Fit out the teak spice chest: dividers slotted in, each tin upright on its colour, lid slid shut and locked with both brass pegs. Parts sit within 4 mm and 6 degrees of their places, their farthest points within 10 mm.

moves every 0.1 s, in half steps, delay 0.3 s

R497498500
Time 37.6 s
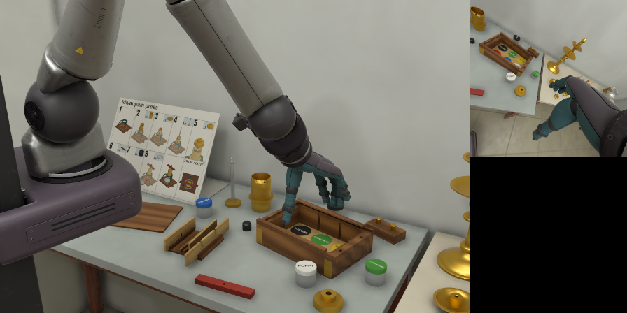C522 R532616476500600500575500566096t515488623i521606624m504606625r487607622l472604602e470491434

hold
Ri501500500r500489501l500498501
Ri502500500m501500500r500458494l502476507
Ri502500500m502500500r502437467l506446496
Rm502500500r503450448l507440468
R500500500l505463455
Rr501497480l501490465
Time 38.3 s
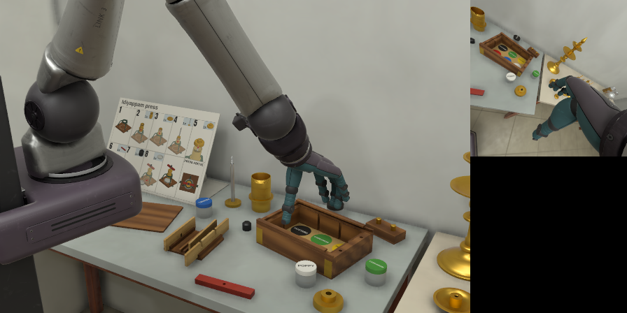C522 R532616476500600500575500566096t515488623i523605624m505606625r487576620l473588608e470491434

Rl500500486
Rr500501495l500501494
B505501503
B516503511
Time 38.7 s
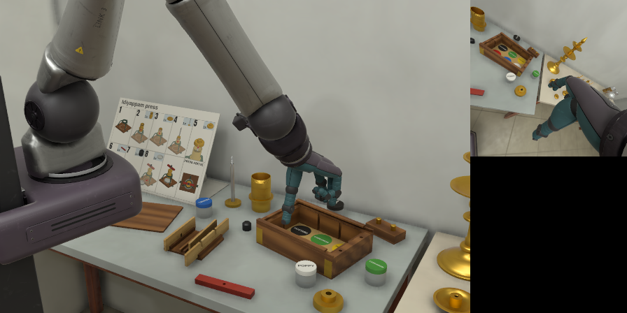C522 R532616476500600500575500566096t515488623i523606624m506606625r490539570l478539564e470491434

B532506523
B546509533
B556512539
B559512541
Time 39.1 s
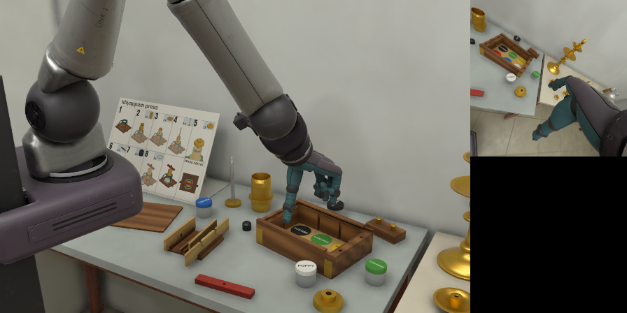C522 R533616478500600500574500567096t515488623i523606624m506606625r490540566l478539560e472491436

B557512539
B548510533
B535507525
B518504514
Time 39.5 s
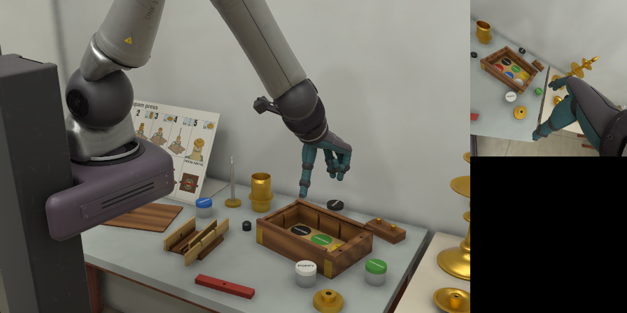C522 R544616513500600500566500575096t515488623i523606624m506606625r490540566l479539560e489491466

hold
R495498493
hold
hold
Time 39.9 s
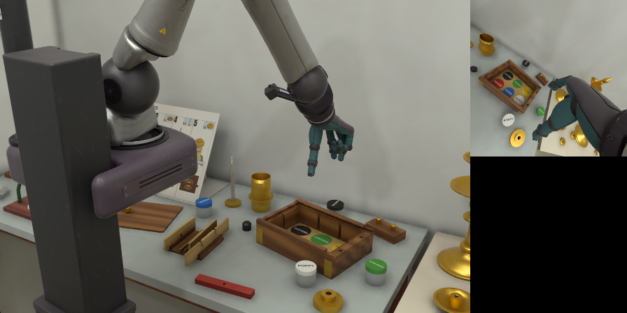C522 R548616531500600500561501579096t515488623i523606624m506606625r490540566l479539560e494491477

hold
hold
hold
hold
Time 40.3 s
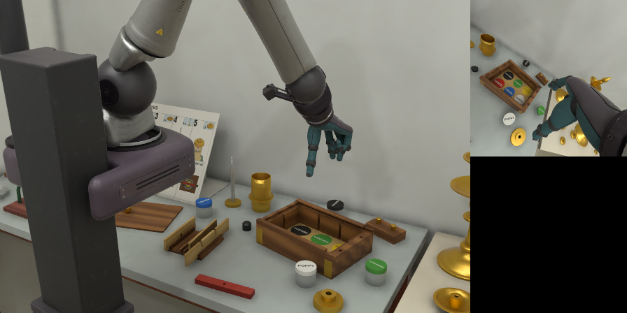C522 R547616530500600500561500579096t515488623i523606624m506606625r490540566l479539560e494491477

R494502509500504500500t500506501i500491501m500493500
R485508520498510501500t500512501i500485501m500488500
R474516533497516502500t500514501i501487500m500488500e527560403
R469516539498520504500t500513500i501489500m500488500e536586377
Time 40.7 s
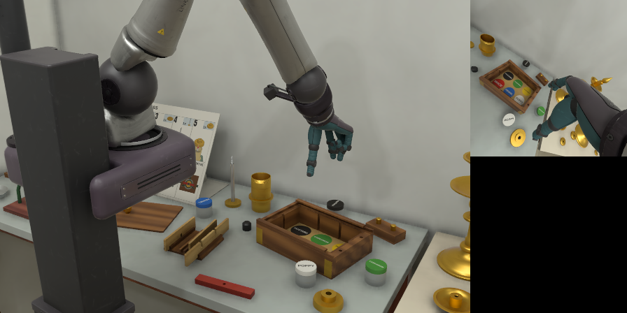C522 R547616530500600500561500579096t515488623i523605624m506606625r490540566l479539560e495491477

R462520546498526504500t500512500i500488500m500488500
R453526555497536502500t500513500i500487500m500488500
R440538564495542503500t500513500i500488500m500488500
R430548568495548503500t500511500i500488500m500488500e598614507
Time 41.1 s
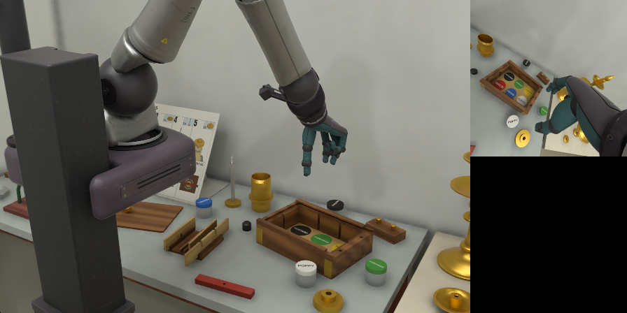C522 R544619535498600498567503574069t515505624i524587625m506590625r490540566l479539560e500502462

R427554566496550505500t500509500i500488500m500488500e603608545
R420560561496552505500t500509500i500488500m500488500e604606572
R419564554496552505500t500510500i500495500m500488500e599602597
R415568550496550505500t500510500i500496500m500494500e591602612
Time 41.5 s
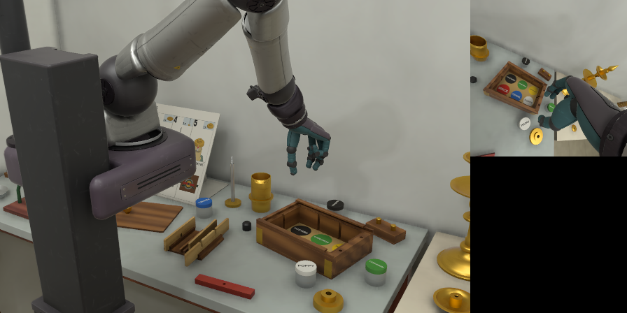C522 R535625544495600497581506558038t515520624i524571625m506574625r490540566l479539560e513519459

R414570545497550507500t500504500m500496500e579604620
R415572542497550507500t500499500i500499500e567608627
R415574540497550510500t500505499i499496499m500496499r500500499l500500499e552612630
R413576536499548508500t500501500i500499500m500499500r499500500l501500500e539612626
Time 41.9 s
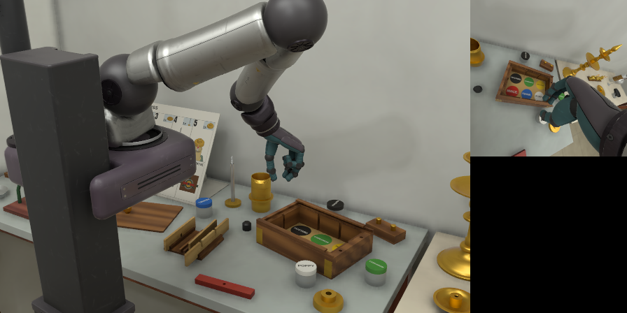C522 R522635553491600497594510534016t515531625i524562626m506562626r490540566l479539560e528535474

R412576535499548508500t500505499i500497499m500498499r500500499l500500499e528614620
R412576532500548507500t500499500i500501500m500501500r500500501l500500501e516618613
R411576530500548507500e504618604
R412576527500548507500t500499501e491620599
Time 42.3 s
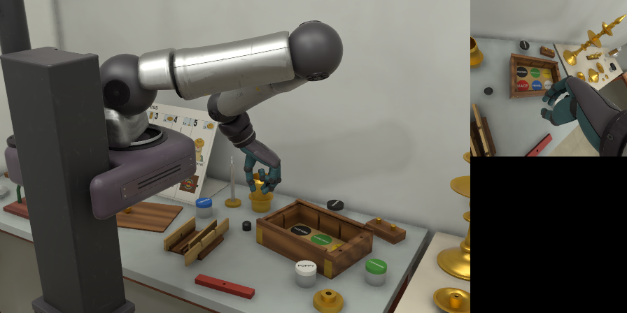C522 R509647559485599500599515508012t515533624i524560625m506560625r490540566l479539559e535552494

R413576526500546507500m500501500e483618587
R415576525501546509500r500500499l501500500e475614576
R421572523503542508500e470604565
R429564520502538506500e469592553
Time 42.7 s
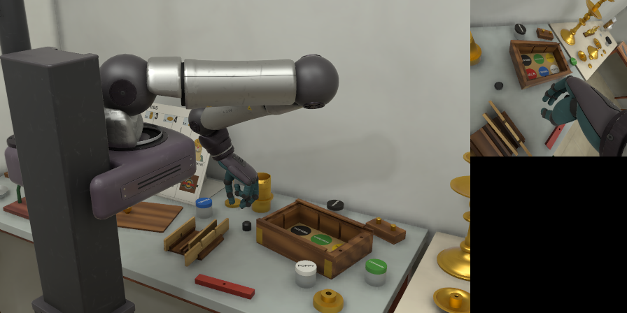C522 R496658564482598504597519483013t515533625i523560625m506560625r490540567l478539560e535570509

R440552515501532504500e471578539
R453540513501524504500e476558529
R469526507502516503500
R482514503
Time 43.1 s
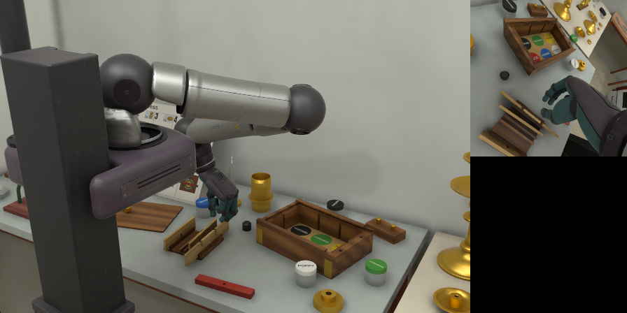C522 R484669568480597509590522462013t515533625i523560625m506561625r490540566l479539560e530586518

hold
R496502498500502500500
hold
hold
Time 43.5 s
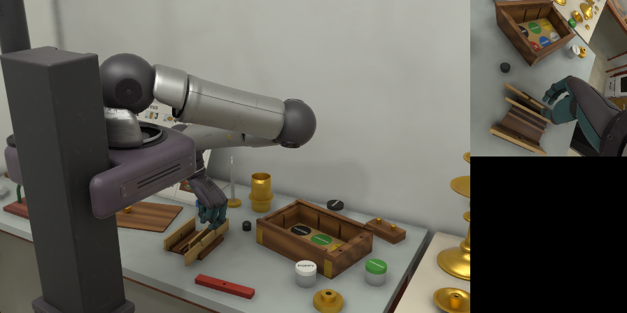C522 R479674570479597512586524454013t515533625i523560625m506561625r490540566l479539560e528590520

hold
hold
hold
hold
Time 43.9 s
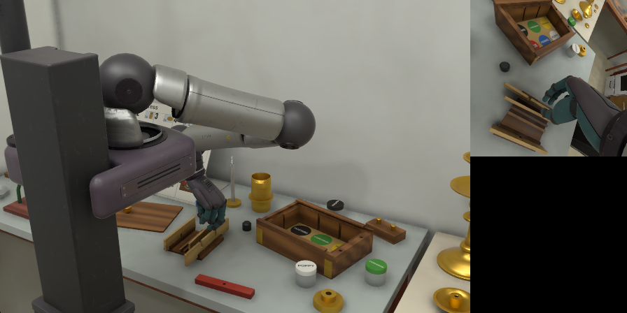C522 R478674570479597512585524454013t515533625i523560625m506561625r490540566l479539560e528591521

R499498498
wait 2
R500508497
R502518496
R502526496
R503528498
R503530498
R502530499e498500511
R500530497e498492518
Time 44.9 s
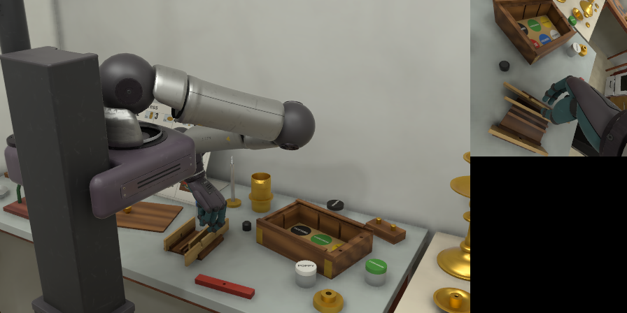C522 R479677569479597512585524453013t515533625i523560625m506561625r490540566l479539560e528592521

R500528497e499488523
R499524498
R499520498
hold
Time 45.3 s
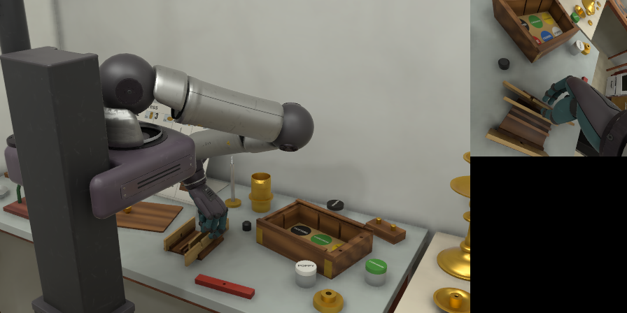C522 R479681569479597512585524454013t515533625i523560625m506561625r490540566l479539560e527592522

hold
hold
Rt500507499i500496500m500496500
hold
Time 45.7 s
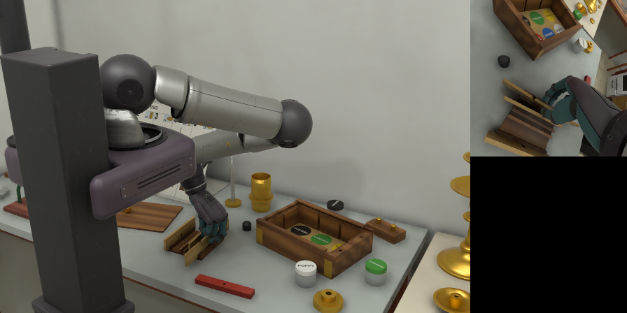C522 R479684569479597512585524454013t515533625i523560625m506561625r490540566l479539560e527591524

Rt500506500i500496500m500495500
Rt500500501i500497500m500495500
Rt500503499i500499500m500499500l500500499
Rt501510496i499497499m500498498r500500498l500500498
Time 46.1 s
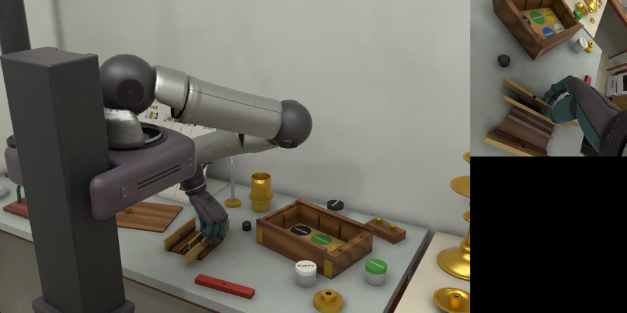C522 R479684569479597512585524454005t515538624i524557625m506558625r490540566l479539560e527591524

Rt502517493i499494498m500495497r500500497l500500497
Rt502516493i499493497m500493496r500500497
Rt502515494i498491496m499491496r500500497l501500497
Rr500500497
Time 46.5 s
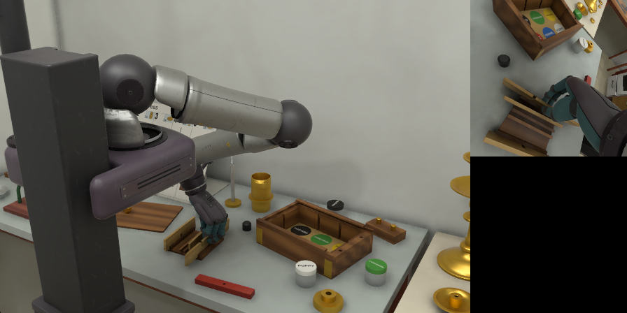C522 R479684569479597512585524454003t515539624i524557626m506557625r490540565l479539559e527591524

Rr500500497l501501498
Ri499492497r500500497l500500498
hold
Rr500501497l500500498
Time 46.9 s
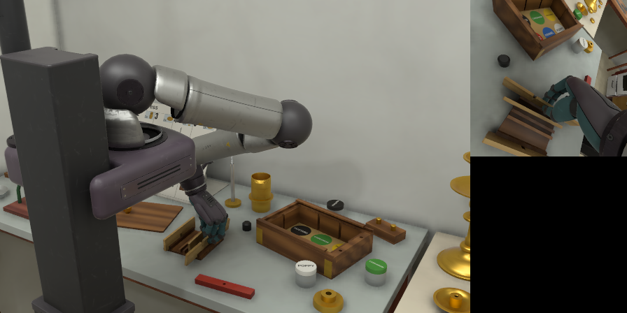C522 R479684569479597512585524454001t515540624i523556625m506556625r490540561l479539555e527591524

hold
hold
R499494498497500492500r499501499l500501499
R497490500490500482500
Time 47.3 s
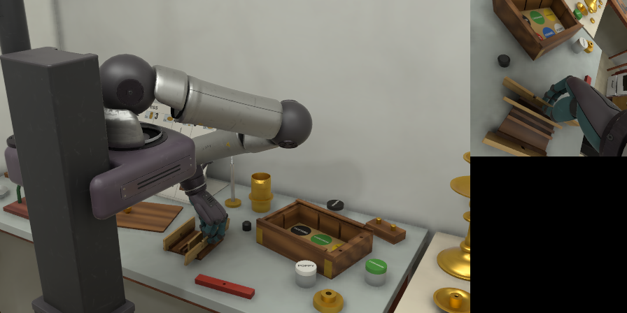C522 R479684569479597512585524454001t515540624i524556625m506556625r490540558l479540553e527591524

R496482501484500470500
R494474502479500463500t501515494r500502499l500501499e460492596
R494454502483500468500e467458599
R501432502490496478500e482420583
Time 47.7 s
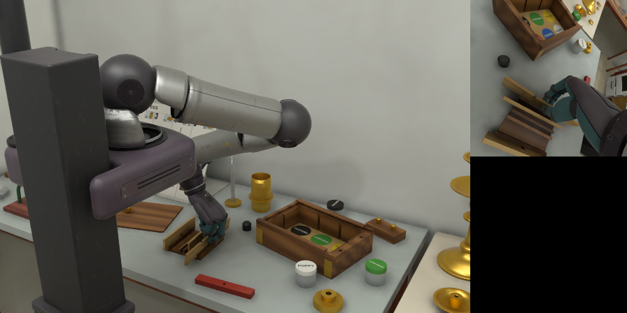C522 R479684569484598509586519453001t515540624i524556625m506556625r490541557l478541552e525592529

R526414499495484489500e509394540
R557402497498470497500e529374497
R594406495499452498500e549358451
R626414495500436500500e554346413
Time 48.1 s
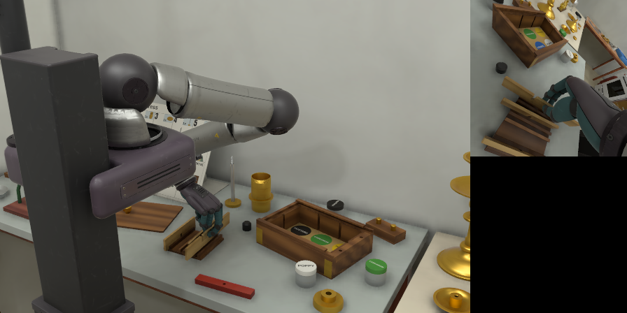C522 R479677570499600501588501453001t515540624i524556625m506556625r490543556l478542551e521583542

R646428496500426500500e549346388
R657438495500420500500e536348370
R663454496499420498500e524362364
R666470494499418498500
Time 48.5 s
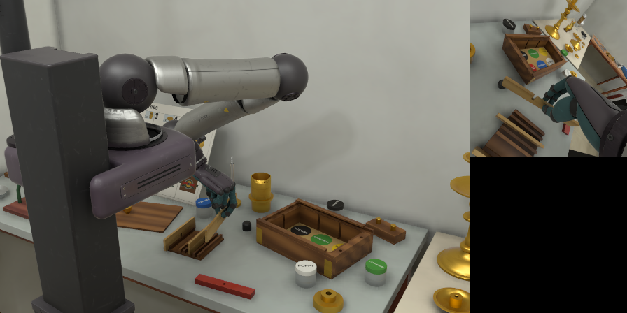C522 R490664570500600501596500472001t515540624i524556625m506556625r490543556l478542551e527567537

R665492495500418497500
R662514494500418497500
R649538496502422499500e503482413
R634554497502426499500e508516431
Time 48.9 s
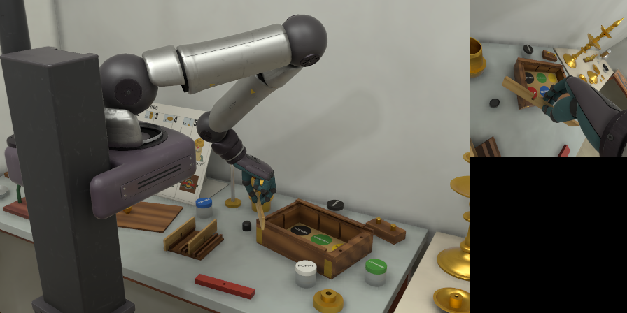C522 R515657570500600500599500513001t515540624i524556625m506556625r490543556l478542551e532545517

R605558497500438500500e511534446
R575554496500452500500e512544465
R542540497500470500500e510536479
R520522498e505524487
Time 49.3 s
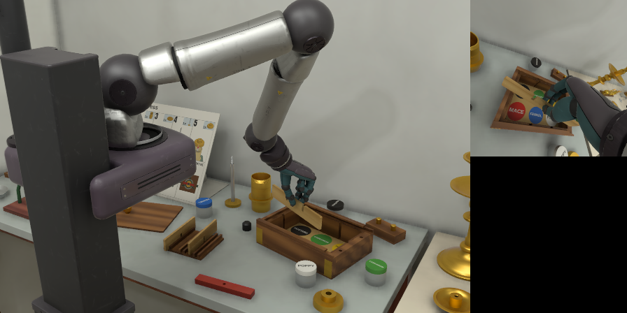C522 R541662570500600500582500557001t515540624i524556625m506556625r490543556l478542551e533539501

R507508500502494499500e503512493
Re500506497
hold
hold
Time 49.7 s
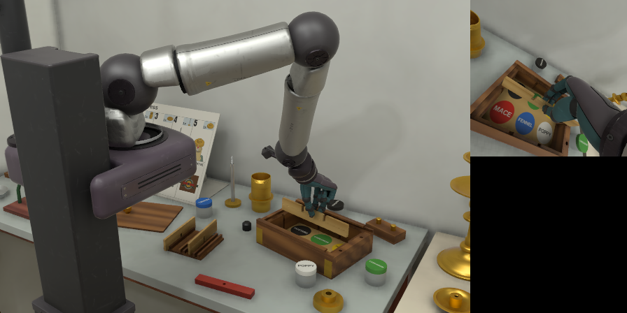C522 R549668569500600500572500570001t515540624i524556625m506556625r490543556l478542551e534544498

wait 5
R496498498
hold
hold
R497498500
hold
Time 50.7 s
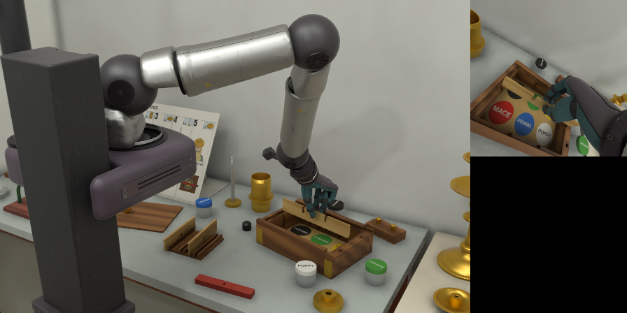C522 R549668570500600500571500570001t515540624i524556625m506556625r490543556l478542551e534544498

hold
hold
Rt502514495i498491497
hold
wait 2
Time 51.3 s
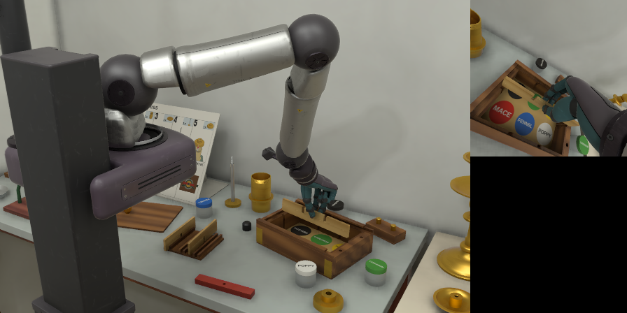C522 R549668570500600500571500570001t515540624i524556625m506556625r490543556l478542551e534544498

R498502497504500499500
R497506495507500500500
R497508495510500500500
R498508497
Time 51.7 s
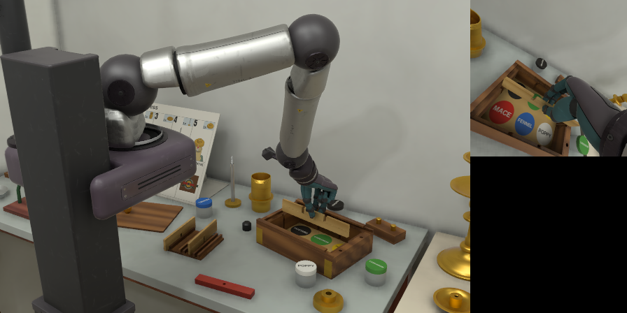C522 R549668570500600500571500570001t515540624i523556625m506556625r490543556l478542551e534544498

R499508498
R498510501
R499512498
R500512497
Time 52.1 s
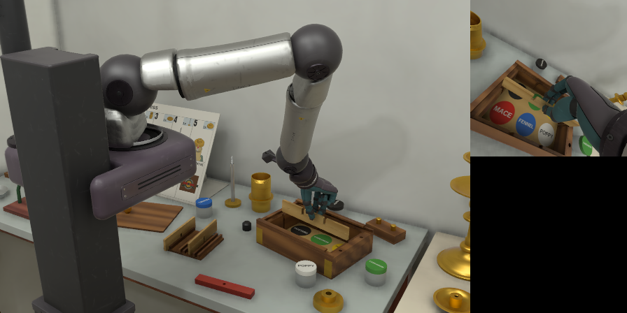C522 R549669569500600505571497570001t515540624i523556625m506556625r490543556l478542551e534548493

R501508494
R501506494
R500506497499500498500
R499506498496500498500
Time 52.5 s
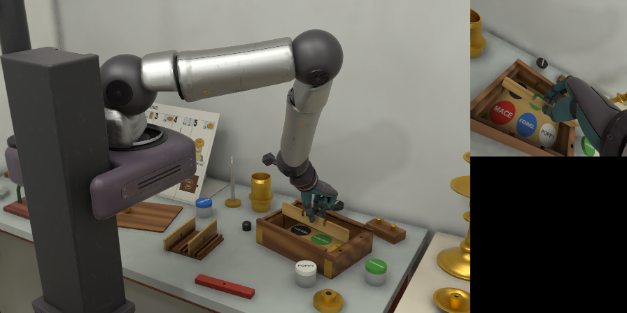C522 R549671569500600505571497570001t515540624i523556625m506556625r490543556l478542551e535550492

R497508502495500496500
R495508503495500496500
R495508503497500495500
hold
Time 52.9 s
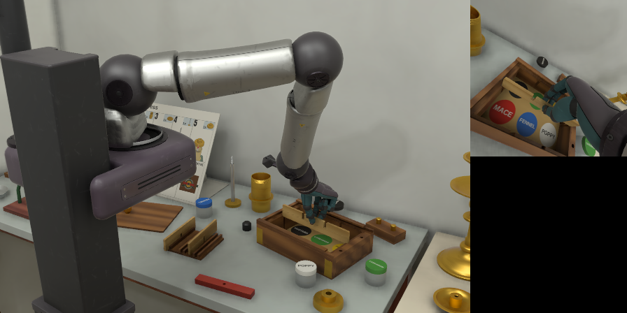C522 R549672569501600504571497570001t515540624i523556625m506556625r490543556l478542551e535551493

hold
hold
hold
hold
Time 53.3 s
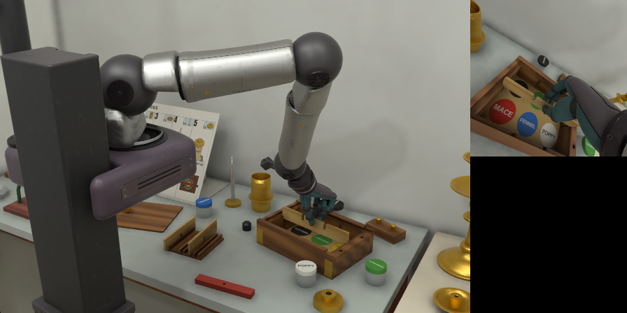C522 R549674569503600502571497570001t515540624i523556625m506556625r490543556l478542551e535551495

hold
R499510498501500502500
R499522498
R499534498
R499540498
R497542500
R497540500
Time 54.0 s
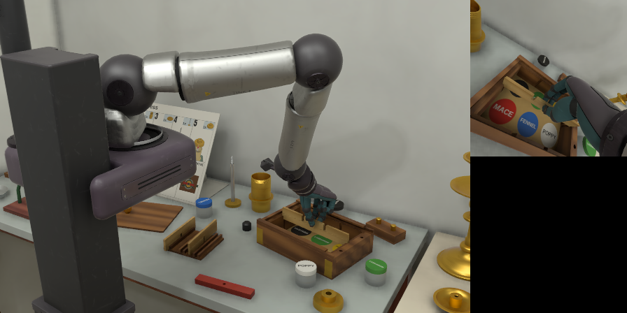C522 R549675569502600502571497570001t515540624i523556625m506556625r490543556l478542551e535554495

R497534500500500500500
R497526500
hold
Rt501511496i499493497m500494497
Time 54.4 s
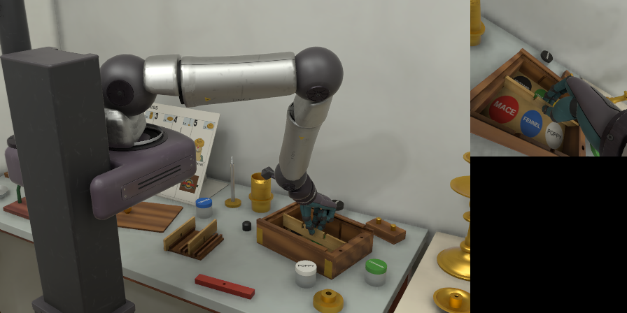C522 R549682569502600502571497570001t515540624i523556625m506556625r490543556l478542551e536560495

Rt500504499i500498499m500498499
Rt500499500i500501500m500501500
Rt500497500i500503500m500503500
Rt500495500i500505500m500505500
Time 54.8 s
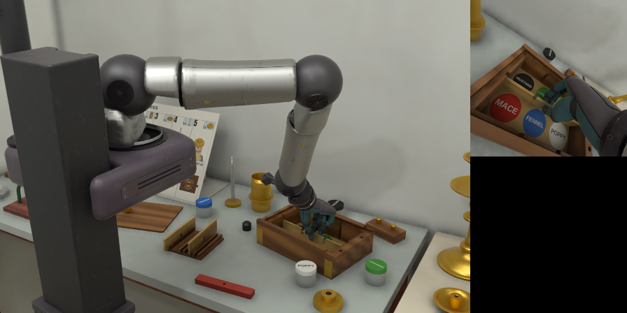C522 R549684569502600502571497570001t515539624i524556625m506556625r490543556l478542551e536562495

Rt500494500i500506500m500506500r500498504l500498504
Ri500504500m500504500r500499504l500499503
Rr500498507l501498505
Rl501500503
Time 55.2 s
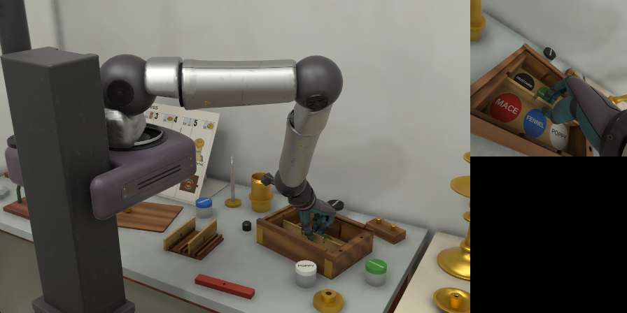C522 R549685569502600502571497570012t515534624i524561625m506561625r490542557l478541552e536562495

Rr500500503l500500503
Rr500500502l500500502
Rr500500502
Rl501500501
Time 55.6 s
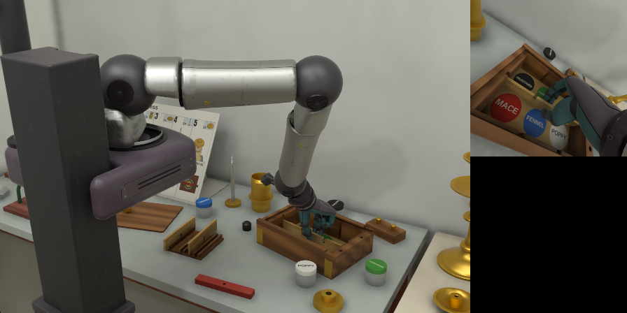C522 R549685569502600502571497570016t515532624i524563625m506563625r490541564l478540557e536562495

Rr500500502l501500501
Rr500500501
R500496500l500499501
R500480500e499486496
R497458500
R497436500
R490420500500504500500m500501500
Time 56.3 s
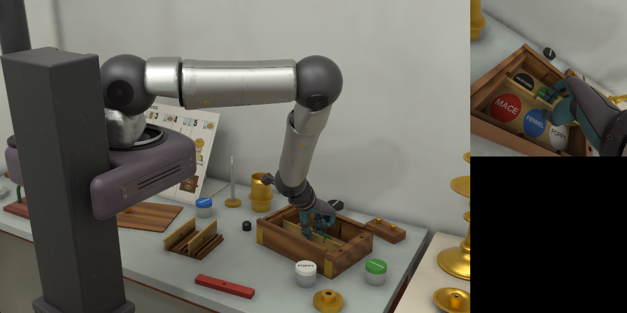C522 R549684569502600502571497570016t515532624i524563625m506563625r490540566l479539559e536561495

R467414506500516500500t501505499i500498500m500499500r500500499
R435414511498530501500t501500500i500501500m500501500r500499500e491428533
R394428520500548503500t501505499i499498500m500498500r500500499
R366446525498564501500t500498501i500500501m500499501r500500501
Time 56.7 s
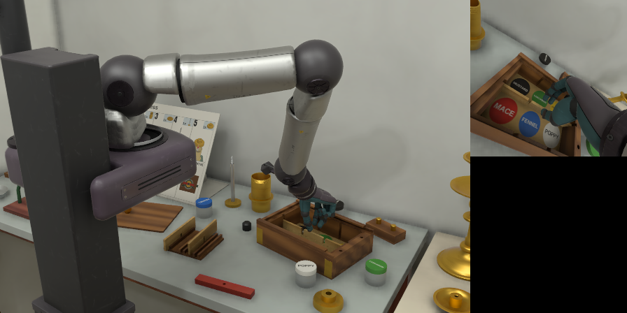C522 R548673569502600503573497569015t515532624i524562625m506563625r490540566l478539559e535551495

R347470526498572501500e499536600
R341486528497576502500e496568617
R340502526497578502500i500500499e489596627
R340514526497580502500e477614635
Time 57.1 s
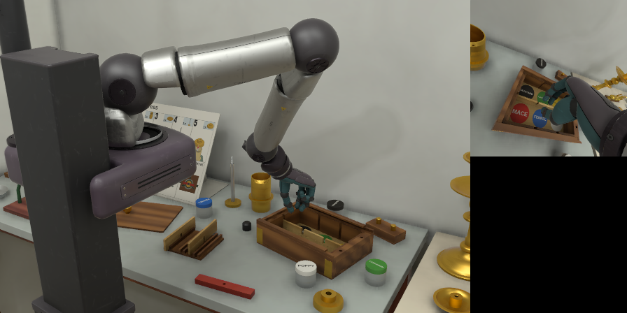C522 R531664573502600502589498545014t515533624i524562626m506562626r490540566l478539559e534547505

R340528526498580501500e463630638
R342538525498578501500e446640633
R348548523498574501500e434636622
R361552521498570501500e423604620
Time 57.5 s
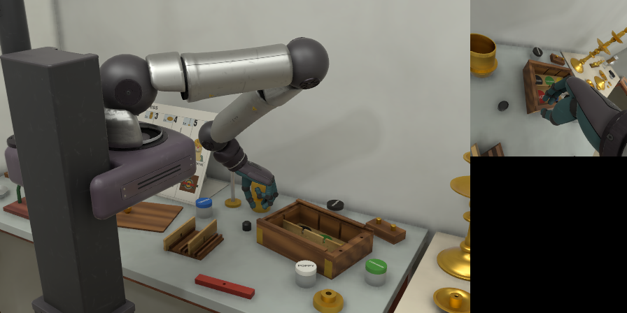C522 R507665578501600501600499504015t515532625i524562625m506562626r490540566l478539559e532563525

R385548517498558501500e426562608
R412540513498546501500e437532588
R444526507e458514556
Re477504530
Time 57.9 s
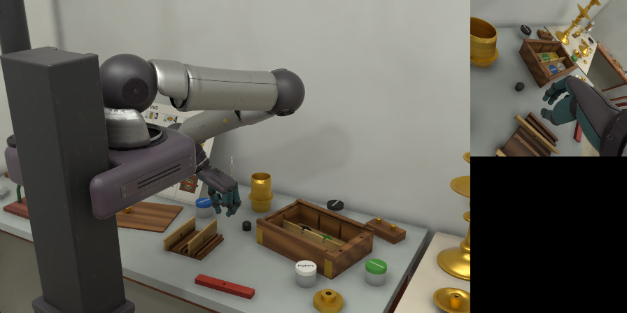C522 R485673581500600500594500467015t515532625i524562625m506562626r490540567l478539559e521580544

R490504500500506500500
hold
hold
hold
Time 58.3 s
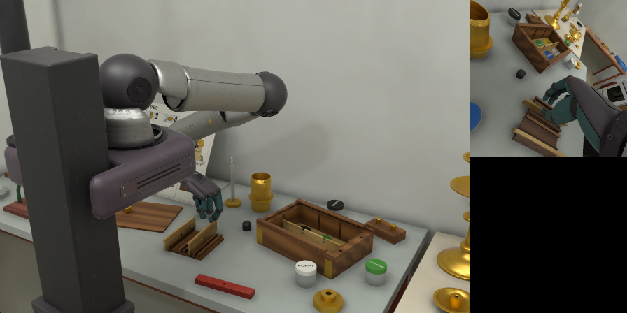C522 R478676582500600500590500456015t515532625i524562625m506562626r490540567l478539559e516582550

hold
hold
hold
R503498498
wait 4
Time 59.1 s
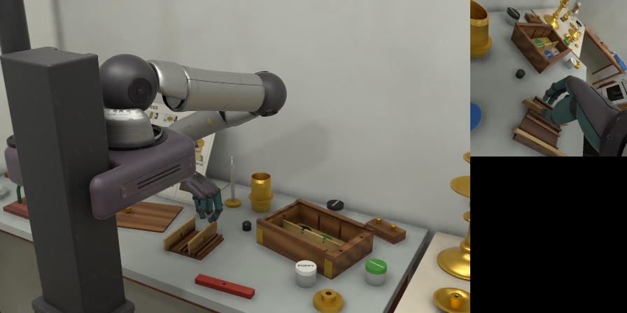C522 R478676583500600500589500455015t515532625i524562625m506562626r490540567l478539559e516582551

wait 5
R498512497
R496526498501502502500
R496544498
R498550497
R500544497
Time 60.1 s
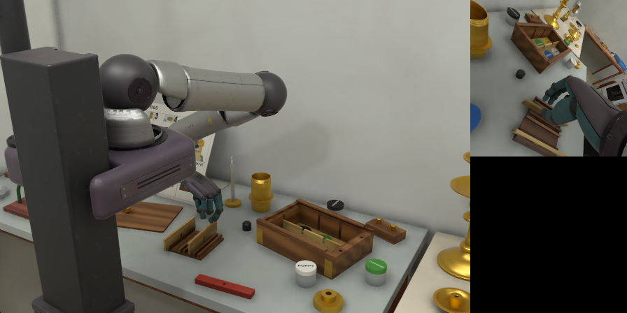C522 R478677582500600500589500455015t515532625i524562625m506562626r490540567l478539559e515583551

R500530497
R499516498
hold
R500502497
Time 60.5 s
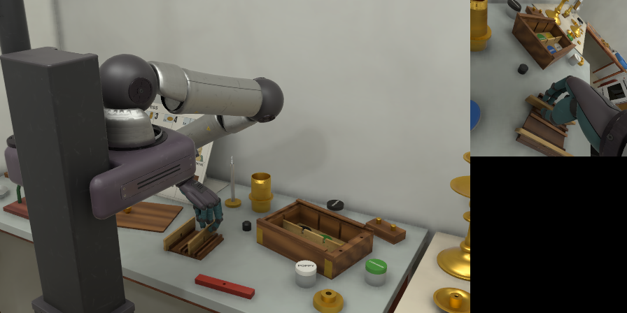C522 R478684582500600500589500454015t515532625i524562625m506562626r490540567l478539559e514586552

Rt500506500i500496501m500494500
hold
Rt500506500i500495500m500494499
Rt500505499i500493499m500494499
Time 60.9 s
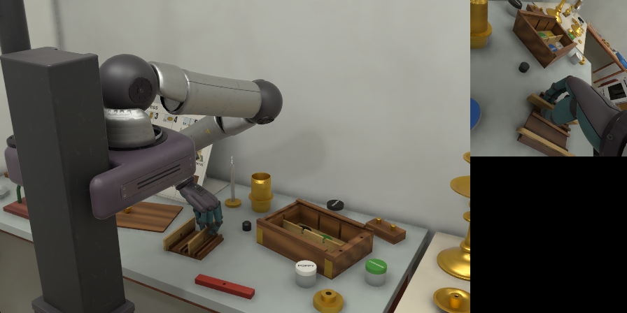C522 R478685582500600500589500454013t515533625i524561625m506560626r490540567l478539559e513587552

Rt500501500i500493500m500499500
Rt500505498i499498499m500498499r500500499
Rt501512495i498496497m500496497r500500497l500501498
Rt502519493i498494496m500492496l501500497
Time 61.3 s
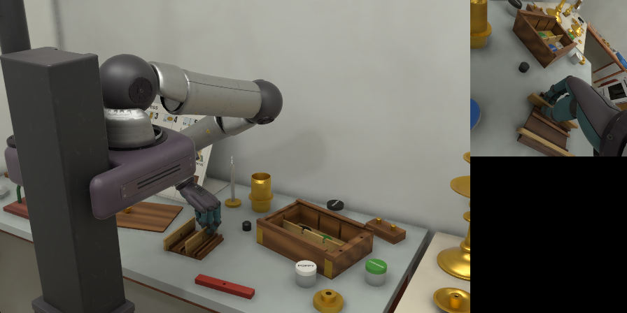C522 R478685582500600500589500454003t515537625i524555626m506555626r490540567l478539559e513587552

Rr500500497l501501497
Ri499492497m499492496r500500497l501501497
Rr500500497
Rr500500497l500500498
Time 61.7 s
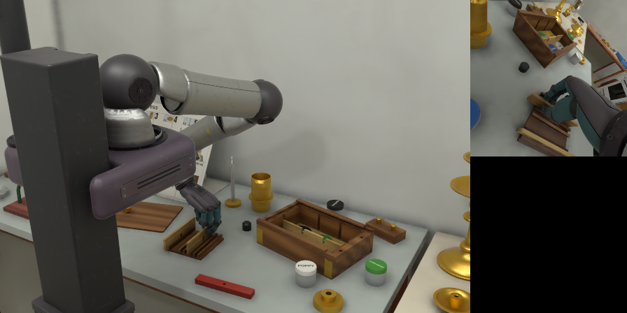C522 R478685582500600500589500454001t515540624i523556625m507555625r490540563l479539557e513587552

Rr500500497l500500498
hold
Rr500501497l500501498
R499496498
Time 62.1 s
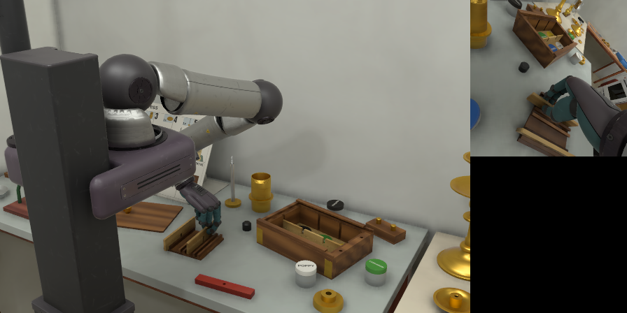C522 R478685582500600500589500454001t515540624i524556625m506555625r490540559l479540553e513587552

R499478498
R502456499r499501499l500501499e511480495
R506428498e519464489
R518412497e528452481
R557408494t502516494r500502499
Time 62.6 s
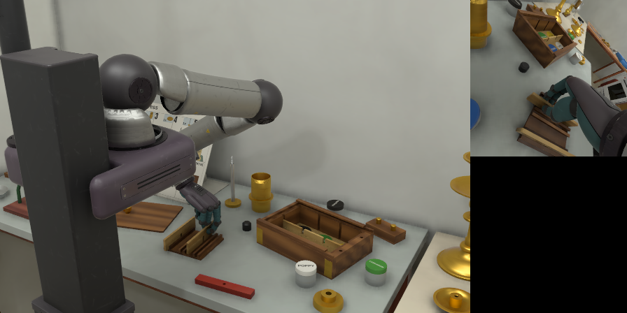C522 R477684582500600500589500454001t515540624i524556625m506555625r490541557l478541552e514586552

R600414493500502500500
R641426492500506500500
R662438491500510500500e561424406
R674452491500514500500e551438406
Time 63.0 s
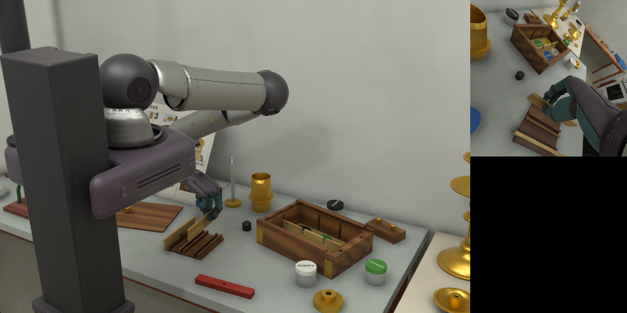C522 R482671582500600500589500454001t515540624i524556625m506555625r490543556l478542551e520576547

R680462492500518500500e544450406
R682476492502522499500
R682490492502528499500
R675504492500530497500
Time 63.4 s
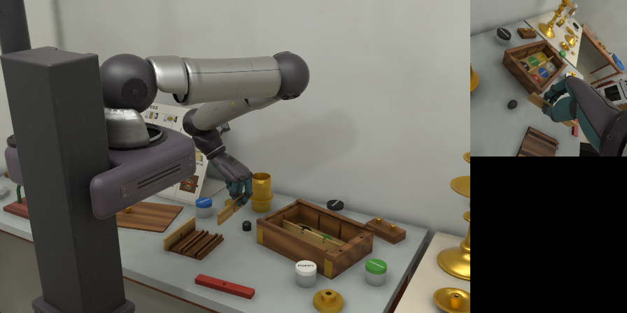C522 R506662582499600500586501450001t515540624i524556625m506555625r490543556l478542551e529565532

R662520491499532498500
R625534493499528498500e502534489
R586542494500522500500e498542501
R545536495502514499500
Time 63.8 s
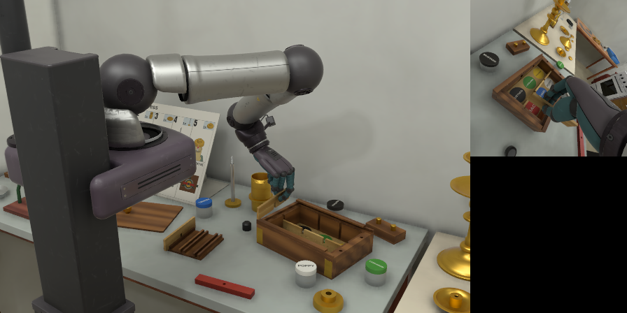C522 R534661581500600500578500438001t515540624i524556625m506555625r490543556l478542551e532563524

hold
hold
hold
hold
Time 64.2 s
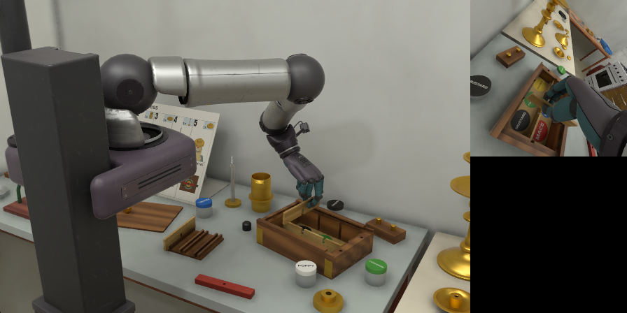C522 R548667581499600500571500429001t515540624i524556625m506555625r490543556l478542551e532568524

hold
hold
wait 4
R497498500
hold
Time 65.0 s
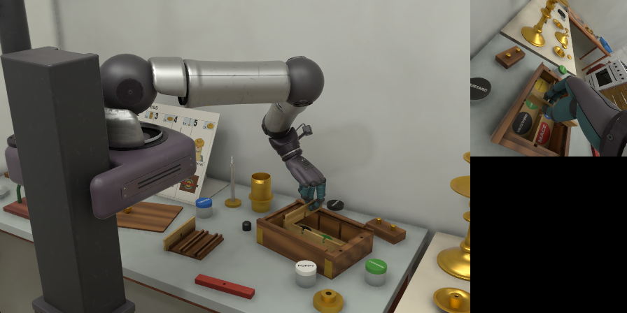C522 R548667581500600501570500429001t515540624i524556625m506555625r490543556l478542551e532568524

hold
R493504500497496495500
R491510501495494489500
R491514501495492489500
R496514501
R497512500499498496500
R499510498500500497500
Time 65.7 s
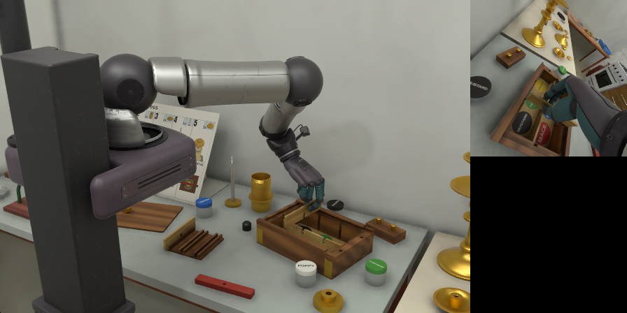C522 R547669581504600499572496431001t515540624i524556625m506555625r490543556l478542551e531569526

R498510497502500496500
R498510497
R497508495
R497506495500500500500t502515494m500491495
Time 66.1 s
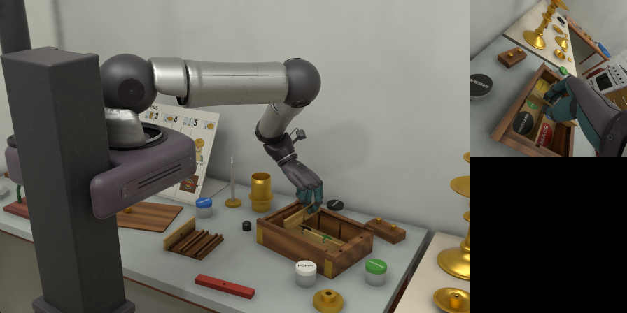C522 R547670581506600498572495431001t515540624i524556625m506555625r490543556l478542551e531570527

R498506497498500504500
R500508500495500506500
R501510502493500507500
R502512503493500507500
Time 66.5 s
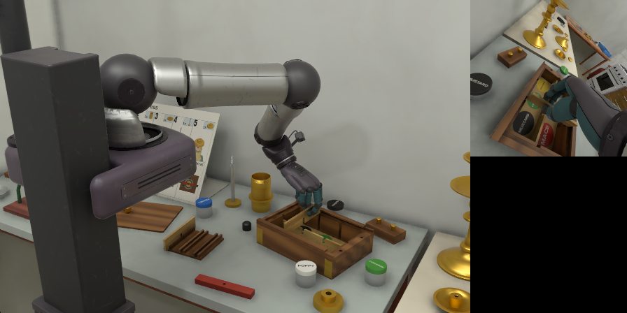C522 R547672580507600499572494431001t516539624i524556625m507555625r490543556l478542551e531571527

hold
R501506502
R500502500498500501500
hold
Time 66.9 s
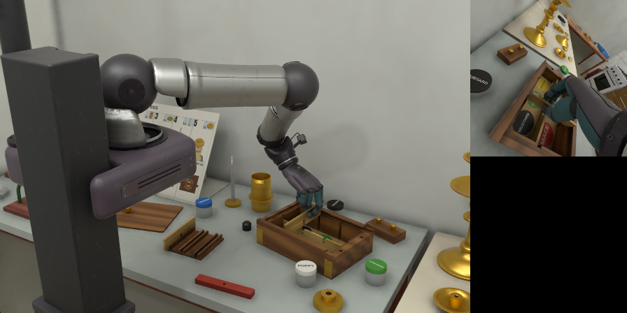C522 R547674581503600495573495432001t516539624i524556625m507555625r490543556l478542551e530572529

hold
hold
hold
R499510498501500502500
R500520497504500502500
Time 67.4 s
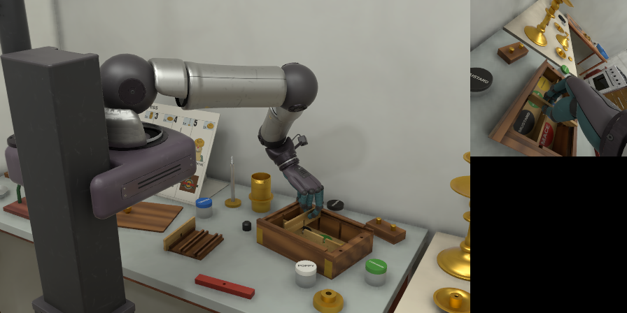C522 R547674581502600494573494432001t516539624i524556625m507555625r490543556l478542551e529573529

R500532497
R502538499
R500542500
R499540498
R499534498
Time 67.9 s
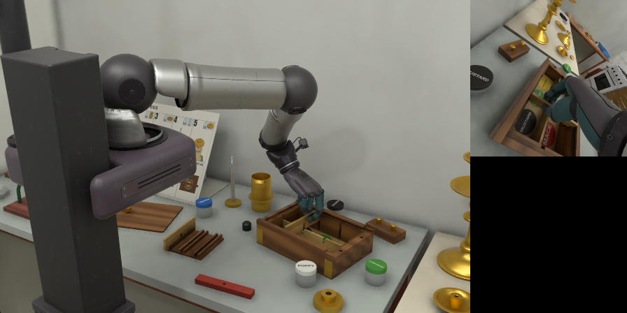C522 R548678581501600496573496432001t516539624i524556625m507555625r490543556l478542551e529575529

R497526500
hold
Rt501512496i498494498m499494497
Rt500504499i499498499m500498499
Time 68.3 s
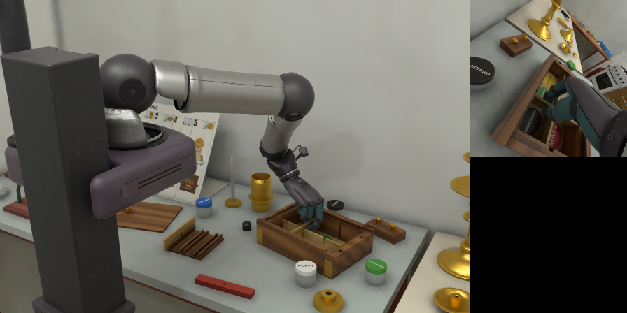C522 R548684581501600496573496431001t516539624i524556625m507555625r490543556l478542551e528579531

R499500498t500499500i500501500m500501500
Rt500497500i501503500m500503500
Rt500495500i500505500m500504500
Rt500493500i500505500m500506500r500498504l501498502
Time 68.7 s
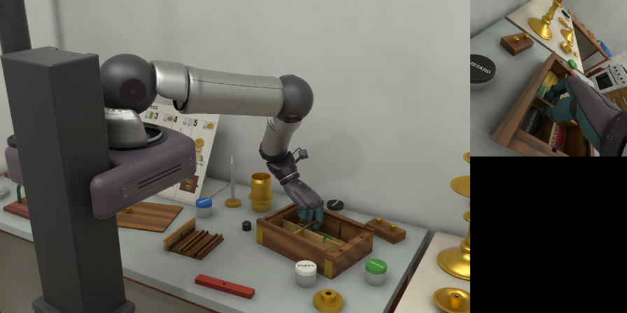C522 R548685581501600496573496432002t516539624i524557625m507556625r490543556l478542551e528579531

Rt500495500m500504500r500499503l500499503
Ri500501500r500498507l500498506
Rr500500504l500500504
Rr500500504l500500502
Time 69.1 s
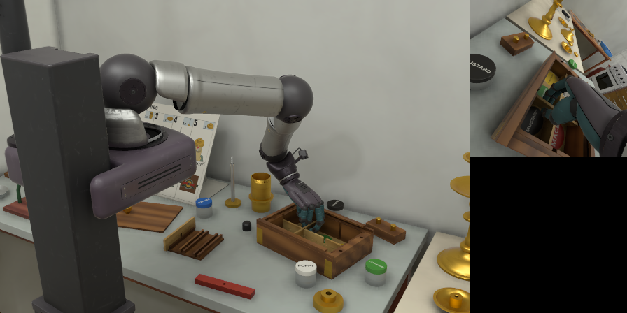C522 R548685581501600496573496432015t515532624i524562625m507562625r490542559l478540553e528580531

Rr500500502l501500502
Rr500500502l500500502
hold
Rr500499501l500500501
Rr500499501
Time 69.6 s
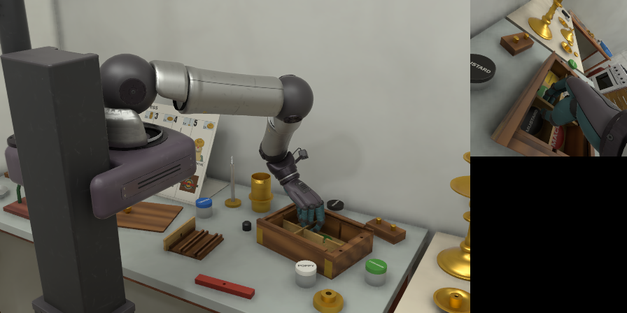C522 R548685581501600496573496432016t516531624i524562625m507562625r490541564l478540558e528580531

R499496498
R499480498r500500501l501499501
R499460498
R499438498e513466484
R494424499
R471418501501498502500t500504499i499497499m500498499r500500499l500500499
R441416502501496502500t500499500i500499500m499500500r500499500
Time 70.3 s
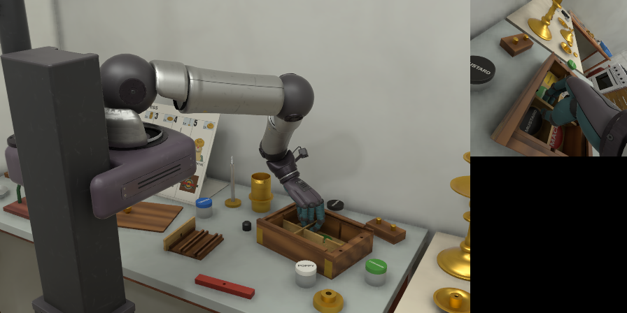C522 R548682581501600496573496432016t516531624i524562625m507562625r490540566l479539560e529576530

R400428507501492502500t500503500i500498500m500498500r500500499
R366444508500488500500t500506498i499497499m500497499r500500497l500501498e495472518
R343458510500486500500t500499500i500501500m500501500r500500501l500500501e489488532
R334466511503486500500m500502501r500500501
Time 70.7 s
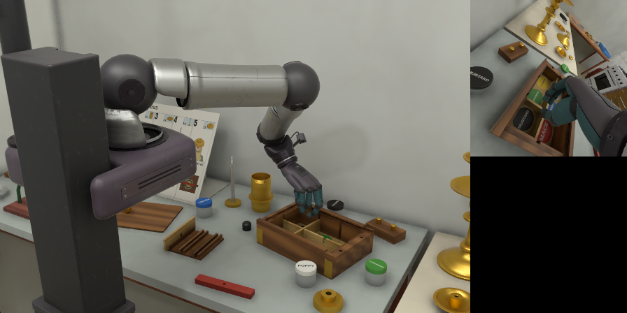C522 R543670581501600497574497432014t516533624i524561625m506562625r490540566l479539559e531569528

R332476510503486500500m500502501l500500501
R332486510503486500500
R330504509501486502500e456510587
R332520510501486502500t500500501e444518598
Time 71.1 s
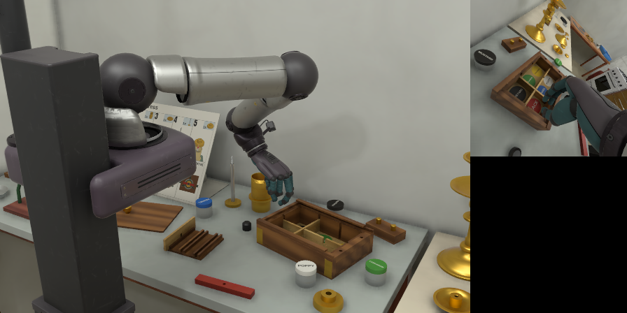C522 R520663583501600498578497438014t515533624i524561625m506562625r490540566l478539560e529567533

R333538509501486502500
R338550509501486502500
R348556506501486502500
R361556507502488503500
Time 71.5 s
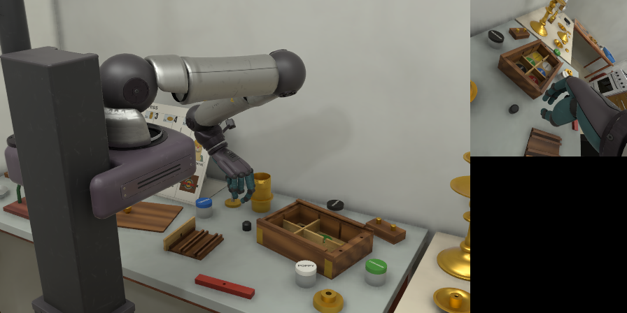C522 R494663585501600499583498444015t515532624i524562625m506562625r490540566l478539559e521569547

R386548504502490503500
R415538504503492500500e444548542
R447524501e466530524
hold
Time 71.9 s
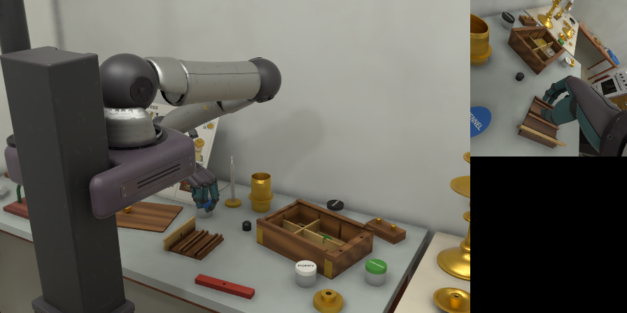C522 R471672586501600499586499450015t515532625i524562625m506562625r490540566l478539559e508578560

hold
hold
hold
hold
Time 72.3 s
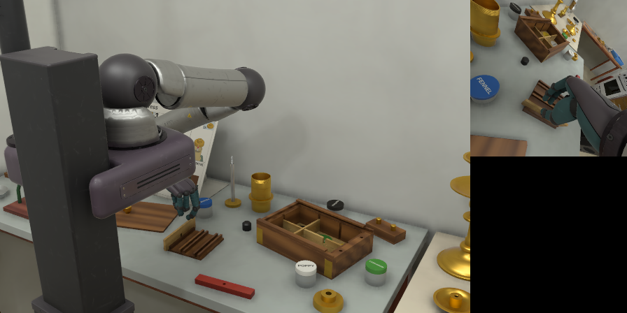C522 R462676587501600500588499452015t515532625i524562625m506562625r490540566l478539559e504582563

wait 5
R500510497
R502524499498502501500
R502540499
R500548497
R500542497
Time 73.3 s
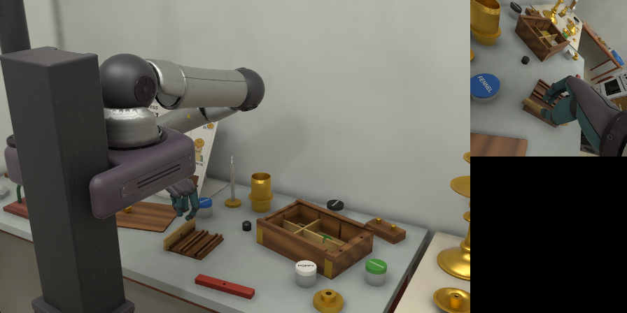C522 R462677587501600500588500452015t515532625i524562625m506562625r490540566l478539559e503583563

R500530497
R500516497
hold
hold
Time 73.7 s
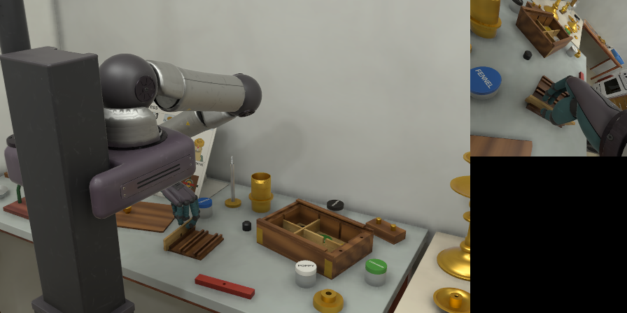C522 R462684587500600499587500451015t515532625i524562625m506562625r490540566l478539559e502587563

Rt500506500i500496500m500495500
hold
Rt500506500i500495500m500495500
Rt500506500i500495500m500495500
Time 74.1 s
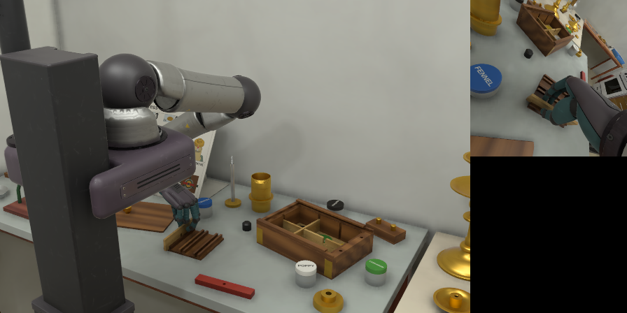C522 R462685587500600499587500451013t515533625i524561625m506561625r490540566l478539559e501587563

Rt500506500i500495500m500495500
Rt500504499i500499500m500499499
Rt501510496i499497498m499497497r500500499l501500499
Rt501517493i498494497m499494496r500500497l501500497
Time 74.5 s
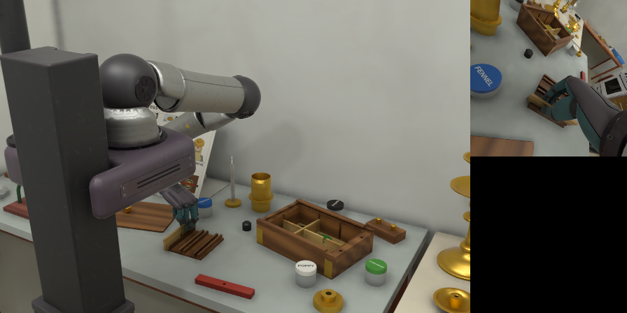C522 R462685587500600499587500451003t515538626i524556626m507556626r490540566l478539559e501587563

Rt502519492i498492496m499491495
Ri498491497m500491496r500500497l501500497
Rr500500497
Rl500500498
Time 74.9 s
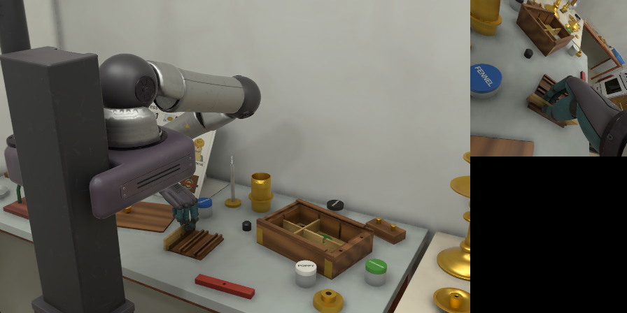C522 R462685587500600499587500451001t515540624i524556625m506556625r490540564l479539557e501587563

Rt502517494r500500497l500500498
hold
Rr500501497l500501498
R500496497
R500480497
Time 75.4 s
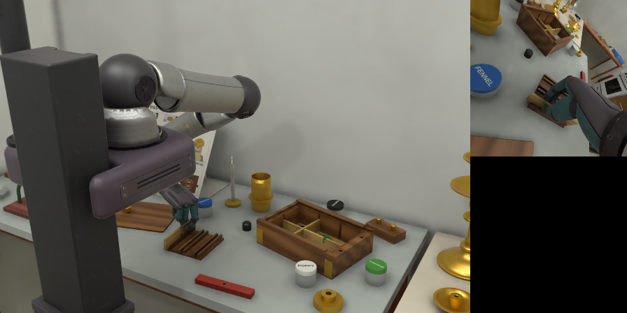C522 R462685587500600499587500451001t515540625i524556625m507556625r490540559l479539554e501587563

R502460499r499501499l500501499
R503438498e520470493
R512422496e528454491
R542414487500504500500t502517493r500501499l500501499e543422482
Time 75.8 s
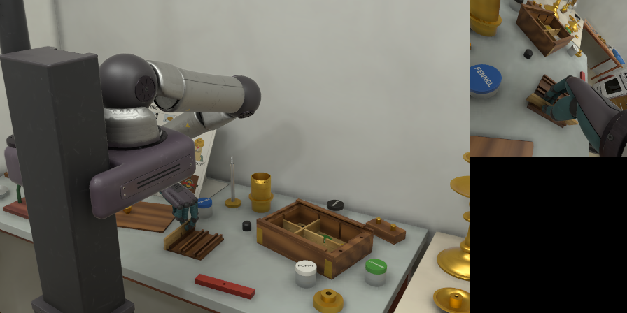C522 R462683587500600499587500451001t515540625i524556625m507556625r490541557l478541552e502586563

R579412481502506499500e559402466
R614418474500510500500
R637428470500512500500
R650438466500514500500
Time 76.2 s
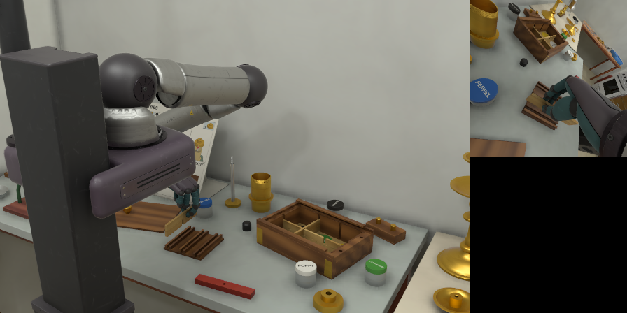C522 R467671586500600500587500450001t515540624i524556625m507556625r490542556l478542551e508576561

R657444463500514500500e576424393
R660452464500514500500e567434390
R662460463500514500500e559440388
R663470464500512500500e548452394
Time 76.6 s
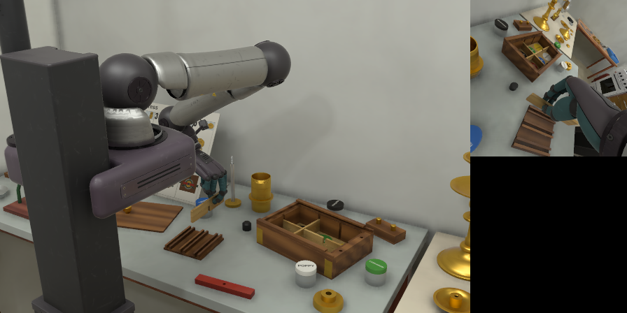C522 R488660582500600500583500445001t515540624i524556625m507556625r490542556l478542551e521562548

R665480463499512498500e539462399
R666492465499512498500
R667502464499514498500
R665516463502514499500
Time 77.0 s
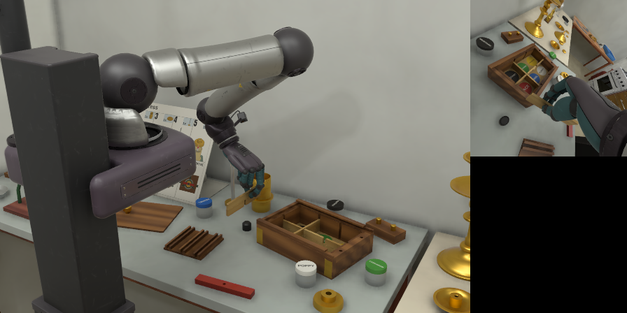C522 R510656578499600500580501440001t515540624i524556625m507556625r490542556l478542551e528555535

R660530464502514499500
R650544466502512499500e513532459
R635552469499512498500
R608552476499510498500
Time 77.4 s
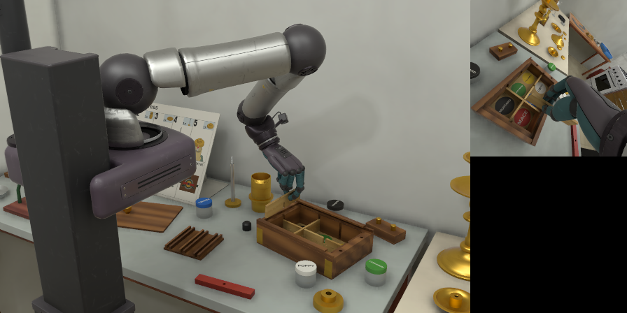C522 R539657572500600500575500433001t515540624i524556625m507556625r490542556l478542551e532552520

R579544481500508497500
R546530490
hold
hold
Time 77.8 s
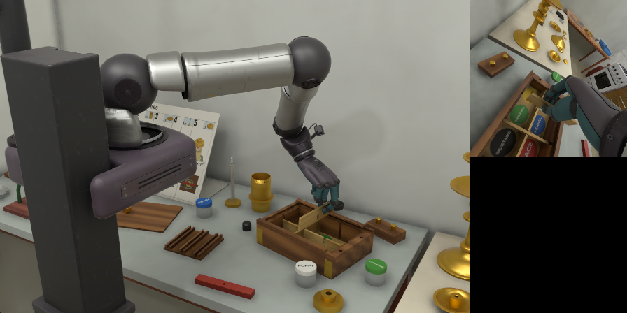C522 R558665568500600500571500429001t515540624i524556625m507556625r490542556l478542551e534558517

R499500498500500500500
hold
hold
hold
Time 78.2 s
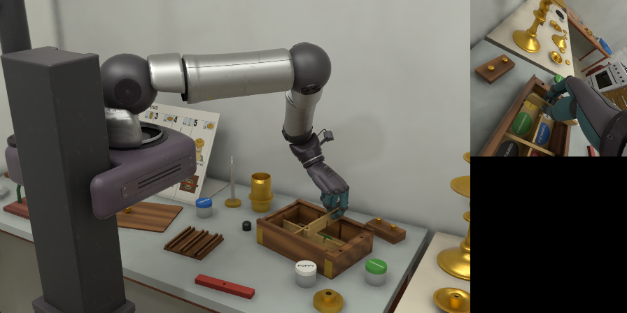C522 R561667567500600500570500429001t515540624i524556625m507556625r490542556l478542551e534560517

hold
hold
R499498498
hold
R497498500
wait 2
R494504502501500492500
R491510504501498484500
R490512502502498482500
R492512503
R496510498
R499512498
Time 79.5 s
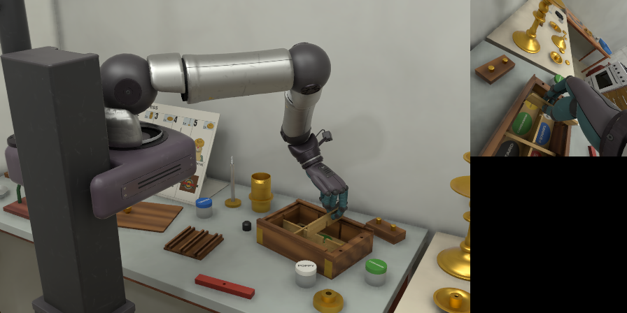C522 R560668568504600500570497429001t515540624i524556625m507556625r490542556l478542551e533561519

R498510497502500499500
R498510497
R495508496
hold
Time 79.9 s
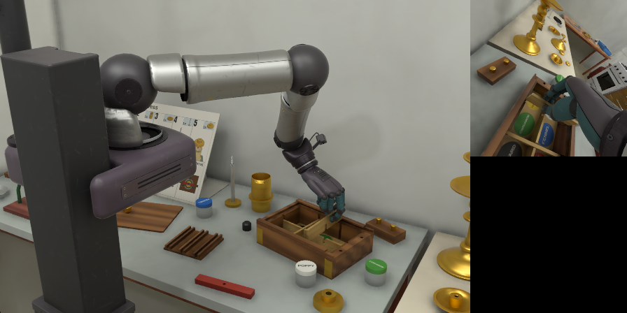C522 R560670568509600501570495429001t515540624i524556625m507556625r490542556l478542551e533562520

R498506497497500502500
R500508500495500506500
R501510502493500507500
R502512503493500507500
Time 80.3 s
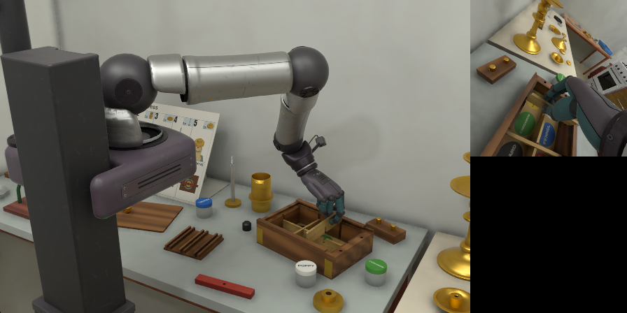C522 R560671568509600501570495429001t515540624i524556625m507556625r490542556l478542551e533562520

hold
R501506502
hold
hold
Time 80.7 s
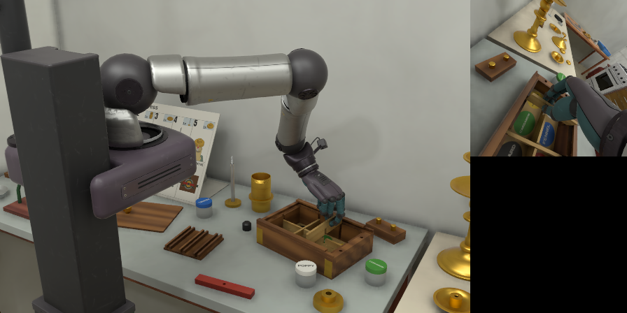C522 R560673568505600498570495429001t516540624i524556625m507556625r490542556l478542551e533564521

hold
hold
hold
R500512500500500503500
R500524500498500504500
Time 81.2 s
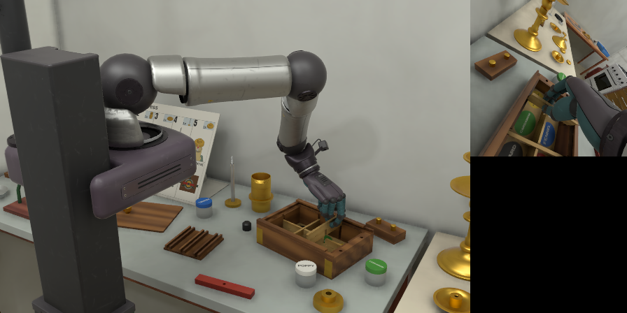C522 R560674568505600497571495429001t516540624i524556625m507556625r490542556l478542551e533565522

R500534500
R500540500
R498542501
R498540501
R497534500
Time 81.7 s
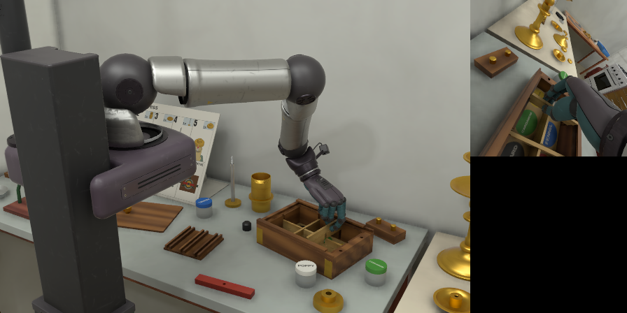C522 R560678568503600496571495429001t516540624i524556625m507556625r490542556l478542551e532568523

R499526498
hold
Rt501512496i499493497m499493497r500501500
Rt500504499i500498499m500498499
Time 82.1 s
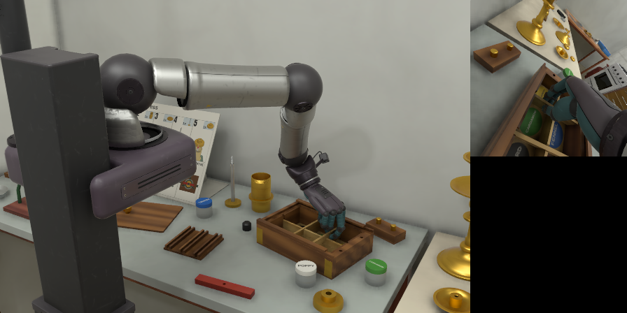C522 R560683568503600496571495429001t516540624i524556626m507556625r490542556l478542551e531572525

Rt500499500i500501500m500501500r500499500
Rt500497500i500503500m500503500r500499500
Rt500495500i500505500m500505500
Rt500492500i500507500m500507500r500499504l500498503
Rt500494500i499503500m500504500l500499503
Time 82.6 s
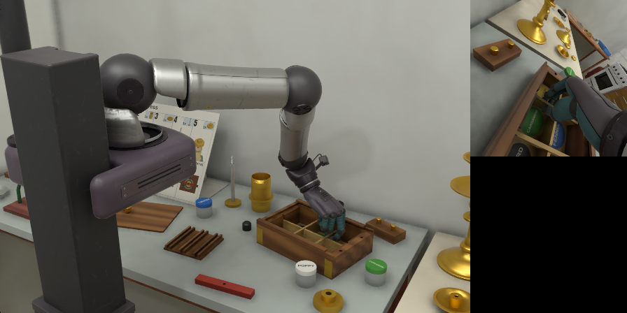C522 R560685568503600496571495429003t515539625i524557625m507557625r490542556l478542551e531573525

Rt500497500m499501500r500499507l501498505
Ri500499500l501499503
Rr500500504
Rr500500502l500500502
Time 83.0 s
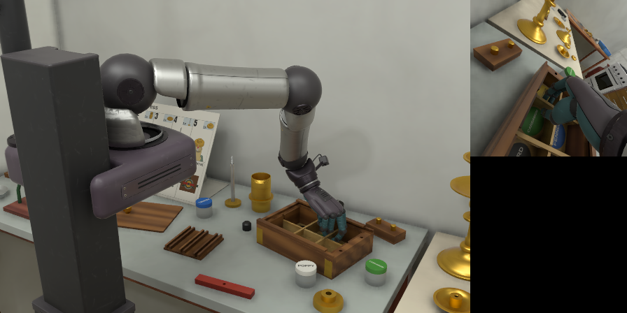C522 R560685568503600496571495429017t515531625i524563625m507563625r490541560l478541554e531573525

Rr500500502
Rl500500502
hold
Rl500500501
R498496501
R497484500e503496493
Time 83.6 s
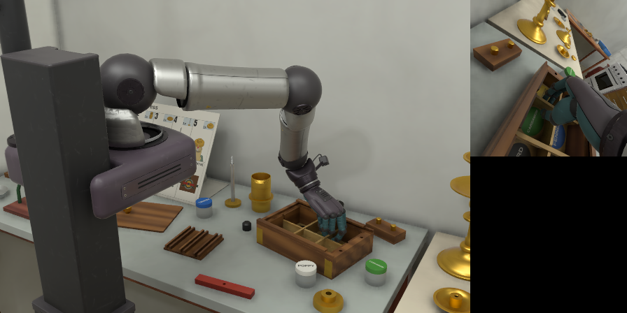C522 R560685568503600496571495429016t515531625i524562625m506563625r490540566l478540559e531573525

R497466500l501499501
R499448498
R502434496
R508430487
R517428479
R524444468
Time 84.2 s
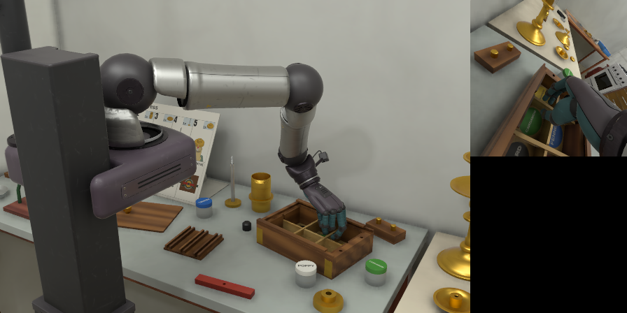C522 R560680568503600496571495429016t515531625i524562625m506563625r490540566l479539560e532569523

R526464464
R519482472
hold
hold
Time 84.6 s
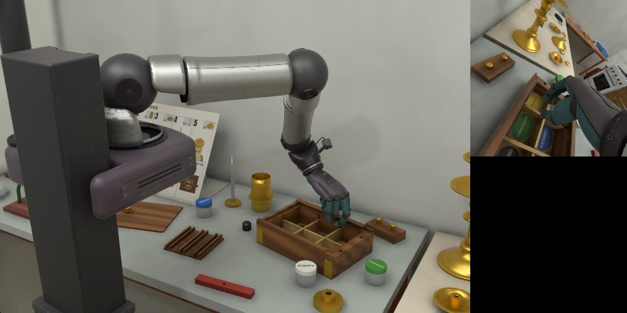C522 R563670565503600496571495429016t515531625i524562625m506563625r490540566l479539560e534561518

R500498497
hold
hold
Rt500499500i500502501m500499500
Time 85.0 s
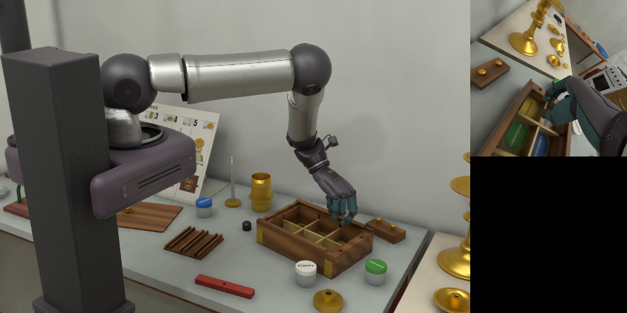C522 R565669563503600496571495429016t515531625i524562625m506563625r490540566l479539560e534560516

Rt499490502i499513503m499492494
Rt499475502i498528502m499482476
Rt500464499i495535498m500481459
Rt500467496i492529495m501491461
Rt501480496m501499479
Rm501500493
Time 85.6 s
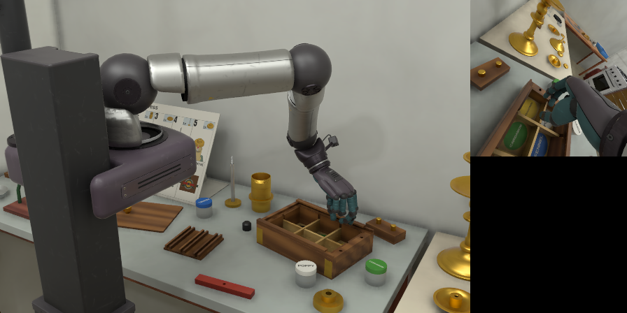C522 R565669563503600496571495429029t514520627i523577628m505552616r490540566l479539560e534560516

Rm500501495
Rt500499500m500501496
hold
hold
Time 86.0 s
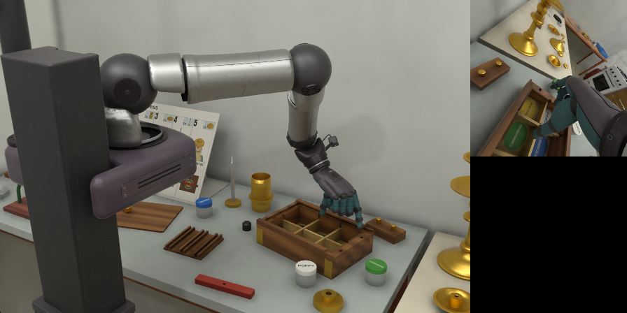C522 R565669563503600496571495429070t515489623i515605624m506543578r490540566l479539560e534560516

hold
hold
R506496484500496500500t500511502i500482502
R513492466501492502500
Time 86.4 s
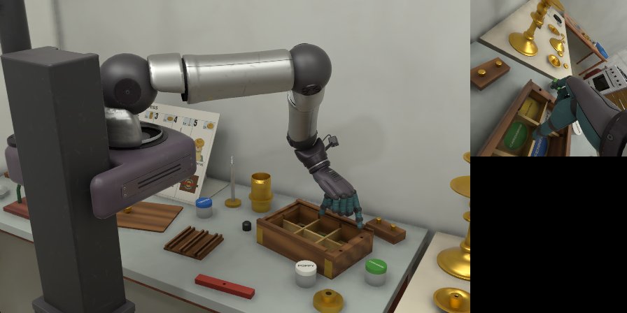C522 R565669563503600496571495429072t515488623i515606624m506544574r490540566l479539560e534560516

R527488437501484502500t500512501e508474438
R540486414504478502500t500510500e508464414
R551488388504472502500t500502500i500497500m500500499e505460389
R557492375504468502500t500501500i500499500m500500499e500460385
R554506375504466502500t500502500m500499500e495470389
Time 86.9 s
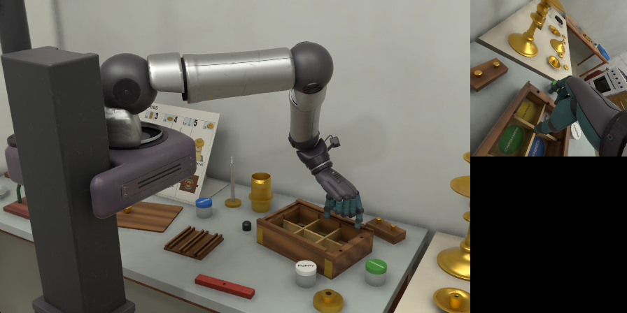C522 R568668558502600496574496433050t515501625i515588626m506544574r490540566l479539560e535557509

R549522385502466503500t500502500m500500501e493486403
R537534410502472503500t500502500
R527536437501478502500t500499500i500499500
R514526464t500506500i500492500m500500498r500500499l500501499
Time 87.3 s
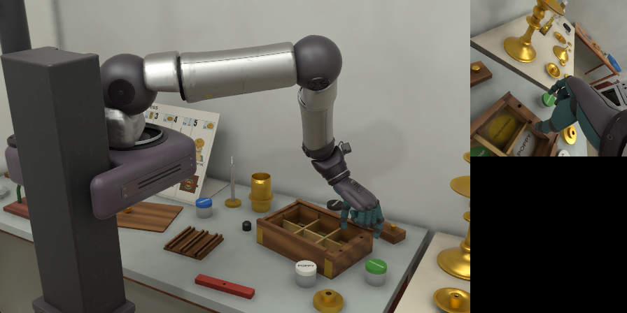C522 R577667539501600499584498446046t515504625i515587626m506543574r490540566l479539560e535552492

R505514482t500502500i500501500m500500499r499500500l500501500
Rt500504500i500497500r500500499
Rt500499500i500505500m500500501r500500501l500500501
R499498498
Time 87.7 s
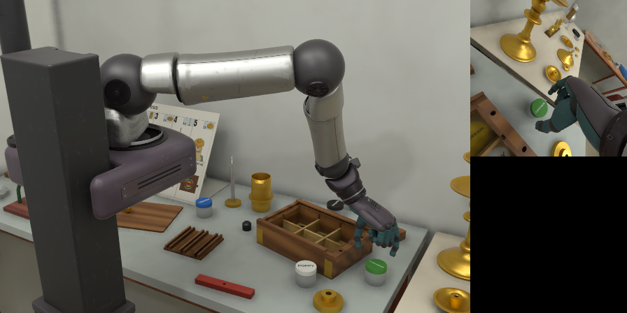C522 R581672530500600500590500456041t515507625i515582626m506544574r490540566l479539559e534553486

hold
hold
hold
R498516501t500502500i500497500
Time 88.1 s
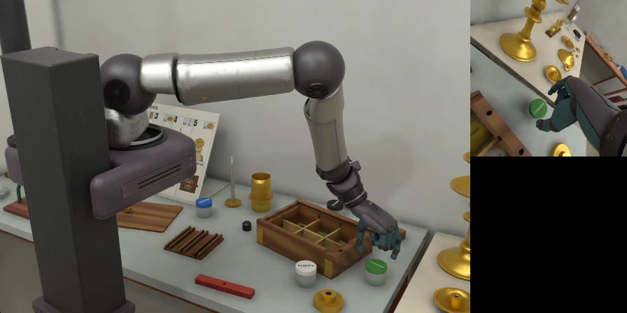C522 R581673529500600500590500456043t515507625i515587626m506544574r490540566l479539560e534554486

R498532501503498500500m500500499r500500499l500500499
R498544501m500501500
R497544500t500502500i500497500m500500499
R497534500500500500500t500500499i499500500m500500501
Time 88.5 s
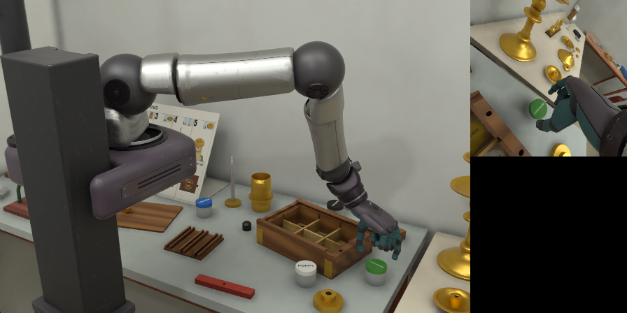C522 R581675529500600500590500456041t515508625i515585626m506544574r490540566l479539560e535555486

R497524500t500502500i500496500m500499500
Rt500499500i500501500r500500501
Rt500499500
R497502500
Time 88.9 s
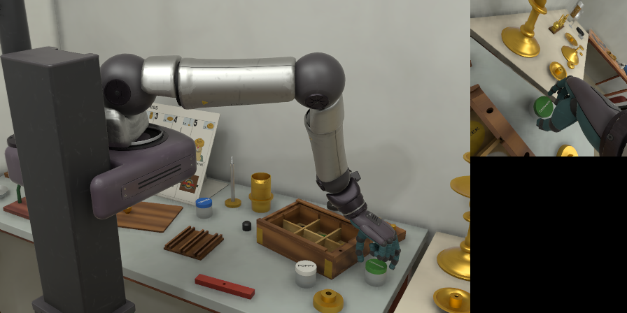C522 R581681529500600501590500457039t515510625i515583626m506544574r490540565l478539559e535560487

R497500500t500504500i500496500
Ri500496500
Ri500496500
Rt500503500i500495500
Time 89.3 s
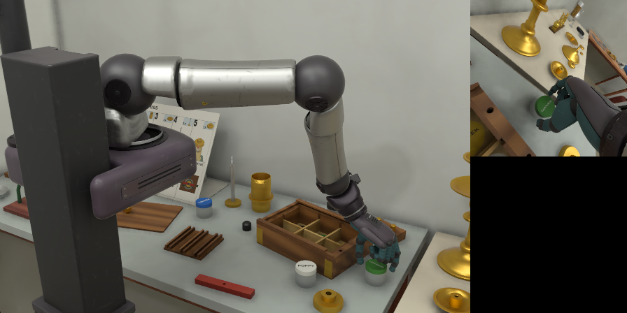C522 R581682529500600500590500457040t515509625i515584626m506543574r490540566l478539559e535560488

Rt500503500i500495500
Rt500503500i500494500
Rt500504500i500494500
Rt500503499i500496499
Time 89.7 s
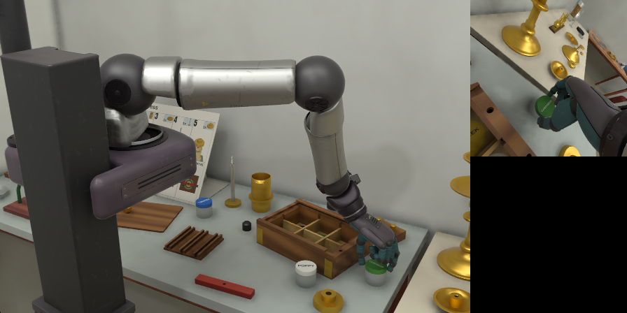C522 R581682529500600500590500457031t515514625i515577626m506543574r490540566l478539559e535560488

Rt501509499i501492499m500500498r500500498l501500499
Rt501514498i502487497m500500497r500500497l501500497
Rt501515498i502486497m500500497r500500497
Rt500516498i501484497m500500497r500500497l501500497
Rt501516497i501485497m500500497r500500497
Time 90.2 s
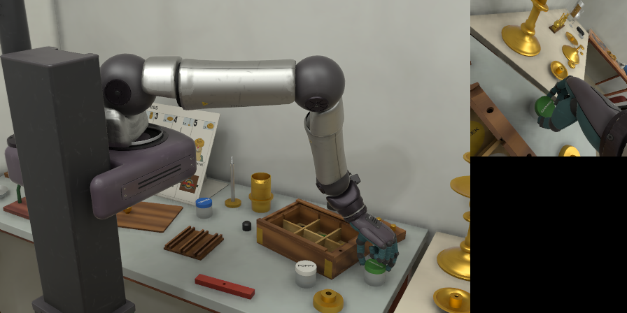C522 R581682529500600500590500457029t515515624i515575626m506543573r490540566l479539559e535560488

Rm500500497r500500497l500500498
Rm500500497r500500497l500500498
hold
Rt501515498m500500497r500501497l500501498
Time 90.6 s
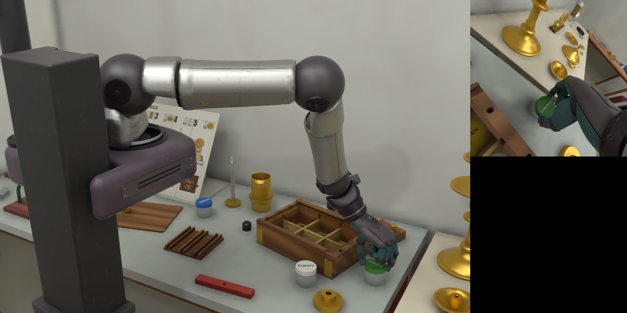C522 R581682529500600500590500457028t515516624i515574625m506543569r490540561l479540555e535560488

R497494500
R497478500
R497458502t501516498m500501498r500501499l500501499e498472490
R491430511500498500500e495446489
R482408527500494500500e493432493
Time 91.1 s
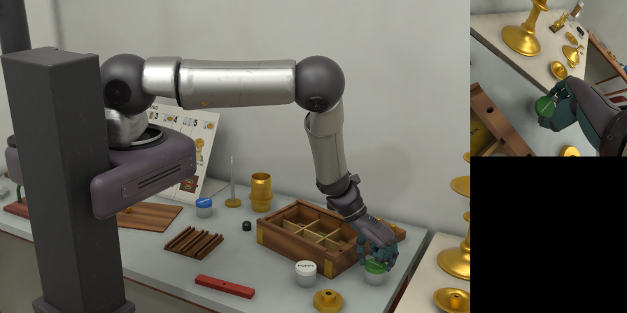C522 R581682529500600500590500457028t515516624i515574625m506543565r490541558l479541552e535560488

R467394555500488500500m500501499r499501499e491420509
R452390582500484500500e490420521
R440398606500482500500e492430545
R431414621500480500500e494446558
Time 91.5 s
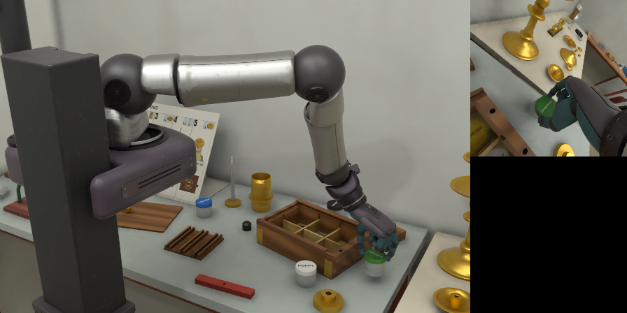C522 R580671531500600501591500458028t515516624i515574625m506544563r490541557l478541551e534551486

R424448631500478500500e499476576
R421482638500478500500e503502588
R421514635500480500500e506530596
R429530625500482500500e504544597
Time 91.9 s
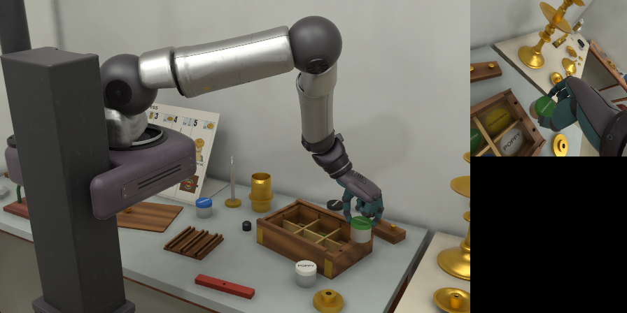C522 R572656547500600501594500467029t515516624i515574625m506545562r490542556l478541551e533541494

R442532602500484500500e501542582
R455528575500488500500e499534564
R470518545e499524540
hold
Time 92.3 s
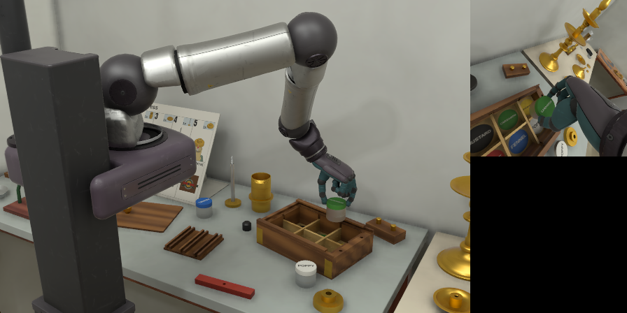C522 R560658568500600500597500477029t515516624i515574625m506545562r490542556l478541551e534546508

hold
R498500501
hold
hold
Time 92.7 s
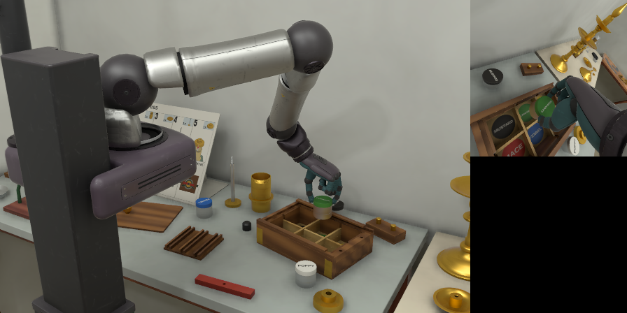C522 R555661575500600500598500481029t515516624i515574625m506545562r490542556l478541551e533549513

hold
R502506499
R503516500
R503534500
R503548500
R500558500
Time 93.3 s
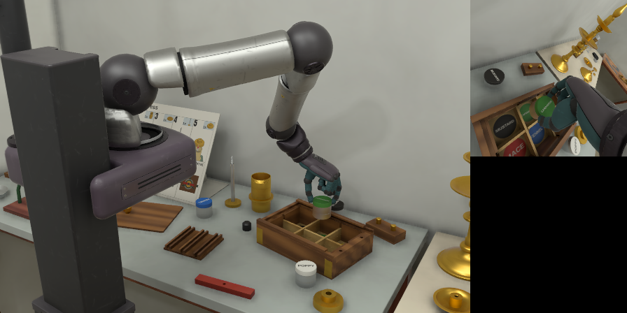C522 R556661576500600500598500481029t515516624i515574625m506545562r490542556l478541551e534550514

R500562500
R499564498
R499562498e501552512
R499548498
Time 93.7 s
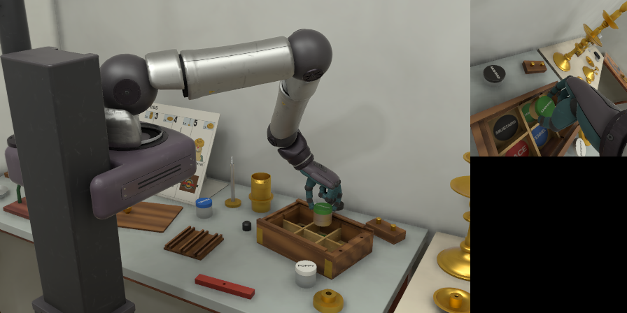C522 R556669576500600500598500481029t515516624i515574625m506545562r490542556l478541551e534556516

R499534498
R499518498
Rt500512498i501489498r500501499
Rt500504500i500496500r500501500
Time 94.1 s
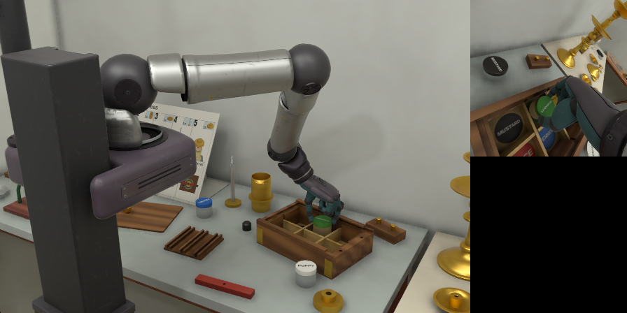C522 R556678576500600500598500481029t515516624i515574625m506545562r490542556l478541551e534563518

Rt500499500i500501500r500499500
Rt500497500i500503500r500499500
Rt500495500i500504500
Rt500496500
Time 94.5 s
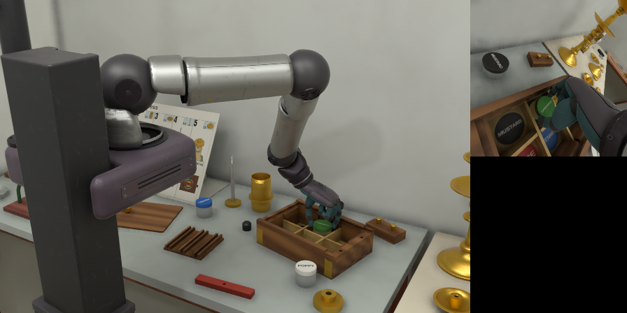C522 R556680576500600500598500481031t515515625i515575626m506545562r490542556l478541551e534563518

Rt500499500i500503500m500499503r500499502l500499501
Rt500501500m500498507r500499506l501497503
Rt500502500m500499509l501498505
Ri500501500
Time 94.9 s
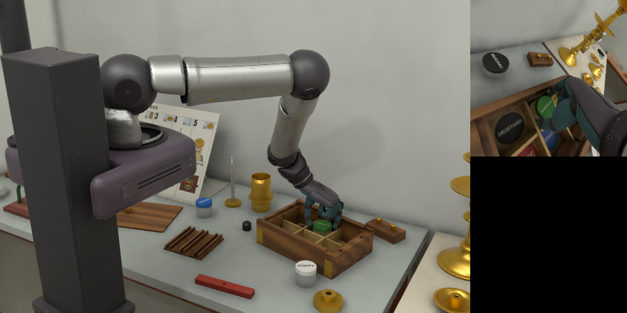C522 R556680576500600500598500481036t515510625i515579626m506545562r490541556l478541551e534563518

Rm500500505r500500502l500500502
Rm500500503r500500502l500500502
Rr500500502
Rr500500502l500500502
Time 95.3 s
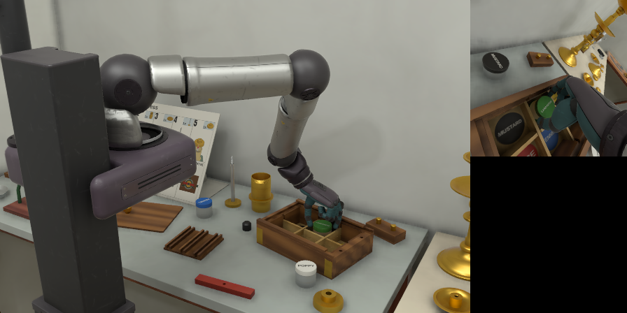C522 R556680576500600500598500481035t515512625i515581626m506543572r490540563l479539556e534563518

Rr500500502
R497496500l500500502
R497480500
R497460500
R497434500
R488420504t500494500i500506500
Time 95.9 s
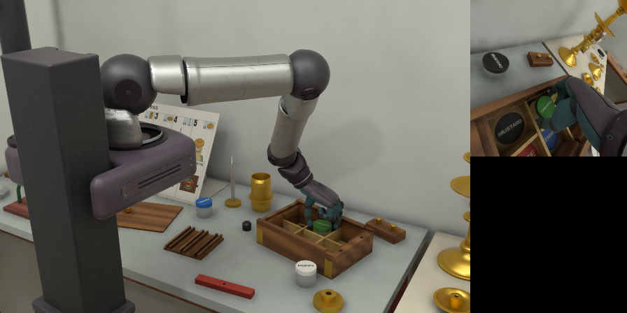C522 R556679576500600500598500481035t515512625i515581626m506543574r490540566l478539560e534563518

R455420519i500507500e495446503
R417432538e491462526
R382454558e487486551
R361474570
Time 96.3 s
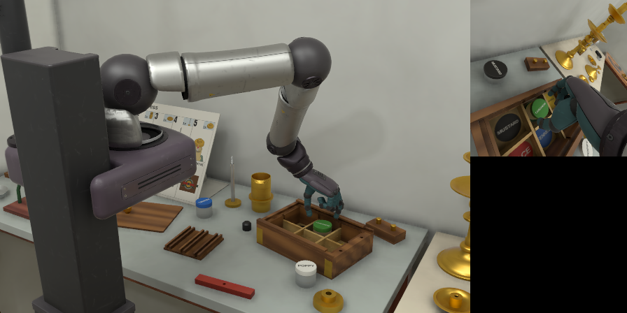C522 R555670576500600500598500481039t515510625i515584626m506543574r490540566l478539560e534557517

R350492575
R346502576e464528606
R345508574e458538607
R345514574e451550608
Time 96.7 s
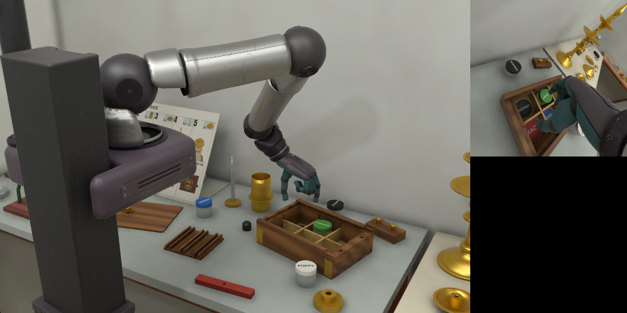C522 R536663586500600500598500481044t515507625i515587626m506543574r490540566l478539560e531554526

R346520576
R346524576
R347524575
R349526574e411556606
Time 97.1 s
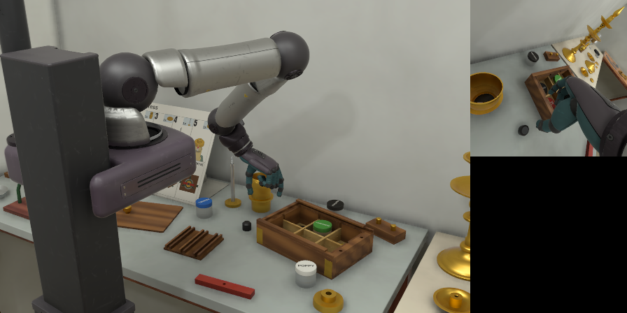C522 R512665598500600500598500481044t515507625i515587626m506543574r490540566l478539560e524560543

R356528569e407558597
R365528565e408556584
R390524552
R415518540
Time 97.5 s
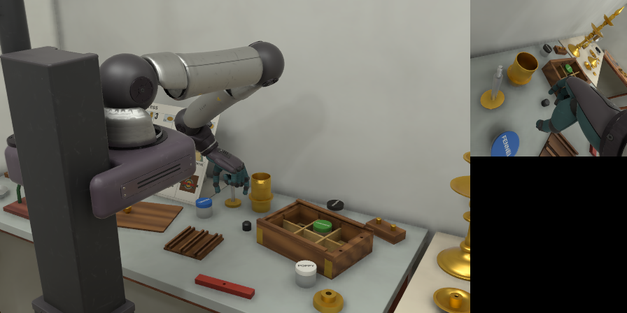C522 R488669610500600500598500481044t515507625i515587626m506543574r490540566l478539560e511568560

R450510523
R474504511
hold
hold
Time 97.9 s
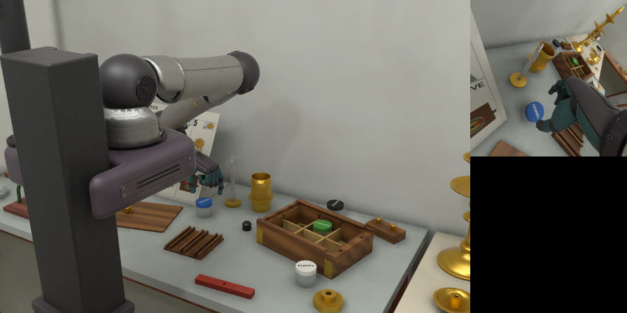C522 R473673617500600500598500481044t515507625i515587626m506543574r490540566l478539560e499574569

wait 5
R502498496
hold
hold
hold
hold
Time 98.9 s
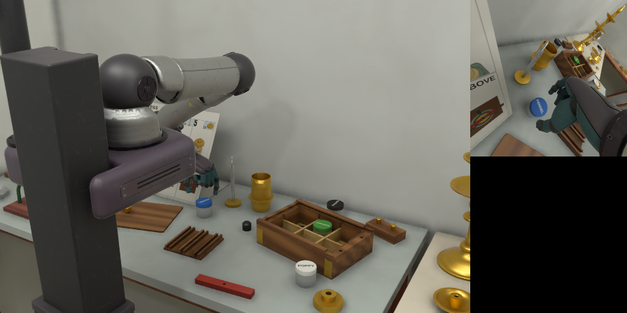C522 R472673618500600500598500481044t515507625i515587626m506543574r490540566l478539560e499574569

R503516498t500503500i500499500
R508532497500498497500t501508500i501494500m500500499r500500499l501500499
R508544497t500502500i500499500m500500501r500499500l501500500
R506542498t500507500i500493500m500500499r500500499l501500499
R503534498500500500500t500497500i500501500m500500501r500500501l500500501
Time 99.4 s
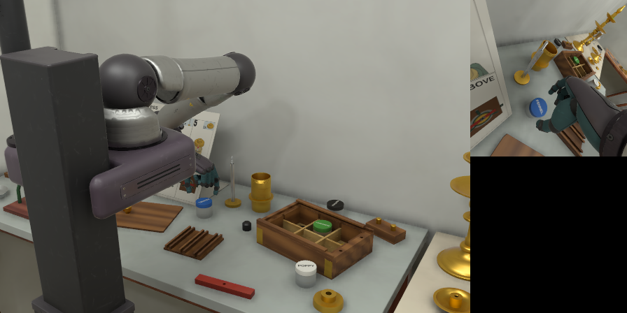C522 R473674618500600500598500481042t515508625i515587626m506543574r490540566l478539560e498575569

R500524497t500497500
R499514498
hold
Rl500500499
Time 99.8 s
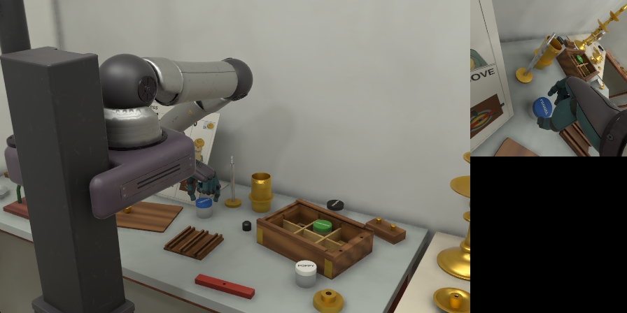C522 R473680618501600500598499482036t515512625i515583626m506543574r490540566l479539560e497579570

Rt500504500i500496500
hold
Rt500504500i500496500
Rt500503500i500495500
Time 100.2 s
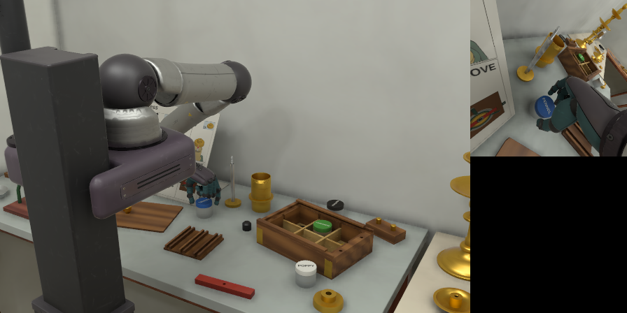C522 R473682618501600500598499482040t515509625i515585626m506543575r490540566l479539560e496579570

Rt500503500i500495500
Rt500503500i500495500
Rt500504500i500494500
Rt500502500i500497500
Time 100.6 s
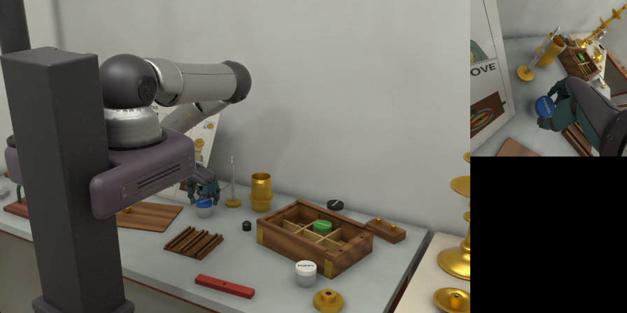C522 R473682618501600500598499482033t515513625i515580626m506543575r490540566l478539559e496579570

R500498497t500507499i500493499m500500498r500500498l500500499
Rt501513498i502488498m500500497r500500497l501500497
Rt501515498i502486497m500500497r500500497
Rt501516498i502484497m500500497r500500497l501501497
Rm500500497r500500497
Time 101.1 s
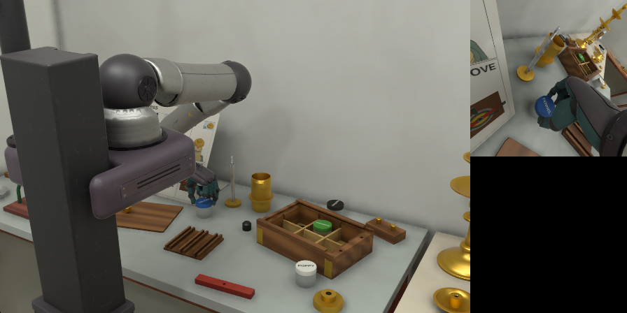C522 R473682618501600500598499482029t515515625i515575626m506543573r490540565l478539559e496579570

Rt501516497m500500497r500500497l501501498
Rm500500497r500500497l500500498
hold
Rm500500497r500501497l500500498
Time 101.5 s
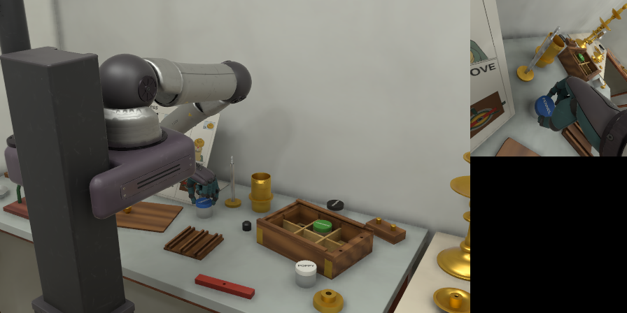C522 R473682618501600500598499482028t515516625i516575626m506543569r490540561l479540555e496579570

R500494497
R500478497m500500497l500501498
R504456495m500501498r500501499
R519430482e538456481
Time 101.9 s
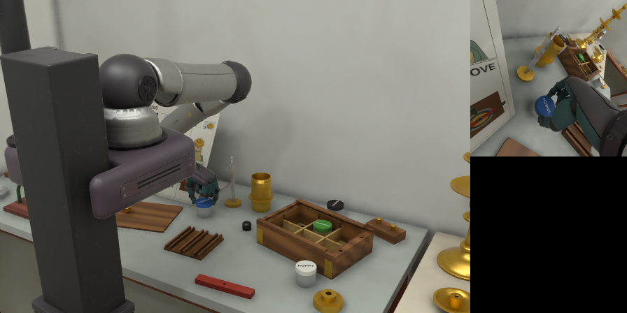C522 R473682618501600500598499482028t515516624i516575626m506544566r490541558l479540552e496579570

R540410467e560442463
R571404441m500501499r499501499l500501499
R596406421
R614416405
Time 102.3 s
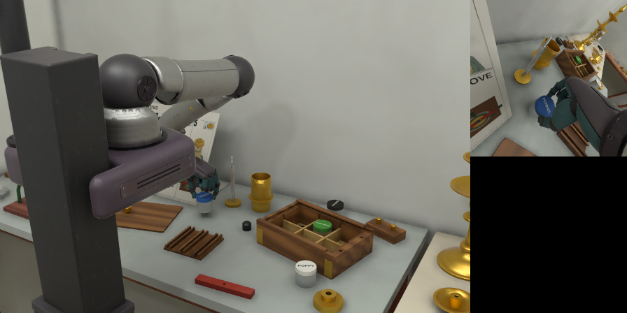C522 R475673616501600500598499482028t515516624i516575626m506544564r490542557l478541551e501574568

R623424397
R630438392e592422373
R633450390e581430365
R636472388e569444364
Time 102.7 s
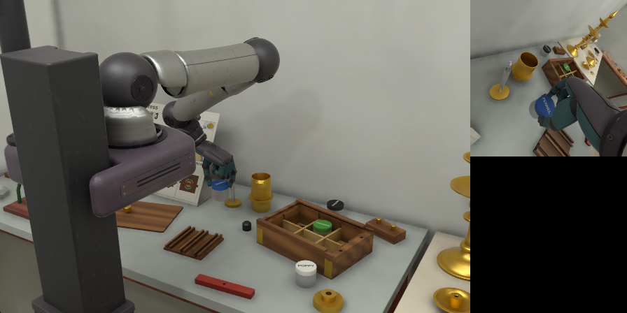C522 R489661606501600501598499482029t515516624i516575626m506545563r490542556l478542551e512564559

R638492387e557454365
R638510387e546464367
R636522388e537474372
R630526392e528480380
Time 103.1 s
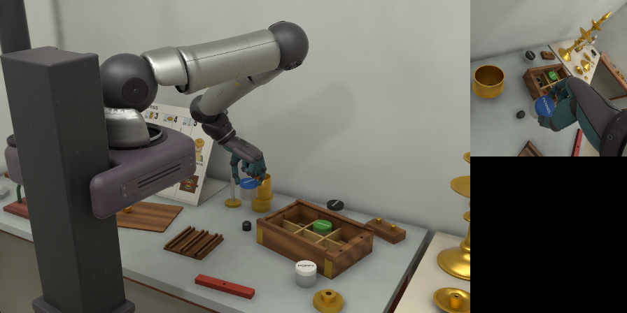C522 R512654588501600500598500482029t515516624i516575626m506545563r490542556l478542550e528551534

R620528399
R600526416
R576520435
R547512460
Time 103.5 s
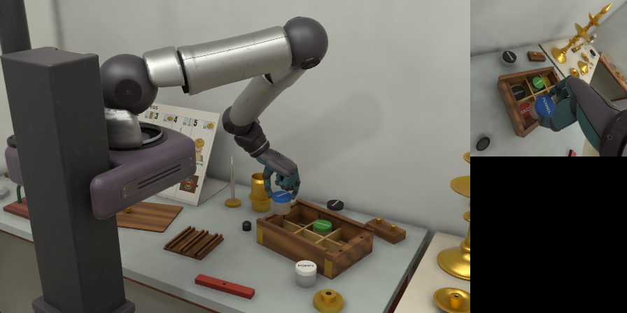C522 R533658571500600500598500482029t515516624i516575626m506545563r490542556l478542550e533547515

hold
hold
hold
hold
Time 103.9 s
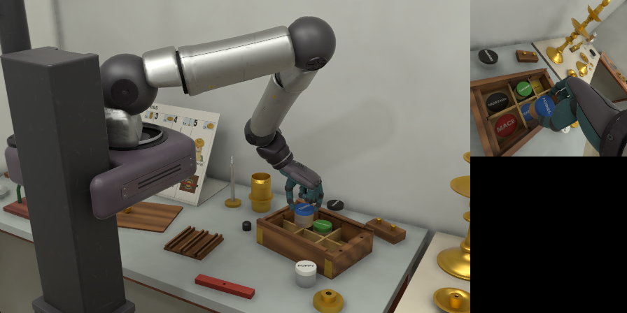C522 R543661563500600500598500482029t515516624i516575626m506545563r490542556l478542550e534546507

hold
hold
hold
hold
R496500501
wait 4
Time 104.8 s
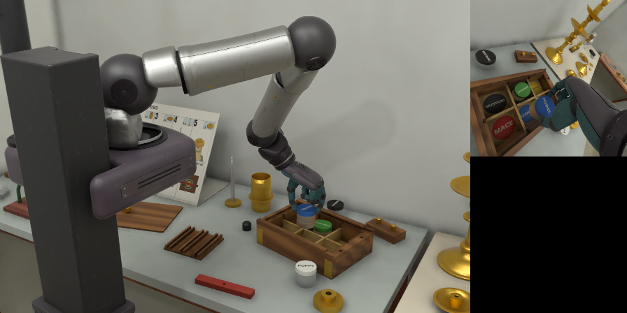C522 R543661563501600500598499482029t515516624i516575626m506545563r490542556l478542550e534546507

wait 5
R497506500
R499518498
R499534498e505534504
R499548498
R497558500
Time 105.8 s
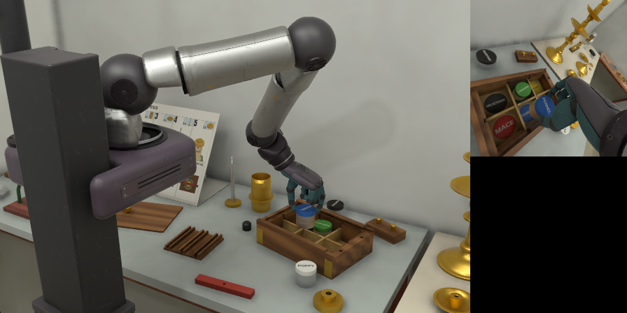C522 R543662563501600500598499482029t515516624i516575626m506545563r490542556l478542550e534547508

R499562498
R497564500
R499562498
R497550500
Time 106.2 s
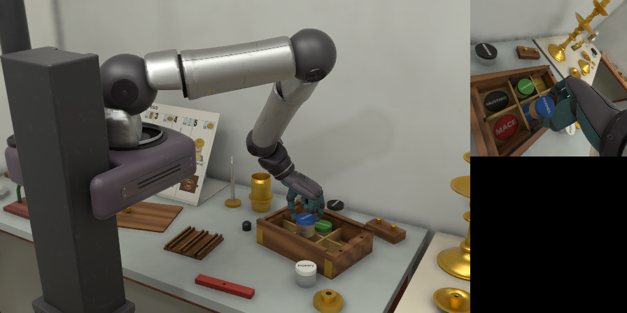C522 R543670563500600500598500482029t515516624i516575626m506545563r490542556l478542550e535554509

R499534498
R499518498
Rt501512499i500488498r500501500
Rt500504500i500496500r500501500
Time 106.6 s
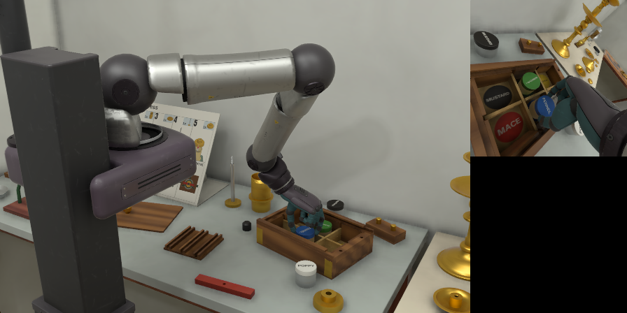C522 R543679563501600500598499482029t515516624i516575626m506545563r490542556l478542550e535560512

Rt500499500i500501500r500499500
Rt500497500i501503500r500499500
Rt500496500i501504500
hold
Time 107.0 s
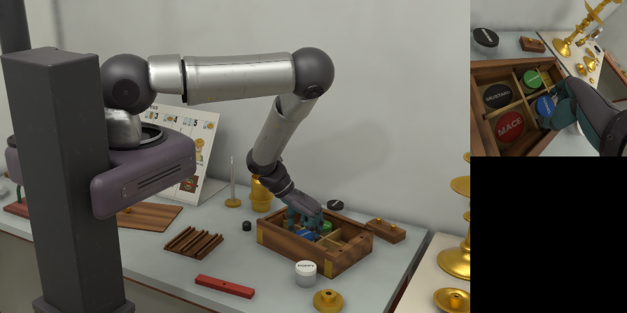C522 R543680563501600500598499482030t515515625i515576626m506545563r490543556l478542550e535561512

Rt500499500i500503500m500499503r500499502l500499502
Rm500498507r500499504l501498505
Rm500498507l500499504
Rm500500507r500499506l501499506
Rm500500505
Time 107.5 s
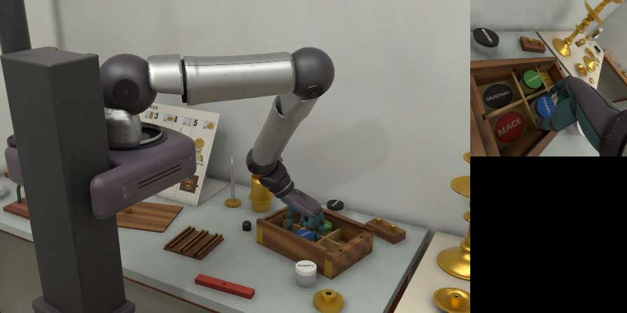C522 R543680563501600500598499482035t515512625i516580626m506544564r490541557l478541552e535561512

Rr500500504l501499504
Rr500500502
Rt500501500r500500502
hold
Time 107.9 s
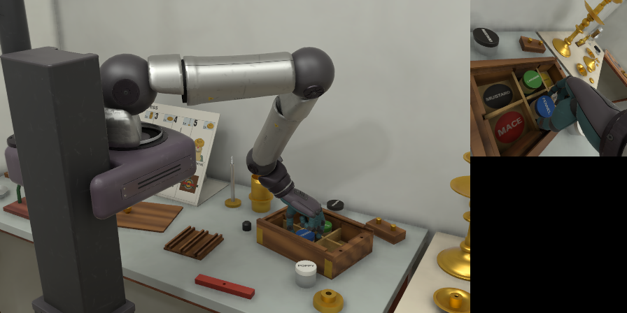C522 R543680563501600500598499482035t515512625i516581626m506543572r490540563l479539558e535561512

R497496500
R497482500i499500500e502490489
R499462498
R499440498
R499426491500502500500t500494500i500506500
R496426459500510500500
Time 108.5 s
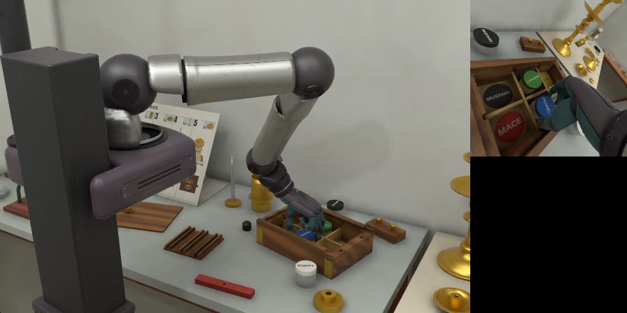C522 R543679563501600500598499482034t515513625i515581626m506543574r490540566l479539560e535560511

R491436421500520500500e499442435
R486454383500530500500e498456413
R485476359501538502500t500499500e496474403
R486506358500540500500e497498412
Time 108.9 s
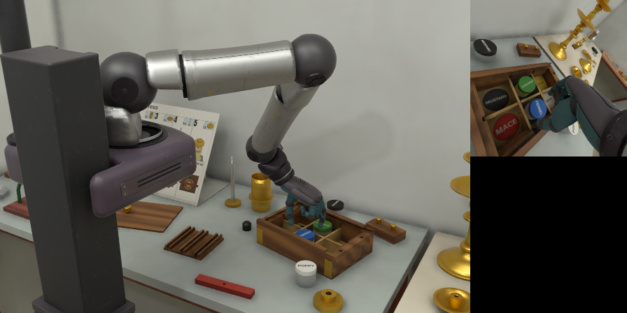C522 R543670562501600500598499481041t515509625i515585626m506543574r490540566l479539560e535553509

R487534373500540500500
R488550403500534500500
R490550434500526500500
R492536461
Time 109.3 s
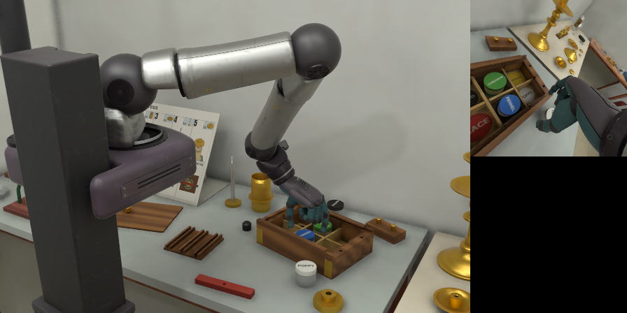C522 R541664543500600501593500464043t515507625i515587626m506543574r490540566l479539560e534548495

R496520481
hold
hold
hold
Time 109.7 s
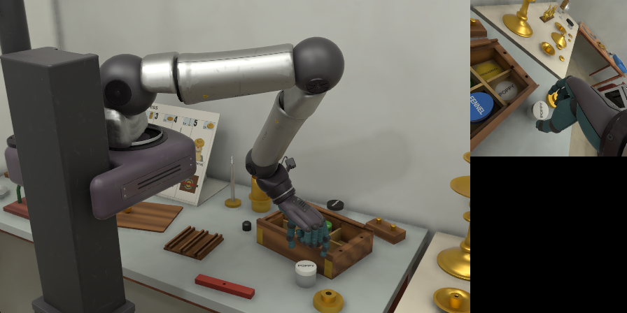C522 R540672530500600501586500449044t515506625i515587626m506543574r490540566l479539560e535554489

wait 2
R498516501t500501500
R496532501t500506500i501495500m500500499r500500499l500500499
R496544501t500501500i500499500m500500501r500501500l500501500
R496544501t500507500i500494500m500500499r500500499l500500499
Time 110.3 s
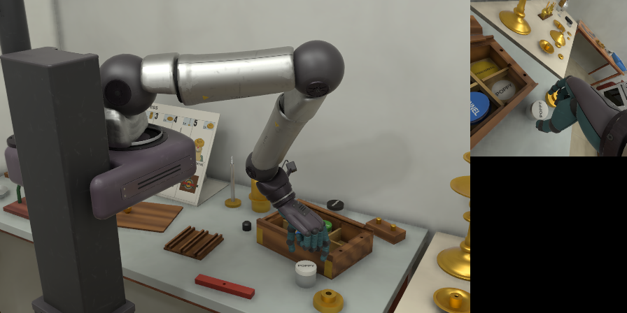C522 R540673529501600500586500449044t515506625i515587626m506543574r490540566l479539560e535554489

R497534500t500499500i500501500m500500501r500500501l500500501e502532503
R497524500e501524502
Re502518496
R497506500
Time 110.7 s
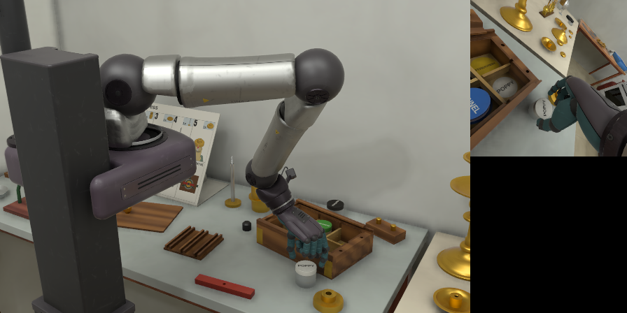C522 R540679530500600500586500449036t515511625i515582626m506543573r490540565l479539559e535560491

hold
Rt500504500i500496500
hold
hold
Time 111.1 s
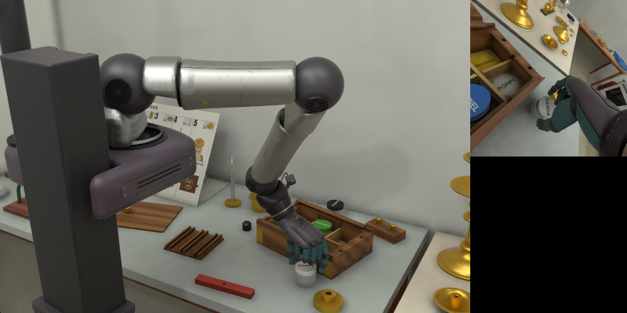C522 R540682530500600500586500449040t515509625i515585626m506543574r490540566l478539560e535562490

Rt500503500i500496500
Rt500503500i500495500
R499500498t500503500i500495500
Rt500504500i500494500
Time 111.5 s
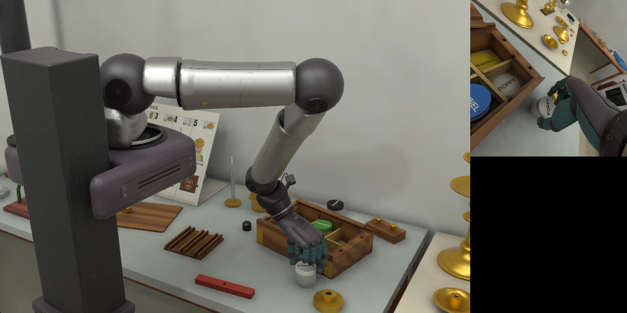C522 R540682530501600500586500449034t515513625i515581626m506543574r490540566l478539560e535562490

Rt500504500i500494500
Rt500504499i500495499m500500499r500500499l501500499
Rt501510499i501490498m500500497r500500497l501500497
Rt501515498i501486497
Rt501515498m500500497r500500497l501500497
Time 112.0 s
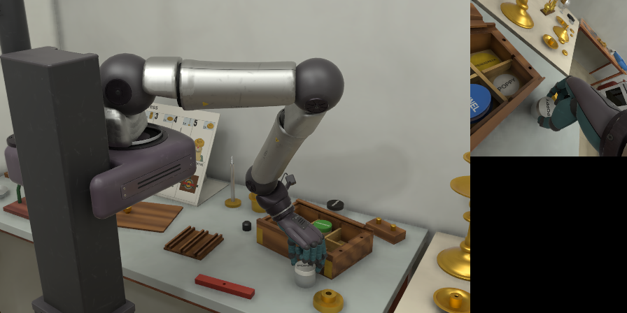C522 R540682530501600500586500449029t515515625i515575626m506543574r490540566l479539560e535562490

Rt501516497i502485497m500500497r500500497l501500497
Ri502485497m500500497r500500497
Rm500500497r500500497l500500498
Rm500500497r500500497l500500498
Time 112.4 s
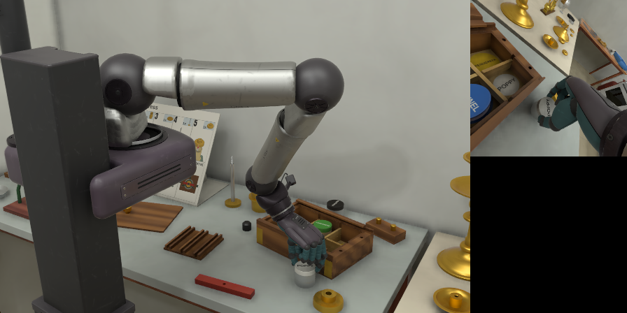C522 R540682530500600500586500449027t515516625i515574625m506543571r490540563l479539557e535562490

hold
R497494500m500500497r500501498l500501498
R497476500
R498452501500498500500
R503414505500490500500m500501498r499501499l500501499
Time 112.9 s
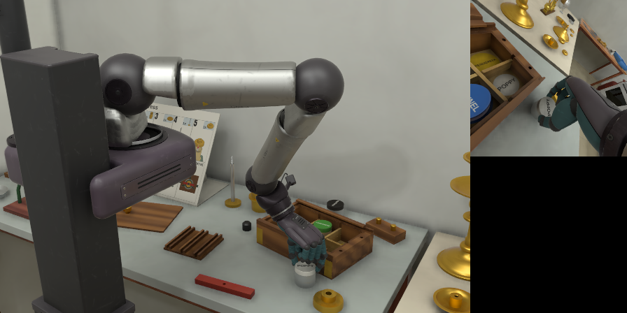C522 R540682530501600500586500449027t515517624i515574625m506543566r490540559l479539553e535562490

R509384513500478500500e486388480
R524364534500460500500e476368480
R540368557500444500500m500501500r500501499l500501499e469368487
R561416584500436500500e479412508
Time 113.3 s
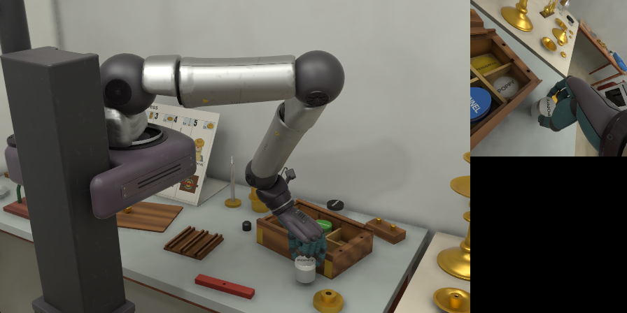C522 R540674530501600501587500451027t515517624i515574625m506544563r490541557l479541552e535552489

R573472601500438500500e495466531
R568516594500448500500e508512539
R554532574499460498500e512530535
R531528544e510526525
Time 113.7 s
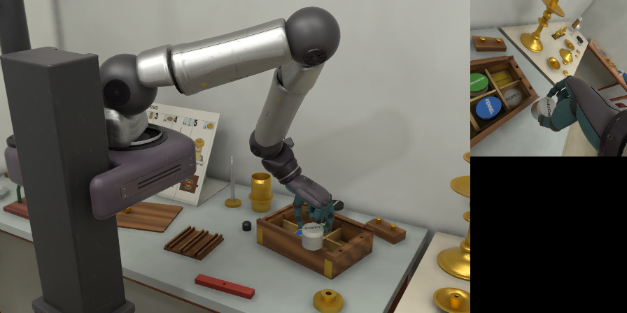C522 R547656539500600501597500477027t515517624i516574625m506545563r490542556l478542551e531537489

R515516521
hold
R501502502500498500500
hold
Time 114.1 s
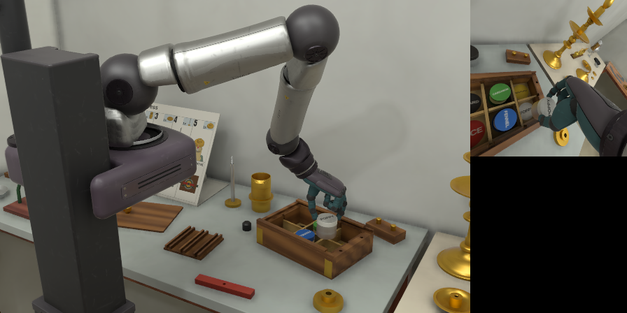C522 R555660550500600500600500497027t515518624i516574625m506545563r490542556l478542551e533540494

hold
hold
R500506503502500499500
R500518507
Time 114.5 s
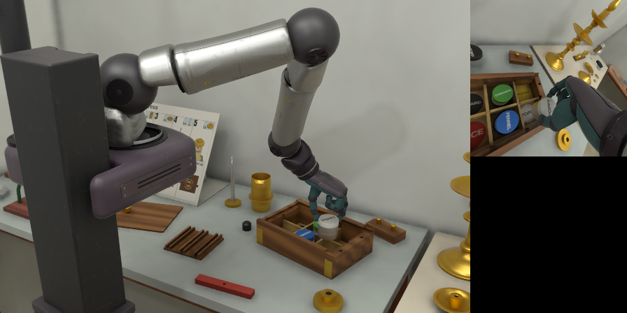C522 R555661551500600500600500499026t515518624i516573625m506545563r490542556l478542551e533541494

R500534507
R499548506
R498558501e510554508
R498562501
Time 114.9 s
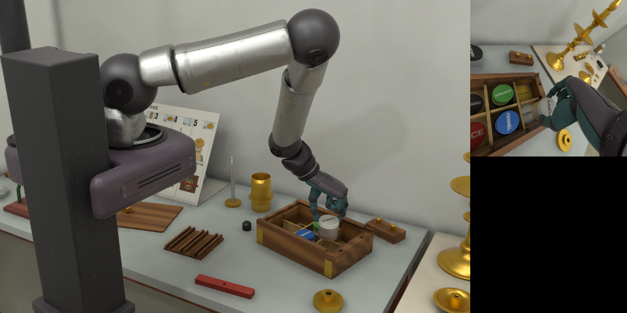C522 R556663552501600500600499499026t515518624i516573625m506545563r490542556l478542551e534543495

R497564500
R497562500
R497550500
R497534500
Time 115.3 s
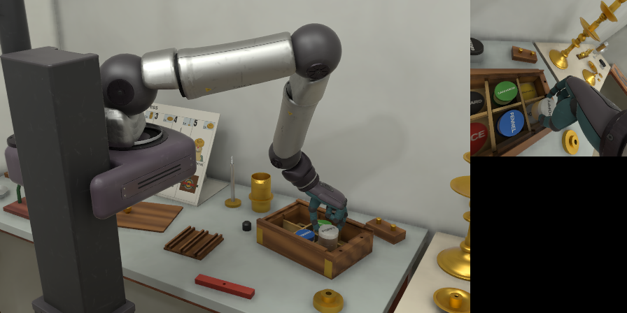C522 R556671552500600500600500499026t515518624i516573625m506545563r490542556l478542551e535551497

Rt500509499i500491498r500501499
R499508498t500505499i500495499
R499502498t500499500i500502500r500500501
Rt500494500i500508501m500500501r500499501l500500501
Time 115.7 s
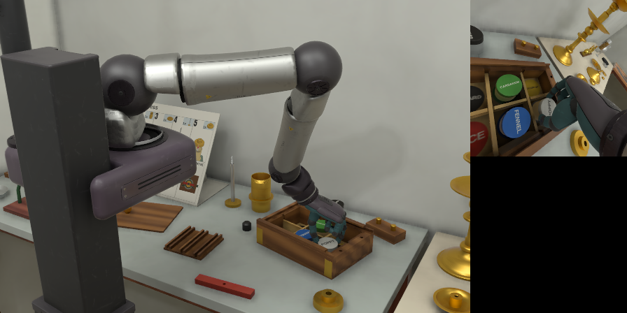C522 R556679552500600500600500499025t515518624i516572625m506545563r490542556l478542551e536557498

Rt500492501i500509501
Rt500492501i500509501m500499503r500499502l500499501
Rm500499506r500497503l501498505
Rm500499507r500499506l500499503
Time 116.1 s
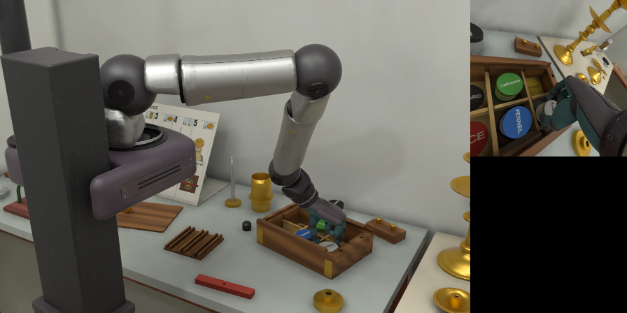C522 R556680552501600500600499499023t516520624i516571625m506545563r490542556l478542551e536557498

Rt500498500i500504500m500500506l501499505
Rt500498500i499504500m500500504r500500503l501499504
Ri499504500m500500503r500500502
Rt500497500i499504500r500500502l500500502
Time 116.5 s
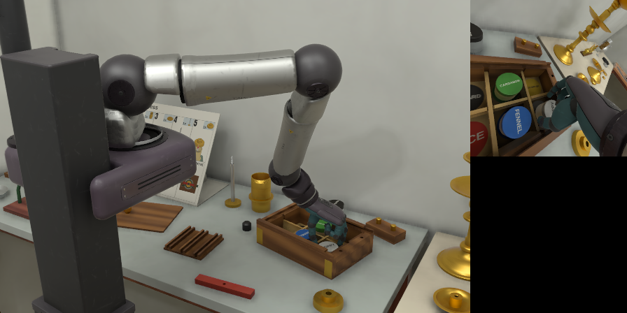C522 R556680552501600500600499499032t515514624i516578626m506544570r490540561l478540555e536557498

Ri500504500r500500502l500500501
Ri500505500r500500502
Rt500496500
Rt500498500
Rt500501500
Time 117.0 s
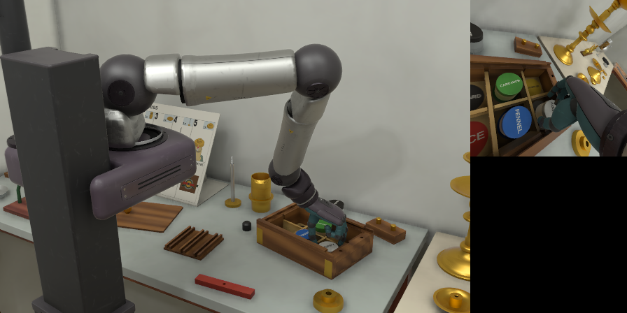C522 R556680552500600500600500499033t515513624i515579625m506544574r490540565l479539559e536557498

hold
Ri501505500
hold
R500498500497500500500t500501500i500501500
R499498498486500500500t500505500i500494500m500500499r500500499
R499498498474500501500t501510499i501489499m500500497r500500497l500500497e498494550
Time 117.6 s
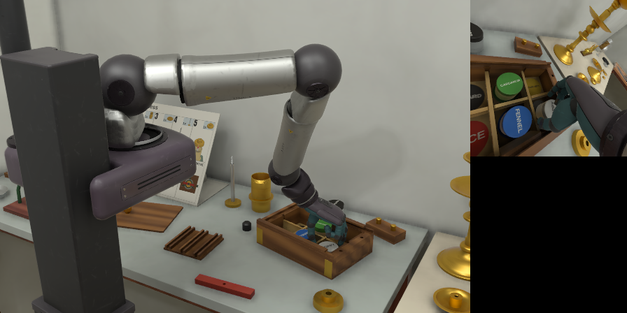C522 R556680552500600500600500499035t515512624i515581625m506544574r490540566l479539559e536557498

R498498497464500501500t501512499i501487499l501500497
R498498494460500501500t500497500i500504500m500500501r500500501l500500501
R498498494457500501500m500500503l500500502
R497500492458500500500t499498500i499500500l500500502
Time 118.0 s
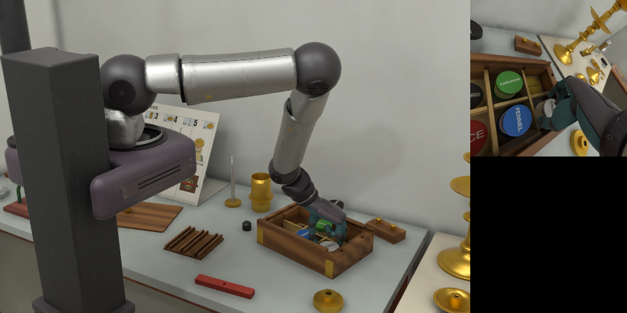C522 R556680552500600495600500499028t515517624i515576625m506544573r490540565l479539559e535556501

R497500495468500500500t500507499i500491499m500500499r500501500
R497500495t500513499i501486499m500500497r500500497l500500497
Rt499501500i500499500m500500501r500500501l500500501
Rt500504500i501495499m500500501r499500500l501500500
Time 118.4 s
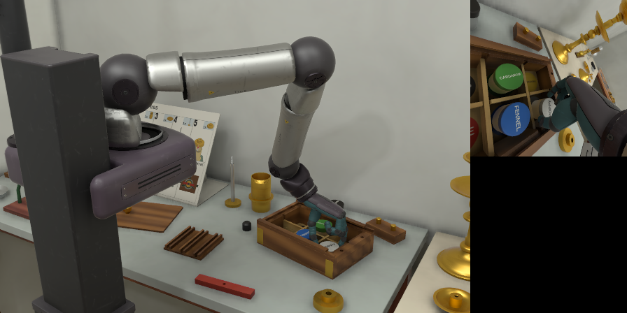C522 R556680550500596471600500499028t515517624i515576625m506544574r490540566l479539559e534556515

Rt500509499i501490498m500500497r500501498l500501498
Rt500511498i501489498m500500497r500500497l501500497
R500498500t500512498i501489498m500500497r500500497l501500497
R500496503m500500497r500500497l501501498
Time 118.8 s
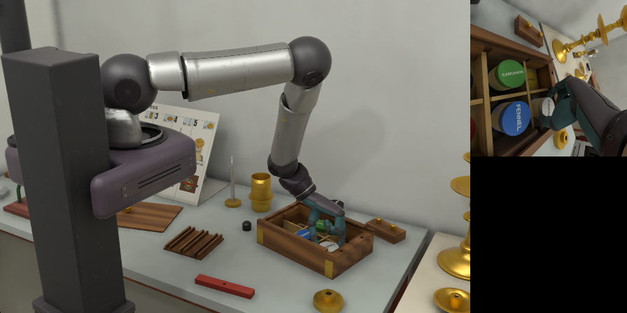C522 R556680550500594466600500499026t516518624i515575625m506544574r490540565l479539559e534557516

R499496508i501489498l500500498
R499496513m500500497r500500497l500500498
R498498514
R498500511t500510499i501491499m500500497r500501497l500501498
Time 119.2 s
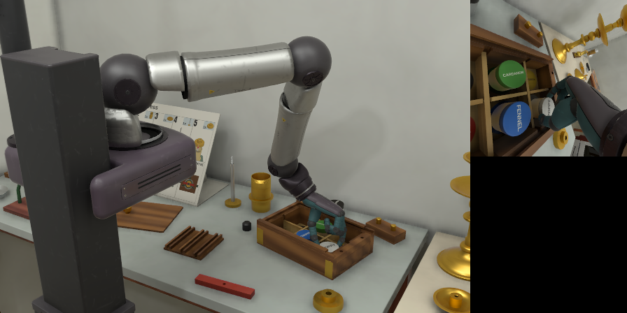C522 R556679550500594466600500499025t516519624i515574625m506544569r490540561l479540555e534556517

R497502507m500500497
R498502504t499505499i500495499l500501498
Rm500501498r499501499l500501499
Rt499506499i500494499
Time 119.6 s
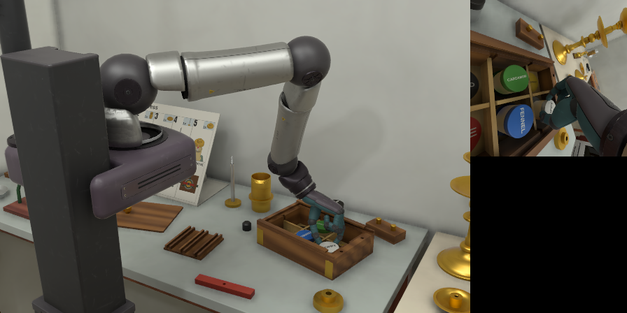C522 R556679552500594466600500499012t516528623i516566624m506544565r490541558l479540552e533557518

Rt499500500i500500501m500500502r500500501l500500501
Rt499490502i499510502m500499507r500499504l500499503
Rt499483502i499517502m500500507r500499508l501498507
Rt499484501i499515501m500500504r500499507
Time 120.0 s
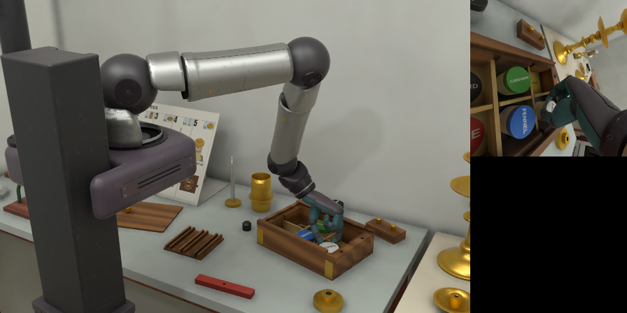C522 R556680553500594466600500499007t516531623i516563623m506545563r490542557l478542551e533557518

Rm500500505
Rr500500502l500500502
Rt500499500
Rr500500501
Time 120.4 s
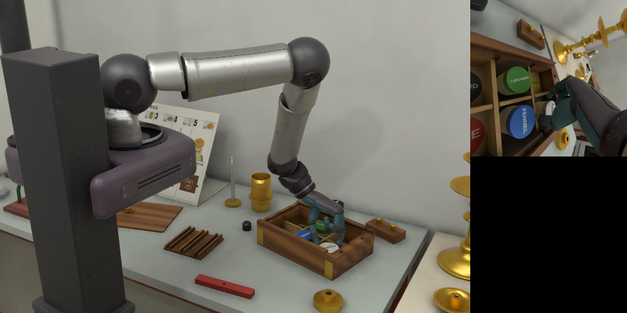C522 R556680553500594466600500499031t515516624i515579626m506544570r490540564l479539558e533557518

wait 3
R500500500493490500500
R499500498483482500500e495504521
R499500498474474498500
R499500496473472497500
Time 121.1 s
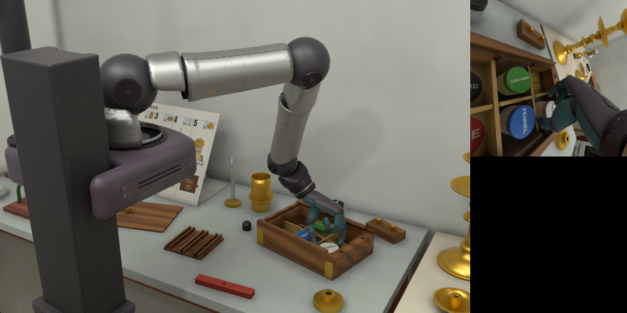C522 R556680553500594466600500499033t515514624i515580626m506544574r490540566l479539559e533557518

R499500496479476498500
R501500492484482499500
R502500496
R506498501
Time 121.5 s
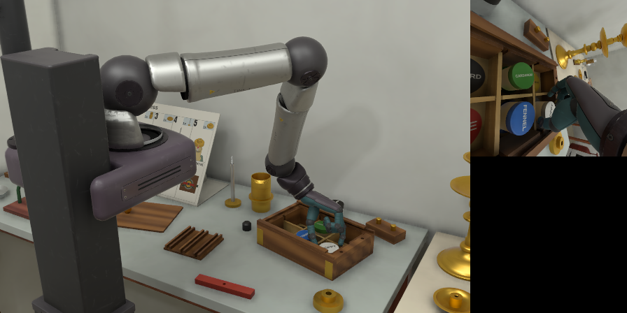C522 R556680552506589455599500512033t515514624i515580626m506544574r490540566l479539559e532558523

R507498507
R509498509
R509500509
R507500507
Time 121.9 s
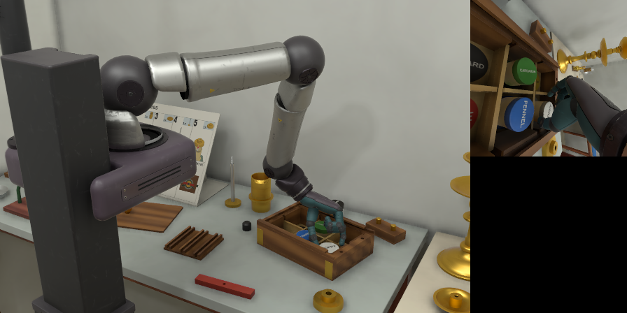C522 R557680552509587451598500517033t515513624i515580626m506544574r490540566l479539559e532557524

R506500505
R505498507t500501500
R502498503
hold
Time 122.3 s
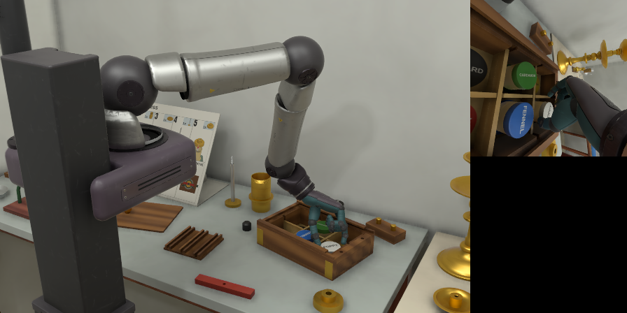C522 R558680553509587451598500518034t515513624i515580626m506544574r490540566l479539559e531558525

hold
hold
hold
R494498492499498498500
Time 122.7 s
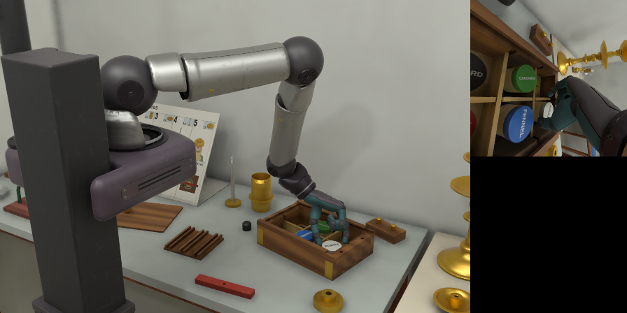C522 R559680554509587451598500518033t515514624i515580626m506544574r490540566l479539559e531558525

R491500487499496498500
R491500480500494500500
R491500477502494499500e506498481
R495498479
R497498482
hold
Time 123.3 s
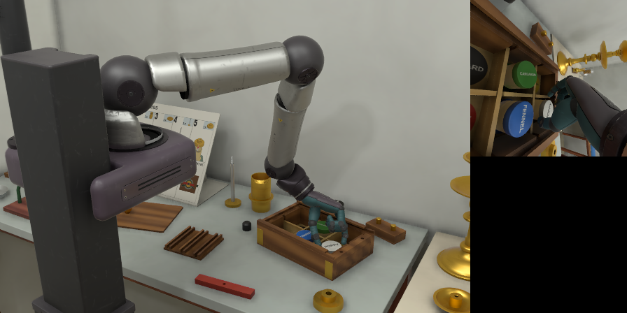C522 R558680552510587451598500520033t515514624i515580626m506544574r490540566l479539559e532557524

hold
hold
Rt500505500i500495500
hold
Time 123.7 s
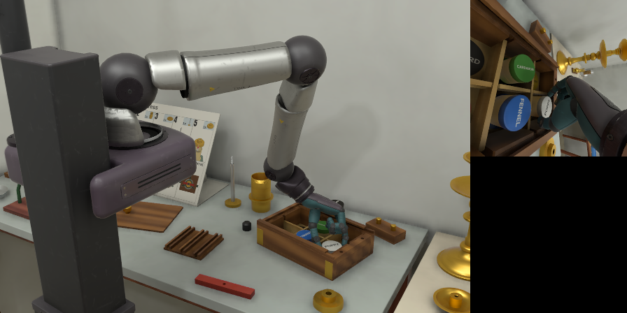C522 R558680550511587452598499521033t515514624i515580626m506544574r490540566l479539559e532557522

Ri500495500
Rt500502500
Rt500506499i501493499m500500499r500500498l500500499
Rt500511498i501489498m500500497r500500497l501500497
Rt500512498i501488498r500500497
Rt501513498i501488498m500500497r500500497l501501497
Rm500500497r500500497
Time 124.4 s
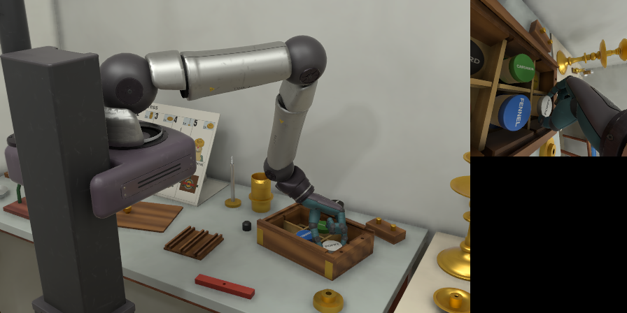C522 R558680550511587452598499521028t515517624i515576626m506544573r490540565l478539559e532557522

Rm500500497r500500497l500500498
Rm500500497r500500497l500500498
R496498498500506500500
R494496499500514500500m500500497r500501497l500501498
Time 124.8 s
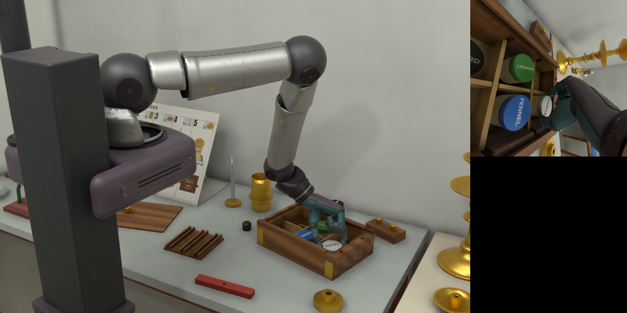C522 R558680550511587452598499521028t515517624i515576625m506544569r490540561l479540555e532557522

R494496499500524500500
R494496502500530500500m500500497l500501498
R494500502500532500500
R494500502500530500500m500501498r500501499
R496500501500522500500
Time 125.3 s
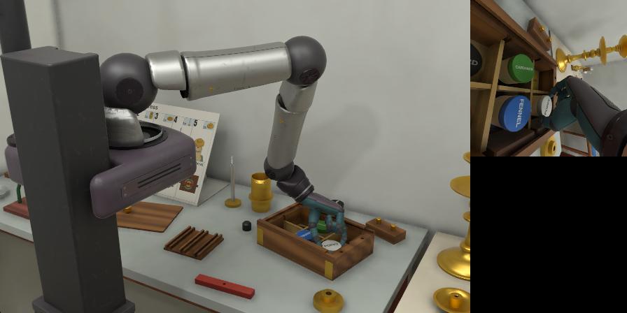C522 R557679549507587451599499513028t515517624i515576625m506544565r490541557l478541552e532558523

R497500500
R497500500500506500500r499501499
R497500500t500509499i501491499
Rt500503500i500497500r500501500
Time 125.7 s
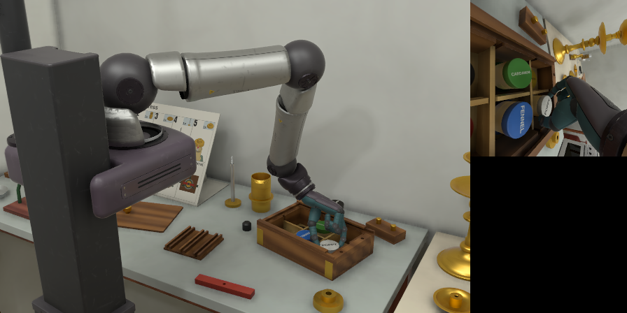C522 R556680550500587450600499499028t515517624i515576625m506545563r490542556l478542551e532560524

Rt500499500i500501500r501499500
Rt500497500i500503500
Rt500497500i500503500
hold
Rt500499500m500499504r499500503l500499501
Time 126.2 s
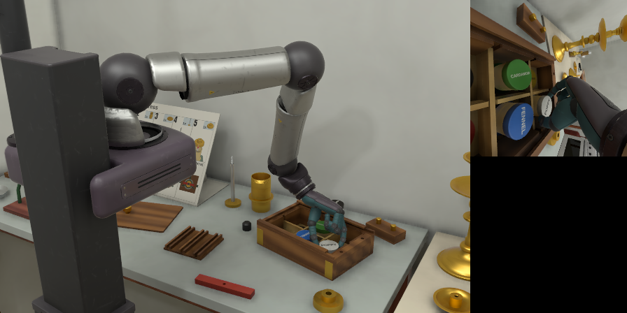C522 R556680550499587450600499497032t515515624i515578626m506545563r491541556l478542551e532560525

Rm500498507r499499504l500498505
Rm500498507r500499507l500499504
Rm500500506
Rm500501505r500500504l501500502
Rl500500502
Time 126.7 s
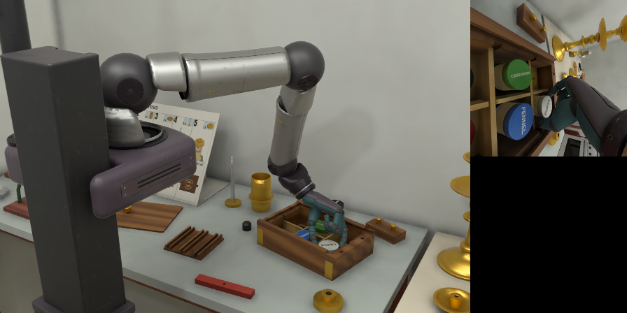C522 R556680550499587450600499497033t515514624i515579626m506543569r490540561l478540555e532560525

Rr500500502
Rl500500502
hold
R499496498l501499502
R499480498
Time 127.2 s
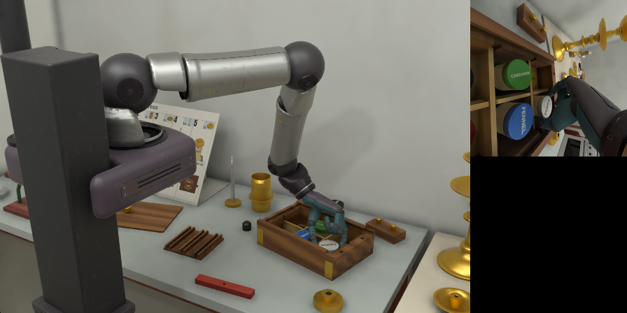C522 R556680550499587450600499497033t515514624i515579626m506544574r490540566l478540558e532560525

R499460498
R500436503503500500500
R502422513507500500500t500495500i500506500e501440477
R510422546522500500500t500493500i500508500
R521434583540500499500
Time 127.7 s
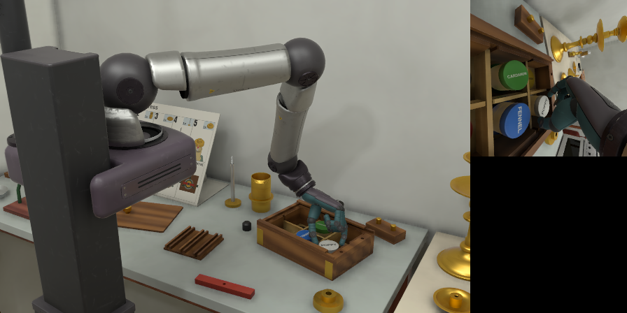C522 R556675550499587451600499497033t515514624i515579626m506544574r490540566l479539559e532556524

R530452616558500499500
R535468634569498498500e505492469
R538480642574498497500e508514470
R538492642577498498500e511536473
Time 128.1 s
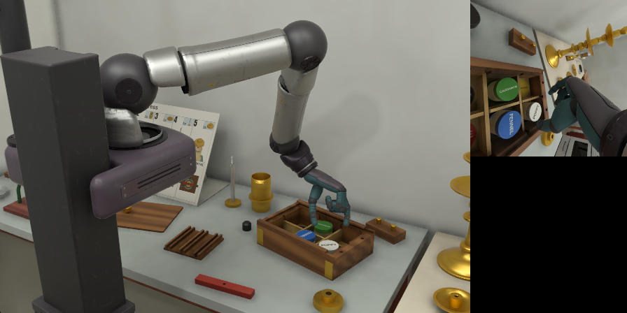C522 R558665561499594465600500497043t515507624i515587626m506544574r490540566l479539559e532548519

R537504640577498498500e511556478
R536518636577500498500e510576483
R532532626574500497500
R529544614569498498500
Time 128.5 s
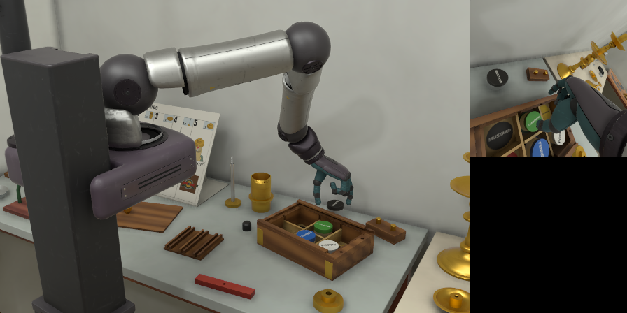C522 R564664584500600504600500498044t515507624i515587626m506544574r490540566l479539559e533552516

R523548592558498499500
R517544566543498499500
R508532539528500498500
hold
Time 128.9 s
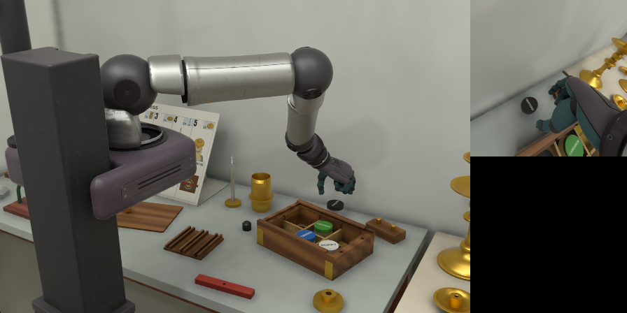C522 R569669604501592539600500498044t515507624i515587626m506544574r490540566l479539559e534566514

R499508506
Re498514494
hold
hold
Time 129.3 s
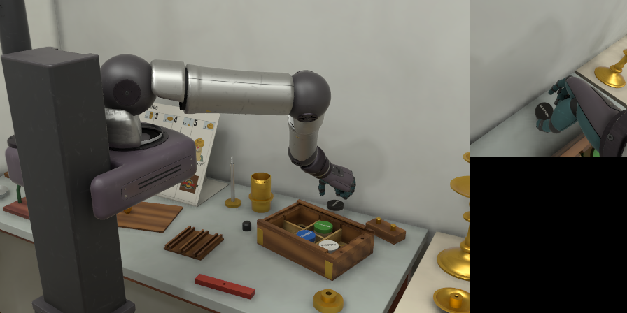C522 R571673610501587550600499498044t515507624i515587626m506544574r490540566l479539559e534574514

hold
hold
hold
R497516500501500502500t500503500i500499500
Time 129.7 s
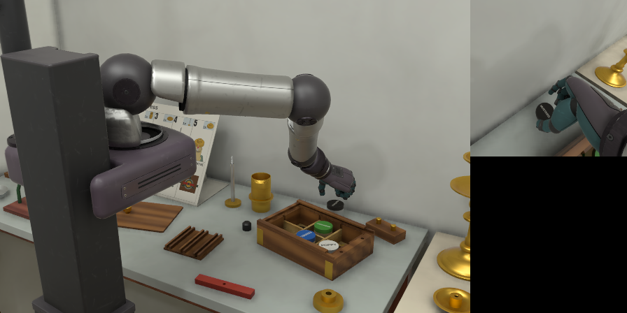C522 R571673610501587550600499498044t515507624i515587626m506544574r490540566l479539559e534575513

R496534498t501508500i501495500m500500499r500500499l500500499
R496546498t500503500i501500500m499500500r499500500l500500501
R498544497t500505500i500495500m500500499r500500499l500500499
R499534498t500497500i500501500m500500501r500500501l500500501
R499524498
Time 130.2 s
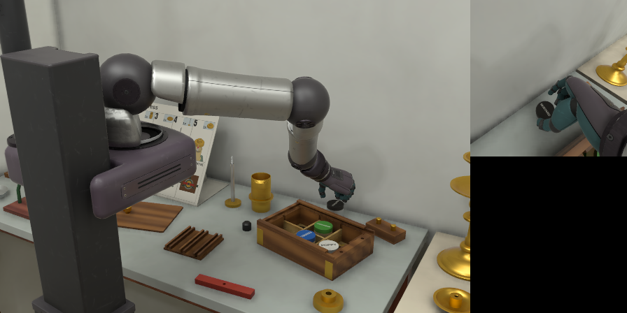C522 R571677610501586550600500498037t515512624i515584626m506544574r490540565l479539559e533578514

Ri500502500
hold
hold
Rt500505500i500496500
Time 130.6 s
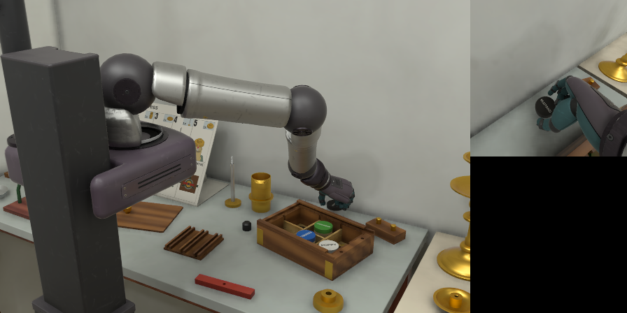C522 R570681610501586550600500498039t515510624i515585626m506544574r490540566l479539560e532581515

hold
Rt500505500i500496500
Rt500504500i500496500
Ri500495500
Rt500503500i500495500
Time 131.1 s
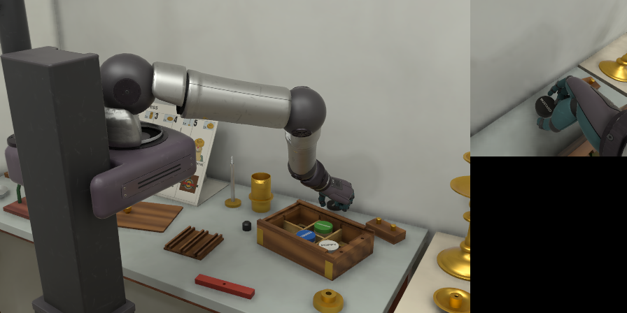C522 R570682610501586550600500498034t515513624i515582626m506544574r490540566l479539560e532582515

Rt500504500i500494500
Rt500502500i500497500l500500499
Rt500507499i500493499m500500498r500500498l500500498
Rt501511498i501489498m500500497r500500497l501500497
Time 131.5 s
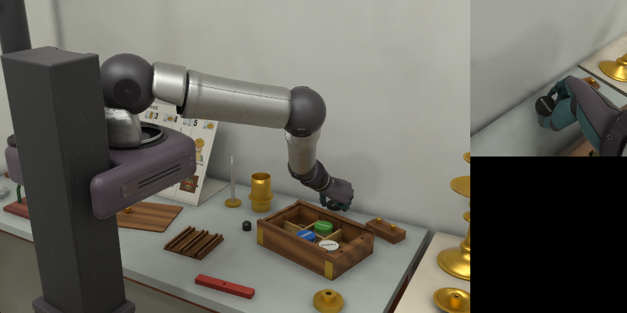C522 R570682610501586550600500498029t515516625i515577626m506544574r490540566l478539560e532582515

Rt501511498m500500497r500500497
Rt501513498i502487498m500500497r500500497l501501497
Rm500500497r500500497
Rm500500497r500500497l500500498
Rm500500497r500500497l500500498
hold
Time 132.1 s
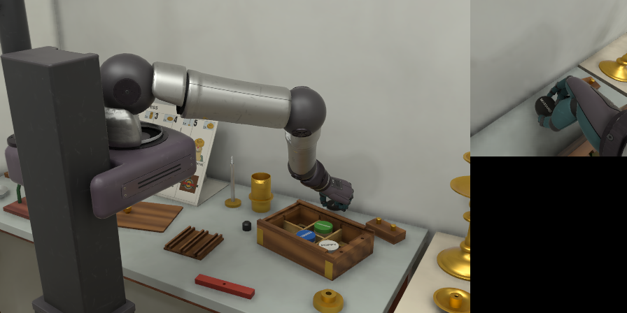C522 R570682610501586550600500498028t515517624i516576626m506544570r490540562l479540556e532582515

Rm500500497r500501497l500501498
R499496498
R499480498m500500497l500501498
R496460498m500501498r499501499
R491430491e513450481
R481406484e516430464
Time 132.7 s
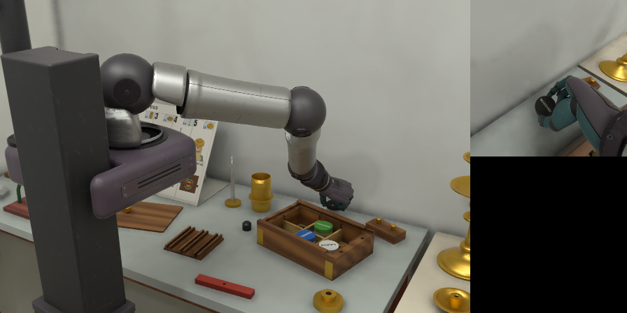C522 R570682610501586550600500498028t515517624i516576626m506544565r491541557l479541552e532581515

R463388468m500500499r500501499l500501499e518416449
R441382451e515406431
R417398431e511418422
R401424418
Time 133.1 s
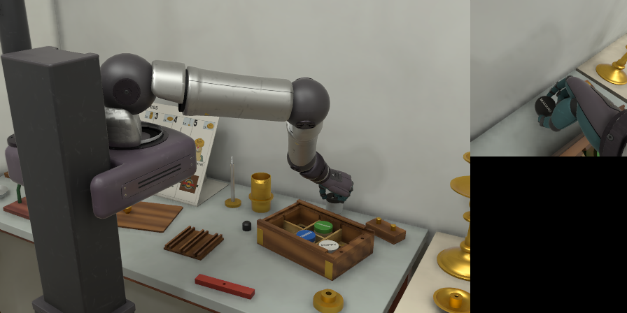C522 R569671608501586550600500498028t515517624i516576626m506545563r490541557l478541551e534572510

R396468414
R400508416
R416530432e498528448
R435534448e496538463
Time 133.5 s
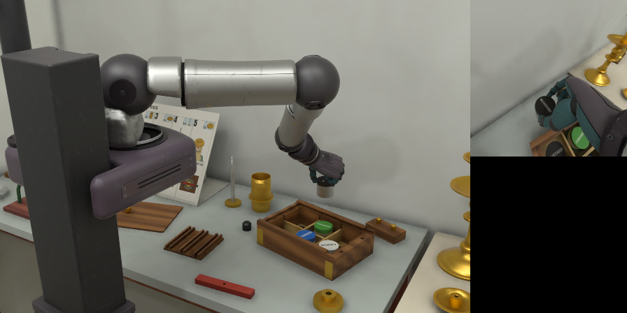C522 R557656598501586550600500498028t515517624i516576626m506545563r490542556l478542551e536561498

R460524467
hold
hold
hold
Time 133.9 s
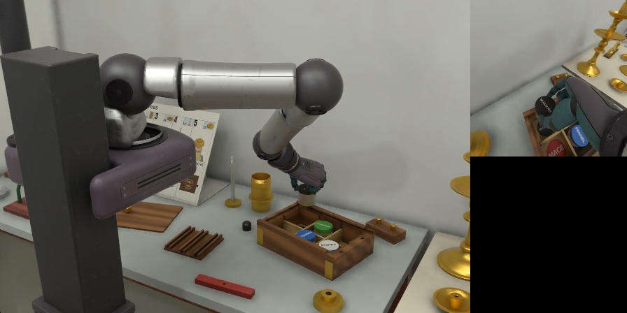C522 R545660588501586550600500498028t515517624i516576626m506545563r490542556l478542551e535565491

hold
hold
hold
R496508498
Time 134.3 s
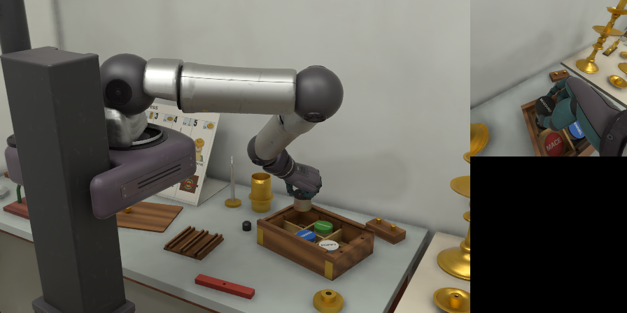C522 R544661587501586550600500498028t515517624i516576626m506545563r490542556l478542551e535566491

R498518497
R498536497
R499548498
R499558498
R499562498e495552506
R499564498e493554505
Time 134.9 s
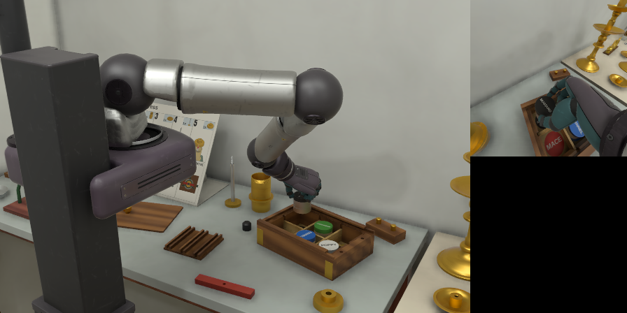C522 R543664586501586550600500498028t515517624i516576626m506545563r490542556l478542551e535568491

R499562498e492554506
R497550500
R499534498
hold
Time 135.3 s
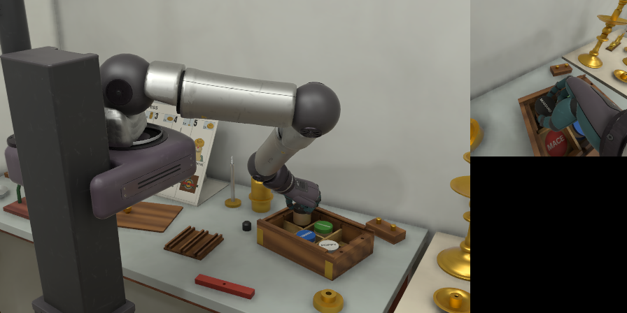C522 R544673586501586550600500498028t515517624i516576626m506545563r490542556l478542551e535575492

Rt502510499i500491499r500501500
Rt501503500i500497500
R497500500t500499500i500501500r500499500
Rt499497500i500503500r500499500
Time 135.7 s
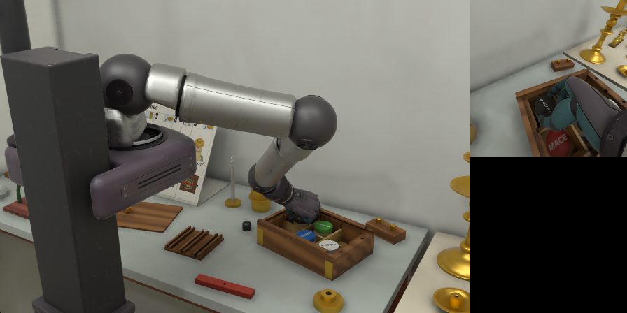C522 R544680586501586550600500498028t515517624i516576626m506545563r490542556l478542551e534580493

Rt499497500i500503500
hold
Rt500499500m500499503r500499502l500499502
Rm500499506r500499506l500499503
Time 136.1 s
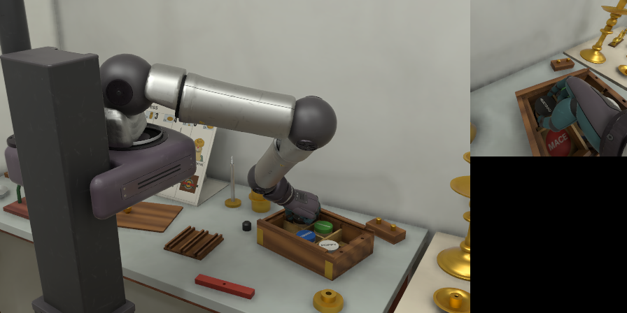C522 R543680586501586550600500498033t515514624i515579626m506545563r490542556l478542551e534581493

Rl501498506
Rm500500506l501499503
Rm500500506r500500502l500500502
Rr500500502l500500502
Rm500500503r500500502
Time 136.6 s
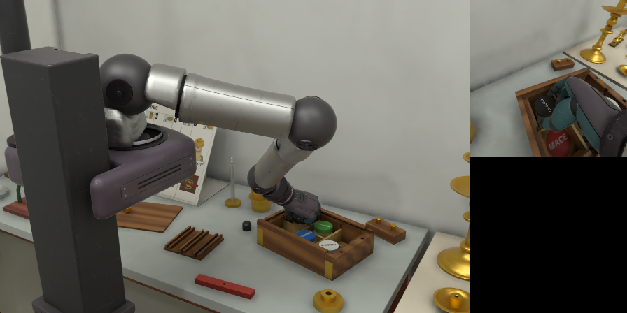C522 R543680586501586550600500498033t515513624i515580626m506544568r490541561l478540555e534581493

Rr500500502
Rr500500502l500500502
R499496498
R499480498
R497458500l501499501
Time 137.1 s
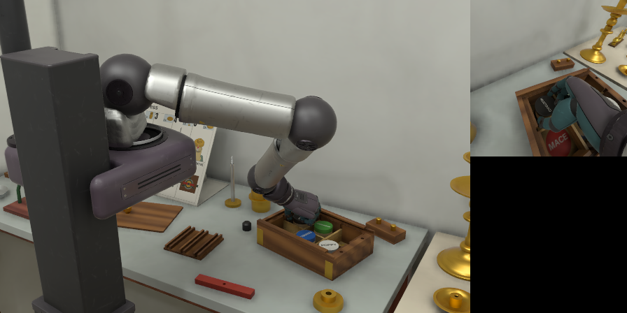C522 R543680586501586550600500498033t515513624i515580626m506543574r490541565l478540558e534581493

R491434501500498500500
R476420507500492500500t500495500i500506500e509440491
R438430519500482500500t500493500i500508500e507452503
R398448532500470500500e504472517
R362470543500460500500e502494535
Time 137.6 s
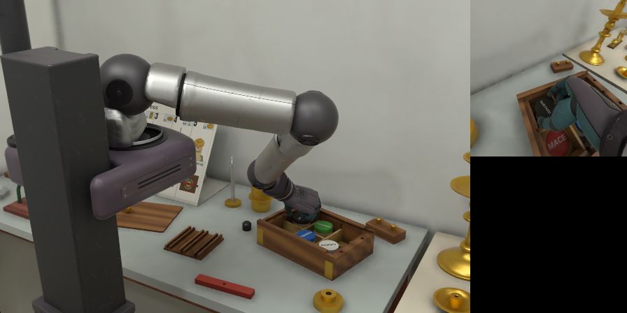C522 R543674586501586550600500498034t515513624i515580626m506543574r490541566l479539560e535574493

R343482548500454500500e502504548
R333490548500452500500e498516560
R331492548500450500500e496516568
R330494546500450500500e493518578
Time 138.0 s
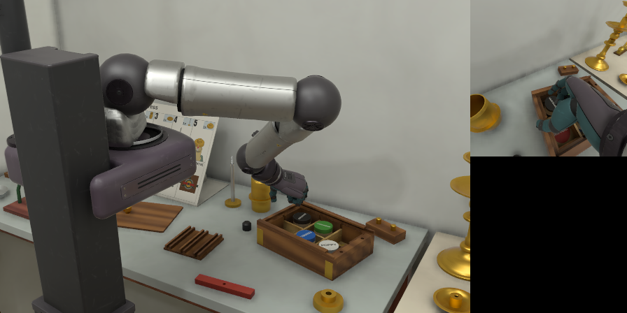C522 R528666591493587550599500514044t515507624i515587626m506543574r490541566l479539560e535571496

R330494546500450500500e491518585
R328494544500450500500e485522591
R328494540500450500500e479524595
R327494535502450499500e475524598
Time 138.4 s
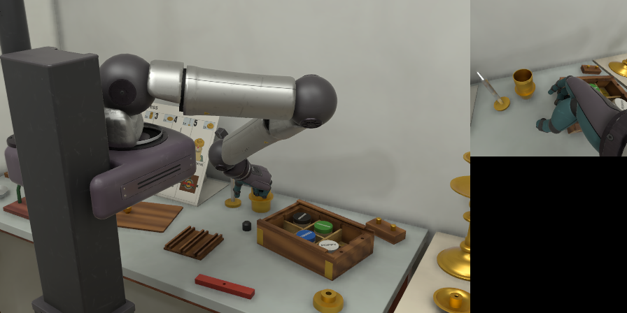C522 R502665598481587546592500539044t515507624i515587626m506543574r490541566l479539560e535574507

R326496531502452499500e469526602
R324500523500454500500e461530605
R323502516500458500500e451540605
R323506509500464500500
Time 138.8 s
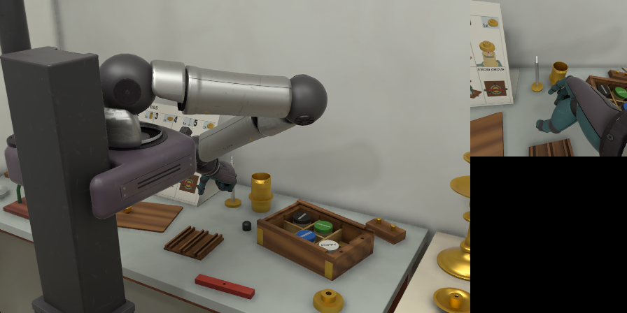C522 R475664605470587539579499562044t515507624i515587626m506543574r490541566l479539560e531577523

R323510502501470502500
R324514496501476502500
R323518492501480502500e405574598
R323518487500486500500e392582593
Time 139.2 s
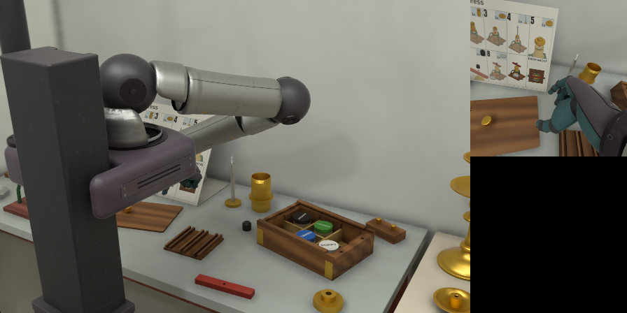C522 R451665607463587532565499576044t515507624i515587626m506543574r490541566l479539560e525582535

R323520484500488500500e375568600
R325522483500492500500e359550606
R327524482500494500500e342522613
R331522481500496500500e330506606
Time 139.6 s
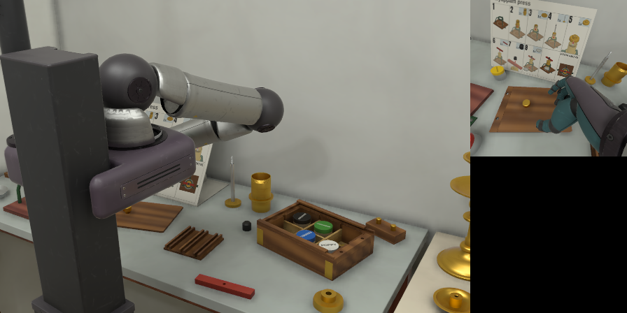C522 R420668606459587528555500584044t515507624i515587626m506543574r490541566l479539560e507596554

R343520481500496500500e332496591
R368516482e353490569
R399512485e382482551
R439506489e422482532
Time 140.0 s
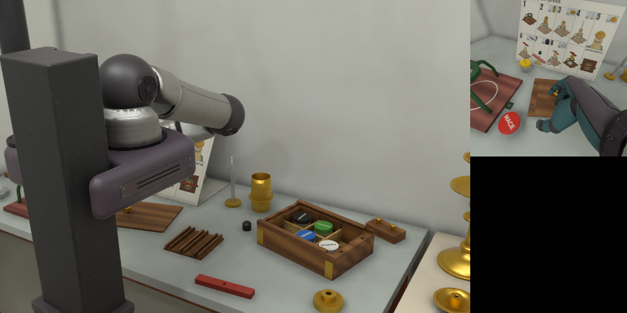C522 R393671604458587526552500585044t515507624i515587626m506543574r490541566l479539560e482598571

hold
hold
hold
hold
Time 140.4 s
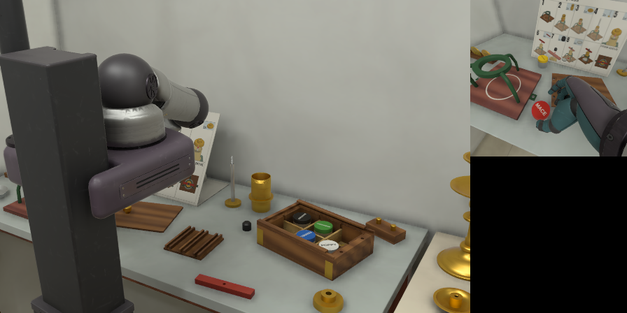C522 R378674602458587526551500586044t515507624i515587626m506543574r490541566l479539560e467596577

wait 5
R502498496
hold
hold
hold
hold
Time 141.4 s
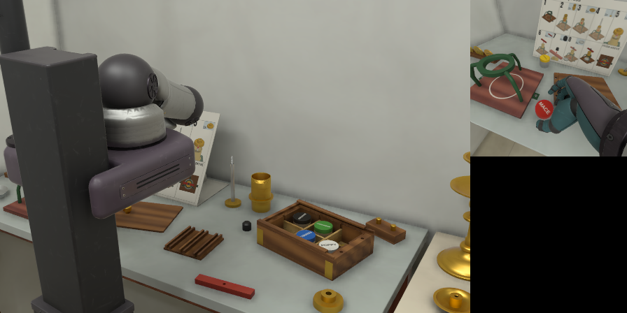C522 R377674602458587525551500586044t515507624i515587626m506543574r490541566l479539560e467596577

R500514503501500502500t500503500
R499528508t500508500i500495500m500500498r500500499l500500499e485500503
R499530508t500503500i500500499m500501500r500500501l500500499e479494508
R499524506t500506500i500496500m500500499r500500499e476484512
R501520502t500497500i499500500m500500501r500500501l500500501
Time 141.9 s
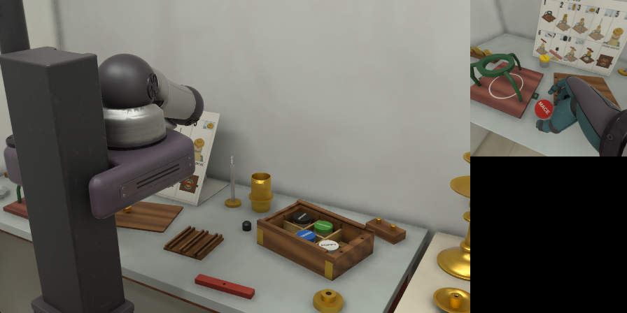C522 R377674602457587526551500586042t515508624i515587626m506543574r490541566l479539560e466596577

R502522499
R502522499i500501500
R500518497
R499512498
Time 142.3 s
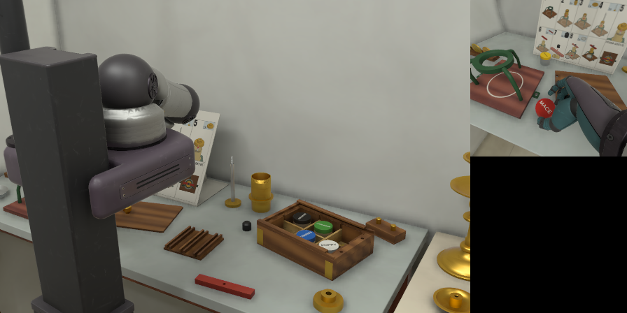C522 R377679603457586526551500586037t515512624i515584626m506544574r490540566l479539559e463594578

hold
hold
Rt500505500i500496500
R500498497
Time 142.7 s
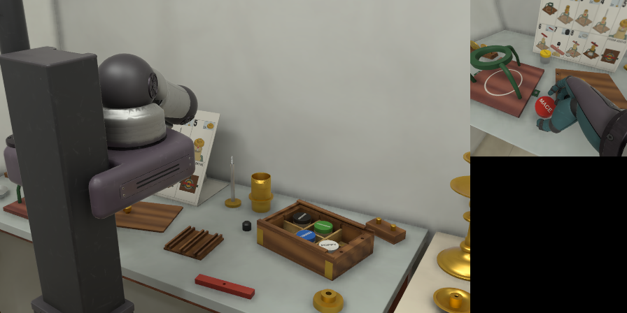C522 R377682603457587526551500586040t515509624i515585626m506544574r490540566l479539560e463596578

Rt500505500i500496500
Rt500504500i500496500
Rt500503500i500495500
Rt500503500i500495500
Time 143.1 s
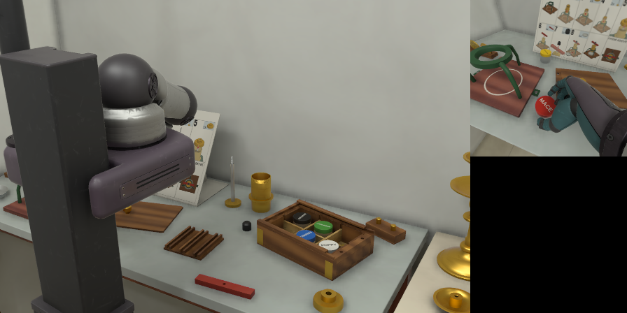C522 R377682603457587526551500586035t515513624i515581626m506544574r490540566l479539560e462596578

Rt500504500i500494500
Rt500502500i500497500
Rt501506499i501494499m500500498r500500498l500500498
Rt501511498i501490498m500500497r500500497l501500497
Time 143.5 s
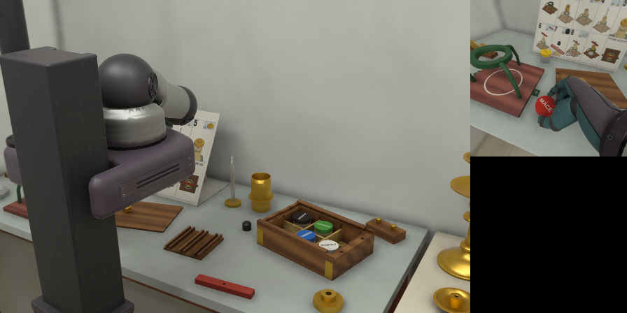C522 R377682603457587526551500586029t515516625i515576626m506544574r490540566l479539560e463596578

Rt501512498i501489498m500500497
Rt501513498i501488498m500500497r500500497l501501497
Rm500500497r500500497
Rm500500497l500500498
Rm500500497r500500497l500500498
hold
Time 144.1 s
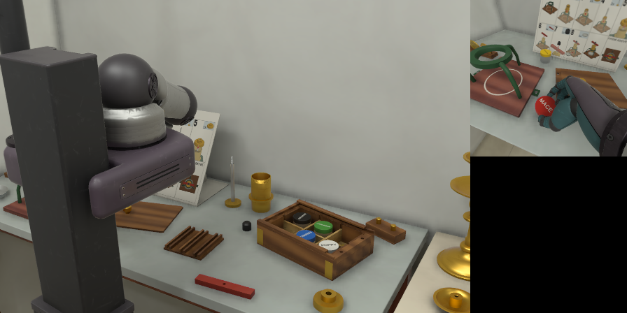C522 R377682603457587526551500586028t515517624i515576625m506544570r490540562l479540556e463596578

Rm500500497r500500497l500501498
R500494497
R502478496m500500497r499501498l500501498
R508458497
R531440495500494500500
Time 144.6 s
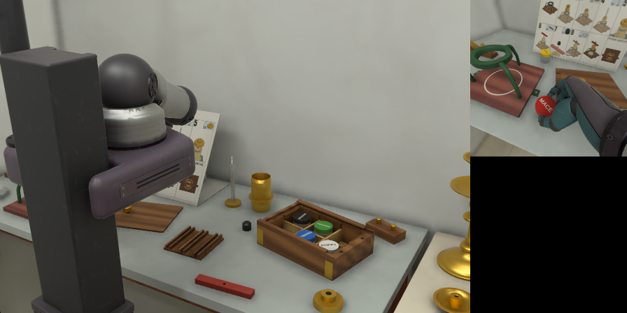C522 R377682603457587526551500586028t515517624i515576625m506544565r491540558l479540553e463596578

R563432495500486500500m500501499r500501499l500501499
R605440490502478499500
R640454488502470499500e652408469
R661468483500468500500r500502499
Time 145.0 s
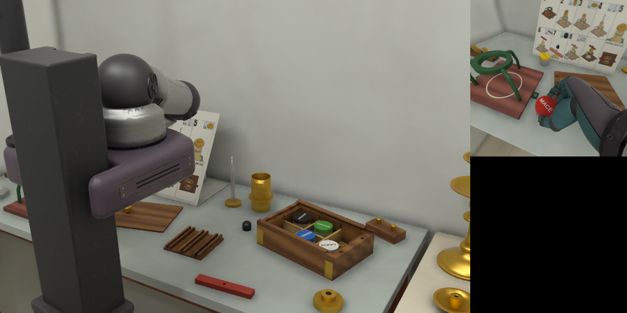C522 R380675603456587525549500587028t515517624i515576625m506544563r490541557l478541551e468590579

R670474481500466500500
R672476477500466500500
R674478476500468500500
R673478475500470500500e639400381
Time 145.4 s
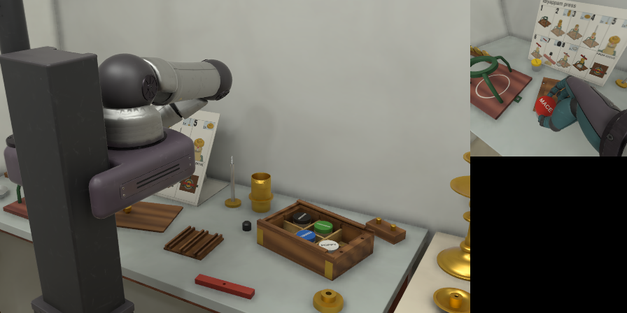C522 R403668602453586518535499594028t515517624i515576625m506545563r490543556l478542551e491575574

R673476472499472498500e630414361
R672476470499474498500e618426347
R672476467499478498500
R671474466498480501500
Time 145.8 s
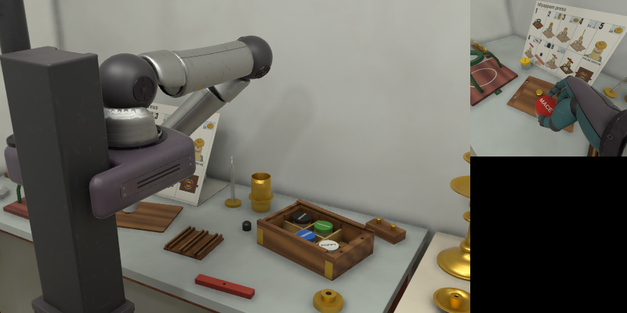C522 R429665599451586510519499598028t515517624i515576625m506545563r490543556l478542551e513560557

R670474464498484501500
R671474461500486500500
R670474457
R670476454499494498500
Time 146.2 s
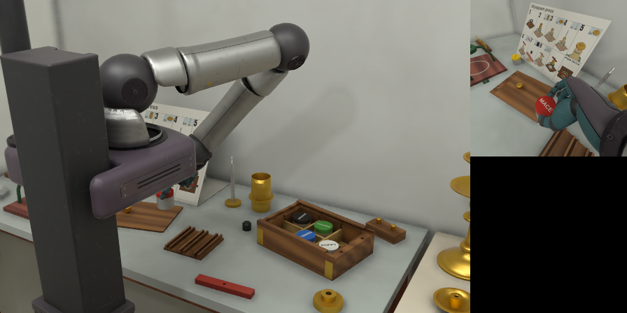C522 R455661594450586504507499600028t515517624i515576625m506545563r490543556l478542551e529552530

R670478454499496498500
R669482452
R667488452
R665498450
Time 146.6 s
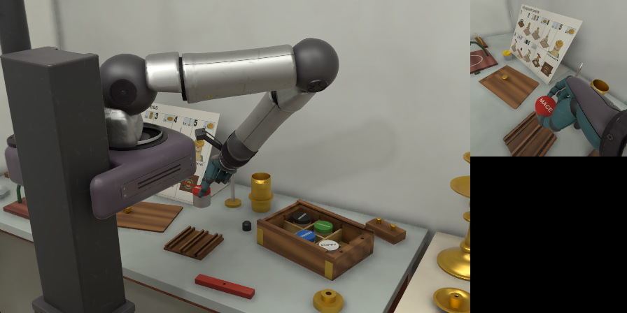C522 R478658589450587502503499600028t515517624i515576625m506545563r490543556l478542551e535556505

R664506451501498502500
R656516454
R643522456
R616524463
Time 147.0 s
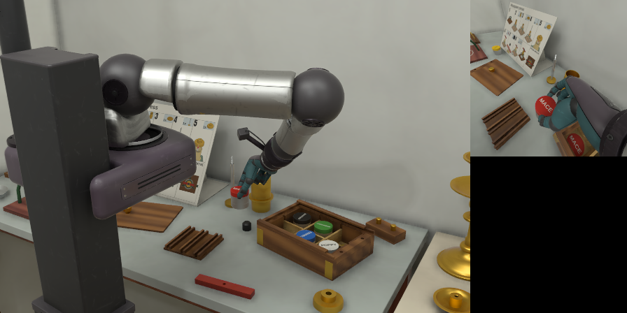C522 R508657581450587502502500600028t515517624i515576625m506545563r490543556l478542551e533567478

R587524471
R553516482
hold
hold
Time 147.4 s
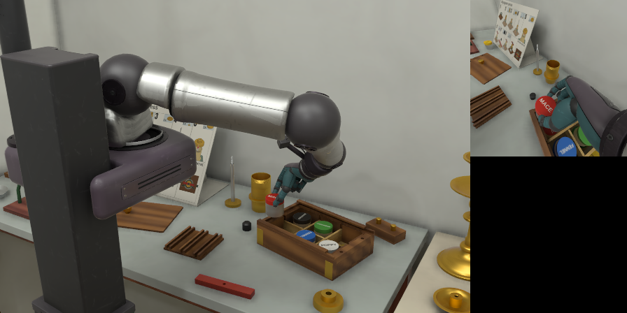C522 R528660575450586502502499600028t515517624i515576625m506545563r490543556l478542551e531575474

hold
hold
hold
hold
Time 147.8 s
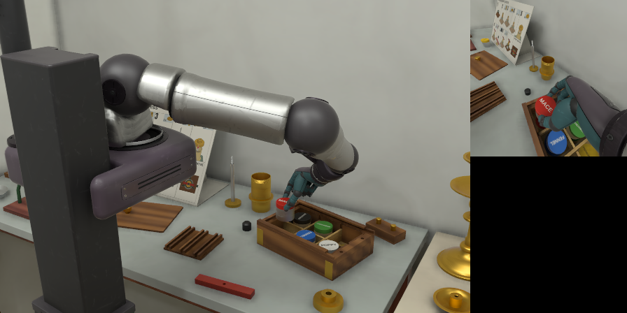C522 R531662574450586502502499600028t515517624i515576625m506545563r490543556l478542551e531576474

hold
hold
R496498501
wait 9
R498508501
R500516503
R500534503
R498548501
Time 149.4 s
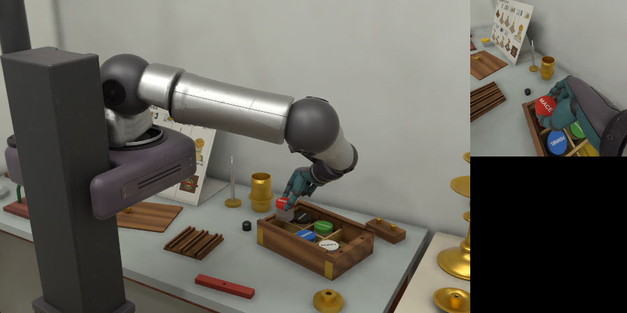C522 R531662574450586502502499600028t515517624i515576625m506545563r490543556l478542551e531576474

R497558500
R499562498
R499564498
R499562498
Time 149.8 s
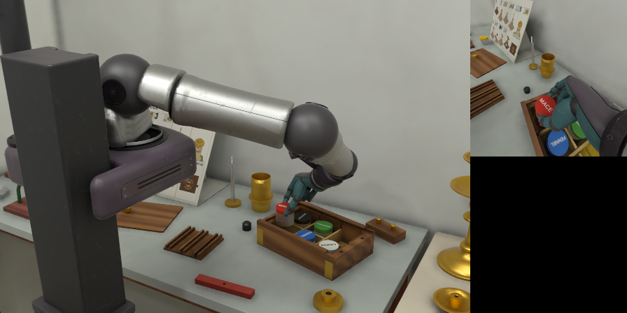C522 R531668575450586502502499600028t515517624i515576625m506545563r490543556l478542551e531580476

R497550500t500512499i501487498e492540513
R497534500e493530507
Re495518503
R497508500t500509499i501491499
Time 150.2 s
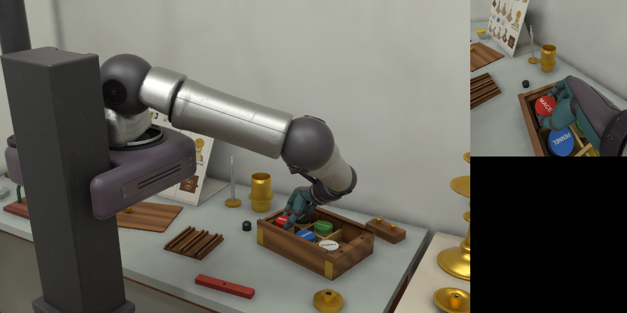C522 R531677575450586502502499600028t515517624i515576625m506545563r490543556l478542551e530585478

Rt500503500i500497500
Rt500499500i500501500
Rt500497500i500503500
Rt500496500i500503500
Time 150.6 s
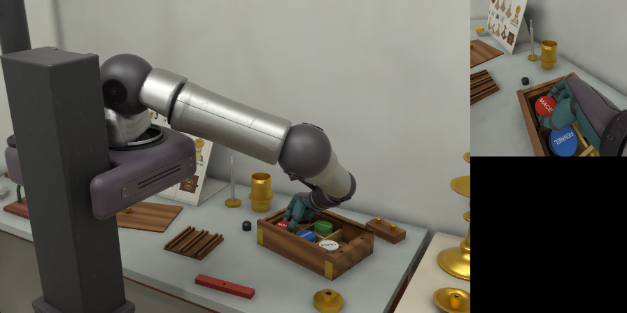C522 R531680575450586502502499600029t514517625i515576626m506545563r490543556l478542551e529589479

hold
Rt500499500i500502500m500499503r500498502l500499502
Ri500501500m500499506r500499504l500499503
Rm500500507r500498507l501498506
Rm500500506l500499504
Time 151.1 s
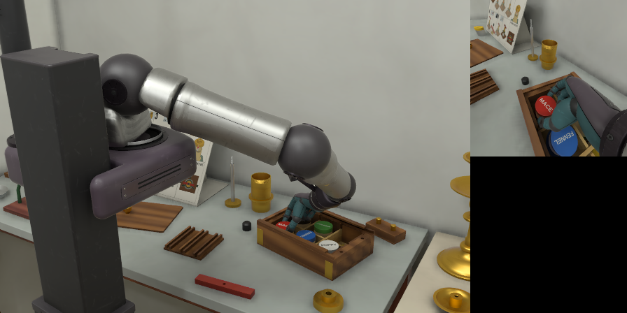C522 R531680575450586502502499600034t514513625i515579626m506545563r490543556l478542551e529589479

Rm500500505r500500504l500500503
Rm500500504r500500502l500500502
Rr500500502
Rm500500501
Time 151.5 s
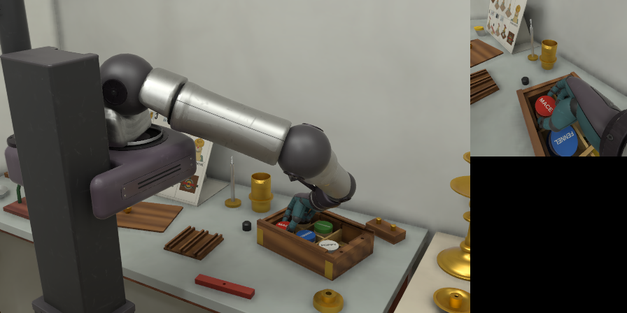C522 R531680575450586502502499600034t514513625i515580626m506544571r490541563l478540556e529589479

Rr500499502l501500501
R500494500
R499478498
R497458500l500499501
R491434504499498498500
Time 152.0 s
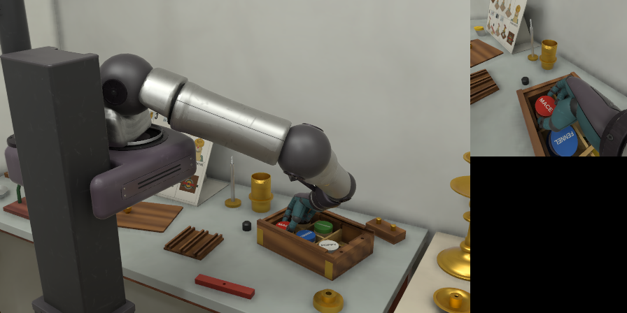C522 R531680575450586502502499600034t514513625i515580626m506544574r490540566l479540558e529589479

R476422514499496496500t500495500i500506500
R440428537499488488500t500493500i500507500
R403444560501482480500t501494500e523430540
R370464579502474474500e526430572
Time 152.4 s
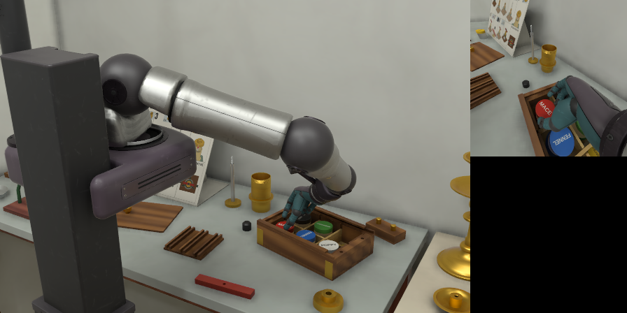C522 R531674575450587501501499600034t514513625i515580626m506544574r490540566l479539560e530586478

R353476590502472472500e525430602
R346482593504470471500
R342486596505468469500
R342486596507468468500
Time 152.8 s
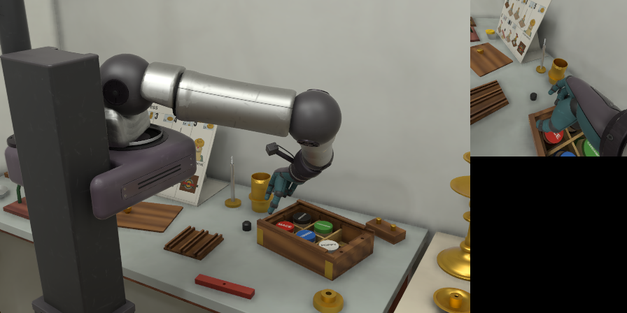C522 R518666584459591497492500600044t515506625i515587626m506544574r490540566l479539560e533575482

R341486594508468470500
R341486594511468470500
R343486593511468470500
R343488593514468471500
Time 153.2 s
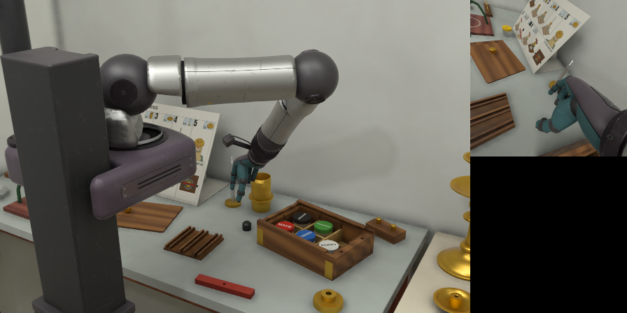C522 R492664600478597493473500596044t515506625i515587626m506544574r490540566l479539560e534557514

R343490593514468471500
R343492593517468471500
R344494594517468471500
R344496594519468472500
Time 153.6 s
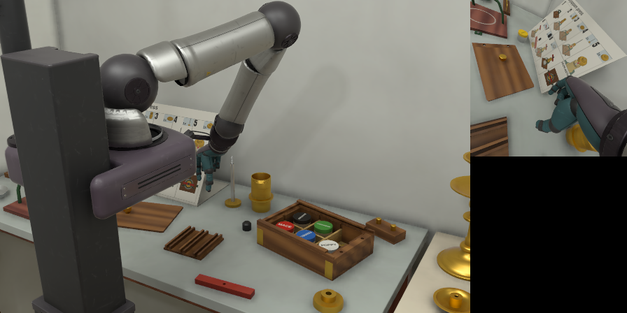C522 R468663615493600497457500590044t515506625i515587626m506544574r490540566l479539560e514538551

R343500593519468472500
R343506590521468473500
R343510590521468473500
R345516589522468475500
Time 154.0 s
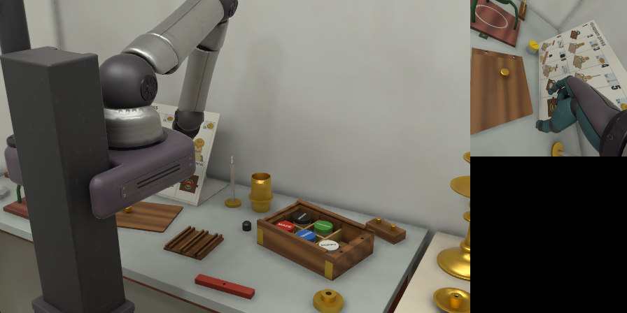C522 R445663630508599506443500582044t515506625i515587626m506544574r490540566l479539560e480531574

R347520588523468477500
R345524586524468478500
R349528584524468478500
R356532581525470480500
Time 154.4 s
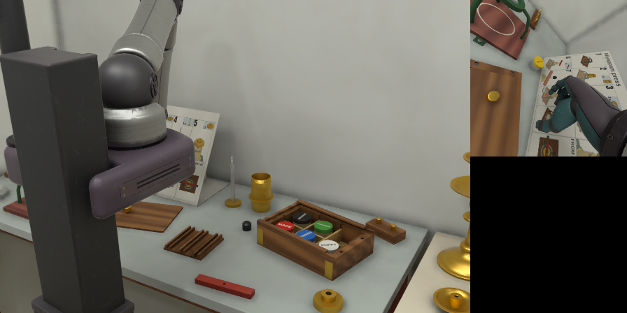C522 R425665643518597517431500572044t515506625i515587626m506544574r490540566l479539560e457533581

R369536574525472483500
R391532561521476485500
R417526546518482490500
R451516527510488493500
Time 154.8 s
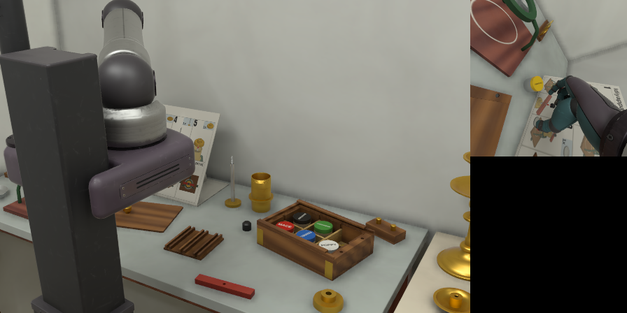C522 R400670658525591534419501559044t515506625i515587626m506544574r490540566l479539560e428547582

R475508513
hold
hold
hold
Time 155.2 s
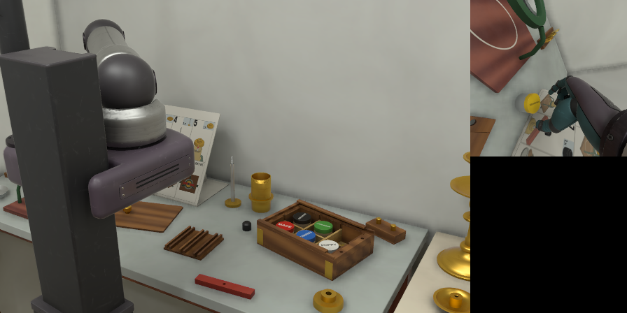C522 R389673665526587542414501552044t515506625i515587626m506544574r490540566l479539560e420556581

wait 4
R504498495
hold
hold
hold
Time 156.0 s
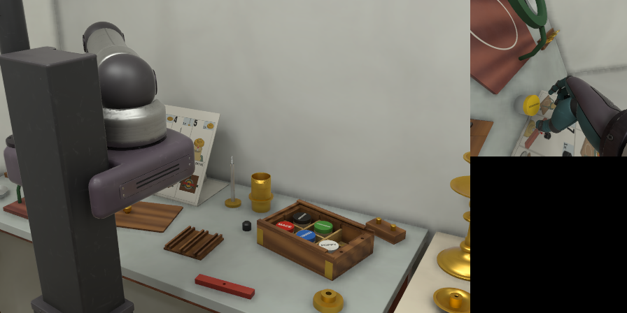C522 R389673665526587542414501551044t515506625i515587626m506544574r490540566l479539560e420556581

hold
R501514492503500500500t499503500i500498500
R501528487t500503500i501497500r500500499
R500532486i500498500r499500500
R500524490t500503500i500497500
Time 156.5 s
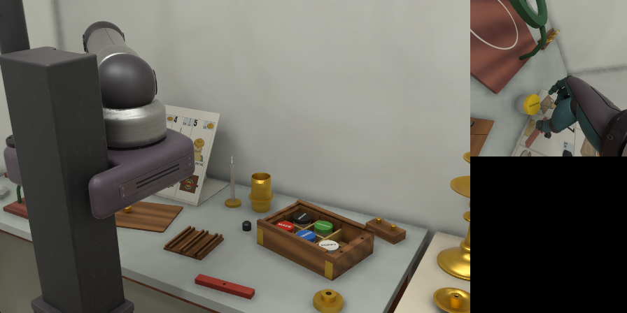C522 R389673665526587542414501551044t515506625i515587626m506544574r490540566l479539560e420556581

R501520494t500498500i500501500
R500522497t500503500i500496500r500500499
R500522497t500499500i500501500r501500500
R500518497
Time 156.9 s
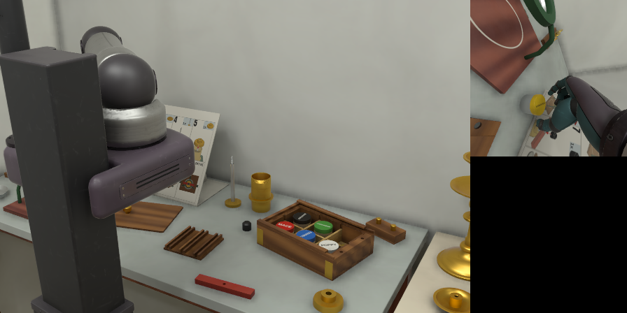C522 R389678663526586543414500552039t515509625i515583626m506544574r490540566l478539560e418560581

R500510497t500499500
hold
hold
Rt500504500i500496500
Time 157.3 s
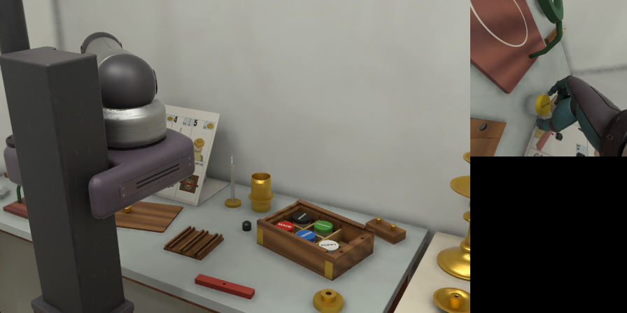C522 R389681663526586543414500552040t515509625i515584626m506544574r490540566l479539560e418563581

hold
Ri500496500
Rt500503500i500495500
Rt500503500i500495500
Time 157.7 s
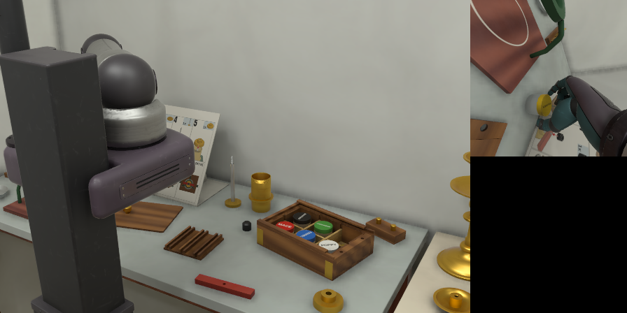C522 R389682663526586543414500551039t515510625i515584626m506544574r490540566l479539560e418563581

Rt500503500i500495500
Rt500504500i500494500
Rt500500499i500498500
Rt501505499i501495499r500500499l500500499
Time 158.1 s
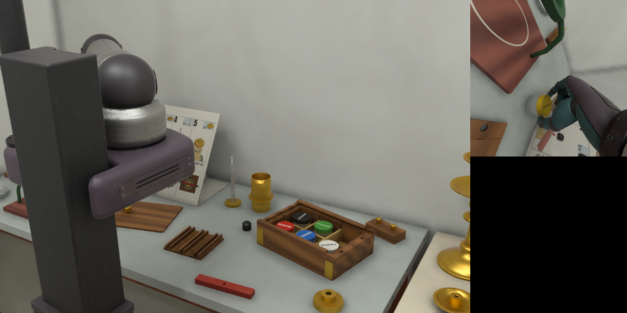C522 R389682663526586543414500551031t515514625i515577626m506544574r490540566l479539560e418563581

Rt501510499i501491498m500500497r500500497l501500497
Rt501513499i501489498
Rm500500497r500500497l501501497
Rt500513498i501488498m500500497r500500497l501500497
Rt500512498m500500497l500500498
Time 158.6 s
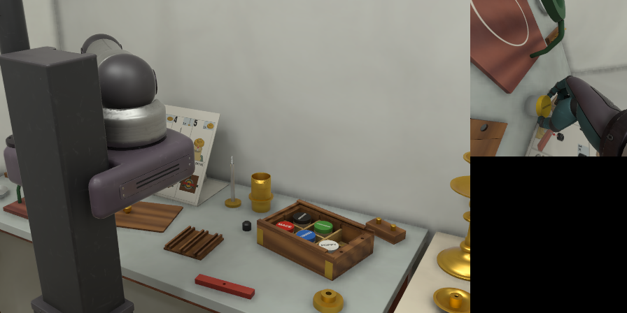C522 R389682663526586543414500551029t515515624i515574625m506544573r490540565l479539558e418563581

Rm500500497r500500497l500500498
hold
Rm500500497r499500497l500501498
R500494497
R500478497m500500497r500501498l500501498
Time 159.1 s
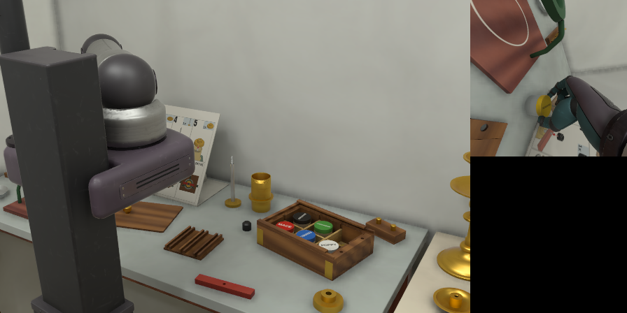C522 R389682663526586543414500551028t515516624i515574625m506544568r491540560l479539554e418563581

R507456493
R530436479500504500500
R560428463500510500500m500501499r499502499l500501499
R595438441500516500500
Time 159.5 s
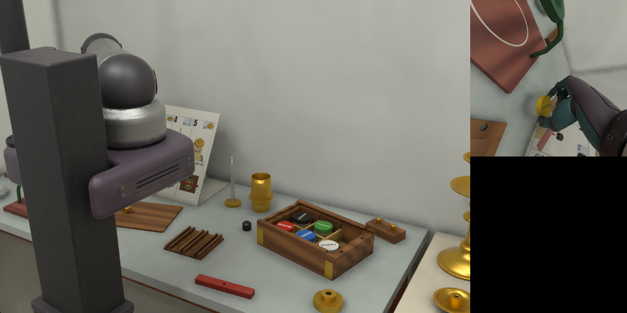C522 R389680663526586543414500551028t515516624i515574625m506544564r490540557l479541552e418561581

R624452426500522500500
R643464415500526500500
R653468412500526500500
R655470411500526500500
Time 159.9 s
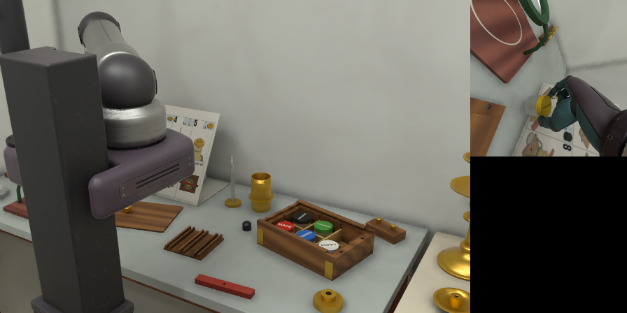C522 R401670656528586542418500557029t515516624i515574625m506545563r490542556l478542551e419547580

R656470408500526500500
R653472408500528500500
R653472408499528498500
R654472410499526498500
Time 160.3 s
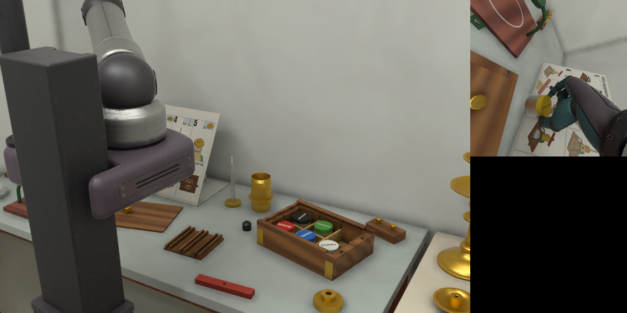C522 R425666643533586538426499568029t515516624i515574625m506545563r490542556l478542551e424536579

R654472410499526498500
R656472408500526500500
R653472408500526500500
R653474408500526500500
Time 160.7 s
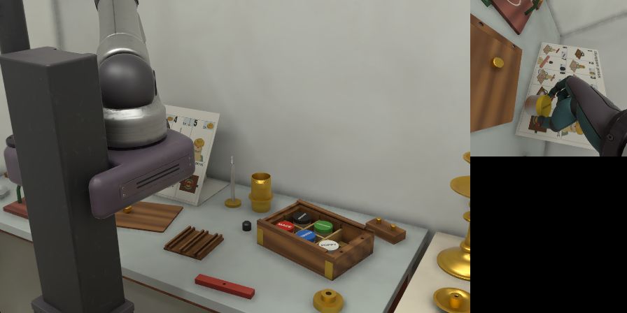C522 R446662631538586533435499576029t515516624i515574625m506545563r490542556l478542551e431531579

R653474408500526500500e583484496
R654478410500526500500
R654480410500528500500
R656484408500528500500
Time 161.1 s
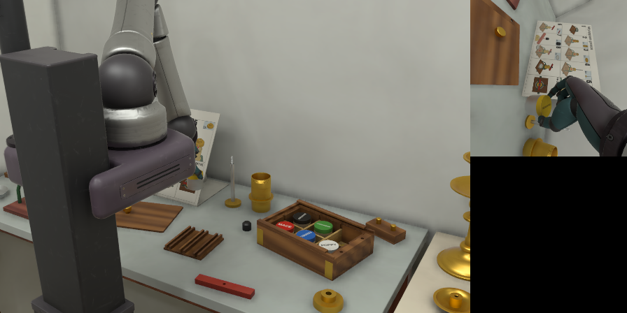C522 R470658617542586527446499584029t515516624i515574625m506545563r490542556l478542551e443527579

R656486408500528500500
R656490408500526500500
R654494407500526500500
R654500407500526500500e602518475
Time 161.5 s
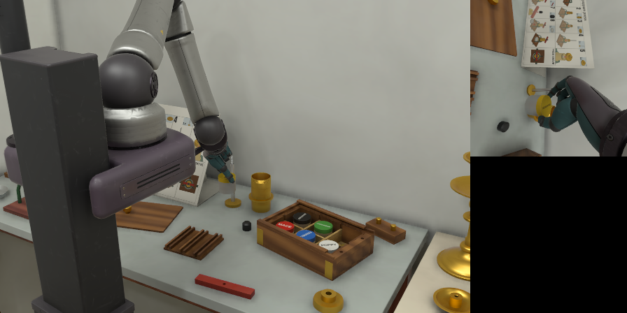C522 R497655602546587520461499592029t515516624i515574625m506545563r490542556l478542551e462526577

R656502408500526500500e600524472
R656506408499526498500
R656510408499528498500
R654516407500528500500
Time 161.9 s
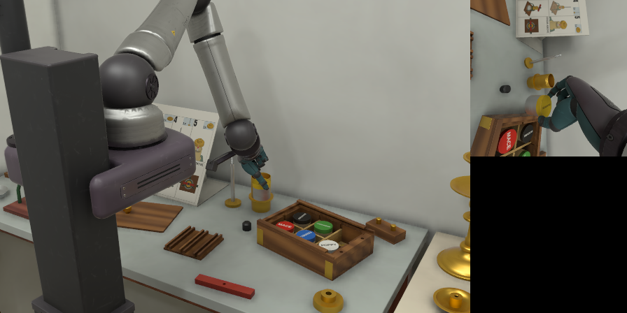C522 R521655588548587514474499597029t515516624i515574625m506545563r490542556l478542551e478528573

R654520410500528500500
R646524412500526500500
R638524418500524500500e581550458
R613524431500520500500e565546464
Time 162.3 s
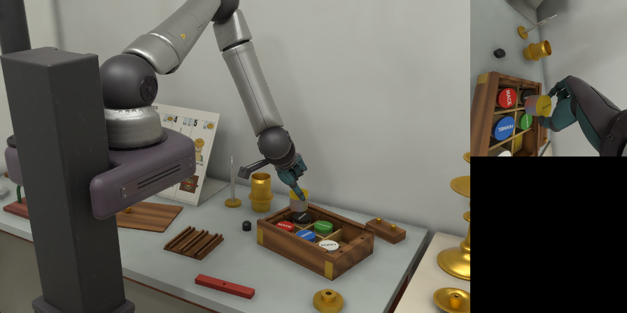C522 R545657574550587506488499599029t515516624i515574625m506545563r490542556l478542551e494533567

R587518447500514500500
R553512468
hold
R508500494499502498500
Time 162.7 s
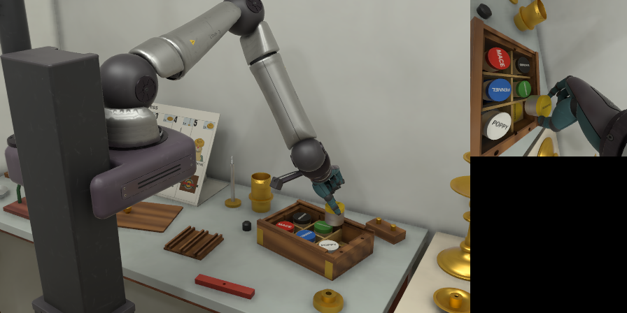C522 R564661563550587501500500600029t515516624i515574625m506545563r490542556l478542551e505540561

hold
hold
R499498498
hold
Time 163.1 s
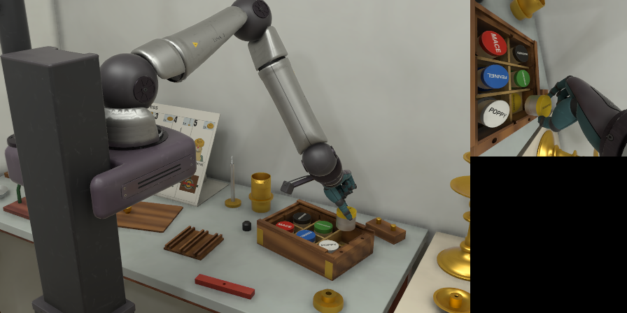C522 R568662561550587499501500600029t515516624i515574625m506545563r490542556l478542551e507541560

hold
hold
hold
R497500500
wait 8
R500506500
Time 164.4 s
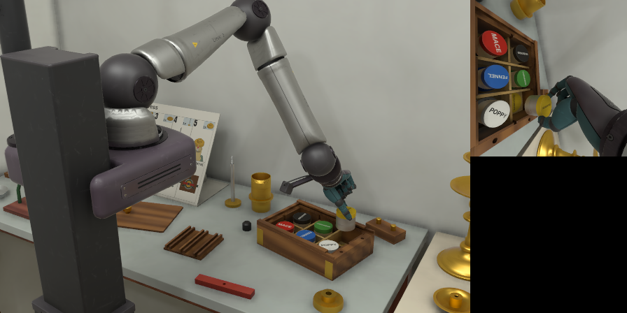C522 R568662561550587499502500600029t515516624i515574625m506545563r490542556l478542551e507541560

R501514502
R501532502
R501546502
R500556500
R499562498
R499564498
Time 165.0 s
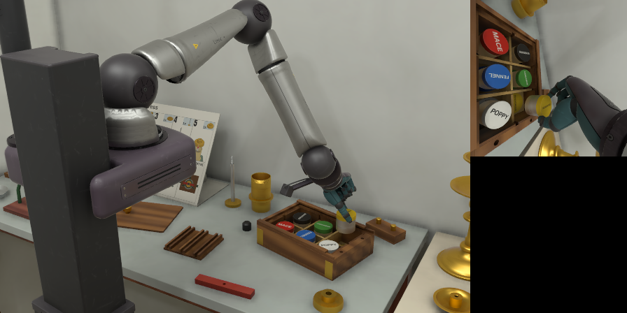C522 R568665562550587499502500600029t515516624i515574625m506545563r490542556l478542551e507543560

R499562498
R497550500
R497534500
hold
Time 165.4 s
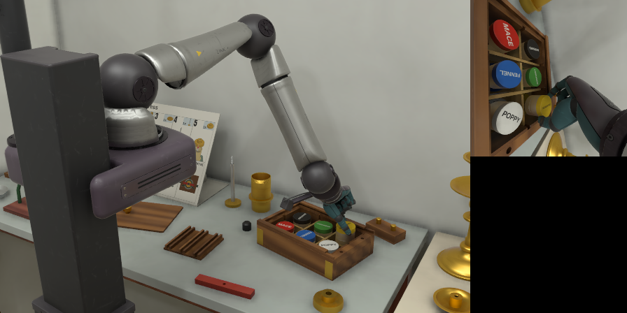C522 R568676562550587499502500600029t515516624i515574625m506545563r490542556l478542551e510553560

R499508498t500509499i501491499r500501500
Rt500503500i500497500
Rt500499500i500501500r500499500
Rt500497500i500503500r500499500
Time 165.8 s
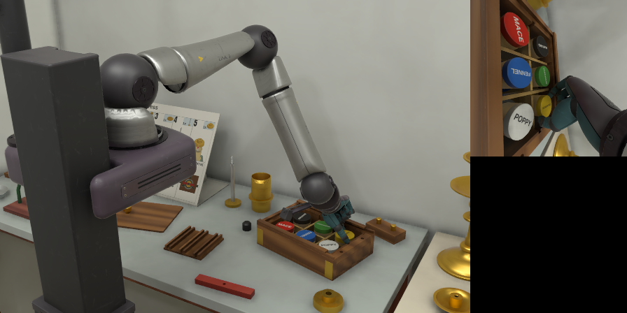C522 R568680562550587499502500600029t515516624i515574625m506545563r490542556l478542551e511557560

Rt500497500i500503500
hold
Rt501500500i500503500m500499503r500499502l500499502
Rm500499505r500500503l500499503
Rm500499504r500500503
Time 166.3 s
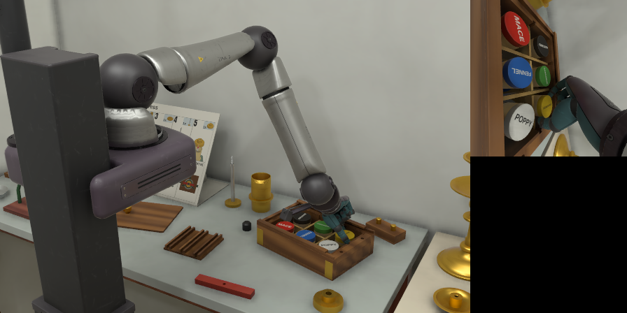C522 R568680562550587499502500600034t514513624i515578626m506545563r490542556l478542551e511557560

Rr500500502
hold
hold
R499478498
R497456500
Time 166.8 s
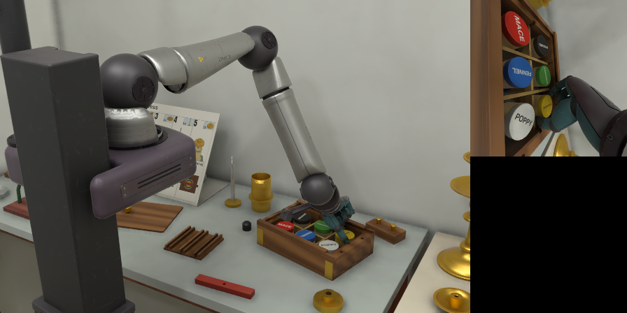C522 R568680562550587499502500600033t515513624i515579625m506544568r490541560l478541554e511557560

R491432501i501502500
R480422507
R464432511i500500499m500500502r500500502l501499502
R453452513i500499500m500500504l501498503
R461474510m500500505r500500502
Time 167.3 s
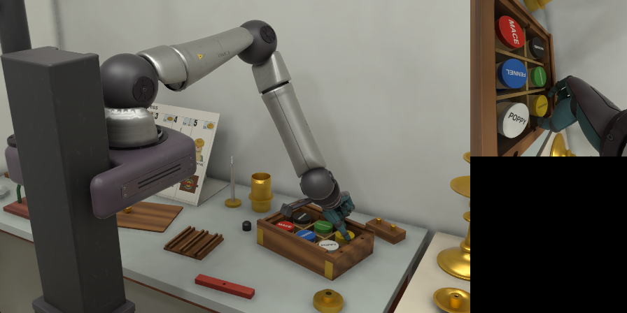C522 R568674562550586499502500600034t515513624i515581625m506544568r490541560l478541554e509550560

R476488507m500500504r500500502l501499502
Rr500500502l500500502
Rr500500502
Rm500500501r500500502l500500502
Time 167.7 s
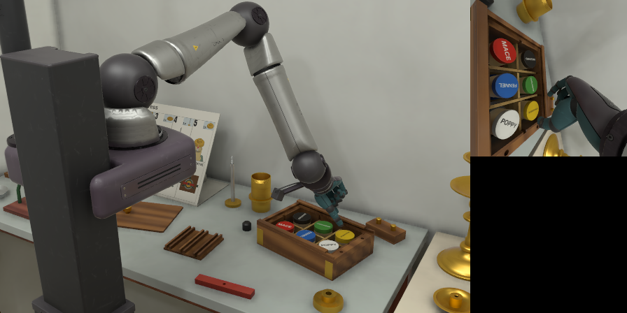C522 R562667564550587499502500600034t515513624i515580625m506543571r490541562l479539556e505544562

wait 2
Rt500498501i500504501m500500505
Rt500490501i503512501m499505522
Rt500481500i505519500m498522541r500499501
Rt500479498i506517499m499554543
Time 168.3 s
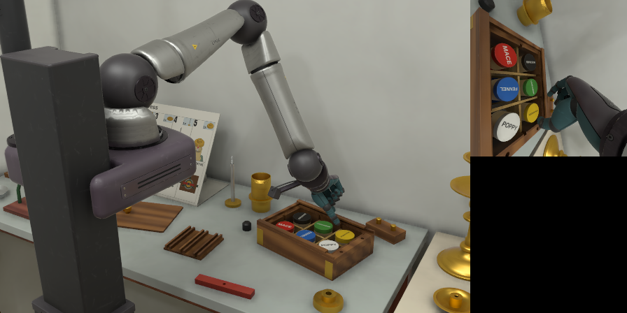C522 R561667564550587499502500600034t515513624i515580626m506543574r490541565l479538559e505543563

Rt500485498i506513498m499552527
Rm502539507
Rm502517500
hold
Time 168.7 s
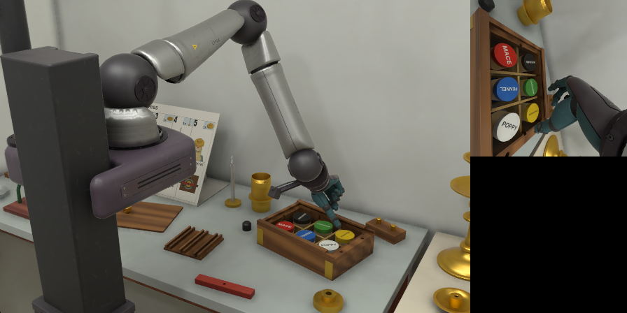C522 R561667564550587499502500600073t515495625i520599626m504566618r490540566l479538559e505543563

R494498499t500505501i500494500m501493500
R477496506501496502500t500516502i500488501m500488500
R455492517501490504500t500515501i500488500m500489500e480490514
R420486532499480508500t500512500i500489500m500489500e464478522
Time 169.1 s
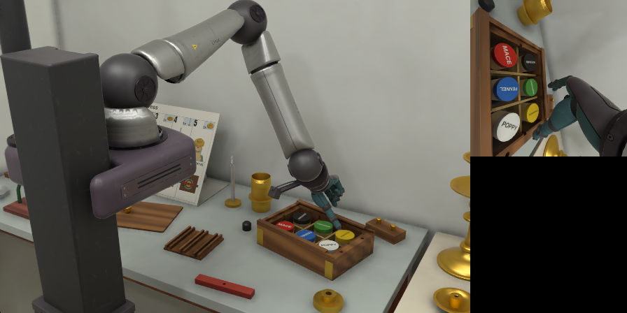C522 R561667564550587499502500600096t515488623i524604625m506606626r490540566l479538559e505543563

R388482542498472511500t500509500i500489500m500488500e450468530
R360480551495466513500t500512500i500489500m500488500
R345478557496462515500t500512500i500489500m500488500
R337478563493460515500t500510500i500494500m500489500
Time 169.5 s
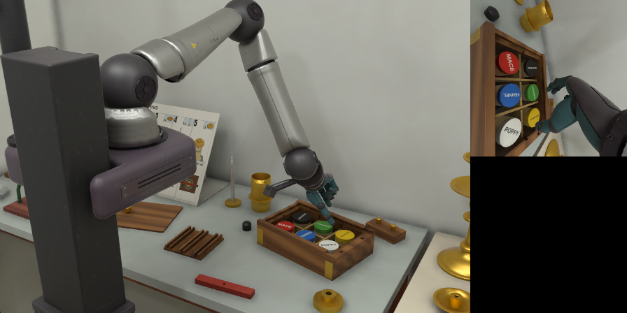C522 R554665567548588502496500600069t515505625i524588626m506590626r490540566l479538559e500540566

R333478565493460515500t500502500i500495500m500494500
R332480564491460516500t500502500i500496500m500497500
R332482564491460516500t500502499m500498499l500501500e410456524
R332484564490460514500t500508498i500495499m500495498r500500498l500501498
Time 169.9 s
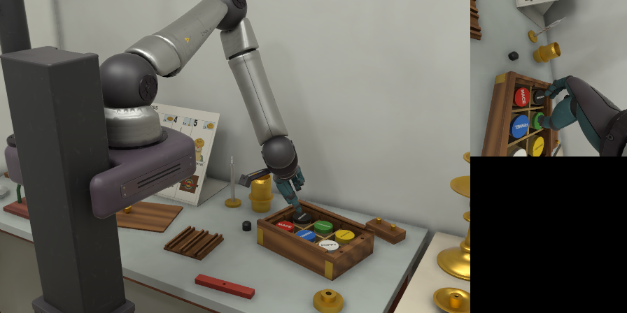C522 R533663575541591507479502598044t515518625i524577626m506576626r490540566l479538559e492535569

R332486566490458514500t500502500i500498500m500499500r500500499l501500500
R331488565488460514500i500501500m500501501r500500501
R332490566488460514500r500500501l500500501
R333494565486460512500t500499500m500501500e414472506
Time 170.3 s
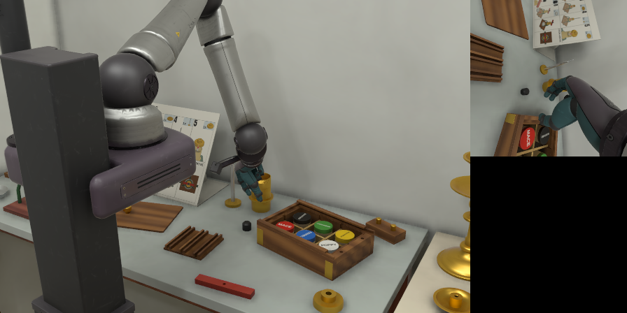C522 R504660587531594511456504590033t515523624i524571625m506571624r490540565l478539558e475526574

R333498565488460511500
R333504565487458509500
R331510565487458509500
R333520565484458509500e439516514
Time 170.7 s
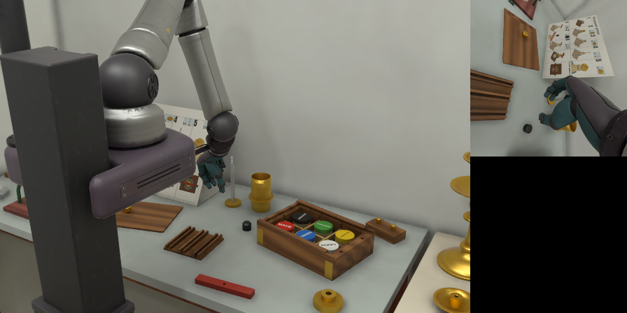C522 R481659596524597510439506579036t515521624i524573625m506573625r490540566l479539559e465522575

R336532566484458509500e441532520
R339546563483458507500e436554527
R344558563485458506500e429572530
R353568559483460504500
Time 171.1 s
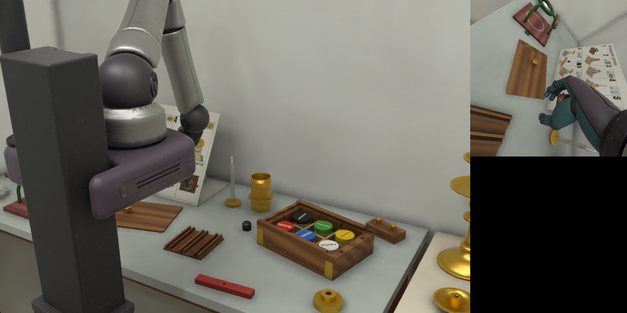C522 R451661608516598507421509561037t515521624i524573625m506573625r490540566l478539559e451522577

R366574552485462503500
R392570541487468502500
R420558529491476501500
R453538516
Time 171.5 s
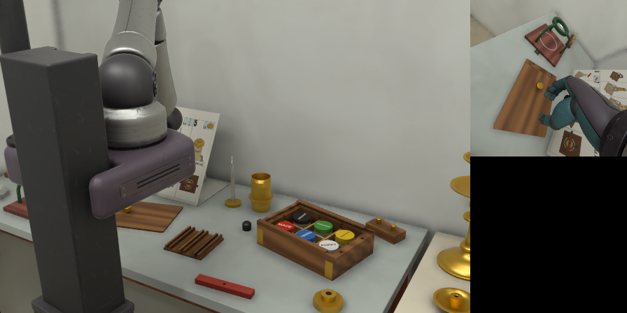C522 R427670617512599501409511541037t515521624i524573625m506573625r490540566l478539559e439534581

R476518507498492501500
R491506501
hold
hold
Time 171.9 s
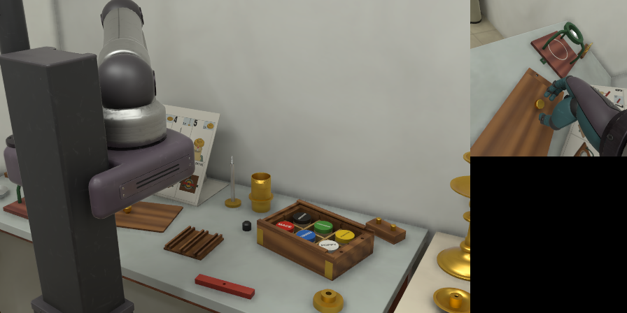C522 R414679622512599497405512529037t515521624i524573625m506573625r490540566l478539559e431545583

hold
hold
hold
hold
R502498496
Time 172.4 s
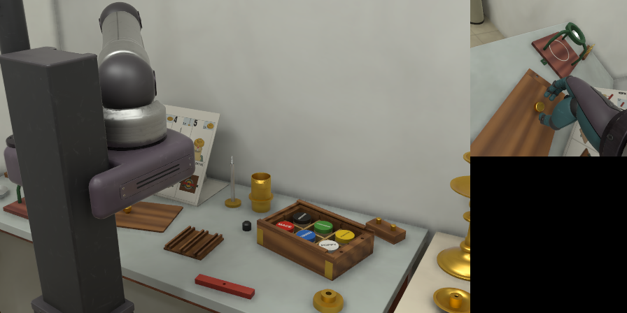C522 R414680622512599497405512527037t515521624i524573625m506573625r490540566l478539559e431545583

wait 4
R499508496t500503500i500498500m500499500
R500520493t500508499i500496499m500496499r500500498l501500499
R500538493t500503500i500498500m500499500r500501500l501500500
R501546494t500498500r500500501
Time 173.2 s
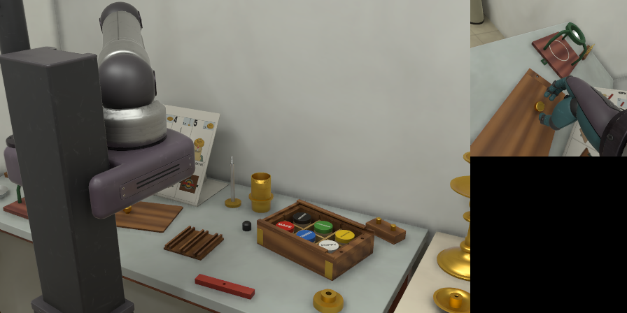C522 R414680622512599497405512527036t515522624i524573625m506573625r490540566l478539559e431545583

R500542497r500500501l500500501
R502530499i500501500
R500516497
hold
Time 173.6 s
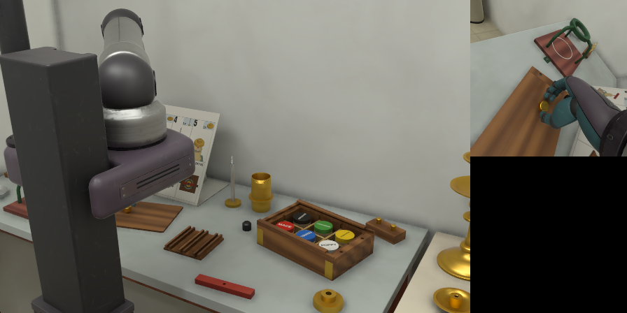C522 R414685622512599497405512528032t515524624i524571625m506571625r490540566l479539559e432549583

hold
Rt500505500i500495500m500495500
hold
Ri500495500m500495500
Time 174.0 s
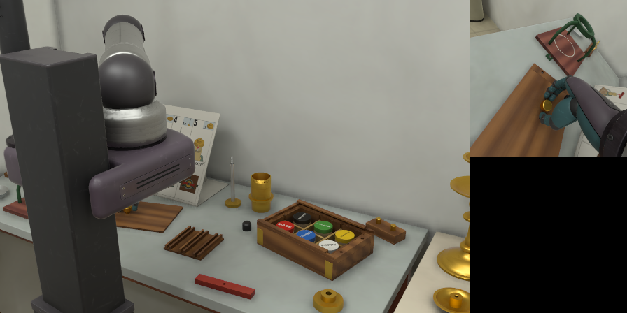C522 R414688622512599497405512527034t515522624i524571625m506571625r490540566l479539560e432553584

Rt500504500i500495500m500495500
Ri500495500m500495500
Rt500504500i500495500m500495500
Rt500503499i500498499m500498499
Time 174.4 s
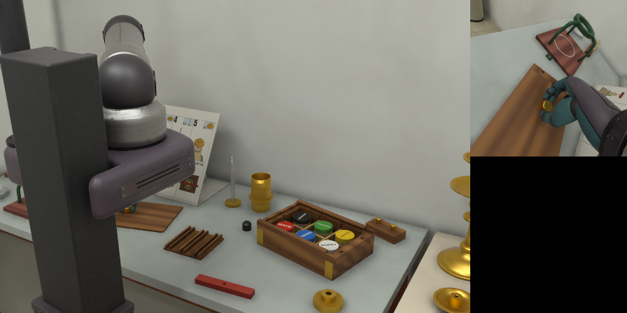C522 R414688622512599497405512527023t515527624i524565625m506565625r490540566l479539560e432553584

Rt501512496i499495498m500495497r500500498l500500498
Rt502521493i498492497m499492496r500500497
Rt502522493i498490497m499491496r500500497l501500497
Rt502522493m500490496r500500497
Rt502521493i498489497r500500497l501501497
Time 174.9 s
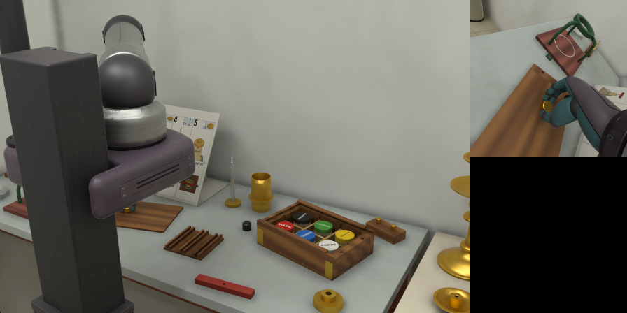C522 R414688622512599497405512527019t515529624i524563625m506563625r490540565l479539559e432553584

Rr500500497
Rr500500497l500500498
Rr500500497l500500498
hold
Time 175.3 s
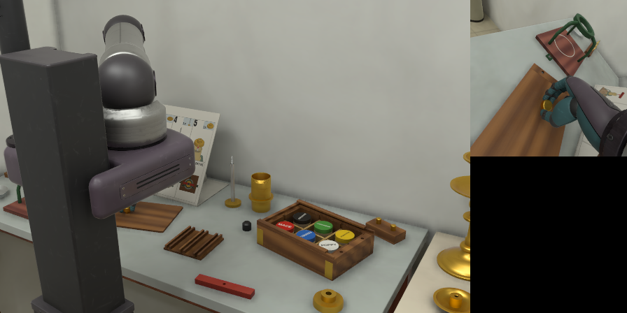C522 R414688622511599497405512527018t515530624i524563625m507562625r490540561l479540555e432553584

hold
R500478497r500501498l500501498
R505454494500504500500
R524426486500514500500
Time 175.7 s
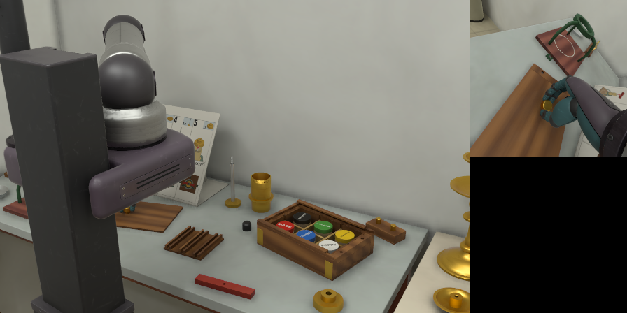C522 R414688622511599497405512528018t515530624i523562625m507562624r491540558l479540553e432553584

R547408472500528500500r499501499l500501499
R580408454500548500500
R606416438500564500500
R624432426500574500500m499491497r500502500
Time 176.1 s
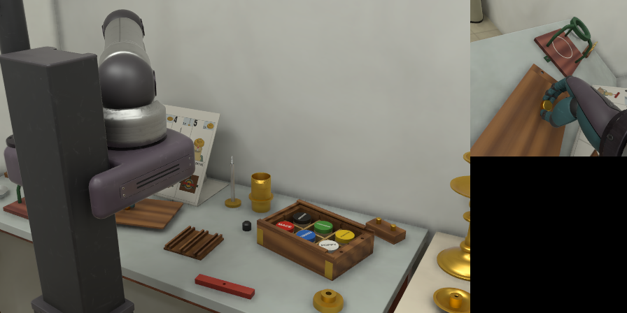C522 R414684621511599497405512529018t515530624i523562625m507562624r491541557l479541551e432548583

R634444419499578498500e569424474
R637454417497580500500e549440476
R640460417497580500500e536454478
R644466416499582498500
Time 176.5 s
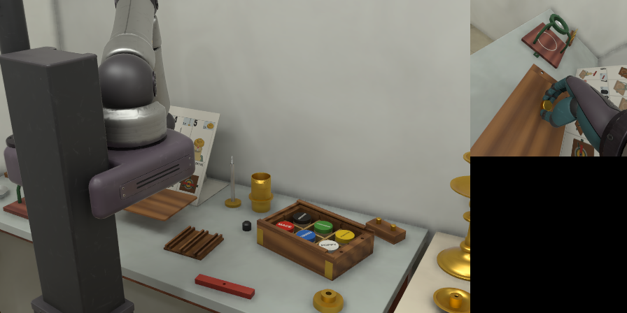C522 R431669612509599494420511560018t515530624i523562625m506562625r490543556l478542551e447529579

R646470415499582498500
R646476415500582500500
R646480415500580500500
R647486414500580500500e562500491
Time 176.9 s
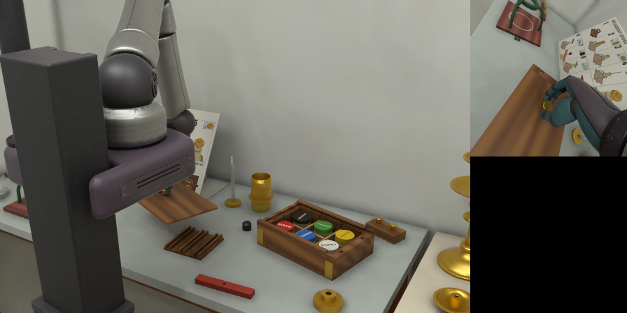C522 R450664601506599490448512584017t515530624i523562625m506563625r490543556l478542551e451523577

R647488414499580498500e566504490
R649492413499580498500e572508488
R648494411499580498500e581508483
R650496410500580500500e586510476
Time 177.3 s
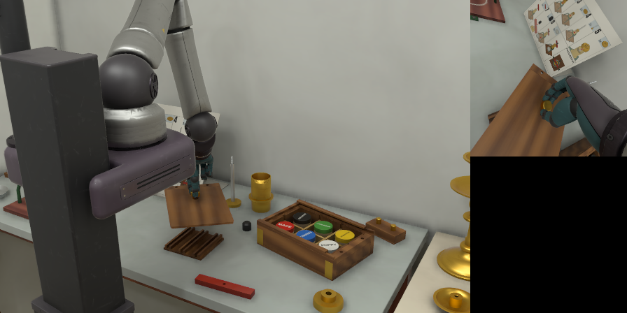C522 R475661587500599489493511599017t515530624i523562625m506563625r490543556l478542551e463521575

R650496410500582500500e587508471
R650496410500582500500t501520493m500490496
R650498410499582498500
R648498411499580498500
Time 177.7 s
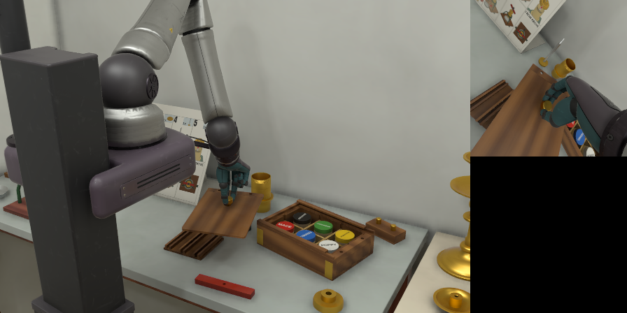C522 R498660574495599489535512593017t515530624i523562625m506563625r490543556l478542551e476523572

R648498411500580500500
R648498411500580500500
R650498410500580500500e575504447
R648498411500580500500
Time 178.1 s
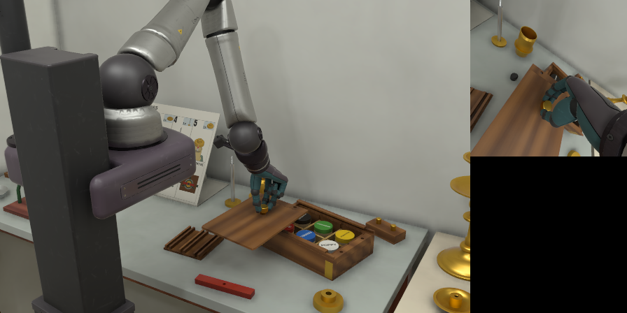C522 R518660563492599492568512573017t515530624i523562625m506563625r490543556l478542551e487523567

R648498411500580500500
R645500411498580501500
R643500412498582501500
R642502413497582500500
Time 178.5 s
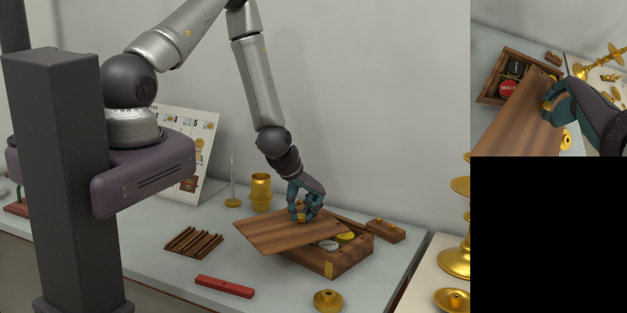C522 R541660550489599496592512538017t515530624i523562625m506563625r490543556l478542551e499524558

R641504416499582498500
R638508418499580498500
R635510420500580500500
R625516425500578500500
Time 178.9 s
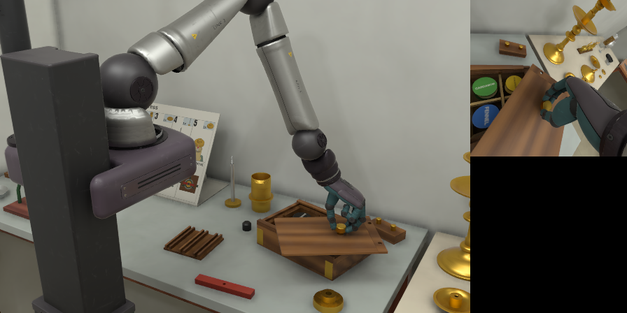C522 R564661537487599501599513496017t515530624i523562625m506563625r490543556l478542551e510526549

R613522431500574500500t500520493
R585528448500564500500
R558528464500550500500
R531520481
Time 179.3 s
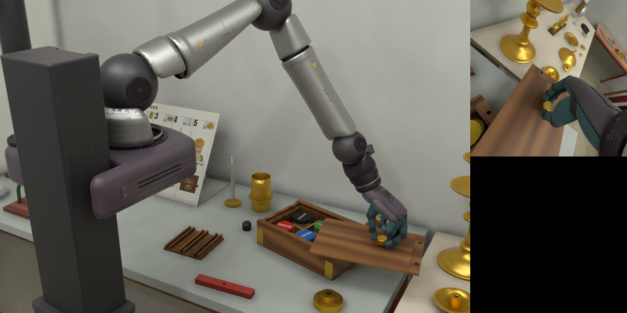C522 R587663524489599507586513450017t515530624i523562625m506563625r490543556l478542551e519538544

R513510491499516498500
R504502495e503510498
hold
hold
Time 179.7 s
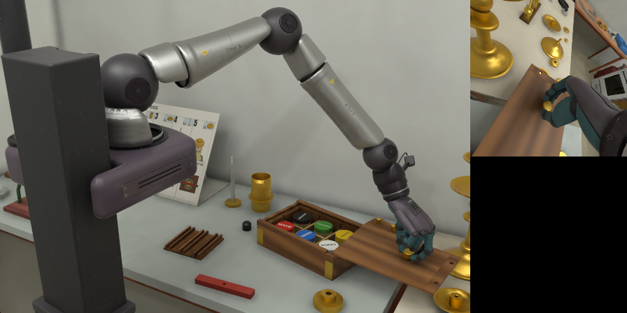C522 R597668518491599509570513430017t514530624i523561625m506563625r490543556l478542551e522547543

hold
hold
hold
hold
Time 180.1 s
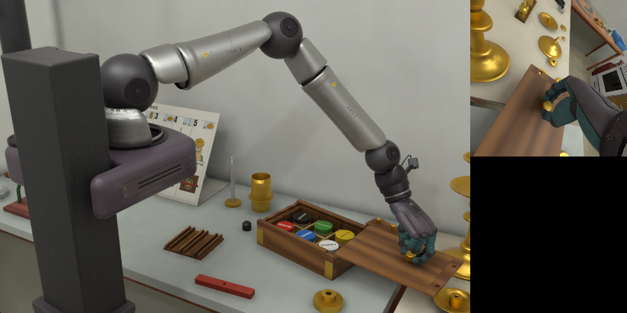C522 R598668518492599509569512428017t514530624i523561625m506563625r490543556l478542551e522548543

hold
hold
R496498501
hold
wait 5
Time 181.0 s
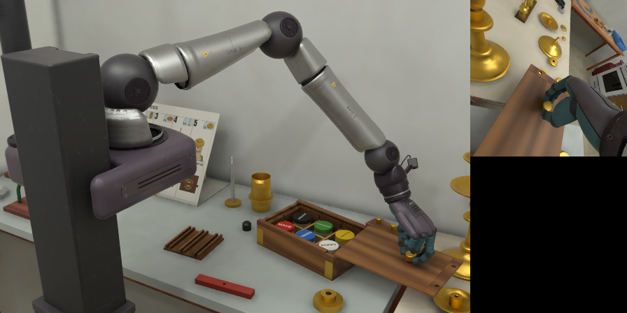C522 R597668518492599509569512428017t514530624i523561625m506563625r490543556l478542551e522548543

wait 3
R498500501497506502500
R498502504492510503500
R497508507490514502500
R497512510491512501500t502520493m500489495
R496516508
R495516506
R490514507498502501500
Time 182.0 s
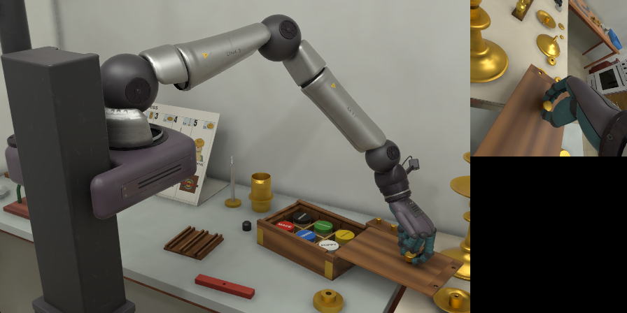C522 R597669519491599506565510425017t514530624i523561625m506563625r490543556l478542551e521552546

R486508512
R483502517501500502500
R479500519
R478498520
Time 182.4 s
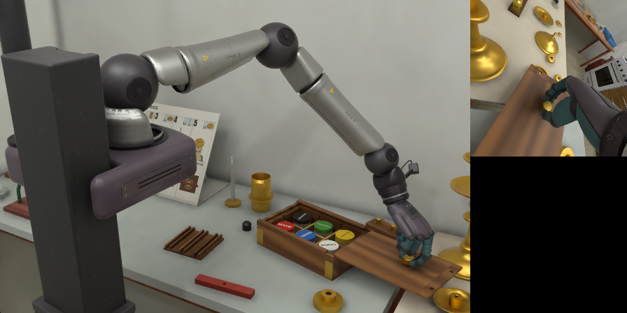C522 R597672520491599504563509423017t514530624i523561625m507563625r490543556l478542551e520555548

R474498523
R472498527501500502500
R472498527
R478498518
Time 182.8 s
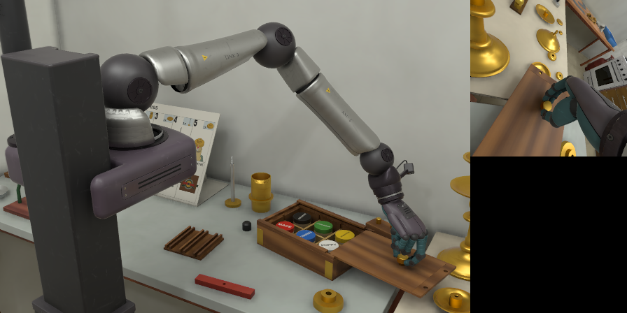C522 R594672523490599504563510423017t514530624i523561625m507563625r490543556l478542551e518554550

R486498512
hold
hold
hold
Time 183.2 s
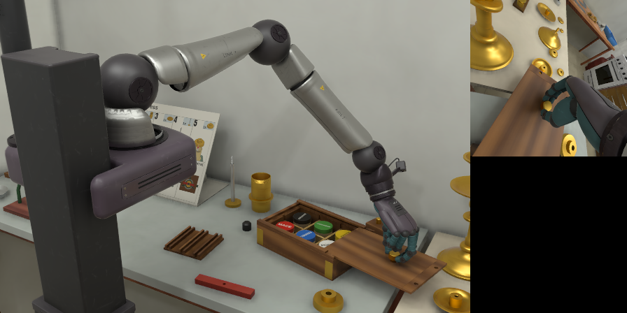C522 R590672527490599505563510423017t514530624i523561625m507563625r490543556l478542551e516553553

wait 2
R485498513t503520493m499489495
R471498528
R453498548501500502500
R440498561
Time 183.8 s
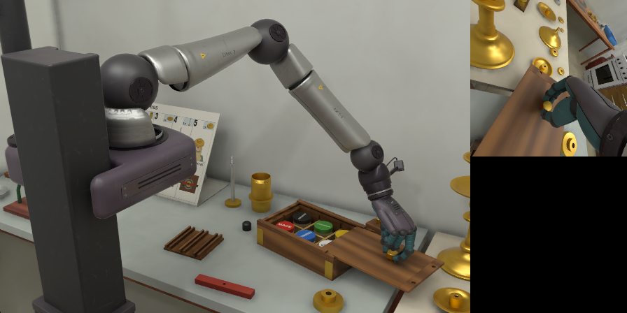C522 R590672527489599505563510423017t515530624i523561625m507563625r490543556l478542551e516553553

R435498567
R430498571
R430498571
R428498572
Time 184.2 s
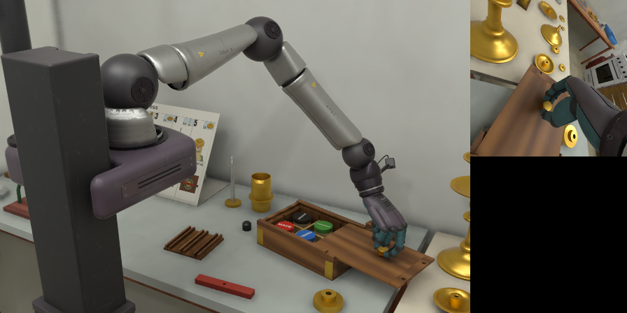C522 R583673534489599505563511423017t515530624i523561625m506562625r490543556l478542551e510551560

R430498571
R430500571
R430500571
R432500567501500502500
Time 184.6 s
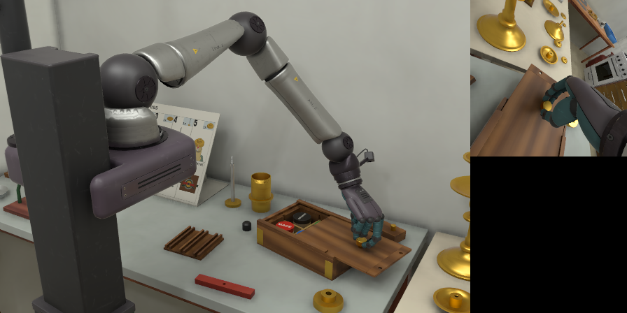C522 R572672545489599505563511423017t515530624i523561625m506562625r490543556l478542551e501550567

R441500558
R453500545
R466500531
R478500520
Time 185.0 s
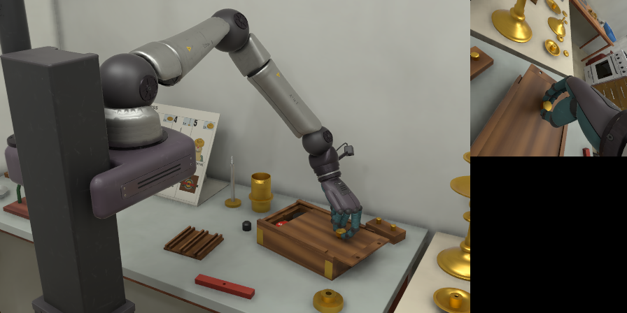C522 R562672556489599505563511423017t515530624i523561625m506562625r490543556l478542551e492549573

R486500512
Rt501515496i499493498m500492497
Rt500505499i500498499m500497499
Rt500499500i500501500m500501500
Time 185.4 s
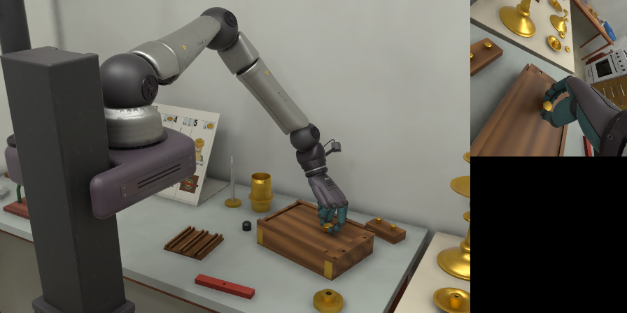C522 R557672561489599505563511423017t515530624i523561625m506562625r490543556l478542551e488548576

Rt500497500i500504500m500503500
Rt500496500i500505500m500505500
Rt500491500i500511500m500510500r500498503l500498504
Rt500493500i500509500r500499503l500499503
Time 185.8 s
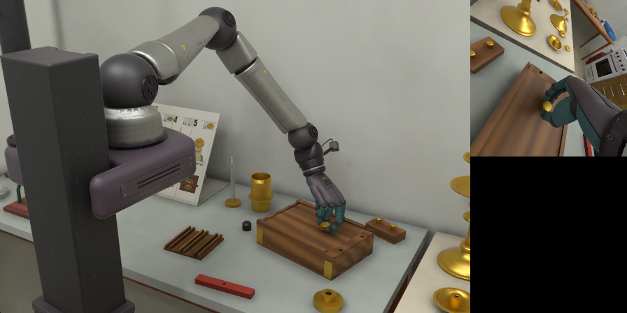C522 R556672562488599505563511423020t515528624i523562625m506564625r490543556l478542551e487548576

Rt500496500m500505500r500498506l501498505
Rr500500504l501499503
Rr500500504
Rr500500502l500500502
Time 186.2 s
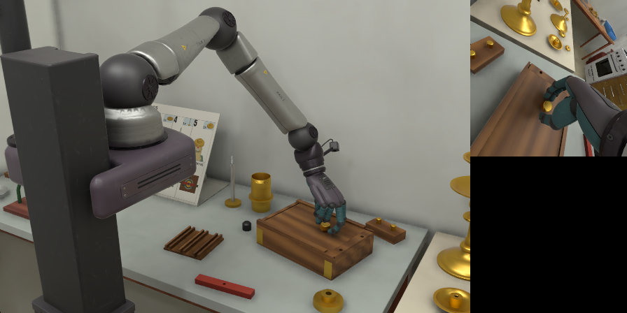C522 R556673562488599505563511423038t515520624i523573625m506573625r490542559l478540554e488548576

Rr500500502
Rr500500502l500500502
Rl500500502
Rr500499501
Rr500499501
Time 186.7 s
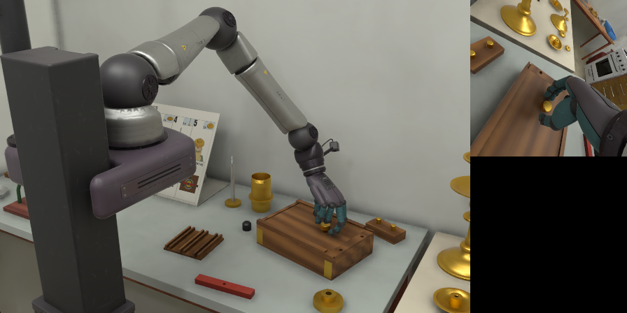C522 R556673562488599505563511423039t515520624i523574625m506574625r490541565l478539559e488548576

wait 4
R500500497
hold
hold
R500482497
R502462499
R511438505499494498500
R523428516500484497500t500505500i500496500m500496500
R547442533499466496500
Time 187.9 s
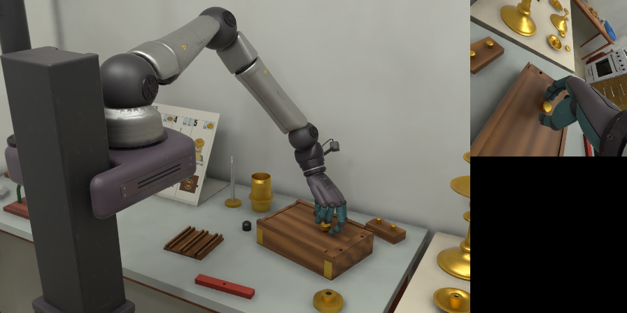C522 R556672562488599505563511423039t515520624i523574625m506574625r490540566l478539559e488548576

R570464548498448494500i500496500m500496500
R588490560497436492500t500504500i500496500m500496500
R596508564499430491500t500502500i500499500m500499500
R596522564500428490500t501510498i500496499m500496499r500500498l501500498
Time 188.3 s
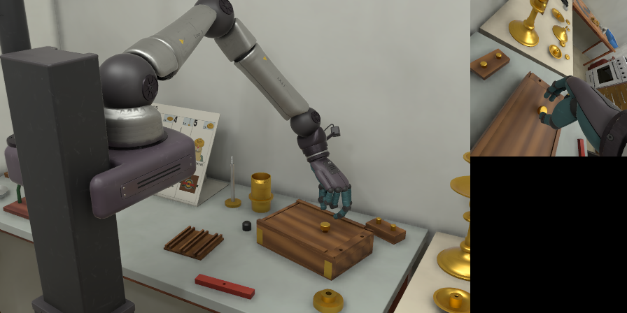C522 R562662566490599503573510432030t515525624i523570625m506570625r490540566l478539559e487541574

R595530566501426492500t500503500i500499500m500499500r499500500l501500500
R593538564503426490500t501509498i500495499m500495499r500500498l500500499
R591544561503426490500t500499500i500500501m500499500r500500501l500500501
R586550557503430490500t500495501m500501501l500500501
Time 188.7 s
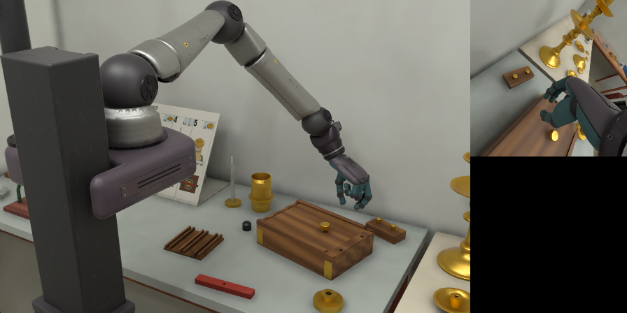C522 R577664576493600499593506464020t515531623i523566625m506566624r490540565l479539558e494546572

R577552551504436492500
R563544541504448492500
R548534530505460494500
R530520518504474495500
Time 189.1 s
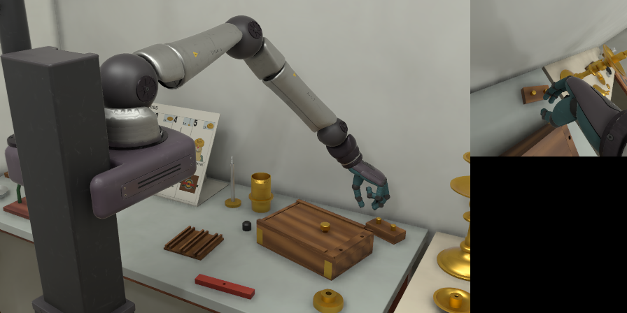C522 R590671586498600498600502501023t515528624i523566626m506566625r490540566l479539559e505555564

hold
R507504503
hold
hold
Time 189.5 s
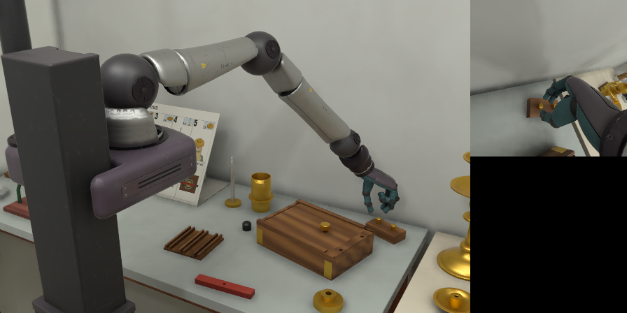C522 R597676590500600500598500518024t515527624i523566626m506566625r490540566l479539559e512560559

R499498498
hold
hold
hold
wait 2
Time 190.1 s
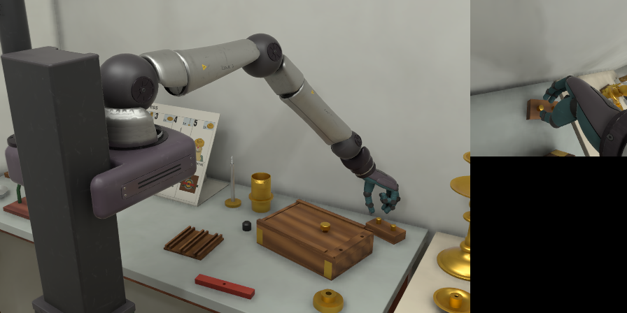C522 R597676590501600500598499520024t515527624i523566626m506566625r490540566l479539559e513561558

R499510496
R501522494501500502500
R501534494
R499538496
R498534497
R497524500
hold
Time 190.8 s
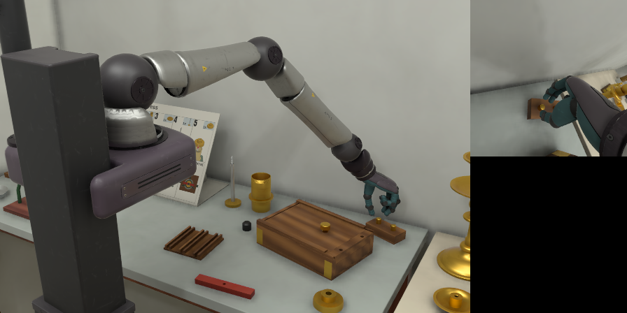C522 R597679590500600500598500520024t515527624i523566626m506566625r490540566l479539559e514565556

hold
hold
R499500498t500505500i500494500m500495500
hold
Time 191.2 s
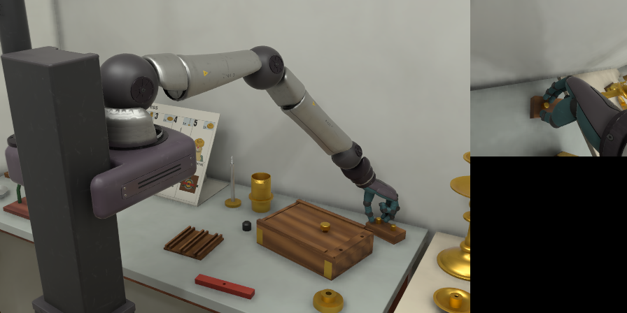C522 R597683590500600500598500520024t515527624i523566626m506566625r490540566l479539559e514568556

Rt500505500i500494500m500494500
Rt500504500i500494500m500494500
Rt499504500i500494500m500495500
Rt499504500i500493500m500494500
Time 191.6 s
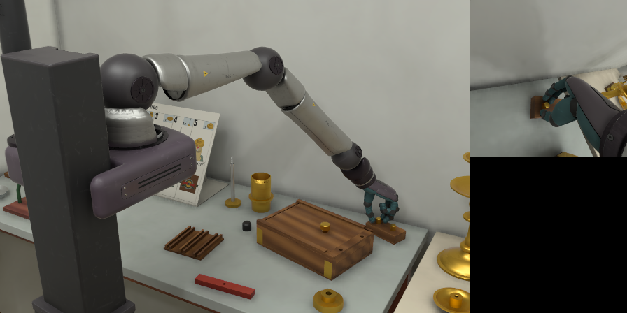C522 R597684590500600500598500520015t515531624i524561626m506562626r490540566l479539559e514569556

Rt500502499i500498499m500498499
Rt501508497i499497498m500497497r500500499l500500499
Rt502514495i498495497m500495496r500500497l501500497
Rt502515495i498493497m500493497
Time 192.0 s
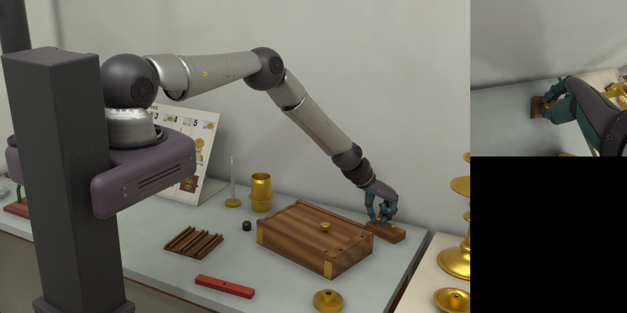C522 R597684590500600501598500520008t515533625i524555627m506557626r490540566l479539559e514569556

Rt502513496r500500497l501501497
Rr500500497
Rl500500498
Rr500500497l500500498
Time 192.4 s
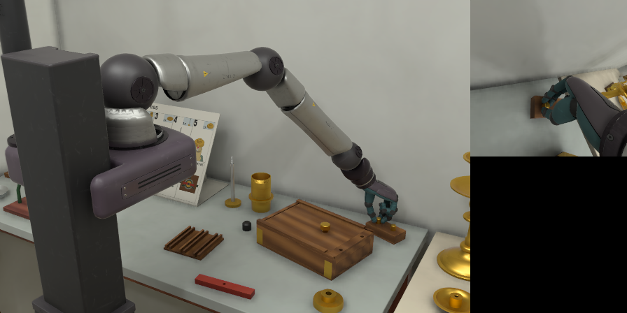C522 R597684590500600500598500520006t515535624i523556625m506557625r490540563l479539557e514569556

hold
Rr500501497l500501498
hold
R499494498
R499480498r500501498l500501498
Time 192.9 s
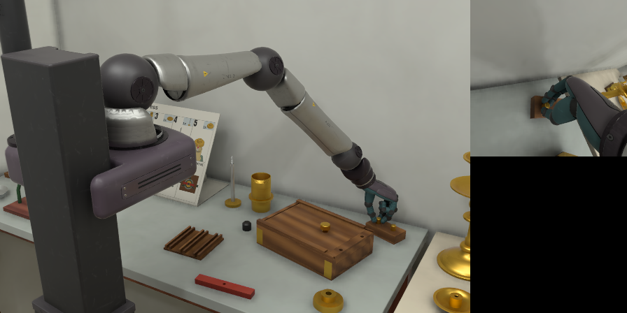C522 R597684590500600500598500520006t516535624i523555625m506557625r490540559l479540554e514569556

R498460497
R497436495
R491420487t501513496r499501499
R473418455
R453428418
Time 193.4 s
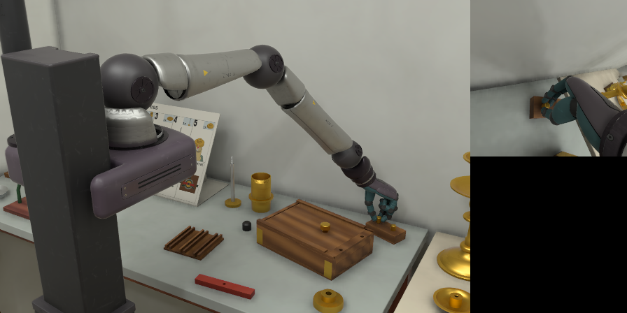C522 R597681589500600501598500520006t516535624i523555625m506557625r490542556l478542551e514564557

R435444387
R426460369
R424474367e483434497
R428488372e486454498
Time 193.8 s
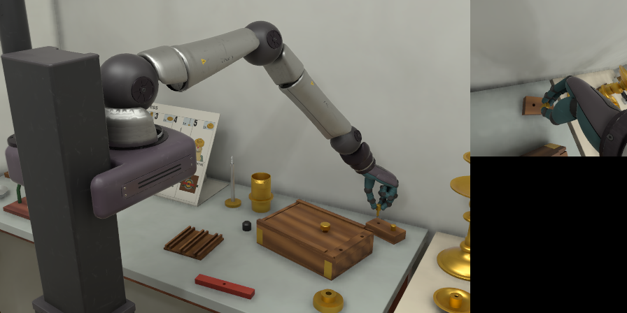C522 R593669583500600501598500520006t515535624i523555625m506557625r490542556l478542551e512548557

R438496394e492472499
R454500420e498484497
R470502450e500494497
Re502498496
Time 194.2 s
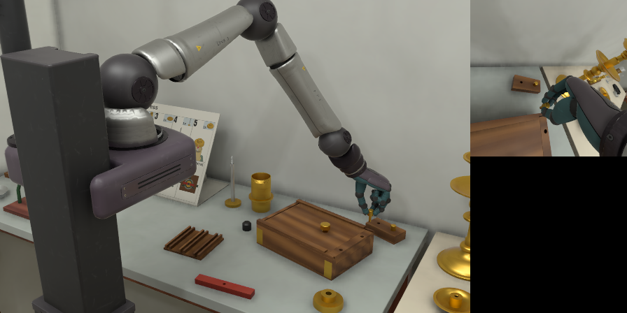C522 R583665563501600501598499520006t515535624i523555625m506557625r490542556l478542551e509538557

hold
hold
hold
R499498498
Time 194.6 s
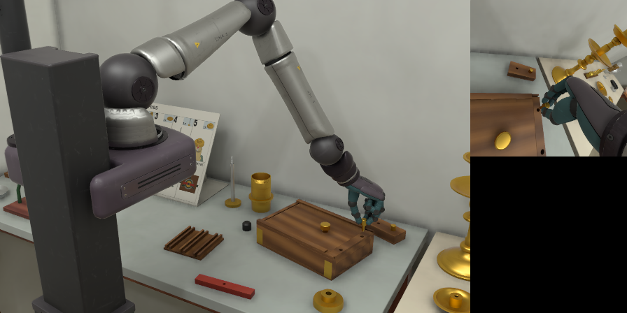C522 R578666555500600501598500520006t515535624i523555625m506557625r490542556l478542551e509537556

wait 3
R499502498
R499506498
R499510498
R499512498
R499514498
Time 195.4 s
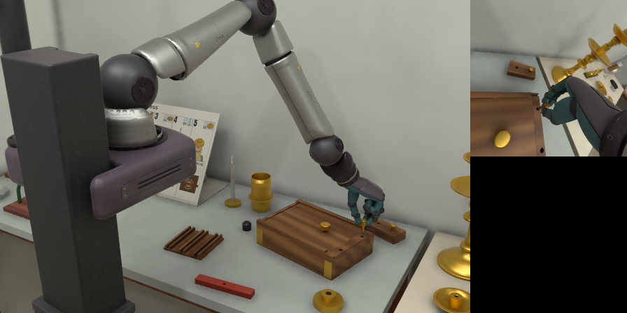C522 R578666554500600500598500520006t515535624i523555625m506557625r490542556l478542551e509538556

R499514498
R499514498
R499514498
R499514498i499494498r500501500
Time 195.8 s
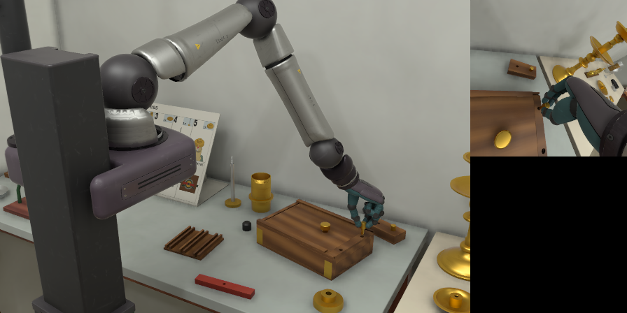C522 R578668554500600500598500520006t515535624i523555625m506557625r490542556l478542551e510540557

R499510498
R499506498
hold
hold
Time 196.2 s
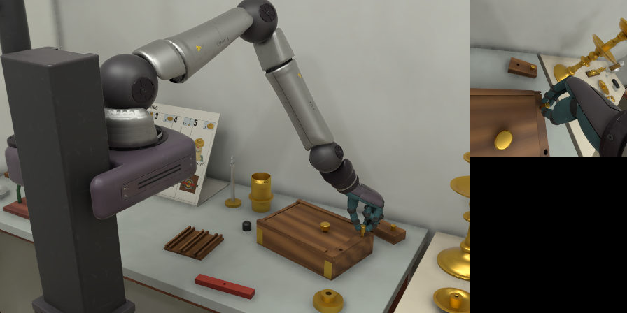C522 R578670554500600501598500520006t515535624i524556625m506557625r490543556l478542551e510542557

hold
R499508498t502516494i498492497m499491495
R499516498t503522491i498489496m499488494
R499524498t503523491
R499524498i497488495m500488494
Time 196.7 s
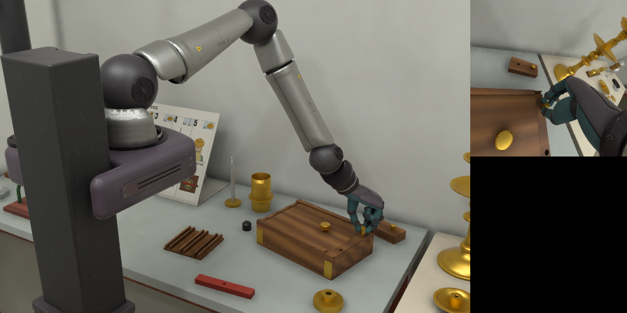C522 R578671554500600501598500520006t516535624i524556625m506557625r490543556l478542551e510542557

R499522498t502522491
R498520497
hold
hold
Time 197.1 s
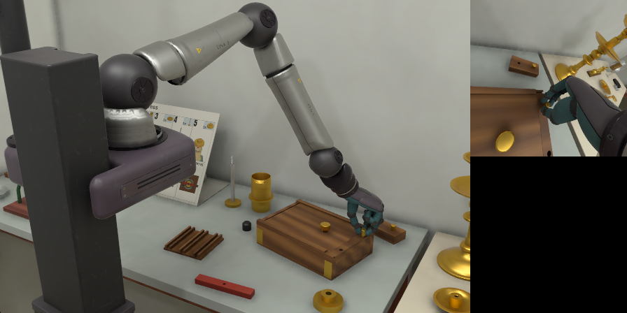C522 R578673555500600501598500520004t516537623i524555625m506557625r490543556l478542551e511545558

R498510497
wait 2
R495514496
R494518495
hold
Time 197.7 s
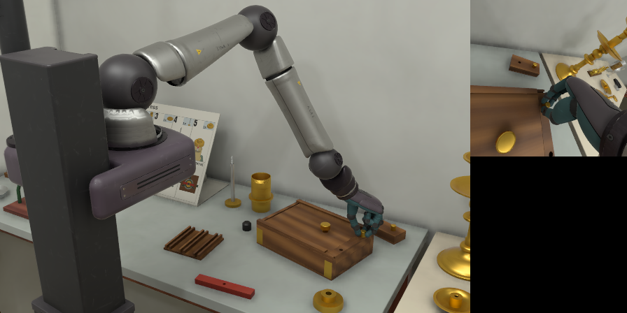C522 R578674555500600501598499520004t516536624i524554625m506556625r490543556l478542551e511546558

R494516495
R495506493
R497498495t501518493i498491496m500491496
R497496495t500506498i499497499m500497499
Rt500499500i500501500m500501500
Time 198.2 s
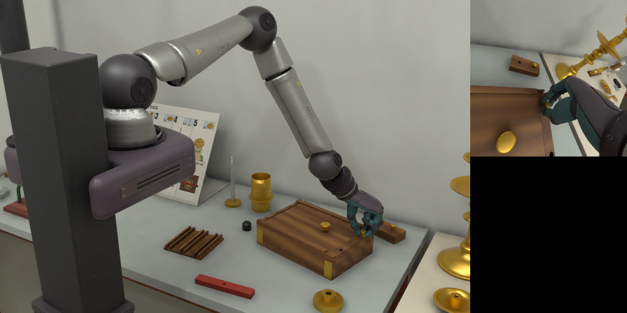C522 R578674555501600501598499520004t517536624i524554625m506556625r490543556l478542551e510546558

Rt500497500i500503500m500503500
Rt500495500i500504500m500505500
Rt499493500i499509499m500506499r500498504l500499504
Rt499496501i500509500m500505500r500499503l500499503
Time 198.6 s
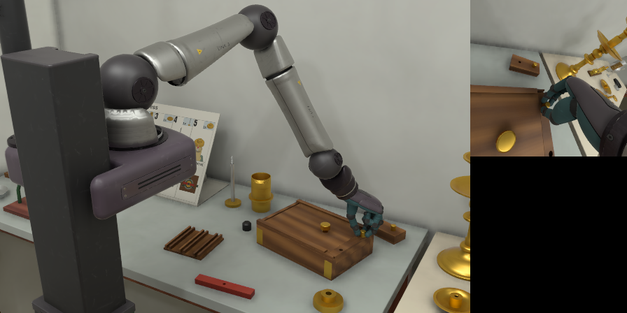C522 R578674554500600501598500520009t517534624i525557625m506559625r490543556l478542551e510546558

Ri499505500r500498506l501498506
Rr500499504l500499503
Rt499500500i500499500r500500504l500500503
Rr500500502l500500502
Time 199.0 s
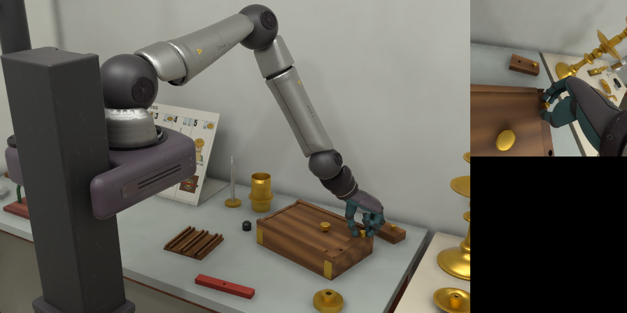C522 R578674554500600500598500520022t516529624i524566625m506565625r490541560l478540555e510545558

Rr500500502
Rr500500502l501500501
Rr500500502l501500501
hold
R499496498r500499501
R499478498
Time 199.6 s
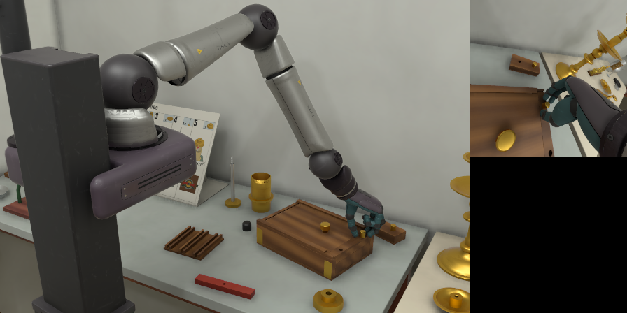C522 R578674554500600500598500520021t515529624i524565625m506565625r490541566l479540559e510545558

R501458502t500499500i500501500m500501500
R520448518
R542454539t500499500m500501500
R575484569
R602514590
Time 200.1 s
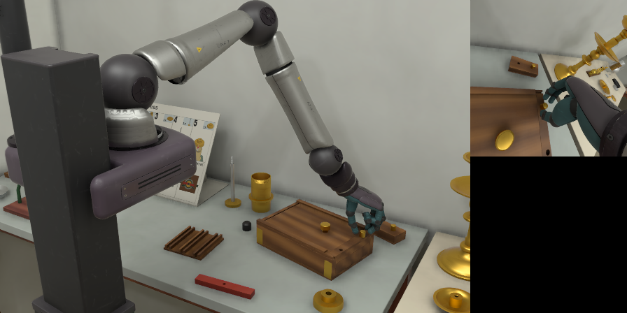C522 R578670555500600501598500520023t515528624i524566625m506566625r490540566l479539559e510541557

R614538601
R613546599
R594540583
R571532563500502497500
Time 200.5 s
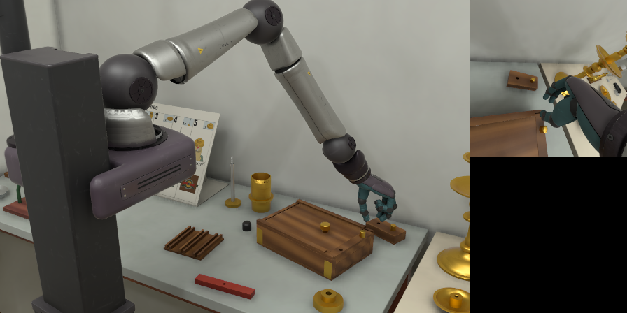C522 R591670567500600500598500520024t515528625i524566625m506566625r490540566l479539559e515545552

R544520538
hold
hold
hold
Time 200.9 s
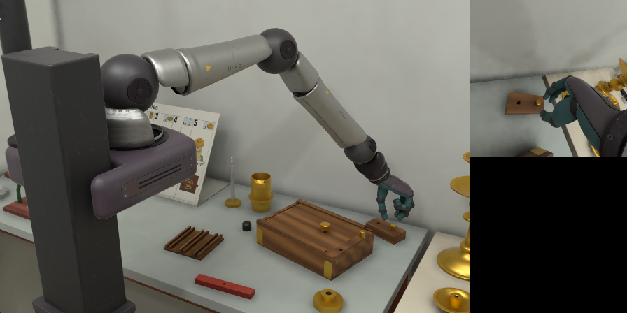C522 R604675578500600500598500519024t515528625i524566625m506566625r490540566l479539559e521560548

hold
hold
hold
hold
hold
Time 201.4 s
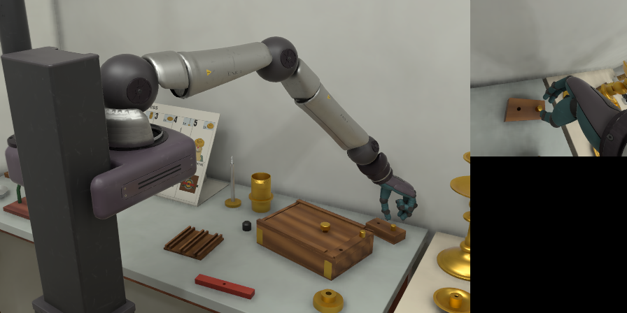C522 R605676580501600500598499519024t515528625i524566625m506566625r490540566l479539559e521562548

R497498500
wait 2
R494508499
R493520500
R493532500500498500500
R494538499
R496534498
R499524498
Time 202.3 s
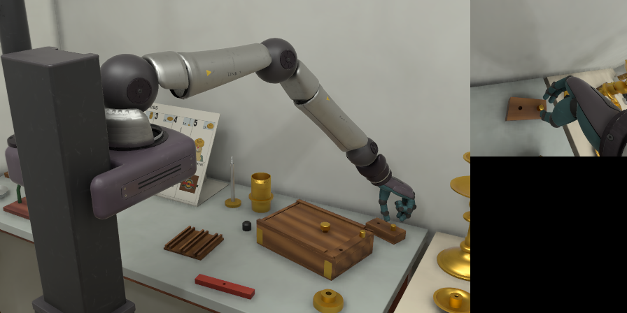C522 R605678580501600500598499519024t515528625i524566625m506566625r490540566l479539559e520562548

R499514498
hold
hold
Rt500506500i500496500m500496500
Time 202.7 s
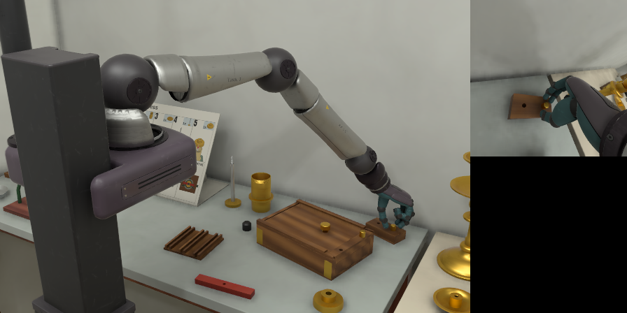C522 R605683580500600500598500520024t515528625i524566625m506566625r490540566l479539559e520568548

hold
Ri500496500m500495500
Rt500505500i500496500m500495500
Rt500505500i500496500m500495500
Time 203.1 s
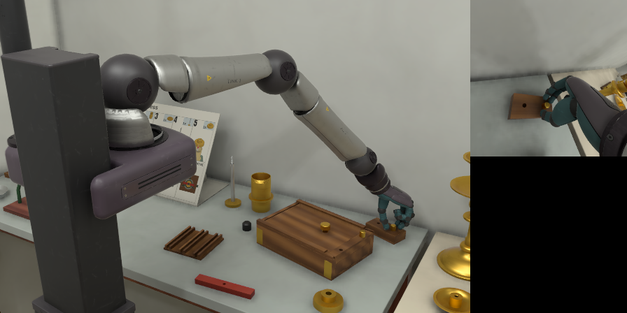C522 R605683580501600500598499520019t515530625i524564625m506564625r490540566l479539559e520569548

Rt500505500i500496500m500495500
Rt500500499i500495500m500500499
Rt500499499m500501499
Rt500506499i499500500m500497499
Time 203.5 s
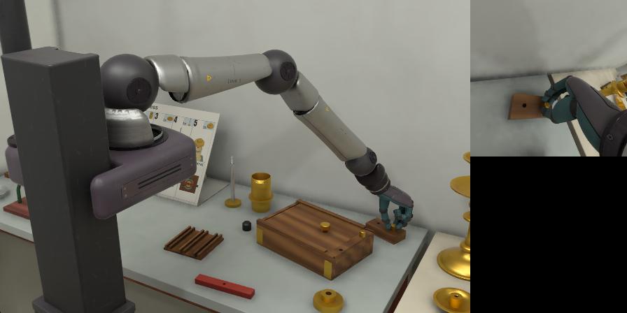C522 R605683580501600500598499520009t515535625i524559625m506559626r490540566l479539559e520569548

Rt501512497i499499499m500494499r500500498l500500499
Rt501515496i499497498m500493498r500500497l500500497
Rt501512496r500500497l501500497
Ri499495498r500500497
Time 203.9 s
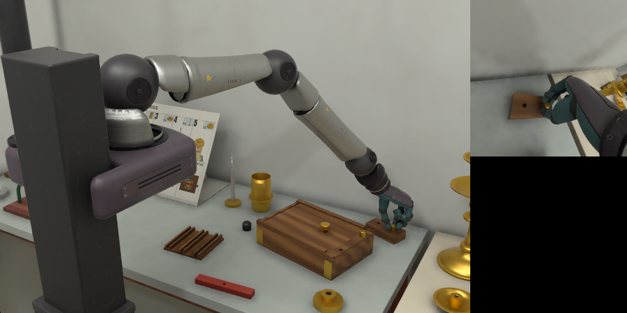C522 R605683580501600500598499520007t515536625i524558626m506559626r490540566l479539559e520569548

Ri499496499r500500497l501501498
Rt500511497m499493497r500500497l500500498
hold
Rr500501497l500500498
R499494498
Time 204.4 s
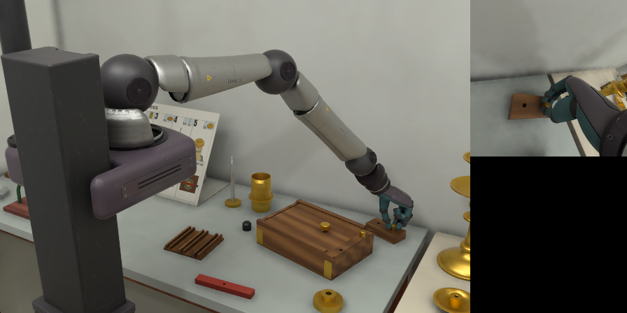C522 R605683580501600500598499520006t516537624i524557625m507559626r490540561l479540555e520569548

R499478498
R498454497r500501498l500501498
R490426492
R479406483
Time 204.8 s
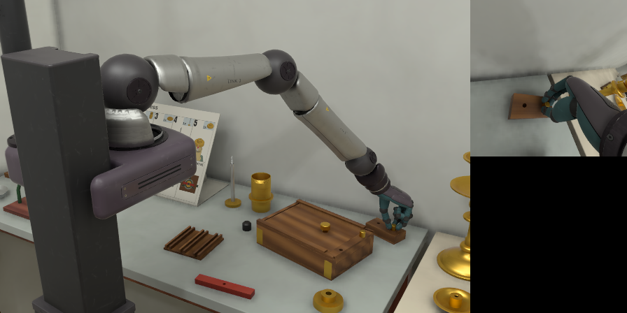C522 R605683580500600500598499520006t516537625i524558625m506559626r490541558l479540553e520568548

R450400457t500510497m500492497r499501499l500501499
R420402427
R392414402
R379428387t499512496i499495498m500492496r500501499
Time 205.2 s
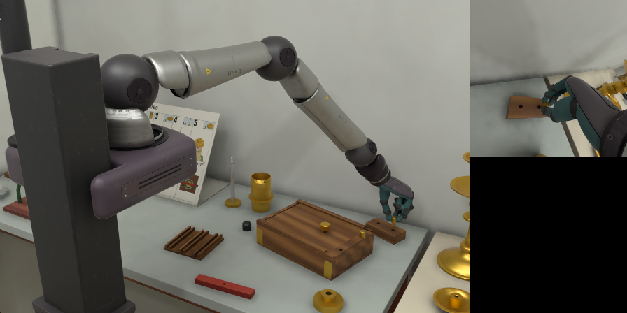C522 R603673579501600500598499520006t516537625i524558625m506559626r490541557l478541551e519554549

R370458381t500513495m500491496e447414522
R368490377t500515495i498494498e455452527
R370518381e466488531
R379532387m500491495e479512529
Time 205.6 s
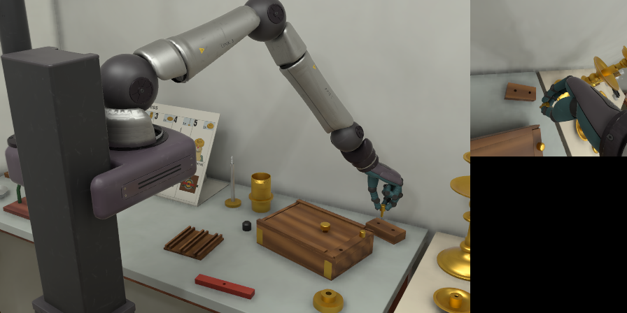C522 R590661567501600500598499520006t516537625i524557625m506559626r490542556l478542551e513537552

R400534406e490524524
R424530426t499512496i499495498m499492496e497526517
R454518454t499510497i500497499
hold
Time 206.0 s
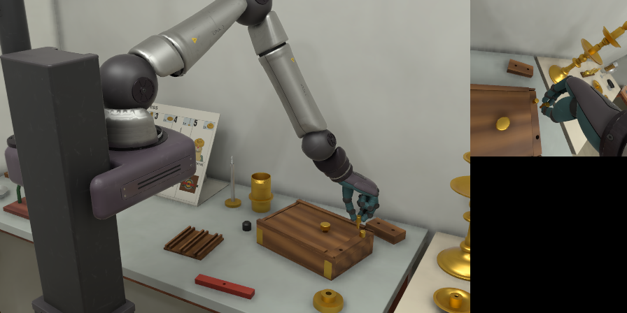C522 R569662546501600500598499520006t516537625i523557625m507559625r490543556l478542550e506533557

hold
hold
hold
hold
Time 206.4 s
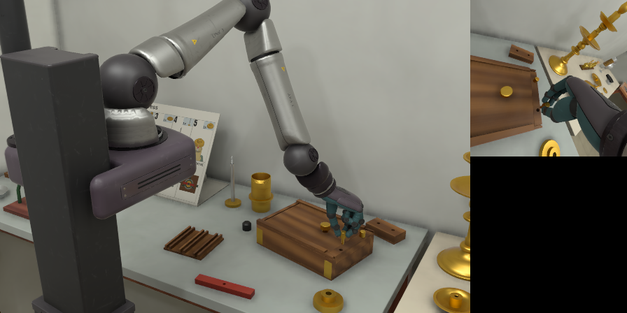C522 R561665539501600500598499520006t515537625i524557625m505558625r490543556l478542550e506536558

hold
Rt500511496
Ri499496499
Rt499512496
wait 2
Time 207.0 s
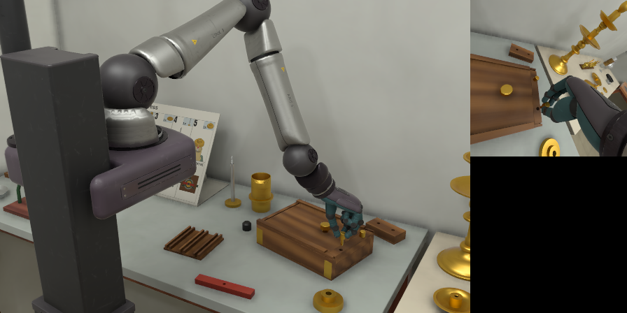C522 R561665539501600500598499520006t515537625i524557625m505559625r490543556l478542550e506536558

R499502498
R497508500
R497512500
R497514500
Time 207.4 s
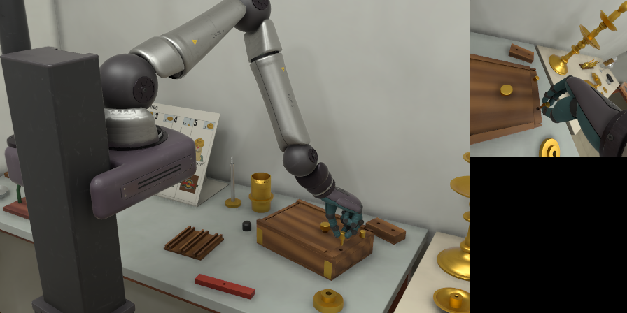C522 R561665539501600500598499520006t515537625i524557625m505559625r490543556l478542550e506536558

R499514498
R499514498
R499514498
R499516498
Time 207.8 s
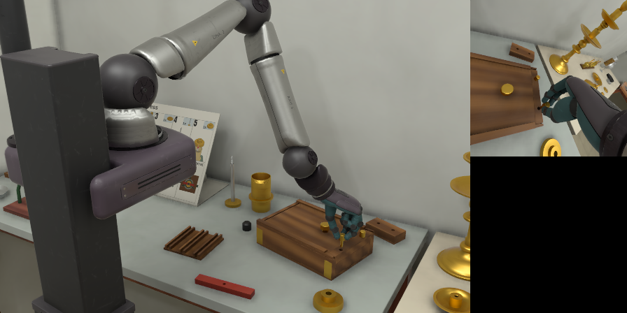C522 R561667539500600500598500520006t515537625i524557625m505559625r490543556l478542550e507538559

R499516498
R499512498
hold
hold
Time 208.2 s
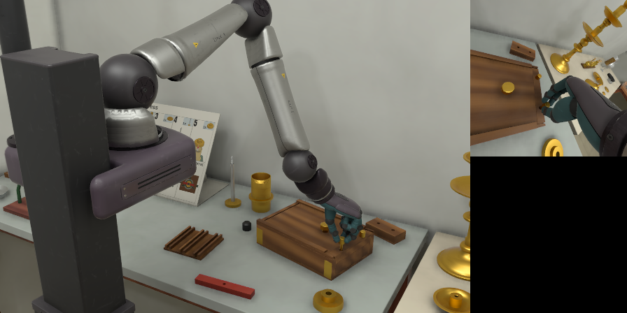C522 R561670539500600500598499520006t515537625i524557625m505559625r490543556l478542550e507540559

Rm500491496
hold
hold
hold
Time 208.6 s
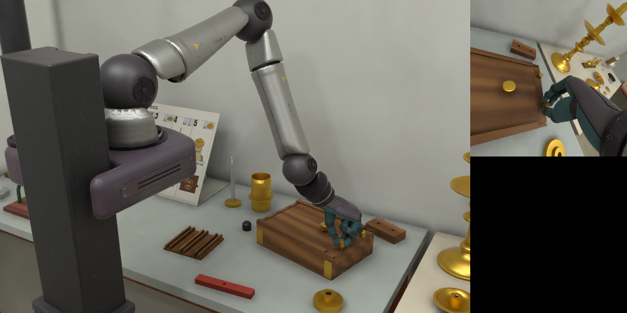C522 R561671539501600500598499520006t515537625i524557625m505558625r490543556l478542550e508541559

R499508498
R499518498t500517494i498493497m500488494r500500501l500500501
R499524498t501520493i498492497m500487494
R499526498t501523491i498491496m500486493
R499522498t501525490i498491496m500485492r500501499l501500500
R499518498
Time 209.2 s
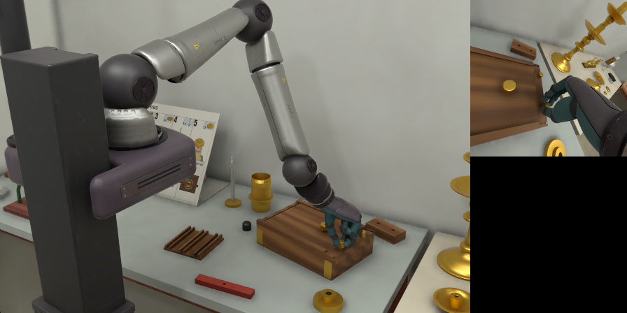C522 R561672539501600500598499520005t515537625i523556625m506558625r490543556l478542551e508543560

hold
hold
hold
R496516498
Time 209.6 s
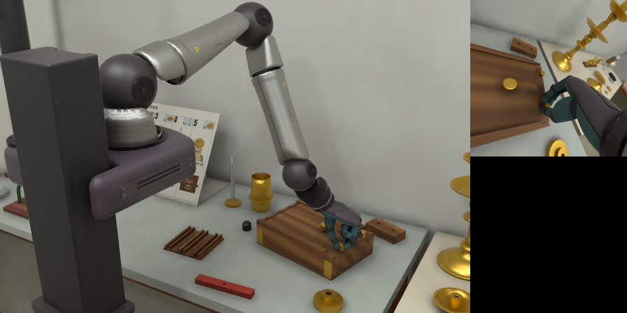C522 R561674539501600500598499520005t515537625i524555624m508558625r490543556l478542551e508545560

R495520496
R494520495
R494518495t503527488i498491496m497487495
R495510496
R498500497t502520492i498493497m499490496
R500498497t501505499i499497499m501496498
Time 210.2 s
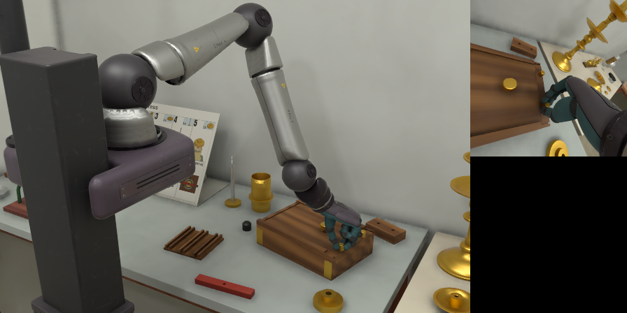C522 R561674539501600501598499520005t515536625i524555624m508558625r490543556l478542551e508545560

Rt500497501i500501500m503500499
Rt500495500i500502500m501503499
Rt500494500i500504500m501505499
Rt500492499i500508500m500507499r500498503l501498503
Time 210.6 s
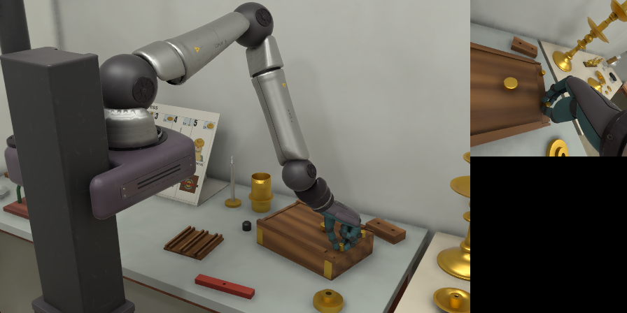C522 R561674539501600500598499520007t515536625i524557625m507559625r490543556l478542551e508544560

Rt500492500i500508501m499504501r500496505l500499503
Rt500495500i500503501m499501501r500499505l500498505
R499498498t500499500r500500503
Rt500502500r500500502
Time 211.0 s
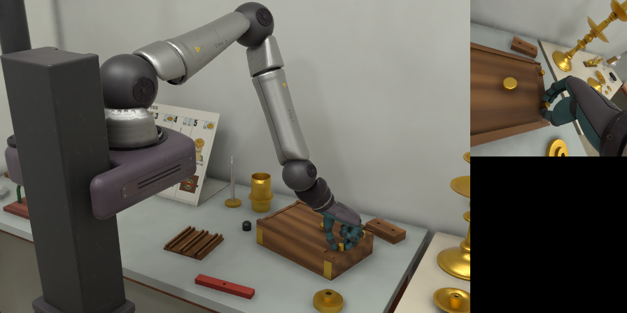C522 R561674539500600500598500520023t515528624i524565625m507566625r490541559l479541553e508544560

Rr500500502l500500502
Rr500500502
Rr500500502
Rr500500502l501500502
Rr500500502
hold
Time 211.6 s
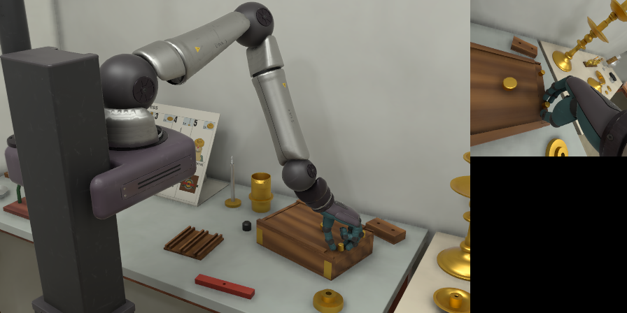C522 R561674539501600500598499520022t515528624i524565626m507565625r490541565l479539559e508544560

R499494498r500499501
R499486498
R499476498
R499466498
R499460498
R499454498t500494500i500506500m500506500e488458496
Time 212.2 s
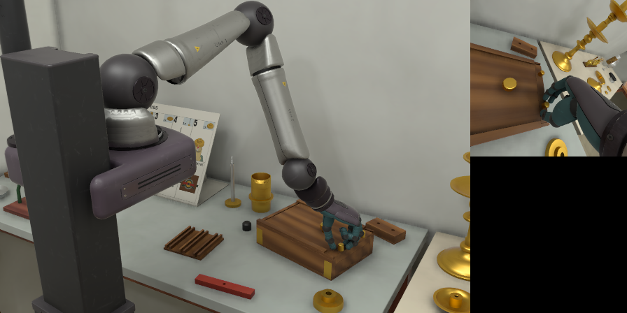C522 R561673539501600500598499520022t515528624i524565626m507565625r490540566l479539559e508543559

R499448498t500488500i500512500m500512500
R499444498
R499440498
R499440498
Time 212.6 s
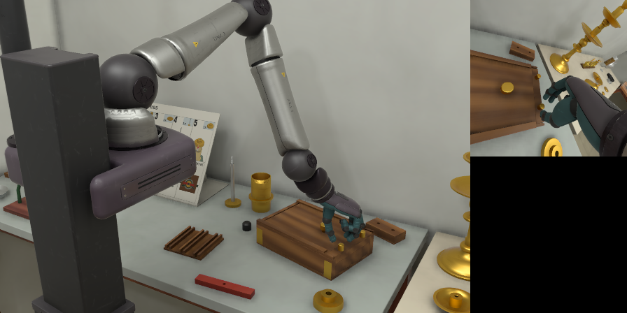C522 R561666539501600500598499520033t515523624i524570626m507571625r490540566l479539559e507537559

R499446498
R499452498
R499462498
R499470498
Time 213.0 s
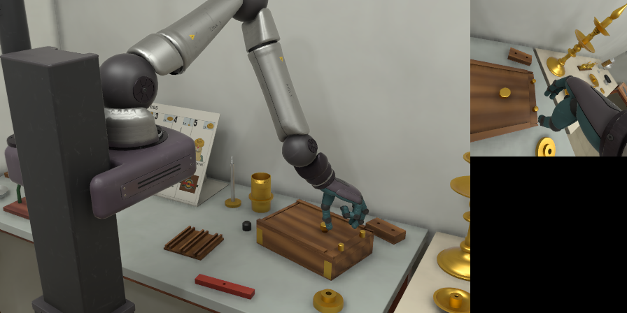C522 R561657539501600500598499520045t515517624i524577626m507577625r490540566l479539559e504528556

R499480498
hold
hold
hold
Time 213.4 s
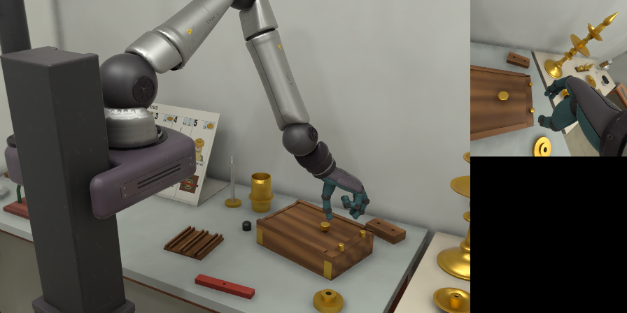C522 R561652539501600500598499520045t515517624i524577626m507577625r490540566l479539559e503522554

hold
hold
hold
hold
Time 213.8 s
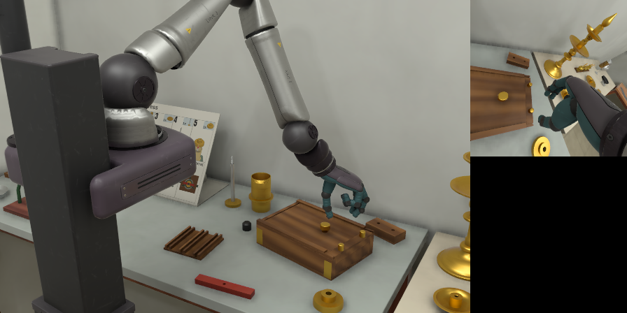C522 R561652539501600500598499520045t515517624i524577626m507577625r490540566l479539559e503522554

hold
hold
hold
hold
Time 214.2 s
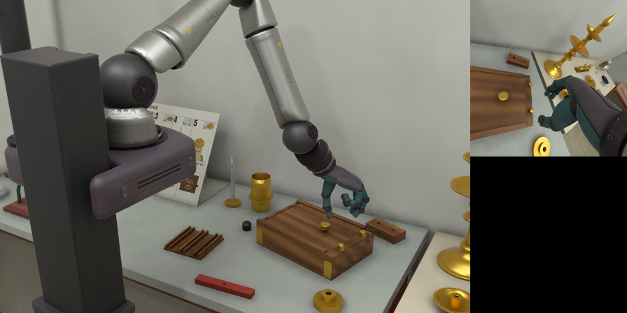C522 R561652539501600500598499520045t515517624i524577626m507577625r490540566l479539559e503522554

hold
hold
hold
hold
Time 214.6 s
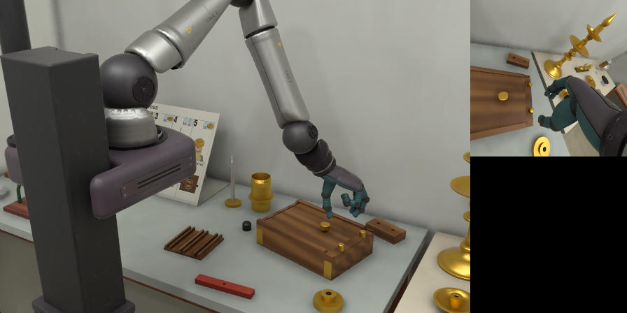C522 R561652539501600500598499520045t515517624i524577626m507577625r490540566l479539559e503522554

done
